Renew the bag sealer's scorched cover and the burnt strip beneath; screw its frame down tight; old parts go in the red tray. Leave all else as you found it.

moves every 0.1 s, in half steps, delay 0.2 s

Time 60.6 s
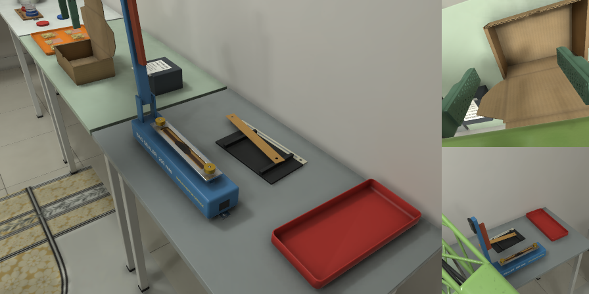C537 R380606555500600500442500581104e351441508

hold
R501492473
R504480428
R505470398
R505470392
R504474397
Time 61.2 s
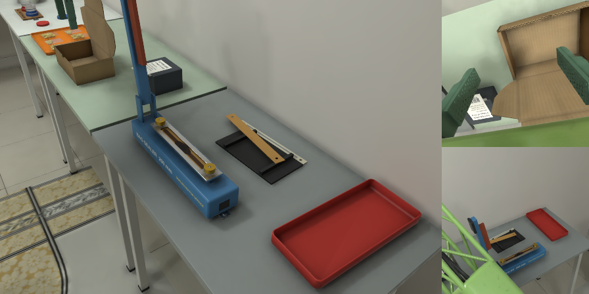C537 R381603545500600500442500581104e352437504

R507472397
R507474405
R504478419
R501484439
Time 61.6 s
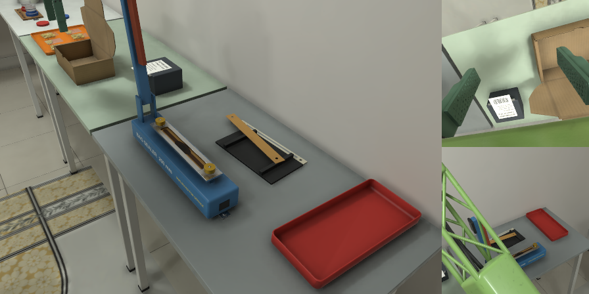C537 R382596522500600501442500581104e356426491

R503488458
R501494476
R500498492
hold
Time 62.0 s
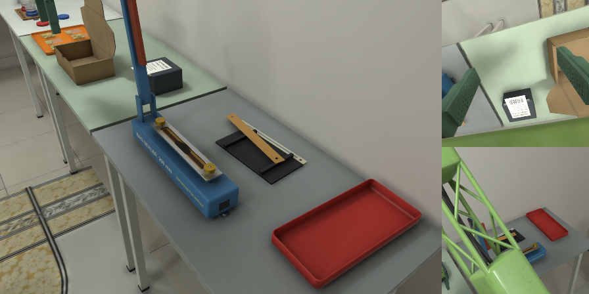C537 R383593510500600500442500581104e359420483

hold
hold
B500498500
B500492500
B500484500
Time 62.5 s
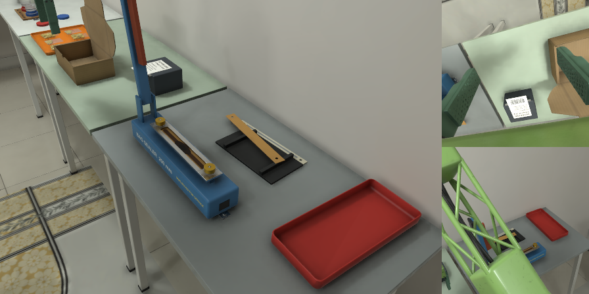C537 R382593509500600500442500581104e359420482

B500475500
B500467499
B500461499
B501455500
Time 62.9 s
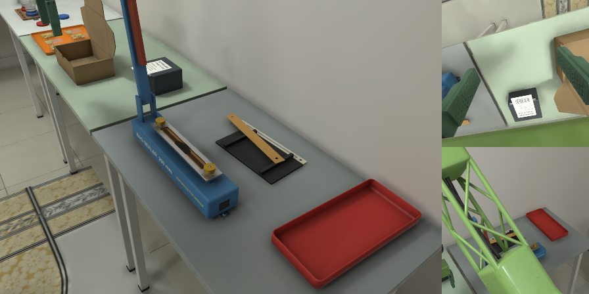C537 R386593504500600500442500581104e363420477

B501449500
B500444499
B500441499
B501438500
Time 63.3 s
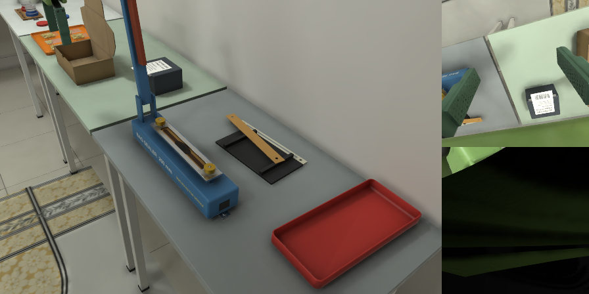C537 R398593488500600500442500581104e374420461

B501436500
B500434499
B500434499
B501436499
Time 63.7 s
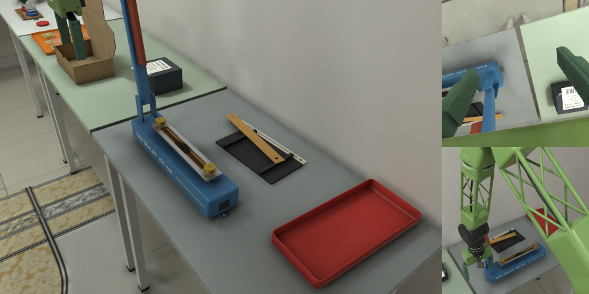C537 R414593466500600500442500582104e391420439

R500500500 B501438499
B501441500
B501445500
B500450499
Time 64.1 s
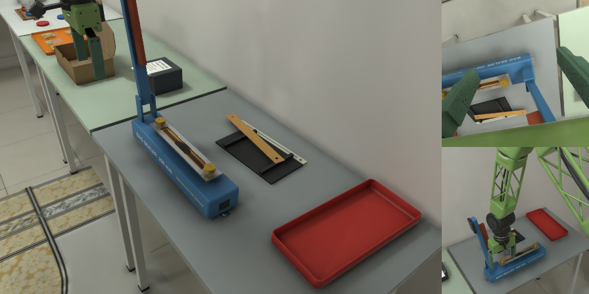C537 R431593442500600500442500582104e408420415

B500455499
B501462500
B501469500
B500476500
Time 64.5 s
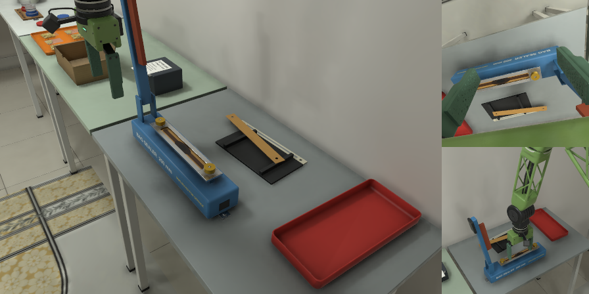C537 R445593423500600500443500582104e421420396

B500484500
B500492500
hold
hold
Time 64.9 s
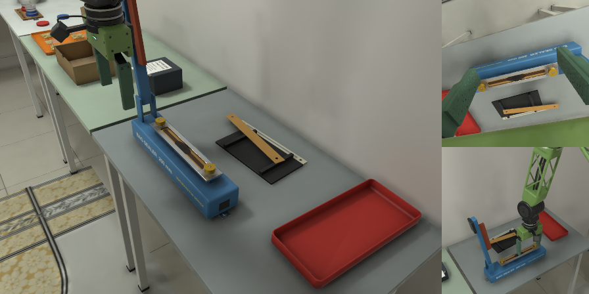C537 R451593414500600500443500582104e428420387

hold
hold
hold
R500472500
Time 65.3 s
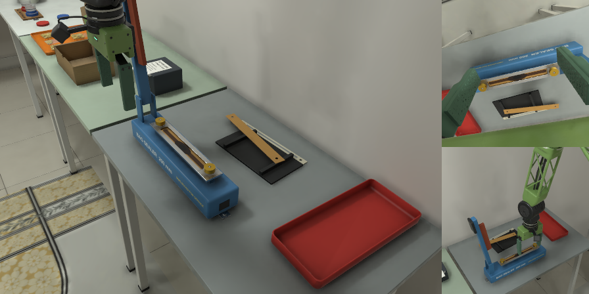C537 R452593414500600500442500582104e428420387

R503448500500504500460
R514456494500526500460
R531484494500548500460
R544516493500564500460
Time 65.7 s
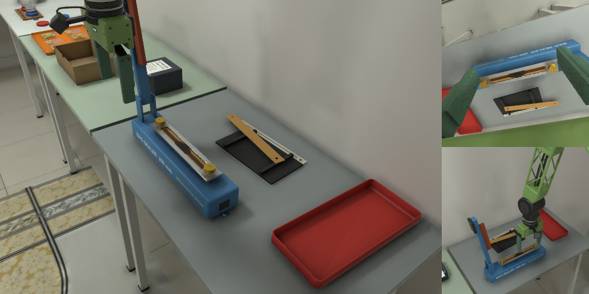C537 R452587414500600500444500583104e425416384

R544536490500572500462
R545548491500574500500
R548548491500574500500
R547546490500574500500
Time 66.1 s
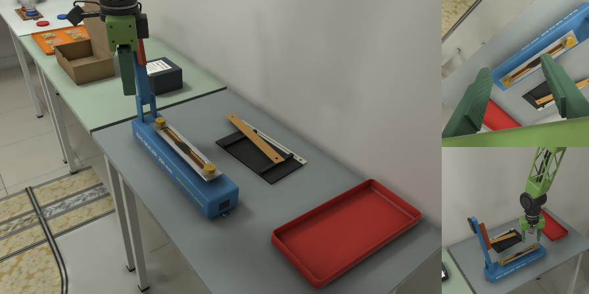C537 R460589412500600500486500599055e431418382

R545546488500574500500
R547546490501574499500
R545546488501574499500
R547546490500574500500
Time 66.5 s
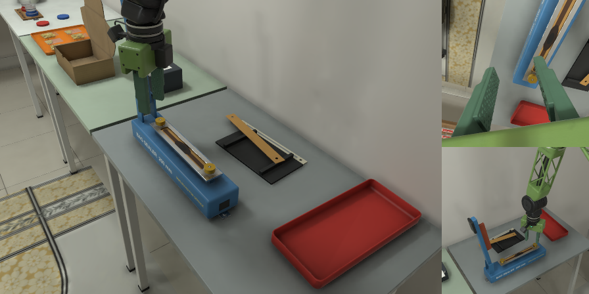C537 R470599410499600500542500591046e442427383

R547548493500574500500
R544546490499574499500
R545544488499574499500
R547548490500574500500
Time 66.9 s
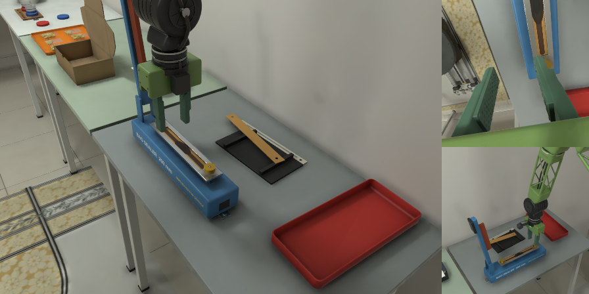C537 R480610408499600500584500554046e452437383

R547548490501574499500
R544546490501572499500
R542540491500568500500
R535534493500556500500
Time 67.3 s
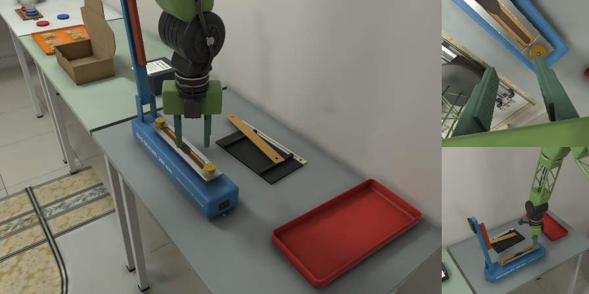C537 R491620406500600500600500500046e461448383

R524524496500540500500
R511512497499520499500
hold
hold
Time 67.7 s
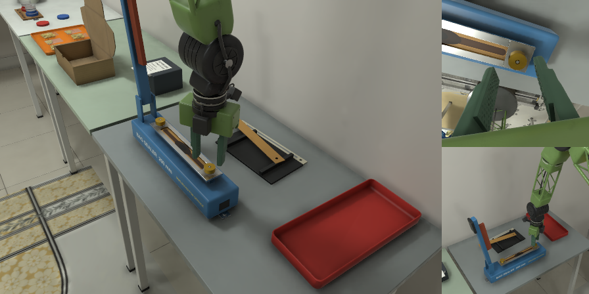C537 R498628404499600500591501458046e467455381

hold
R500516500500516500492
R499532499500530500500
R500536500500530500500
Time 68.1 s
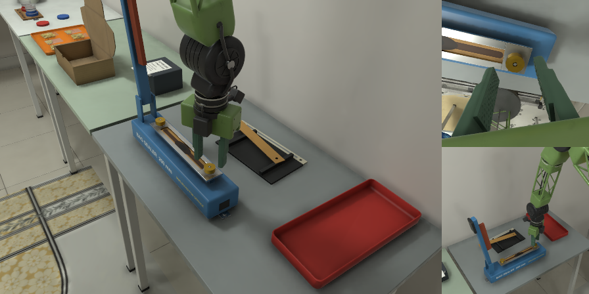C537 R499628404500600500590500456046e468456382

R500528500501524499500
R499514499501514499500
R499504499
hold
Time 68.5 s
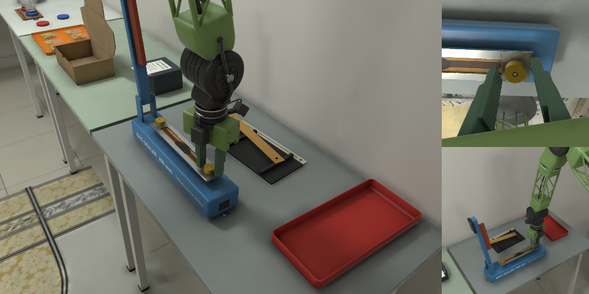C537 R499635404500600500579500438038e470461383

R500500500500498500478
hold
hold
hold
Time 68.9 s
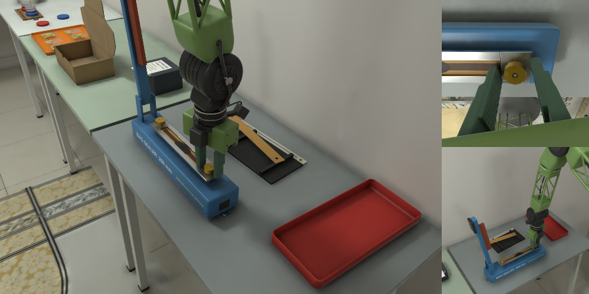C537 R498635404500600500578500437037e470462383

hold
hold
hold
hold
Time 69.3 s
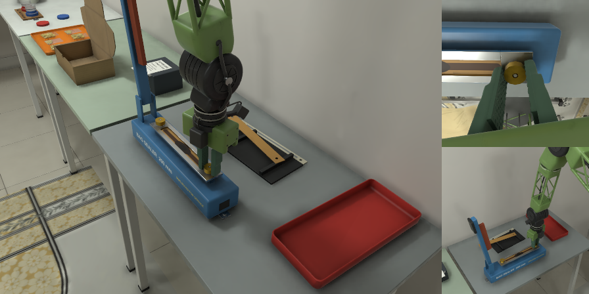C537 R498635404500600500578500437024e470462383

R500498500500468500500
R500498500500432500500
R500498500500420500500
R500498500500420500500
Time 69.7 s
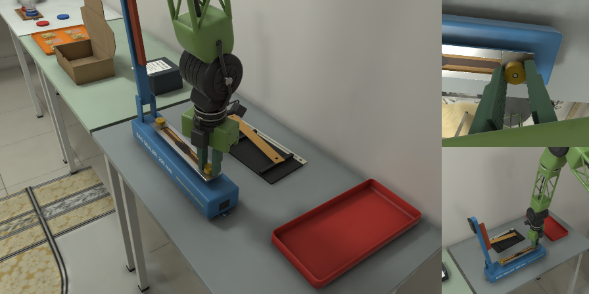C537 R498635404500600500587500451024e470462383

R500498500500420500500
R500498500500420500500
R500498500500420500500
R500498500500420500500
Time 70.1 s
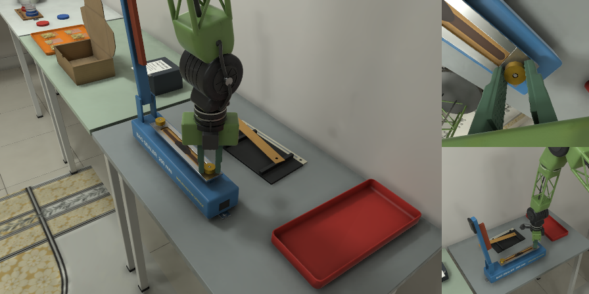C537 R498635404500600500599500511024e470462383

R500498500500420500500
R500498500500420500500
R500498500500418500500
R500498500500418500500
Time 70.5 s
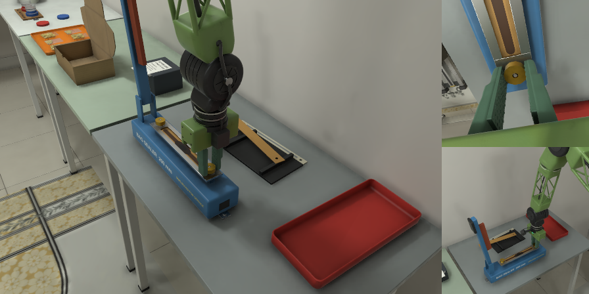C537 R498635404500600500575500566024e470462383

R500498500500420500500
R500498500500420500500
R500498500500420500500
R500498500500420500500
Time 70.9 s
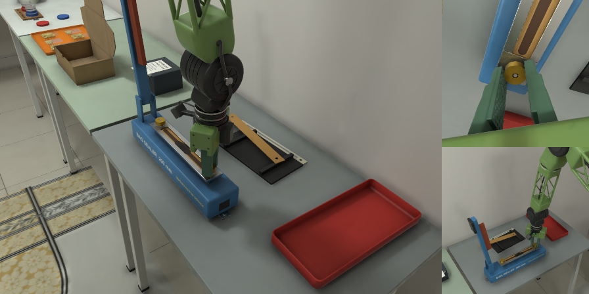C537 R498635404500600500523500597024e470462383

R500498500500420500500
R500498500500420500500
R500498500500420500500
R500498500500420500500
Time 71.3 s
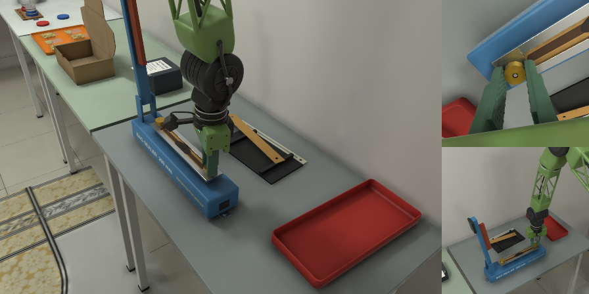C537 R498635404500600500462500593024e470462383

R500498500500420500500
R500498500500420500500
R500498500500420500500
R500498500500420500500
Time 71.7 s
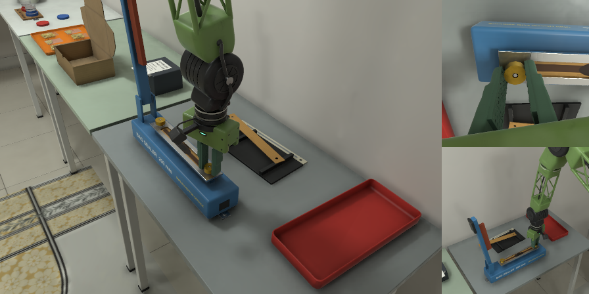C537 R498635404500600500416500554024e470462383

R500498500500420500500
R500498500500420500500
R500498500500420500500
R500498500500420500500
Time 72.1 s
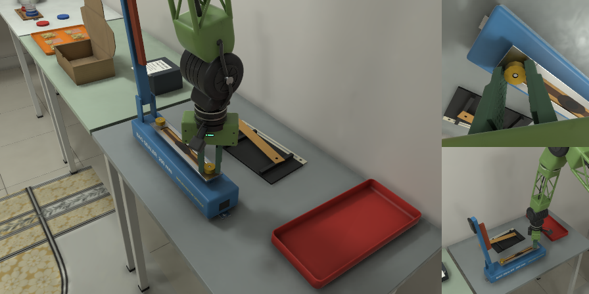C537 R498635404500600500400500496024e470462383

R500498500500420500500
R500498500500420500500
R500498500500420500500
R500498500500420500500
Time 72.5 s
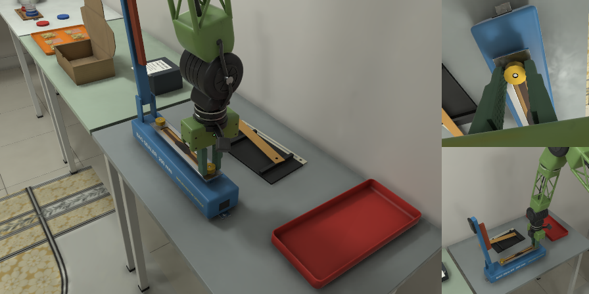C537 R498635404500600500421500439024e470462383

R500498500500420500500
R500498500500420500500
R500498500500420500500
R500498500500420500500
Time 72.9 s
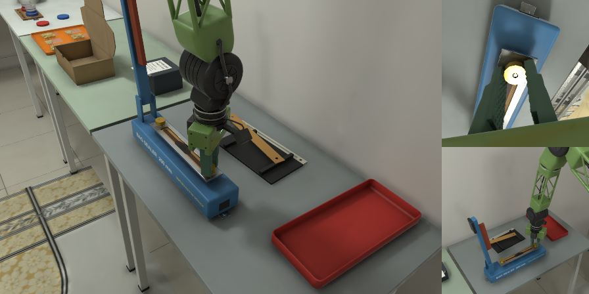C537 R498635404500600500471500404024e470462383

R500498500500420500500
R500498500500430500500
R500498500500460500500
hold
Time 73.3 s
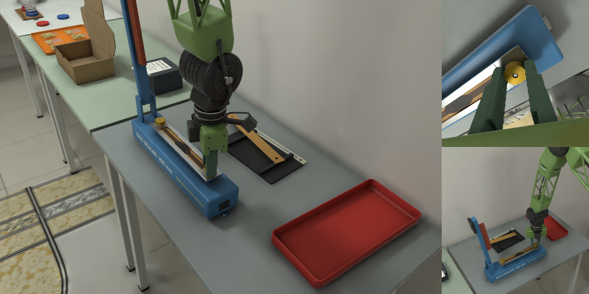C537 R498635404500600500530500405024e470462383

R500498500500498500500
hold
hold
hold
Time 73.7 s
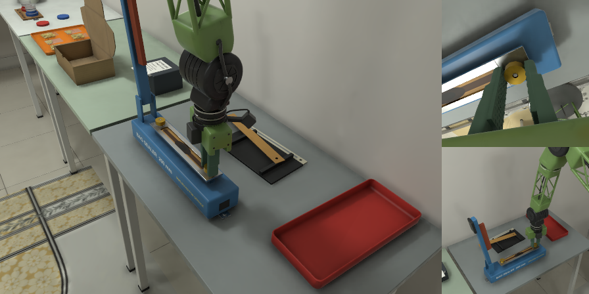C537 R498635404500600500541500409024e470462383

hold
R500496500
hold
hold
R501496501500500500510
R501496501500500500509
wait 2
R499500499500510500500
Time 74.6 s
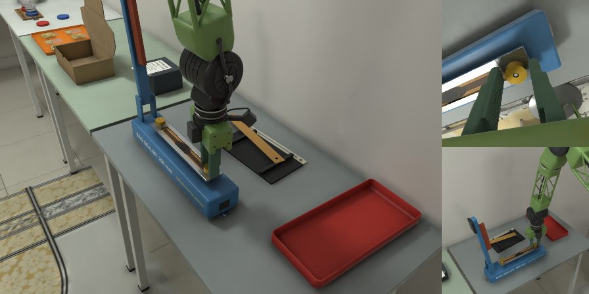C537 R499635404500600500541500409033e470461383

R499500499500542500500
R500500500500570500500
R500500500500580500500
R500500500500580500500
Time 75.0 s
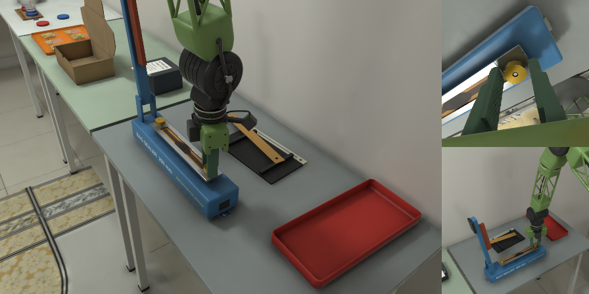C537 R498635404500600500520500402033e470461383

R500500500500580500500
R500500500500580500500
R500500500500580500500
R500500500500580500500
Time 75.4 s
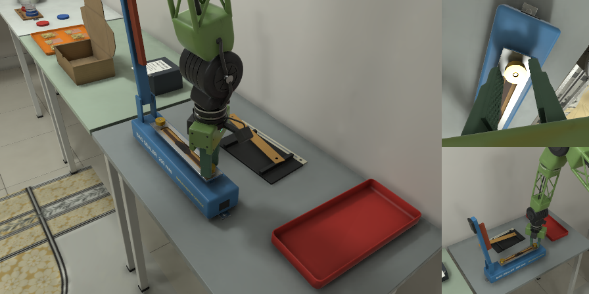C537 R498635404500600500460500408033e470461383

R500500500500582500500
R500500500500582500500
R500500500500580500500
R500500500500580500500
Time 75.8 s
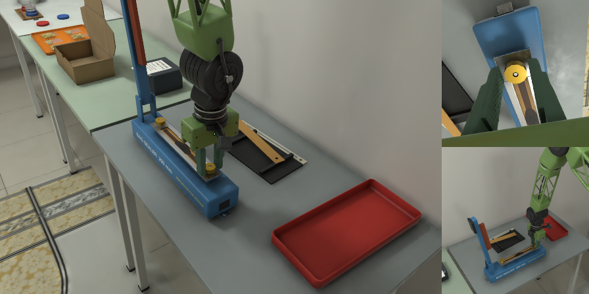C537 R498635404500600500414500449033e470461383

R500500500500580500500
R500500500500580500500
R500500500500582500500
R500500500500582500500
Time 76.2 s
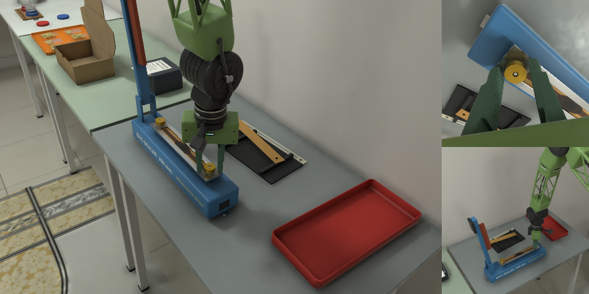C537 R498635404500600500400500508033e470461383

R500500500500580500500
R500500500500580500500
R500500500500580500500
R500500500500580500500
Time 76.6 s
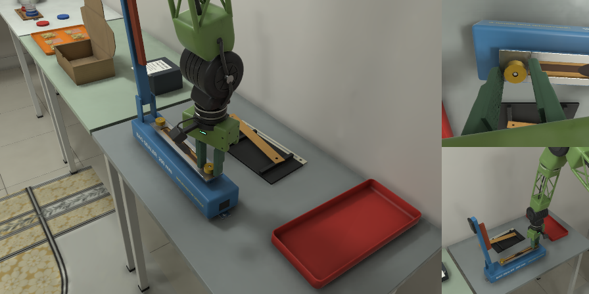C537 R498635404500600500424500565033e470461383

R500500500500580500500
R500500500500582500500
R500500500500582500500
R500500500500580500500
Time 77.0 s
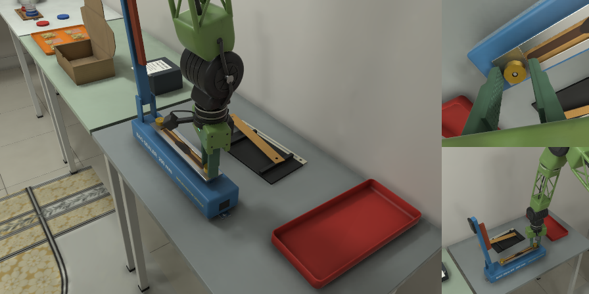C537 R498635404500600500475500597033e470461383

R500500500500580500500
R500500500500580500500
R500500500500580500500
R500500500500582500500
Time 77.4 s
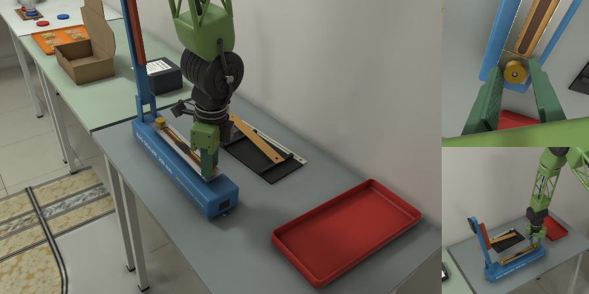C537 R498635404500600500536500593033e470461383

R500500500500582500500
R500500500500580500500
R500500500500580500500
R500500500500580500500
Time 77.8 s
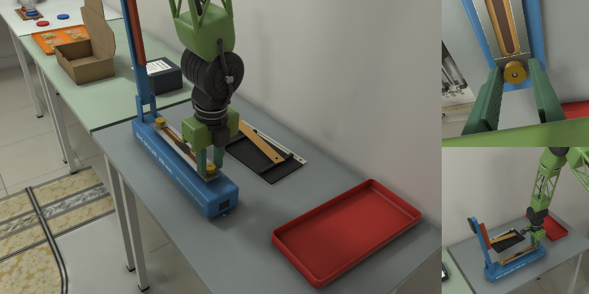C537 R498635404500600500584500555033e470461383

R500500500499580499500
R500500500499566499500
R499500501500534500500
R500500500
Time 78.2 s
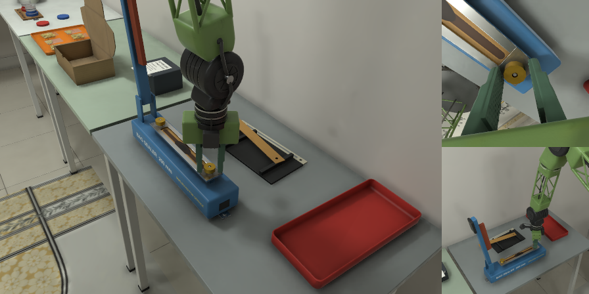C537 R498635404500600500600500498033e470461383

hold
R500500500500500500482
hold
hold
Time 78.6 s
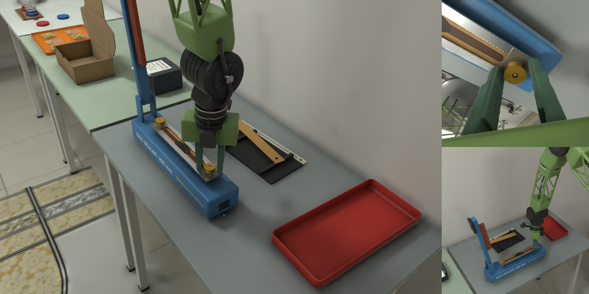C537 R498635404500600500599500489033e470461383

hold
hold
hold
R500500500500484500500
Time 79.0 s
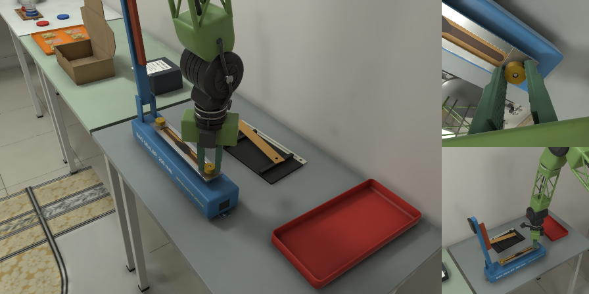C537 R498635404500600500599500489024e470461383

R500500500500452500500
R500500500500428500500
R500500500500420500500
R500500500500418500500
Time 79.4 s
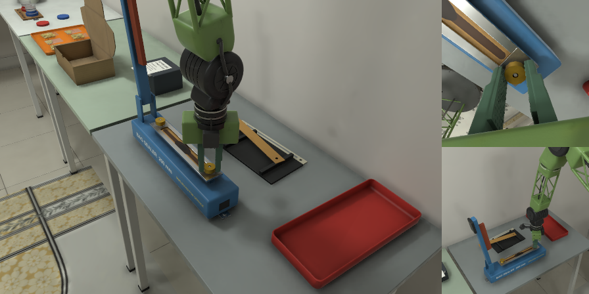C537 R498635404500600500599500513024e470461383

R500500500500418500500
R500500500500420500500
R500500500500420500500
R500500500500418500500
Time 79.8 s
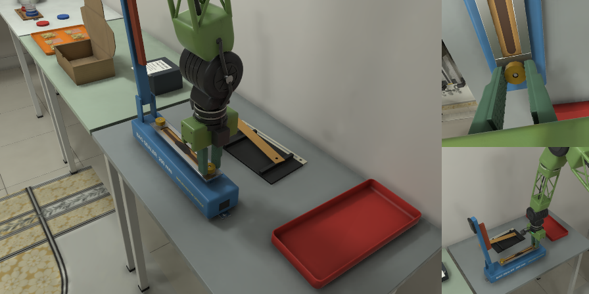C537 R498635404500600500573500569024e470461383

R500500500500418500500
R501500501500420500500
R501500501500420500500
R501500501500420500500
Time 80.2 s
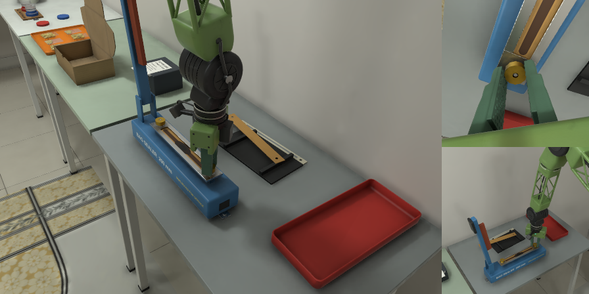C537 R498635404500600500519500598024e470461383

R501500501500420500500
R501498501500418500500
R501498501500418500500
R501498501500420500500
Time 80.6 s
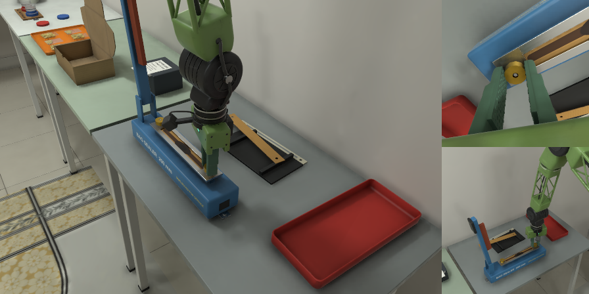C537 R498635404500600500459500591024e470461383

R501498501500420500500
R501498501500418500500
R501498501500418500500
R501498501500420500500
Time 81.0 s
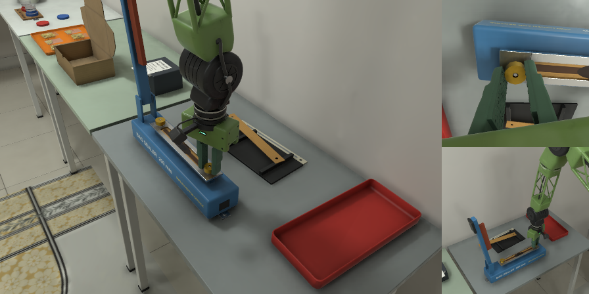C537 R498635404500600500414500550024e470461383

R500498503500420500500
R500498503500420500500
R500498503500420500500
R501498501500420500500
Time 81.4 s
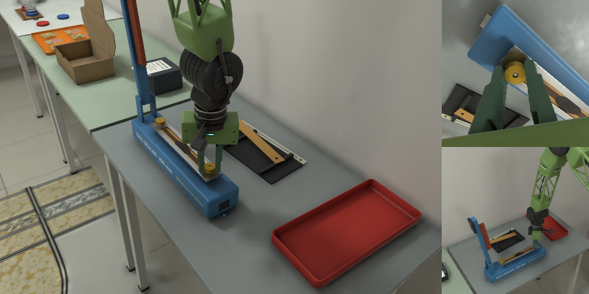C537 R498635404500600500400500491024e470461383

R500498503500418500500
R499498501500418500500
R499498501500420500500
R499498501500420500500
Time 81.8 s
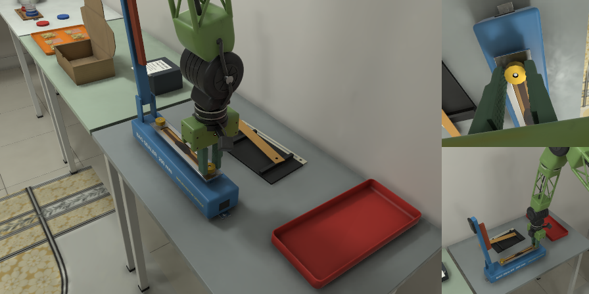C537 R498635404500600500424500434024e470461383

R499498501500420500500
R499498501500420500500
R499498501500418500500
R499498501500418500500
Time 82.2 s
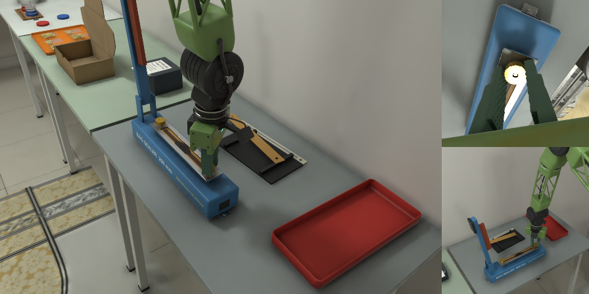C537 R499635404500600500476500403024e470461383

R499498501500420500500
R499498501500442500500
R499498501500474500500
hold
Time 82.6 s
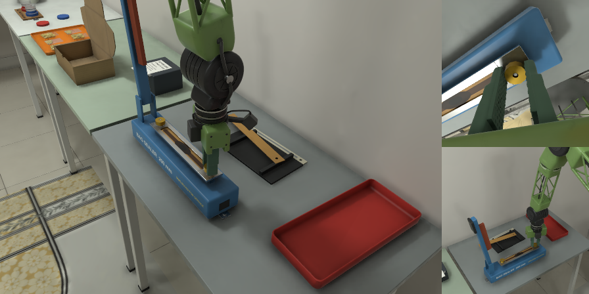C537 R499635404500600500535500406024e470461383

hold
R500498500500502500510
R500498500500502500509
hold
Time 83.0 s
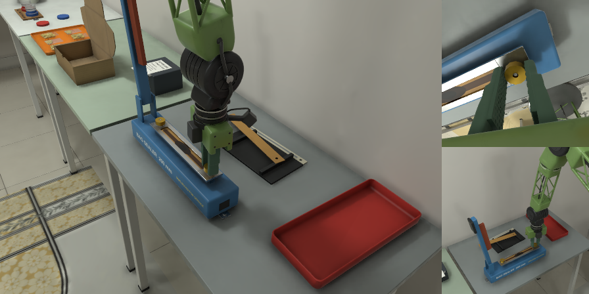C537 R499635404500600500541500409024e470461383

R500500500500500500500
R500500500500508500500
R500500500500538500500
R500500500500566500500
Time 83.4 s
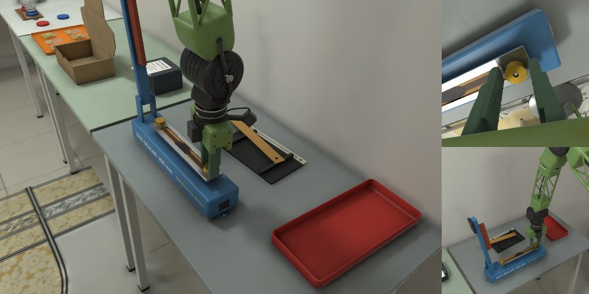C537 R499634404500600500540500408033e470461383

R500502500500578500500
R500500500500582500500
R499500499500582500500
R499500499500580500500
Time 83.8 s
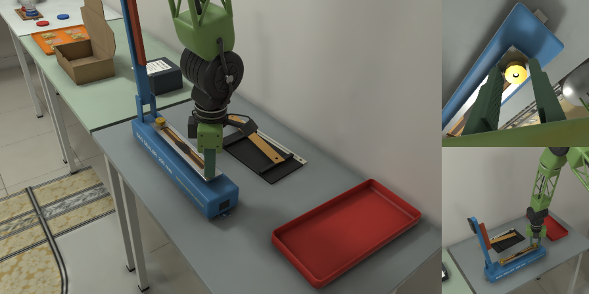C537 R499635404500600500491500400033e470461383

R500500500500580500500
R501500501500580500500
R500500500500580500500
R500500500500582500500
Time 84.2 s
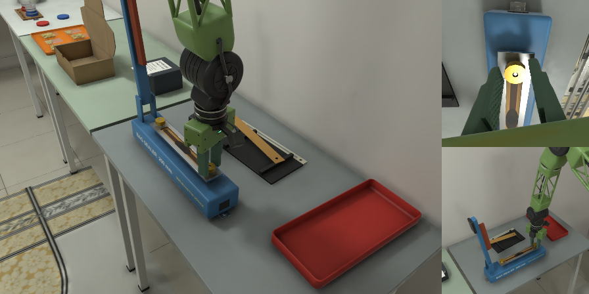C537 R498634404500600500435500424033e470461383

R500500500500582500500
R500500500500580500500
R500500500500580500500
R500500500500580500500
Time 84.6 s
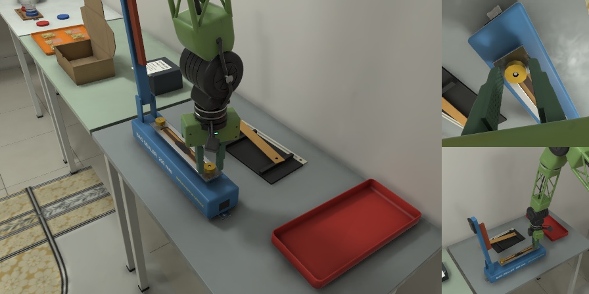C537 R498634404500600500403500476033e470461383

R500500500500580500500
R500500500500582500500
R500500500500582500500
R500500500500580500500
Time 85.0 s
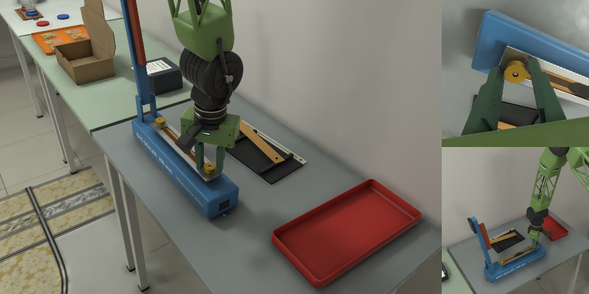C537 R498634404500600500407500537033e470461383

R500500500500580500500
R500500500500580500500
R500500500500580500500
R500502500500580500500
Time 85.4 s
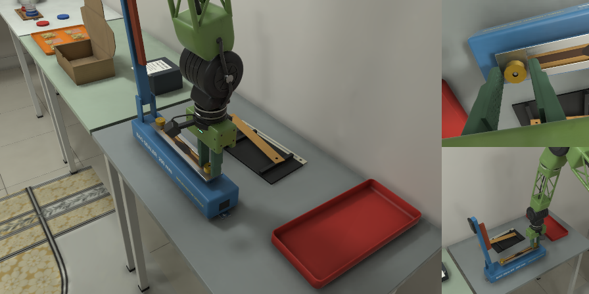C537 R498634404500600500446500584033e470461383

R500502500500582500500
R500500500500582500500
R500500500500580500500
R500500500500580500500
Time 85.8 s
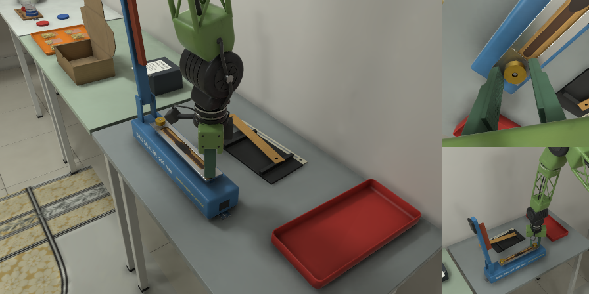C537 R499635404500600500505500600033e470461383

R500500500500580500500
R500500500500580500500
R500500500500580500500
R500500500500582500500
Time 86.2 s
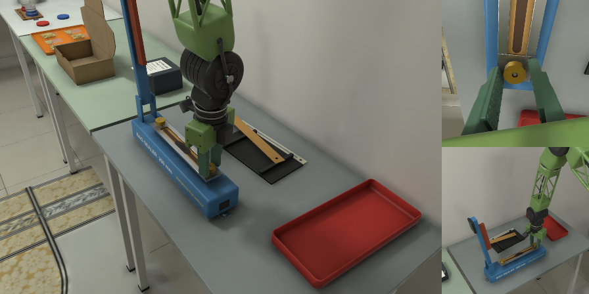C537 R498635404500600500562500579033e470461383

R500500500500582500500
R500500500500580500500
R500500500500580500500
R500500500500568500500
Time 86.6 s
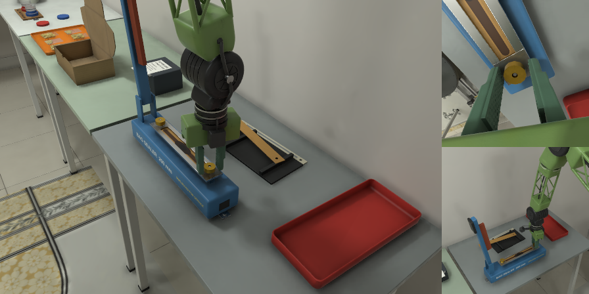C537 R499635404500600500596500528033e470461383

R500500500500536500500
hold
hold
R500500500500500500482
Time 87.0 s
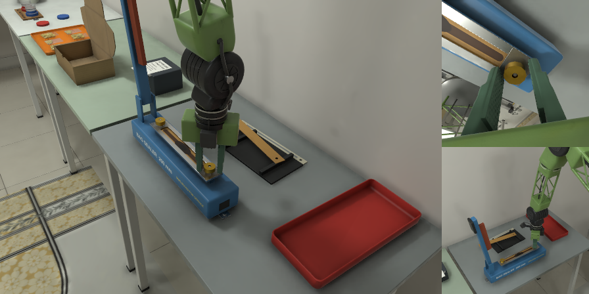C537 R499635404500600500599500489033e470461383

hold
hold
R500500500
hold
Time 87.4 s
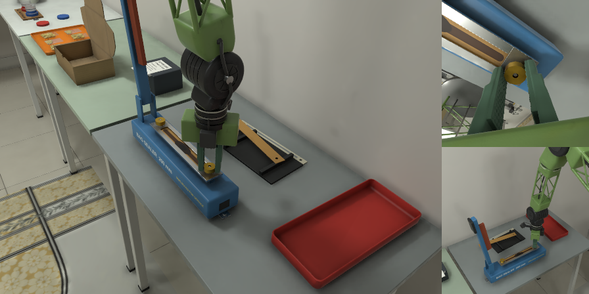C537 R498635404499600500599501489025e470461383

hold
R500500500501486499500
R500500500501454499500
R500500500500430500500
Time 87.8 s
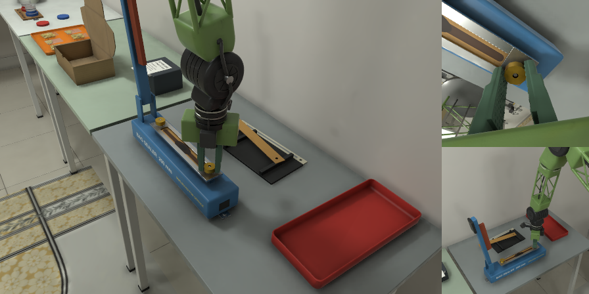C537 R498635404500600500600500490024e470461383

R500500500500422500500
R500500500500420500500
R500500500500418500500
R500500500500418500500
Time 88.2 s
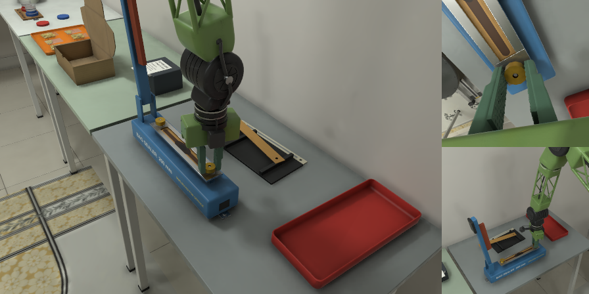C537 R498635404500600500594500534024e470461383

R500500500500420500500
R500498500500420500500
R500498500501420499500
R501498501501420499500
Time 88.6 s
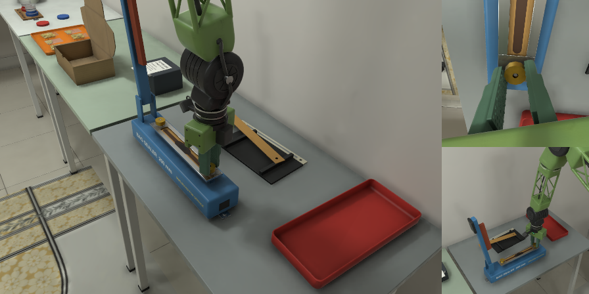C537 R498635404500600500550500587024e470461383

R501498501500418500500
R501498501500418500500
R501498501500420500500
R501498501500420500500
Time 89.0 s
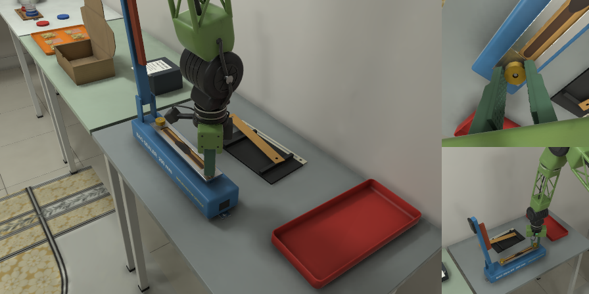C537 R498635404500600500490500599024e470461383

R501498501500420500500
R501498501500420500500
R501498501500420500500
R501498501500418500500
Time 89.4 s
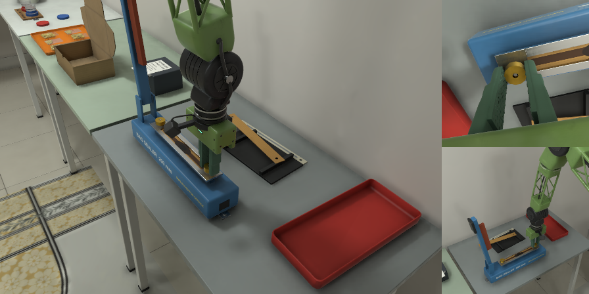C537 R498635404500600500434500575024e470461383

R501498501500418500500
R501498501500420500500
R501498501500420500500
R500498503500420500500
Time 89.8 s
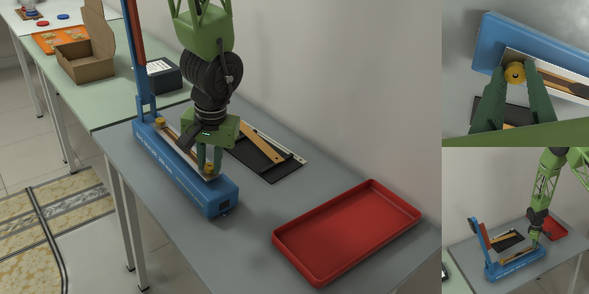C537 R498635404500600500403500523024e470461383

R500498503500420500500
R500498503500418500500
R501498501500418500500
R500498500500420500500
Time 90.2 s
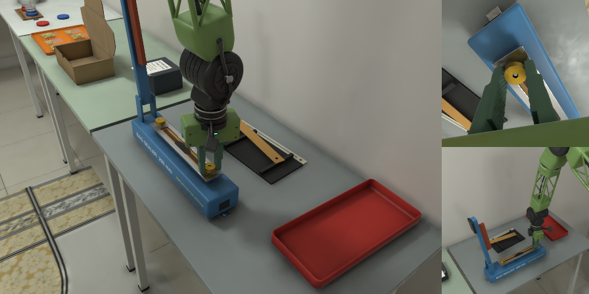C537 R498635404500600500407500463024e470461383

R499498501500420500500
R499498501500420500500
R499498501500420500500
R499498501500418500500
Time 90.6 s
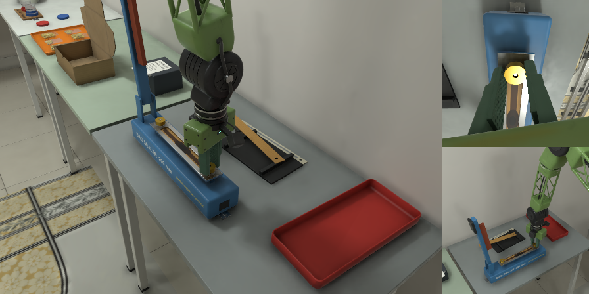C537 R498635404500600500446500416024e470461383

R499498501500418500500
R499498501500420500500
R499498501500420500500
R500498500500438500500
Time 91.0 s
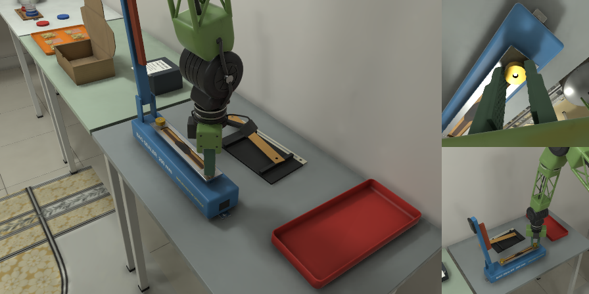C537 R499635404500600500506500400024e470461383

R500498500500470500500
hold
hold
R499498501500500500510
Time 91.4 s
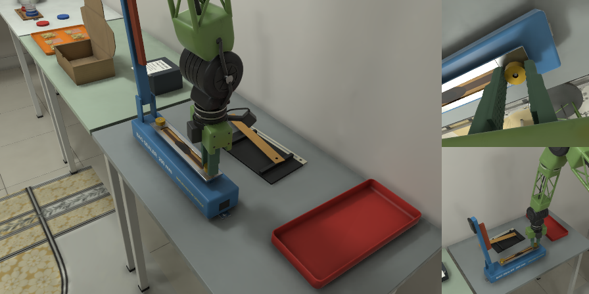C537 R499635404500600500541500409024e470461383

R499498501500500500509
hold
hold
R501500499500506500500
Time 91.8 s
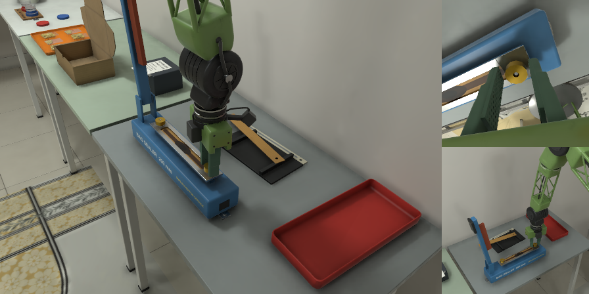C537 R498634404500600500541500409033e470461383

R500500500500534500500
R500500500500564500500
R500500500500576500500
R500500500500578500500
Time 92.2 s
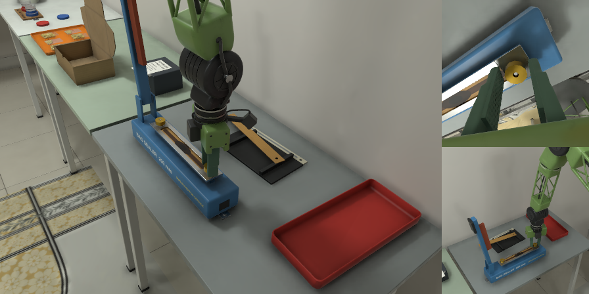C537 R498634404500600500524500403033e470461383

R500500500500578500500
R500500500500578500500
R500500500500580500500
R500500500500580500500
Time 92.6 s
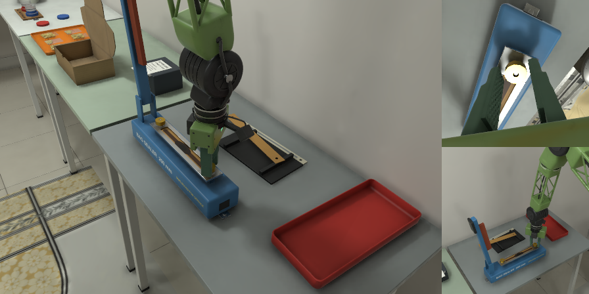C537 R498634404500600500465500406033e470461383

R500500500500578500500
R500500500500578500500
R500500500500578500500
R500500500500578500500
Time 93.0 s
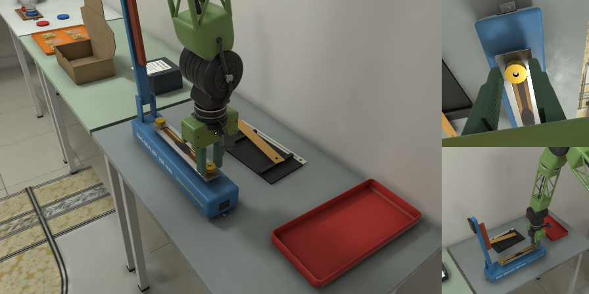C537 R498634404500600500418500443033e470461383

R500500500500578500500
R500500500500580500500
R500500500500580500500
R500500500500578500500
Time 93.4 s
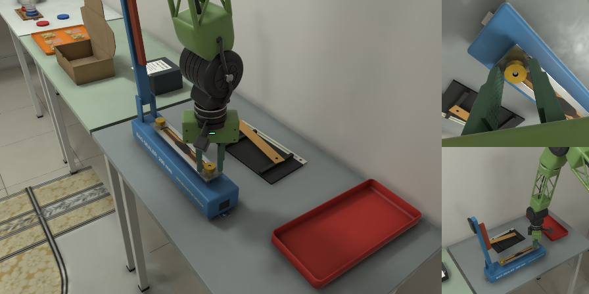C537 R498634404500600500400500500033e470461383

R500500500500578500500
R500500500500578500500
R500500500500578500500
R500500500500578500500
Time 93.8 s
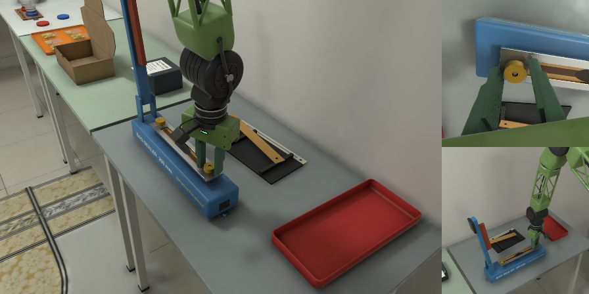C537 R498634404500600500418500557033e470461383

R500500500500580500500
R500500500500580500500
R500500500500578500500
R500500500501578499500
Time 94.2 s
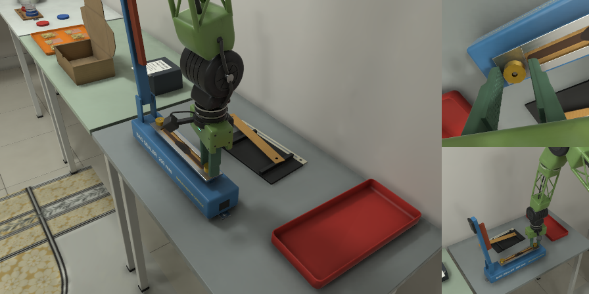C537 R498634404500600500465500594033e470461383

R500500500501578499500
R499500499500578500500
R500500500500578500500
R500500500500578500500
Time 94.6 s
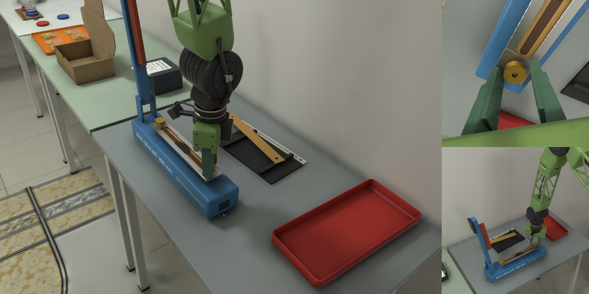C537 R498634404500600500524500597033e470461383

R500500500500580500500
R500500500500580500500
R500500500500576500500
R500500500500550500500
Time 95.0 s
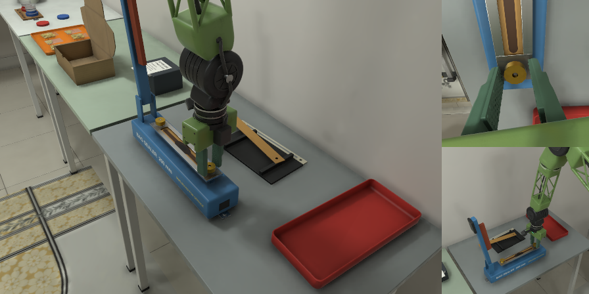C537 R498634404500600500575500566033e470461383

R500500500500520500500
hold
R500500500500500500482
hold
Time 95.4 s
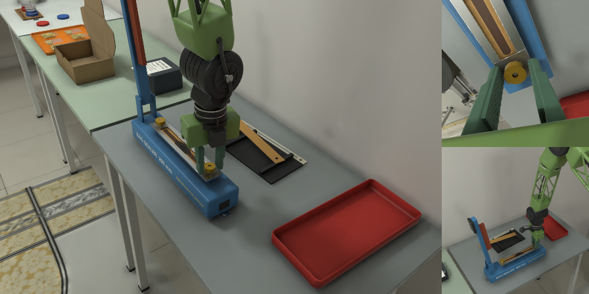C537 R498634404500600500592500540033e470461383

hold
hold
hold
hold
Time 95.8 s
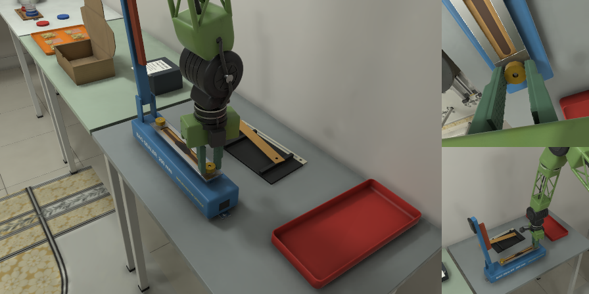C537 R498634404500600500592500540024e470461383

R500500500500496500500
R500500500500472500500
R500500500500442500500
R500500500500426500500
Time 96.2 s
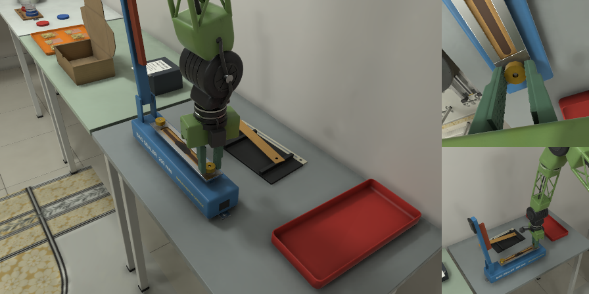C537 R498634404500600500590500544024e470461383

R500500500500422500500
R500500500500420500500
R500500500500420500500
R500500500500422500500
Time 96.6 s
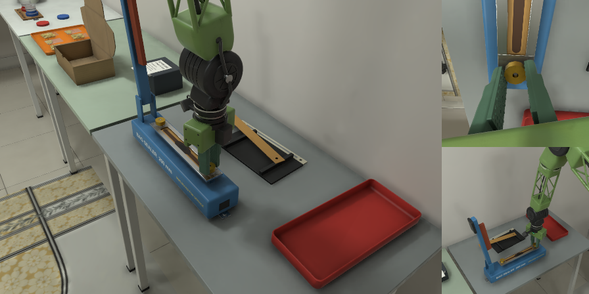C537 R498634404500600500553500585024e470461383

R500500500500422500500
R500500500500422500500
R501500501500422500500
R501500501500420500500
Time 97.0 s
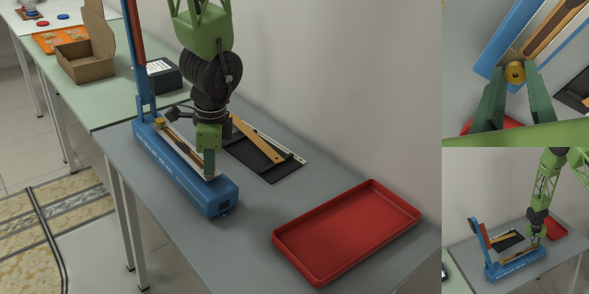C537 R498634404500600500503500600024e470461383

R501500501500420500500
R501500501500422500500
R501500501500422500500
R501500501500422500500
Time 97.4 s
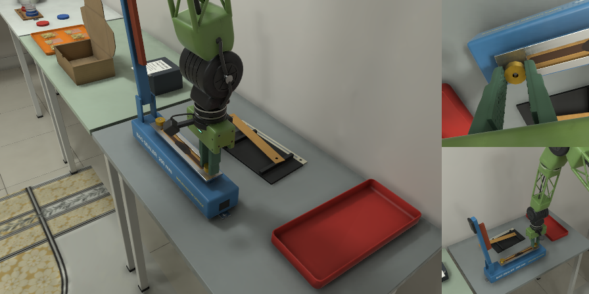C537 R498634404500600500439500579024e470461383

R501500501500420500500
R501500501500420500500
R501500501500422500500
R501500501500422500500
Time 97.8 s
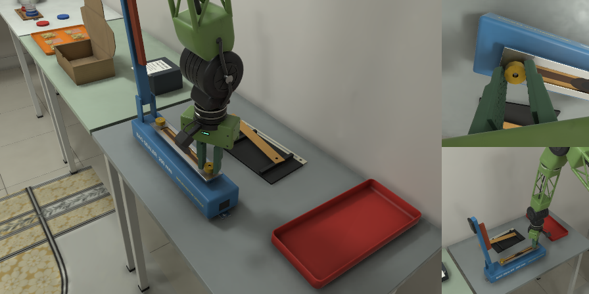C537 R498634404500600500405500531024e470461383

R501500501500422500500
R501500501500420500500
R500498503500420500500
R499498501500422500500
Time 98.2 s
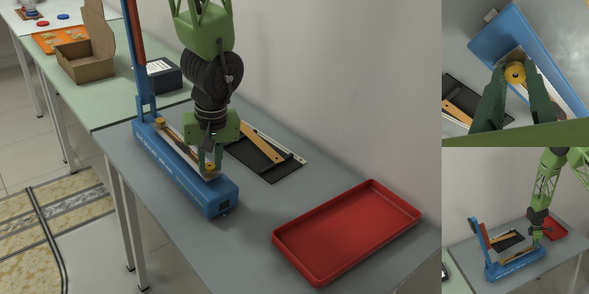C537 R498634404500600500404500472024e470461383

R500498500500422500500
R500498500500420500500
R499498501500420500500
R499498501500422500500
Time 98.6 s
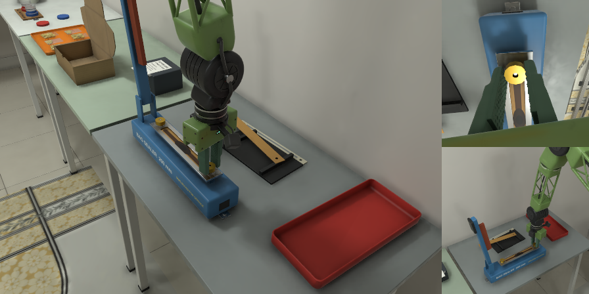C537 R498634404500600500437500422024e470461383

R499498501500422500500
R500498500500422500500
R500498500500422500500
R499498501500422500500
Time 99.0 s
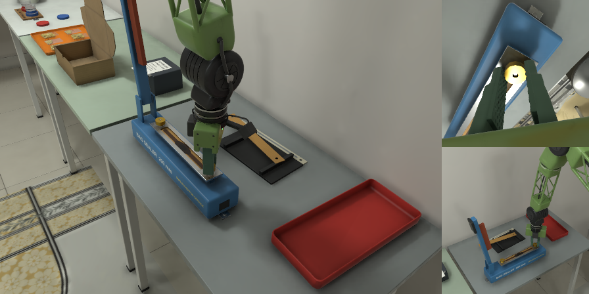C537 R498634404500600500493500400024e470461383

R499498501500442500500
R499498501500474500500
hold
hold
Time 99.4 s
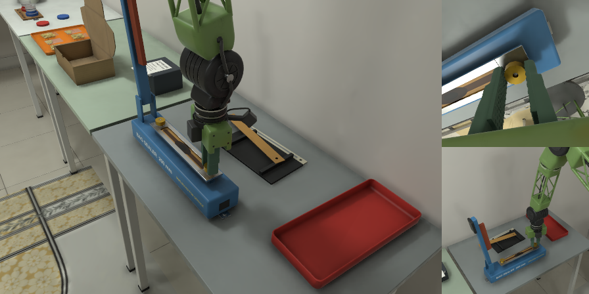C537 R498634404500600500540500408024e470461383

R500498500500500500510
R500498500500500500509
hold
hold
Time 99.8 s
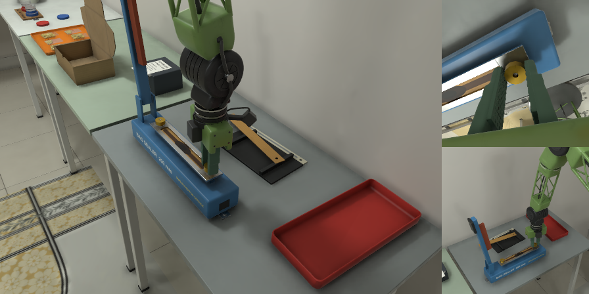C537 R498634404500600500541500409028e470461383

R500502500500508500500
R500502500500538500500
R500500500500566500500
R500500500500576500500
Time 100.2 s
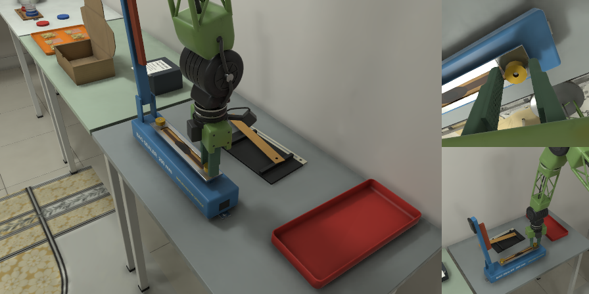C537 R498634404500600500535500406033e470461383

R500500500500578500500
R500500500500578500500
R500500500500580500500
R500500500500580500500
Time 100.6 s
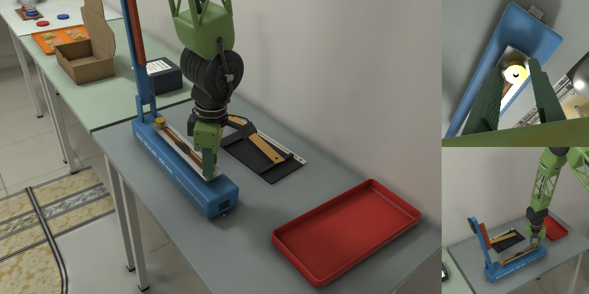C537 R498634404500600500478500403033e470461383

R500500500500578500500
R500500500500578500500
R500500500500578500500
R500500500500578500500
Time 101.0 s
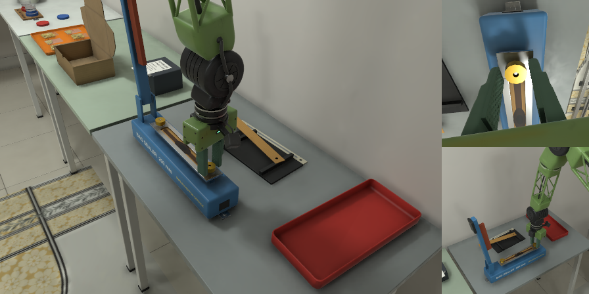C537 R498634404500600500426500433033e470461383

R500500500500578500500
R500500500500580500500
R500500500500580500500
R500500500500578500500
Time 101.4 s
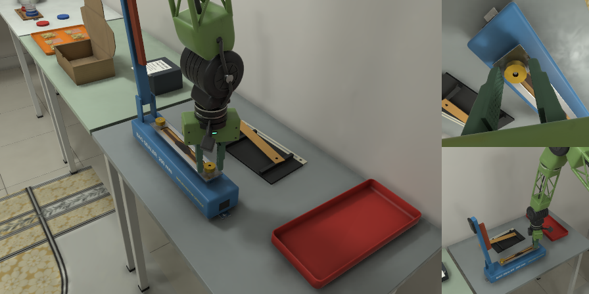C537 R498634404500600500401500486033e470461383

R500500500500578500500
R500500500500578500500
R500500500500578500500
R500500500500578500500
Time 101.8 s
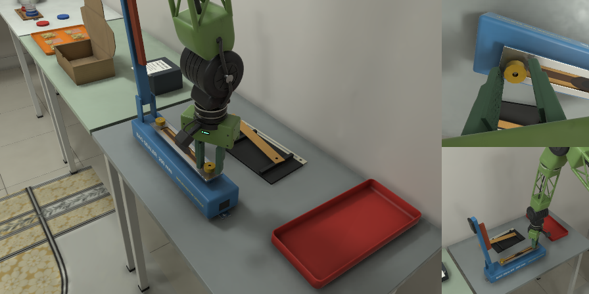C537 R498634404500600500411500545033e470461383

R500500500500578500500
R500500500500580500500
R500500500500580500500
R500500500500578500500
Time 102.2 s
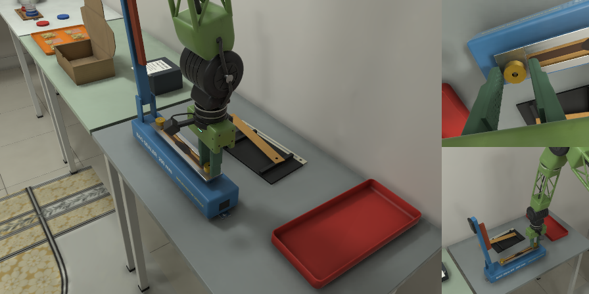C537 R498634404500600500452500588033e470461383

R500500500500578500500
R500500500500578500500
R500502500500578500500
R500502500500578500500
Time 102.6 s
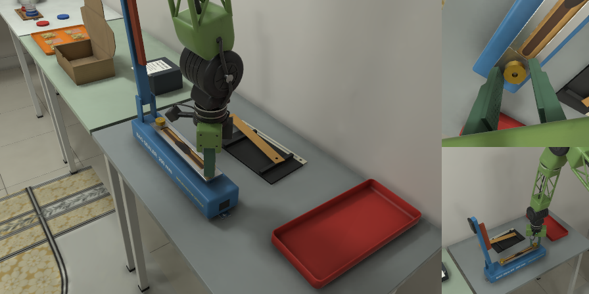C537 R498634404500600500511500599033e470461383

R500500500500580500500
R500500500500580500500
R500500500500578500500
R500500500500574500500
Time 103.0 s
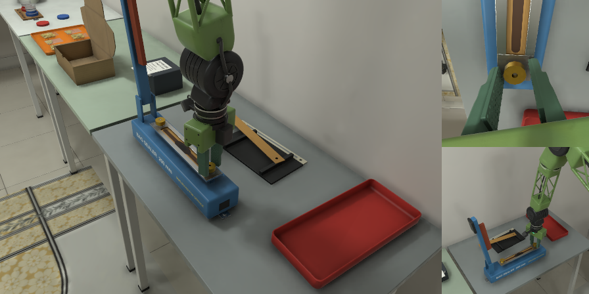C537 R498634404500600500565500576033e470461383

R500500500500548500500
R500500500500518500500
hold
R500500500500500500482
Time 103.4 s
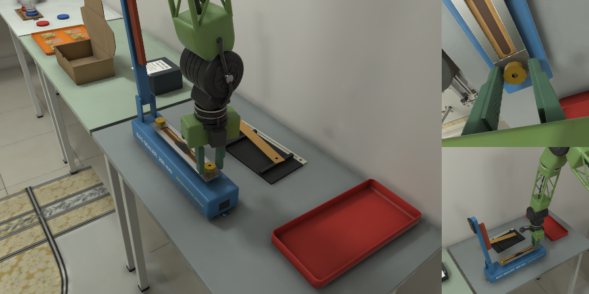C537 R498634404500600500591500541033e470461383

hold
hold
hold
hold
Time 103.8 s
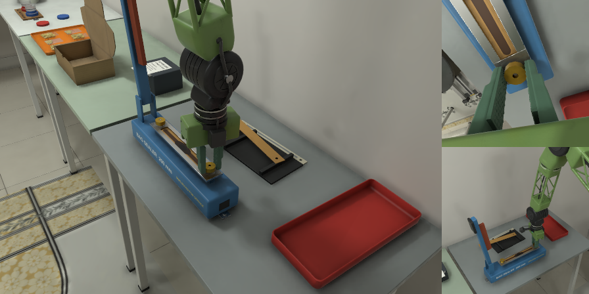C537 R498634404500600500592500540025e470461383

hold
R500498500500494500500
R500498500500468500500
R500498500500438500500
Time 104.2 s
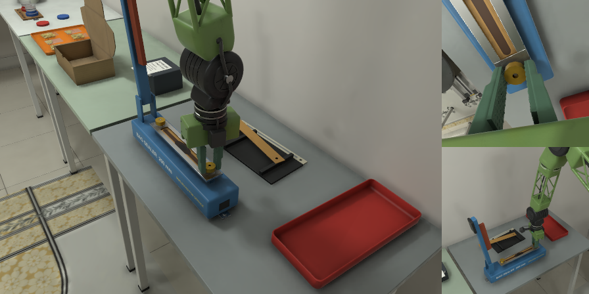C537 R498635404500600500591500541024e470461383

R500498500500422500500
R500498500500418500500
R500498500500418500500
R500498500500418500500
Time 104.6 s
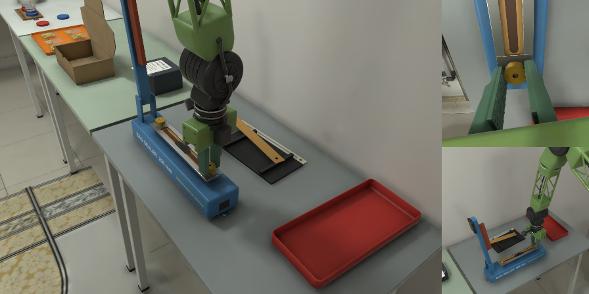C537 R498634404500600500563500578024e470461383

R500498500500420500500
R500498500500420500500
R500498500500418500500
R501498501500418500500
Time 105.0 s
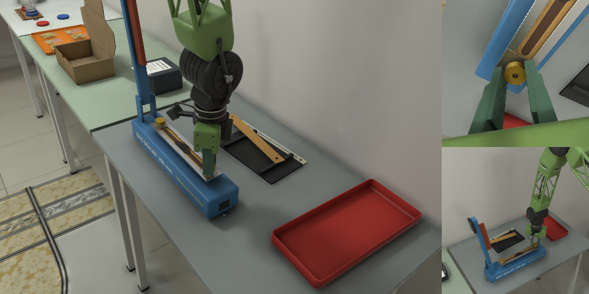C537 R498634404500600500506500600024e470461383

R501498501500418500500
R501498501500418500500
R501498501500420500500
R501498501500420500500
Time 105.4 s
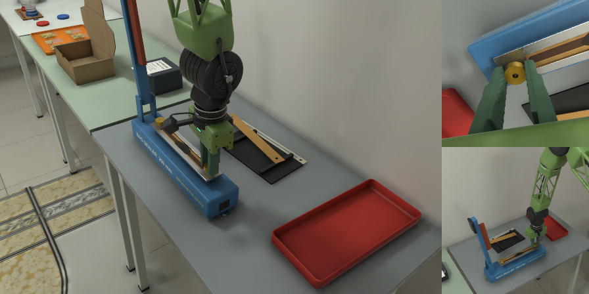C537 R498634404500600500446500584024e470461383

R501498501500418500500
R501498501500418500500
R501498501500420500500
R501498501500420500500
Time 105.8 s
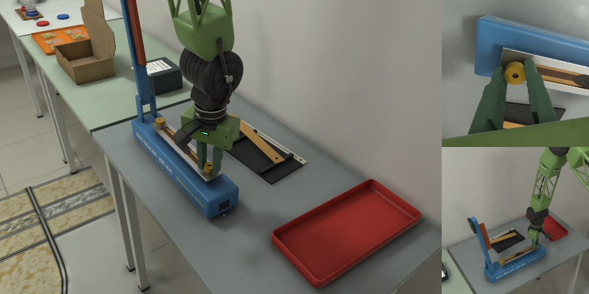C537 R498634404500600500407500537024e470461383

R501498501500418500500
R501498501500418500500
R499498501500418500500
R499498501500418500500
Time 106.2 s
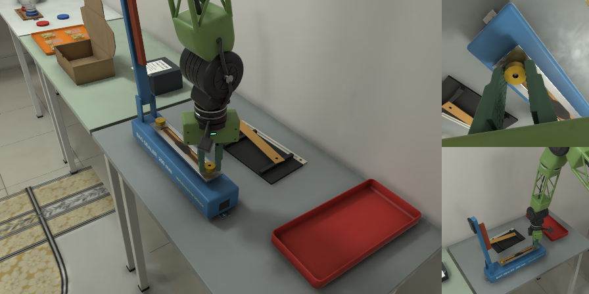C537 R498634404500600500403500476024e470461383

R500498500500420500500
R500498500500420500500
R500498500500418500500
R499498501500418500500
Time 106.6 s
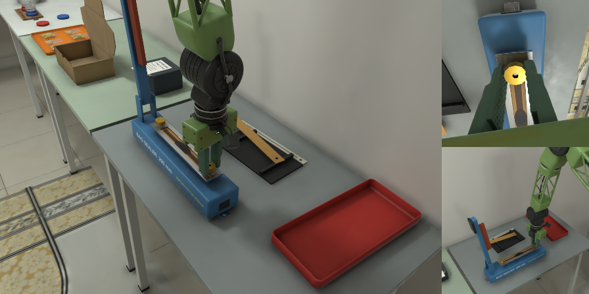C537 R498634404500600500435500424024e470461383

R499498501500420500500
R499498501500420500500
R500498500500424500500
R500498500500432500500
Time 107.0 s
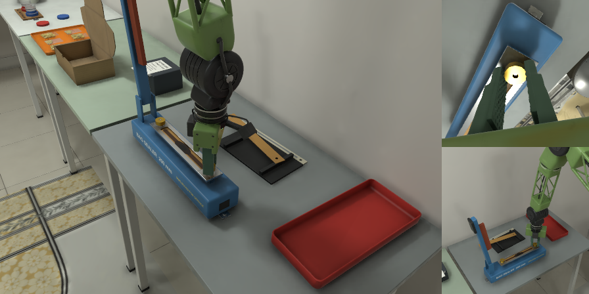C537 R498634404500600500492500400024e470461383

R500498500500448500500
R500496500500472500500
R500494500500490500500
hold
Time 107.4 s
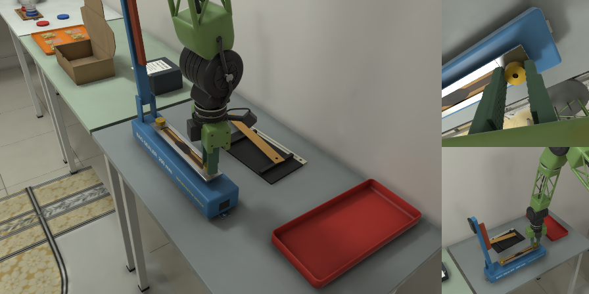C537 R498634404500600500536500407024e470461383

hold
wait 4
R500502500
hold
R500500500
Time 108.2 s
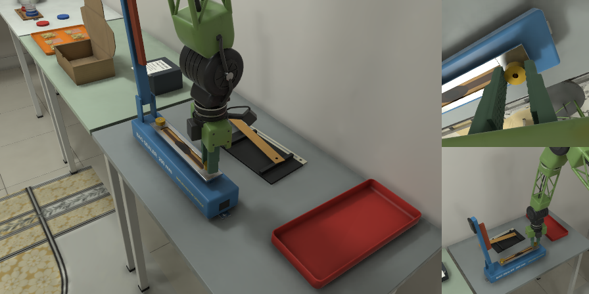C537 R498633404500600500538500408024e469460383

hold
R500498500
R500484500
R501468501500504500500
R509462506500520500500
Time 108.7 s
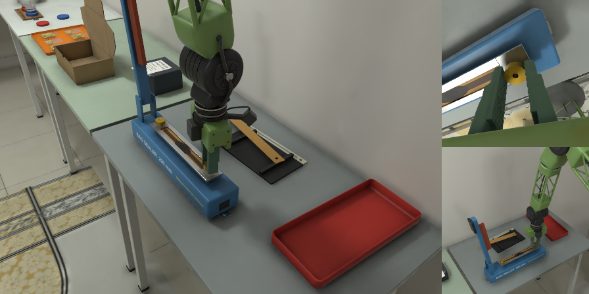C537 R498633404500600500538500407024e469460383

R516470513500540500500
R521482515500556500500
R524492518500566500500
R528506520500570500500
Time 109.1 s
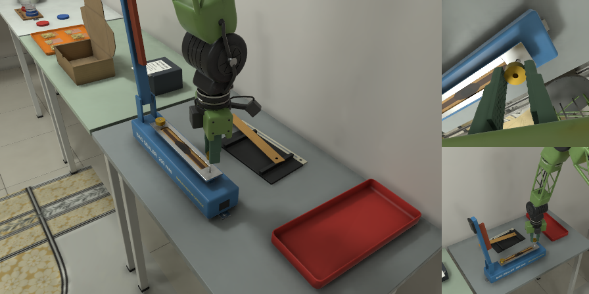C537 R500627405500600500523500403024e467455381

R530514521500570500500
R527520521500570500500
R527526521501570499500
R527536521501570499500
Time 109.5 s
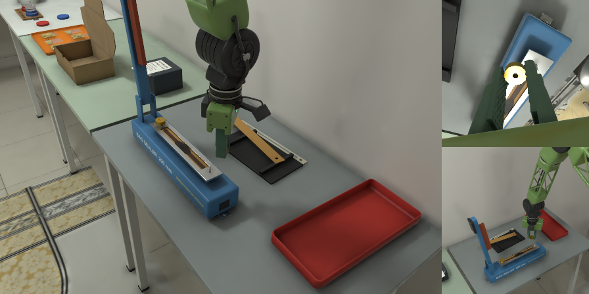C537 R506627410500600500471500404024e468458382

R527542518500570500500
R526548520500570500500
R527552521501570499500
R526558520501566499500
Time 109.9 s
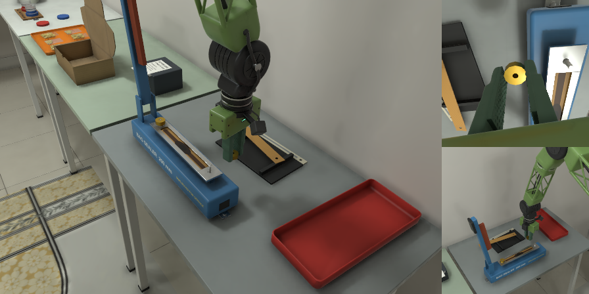C537 R512634414500600500426500433024e472467385

R523562517500558500500
R516558510500540500500
R507550504501520499500
R501538501
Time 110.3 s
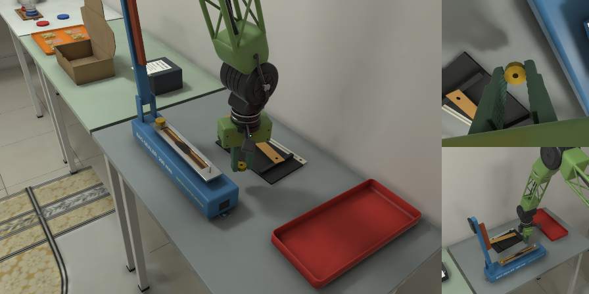C537 R518647418500600500403500476024e476480388

R501526501
R500514500500500500500
hold
hold
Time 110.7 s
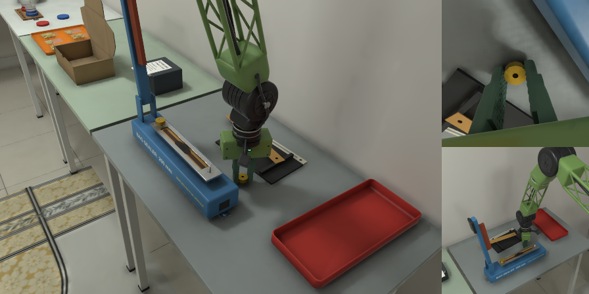C537 R519656419500600500401500485024e478488390

R500500500499500501516
hold
R500500500500500500500
hold
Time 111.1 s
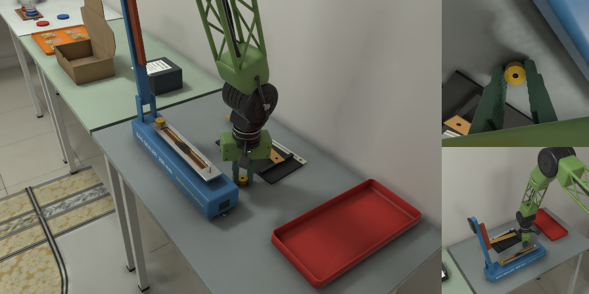C537 R518657419500600500401500485027e479489390

R500496500
R500474500
R499446501
R487430507500508500500
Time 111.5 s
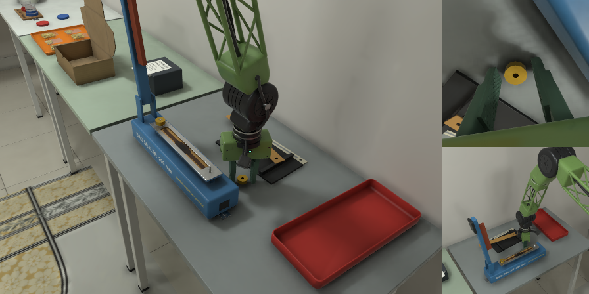C537 R519656419500600500401500485040e479489390

R473428516500520500506
R453430527500534500500
R437428538501546501500
R427430543501554501500
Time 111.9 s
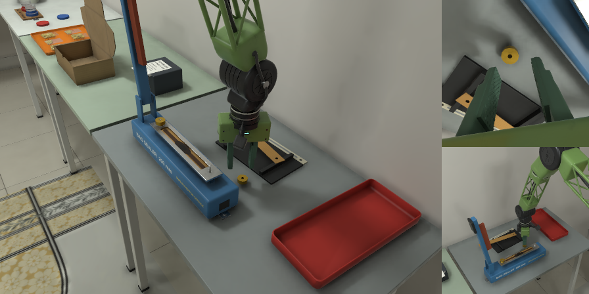C537 R516643421500600500400500492041e474476389

R422436544500556503500
R420444547500558503500
R417452550500562503500
R411466553500566503500
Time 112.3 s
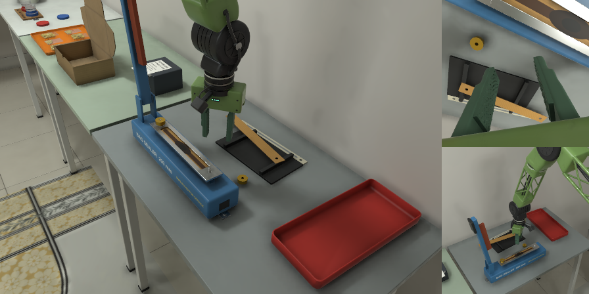C537 R500627430500600501405499531046e461461394

R408480553500568503500
R410492554500568503500
R413502551500564503500
R435522537500548503500
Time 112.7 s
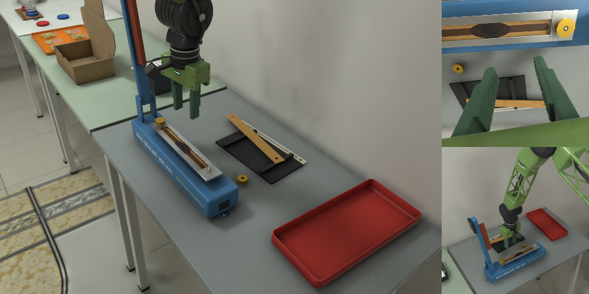C537 R481620441499600502431498572046e447453402

R462538521500528500500
R484540510500514500500
R494532503
R500518500
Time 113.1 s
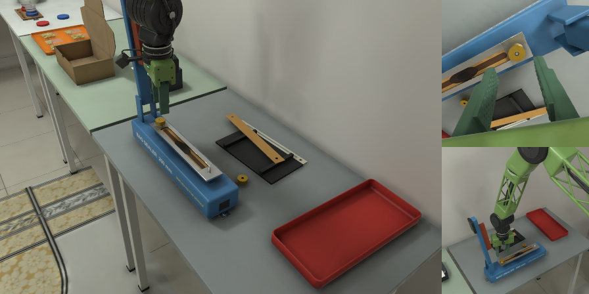C537 R466624449499600502462498592046e438455411

hold
hold
hold
R500518500500502500492
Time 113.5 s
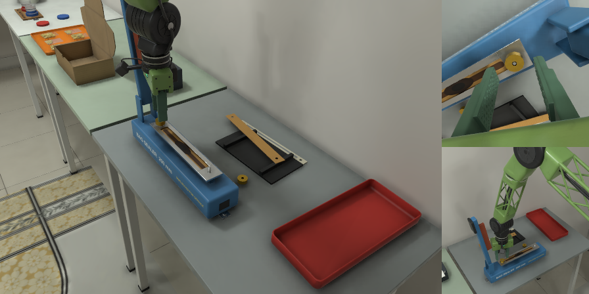C537 R466628450499600502464498593046e439458413

R499534499
R500536500500502500500
R500524500500502500500
R500512500500502500500
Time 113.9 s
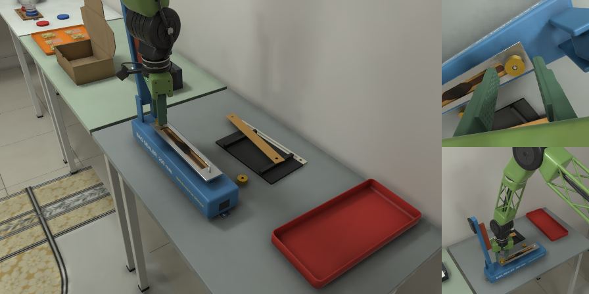C537 R465632450499600502465498593039e440461414

hold
R500500500
R500500500500500500477
hold
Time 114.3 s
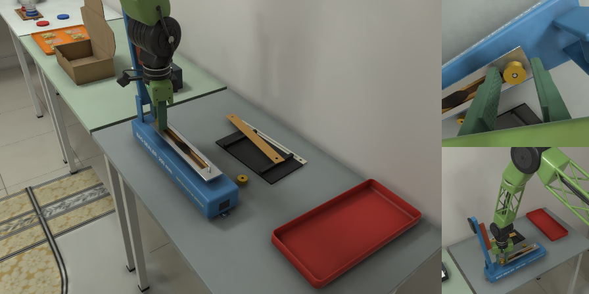C537 R466635450499600502466498594038e441464415

hold
hold
R500498500
hold
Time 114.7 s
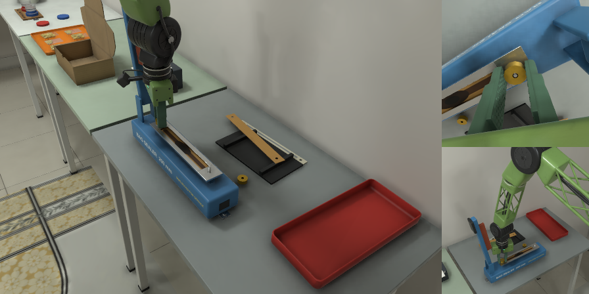C537 R466636449499600502466498594025e441464415

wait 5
R500496500
hold
hold
R500496500501466499500
R500496500501430499500
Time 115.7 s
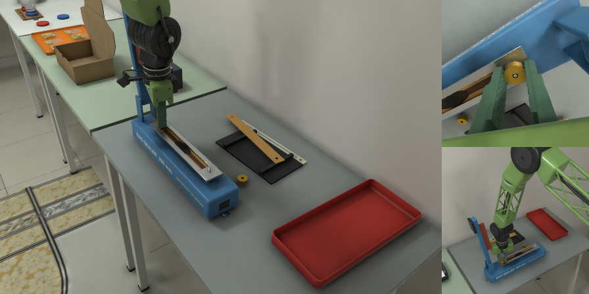C537 R466636449499600502466498594024e441464415

R500496500503418500500
R500496500503420500500
R500496500501420499500
R500496500501418499500
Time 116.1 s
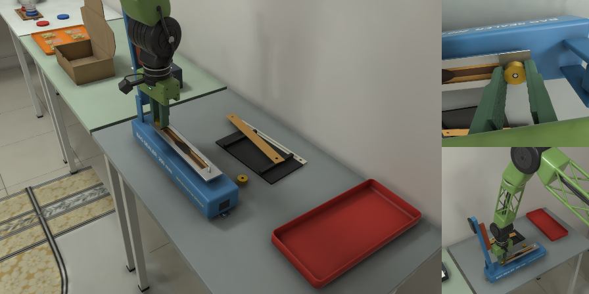C537 R466636450498600501426498567024e441464415

R500496500504418499500
R500496500504418499500
R500496500501420499500
R501496499500420497500
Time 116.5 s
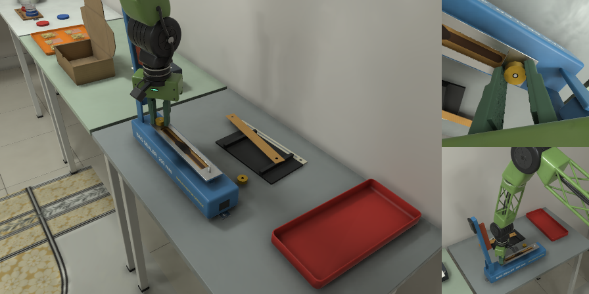C537 R465635450498600502401498511024e441464415

R501496499501418499500
R500496500501418499500
R500496500503418497500
R500496500503420497500
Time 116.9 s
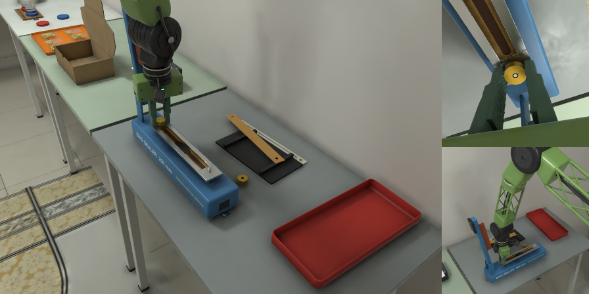C537 R465635450498600502413499451024e441464415

R501496499503420497500
R503496500503418497500
R503496500501418496500
R503496500501420496500
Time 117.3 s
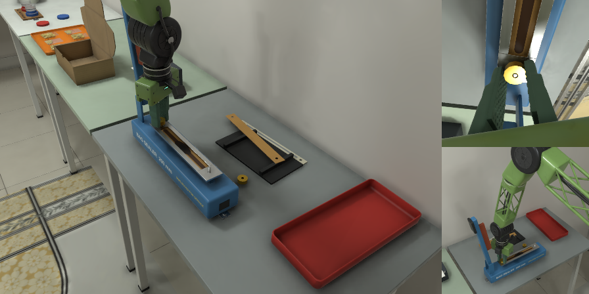C537 R465635450498600502458501409024e441464415

R501496501503420497500
R501496501503418497500
R501496501504418499500
R501496501504420499500
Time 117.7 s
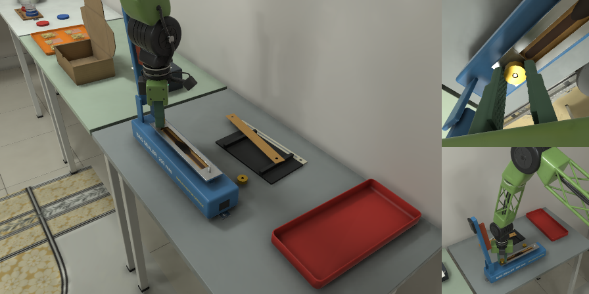C537 R465635449498600501518501402024e441464415

R501496501503438497500
R501496501501470499500
hold
hold
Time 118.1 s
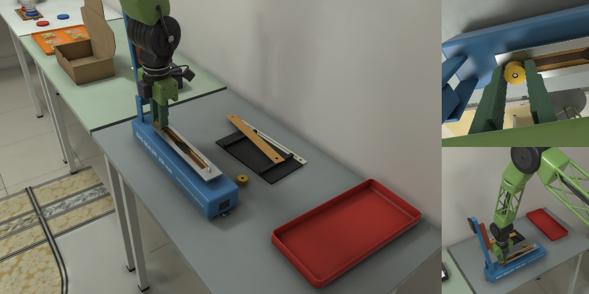C537 R465635449499600501564502423024e441464415

R501496501501500499510
R501496501501500499509
hold
hold
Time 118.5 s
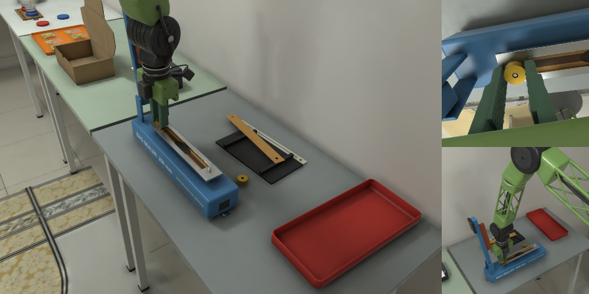C537 R466635449499600501565502424026e441464415

R500502500501506501500
R500502500500534503500
R500500500499564501500
R500500500499576501500
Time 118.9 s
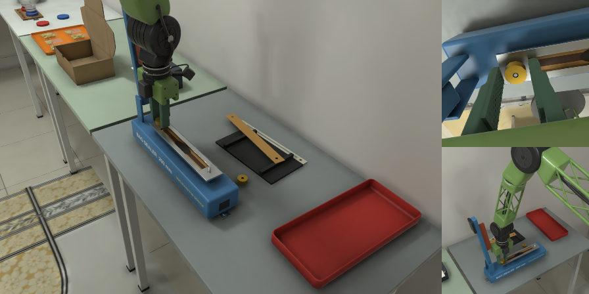C537 R466635450499600502561503421033e441464415

R499500499499578501500
R500500500499578501500
R500500500499578501500
R500500500499578501500
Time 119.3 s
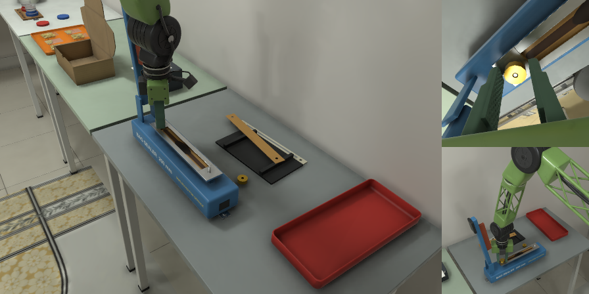C537 R466635449499600502508502400033e441464415

R500500500499580501500
R500500500499580501500
R500500500499578501500
R500500500499578501500
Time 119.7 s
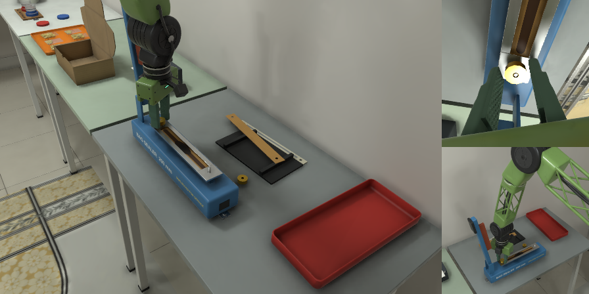C537 R466635450499600502449501414033e441464415

R500500500499578501500
R500500500500578503500
R500500500500578503500
R500500500499578501500
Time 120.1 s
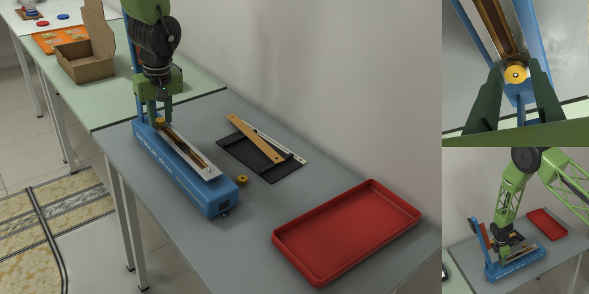C537 R466635450498600502410499457033e441464415

R500500500499578501500
R500500500499578501500
R500500500499578501500
R500500500499580501500
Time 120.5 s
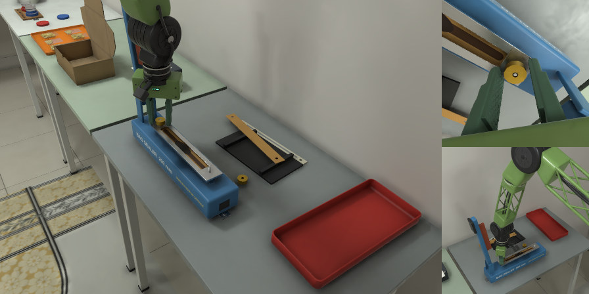C537 R466635450498600502401498516033e441464415

R500500500499580501500
R500500500499578501500
R500500500499578501500
R500500500499578501500
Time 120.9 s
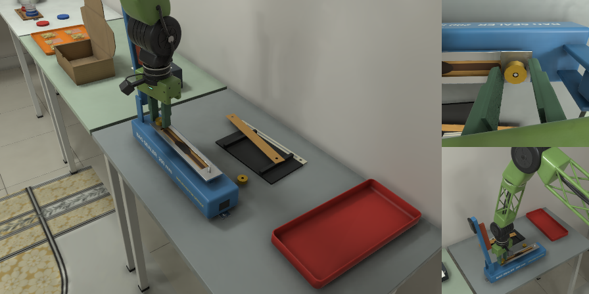C537 R466635449498600502428497569033e441464415

R500500500499578501500
R500500500499554501500
R500500500500522500500
hold
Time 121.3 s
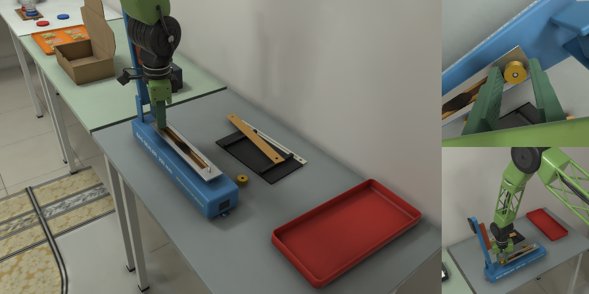C537 R466635449498600502477498597033e441464415

R500498500500500500482
hold
hold
hold
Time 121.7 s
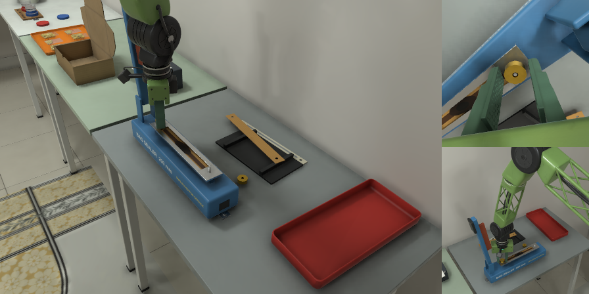C537 R466635449499600502482498598030e441464415

hold
hold
hold
R500500500500476500500
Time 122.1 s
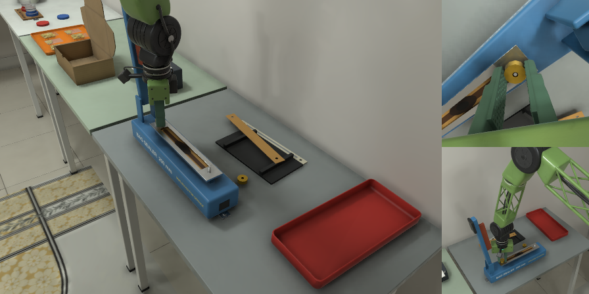C537 R466635449499600502482498598024e441464415

R500500500501442499500
R500500500501426499500
R500500500501422499500
R500500500501422499500
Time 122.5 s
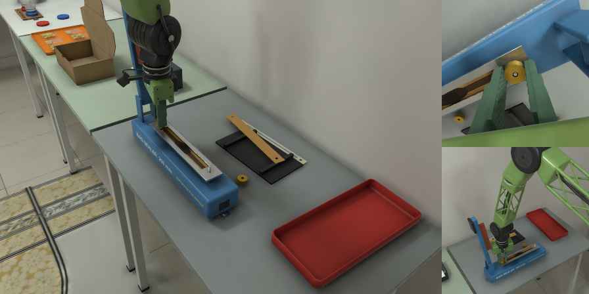C537 R466635449499600501455498589024e441464415

R500500500504422499500
R500500500504422499500
R500500500501420499500
R500500500501420499500
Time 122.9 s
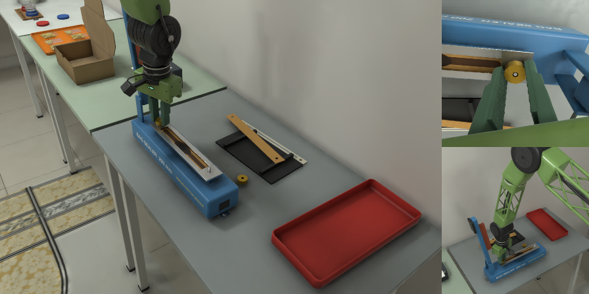C537 R466635450499600502413498549024e441464415

R500500500501422499500
R500500500501422499500
R500500500501422499500
R500500500503422497500
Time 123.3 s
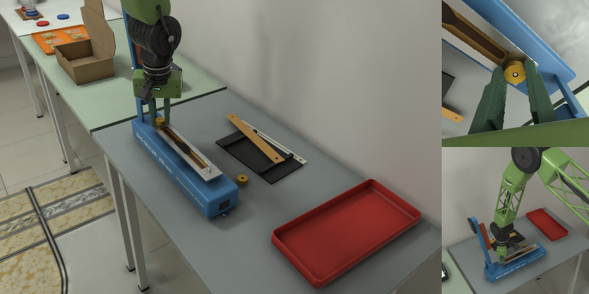C537 R465635450498600502400498490024e441464415

R500500500503420497500
R501500499501420496500
R503500500501422496500
R501500501503422497500
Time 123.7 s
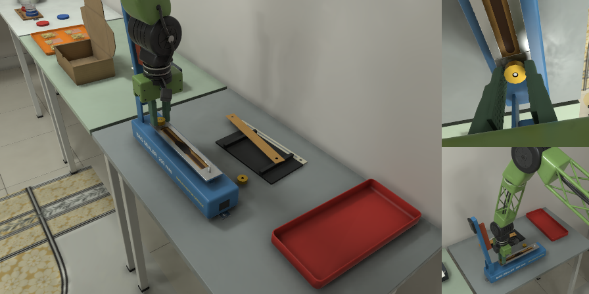C537 R465635449498600502424500435024e441464415

R501500501503422497500
R501500501503422497500
R501500501503422497500
R501500501503422497500
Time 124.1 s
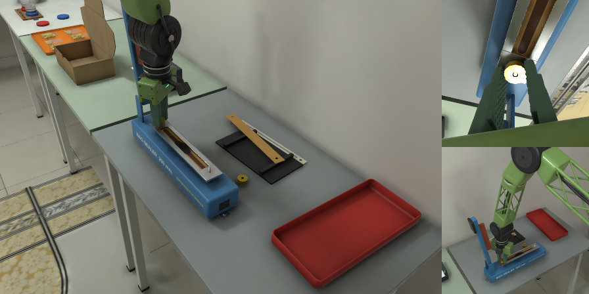C537 R465635449498600501473501404024e441464415

R501500501504420499500
R501500501504420499500
R501500501503422497500
R501500501501438499500
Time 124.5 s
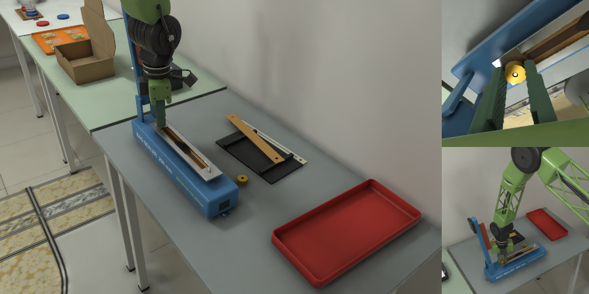C537 R465635449498600501533502406024e441464415

R501500501501468499500
hold
hold
R501500501500502500510
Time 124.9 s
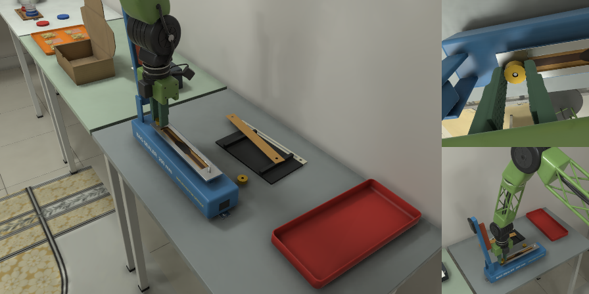C537 R465635449499600501565502424024e440464415

R501500501500502500509
hold
hold
R500500500503504500500
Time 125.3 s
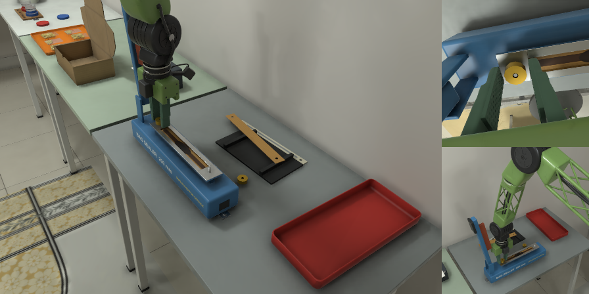C537 R466635450499600501565502424033e441464415

R500500500501530501500
R500500500499560501500
R500500500499576501500
R500500500499578501500
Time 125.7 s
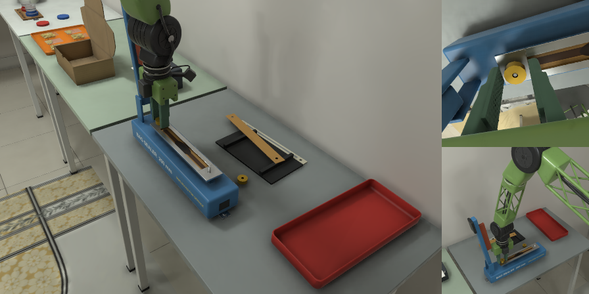C537 R466635449498600502551503414033e441464415

R500500500499578501500
R500500500499578501500
R500500500499578501500
R500500500499578501500
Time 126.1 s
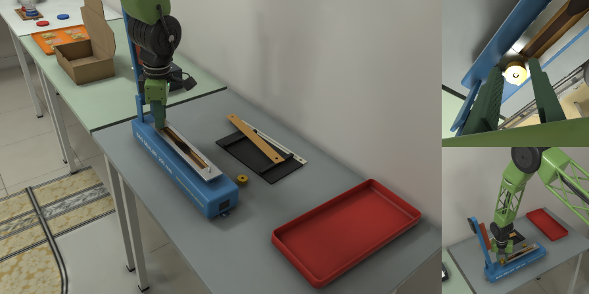C537 R466635450498600502494502400033e441464415

R500500500499580501500
R500500500499580501500
R500500500499578501500
R500500500499578501500
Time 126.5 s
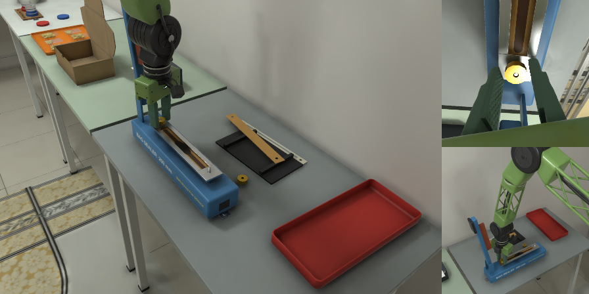C537 R466635450498600502438500421033e441464415

R500500500499578501500
R500500500499578501500
R500502500499578501500
R500500500499578501500
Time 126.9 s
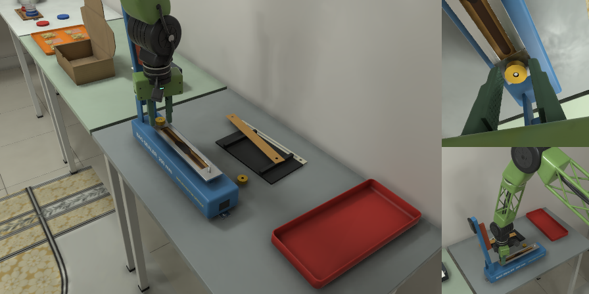C537 R466635450498600502405499470033e441464415

R500500500499578501500
R500500500499578501500
R500500500499578501500
R500500500500580500500
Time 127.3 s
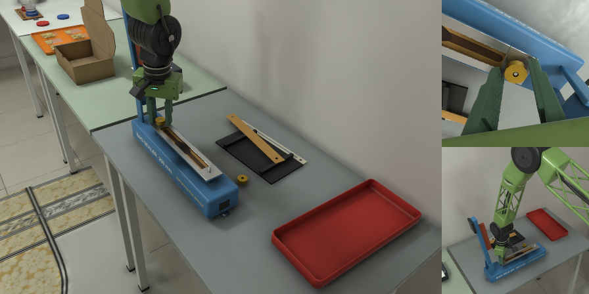C537 R466635450498600502404498529033e441464415

R500500500500580500500
R500500500500578503500
R500500500500578503500
R500500500499578501500
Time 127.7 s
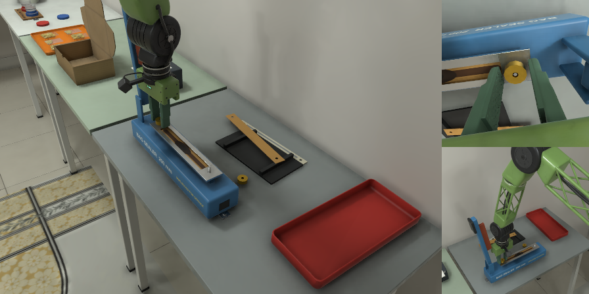C537 R466635450499600502438498579033e441464415

R500500500499558501500
hold
R500500500500504500500
R500500500500500500482
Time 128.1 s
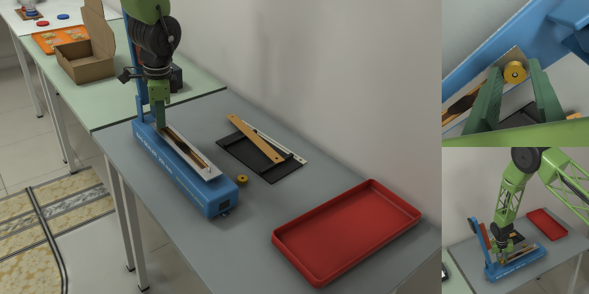C537 R466635449498600502482498598033e441464415

hold
R500500500
hold
hold
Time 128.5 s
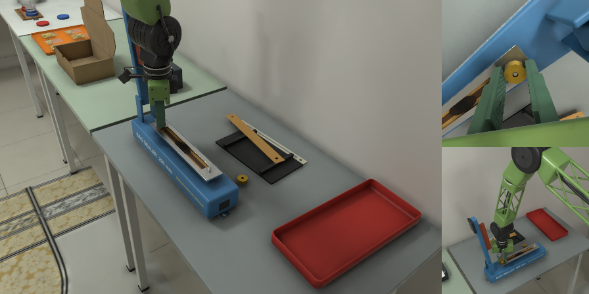C537 R466635449498600502482498598025e441464415

hold
hold
R500500500500480500500
R500500500501446499500
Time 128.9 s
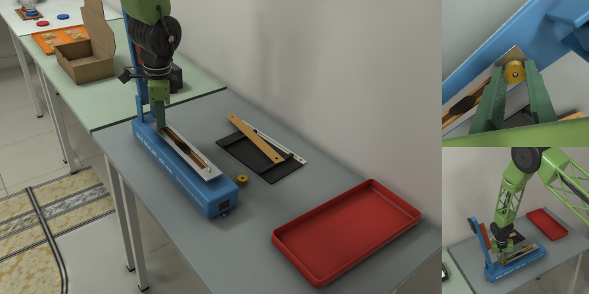C537 R466635449498600502482498598024e441464415

R500500500501426499500
R500500500501422499500
R500500500503422497500
R500500500503422497500
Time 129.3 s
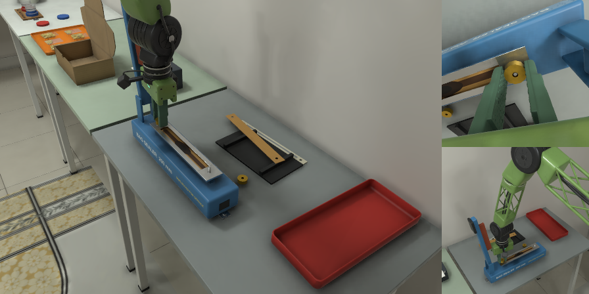C537 R466635450498600501443498582024e441464415

R500500500501422499500
R500500500501422499500
R500500500501422499500
R500500500501420499500
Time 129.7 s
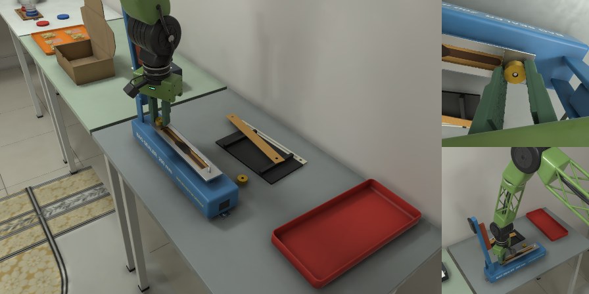C537 R466635450499600502407498536024e441464415

R500500500501420499500
R501500499501422499500
R501500499503422497500
R501500499503422497500
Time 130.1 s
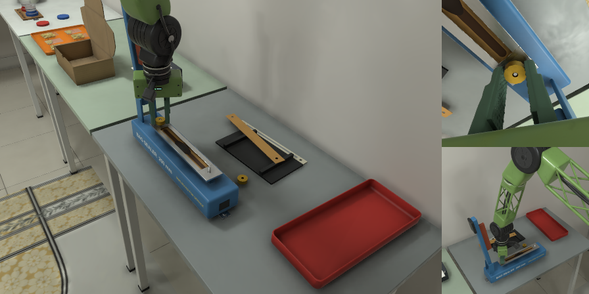C537 R465635450498600502403498477024e441464415

R501500499501422499500
R501500499500420497500
R503500500503420497500
R501500501503422497500
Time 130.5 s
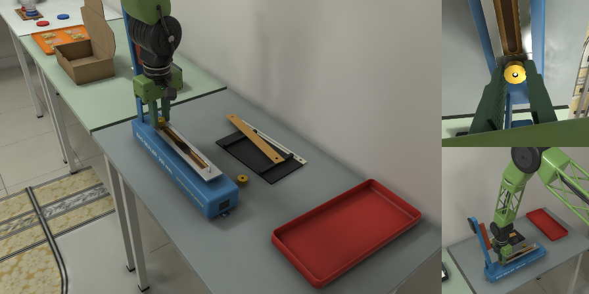C537 R465635450498600502433500426024e441464415

R503500500503422497500
R503500500503422497500
R503500500503422497500
R501500501503422497500
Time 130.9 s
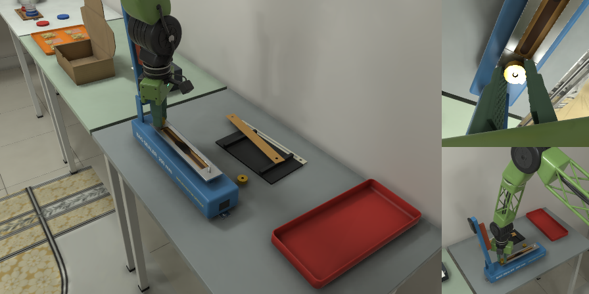C537 R465635449498600501487501401024e441464415

R501500501504420499500
R503500500504420496500
R503500500503434497500
R501500501501466499500
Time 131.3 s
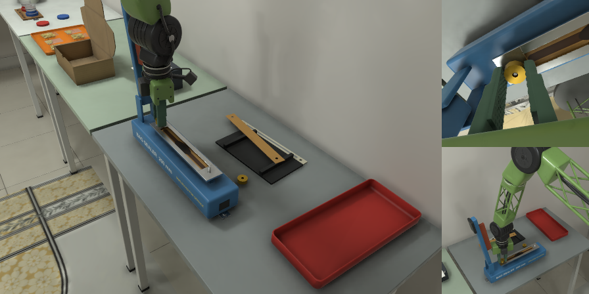C537 R465635449498600501546502411024e441464415

R501500501501490499500
hold
hold
R501500501500502500510
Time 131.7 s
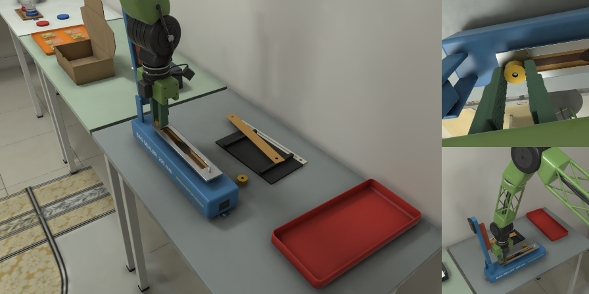C537 R465635449499600501565502424024e441464415

R501500501500502500509
hold
hold
R500500500501512501500
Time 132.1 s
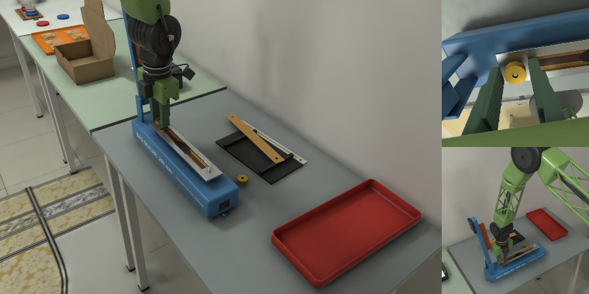C537 R466635449499600501565502424033e441464415

R500500500501544501500
R500498500500570500500
R500498500499578501500
R500500500499578501500
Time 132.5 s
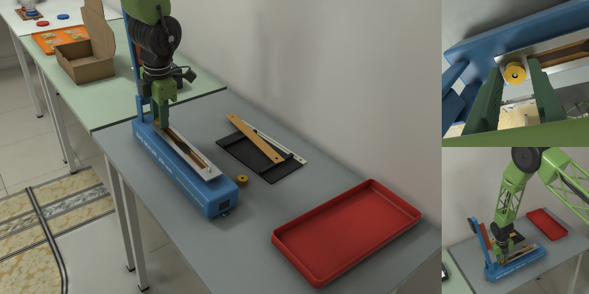C537 R466635449498600502546503411033e441464415

R500502500499578501500
R500500500499578501500
R500500500499578501500
R500500500499578501500
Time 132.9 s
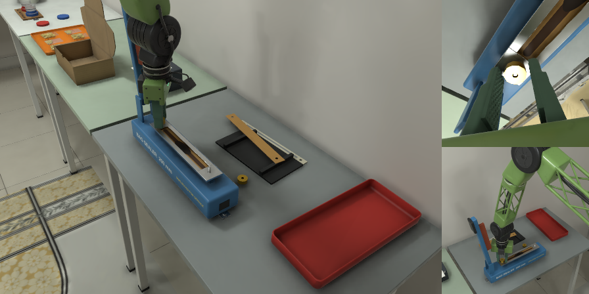C537 R465635449499600502488502401033e441464415

R500500500499578501500
R500500500499578501500
R500500500499578501500
R500500500499578501500
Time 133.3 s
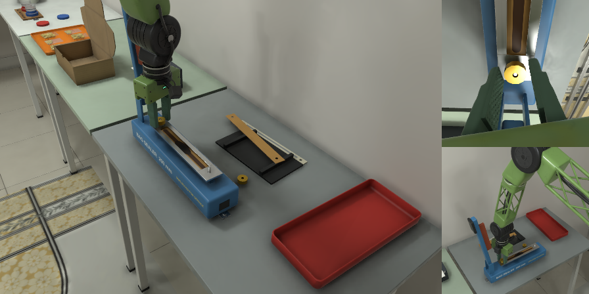C537 R466635449499600502434501425033e441464415

R500500500500580503500
R500500500500580503500
R500500500499578501500
R500500500499578501500
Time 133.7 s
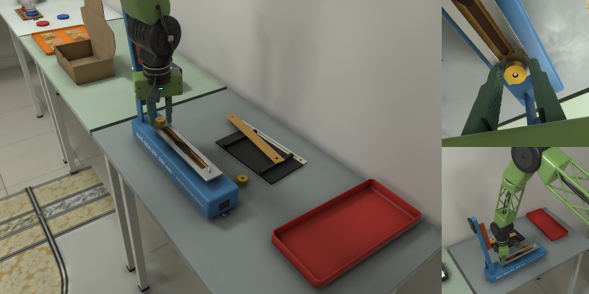C537 R466635449498600502403499476033e441464415

R500500500499578501500
R500500500499578501500
R501500501499578501500
R500500500499578501500
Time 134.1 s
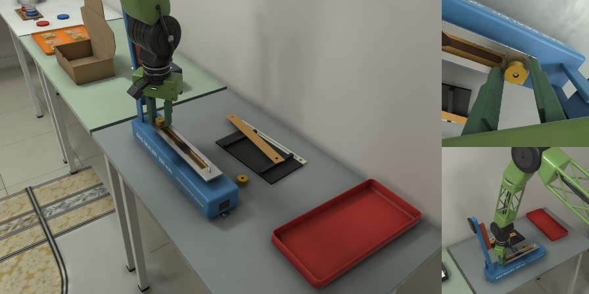C537 R466635449498600502406498535033e441464415

R500500500499578501500
R500500500499580501500
R500500500499580501500
R500500500499572501500
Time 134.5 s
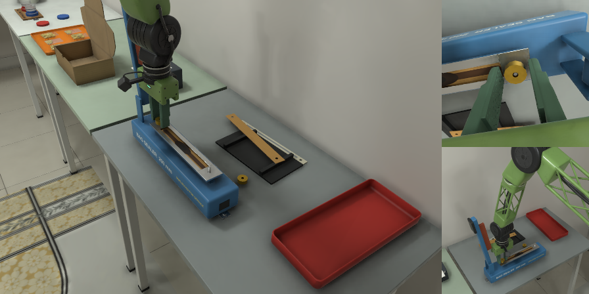C537 R466635450499600502443498582033e441464415

R500500500500544500500
hold
R500500500500502500500
R500500500500500500482
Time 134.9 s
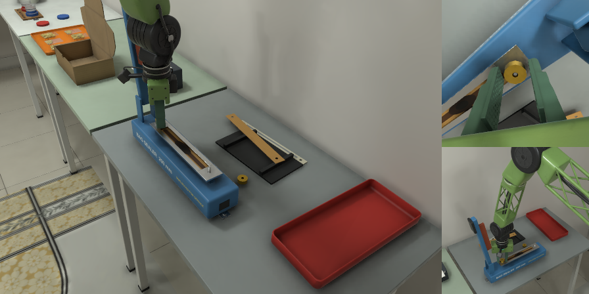C537 R466635449499600502482498598033e441464415

hold
hold
hold
hold
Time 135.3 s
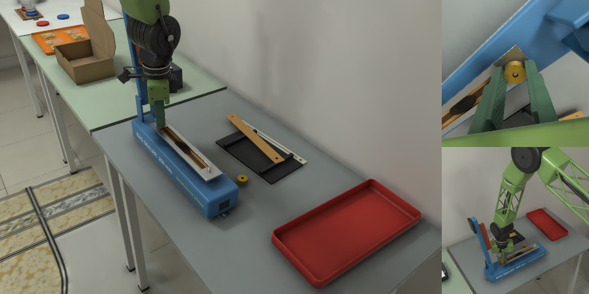C537 R466635449499600502482498598025e441464415

hold
R500500500501494501500
R500500500500466500500
R500500500501436499500
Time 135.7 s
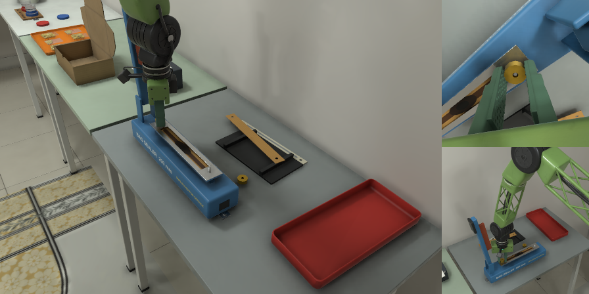C537 R466635449499600502481498598024e441464415

R500500500501424499500
R500500500501422499500
R500500500501422499500
R500500500501422499500
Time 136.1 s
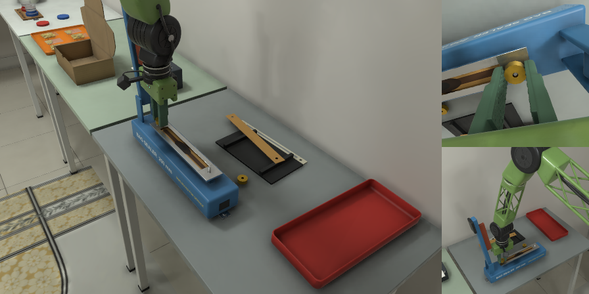C537 R466635449498600501439498579024e441464415

R500500500503422500500
R500500500503420500500
R500500500503420497500
R500500500503422497500
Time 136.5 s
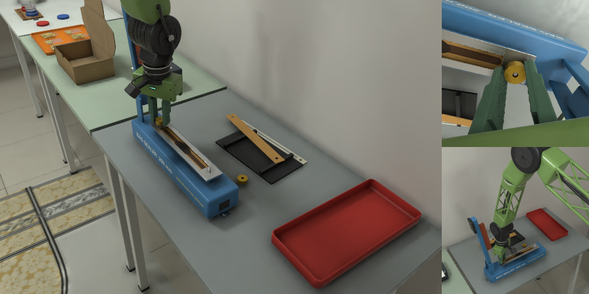C537 R466635449498600502405498531024e441464415

R500500500501422499500
R500498500501422499500
R500498500501422499500
R501498499501420499500
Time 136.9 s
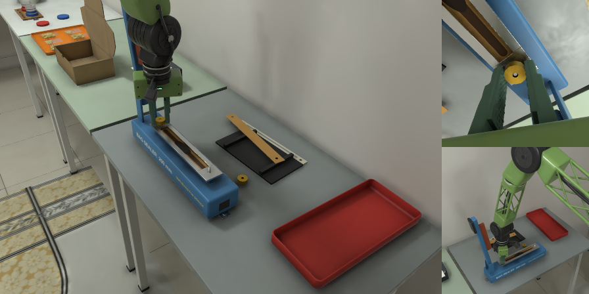C537 R465635449498600502404499471024e441464415

R500498500503420497500
R501498501503422497500
R501500501503422497500
R501500501503422497500
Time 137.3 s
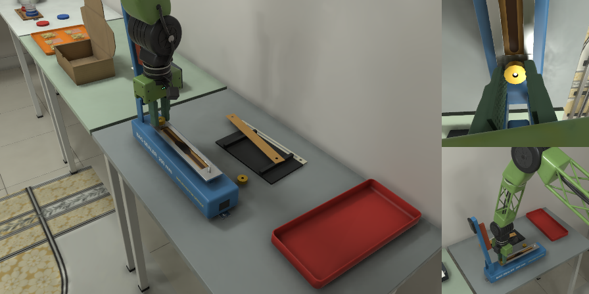C537 R465635449498600502438500422024e441464415

R501500501503422497500
R501498501503422497500
R501498501503420497500
R501498501504420499500
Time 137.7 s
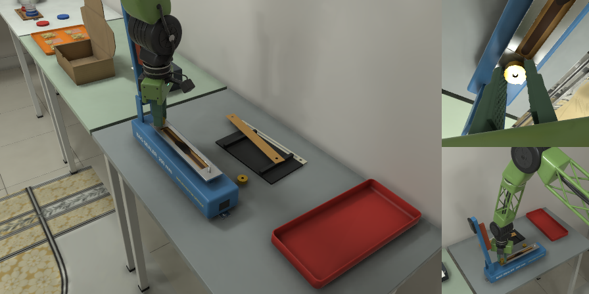C537 R465635449498600501493501400024e441464415

R501498501504422499500
R501498501503424497500
R501500501503446497500
R501500501503478500500
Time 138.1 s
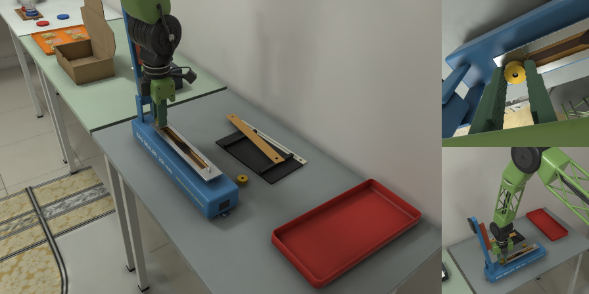C537 R465635449498600501551502414024e441464415

hold
hold
R501500501501500499510
R501500501501500499509
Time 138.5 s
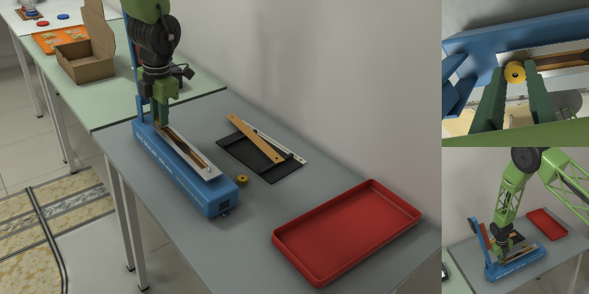C537 R465635449499600501565502424024e440464415

R500500500501502501500
hold
hold
R500500500500524500500
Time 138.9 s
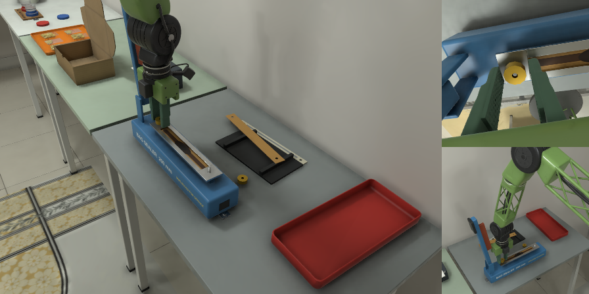C537 R466635449499600501565502424033e441464415

R500500500500556500500
R500500500500574503500
R500500500500578503500
R500500500499578501500
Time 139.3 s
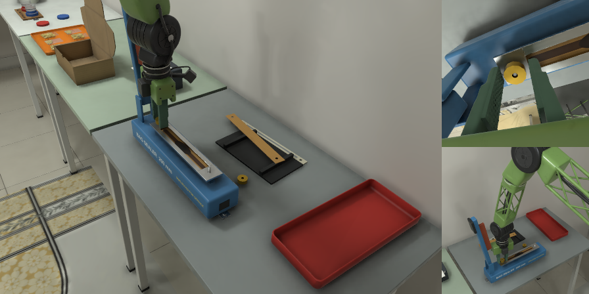C537 R466634449499600502541502409033e441463415

R499500501499578501500
R500500500499580501500
R500500500499580501500
R500500500499578501500
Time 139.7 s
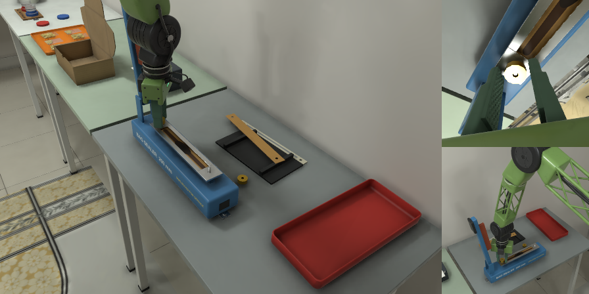C537 R465635450498600502482502402033e441463415

R500500500499578501500
R500500500499578501500
R500500500499578501500
R500500500499578501500
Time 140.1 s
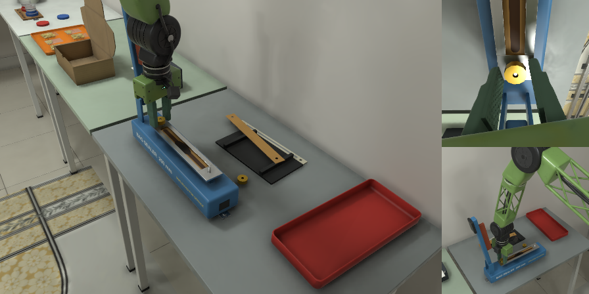C537 R466635449499600502429501429033e441463415

R500500500500578503500
R500500500500578503500
R500500500499580501500
R500500500499578501500
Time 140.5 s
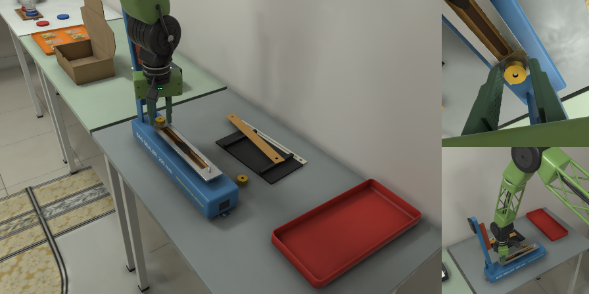C537 R465634449498600502402499481033e441463415

R500500500499578501500
R500500500499578501500
R500502500499578501500
R500500500499580501500
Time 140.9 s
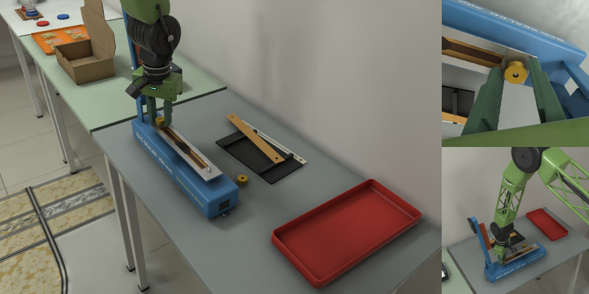C537 R466634449499600502409498541033e441463415

R500500500499580501500
R500500500500578503500
R500500500500578503500
R500500500499564501500
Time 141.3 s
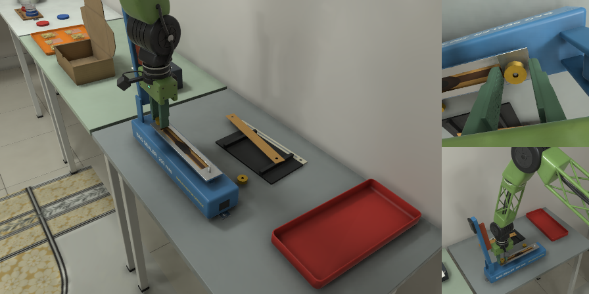C537 R465635449499600502448498585033e441464415

R500500500500532500500
R501500501500508500500
hold
R500500500500498500482
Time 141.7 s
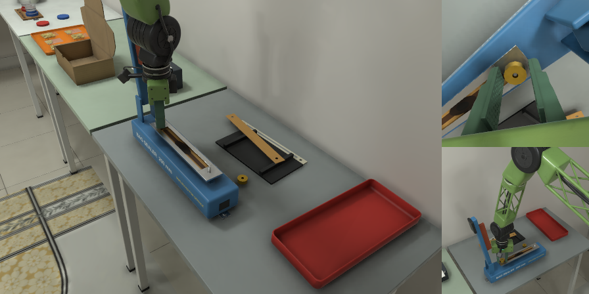C537 R466635449499600502483497598033e441464415

hold
hold
hold
hold
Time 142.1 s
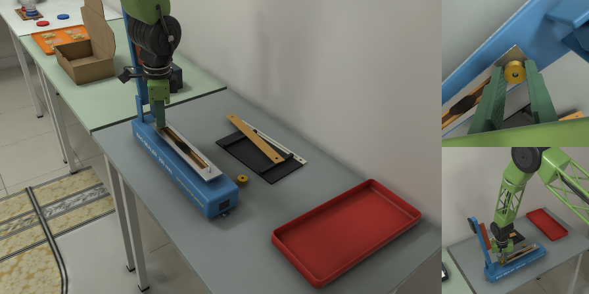C537 R466635449498600502482498598025e441464415

hold
R500500500500486500500
R500500500501454499500
R500500500501430499500
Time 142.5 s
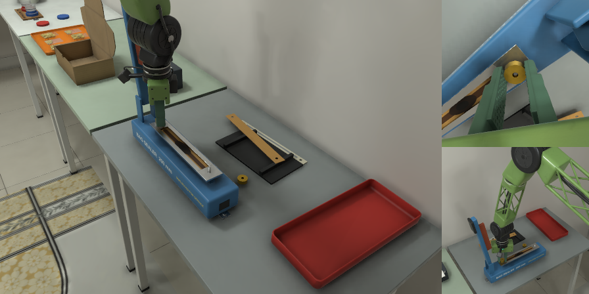C537 R466635449498600502480498598024e441464415

R500500500501422499500
R500500500501422499500
R500500500503422497500
R500500500503420497500
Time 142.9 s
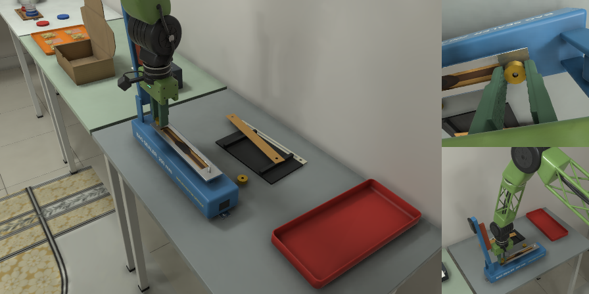C537 R466635450498600501434498575024e441464415

R500500500501420499500
R500500500501422499500
R500500500501422499500
R500500500501422499500
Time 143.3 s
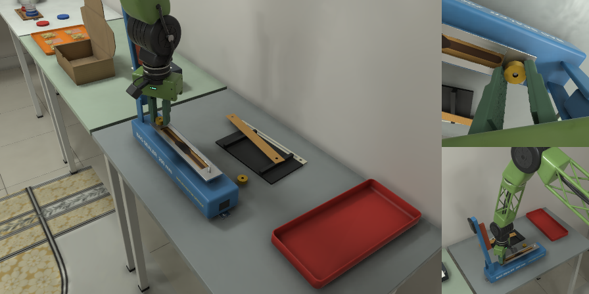C537 R466635450498600502403498525024e441464415

R501500499501422499500
R501500499501420499500
R501500499503420497500
R500500500503422497500
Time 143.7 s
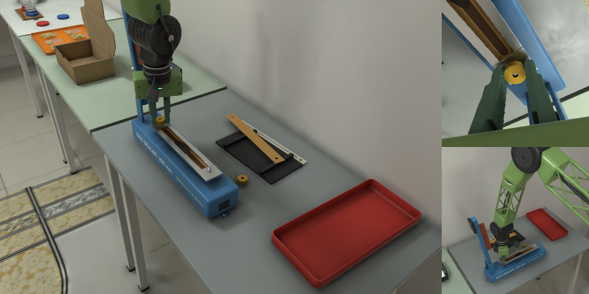C537 R465635450498600502406499466024e441464415

R501500499503422497500
R503500500501422496500
R503500500501422496500
R501500501503420497500
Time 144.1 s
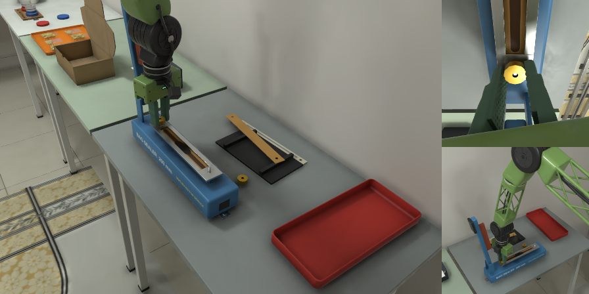C537 R465635450498600502442500418024e441464415

R501500501503420497500
R501500501503422497500
R501500501503422497500
R501500501504422499500
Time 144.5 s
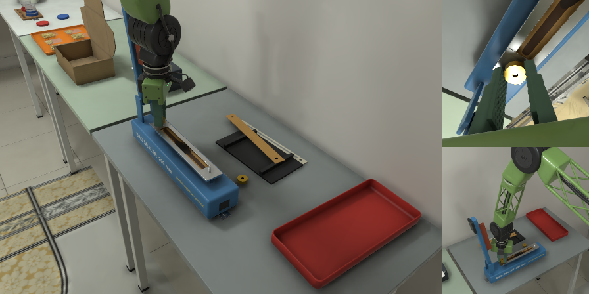C537 R465635449498600501499501400024e441464415

R501500501504422499500
R501498501503430497500
R501498501501458499500
hold
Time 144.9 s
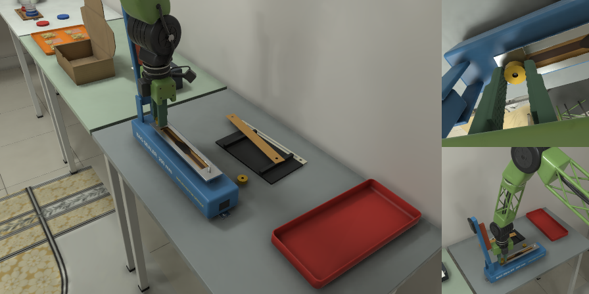C537 R465635449498600501555502417024e441464415

hold
R501500501501500499510
R501500501501500499509
hold
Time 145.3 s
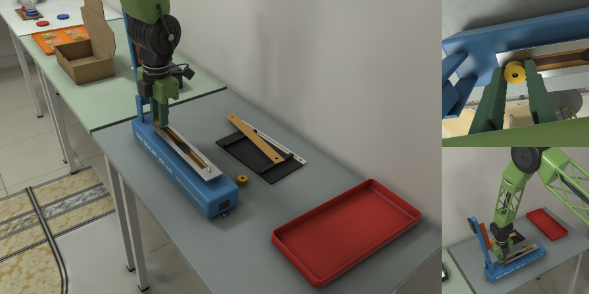C537 R465635449499600501565502424025e440464415

hold
hold
R500500500501522501500
R500500500500554503500
R500500500499572501500
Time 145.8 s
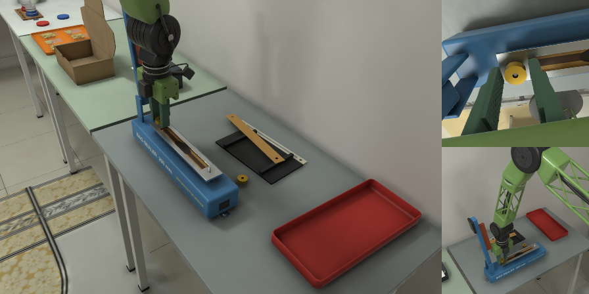C537 R466635450499600502565502424033e440464415

R500500500499578501500
R500500500499580501500
R500500500499578501500
R500500500499578501500
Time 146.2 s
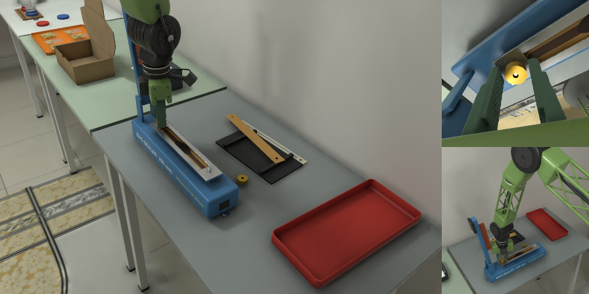C537 R465635450499600502521502402033e441464415

R500500500499578501500
R500500500499578501500
R500500500499578501500
R500500500500578503500
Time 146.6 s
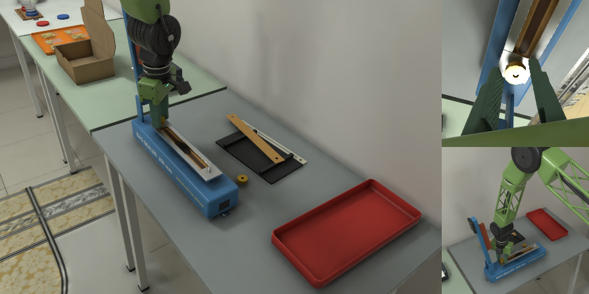C537 R466634450499600502462501408033e441464415

R500500500500580503500
R500500500499580501500
R500500500499578501500
R500500500499578501500
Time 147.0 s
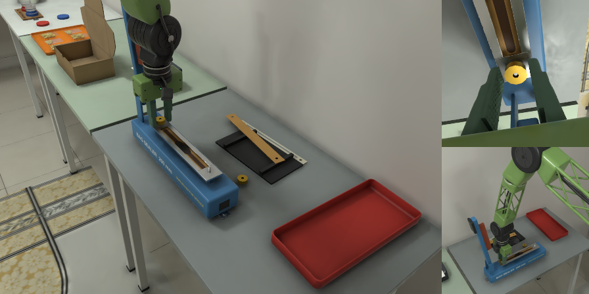C537 R466635449498600502416500446033e441464415

R500500500499578501500
R500500500499578501500
R500500500499578501500
R500500500499578501500
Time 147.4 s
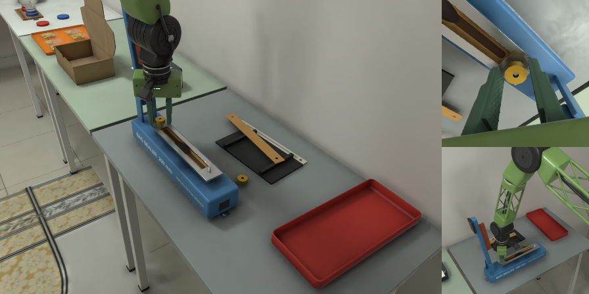C537 R466635450499600502400498503033e441464415

R500500500499578501500
R500500500499578501500
R500500500499580501500
R500500500500580503500
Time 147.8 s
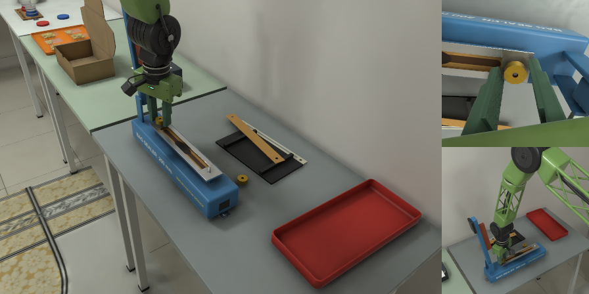C537 R466635450499600502419498559033e441464415

R500500500500578503500
R500500500499566501500
R500500500500534500500
R500500500500510500500
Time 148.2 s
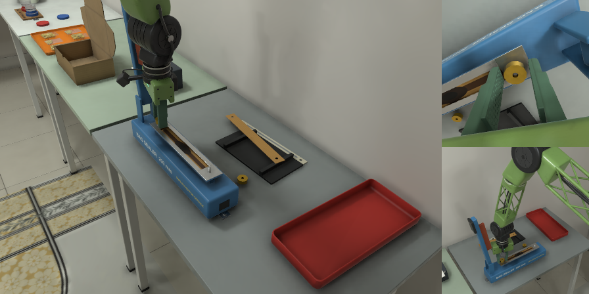C537 R466635449498600502467497594033e441464415

hold
R500500500500498500482
hold
hold
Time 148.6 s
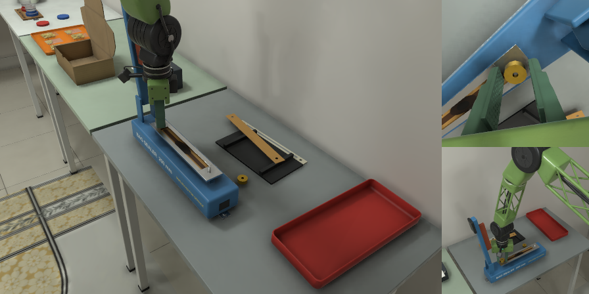C537 R466634449498600502483498598033e441464415

hold
hold
hold
R500500500500488500500
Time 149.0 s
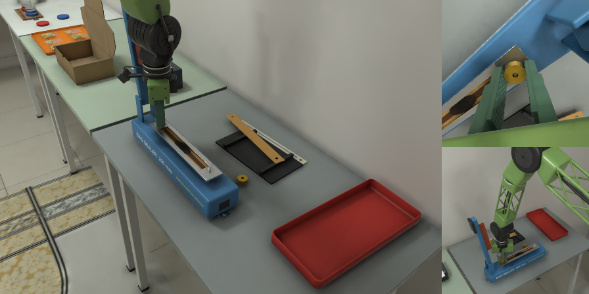C537 R466635449498600502482498598024e441464415

R500500500501458499500
R500500500501432499500
R500498500501422499500
R500498500501422499500
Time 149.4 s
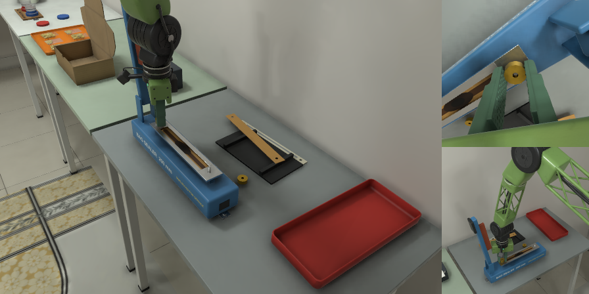C537 R466635449498600502468498595024e441464415

R500498500503422497500
R500498500503420497500
R500498500501420499500
R500498500501422499500
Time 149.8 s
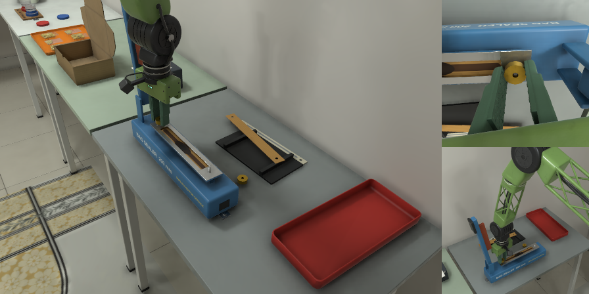C537 R466634449499600502420498560024e441464415

R500498500501422499500
R500498500501422499500
R500498500501422499500
R500498500501420499500
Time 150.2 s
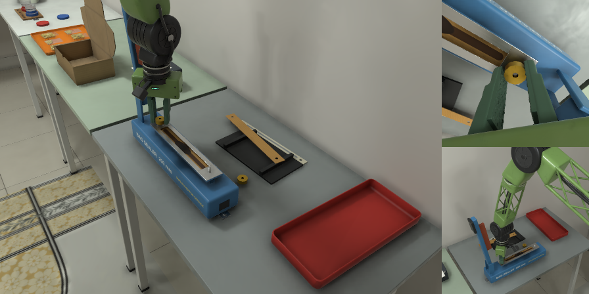C537 R465634449498600502400498504024e441464415

R500498500503420497500
R500498500503422497500
R500498500501422499500
R500498500501422499500
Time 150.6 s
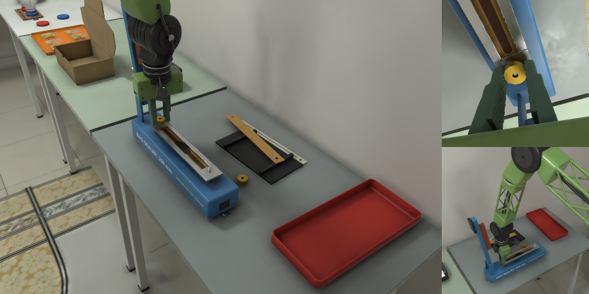C537 R465634449498600502416499446024e441463415

R501498501503422497500
R501498501503422497500
R501498501503422497500
R501498501503420497500
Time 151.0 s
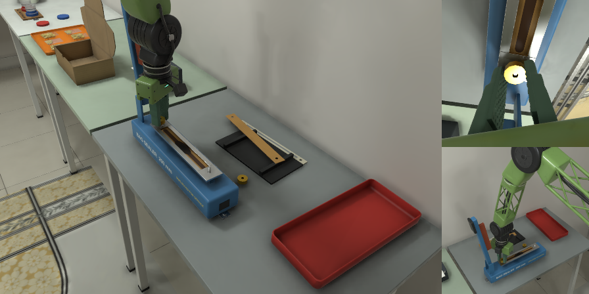C537 R465634449498600501461500408024e441464415

R501498501504420499500
R501498501504422499500
R501498501504422499500
R501498501503428497500
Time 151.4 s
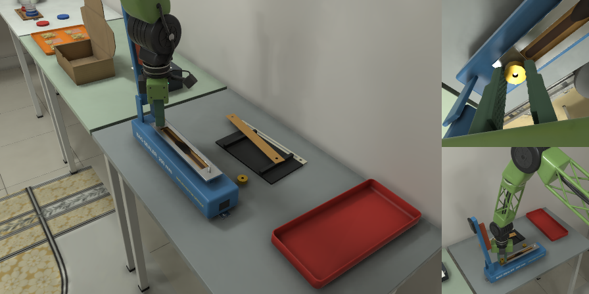C537 R465634449498600501520501402024e441464415

R501500501503456497500
R501500501503484500500
hold
hold
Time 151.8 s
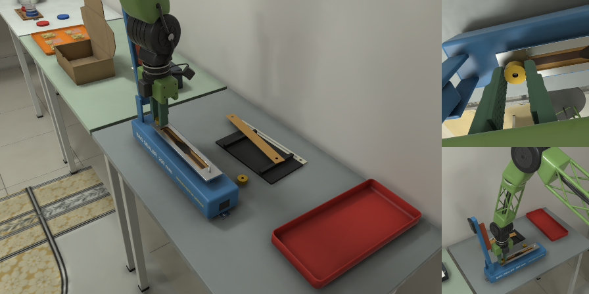C537 R465634449499600501564502423024e440463415

R501500501500502500510
R501500501500502500509
hold
hold
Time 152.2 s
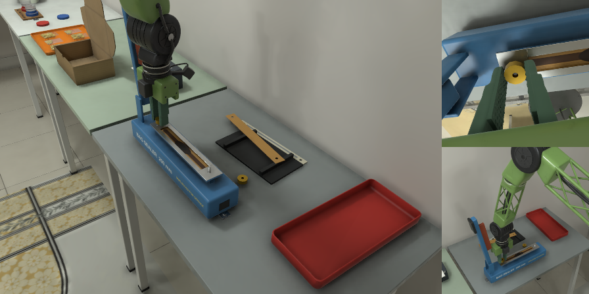C537 R465634449499600501565501424024e440463415

R499500499501506501500
R499500499501534501500
R500500500501564501500
R500500500499576501500
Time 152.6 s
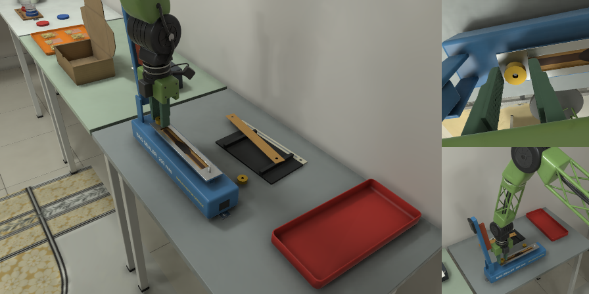C537 R466634449499600502563502423033e441463415

R500500500499578501500
R500500500499578501500
R500500500499578501500
R501500501499578501500
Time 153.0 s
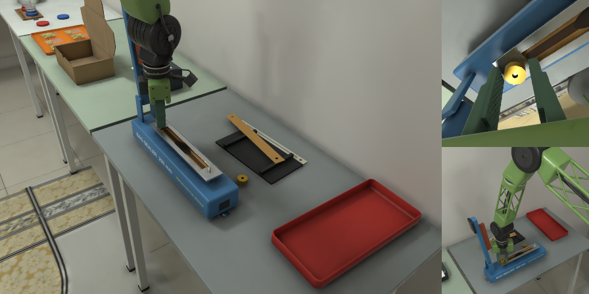C537 R466634449499600502515502401033e441463415

R500500500499578501500
R500500500499578501500
R500500500499578501500
R500500500499580501500
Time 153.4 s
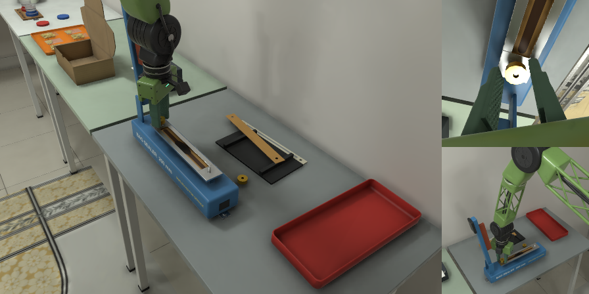C537 R466634449499600502457501410033e441463415

R500500500500580503500
R500500500500578503500
R500500500499578501500
R500500500499578501500
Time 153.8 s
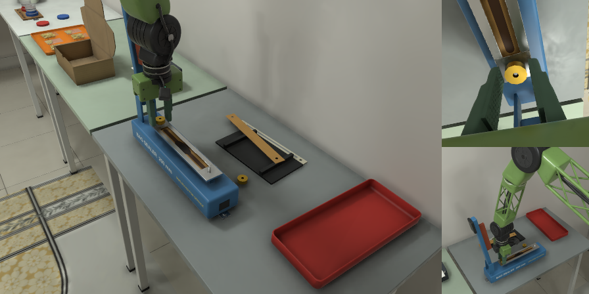C537 R466634449498600502413500451033e441463415

R500500500499578501500
R500500500499578501500
R499500501499578501500
R500500500499578501500
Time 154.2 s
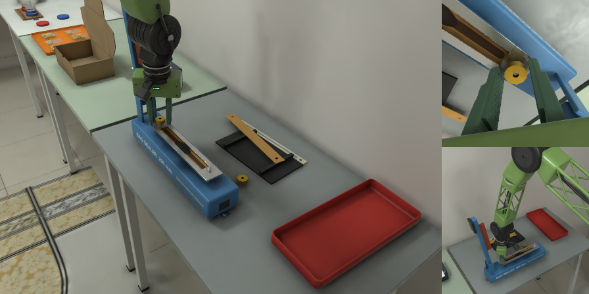C537 R466634449499600502400498509033e441463415

R500500500499578501500
R500500500499580501500
R500500500499580501500
R500500500500578503500
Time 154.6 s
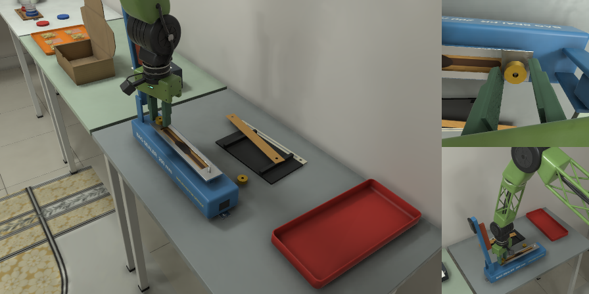C537 R466634449499600502423498563033e440463415

R500500500500576503500
R500500500499554501500
R500500500500522500500
hold
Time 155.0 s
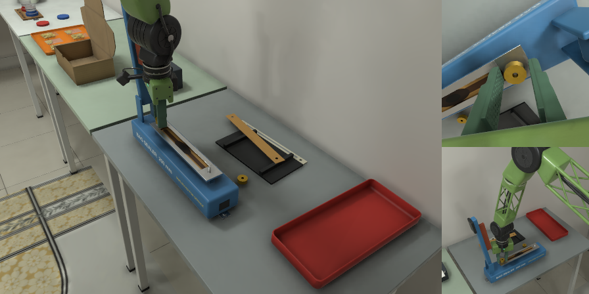C537 R466634449498600502472497596033e441463415

R501498499500500500482
R500500500
hold
hold
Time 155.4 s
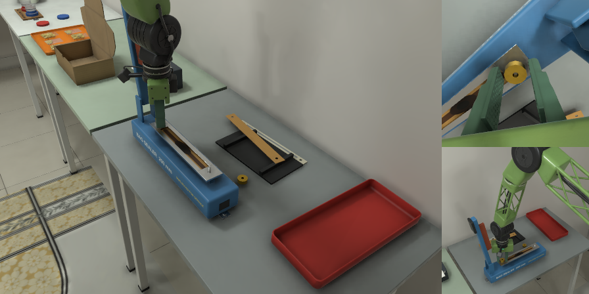C537 R466634449498600502482498598032e441463415

hold
hold
R500500500
R500500500500476500500
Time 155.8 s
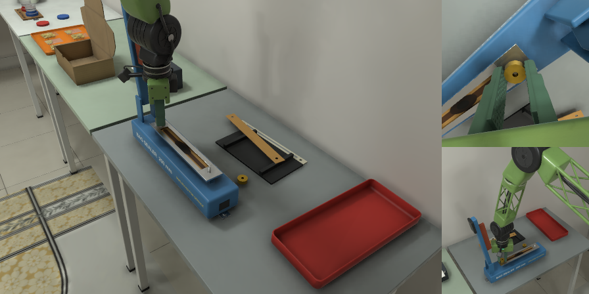C537 R466634449498600502482498598024e441463415

R500500500501442499500
R500500500501424499500
R500500500501420499500
R500500500503420497500
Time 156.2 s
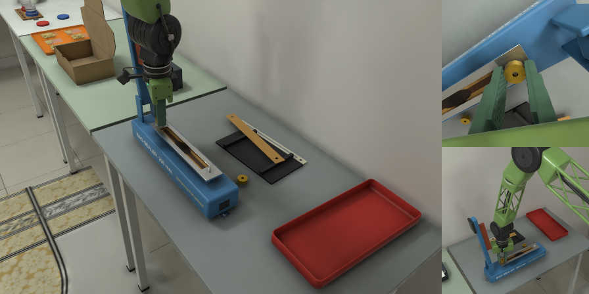C537 R466634449498600502462498592024e441463415

R500500500503420497500
R500500500501420499500
R500500500501420499500
R500500500501420499500
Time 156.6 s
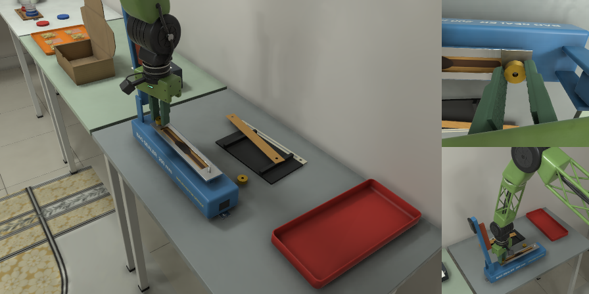C537 R466634450499600502416498553024e440463415

R500500500501420499500
R500500500501420499500
R501500499503420497500
R501500499503420497500
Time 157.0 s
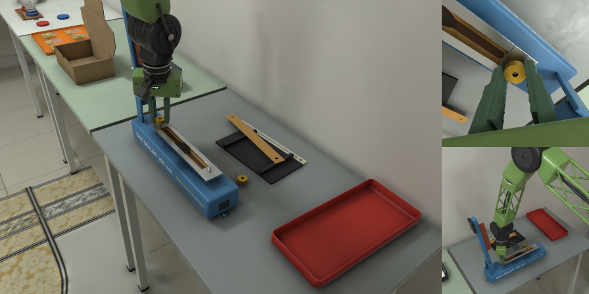C537 R465634450498600502400498495024e441463415

R501500499501420499500
R501500499500420497500
R501500499501420496500
R501500501503420497500
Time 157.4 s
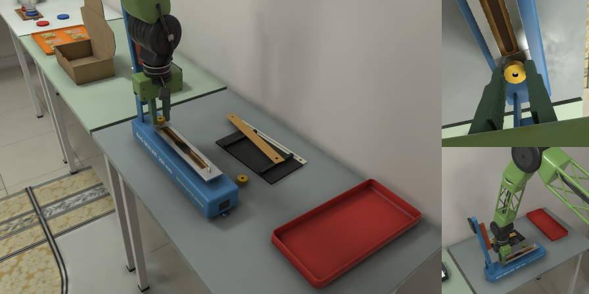C537 R465634450498600502421499439024e441463415

R501500501503420497500
R503500500503420497500
R503500500503420497500
R501500501503420497500
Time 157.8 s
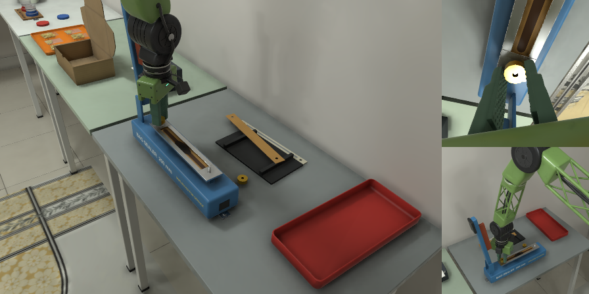C537 R465634449498600501471501404024e440463415

R501500501504420499500
R501500501504426499500
R503500500503436497500
R501498501503454497500
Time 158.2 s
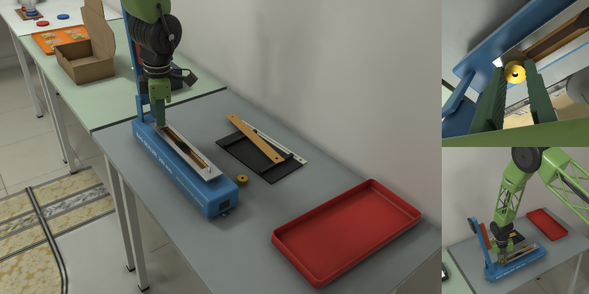C537 R465634449498600501531502405024e441463415

R501494501501476499500
hold
hold
hold
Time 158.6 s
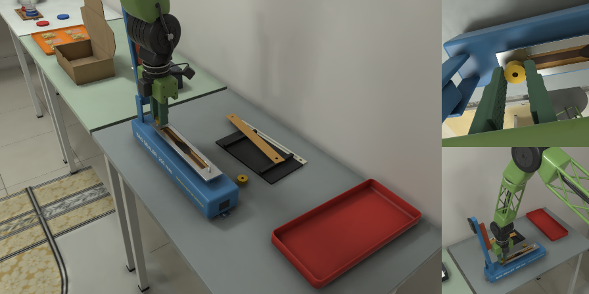C537 R465634449498600502562502422024e440463415

R503480500
R507462499500504500500
R525458491500514500500
R547468481500526500500
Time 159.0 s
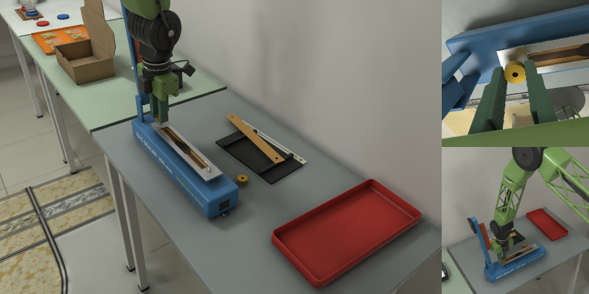C537 R466631449498600502563503422024e440461414

R572490470497540500500
R589510461497548500500
R596530460499550499500
R595542461499550499500
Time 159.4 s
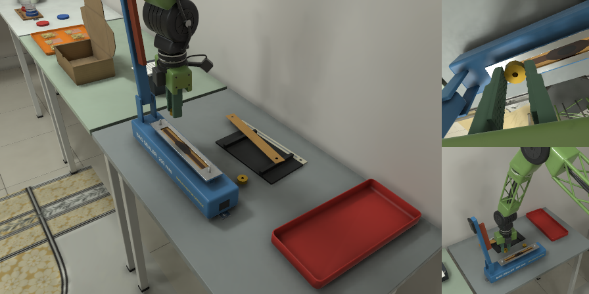C537 R478626444499600501543502410024e445457408

R586554464499546499500
R579566466499542499500
R572570470499540499500
R562568474499534499500
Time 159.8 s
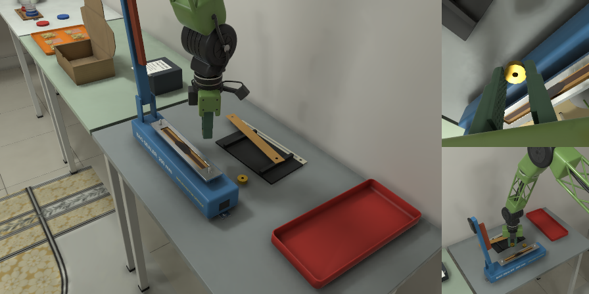C537 R498636436499600500508500400024e459468401

R541562484500522497500
R520554491501510499500
R504540499
R501528501
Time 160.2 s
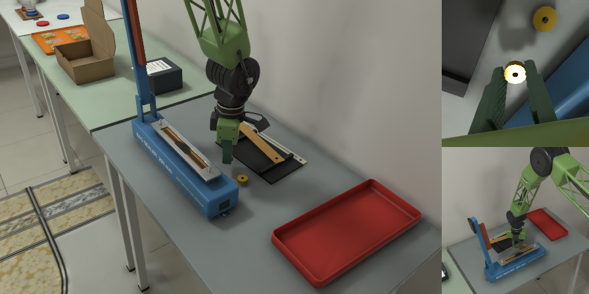C537 R510651431500600500486500401024e470483398

R500514500
hold
hold
hold
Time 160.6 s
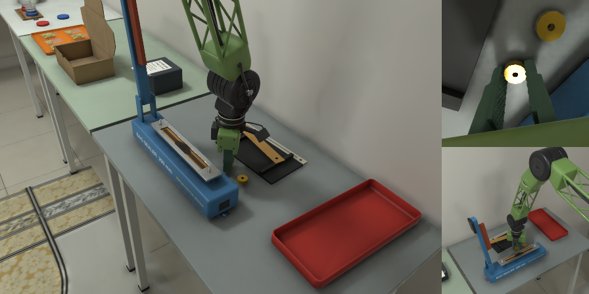C537 R510656431500600500485500401024e472489399

hold
R499500501
R499502501
hold
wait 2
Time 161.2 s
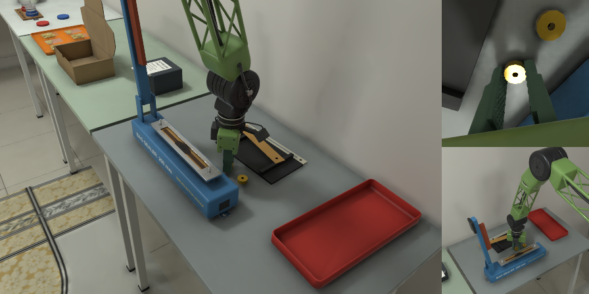C537 R510656431500600500486500401024e471489399

R500500500500502500516
hold
hold
hold
R500478500
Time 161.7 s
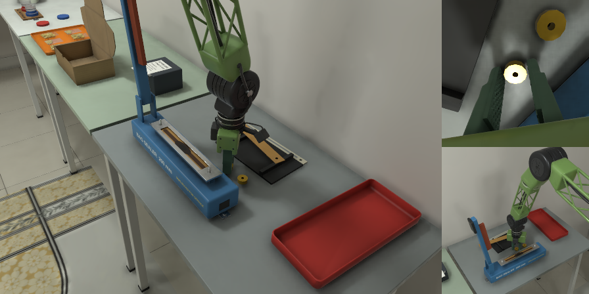C537 R510656431500600500485500401036e471489399

R500438500
R497408500500502500500
R493400499500506500500
R472414494500522500524
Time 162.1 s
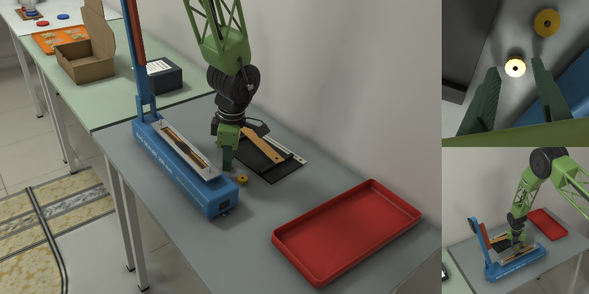C537 R510650431500600500485500401040e470483398

R445432490500544500500
R426452489499560501500
R419470488499566501500
R425484488499562501500
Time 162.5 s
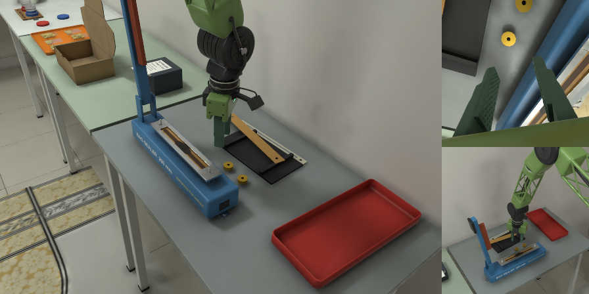C537 R503631430500600501467501406050e463465395

R435492489499554501500
R450498490500542500500
R466498494500528500500
R480498497499516501500
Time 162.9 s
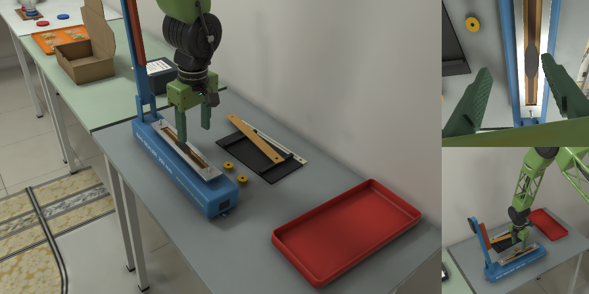C537 R487627428500600500428500430064e455456397

hold
R499500501500502500500
R500500500
hold
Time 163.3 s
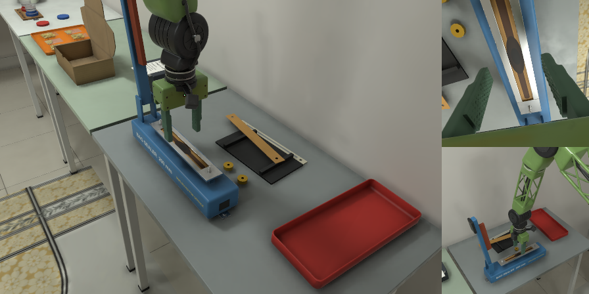C537 R482626427500600500419500441064e453455398

R501512499500498500490
R500532500
R500544500500498500500
R500546500
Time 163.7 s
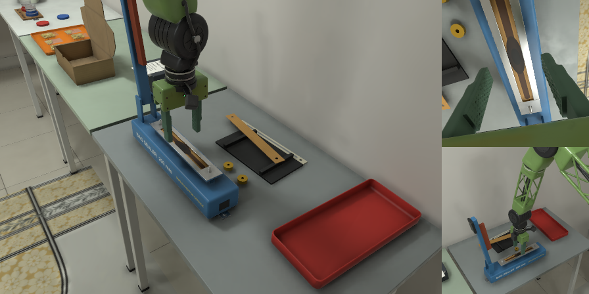C537 R482627427500600500419500441064e453456398

R500536500500498500500
R500526500
R500514500500498500500
hold
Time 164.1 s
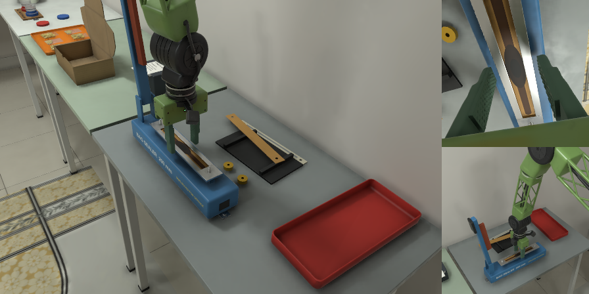C537 R482636427500600500420500440054e456463401

R500498500
R500496500
R500496500500500500484
R499496499
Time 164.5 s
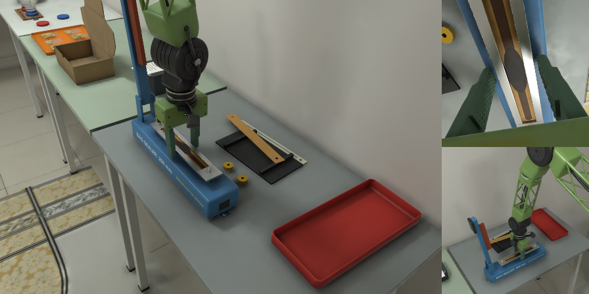C537 R482638427500600500420500440054e456465402

hold
R500496500
hold
R500496500500500500494
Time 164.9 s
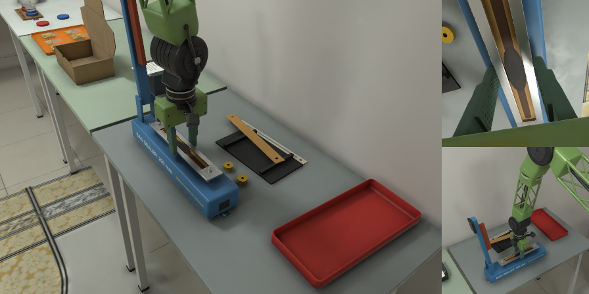C537 R482637427500600500420500440044e456464402

R500494500
R500490500500504500500
R500492500
hold
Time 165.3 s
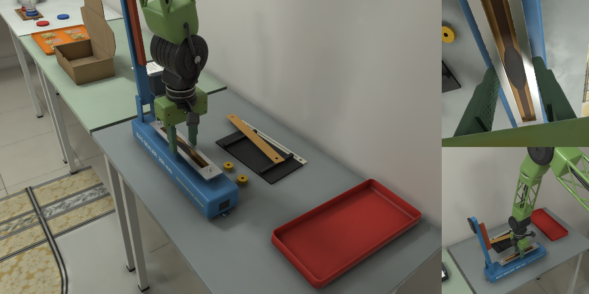C537 R482637427500600500420500440043e456463401

hold
R500482500
R501466501
R503460503
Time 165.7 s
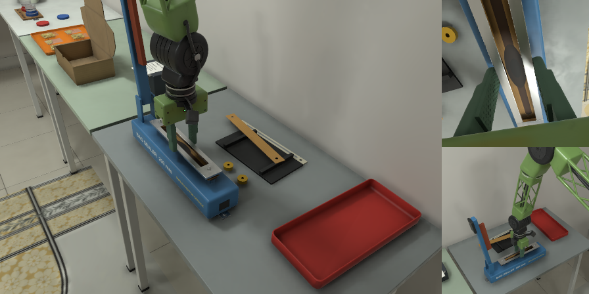C537 R482635427500600500419500441043e456463401

R509462511500502500500
R524464535
R540470559500504500500
R546488579500508500500
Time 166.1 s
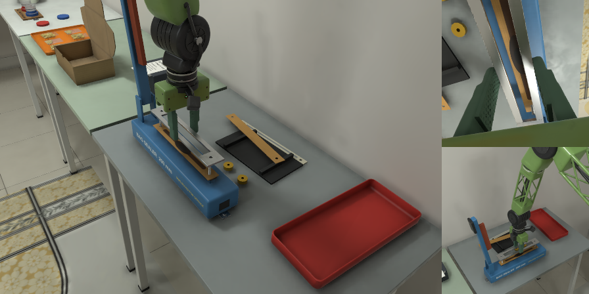C537 R484627429500600500419500442043e453456399

R541508589500512500500
R524532589500516500500
R509554585501522499500
R495570576501526499500
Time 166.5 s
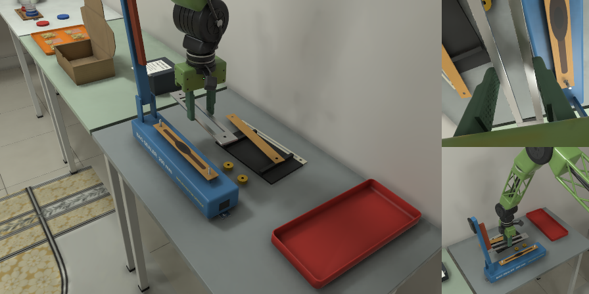C537 R492626446500600499415499448043e452461403

R486576571501526499500
R483576562501524499500
R483572551501520499500
R490564533503512500500
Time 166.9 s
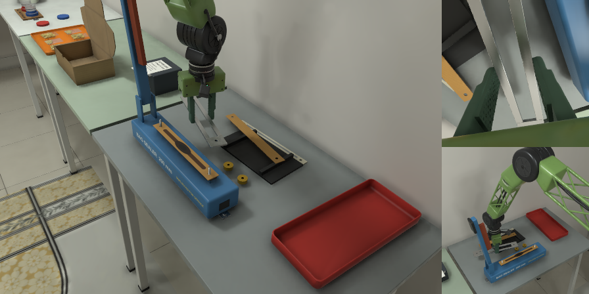C537 R491641463500600499406500465043e451478414

R497552514501506501500
R499538504500502500500
R497528500
R499514499
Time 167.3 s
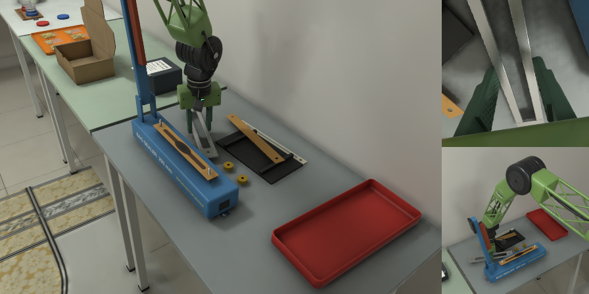C537 R489654469499600500404499473043e450492421

hold
R500498500
hold
R500500500500500500510
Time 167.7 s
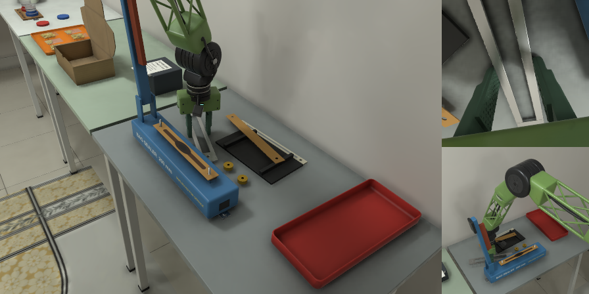C537 R489657469500600500404500473043e451495422

R500500500500500500509
hold
hold
R500496500
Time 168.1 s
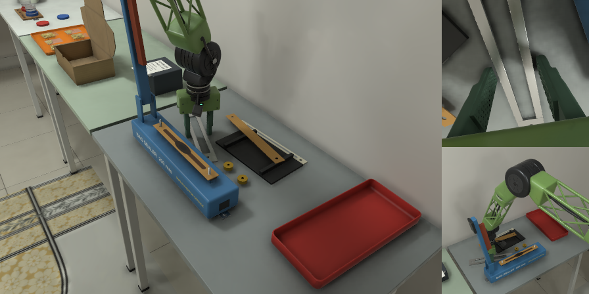C537 R489657469500600500404500473052e451495422

R500474500
R501448499
R497434489500498500500
R494432475500494500497
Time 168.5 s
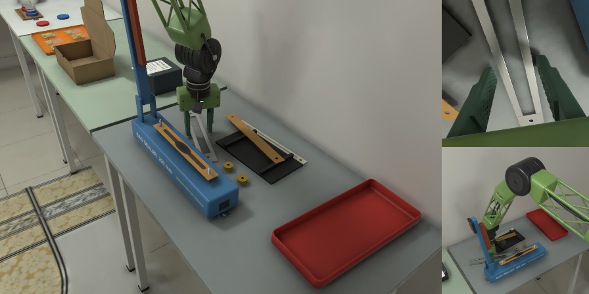C537 R489653469500600500404500473052e450493421

R491432452500488500500
R488432429500484500500
R487440417499480501500
R485452410499478501500
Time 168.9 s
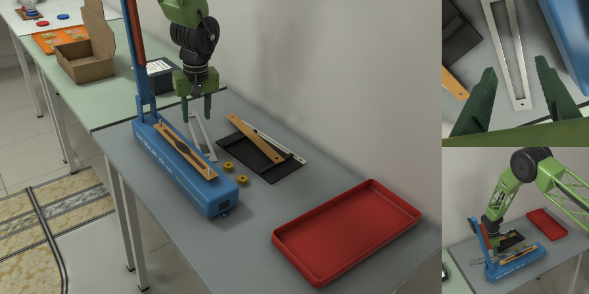C537 R488638461501600500406501466049e449478416

R484466408500478500500
R484478408500478500500
R486490418499480501500
R490496434499484501500
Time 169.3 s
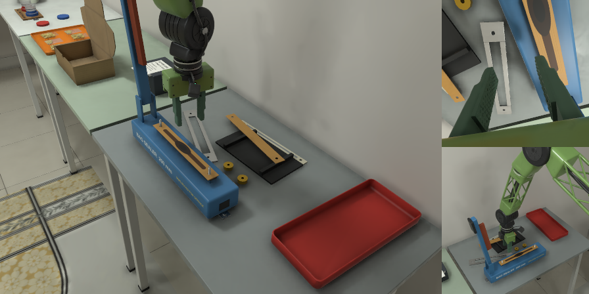C537 R484628441501600501413501451049e450462406

R491500452499490501500
R494500469499494501500
R497500486
hold
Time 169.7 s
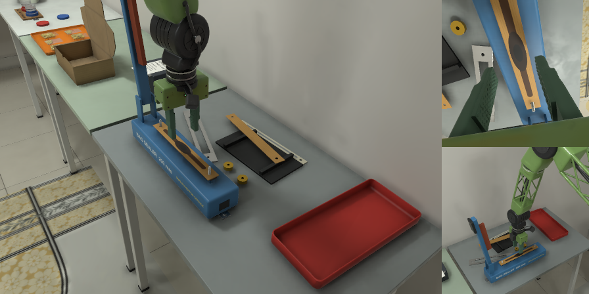C537 R482627428500600500418500442049e453456399

hold
hold
R501524499500500500491
R500546500
R501550501
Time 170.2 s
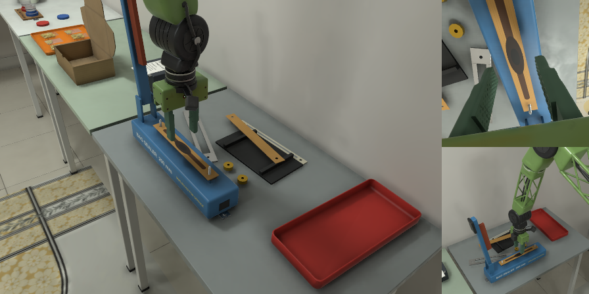C537 R482627427500600500419500442049e453456398

R500538500
R499524499
R500516500
R500506500
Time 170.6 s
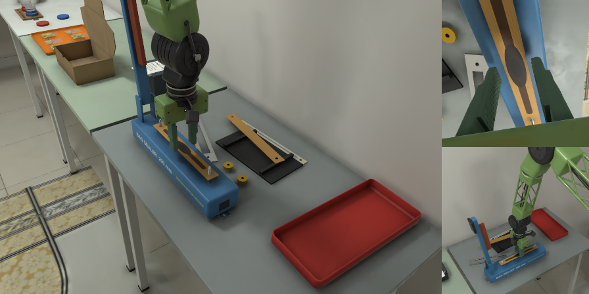C537 R482636427499600500419500442040e456463401

hold
R500500500500500500485
hold
hold
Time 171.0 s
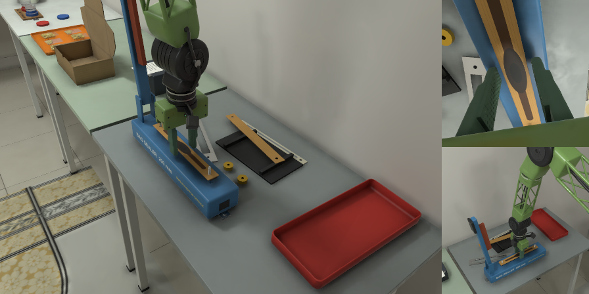C537 R482639427500600500419500442040e457465402

hold
hold
R500500500500500500496
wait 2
R500484500
R500468500
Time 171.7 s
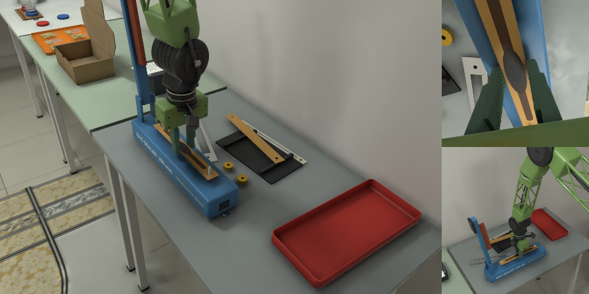C537 R482639427500600500419500442029e457465402

R501460499
R503462497
R516464493500508500500
R532468484500516500500
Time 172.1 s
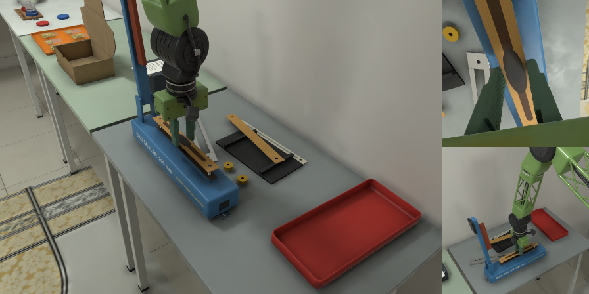C537 R482632427500600500419500442029e455460400

R559486469500528500500
R582504457500540500500
R590510452500544500500
R590512452499546499500
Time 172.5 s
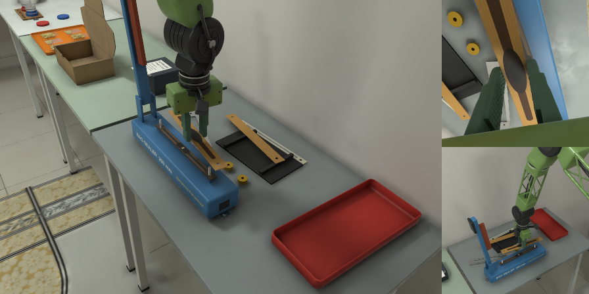C537 R492627422500600500410500456029e458456394

R589512453499546499500
R590512454501544499500
R590510452501544499500
R590510452500546500500
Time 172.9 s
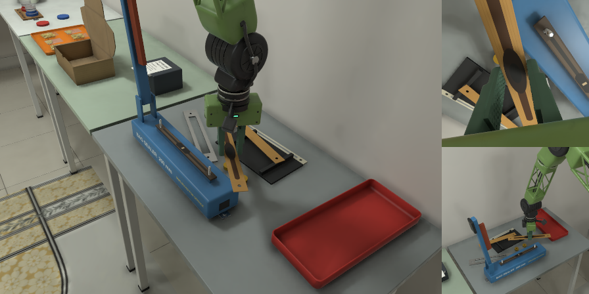C537 R512630411500600500401500490029e470461383

R590512452500546500500
R590512452499544499500
R589510453499544499500
R590510454500544500500
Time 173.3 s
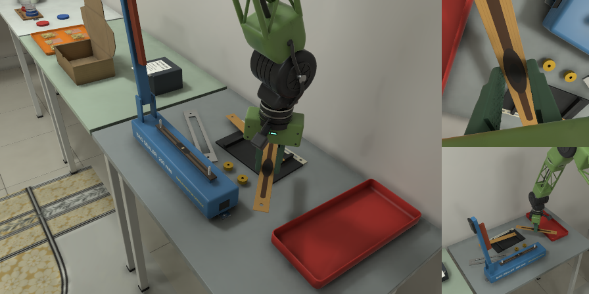C537 R532632400499600500403499524029e481468372

R590512452501544499500
R590512452500544497500
R589510456499544499500
R583510456500542500500
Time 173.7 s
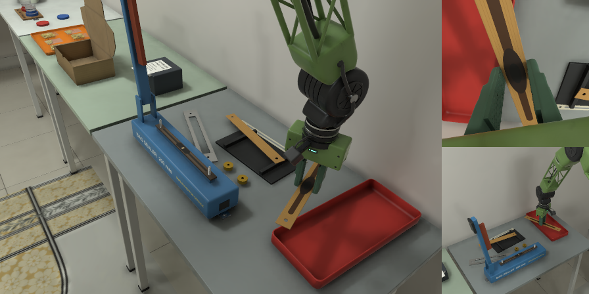C537 R552635390500600500417500556029e490476362

R575510461501538499500
R562508466501532499500
R547506476499522499500
R532504481499516499500
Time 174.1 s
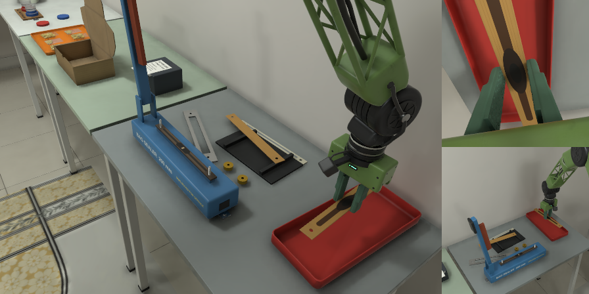C537 R570637381500600500438500578029e498486353

R517502491
hold
R499500501500500500500
hold
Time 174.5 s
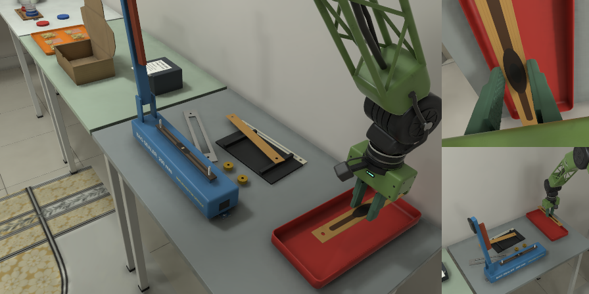C537 R576637377500600500446500584029e501490350

R500506500
R500538500
R500570500
R500576500
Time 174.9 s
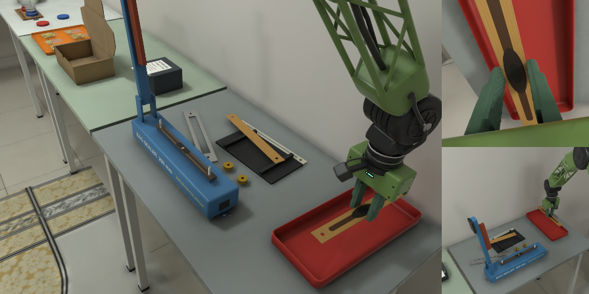C537 R576639378500600500446500584029e501491350

R500560500
R499542501
R501528501
R500514500
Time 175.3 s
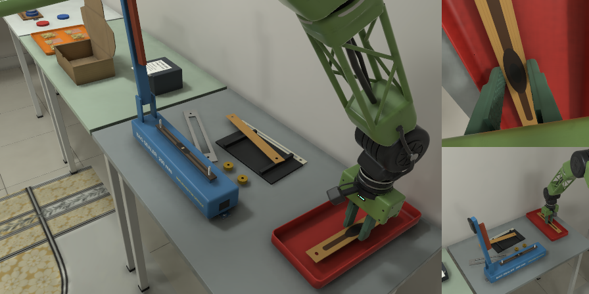C537 R575653378500600500446500584029e503503351

hold
hold
R500498500500500500510
R500500500500500500508
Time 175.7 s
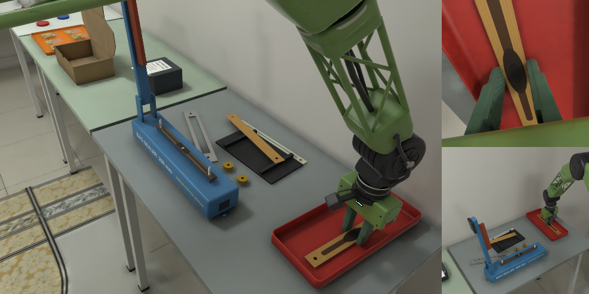C537 R576656378500600500446500584029e504506351

hold
hold
R500494500
R500472500
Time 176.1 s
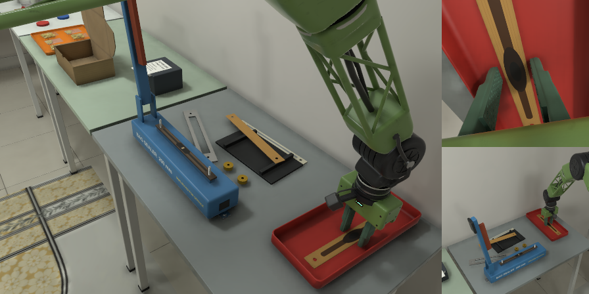C537 R576656378500600500446500584037e504506351

R497448503500502500500
R483440509500508500500
R465446519500516500500
R439462533500528500500
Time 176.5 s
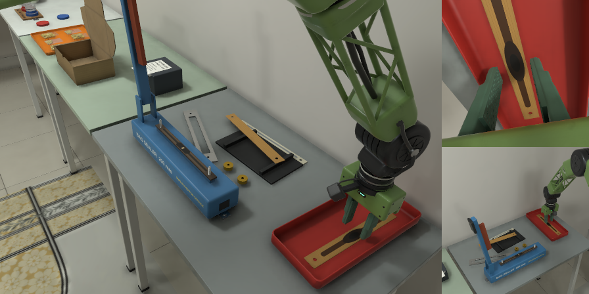C537 R575650378500600500446500584037e503501351

R418476543500538500500
R411486547499542501500
R411486547500542503500
R411484547501542501500
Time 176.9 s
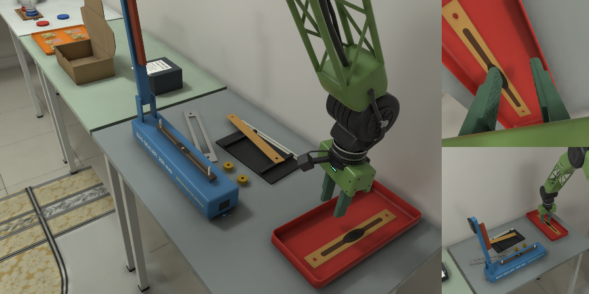C537 R560641386501600500468500595037e497487357

R408484547500542500500
R410484548500542500500
R410486548500542500500
R411486547500542503500
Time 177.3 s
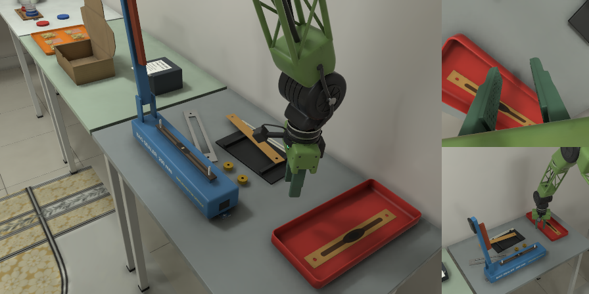C537 R540638396501600500500500600037e488477367

R410486548500540503500
R411486547500540500500
R410484546500542500500
R410486546500542500500
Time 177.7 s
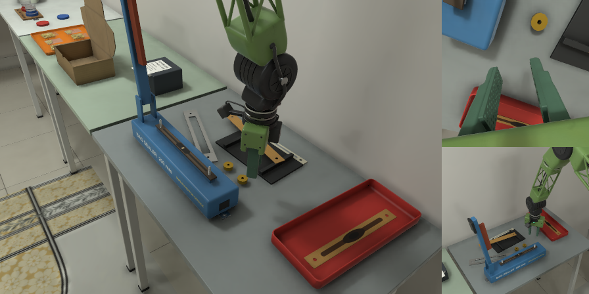C537 R520635407500600500531500595037e478469377

R411486547500542503500
R411484547500542503500
R415486546500540500500
R425488541500534500500
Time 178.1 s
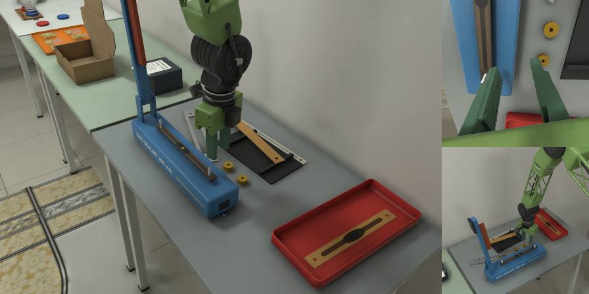C537 R500631417500600500560500580037e467462388

R437490533500528500500
R455494523500522500500
R469496517500516503500
R484498510
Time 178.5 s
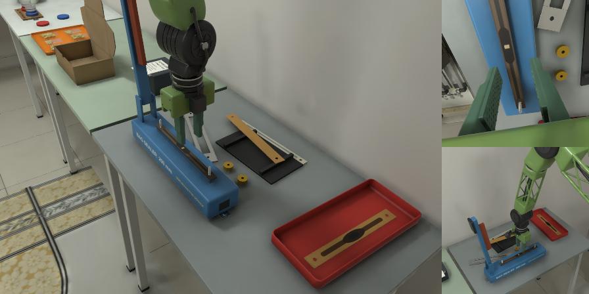C537 R485629425501600500578499563037e456457397

R496498501500502500500
hold
hold
R501524501500500500491
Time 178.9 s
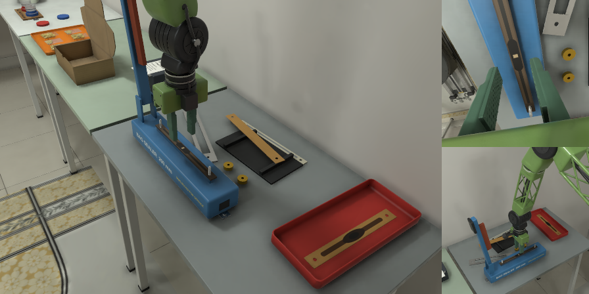C537 R482628427500600500581500558037e453456399

R501546501
R500550500
R500538500
R500524500
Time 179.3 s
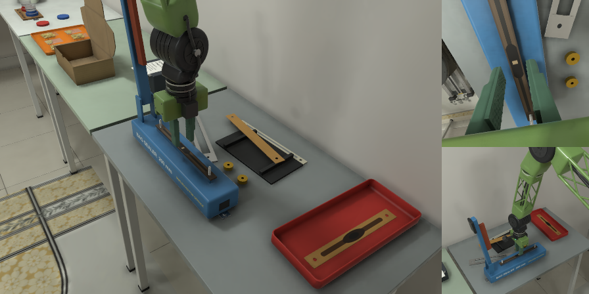C537 R482635427500600500581500558028e455461400

R500516500
hold
hold
R500502500500500500485
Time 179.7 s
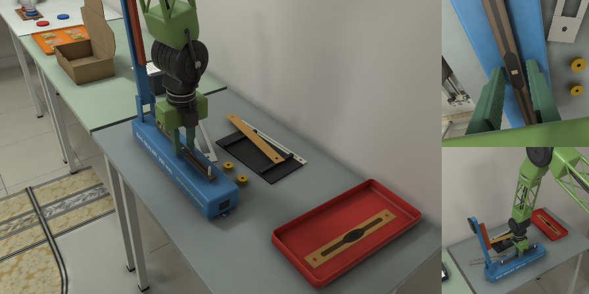C537 R482640427500600500581500558028e457466402

hold
hold
hold
hold
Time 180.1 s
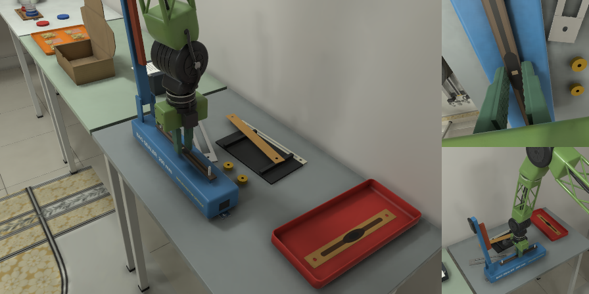C537 R482640427500600500581500558017e457466402

hold
R500482500
R500464500
R500458500
R504460499500498500500
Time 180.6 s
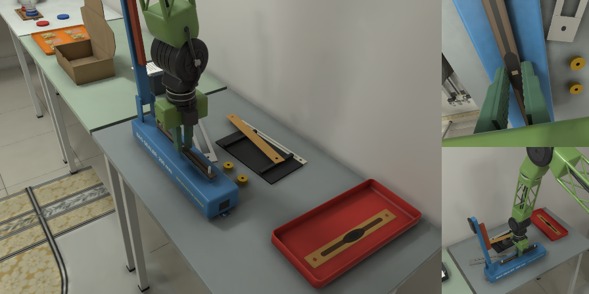C537 R482637427500600500581500558017e456465402

R513462496500494500500
R527462487500488500500
R556476474500472500500
R585492463500458500500
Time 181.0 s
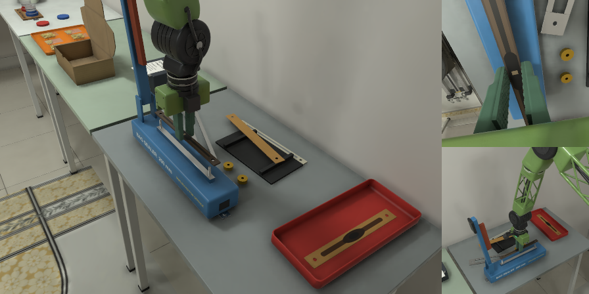C537 R484628426500600500579500561017e454457399

R596500454500452500500
R599502454500452500500
R599504454500452500500
R599508454500450500500
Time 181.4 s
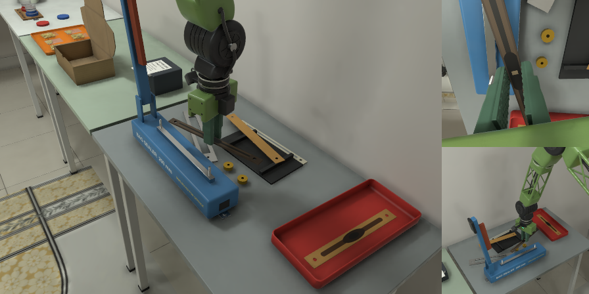C537 R502626418500600500556500583017e463457389

R597510456500450500500
R597512456500452497500
R597516456500452497500
R597516456500452500500
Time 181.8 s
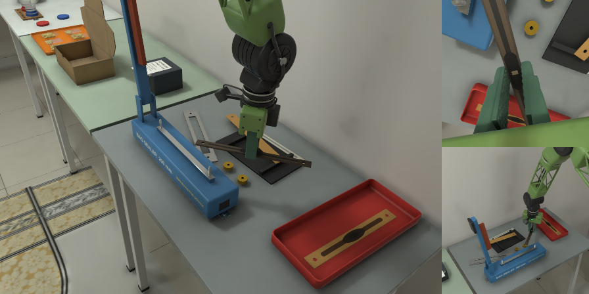C537 R524628408499600500522500598017e475463378

R597520456500452500500
R596522457501452499500
R593522457501452499500
R590520460499454499500
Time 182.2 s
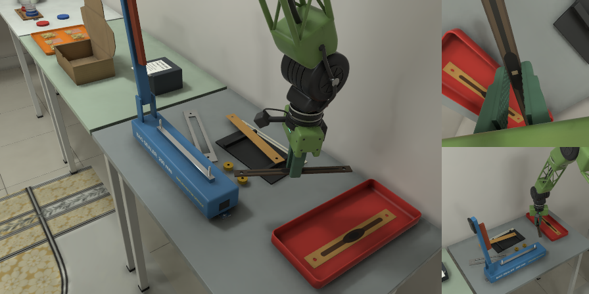C537 R546632398499600500485500599017e486473368

R579520463499462499500
R565516471501468499500
R544512479501478499500
R527508487499486499500
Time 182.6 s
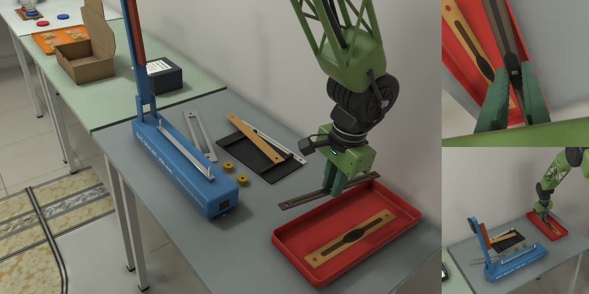C537 R564637389499600500454500589017e495484360

R514504494499492499500
hold
hold
hold
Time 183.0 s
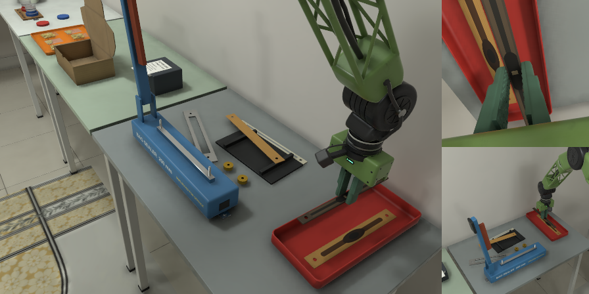C537 R570638387500600500446500584017e498490357

R500538500500504500500
R503574500
R503580500500504500500
R500560500
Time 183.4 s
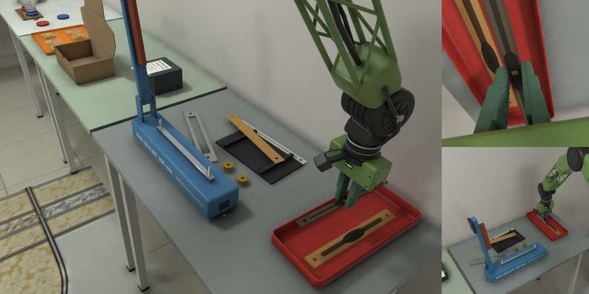C537 R569643387500600500447500585017e498492357

R500538500
R500528500
R497514500
hold
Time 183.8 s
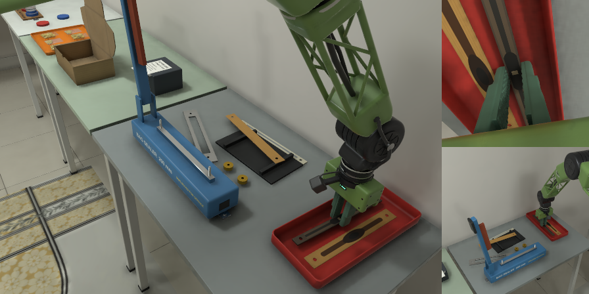C537 R570656387500600500448500586017e501504358

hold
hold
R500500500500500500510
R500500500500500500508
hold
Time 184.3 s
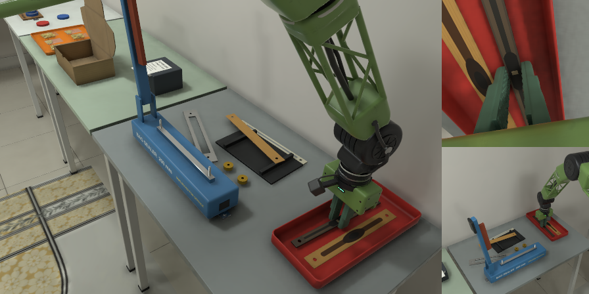C537 R570657387500600500448500586017e501505358

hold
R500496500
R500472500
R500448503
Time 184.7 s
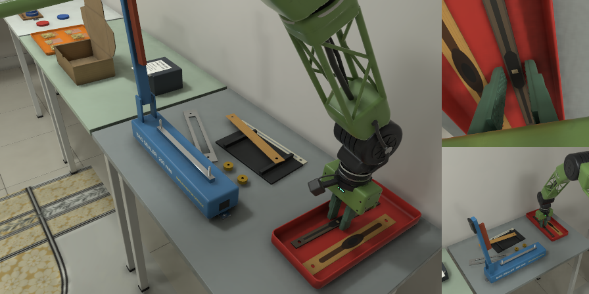C537 R570657387500600500448500586025e501505358

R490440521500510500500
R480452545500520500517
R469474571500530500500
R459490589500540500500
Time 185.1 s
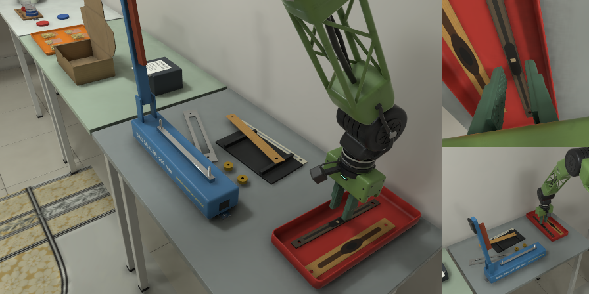C537 R569647389500600500451500587025e499497359

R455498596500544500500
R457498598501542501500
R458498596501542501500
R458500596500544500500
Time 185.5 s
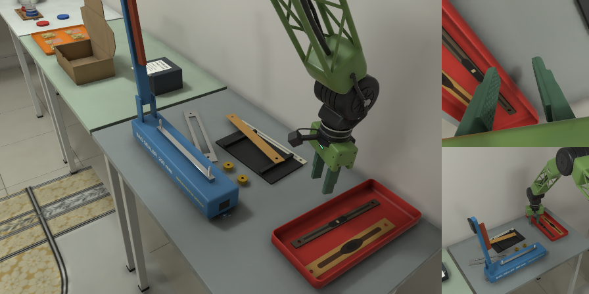C537 R561644407500600500477500597042e492494371

R457498598500544500500
R455498596500544500500
R455500596500542500500
R457500598500542500500
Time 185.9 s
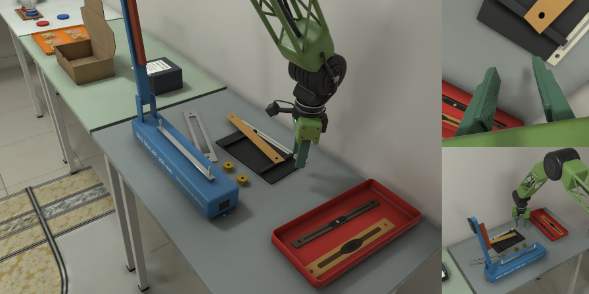C537 R551643429500600500510500599042e485496385

R457500595500544500500
R457498595501544499500
R457498595501542499500
R458498594501540501500
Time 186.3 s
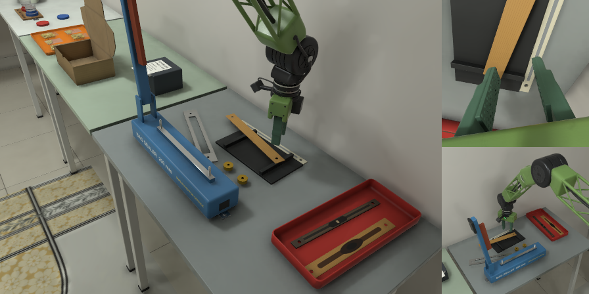C537 R541643450500600499542501591042e476500398

R464500582501536501500
R469500568500532500500
R479498550500524500500
R485500535501514499500
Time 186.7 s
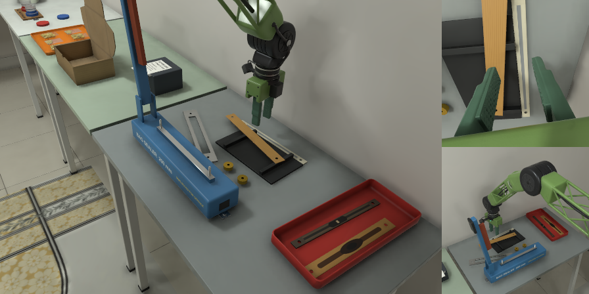C537 R532643470500600500568500574042e468505409

R493500516501508499500
hold
hold
hold
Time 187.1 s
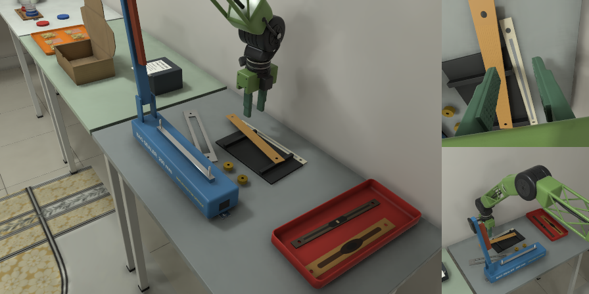C537 R528643478500600500577500564042e464508413

hold
R521510484500498500470
R541520467
R549524459
R547522462
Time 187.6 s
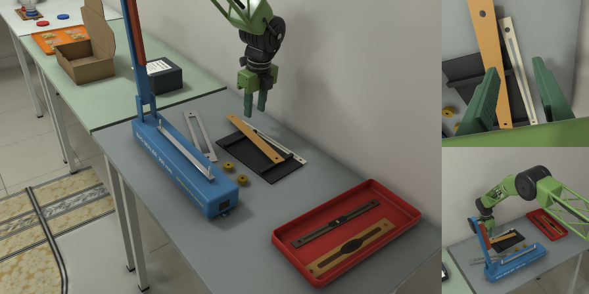C537 R530643477500600500576500565042e465509412

R541524464
R538532467
R523538480
R508540494
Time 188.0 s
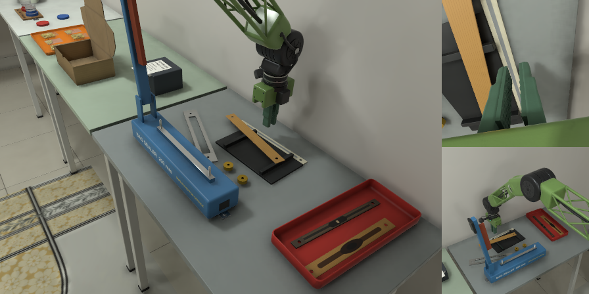C537 R540649468500600500576500565012e472515407

R503530500500500500500
R501520499
R504508501
R507504507
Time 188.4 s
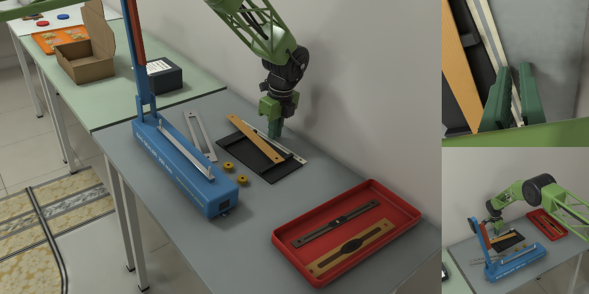C537 R543657466500600500576500565012e474523405

R510504510
R511504511
R511504511
R511504508
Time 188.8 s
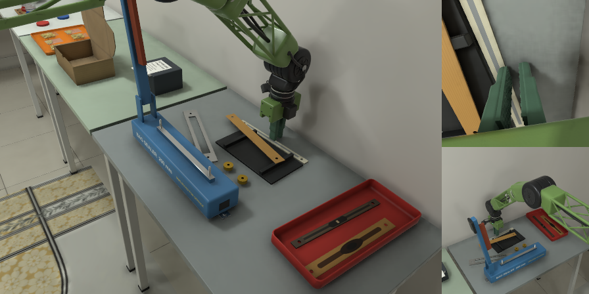C537 R545657467500600500576500565012e475526405

hold
R501504501
hold
hold
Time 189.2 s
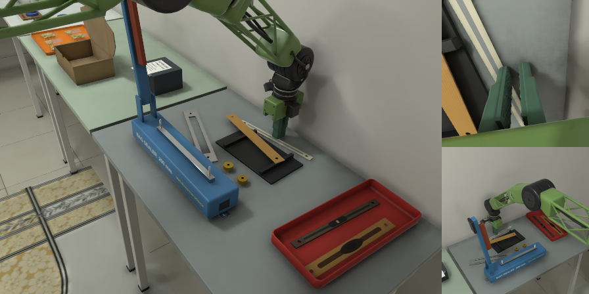C537 R547658468500600500576500565012e475529405

R500488500
R497470497500500500530
R491454492
R486450489
R487462490
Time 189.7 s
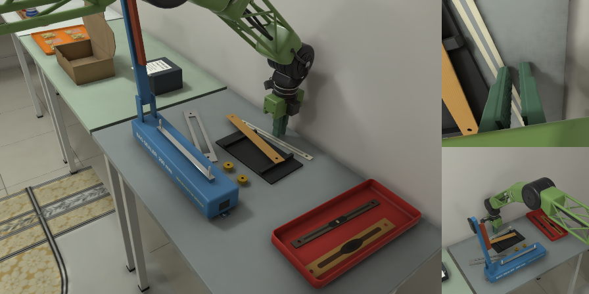C537 R547655468500600500576500565013e475526405

R493474493
R497488497
hold
hold
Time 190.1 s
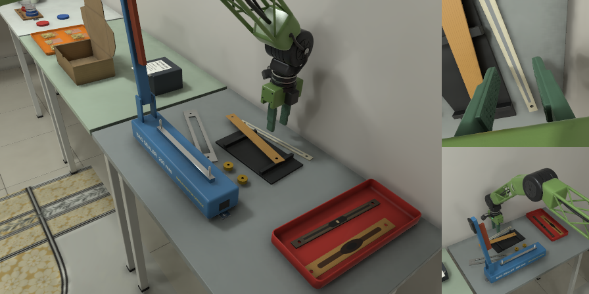C537 R544646466500600500576500565042e474515405

hold
R518512476500492500482
R535526456500486500500
R535536459500488500500
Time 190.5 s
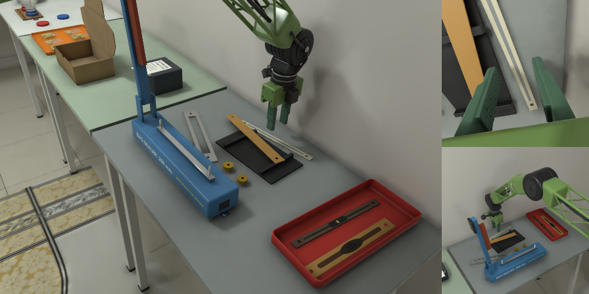C537 R544646466500600500576500565042e474514405

R523534474500490500500
R510532487
R506532494
R500526500
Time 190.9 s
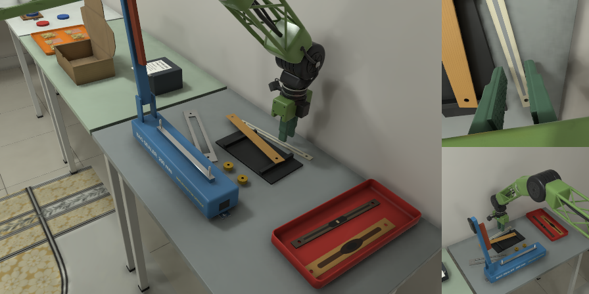C537 R551652458500600500570500571024e479520400

R500516500
R500508500
hold
R499502501500500500489
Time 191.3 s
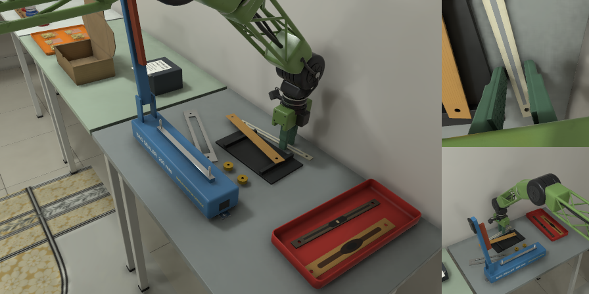C537 R551658458500600500570500572024e479525400

hold
hold
hold
hold
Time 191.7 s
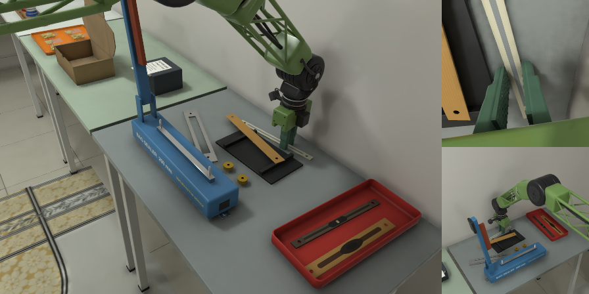C537 R551658458500600500570500572017e479525400

hold
R500482500500506500500
R499462499500512500500
R496444496
R487440490500504500500
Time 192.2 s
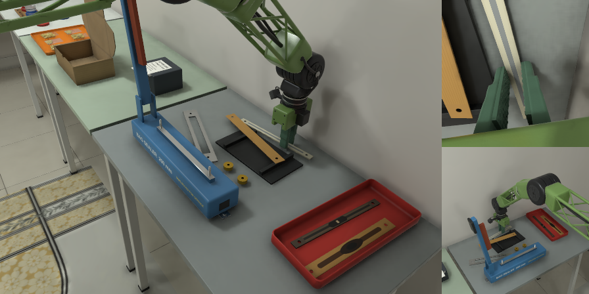C537 R551656458500600500572500570017e479524400

R456448473500504500500
R426456455500504500500
R413460445499504501500
R412466444499504501500
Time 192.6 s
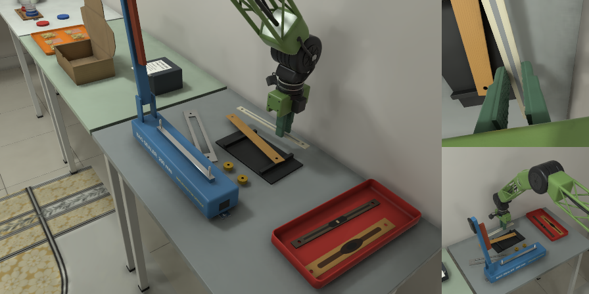C537 R544644453501600500575499567017e477508399

R412468444499504501500
R411468442500504503500
R411468442500506503500
R412468444499506501500
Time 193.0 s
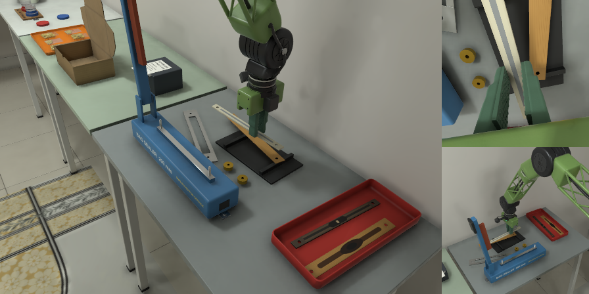C537 R525636441501600500577499564017e471484396

R412468444499504501500
R411470445499504501500
R413470445499504501500
R418476449499504501500
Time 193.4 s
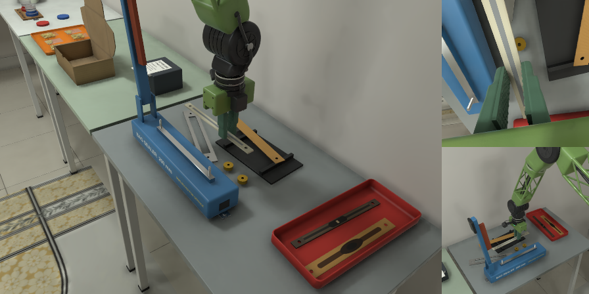C537 R506630429500600501579499561017e465466393

R436498459
R459522473499502501500
R482532487
R493528496
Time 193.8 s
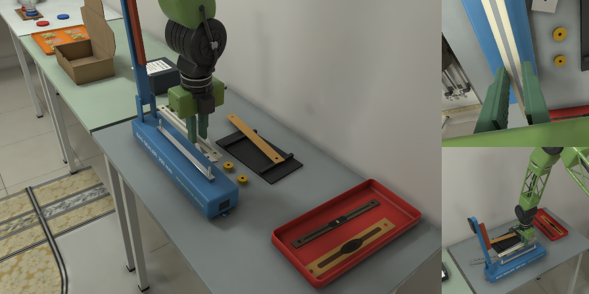C537 R490627419500600500580500559017e459455392

R499516499
hold
hold
hold
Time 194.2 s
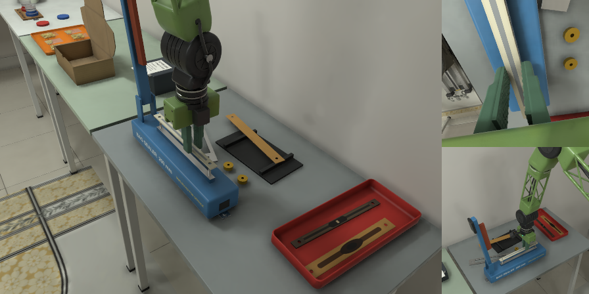C537 R488632418500600500581500559017e460459393

R500506500
R500512500
R501514501
R501514501
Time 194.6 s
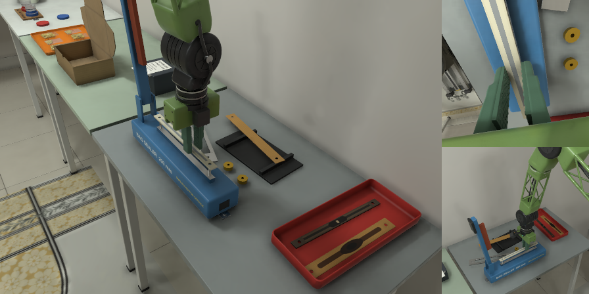C537 R488633418500600500581500559017e461459393

R500518500
R500522500
R500522500
R500518500
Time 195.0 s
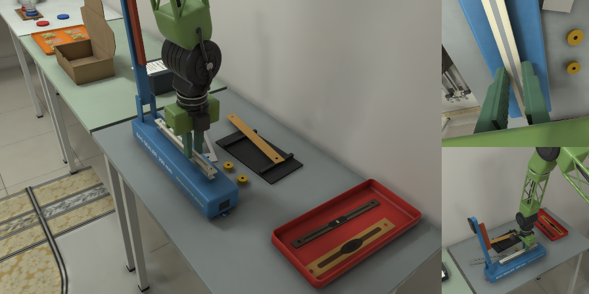C537 R489636418500600500581500559017e462462394

R500510500
R500504500
hold
hold
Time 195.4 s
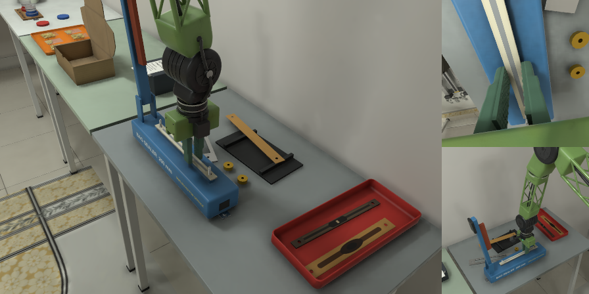C537 R489640418500600500581500559017e463466395

R500500500500502500510
hold
hold
hold
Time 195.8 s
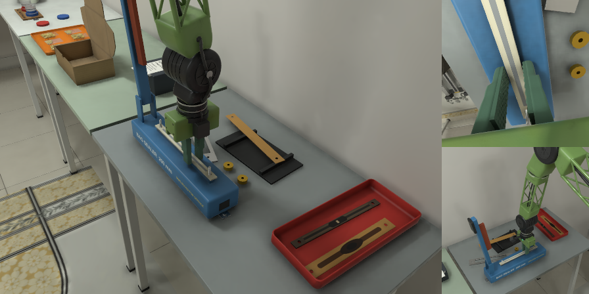C537 R489640418500600500581500558025e463466395

R500496500
R500472500
R503450503
R514446517
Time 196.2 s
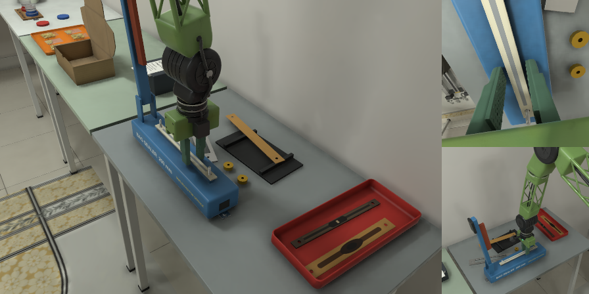C537 R488639418500600500581500558027e463466395

R528462534500502500527
R548486554500504500500
R561508566500504500500
R565520573500504500500
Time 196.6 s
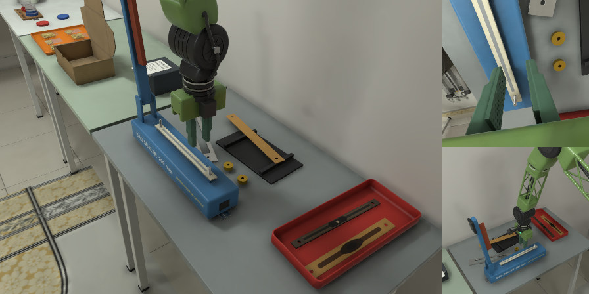C537 R493629423500600500582500558030e460458393

R565522576500506500500
R567520575501506499500
R565522573501504499500
R564520572500504500500
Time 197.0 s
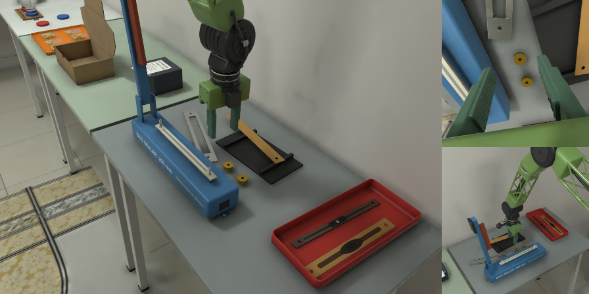C537 R508633439500600499584501554054e463469398

R561518569501506499500
R554518559
R544514549501504499500
R531508537
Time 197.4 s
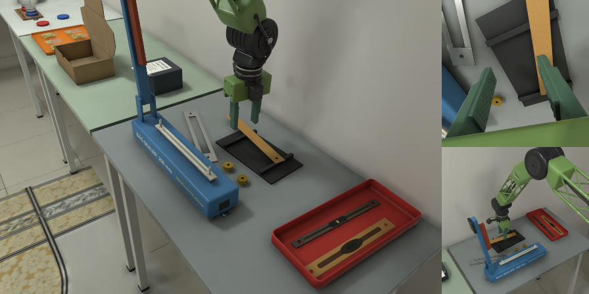C537 R521637455500600500586500551054e466484403

R521508524
R511502511
hold
R500500500
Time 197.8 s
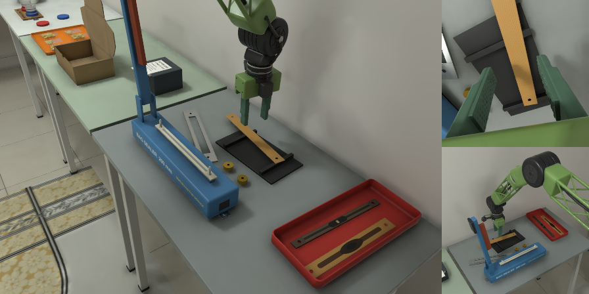C537 R527638461500600500587500550054e467494406

hold
R500506500500500500484
R500530500
R500556500
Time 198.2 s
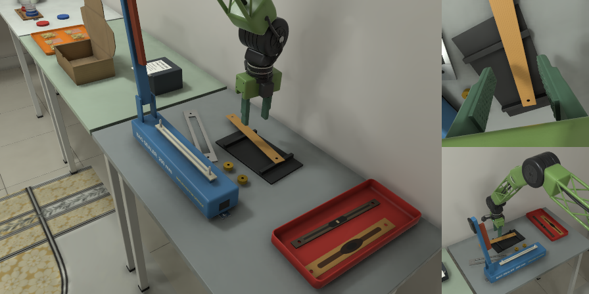C537 R528639462500600500587500550054e467494406

R500562500
R500550500
R501532501
R500522500
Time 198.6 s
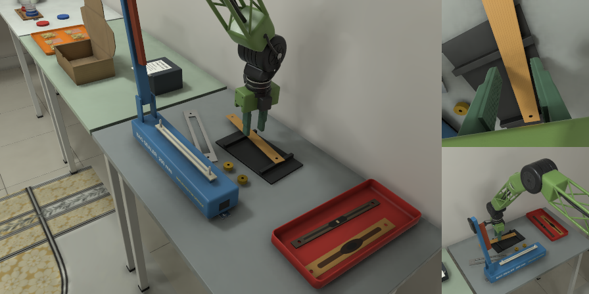C537 R528650462500600500587500550038e469502407

R500510500
hold
R500500500500500500487
hold
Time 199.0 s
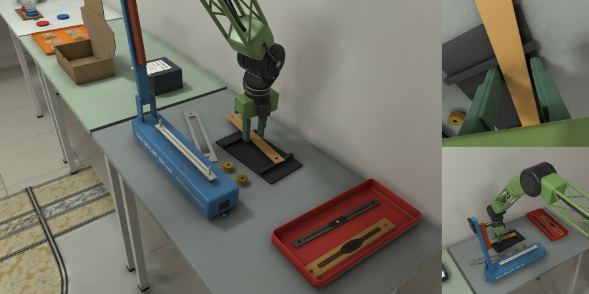C537 R528654462500600500587500550038e469507408

hold
hold
hold
hold
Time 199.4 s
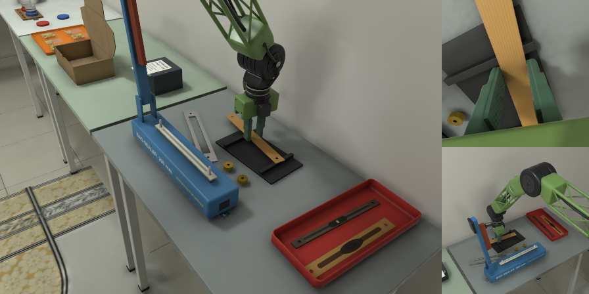C537 R528654462500600500587500550029e469507408

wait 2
R497472497
R490446493
R469436478500498500500
R445448459
R430456445499496501500
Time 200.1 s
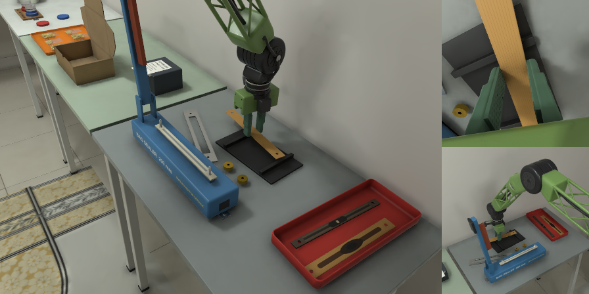C537 R527648461500600500587500550029e468500407

R422460440499494501500
R419466440499494501500
R419466440499494501500
R419464440
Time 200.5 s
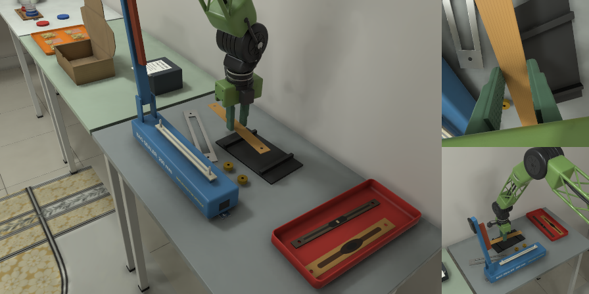C537 R513638450501600500585499553029e463480404

R419464440499496501500
R421466441499494501500
R428472445499494501500
R445496456
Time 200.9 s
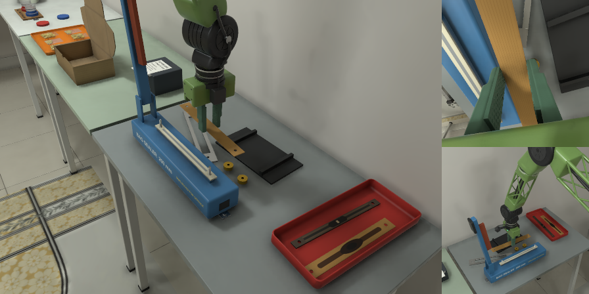C537 R495630437501600500583499556029e457463400

R463522472499498501500
R482532487
R496526496
R500514500
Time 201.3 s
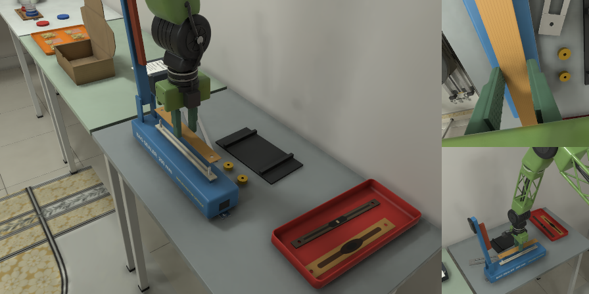C537 R483628427500600500581500558029e454457399

hold
R500500500
hold
hold
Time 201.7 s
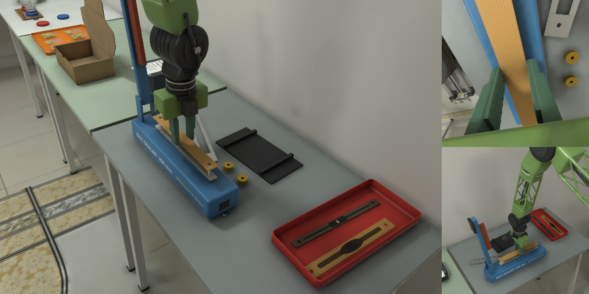C537 R482632427500600500581500558029e455460400

hold
R500504500
R500510500
R500512500
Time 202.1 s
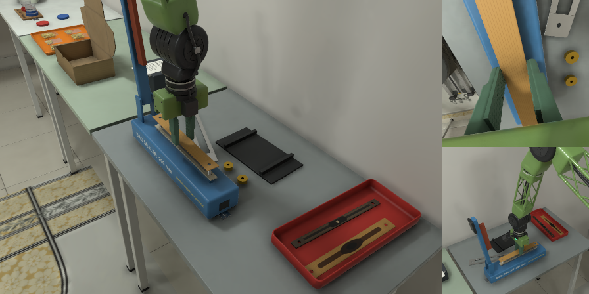C537 R482632427500600500581500558029e455460400

R500512500
R500514500
R500518500
R500520500
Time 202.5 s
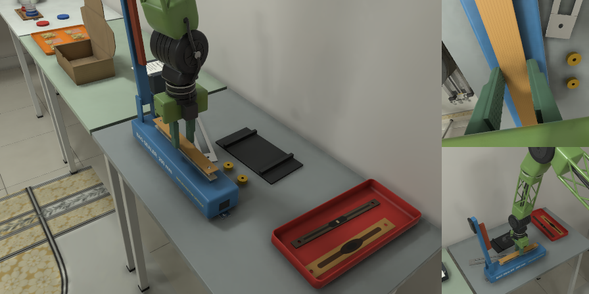C537 R482635427500600500581500558029e455462401

R500516500
R500508500
hold
hold
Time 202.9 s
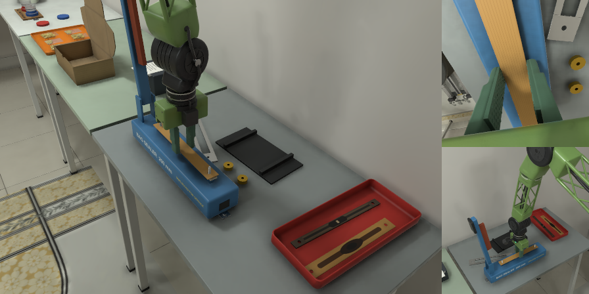C537 R482639427500600500581500558029e457465402

R500500500500500500510
hold
hold
hold
R500486500
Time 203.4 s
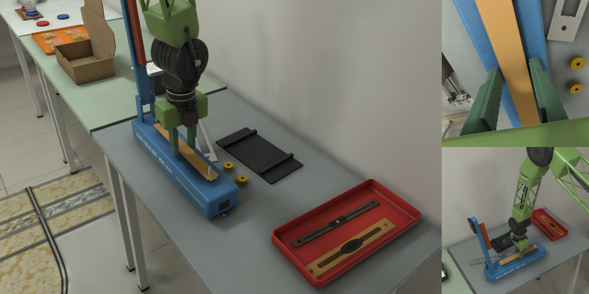C537 R482639427500600500581500558039e457465402

R500460500
R501444510500502500500
R506446528500506500500
R510464555500512500529
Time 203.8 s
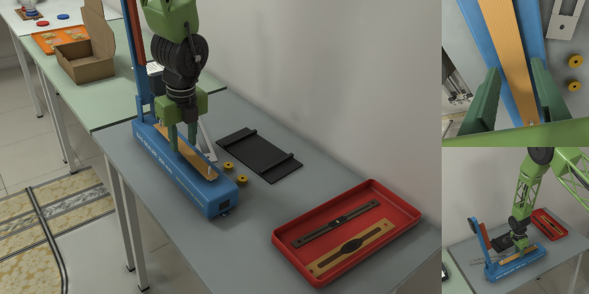C537 R482635427500600500581500558039e455462401

R512488579500518500500
R515512593500522500500
R517528596500524500500
R517538590503522500500
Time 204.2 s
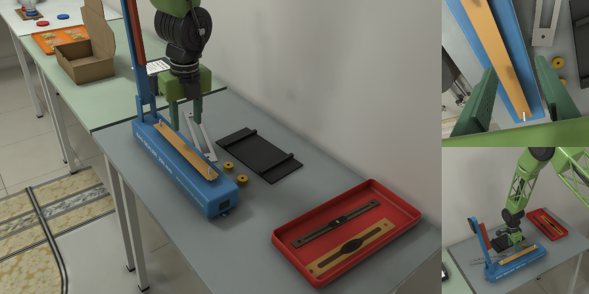C537 R484626438500600500586500551055e451458403

R513546583503520500500
R513546572501516499500
R510540558500512500500
R507530544500510500500
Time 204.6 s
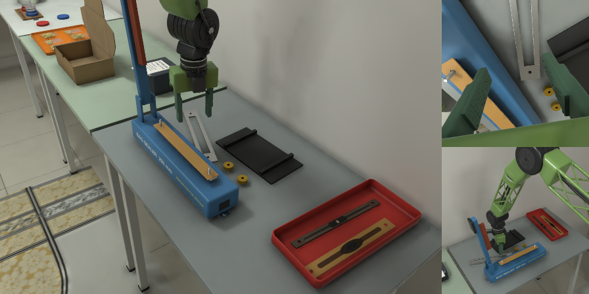C537 R487633456500600500593500537068e449472413

R506522528501508499500
R503512517
hold
hold
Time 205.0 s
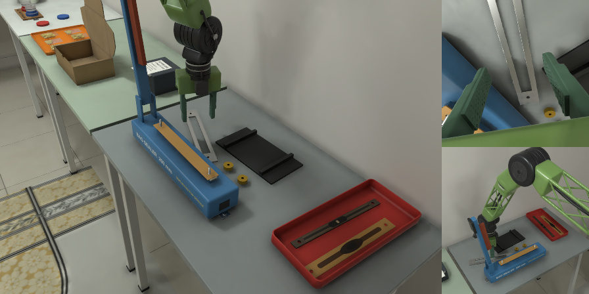C537 R489641468500600500596500528068e448482418

R500502500
hold
hold
R500530500500502500484
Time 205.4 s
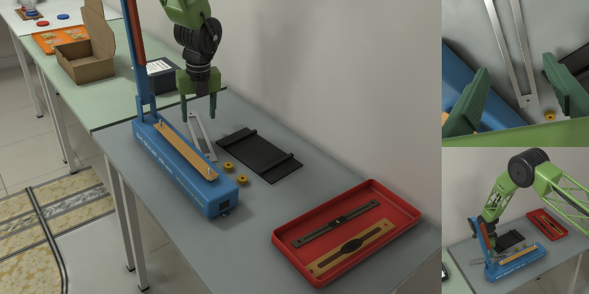C537 R489642469500600500596500528068e448483419

R500558500
R501564501
R500548500
R499532499
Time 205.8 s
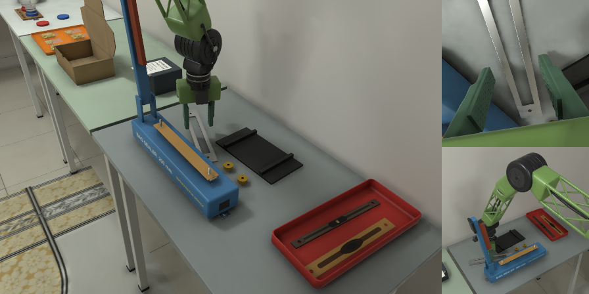C537 R489651469500600500596500527052e450488420

R499524501
hold
R500504500
R500504500500500500487
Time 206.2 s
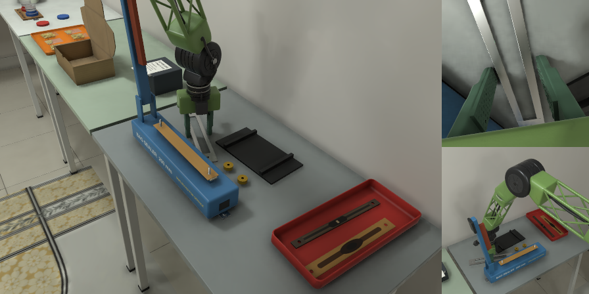C537 R489657469500600500596500527052e451495422

hold
hold
hold
hold
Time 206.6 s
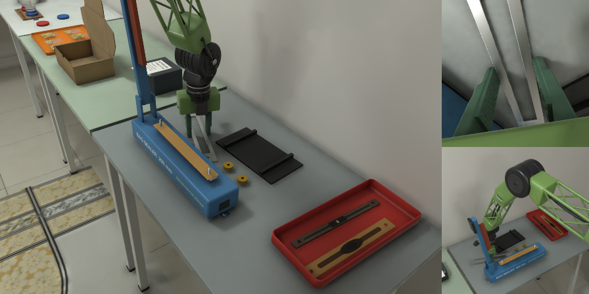C537 R489657469500600500596500527044e451495422

hold
R501474499
R503446494500498500500
R506426477500492500500
R510424459500484500500
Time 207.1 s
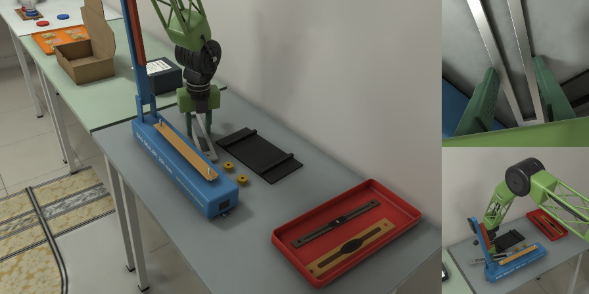C537 R489653469500600500596500527043e450494421

R515422445499478501500
R517422438499476501500
R512426431500474500500
R505432424500476500500
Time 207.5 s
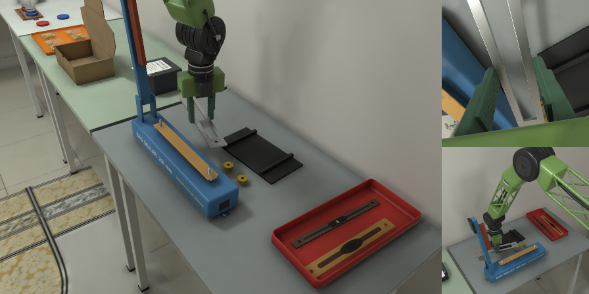C537 R492636459500600500592500540043e451477414

R488446418499480501500
R471466412499484501500
R459488414500490500500
R453504425500494500500
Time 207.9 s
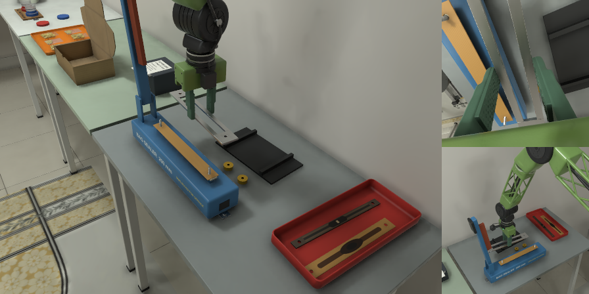C537 R491624442500600500584500555043e452460403

R464524448
R479538470499498501500
R490538487
R499526499
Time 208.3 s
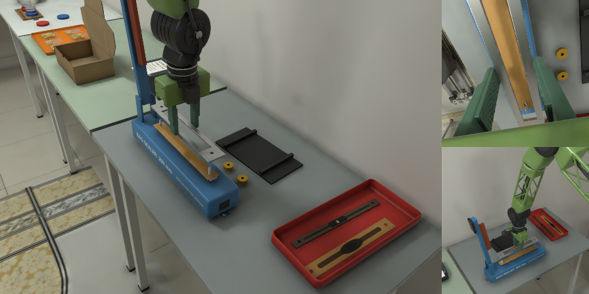C537 R483626428500600501581500558043e453454398

R500514500
hold
hold
hold
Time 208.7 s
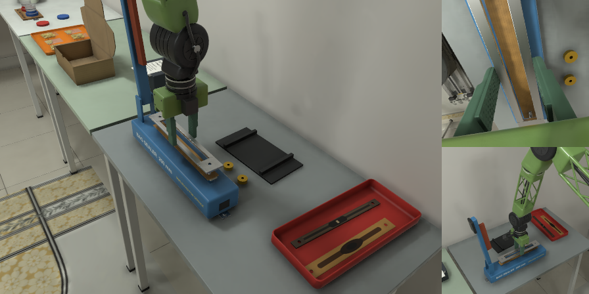C537 R482631427500600500581500559043e455459399

R500504500
R500510500
R500516500
R501518501
R501518501
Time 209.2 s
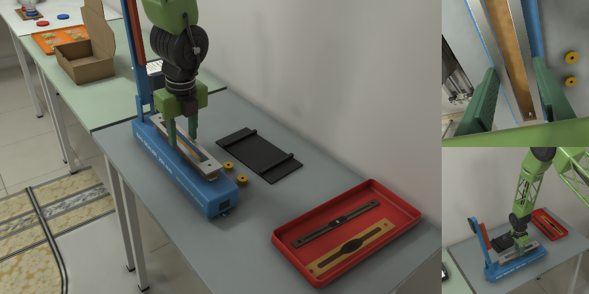C537 R482632427500600500581500559043e455460400

R500518500
R499512499
hold
hold
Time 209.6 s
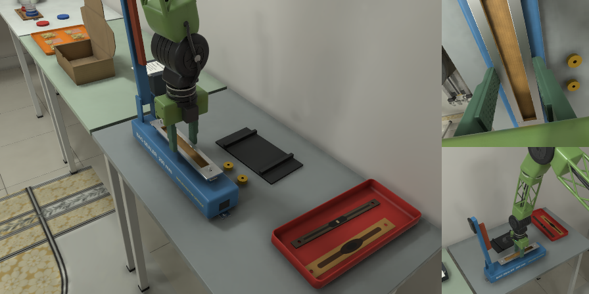C537 R482636427500600500581500559043e456463401

hold
R500500500500500500510
hold
hold
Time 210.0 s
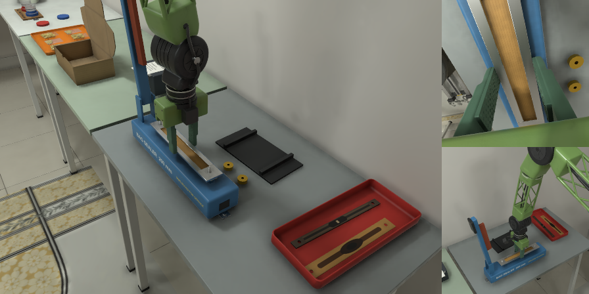C537 R482637427500600500581500559043e456464401

hold
R500496500
R500472500
R503448500500494500500
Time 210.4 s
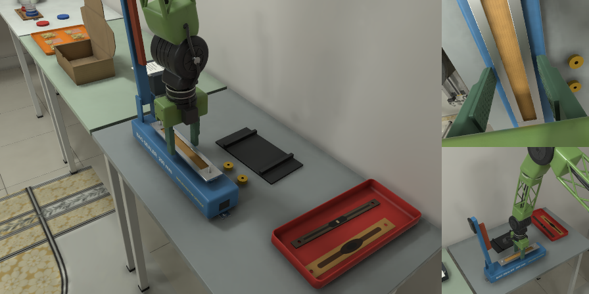C537 R482637427500600500581500559053e456464401

R513446501500470500500
R524460504500446500497
R528480506500432500500
R528492506500426500500
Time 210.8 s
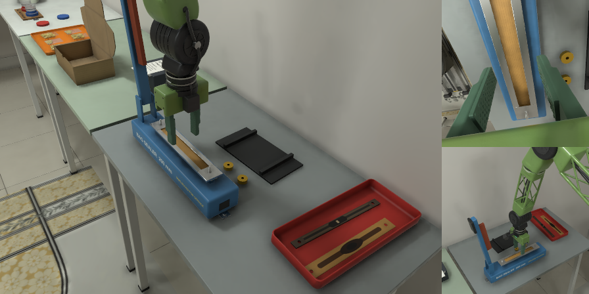C537 R483628427500600501575500566053e454457398

R531502506500426500500
R531508506500426500500
R530512504500424500500
R530518504501424499500
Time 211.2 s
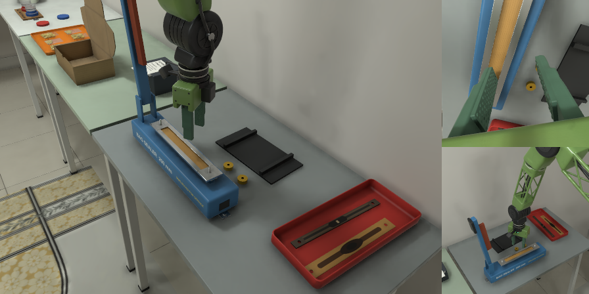C537 R490626428500600500530500596050e456456396

R530524504500426500500
R531528506499426499500
R531532506501424499500
R530538504501424499500
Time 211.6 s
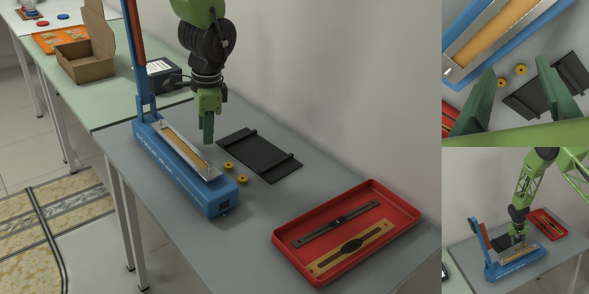C537 R496629429499600500473500596050e460461396

R530540504500426500500
R530544507500426500500
R531546506500428500500
R528544503500432500500
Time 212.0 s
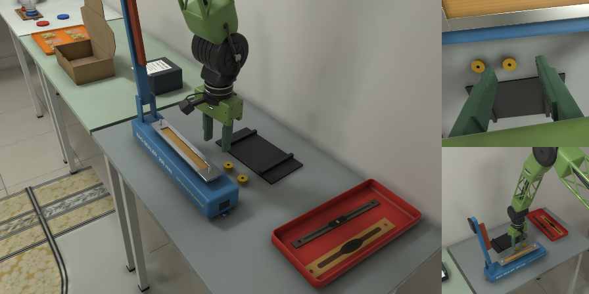C537 R503637430500600500425500566050e465470396

R521532504501446499500
R514522503501462499500
R507510501500480500500
hold
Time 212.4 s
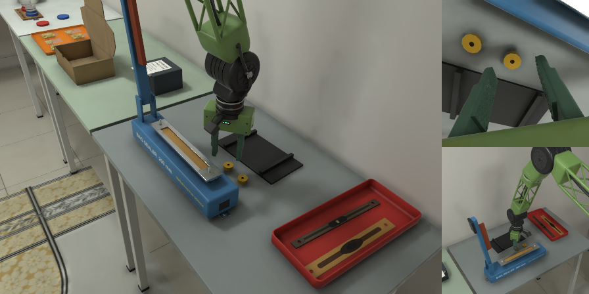C537 R509646431499600500402499522050e469480397

hold
hold
R500522500501502499490
R500542500
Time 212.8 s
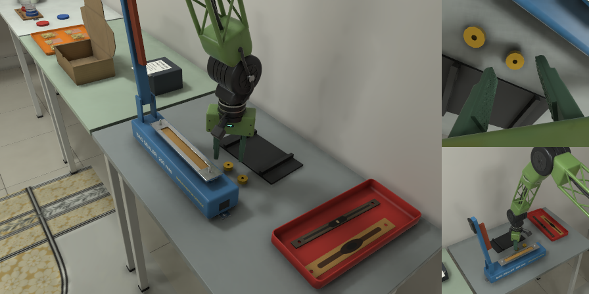C537 R510648431499600500401499513050e470482397

R500544500500502500500
R500530500
R500514500
R500506500
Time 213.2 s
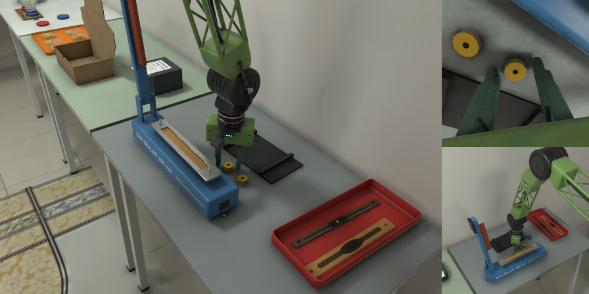C537 R510655431500600500401500514040e471487398

hold
R500500500500502500475
R500500500
hold
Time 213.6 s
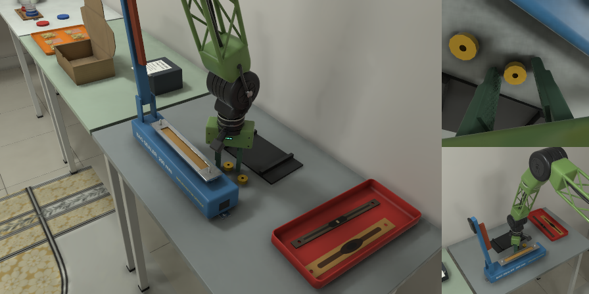C537 R510656431500600501401500515040e472489399

hold
hold
hold
hold
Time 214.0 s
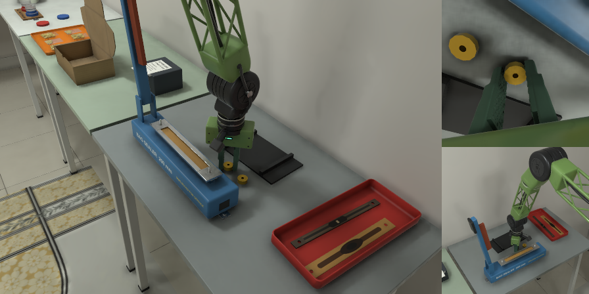C537 R510657431500600500401500515024e472489399

hold
R499472501500496500500
R494444503500490500500
R482432507500472500500
R469438514500450500500
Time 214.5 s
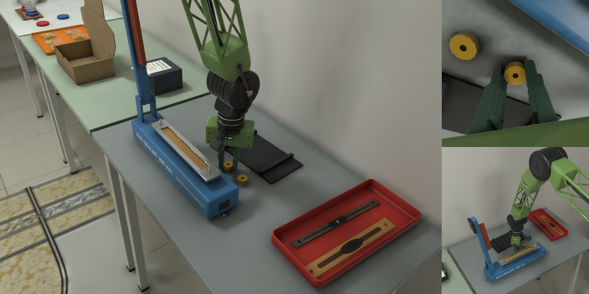C537 R510655431500600500401500514024e471487398

R458448517500436500500
R455452517500430500500
R453458519500426500500
R452460520500424500500
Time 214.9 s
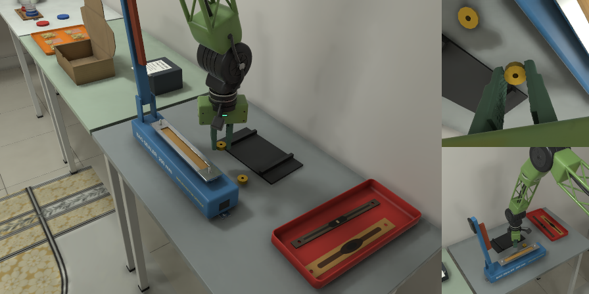C537 R503641434500600501402500480024e465474399

R453462521500426500500
R452466520501426501500
R455472520501426501500
R453474519500426500500
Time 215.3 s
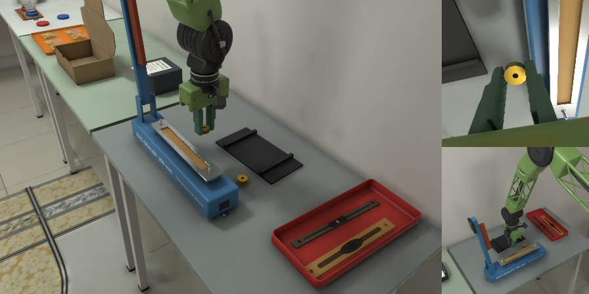C537 R493632438500600501428501430024e456465402

R452480520500426500500
R452482520501426499500
R453486519503426500500
R452490520501426501500
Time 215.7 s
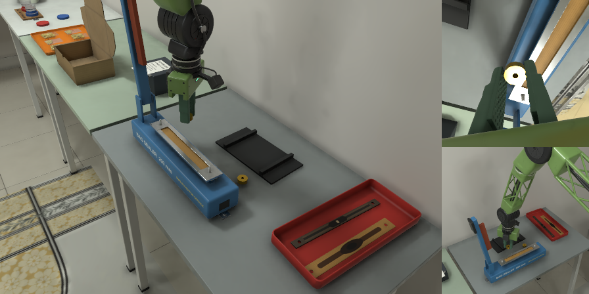C537 R483626443499600501477501403024e449459405

R452494520500426500500
R453498519501428499500
R462512516503438500500
R473530513501454501500
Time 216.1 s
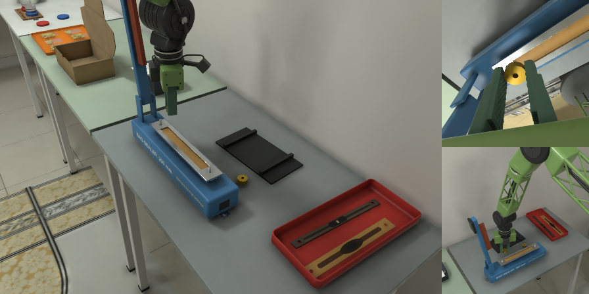C537 R472624447499600501534502406024e442456409

R484534507500474500500
R496526501
R500514500
hold
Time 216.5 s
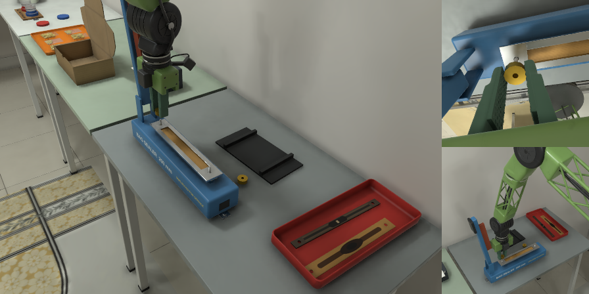C537 R465629450498600502564503423024e439459413

R500500500
hold
hold
hold
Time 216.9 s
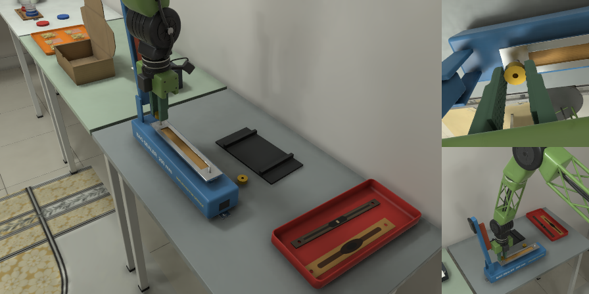C537 R465631450498600502565503424024e440460414

R500502500
R500508500
R500512500
R500512500
R500514500
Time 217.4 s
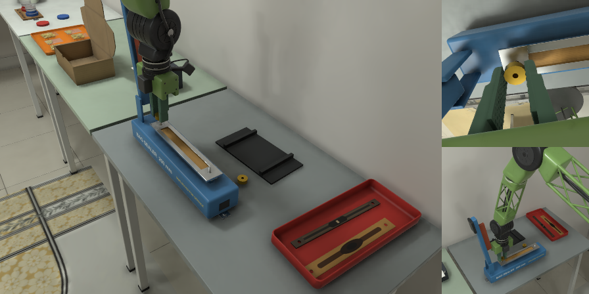C537 R466632450498600502564503424024e440461414

R500512500
R500506500
hold
hold
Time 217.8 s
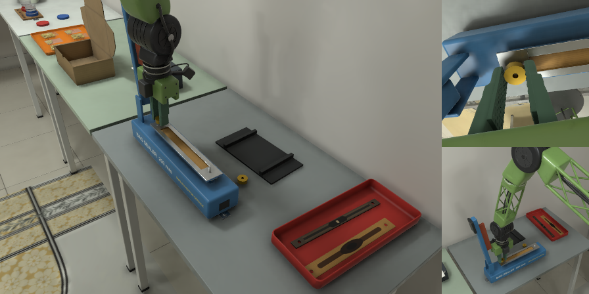C537 R466634449498600502564502424024e441463415

R500500500500532500500
R500500500501566501500
R500500500500578503500
R500500500500580503500
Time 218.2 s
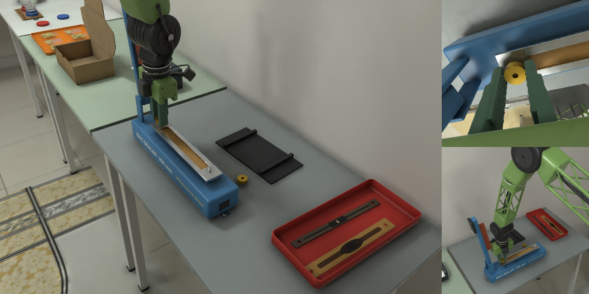C537 R466634449499600502550502414024e440463415

R499500501500580503500
R499500501500578503500
R500500500500578503500
R500500500500578503500
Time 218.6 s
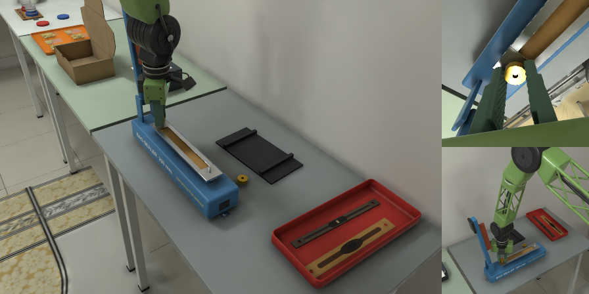C537 R466634449499600502492502400024e441463415

R500500500497578503500
R500500500497580503500
R500500500500580503500
R500500500500578503500
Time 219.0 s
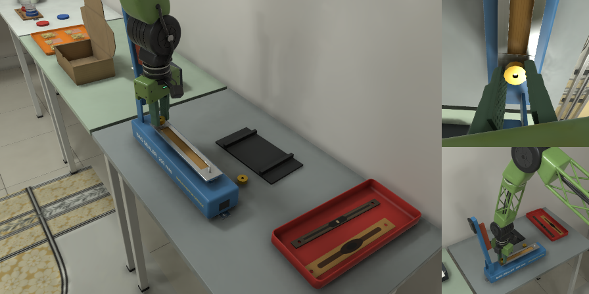C537 R466634449499600502437501422024e441463415

R500500500497578503500
R500500500497578503500
R499500501499580504500
R499500501499580504500
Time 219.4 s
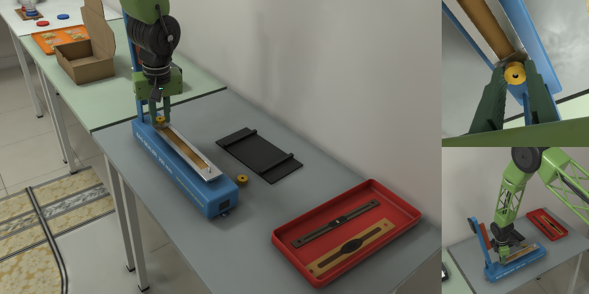C537 R466634449499600502406500465024e441463415

R500500500499578504500
R500500500499578504500
R500500500499580504500
R499500501500580503500
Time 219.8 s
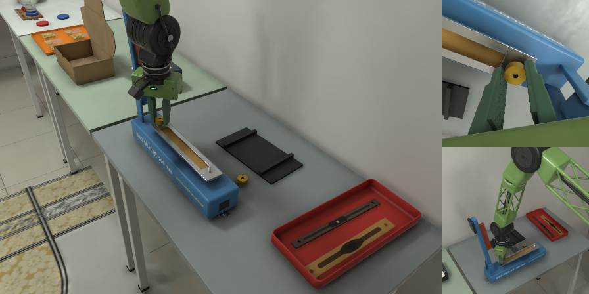C537 R466634449499600502405498531024e441463415

R499500501500578503500
R500500500499578504500
R500502500499580504500
R501502501500580503500
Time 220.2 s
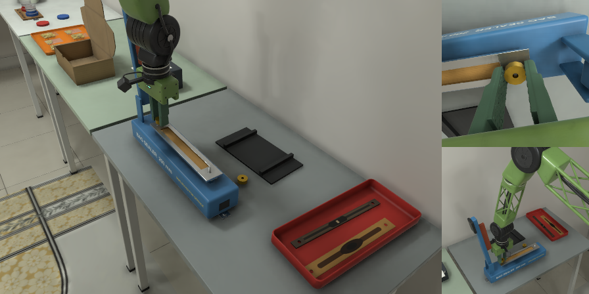C537 R466635449499600502440498580024e440463415

R501502501500578503500
R501502501500572503500
R501502501501546501500
hold
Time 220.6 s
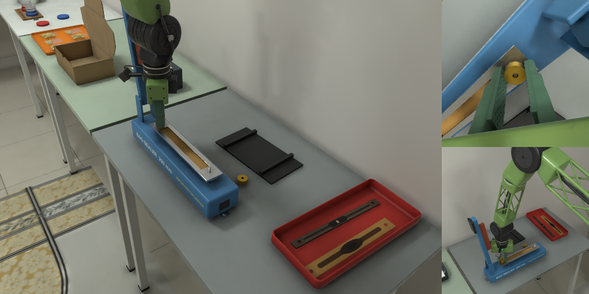C537 R465635449498600502495498600024e441464415

R501500501500502500500
hold
hold
R501502501500500500510
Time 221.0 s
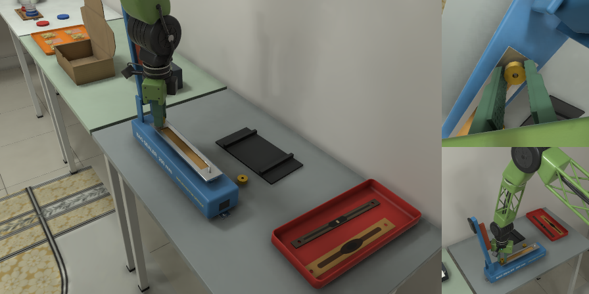C537 R465635449498600502509498600024e441464415

R501502501500500500509
hold
hold
R499498499501494499500
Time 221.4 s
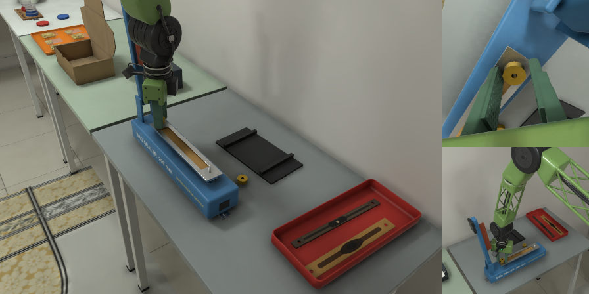C537 R466635450498600502510498600033e441464415

R500500500501466499500
R500500500501436499500
R500500500501422499500
R500500500501422499500
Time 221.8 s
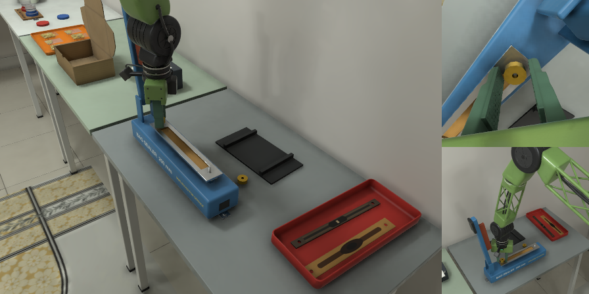C537 R466635450499600502492498600033e441464415

R500500500500422497500
R500500500500420497500
R500500500501422499500
R500500500501422499500
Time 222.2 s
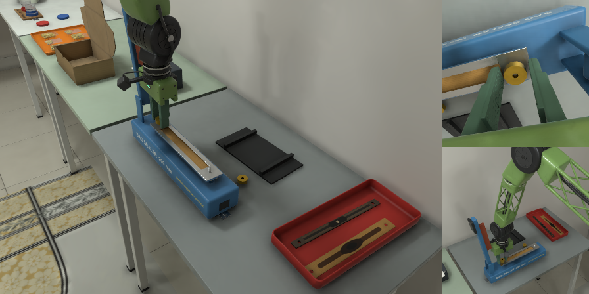C537 R466635450499600502436498577033e441464415

R500500500501422499500
R500500500501422499500
R500500500501422499500
R500500500501422499500
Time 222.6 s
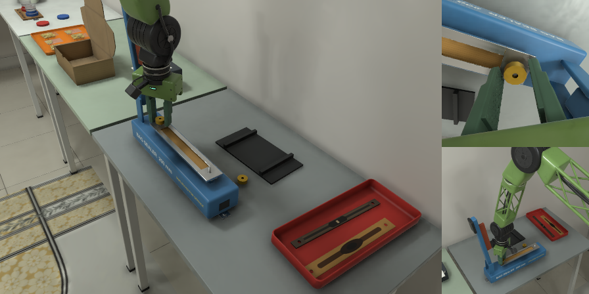C537 R465635450499600502404498528033e441464415

R500500500500420497500
R500500500500420497500
R500500500501422499500
R500500500501422499500
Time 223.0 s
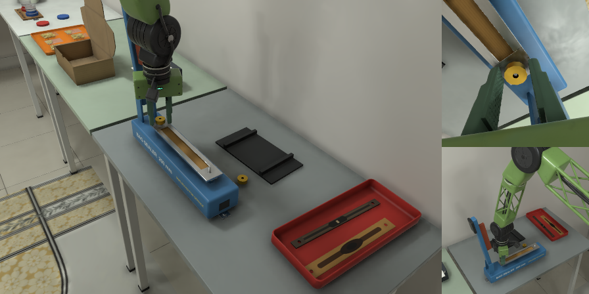C537 R466635450499600502405499468033e441464415

R500500500501422499500
R500500500501422499500
R500500500501422499500
R500500500501422499500
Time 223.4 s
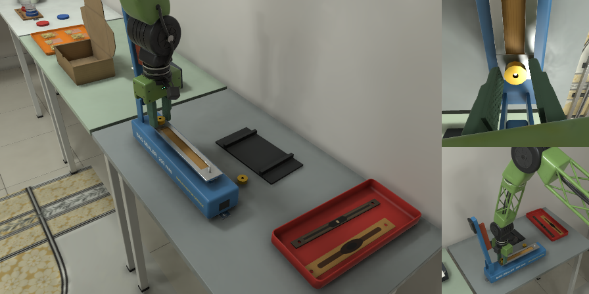C537 R465635450498600502440501420033e441464415

R500500500501422499500
R500500500501422499500
R500500500500422497500
R500500500500422497500
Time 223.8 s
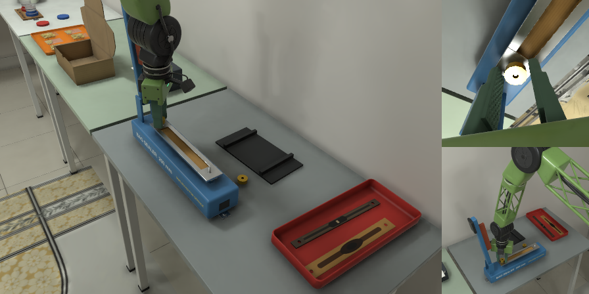C537 R466635450498600502496502400033e441464415

R500500500501444499500
hold
R500500500500496500500
R500500500500500500482
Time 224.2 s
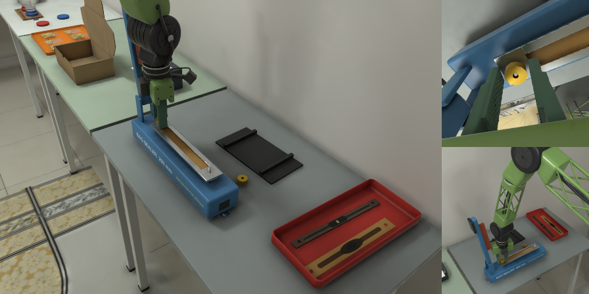C537 R466635449499600502542502409033e441464415

hold
R500500500
hold
hold
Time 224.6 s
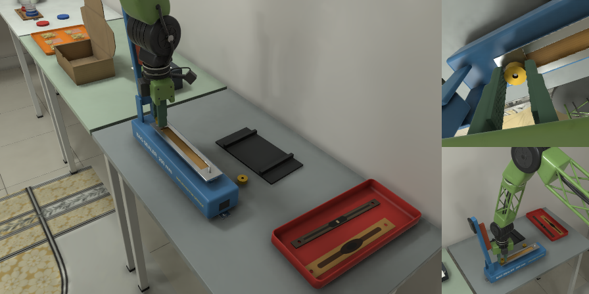C537 R466635449499600502542502409025e441464415

hold
hold
R500500500500524500500
R500500500499558501500
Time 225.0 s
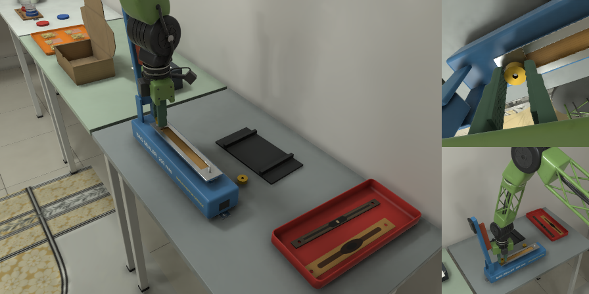C537 R466635449499600502542502409024e441464415

R500500500500574503500
R500500500500578503500
R500500500499578501500
R499500501499578501500
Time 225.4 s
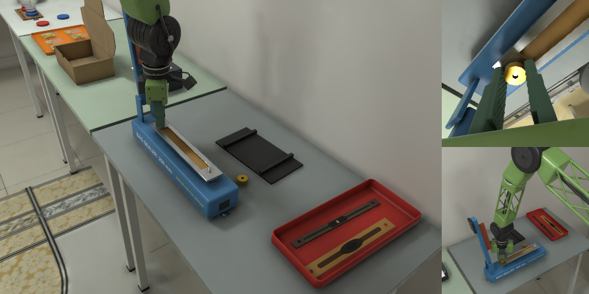C537 R466635449499600502500502400024e441464415

R499500501500578503500
R500500500500580503500
R500500500499580501500
R500500500497578503500
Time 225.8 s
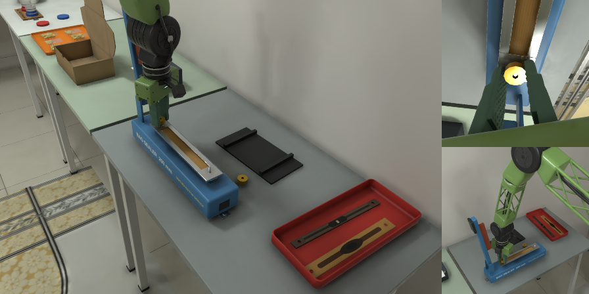C537 R466635449499600502444501417024e441464415

R499500501499578504500
R499500501500578503500
R500500500499578501500
R500500500499578504500
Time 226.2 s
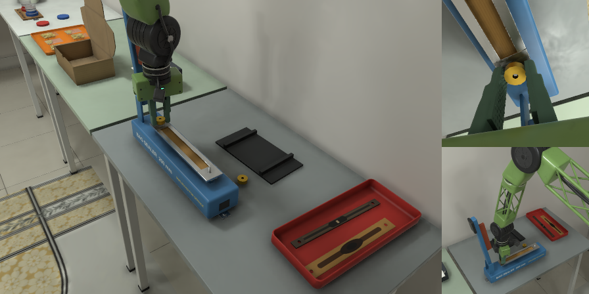C537 R466635449499600502407500464024e441464415

R499500501499580504500
R499500501499580504500
R499500501500578503500
R501500501500578503500
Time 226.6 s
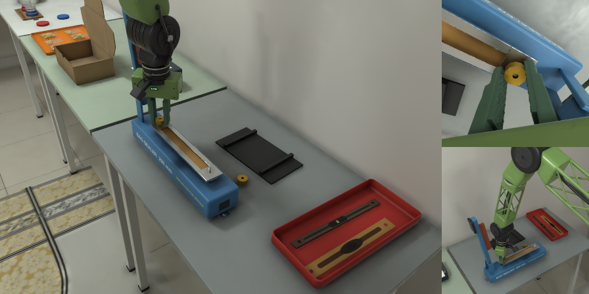C537 R466635449499600502403499524024e440464415

R500500500499578504500
R499500501500578503500
R500500503500580503500
R500500503500580503500
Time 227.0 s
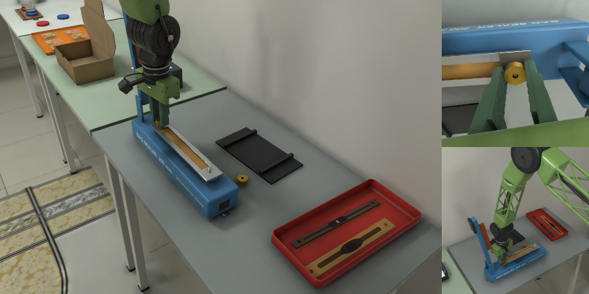C537 R466635449499600502433498574024e440464415

R501500501500578503500
R501500501500578503500
R501500501500564503500
R501500501501532501500
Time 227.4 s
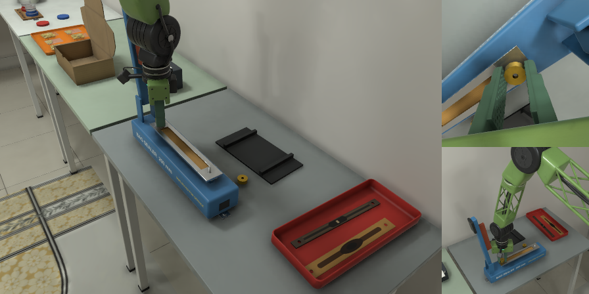C537 R465635449499600501487498599024e440464415

hold
hold
R501500501500500500510
R501500501500500500509
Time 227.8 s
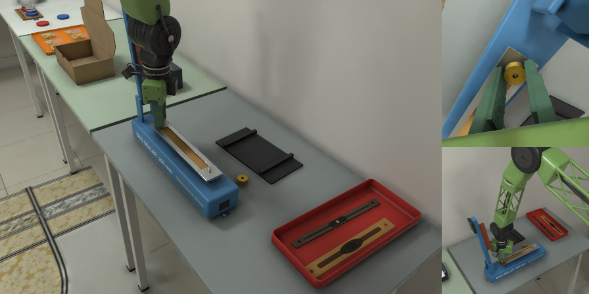C537 R465635449498600502509498600024e441464415

hold
hold
R499500499501484499500
R499500499501452499500
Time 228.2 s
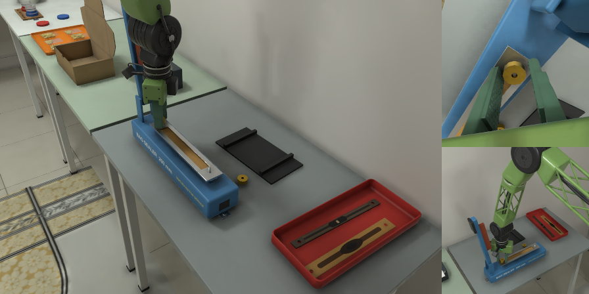C537 R466635450498600502509499600033e441464415

R499500501501430499500
R501500501501422499500
R500500500501422499500
R500500500501422499500
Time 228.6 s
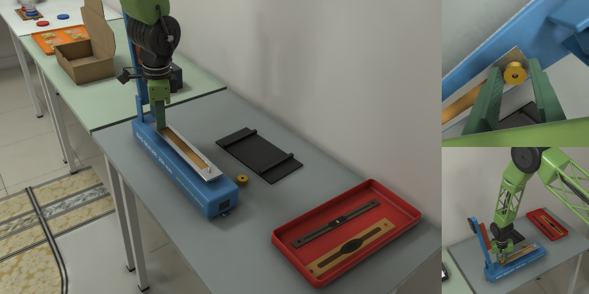C537 R465635450499600502471498596033e441464415

R500500500501422499500
R500500500501422499500
R500500500501422499500
R500500500500420497500
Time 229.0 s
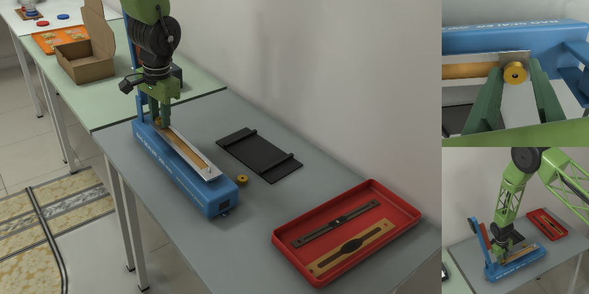C537 R466635450498600502422497562033e441464415

R500500500500420497500
R500500500501422499500
R500500500501422499500
R500500500501422499500
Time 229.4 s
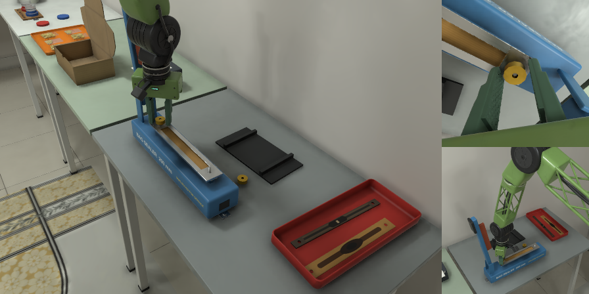C537 R465635450499600502401499514033e441464415

R500500500501422499500
R500500500501422499500
R500500500501422499500
R500500500500422497500
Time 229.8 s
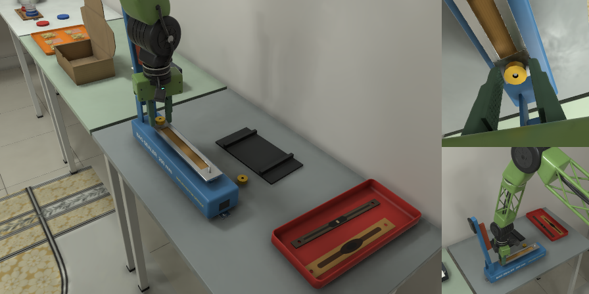C537 R466635450498600502414500449033e441464415

R500500500500420497500
R500500500501420499500
R500500500501422499500
R500500500501422499500
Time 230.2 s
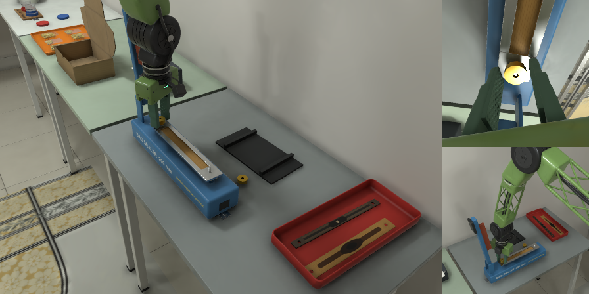C537 R465635450499600502459501409033e441464415

R500498500501422499500
R500498500501422499500
R500500500501430499500
R500502500501458499500
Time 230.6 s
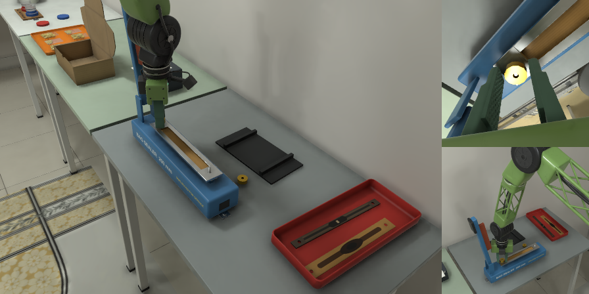C537 R466635450499600502517502402033e441464415

hold
hold
R500500500500500500482
hold
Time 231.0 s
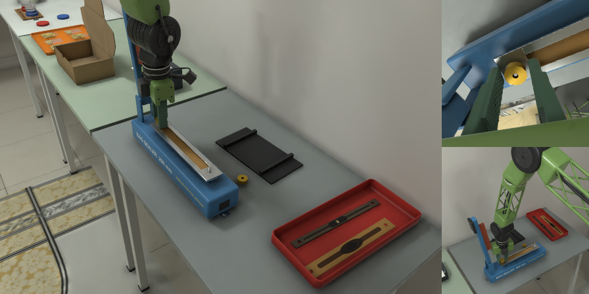C537 R465635450499600503542503409033e441464415

hold
hold
hold
hold
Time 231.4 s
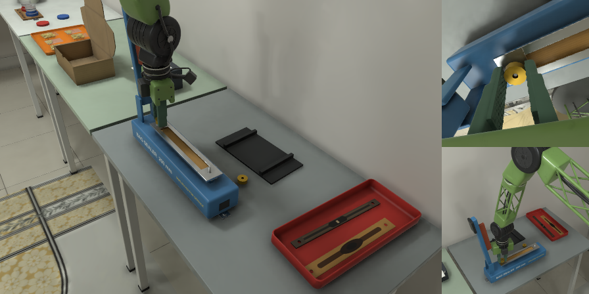C537 R466635449499600502542503409025e441464415

R500498500500508500500
R500498500499538501500
R500498500499566501500
R500498500499576501500
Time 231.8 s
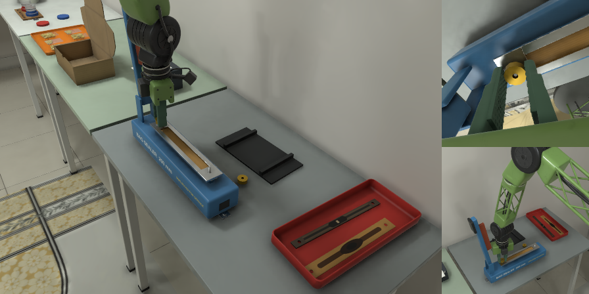C537 R466635449499600502536503407024e441464415

R500498500500578503500
R500498500500578503500
R500498500499578501500
R500500500499580501500
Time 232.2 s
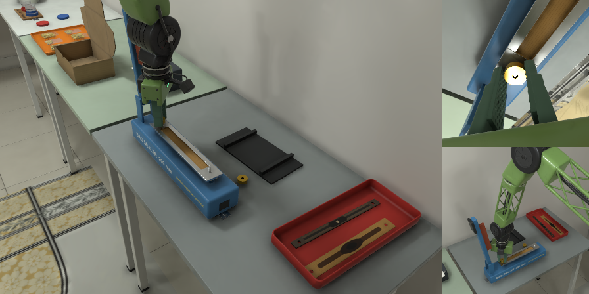C537 R466635449499600502479502402024e441464415

R499500501500580503500
R500500500499578504500
R500500500497578503500
R500500500499578501500
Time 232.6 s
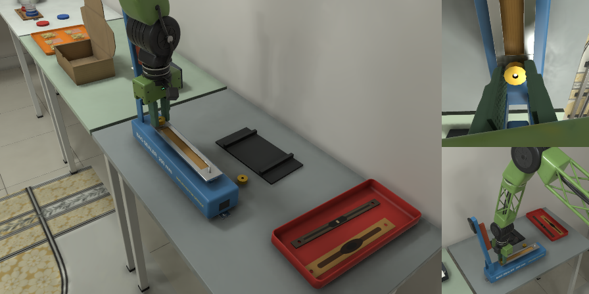C537 R466635449499600503427501431024e441464415

R499500501499578501500
R500500500499578504500
R499500501499580504500
R500500500500580503500
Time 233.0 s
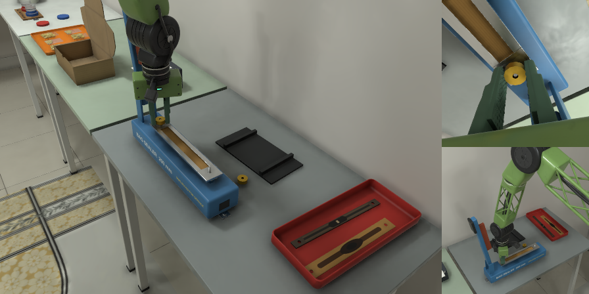C537 R466635449499600502401500484024e440464415

R500500500500578503500
R500500500499578504500
R499500501499578504500
R499500501500578503500
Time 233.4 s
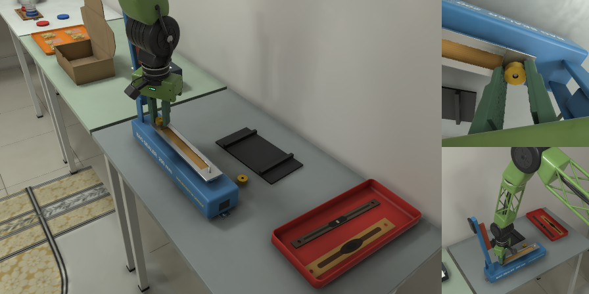C537 R466635449500600502407499536024e440464415

R499500501500580503500
R500500500500580503500
R500500500500578503500
R500500500500578503500
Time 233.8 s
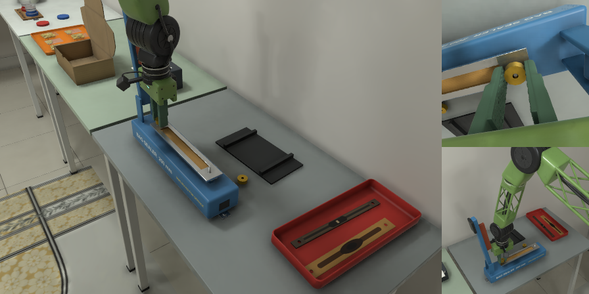C537 R466635449500600502450498587024e440464415

R499500501500576503500
R500500500500552503500
hold
R501500501500504500500
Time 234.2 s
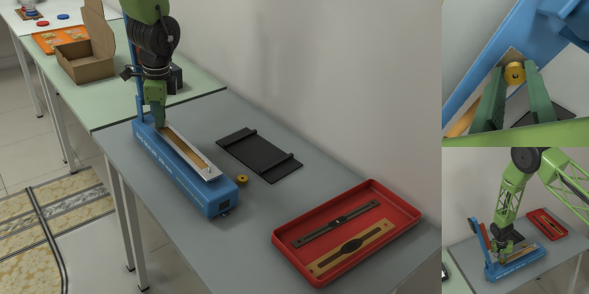C537 R465635449499600502505498600024e440464415

hold
hold
R501500501500500500510
R501500501500500500509
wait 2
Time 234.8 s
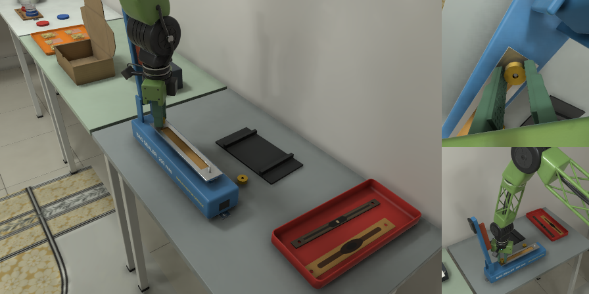C537 R465635449499600502509498600024e441464415

hold
hold
R500500500500496500500
R499500499500472500500
R500500500501442499500
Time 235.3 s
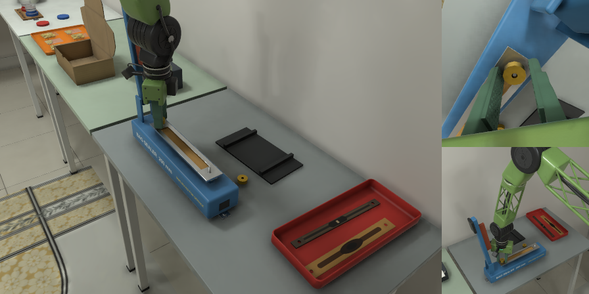C537 R466635450499600502509498600033e441464415

R500500500501426499500
R500498500501422499500
R500500500501420499500
R500500500501420499500
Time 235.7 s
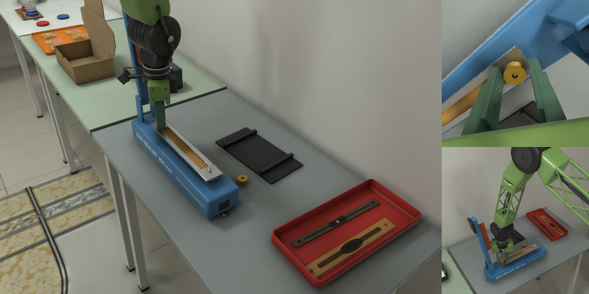C537 R466635450499600502473498596033e441464415

R500500500501422499500
R500500500501422499500
R500500500501422499500
R500500500500422497500
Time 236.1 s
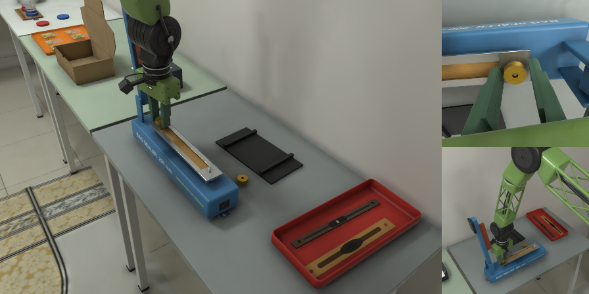C537 R466635450498600502423497563033e441464415

R500500500500422497500
R500500500501422499500
R500500500501422499500
R500500500501422499500
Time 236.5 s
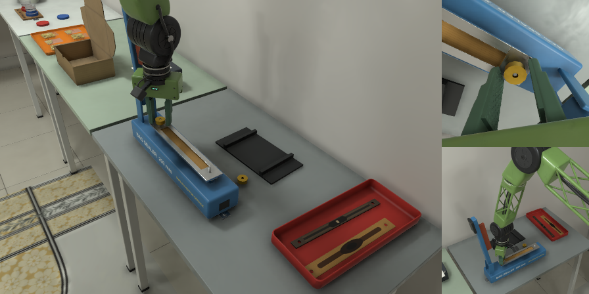C537 R465635450499600502400499508033e441464415

R500498500501420499500
R500500500501420499500
R500500500501422499500
R500500500501422499500
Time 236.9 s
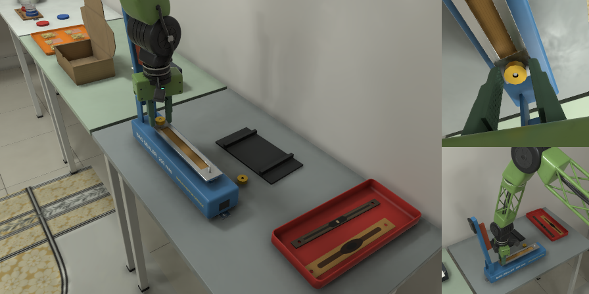C537 R466635450498600502413500450033e441464415

R500500500501422499500
R500500500500422497500
R500500500500422497500
R500500500501422499500
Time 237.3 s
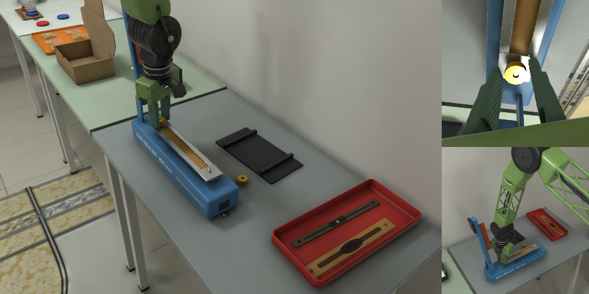C537 R466635450498600502457501410033e441464415

R500500500501422499500
R500500500501422499500
R500500500501438499500
R500500500501470499500
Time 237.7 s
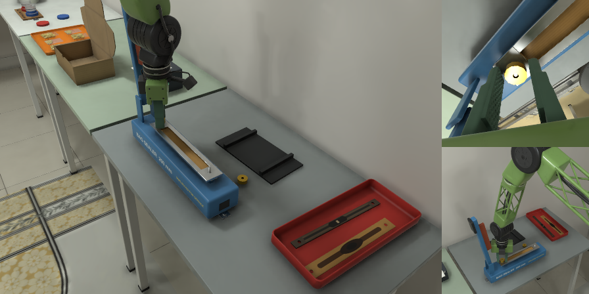C537 R466635450499600502515502401033e441464415

R500500500500494500500
hold
R500500500500500500482
hold
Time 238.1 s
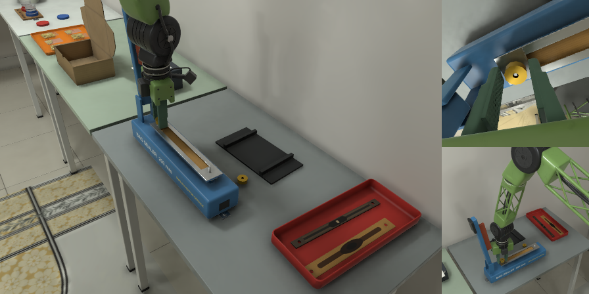C537 R465635450499600502542502409033e441464415

hold
hold
hold
hold
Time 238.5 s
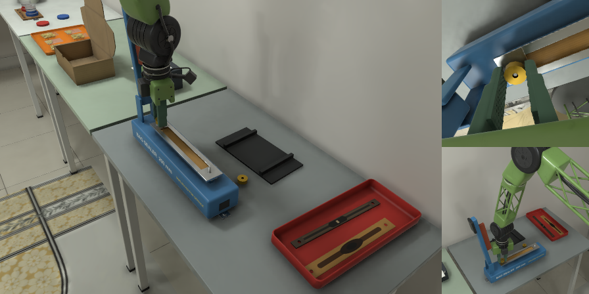C537 R466635449499600502542502409025e441464415

R500500500500518500500
R500500500499550501500
R500500500500572503500
R500500500500578503500
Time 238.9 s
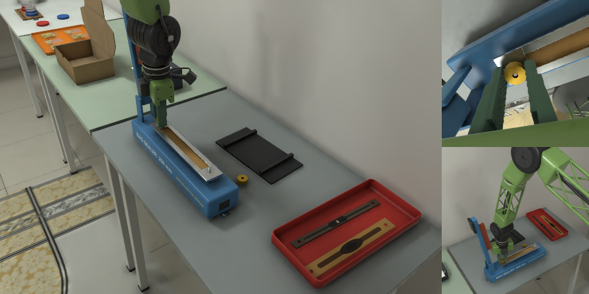C537 R466635449499600502537502407024e441464415

R500500500499580501500
R499500501499580501500
R499500501500578503500
R500500500500578503500
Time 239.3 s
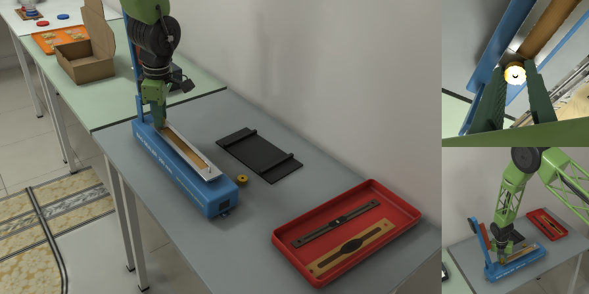C537 R466635449499600502481502402024e441464415

R500500500499578501500
R500500500497578503500
R499500501499578504500
R500500500500580503500
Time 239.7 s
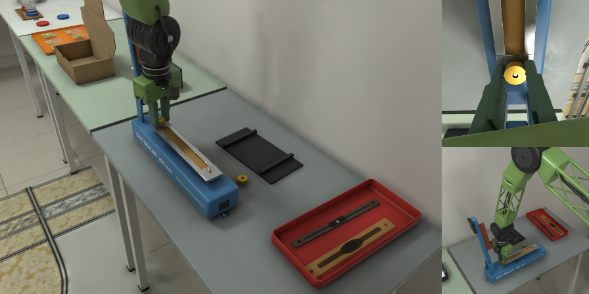C537 R466635449499600502429501430024e441464415

R500500500499580501500
R500500500497578503500
R499500501499578504500
R499500501500578503500
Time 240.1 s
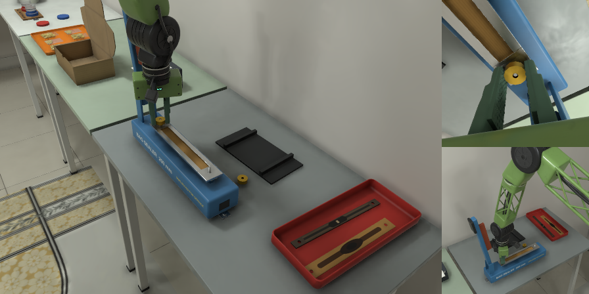C537 R466635449499600502401500483024e441464415

R500500500500578503500
R500500500499580504500
R499500501499580504500
R499500501500578503500
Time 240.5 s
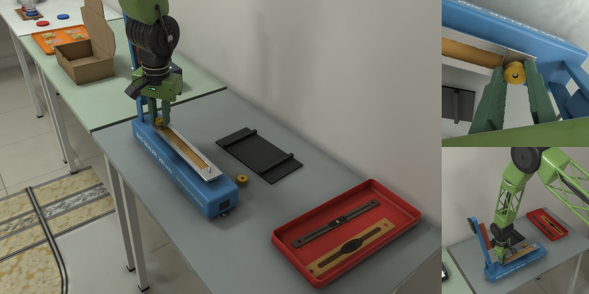C537 R466635449500600502409499541024e440464415

R499500501500578503500
R500500500501580504500
R500500500501580504500
R500500500500578503500
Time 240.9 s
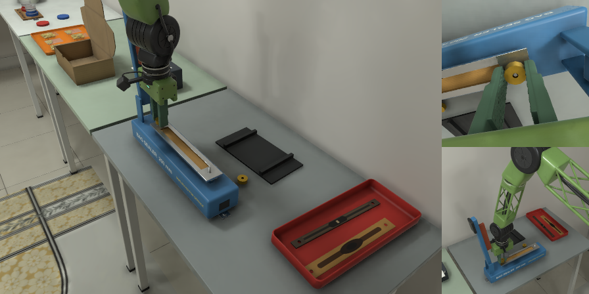C537 R466635449499600501449499586024e440464415

R500500500500568503500
R499500501501538501500
R500500500500512500500
hold
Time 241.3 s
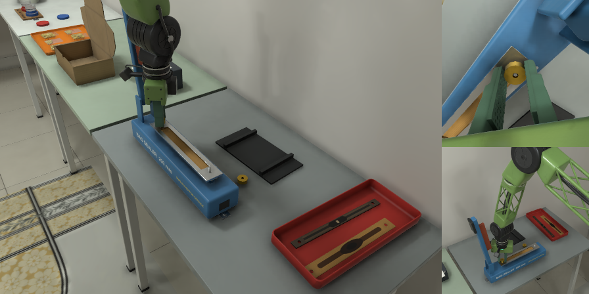C537 R465635449499600502504498600024e441464415

hold
R500500500500498500510
R500500500500498500509
R501500501500500500500
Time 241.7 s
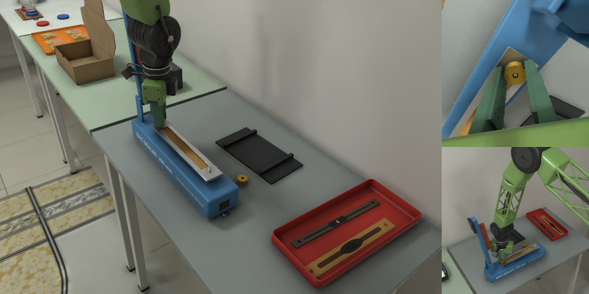C537 R465635449499600502509498600024e441464415

hold
R500500500500490500500
R499500499501460499500
R500500500501434499500
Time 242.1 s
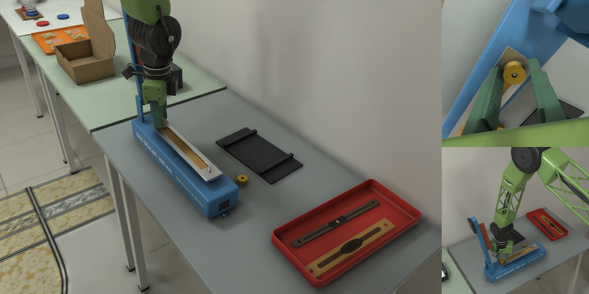C537 R466635450499600502508498600033e441464415

R500500500501422499500
R500500500501420499500
R500500500501422499500
R500500500501422499500
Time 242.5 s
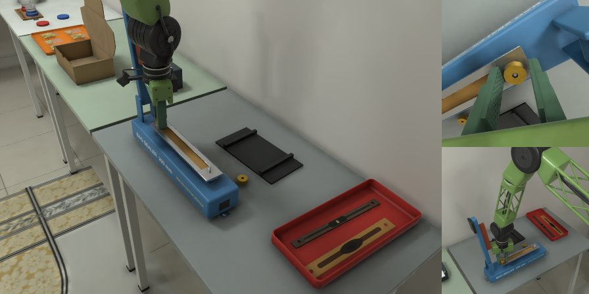C537 R466635449499600502459497591033e441464415

R500500500500422497500
R500500500500422497500
R499500501501422499500
R500500500501422499500
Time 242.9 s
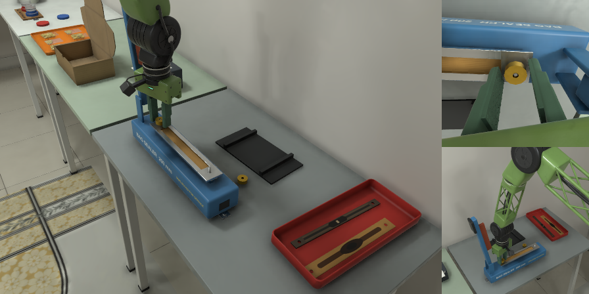C537 R466635450499600502415498552033e441464415

R500500500501422499500
R500500500501420499500
R500500500501420499500
R500500500501422499500
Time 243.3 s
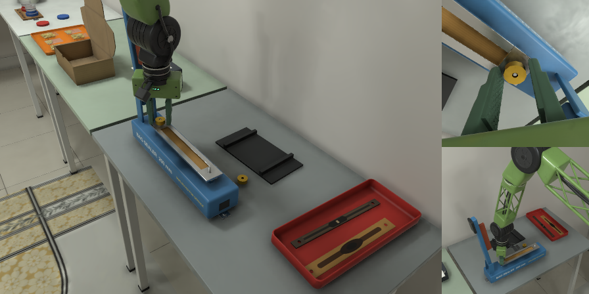C537 R465635450498600502400499495033e441464415

R500500500500422497500
R500500500500422497500
R500500500501422499500
R500500500501422499500
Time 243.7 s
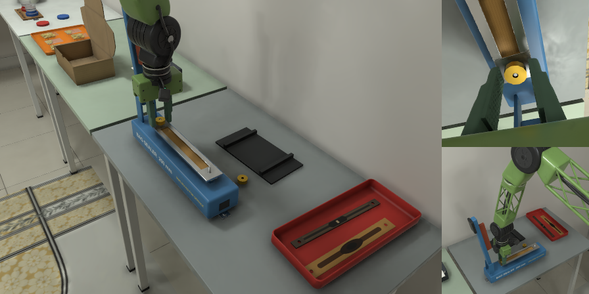C537 R465635450499600502421500439033e441464415

R500500500501422499500
R500500500501422499500
R500500500501422499500
R500500500501422499500
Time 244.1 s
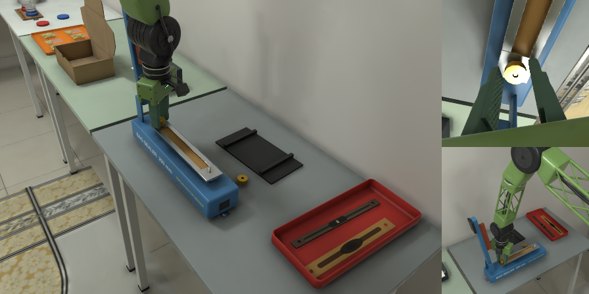C537 R465635450499600502469502405033e441464415

R500500500501420499500
R500500500501424499500
R500500500501452499500
hold
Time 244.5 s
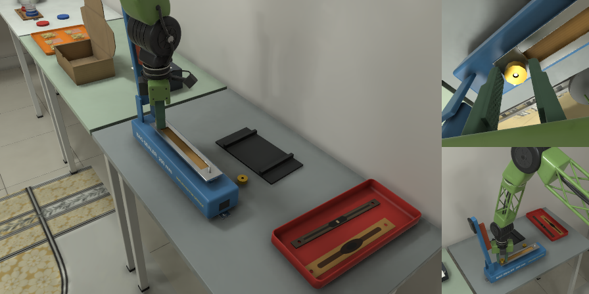C537 R465635450498600502529503404033e441464415

R500500500500498500500
R500500500500500500482
hold
hold
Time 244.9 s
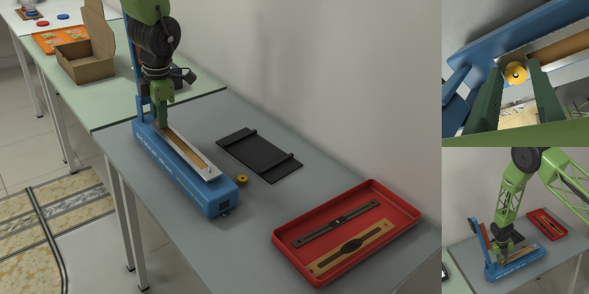C537 R465635450498600502542503409033e441464415

hold
hold
hold
R501500501500504500500
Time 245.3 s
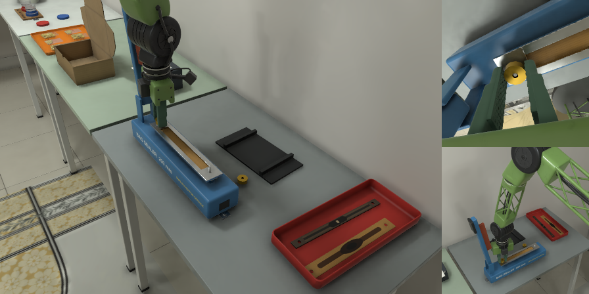C537 R465635449498600502542503409024e441464415

R501500501500530500500
R501500501499562501500
R501500501499576501500
R501500501499578501500
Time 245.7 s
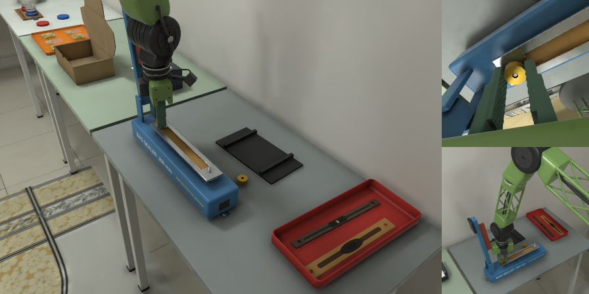C537 R465635449499600502527502404024e441464415

R501500501499580501500
R501500501499580501500
R501500501499580501500
R501500501500580503500
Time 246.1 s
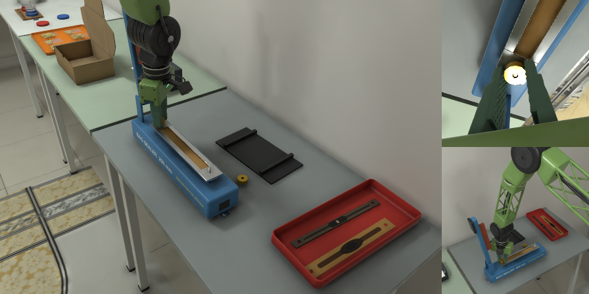C537 R465635449499600502468501405024e441464415

R500500500500580503500
R500500500499580501500
R500500500499580501500
R500500500497580503500
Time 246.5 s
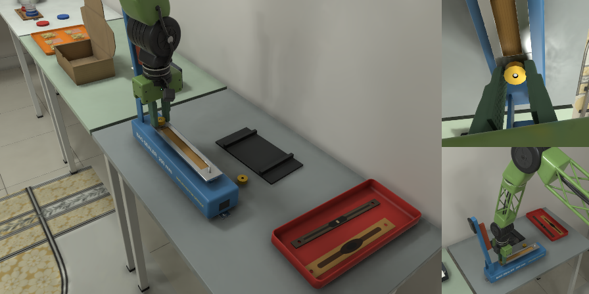C537 R465635450499600503420501440024e441464415

R500500500499580504500
R500500500499578504500
R500500500499578504500
R500500500500578503500
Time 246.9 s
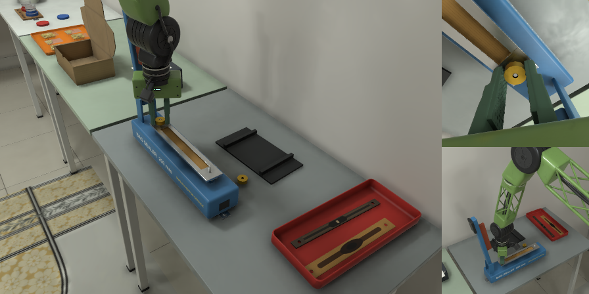C537 R466635450499600502400499497024e441464415

R500500500500580503500
R499500501499580504500
R499500501499578504500
R500500500500578503500
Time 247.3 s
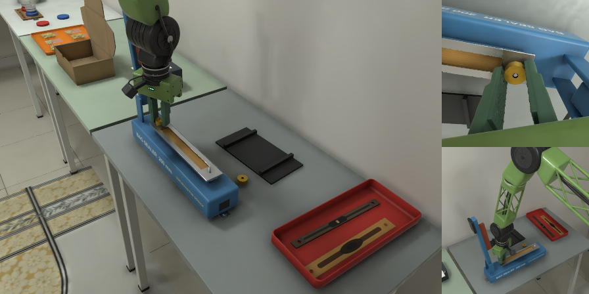C537 R466635449500600502416499554024e440464415

R500500500500580503500
R500500500500580503500
R499500501500578503500
R499500501500578503500
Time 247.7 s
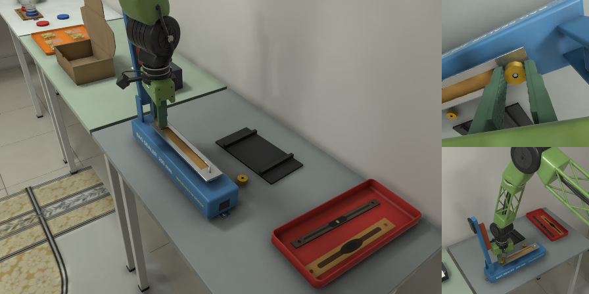C537 R466635449499600502461498592024e440464415

R499500501500558503500
R500500500501526501500
hold
hold
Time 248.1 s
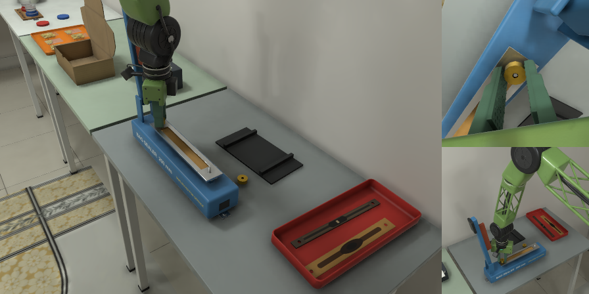C537 R466635449499600502509498600024e441464415

R499500501501498501510
R499500501501498501509
hold
hold
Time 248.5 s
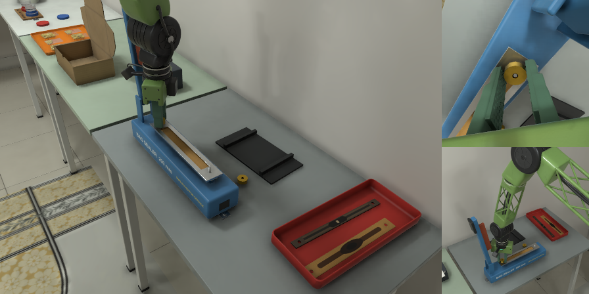C537 R465635450498600502509498600031e441464415

R500500500500494500500
R500500500501464499500
R500500500501434499500
R500500500501424499500
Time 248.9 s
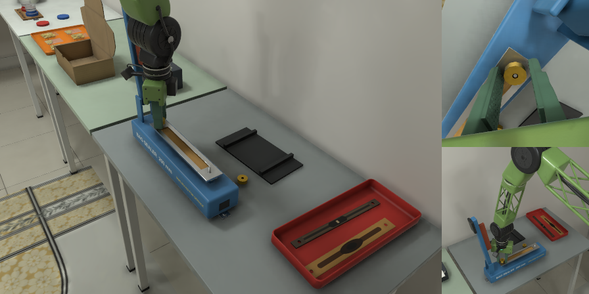C537 R465635450498600502503498600033e441464415

R501500501501422499500
R500500500500420497500
R500500500500420497500
R500500500501422499500
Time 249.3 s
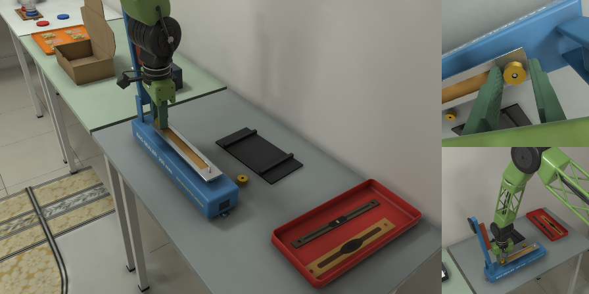C537 R466635450498600502448497585033e441464415

R501500499501422499500
R500500500501422499500
R499500501501422499500
R500500500501422499500
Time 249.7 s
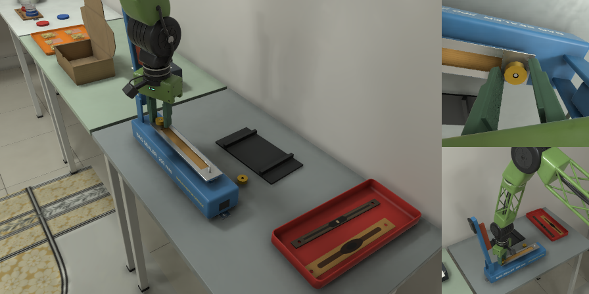C537 R466635449499600502408498540033e441464415

R501500499501422499500
R500500500501422499500
R500500500500422497500
R500500500500420497500
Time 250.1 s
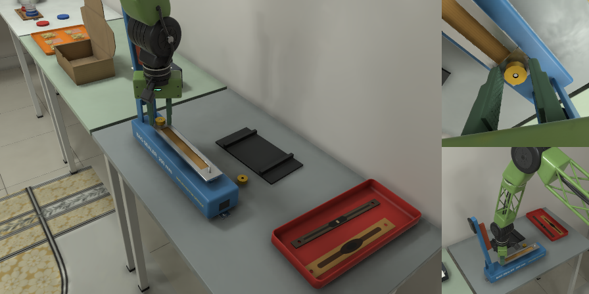C537 R466635450498600502402499481033e441464415

R500500500501420499500
R500500500501422499500
R500500500501422499500
R500500500501422499500
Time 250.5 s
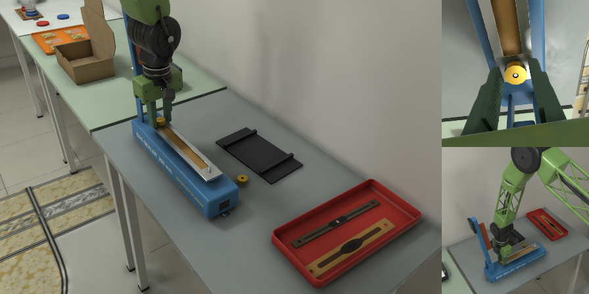C537 R466635450499600502430500429033e441464415

R500500500501422499500
R500500500501422499500
R500500500501422499500
R500500500501422499500
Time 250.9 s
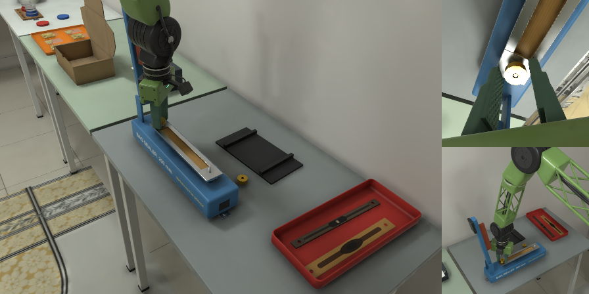C537 R465635450498600502483502402033e441464415

R500500500501424499500
R500500500501448499500
hold
R500500500500496500500
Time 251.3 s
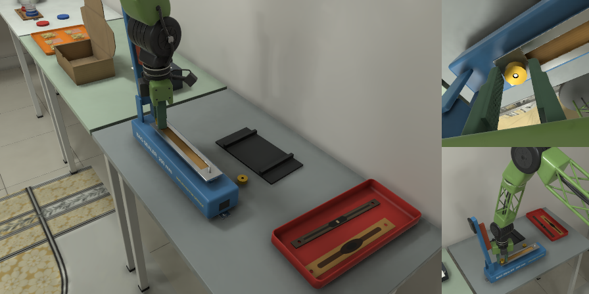C537 R465635450498600502538503408033e441464415

R500500500500500500482
hold
hold
hold
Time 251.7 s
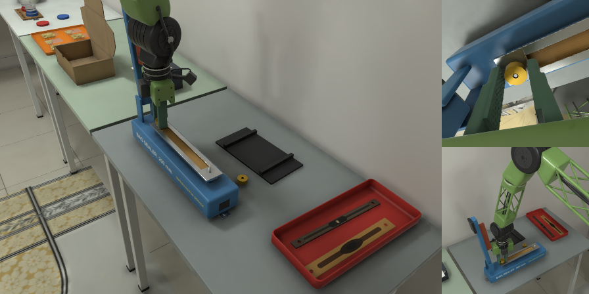C537 R465635450498600502542503409026e441464415

hold
hold
R500498500500502500500
R500498500500526500500
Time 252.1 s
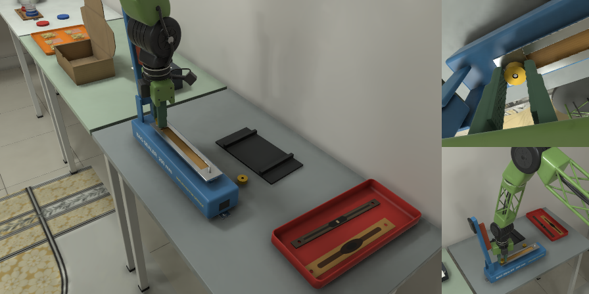C537 R465635449498600502542503409024e441464415

R500498500499558501500
R500498500499576501500
R500498500499580501500
R500498500499578501500
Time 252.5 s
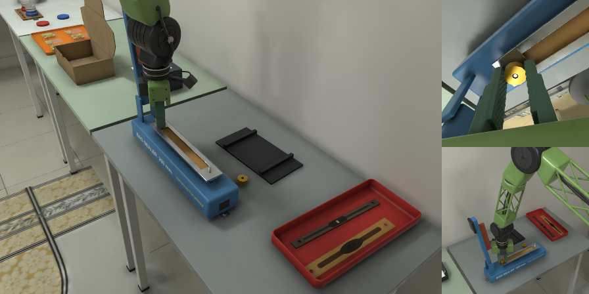C537 R466635449499600502514502401024e441464415

R500498500500578503500
R500498500500578503500
R500498500499578501500
R500500500499580501500
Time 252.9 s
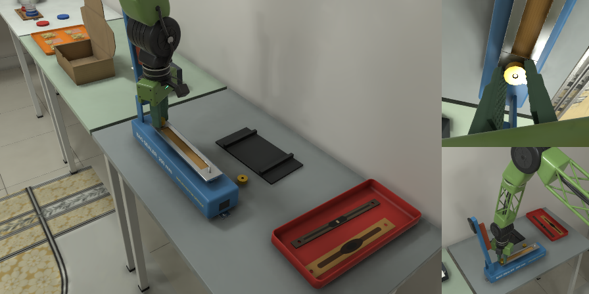C537 R466635449499600502455502411024e441464415

R500500500499580504500
R500500500499578504500
R500500500497578503500
R500500500497578503500
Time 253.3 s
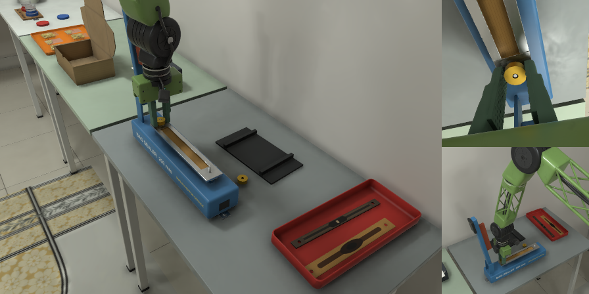C537 R465635449499600503412500452024e441464415

R500500500499578501500
R499500501500578503500
R499500501499580504500
R500500500499580504500
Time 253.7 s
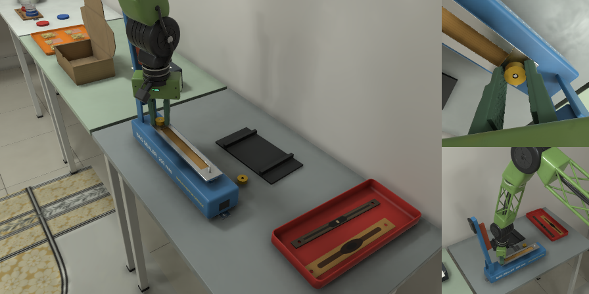C537 R466635449500600502400499510024e441464415

R500500500500580503500
R500500500500578503500
R499500501499578504500
R499500501500578503500
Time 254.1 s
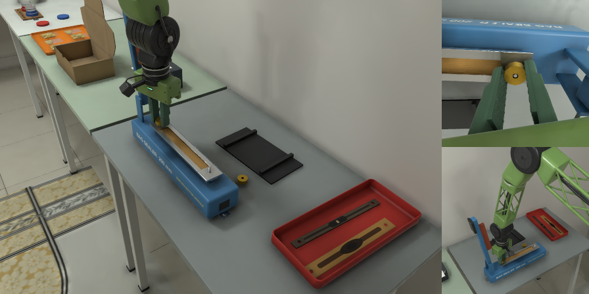C537 R466635449500600502424499565024e440464415

R499500501500580503500
R500500500500580503500
R501500501500578503500
R500500500501560501500
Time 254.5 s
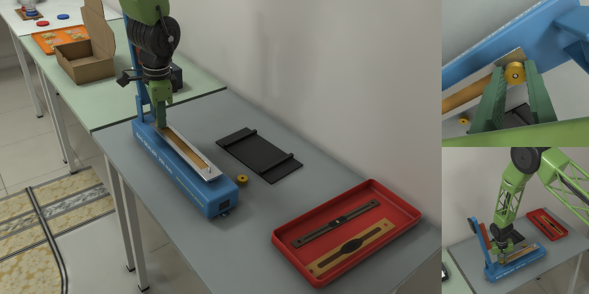C537 R466635449499600501474498597024e441464416

R501500501501528501500
hold
hold
R500500503500500500510
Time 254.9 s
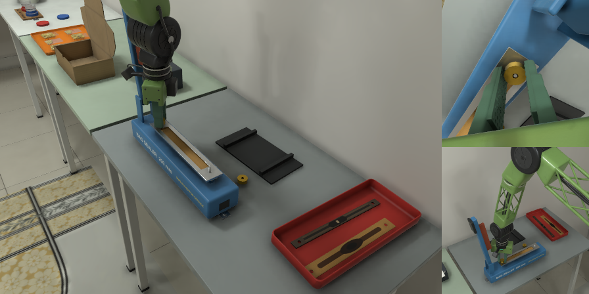C537 R465635449499600502509499600024e441464415

R500500503500500500509
R500500500
hold
R500498500503494500500
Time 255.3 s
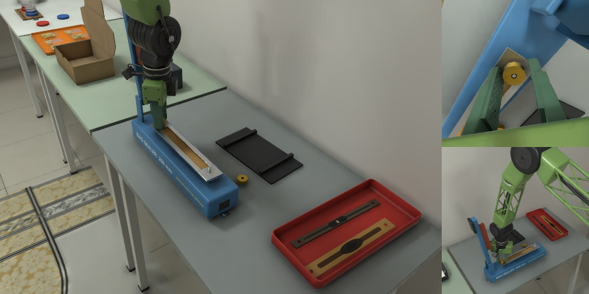C537 R466635450499600501509499600033e441464416

R500500500501466499500
R500500500501436499500
R499500501501424499500
R500500500501422499500
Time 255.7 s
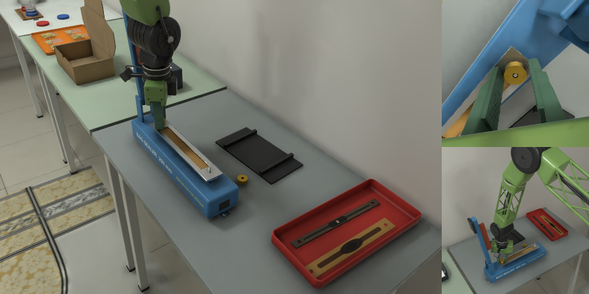C537 R465635449499600502491498600033e441464415

R500500500501422499500
R500500500501422499500
R500500500500420497500
R500500500500420497500
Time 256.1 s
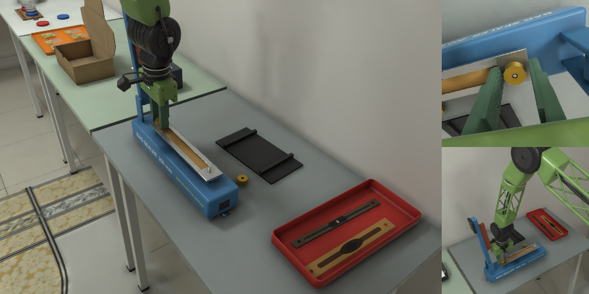C537 R465635450498600502437497577033e441464415

R500500500501422499500
R500500500501422499500
R500500500501422499500
R500500500501422499500
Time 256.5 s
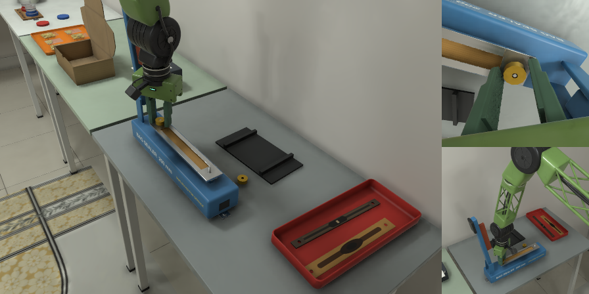C537 R465635450499600502404498527033e441464415

R501500499501422499500
R500498500500422497500
R500500500500422497500
R500500500501422499500
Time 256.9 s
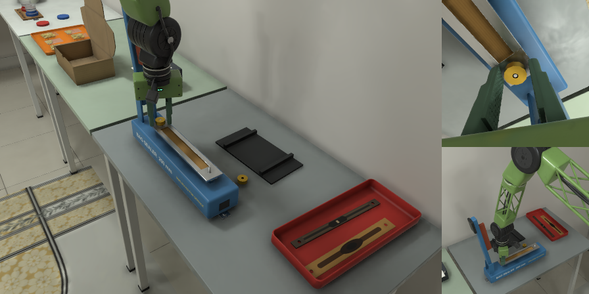C537 R466635449498600502405499468033e441464415

R500500500501420499500
R500500500501420499500
R500500500501422499500
R501500501501422499500
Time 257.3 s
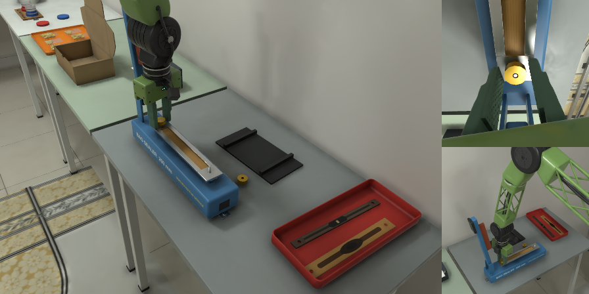C537 R465635449499600502440501420033e441464415

R500500500501422499500
R500500500501422499500
R500500500501422499500
R500500500500422497500
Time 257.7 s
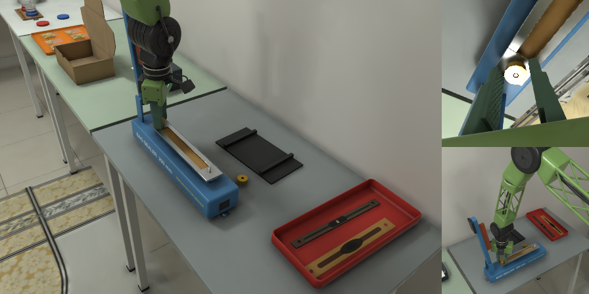C537 R465635450498600502496502400033e441464415

R500500500500446497500
R500500500500478500500
hold
R500500500500500500482
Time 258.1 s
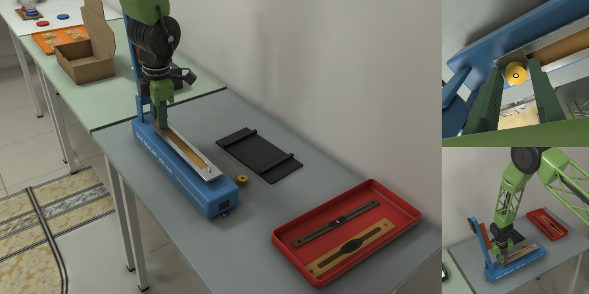C537 R465635450499600502541502409033e441464415

hold
hold
hold
hold
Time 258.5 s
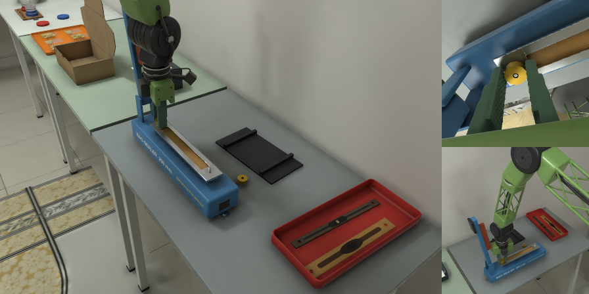C537 R466635449499600502542502409025e441464415

hold
hold
R500498500501524501500
R500498500501558501500
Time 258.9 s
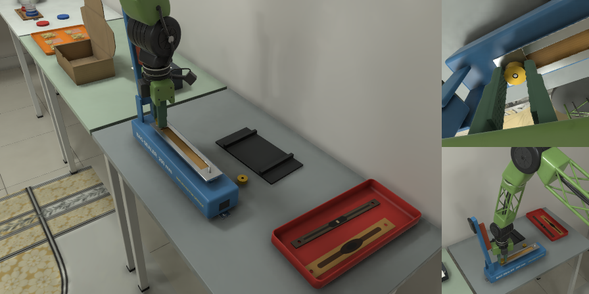C537 R466635449499600502542502409024e441464415

R500498500500576503500
R499498501500580503500
R499498501499580501500
R500498500499578501500
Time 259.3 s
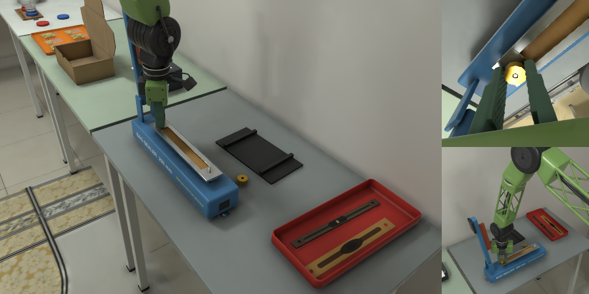C537 R466635449499600502500502400024e441464415

R500498500500578503500
R500498500500580503500
R500498500499580501500
R500500500499580501500
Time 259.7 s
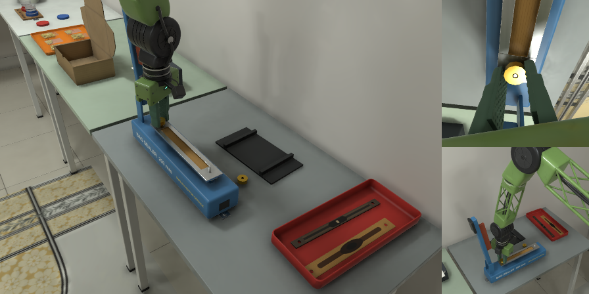C537 R466635449499600502443501418024e441464415

R499500501499580504500
R499500501499580504500
R500500500497580503500
R500500500497578503500
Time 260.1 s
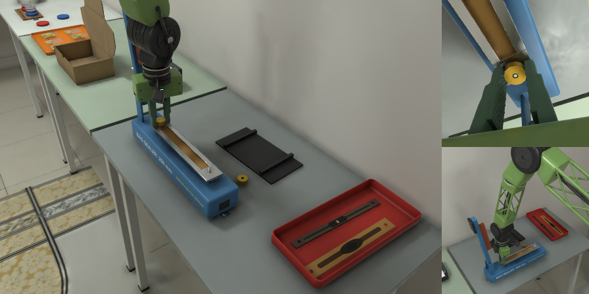C537 R466635449499600502406500466024e441464415

R499500501500578503500
R499500501500580503500
R499500501500580503500
R500500500499580504500
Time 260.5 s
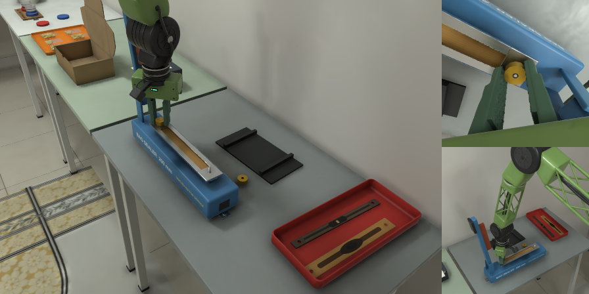C537 R466635449500600502403499525024e441464415

R500500500499580504500
R500500500500582503500
R499500501501580501500
R499500501501552501500
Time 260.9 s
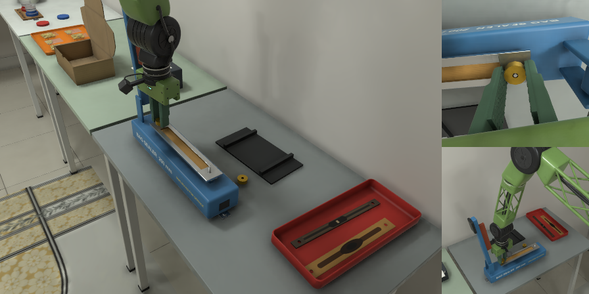C537 R466635449499600501434498575024e441464415

R500500500501520501500
hold
hold
R499500501501502501515
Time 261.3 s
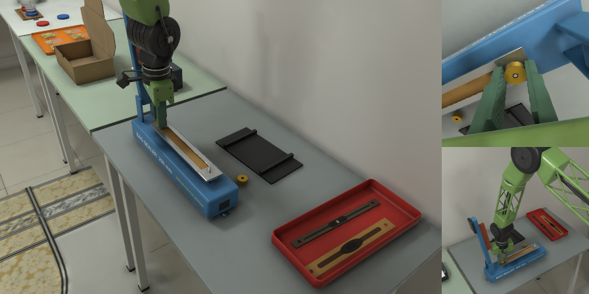C537 R466635449499600502460498592024e441464415

hold
hold
R500500500500500500500
R500488500
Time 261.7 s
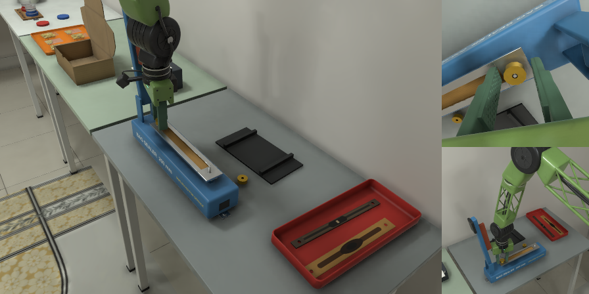C537 R465635450499600502461497592040e441464415

R500462500
R510444499500494500500
R528444494500480500500
R554458488500462500510
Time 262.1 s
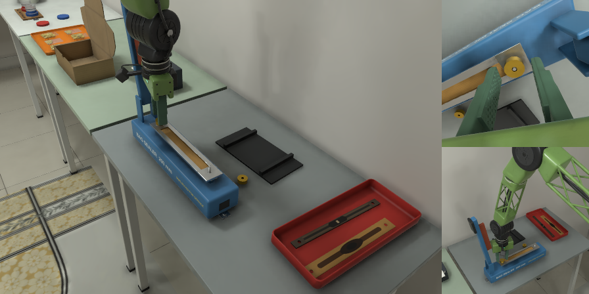C537 R466630450499600502460497592040e440461414

R579478483499444499500
R593494477499432499500
R596508471500430497500
R592520464500430497500
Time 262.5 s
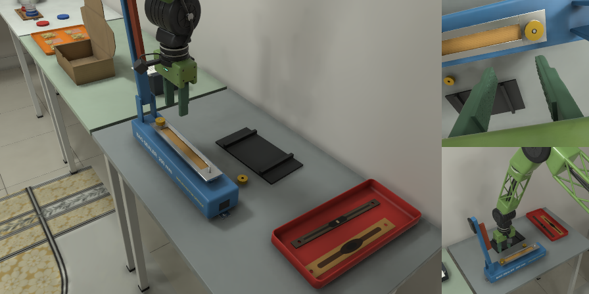C537 R479622447499600502432498573050e444456407

R582534457499430499500
R576544452499432499500
R570550446501436499500
R562556443501438499500
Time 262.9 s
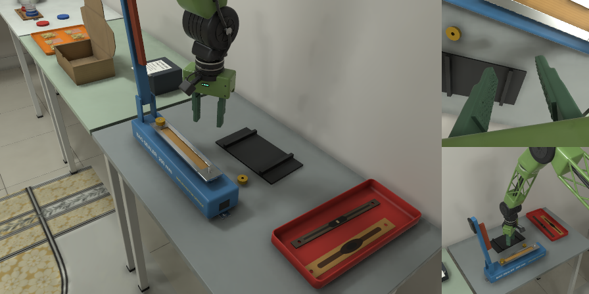C537 R499628438499600500404499528050e457462400

R556560446500442497500
R548556449499450499500
R538548456499460499500
R530536467500468497500
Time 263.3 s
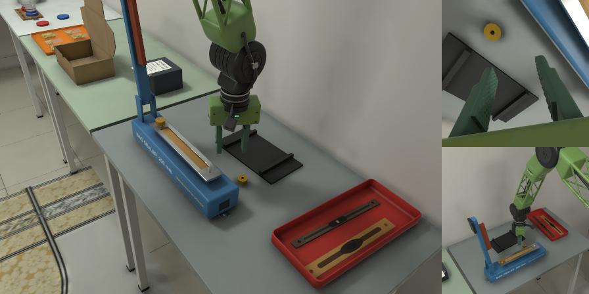C537 R512640426500600500401500483050e469473393

R520524477500478500500
R513514487500488500500
R506506494
hold
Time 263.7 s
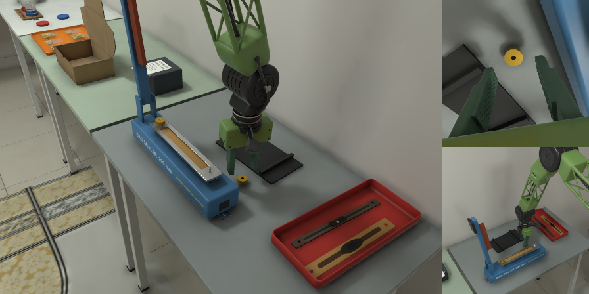C537 R518647420499600500407500462050e476481389

hold
hold
R500514500500510500490
R500528500500520500500
R500536500500524500500
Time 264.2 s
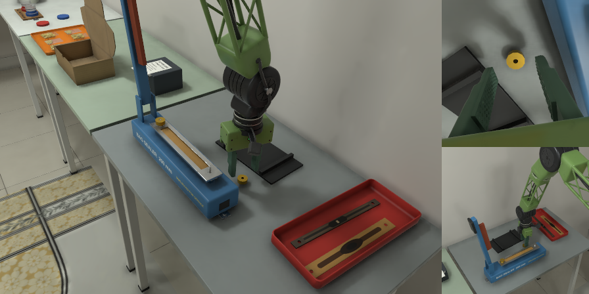C537 R518648419500600500408500461050e477481388

R500532500500522500500
R500522500500518500500
R500516500500512500500
R500508500500506500500
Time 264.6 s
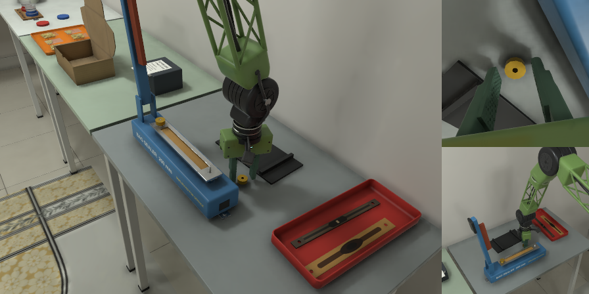C537 R518654419500600500403500477040e478487389

hold
hold
R500500500500500500476
hold
hold
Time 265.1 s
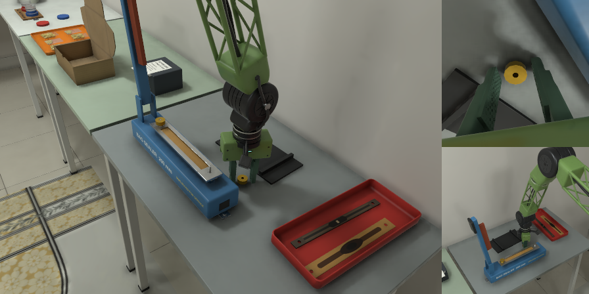C537 R518657419500600500402500482040e479489390

hold
hold
hold
hold
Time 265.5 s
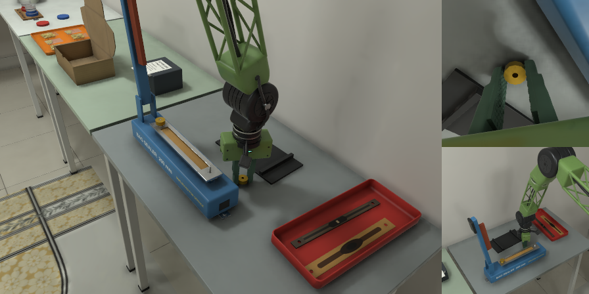C537 R518657419500600500402500483024e479489390

hold
R499472499500498500500
R497444497500492500500
R490430493500474500500
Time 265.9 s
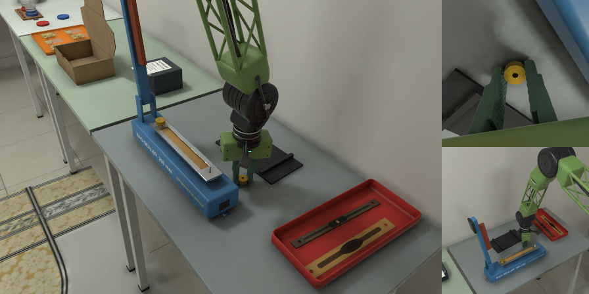C537 R518657419500600500402500483024e479489390

R483432486500456500500
R476436482500440500500
R472440480500430500500
R472448480499428501500
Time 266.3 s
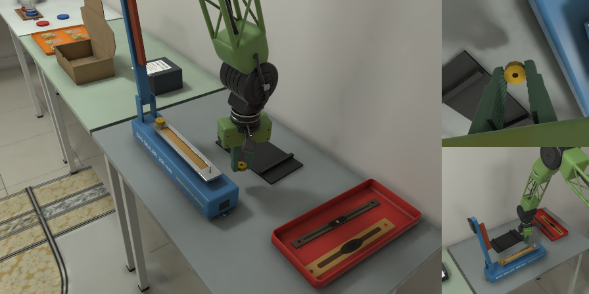C537 R516643418500600500407500464024e475476387

R473454479499428501500
R472460477500428500500
R472466480500428500500
R472474480500426500500
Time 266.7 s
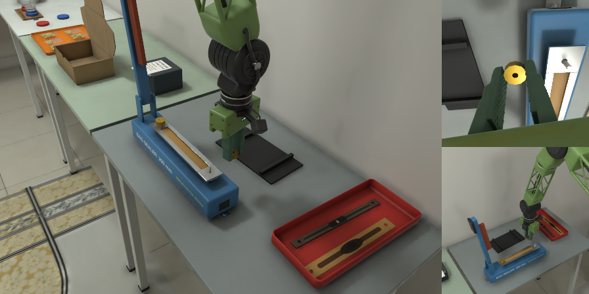C537 R510631413500600500439500421024e471463384

R473480479500426500500
R472488477499428501500
R473496479499430501500
R476512482500438500500
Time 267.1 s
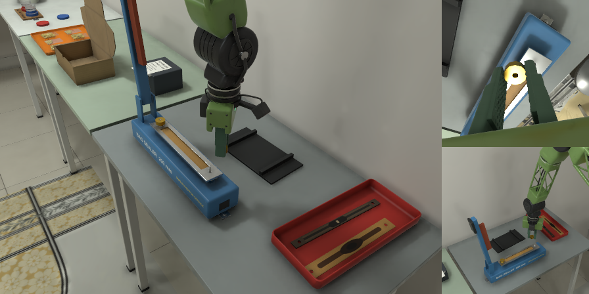C537 R504625408500600500491501400024e467455381

R480526486500450500500
R490532493500470500500
R496526499
R500514500
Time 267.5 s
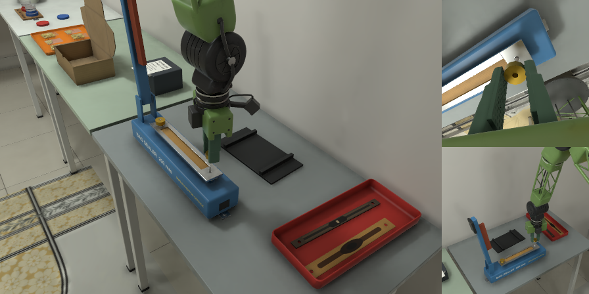C537 R499627404500600500537500407024e467455381

hold
hold
hold
R500504500
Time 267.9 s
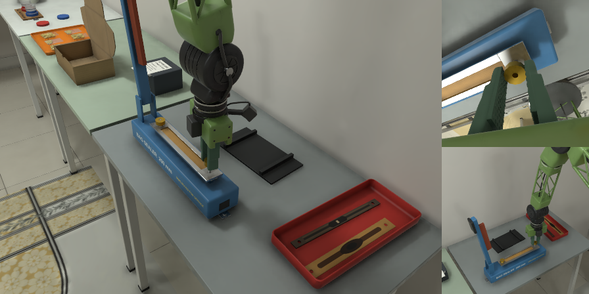C537 R498631404500600500541500409024e469458382

R500508500
R500510500
R500510500
R500512500
R500512500
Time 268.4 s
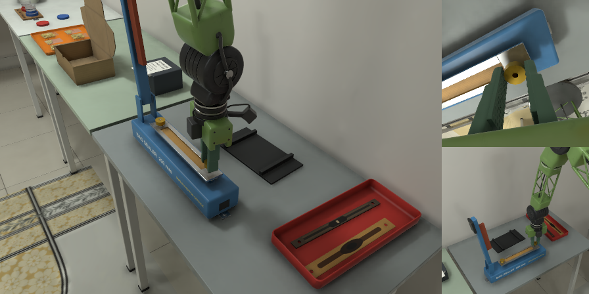C537 R498632404500600500541500409024e469459383

hold
R500502500
hold
hold
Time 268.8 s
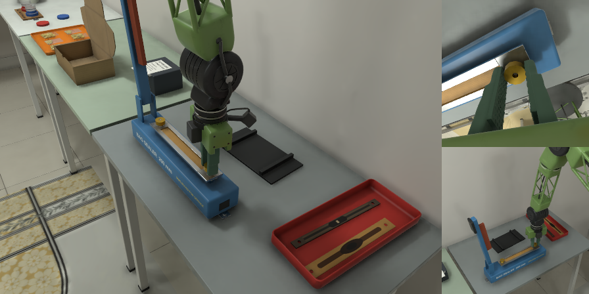C537 R498634404500600500541500409024e470461383

R500502500500534500500
R500502500500568500500
R500502500500582500500
R500502500500582500500
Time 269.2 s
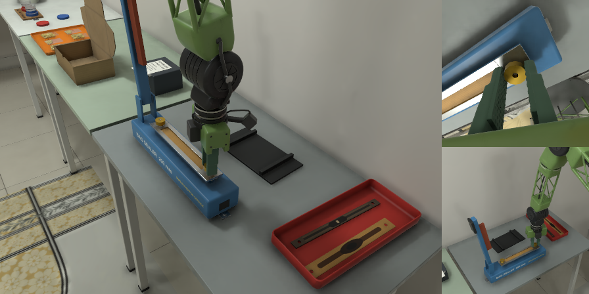C537 R498634404500600500524500403024e470461383

R500502500500582500500
R500502500500584500500
R500502500500584500500
R500502500500582500500
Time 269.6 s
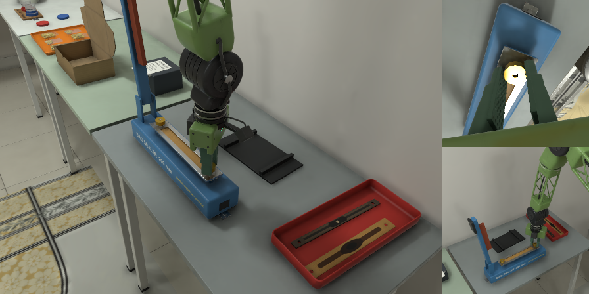C537 R498634404500600500463500407024e470461383

R500502500500582500500
R500502500500582500500
R499502499500582500500
R499502499500584500500
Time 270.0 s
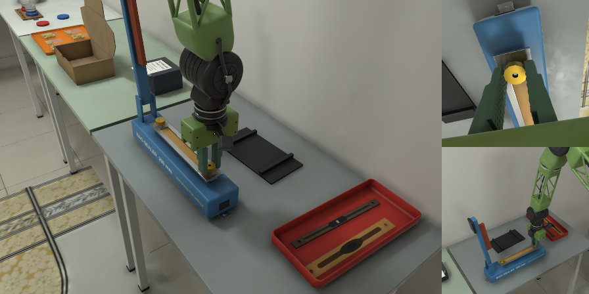C537 R498634404500600500416500446024e470461383

R499502499500584500500
R499502499500582500500
R499502499500582500500
R499502499500582500500
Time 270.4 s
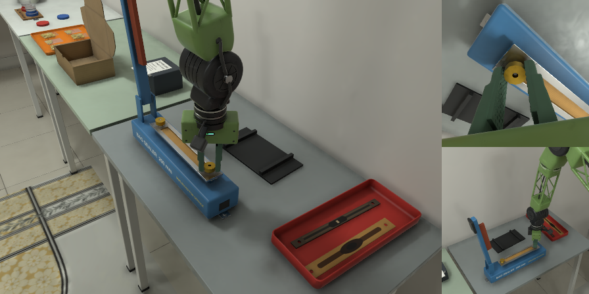C537 R498635404500600500400500506024e470461383

R499502499500582500500
R499502499500584500500
R499502499500584500500
R499502499500582500500
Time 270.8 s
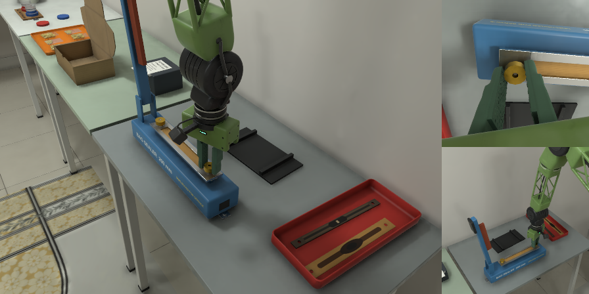C537 R498635404500600500422500563024e470461383

R499502499500582500500
R499502499500582500500
R497502500500582500500
R497502500500582500500
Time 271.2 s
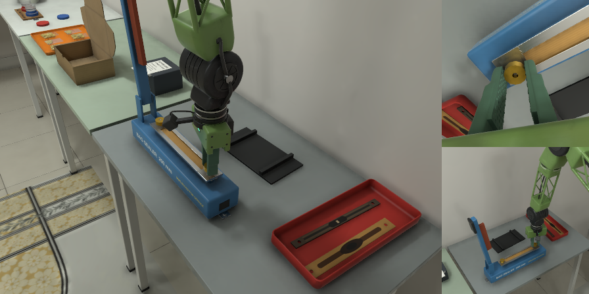C537 R499635404500600500474500597024e470461383

R497502500500582500500
R499502499500584500500
R497502500500584500500
R497502500500582500500
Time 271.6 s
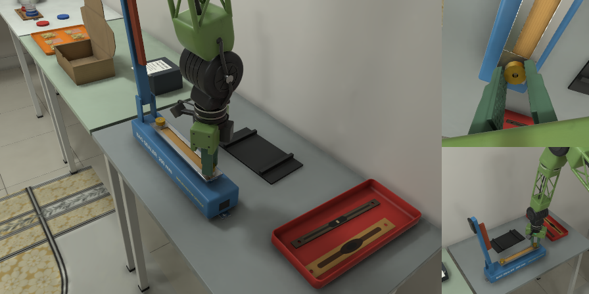C537 R499635404500600500536500593024e470461383

R497502500500582500500
R499502501500582500500
R499502501500582500500
R499502501500582500500
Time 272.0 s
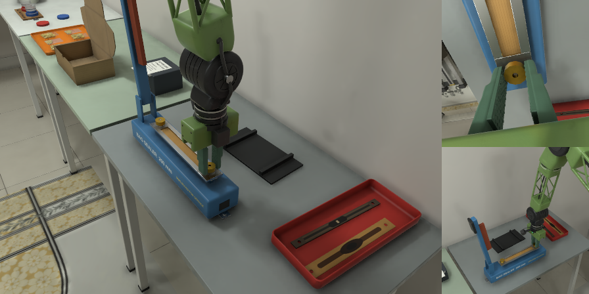C537 R498635404500600500584500555024e470461383

R499502501500582500500
R499502501500582500500
R499502501500582500500
R499502501500582500500
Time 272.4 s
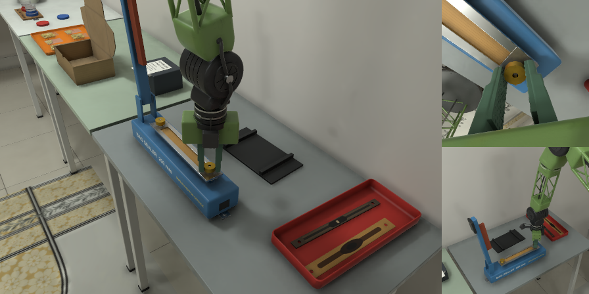C537 R498635404500600500600500495024e470461383

R499502501500582500500
R500502500500564500500
R500502500500530500500
R499502501500508500500
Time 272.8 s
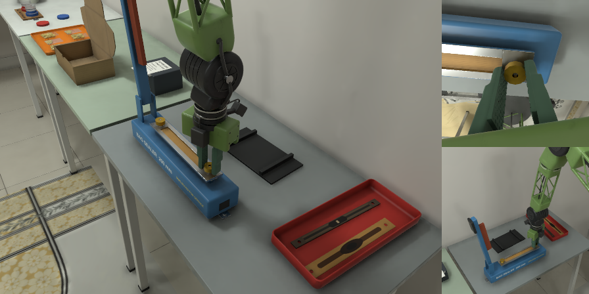C537 R498635404500600500580500440024e470461383

hold
hold
R500502500500500500510
R500502500500500500509
hold
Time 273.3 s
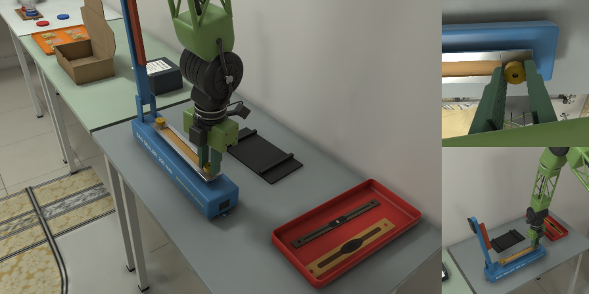C537 R498635404500600500575500434024e470461383

hold
R500500500500482500500
R500500500500448500500
R500500500500426500500
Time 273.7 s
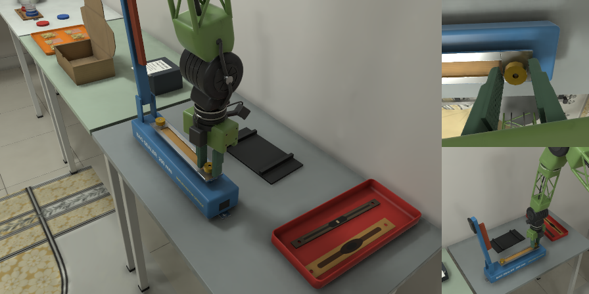C537 R498635404500600500575500434033e470461383

R500500500500420500500
R500500500500420500500
R500500500500420500500
R500500500500418500500
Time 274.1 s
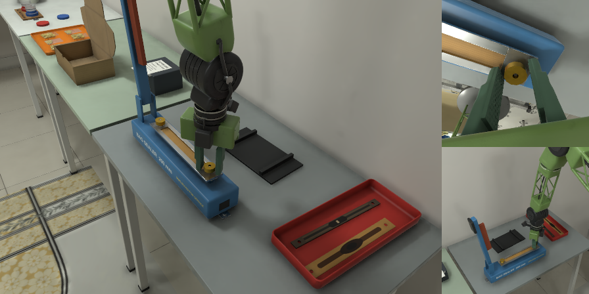C537 R498635404500600500597500476033e470461383

R500500500500418500500
R500500500500420500500
R500500500500420500500
R500500500500420500500
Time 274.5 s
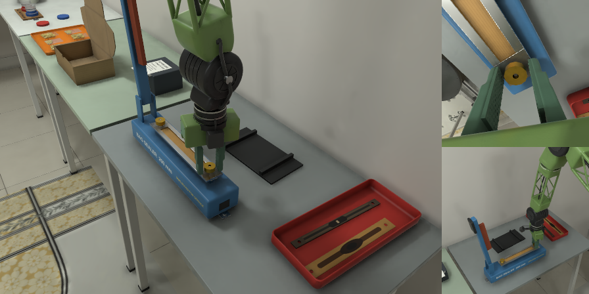C537 R498635404500600500593500538033e470461383

R500500500500420500500
R500500500500418500500
R500500500500418500500
R500500500500420500500
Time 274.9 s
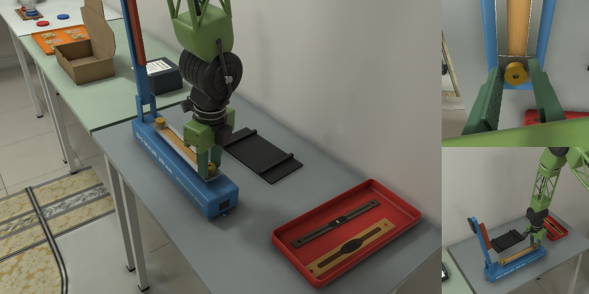C537 R498635404500600500554500584033e470461383

R500500500500420500500
R500500500500420500500
R500500500500420500500
R500500500500420500500
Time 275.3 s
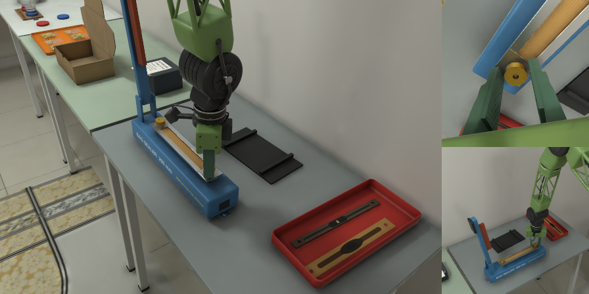C537 R498635404500600500495500600033e470461383

R500500500500418500500
R500500500500418500500
R500500500500420500500
R500500500500420500500
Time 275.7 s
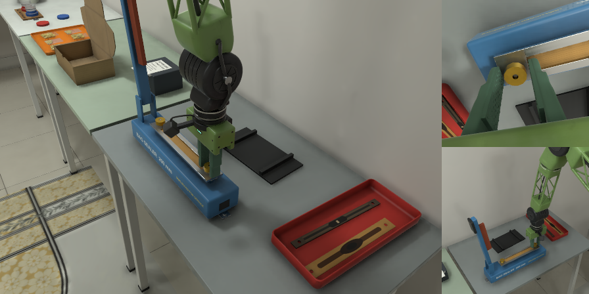C537 R498635404500600500438500578033e470461383

R500502500500420500500
R500502500500420500500
R500500500499418499500
R500498500499418499500
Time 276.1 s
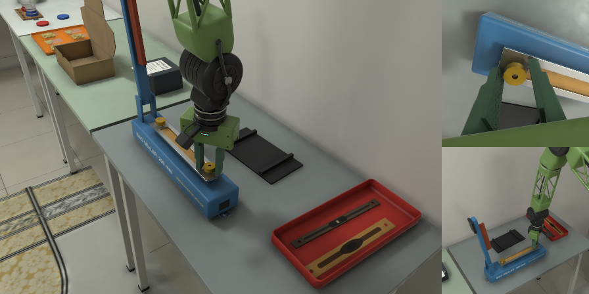C537 R498635404500600500404500528033e470461383

R500500500500420500500
R500500500500420500500
R500500500500420500500
R500500500500420500500
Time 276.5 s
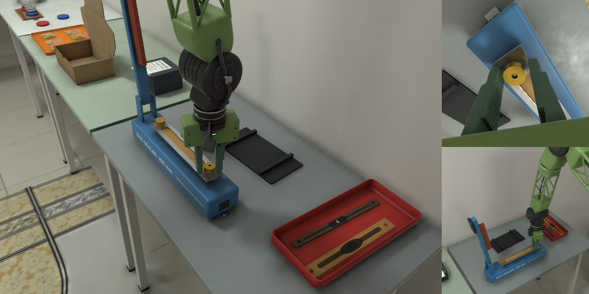C537 R498635404500600500406500467033e470461383

R500500500500420500500
R500500500500420500500
R500500500500420500500
R500500500500444500500
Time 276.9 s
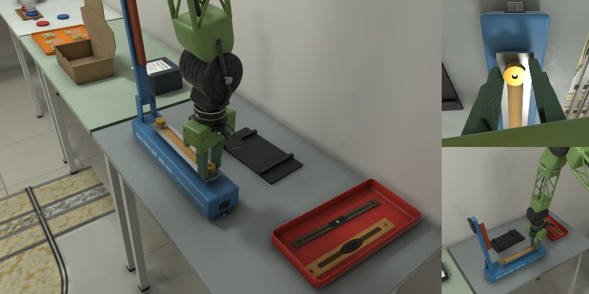C537 R498635404500600500442500418033e470461383

R500500500500476500500
hold
R500500500500500500482
hold
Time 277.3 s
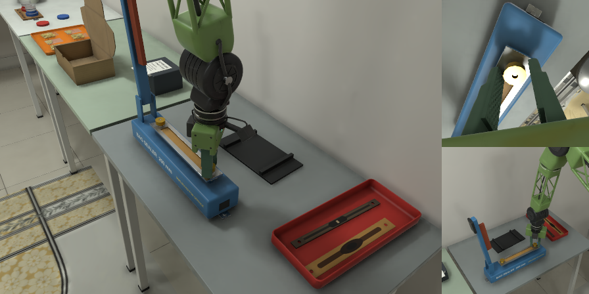C537 R498635404500600500480500402033e470461383

hold
hold
hold
hold
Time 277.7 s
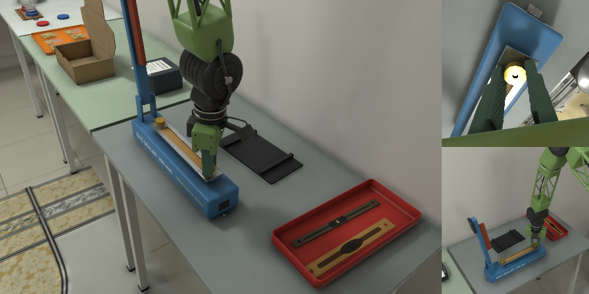C537 R498635404500600500480500402024e470461383

R500500500500502500500
R500500500500526500500
R500500500500558500500
R500500500500576500500
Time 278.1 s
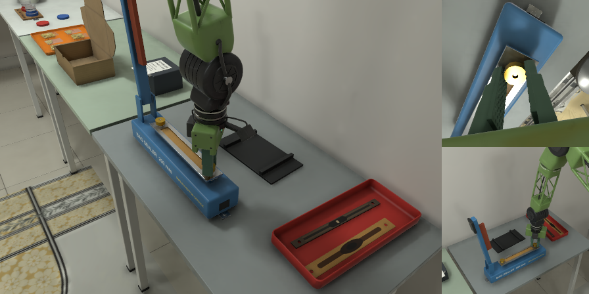C537 R498635404500600500480500402024e470461383

R500500500500580500500
R500500500500580500500
R500500500500580500500
R499500499500582500500
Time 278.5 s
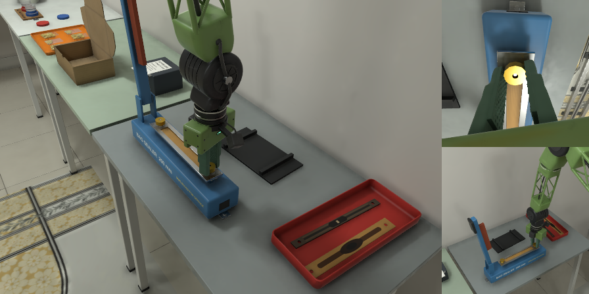C537 R498635404500600500434500425024e470461383

R499500499500582500500
R499500499500580500500
R499500499500580500500
R499500499500580500500
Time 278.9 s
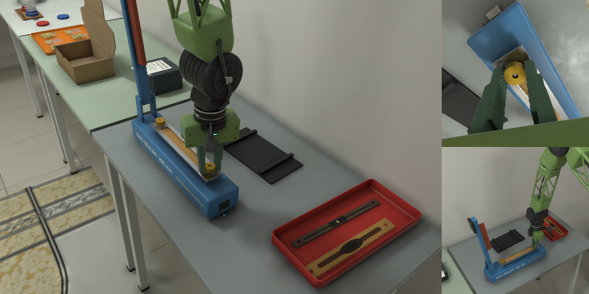C537 R498635404500600500403500478024e470461383

R499500499500580500500
R499500499500582500500
R499500499500582500500
R499500499500580500500
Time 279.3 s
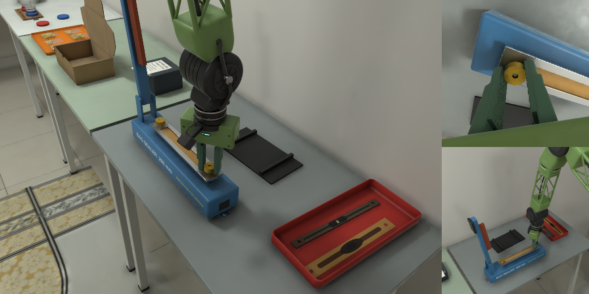C537 R498635404500600500407500538024e470462383

R499500499500580500500
R499500499500580500500
R499500499500580500500
R499500499500582500500
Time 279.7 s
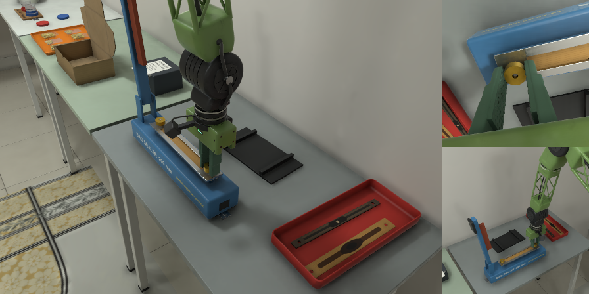C537 R498635404500600500447500585024e470462383

R497500500500582500500
R497500500500580500500
R497500500500580500500
R499500499500580500500
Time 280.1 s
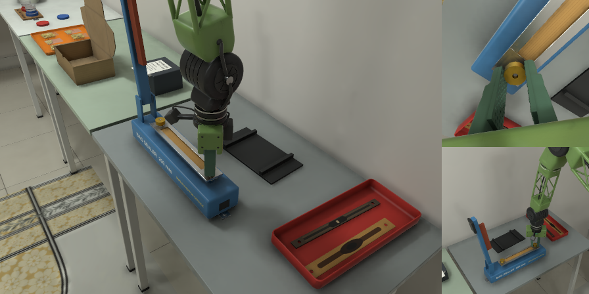C537 R499635404500600500506500600024e470462383

R497500500500580500500
R497500500500582500500
R499500501500582500500
R499500501500580500500
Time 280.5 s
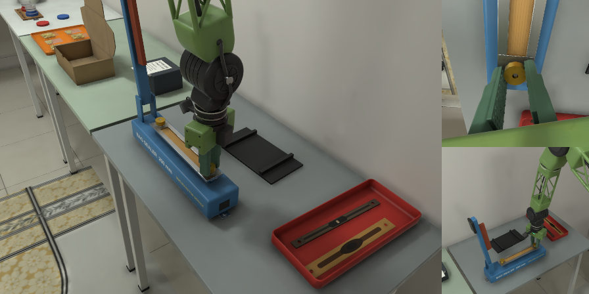C537 R498635404500600500563500578024e470462383

R499500501500580500500
R499500501500582500500
R499502501500582500500
R499502501500580500500
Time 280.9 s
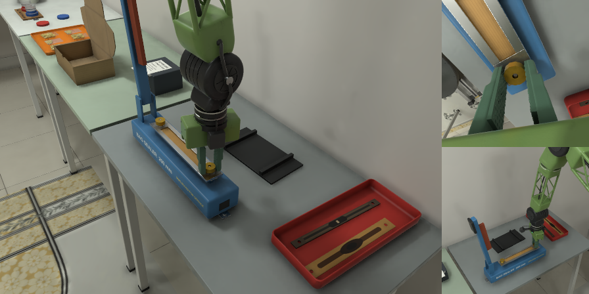C537 R498635404500600500596500527024e470462383

R499502501500580500500
R499502501500580500500
R499502501500578500500
R500502500500550500500
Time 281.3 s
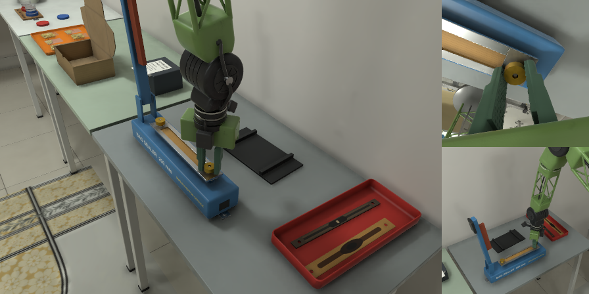C537 R498635404500600500594500466024e470462383

R500502500500518500500
hold
hold
R499502501500498500510
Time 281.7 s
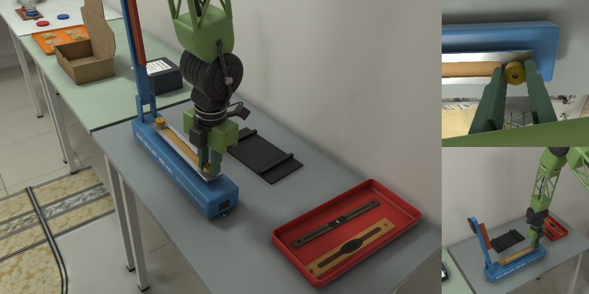C537 R498635404500600500575500433024e470462383

R499502501500498500509
R500500500
hold
R500500500500484500500
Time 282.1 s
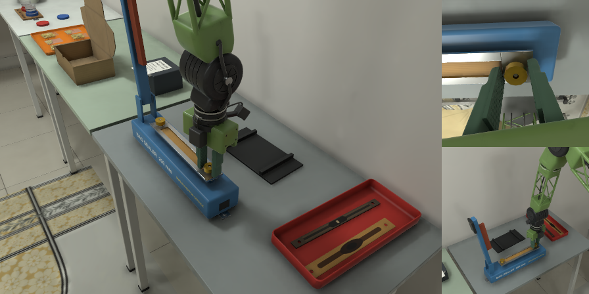C537 R498635404500600500575500434033e470462383

R500500500500452500500
R500500500500428500500
R500500500500420500500
R500500500500420500500
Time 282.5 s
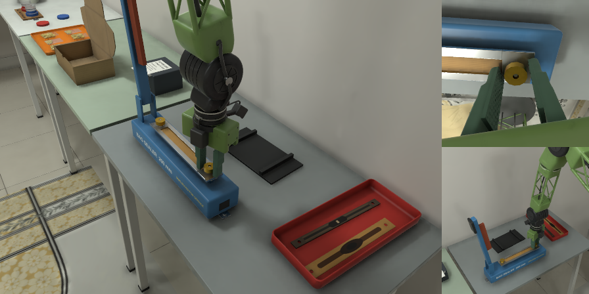C537 R498635404500600500585500447033e470462383

R500500500500420500500
R500500500500420500500
R500500500500420500500
R500500500500420500500
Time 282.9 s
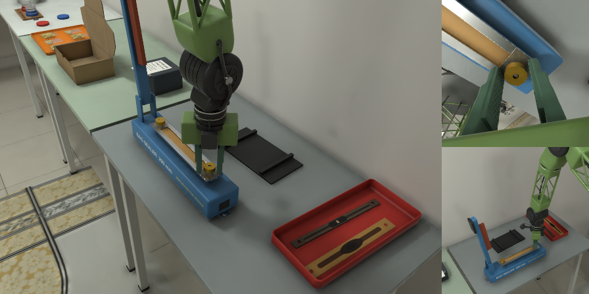C537 R498635404500600500600500506033e470462383

R500500500500418500500
R500500500500418500500
R500500500500420500500
R500500500500420500500
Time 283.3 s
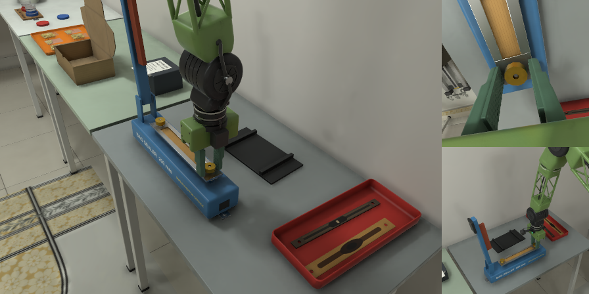C537 R498635404500600500578500563033e470462383

R500500500500420500500
R500500500500420500500
R500498500500418500500
R500500500500418500500
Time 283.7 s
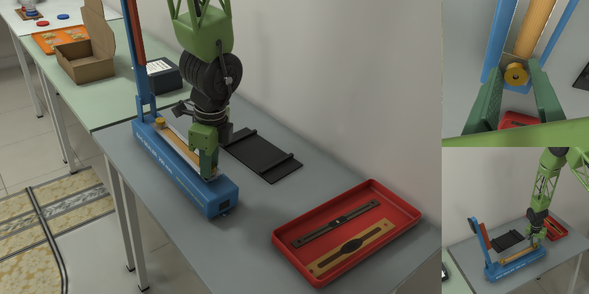C537 R498635404500600500527500596033e470462383

R500500500500420500500
R500500500500420500500
R500500500500420500500
R500500500500420500500
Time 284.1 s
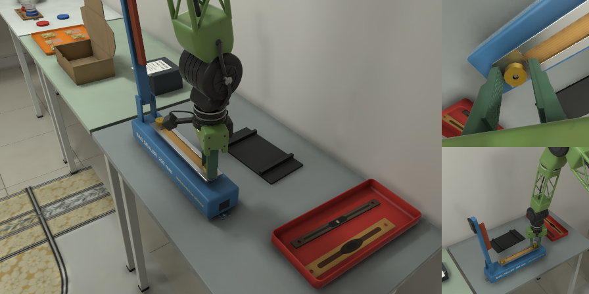C537 R498635404500600500466500594033e470462383

R500500500500420500500
R500500500500418500500
R500500500500418500500
R500500500500420500500
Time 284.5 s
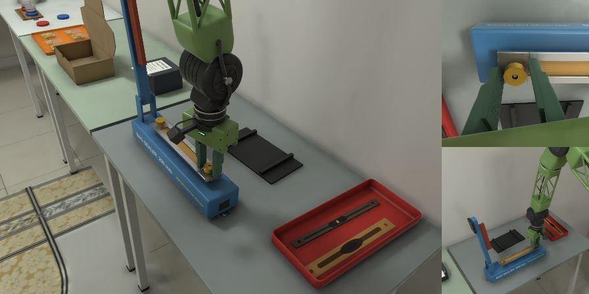C537 R498635404500600500418500557033e470462383

R500500500500420500500
R500500500500420500500
R500500500500420500500
R500500500500418500500
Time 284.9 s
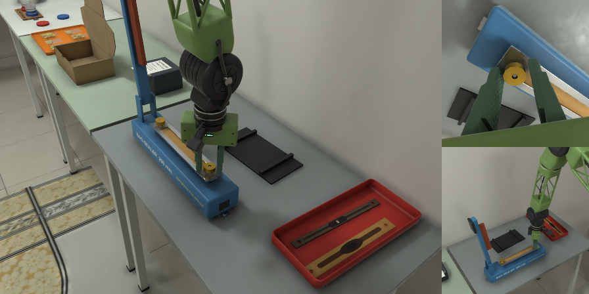C537 R498635404500600500400500499033e470462383

R500500500500418500500
R500500500500420500500
R500498500500420500500
R500498500500420500500
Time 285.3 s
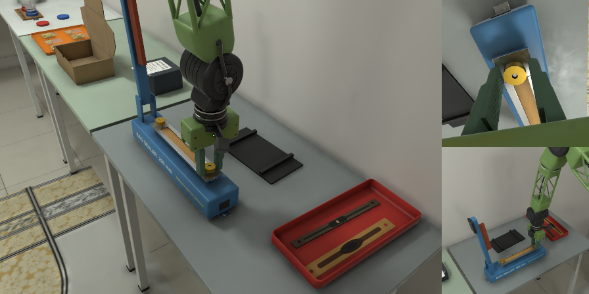C537 R498635404500600500420500440033e470462383

R500500500500420500500
R500502500500440500500
R500500500500474500500
hold
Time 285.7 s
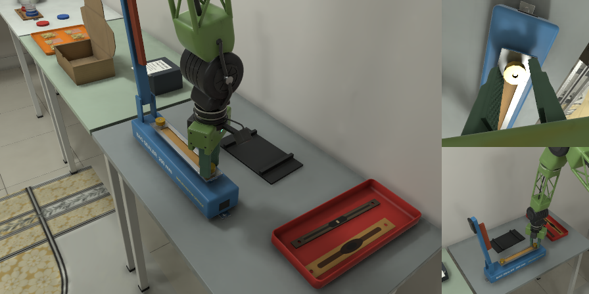C537 R498635404500600500469500405033e470462383

R500500500501500499482
hold
hold
hold
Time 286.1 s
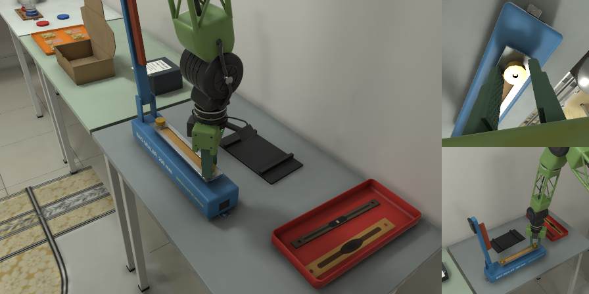C537 R498635404500600500480500402030e470461383

hold
hold
hold
R500500500500522500500
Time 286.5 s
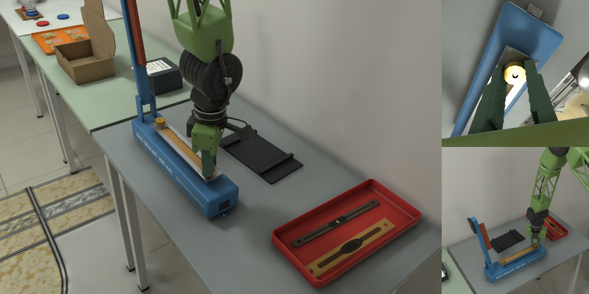C537 R498635404500600500480500402024e470462383

R500500500500556500500
R500500500500574500500
R500500500500580500500
R500500500500582500500
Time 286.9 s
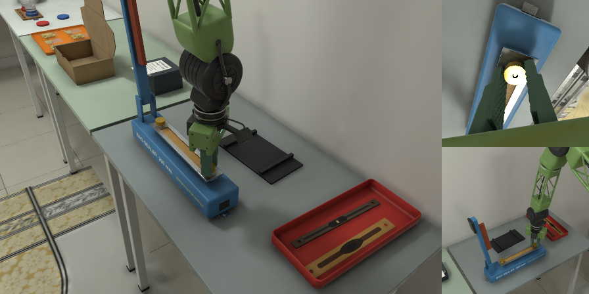C537 R498635404500600500461500408024e470462383

R500500500500580500500
R499500499500580500500
R499500499500582500500
R499500499500582500500
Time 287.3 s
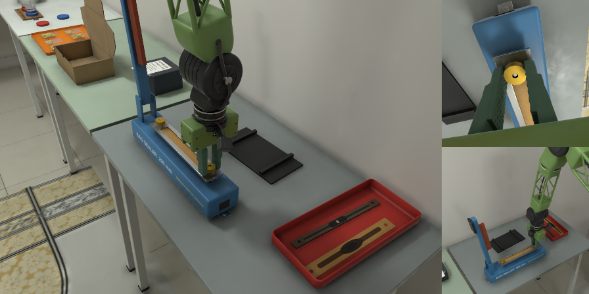C537 R498635404500600500415500447024e470462383

R499500499500580500500
R499500499500580500500
R499500499501580501500
R499500499501580501500
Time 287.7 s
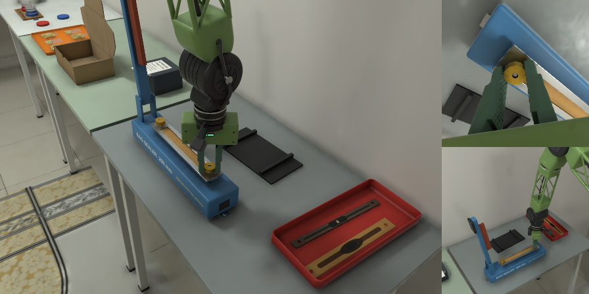C537 R498635404501600500400501507024e470462383

R499500499500582500500
R499500499500582500500
R499500499500580500500
R499500499500580500500
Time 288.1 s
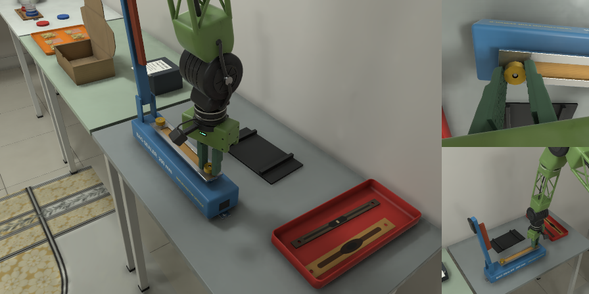C537 R499635404501600500423500563024e470462383

R499500499500582500500
R497500500500582500500
R497500500501580501500
R497500500501580501500
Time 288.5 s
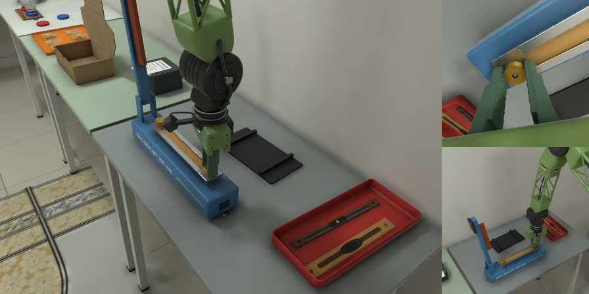C537 R499635404501600500474500597024e470462383

R497500500500580500500
R497500500500580500500
R497500500501582501500
R497500500501582501500
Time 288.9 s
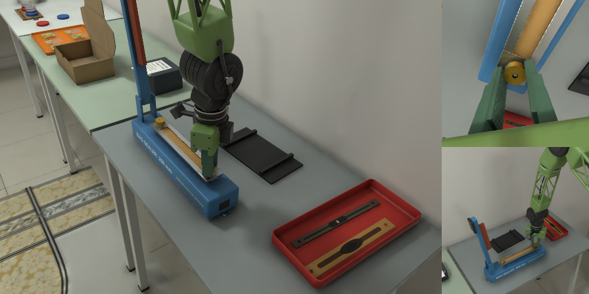C537 R499635404500600500535500594024e470462383

R497500500500580500500
R499500501500580500500
R499500501500580500500
R499500501500580500500
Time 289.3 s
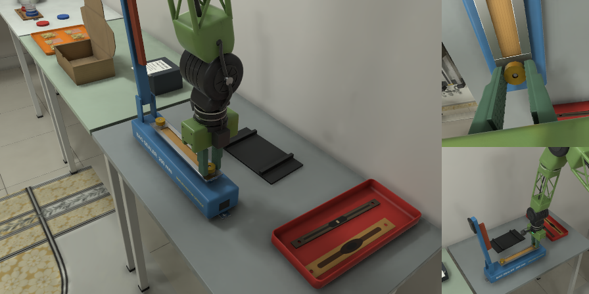C537 R498635404500600500583500556024e470462383

R499500501500582500500
R499500501500582500500
R499500501500580500500
R499500501500580500500
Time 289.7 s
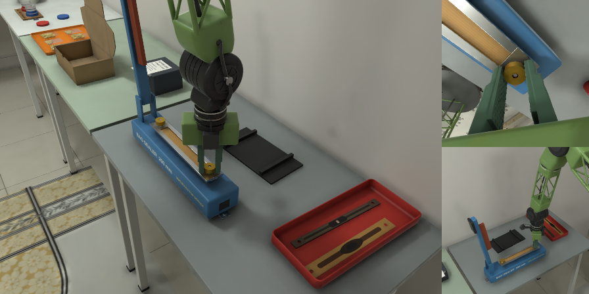C537 R498635404500600500600500498024e470462383

R499500501500578500500
R499500501500554500500
hold
hold
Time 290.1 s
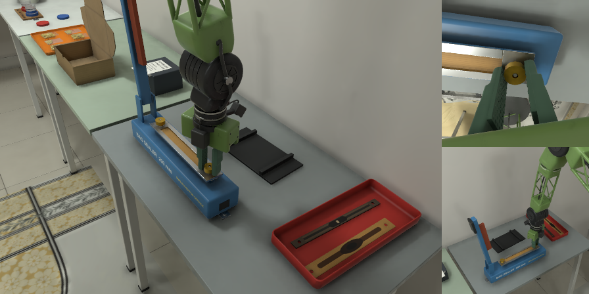C537 R498635404500600500581500441024e470462383

R500500500500500500510
R500500500500500500509
hold
hold
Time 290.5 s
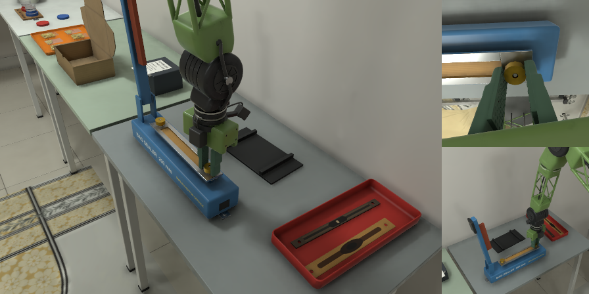C537 R498635404500600500574500433025e470462383

R500500500500496500500
R500500500500472500500
R500500500500442500500
R500500500500426500500
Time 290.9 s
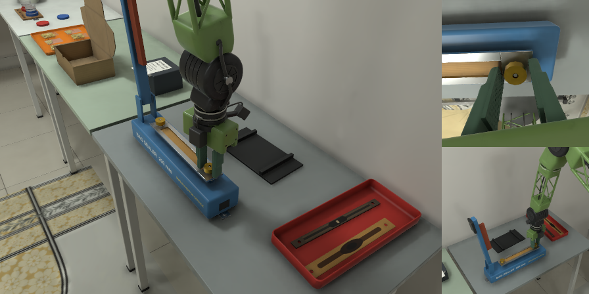C537 R498635404500600500575500434033e470462383

R500500500500422500500
R500500500500420500500
R500500500500420500500
R500500500500422500500
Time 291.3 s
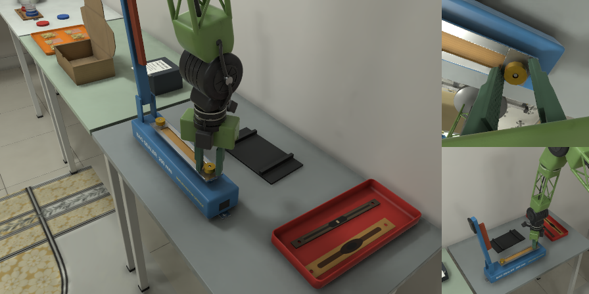C537 R498635404500600500598500479033e470462383

R500500500500422500500
R500500500500422500500
R500500500500422500500
R500500500500420500500
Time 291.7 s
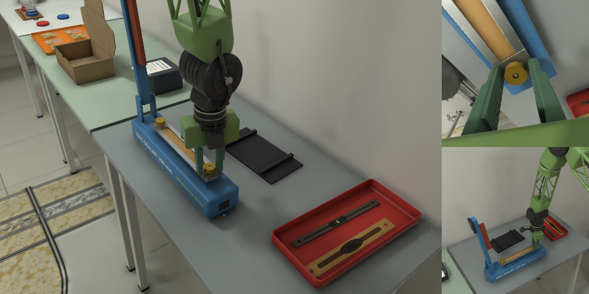C537 R498635404500600500592500539033e470462383

R500500500500420500500
R500498500500422500500
R500498500500422500500
R500500500500422500500
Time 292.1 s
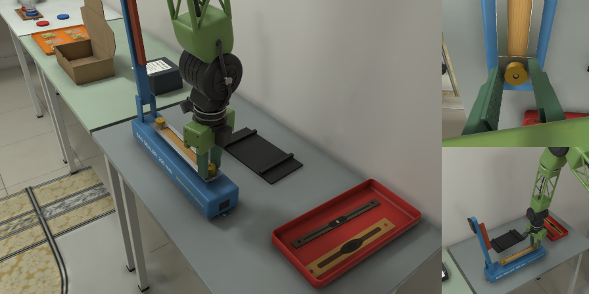C537 R498635404500600500553500585033e470462383

R500502500500422500500
R500500500500422500500
R500500500500422500500
R500500500500420500500
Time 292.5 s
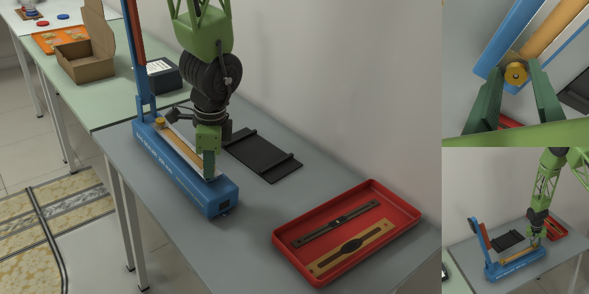C537 R498635404500600500496500600033e470462383

R500500500500420500500
R500498500500422500500
R500500500500422500500
R500500500499422499500
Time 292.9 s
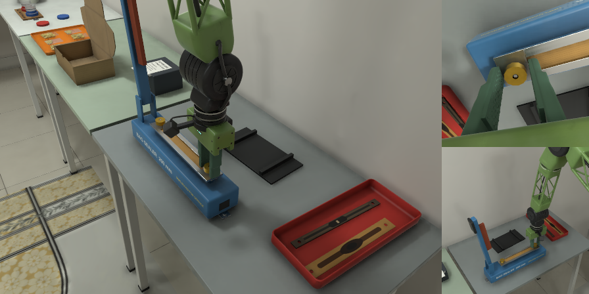C537 R498635404500600501440500580033e470462383

R500500500499422499500
R500500500500422500500
R500500500500420500500
R500500500500420500500
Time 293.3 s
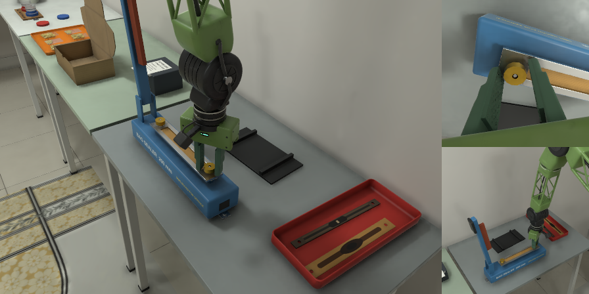C537 R498635404500600500408500539033e470461383

R499500501500422500500
R500500500500422500500
R500500500500422500500
R500500500500422500500
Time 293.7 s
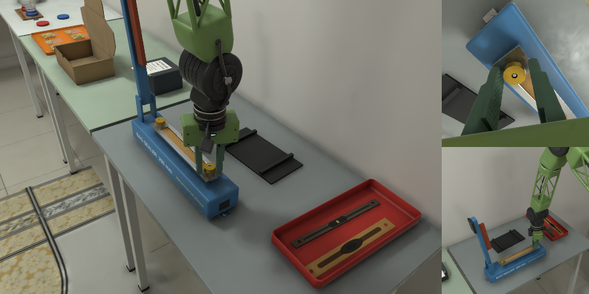C537 R498635404500600500404500472033e470461383

R500500500500442500500
R500500500500474500500
hold
R500500500500500500482
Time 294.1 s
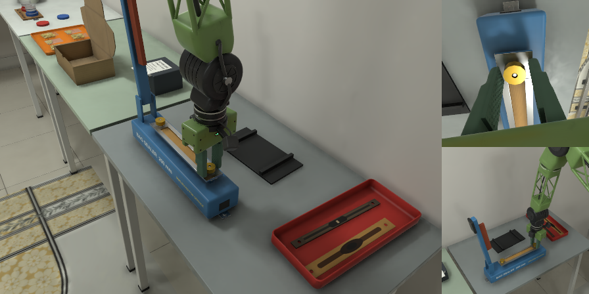C537 R498635404500600500432500427033e470462383

hold
hold
hold
hold
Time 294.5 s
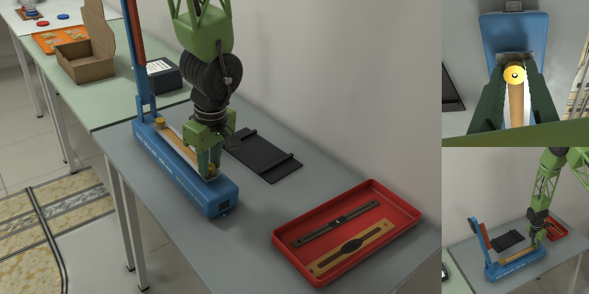C537 R498635404500600500434500425025e470462383

hold
hold
R500500500500522500500
R500500500500554500500
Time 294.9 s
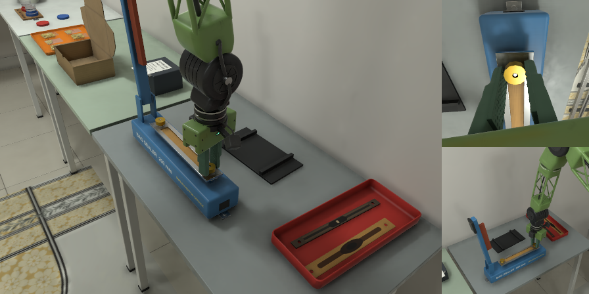C537 R498635404500600500434500425024e470462383

R500500500500574500500
R499500499500578500500
R499500499500578500500
R499500499500578500500
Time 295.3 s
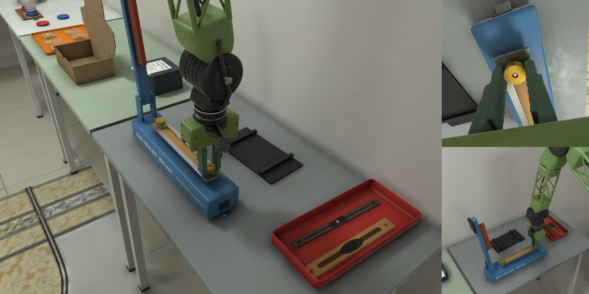C537 R498635404500600500412500452024e470462383

R499500499500580500500
R499500499500580500500
R499500499500578500500
R499500499500578500500
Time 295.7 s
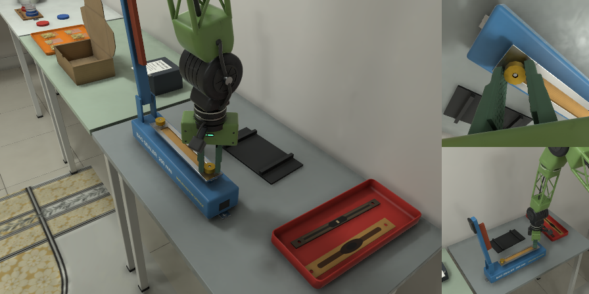C537 R498635404500600500401500510024e470462383

R499500499500580500500
R499500499500580500500
R499500499500578500500
R499500499500578500500
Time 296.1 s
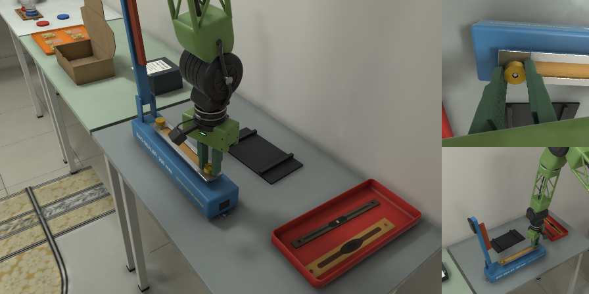C537 R498635404500600500424500565024e470462383

R499500499500578500500
R497500500500578500500
R497500500500580500500
R497500500500580500500
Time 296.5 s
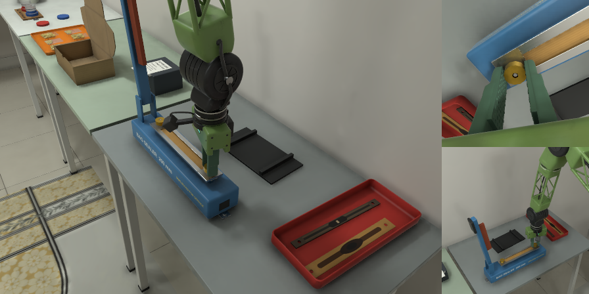C537 R499635404500600500474500597024e470462383

R497500500500578500500
R497500500500578500500
R497500500500578500500
R497500500500578500500
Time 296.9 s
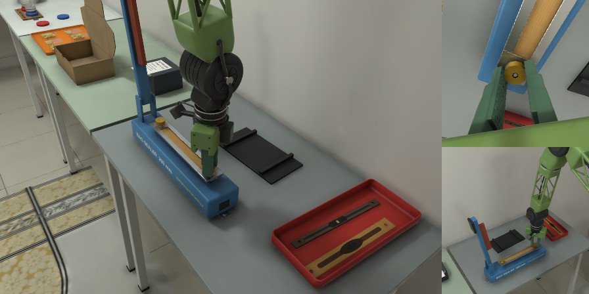C537 R499635404500600500534500594024e470462383

R497500500500580500500
R499500501500580500500
R499500501500578500500
R499500501500578500500
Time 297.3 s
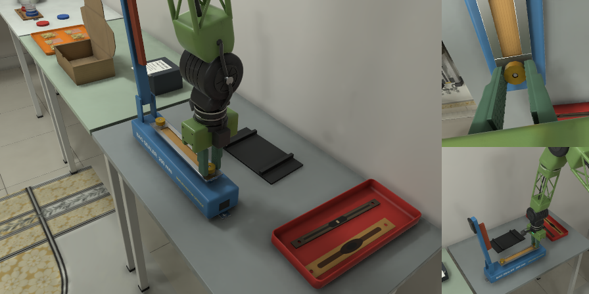C537 R498635404500600500581500558024e470462383

R499500501500578500500
R499500501500578500500
R499500501500580500500
R499500501500580500500
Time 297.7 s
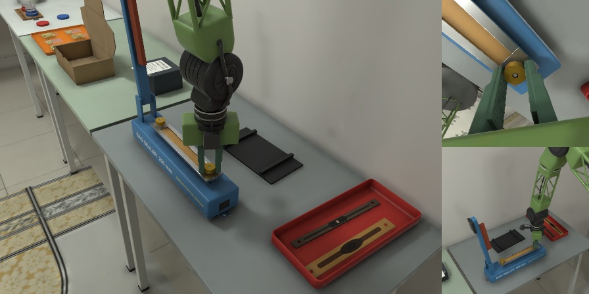C537 R498635404500600500600500502024e470462383

R499500501500578500500
R499500501500564500500
R500500500500532500500
hold
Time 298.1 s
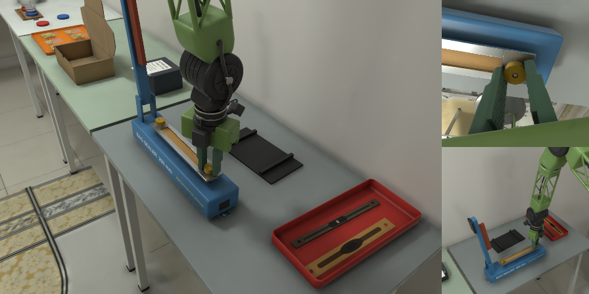C537 R498635404500600500583500445024e470462383

hold
R499500501500500500510
R499500501500500500509
hold
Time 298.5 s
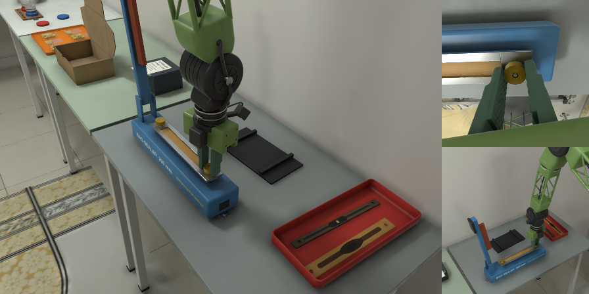C537 R498635404500600500575500434024e470462383

hold
R500500500500496500500
R500500500500470500500
R500500500500438500500
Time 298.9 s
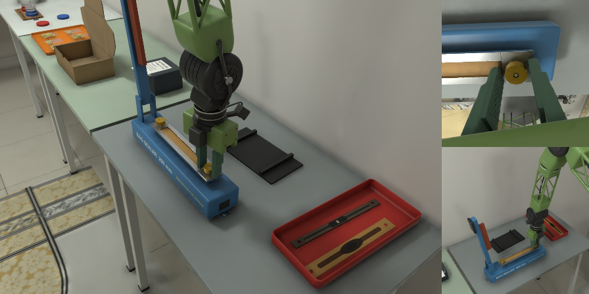C537 R498635404500600500575500434033e470462384

R500500500500424500500
R500500500500422500500
R500500500500422500500
R500500500500422500500
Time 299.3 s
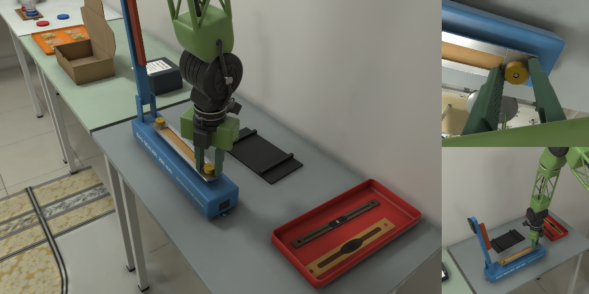C537 R498635404500600500592500460033e470462384

R500500500500422500500
R500500500500420500500
R500500500500420500500
R500500500500422500500
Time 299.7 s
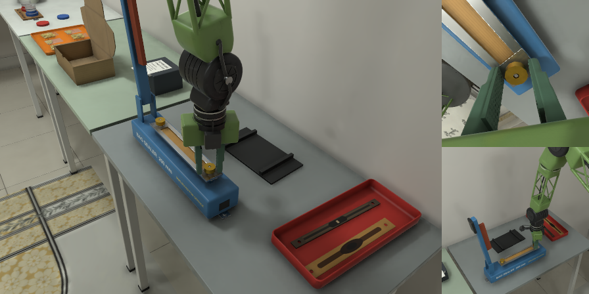C537 R498635404500600500597500526033e470462384

R500500500500422500500
R500500500500422500500
R500500500500422500500
R500500500500422500500
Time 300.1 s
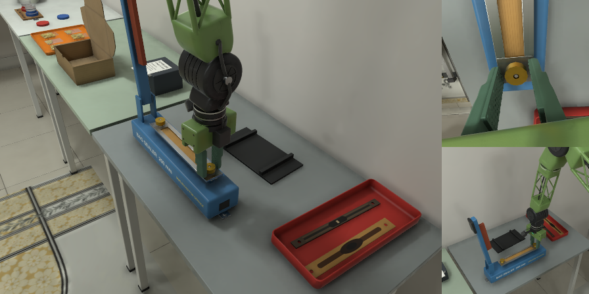C537 R498635404500600500565500576033e470462384

R500500500500420500500
R501500499500420500500
R501500499500422500500
R500500500500422500500
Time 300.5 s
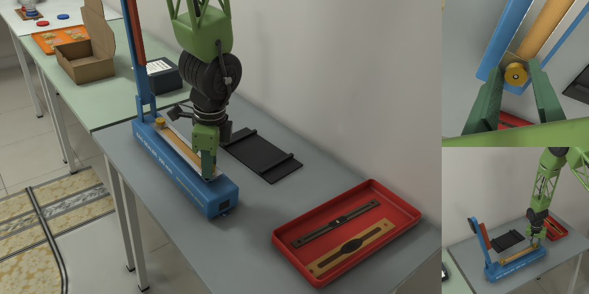C537 R498635404500600500510500600033e470462384

R499500501500422500500
R500500500500422500500
R500500500500422500500
R500500500500422500500
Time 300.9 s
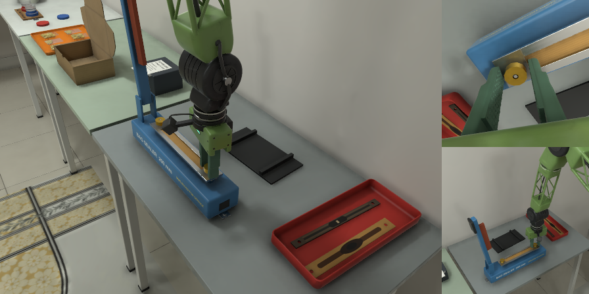C537 R498635404500600500452500587033e470462383

R500500500500420500500
R500500500500420500500
R500500500499422499500
R500500500499422499500
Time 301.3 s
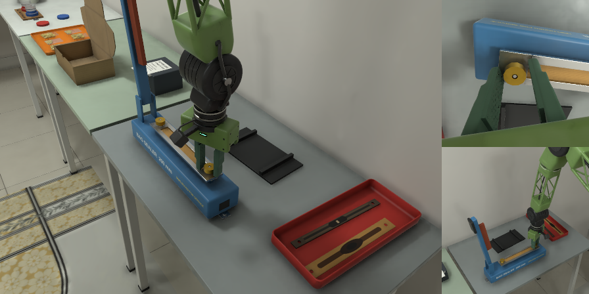C537 R498635404500600501410500544033e470462383

R500500500500422500500
R500500500500422500500
R500500500500422500500
R500500500500420500500
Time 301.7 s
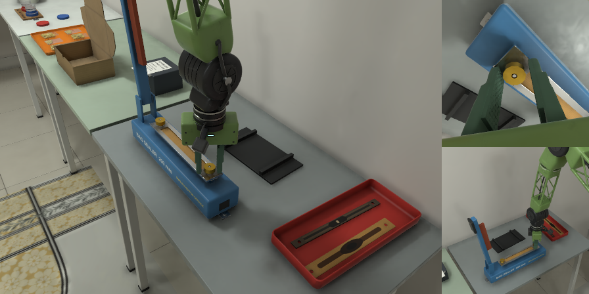C537 R498635404500600500401500486033e470462383

R500500500500422500500
R500500500500446500500
R500500500500478500500
hold
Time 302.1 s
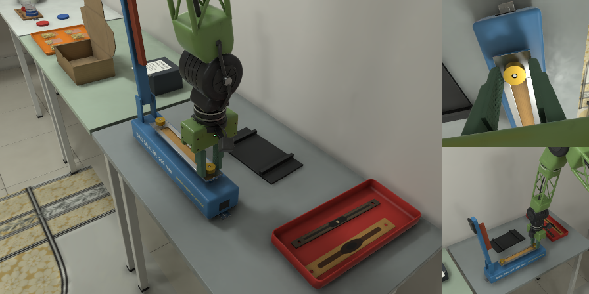C537 R498635404500600500426500432033e470462383

R500500500500500500482
hold
hold
hold
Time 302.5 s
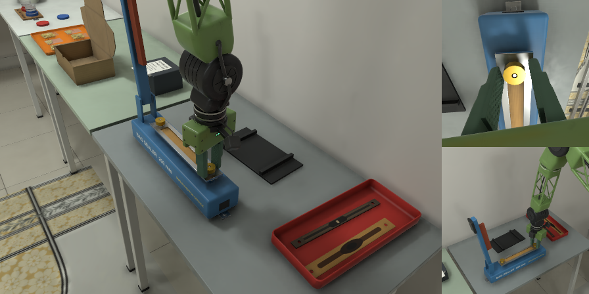C537 R498635404500600500434500425033e470462383

hold
hold
hold
R500500500500524500500
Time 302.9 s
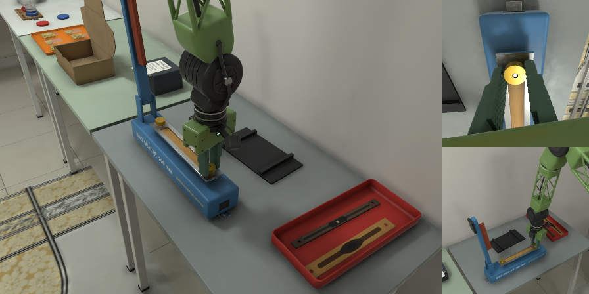C537 R498635404500600500434500425024e470462383

R500500500500558500500
R499500499500576500500
R499500499500580500500
R499500499500580500500
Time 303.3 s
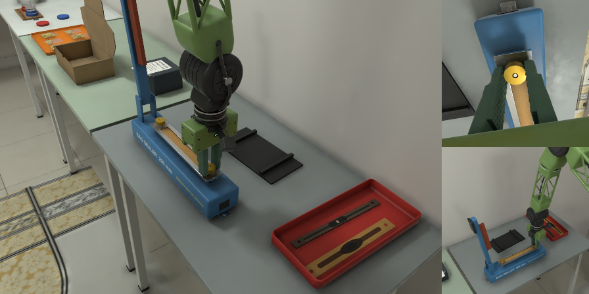C537 R498635404500600500420500441024e470462383

R499500499500580500500
R499500499500580500500
R499500499500580500500
R499500499500580500500
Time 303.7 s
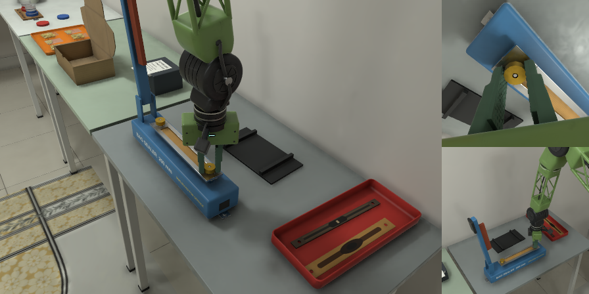C537 R498635404500600500400500498024e470462383

R499500499500580500500
R499500499500580500500
R499500499500580500500
R499500499500580500500
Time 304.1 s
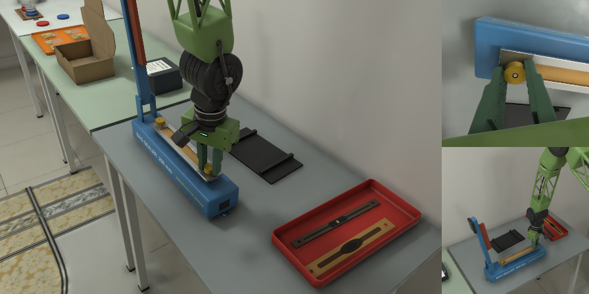C537 R498635404500600500417500556024e470462383

R499500499500580500500
R499500499500580500500
R499500499500580500500
R497500500500580500500
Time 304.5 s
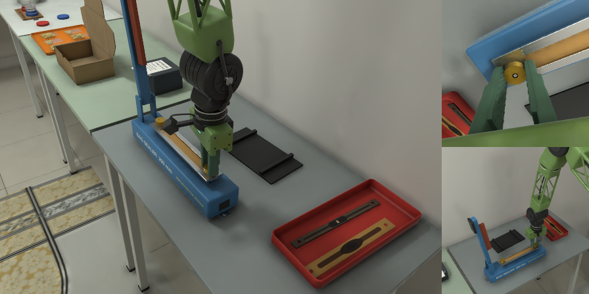C537 R499635404500600500464500593024e470462383

R497500500500580500500
R497500500500580500500
R499500499500580500500
R497500500500580500500
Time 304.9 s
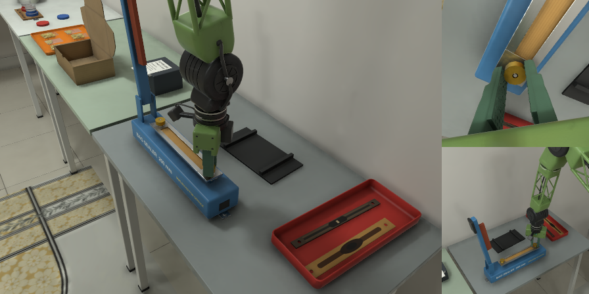C537 R499635404500600500524500597024e470462383

R497500500500580500500
R499500501500580500500
R499500501500580500500
R499500501500580500500
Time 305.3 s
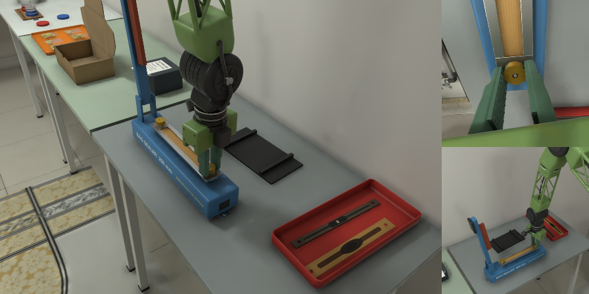C537 R498636404500600500576500565024e470462383

R499500501500580500500
R499500501500582500500
R499500501500582500500
R500500500500574500500
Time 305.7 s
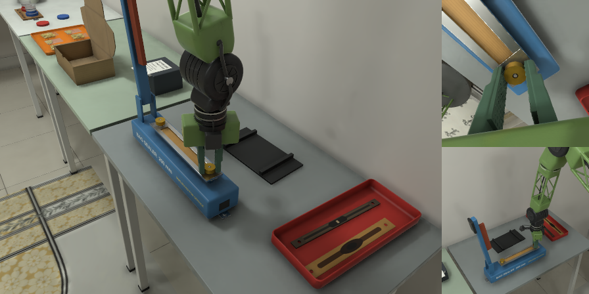C537 R498636404500600500599500511024e470462384

R499500499500546500500
hold
hold
R500500500500502500515
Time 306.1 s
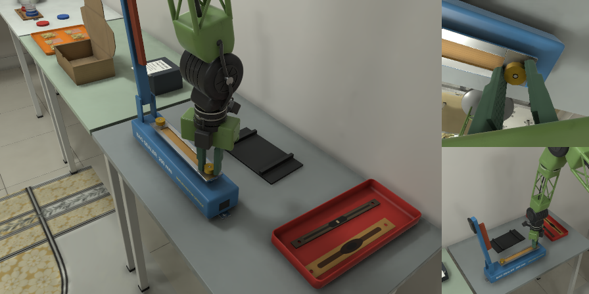C537 R498636404500600500593500463025e470462384

hold
hold
hold
hold
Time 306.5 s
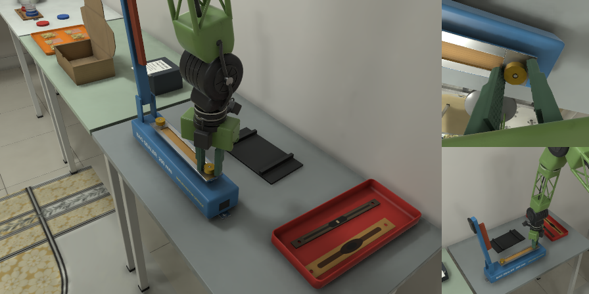C537 R498636404500600500592500461035e470462383

R500474500
R500434500500500500540
R497408500500500500540
R500406500500500500540
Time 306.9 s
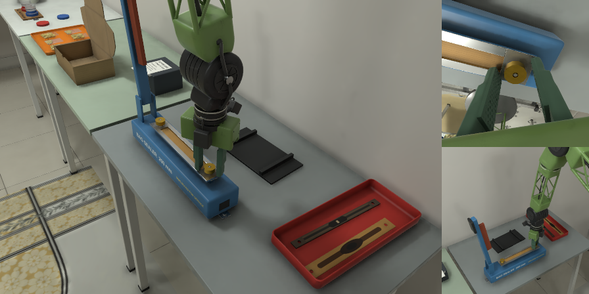C537 R498634404500600500592500461040e469460383

R501420501500500500540
R500432500500500500537
R500448500
R500466500
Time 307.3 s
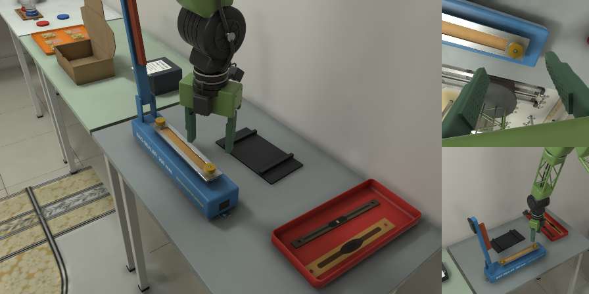C537 R498614404500600500592500461081e462444378

R500482500
R500494500
hold
hold
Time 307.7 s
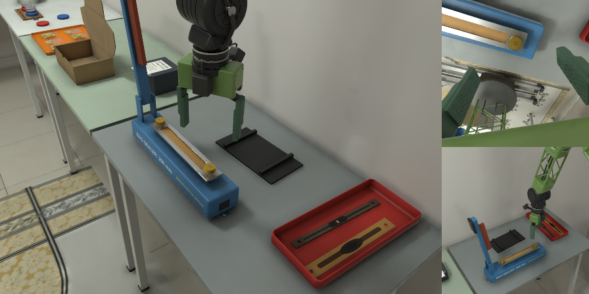C537 R498606404500600500592500461104e458438375

hold
hold
hold
hold
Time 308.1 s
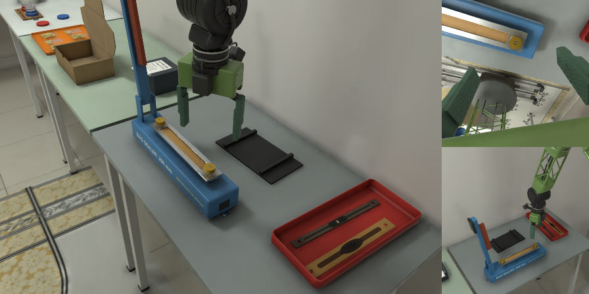C537 R498606404500600500592500461104e458438375

hold
hold
hold
hold
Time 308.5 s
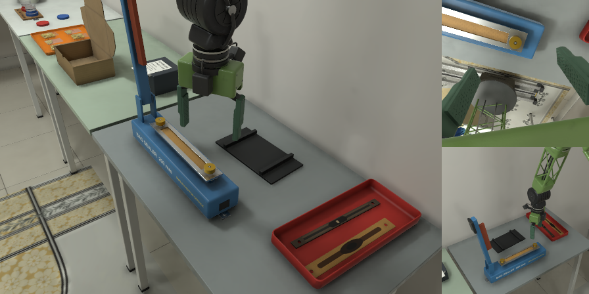C537 R498606404500600500592500461104e458438375

done
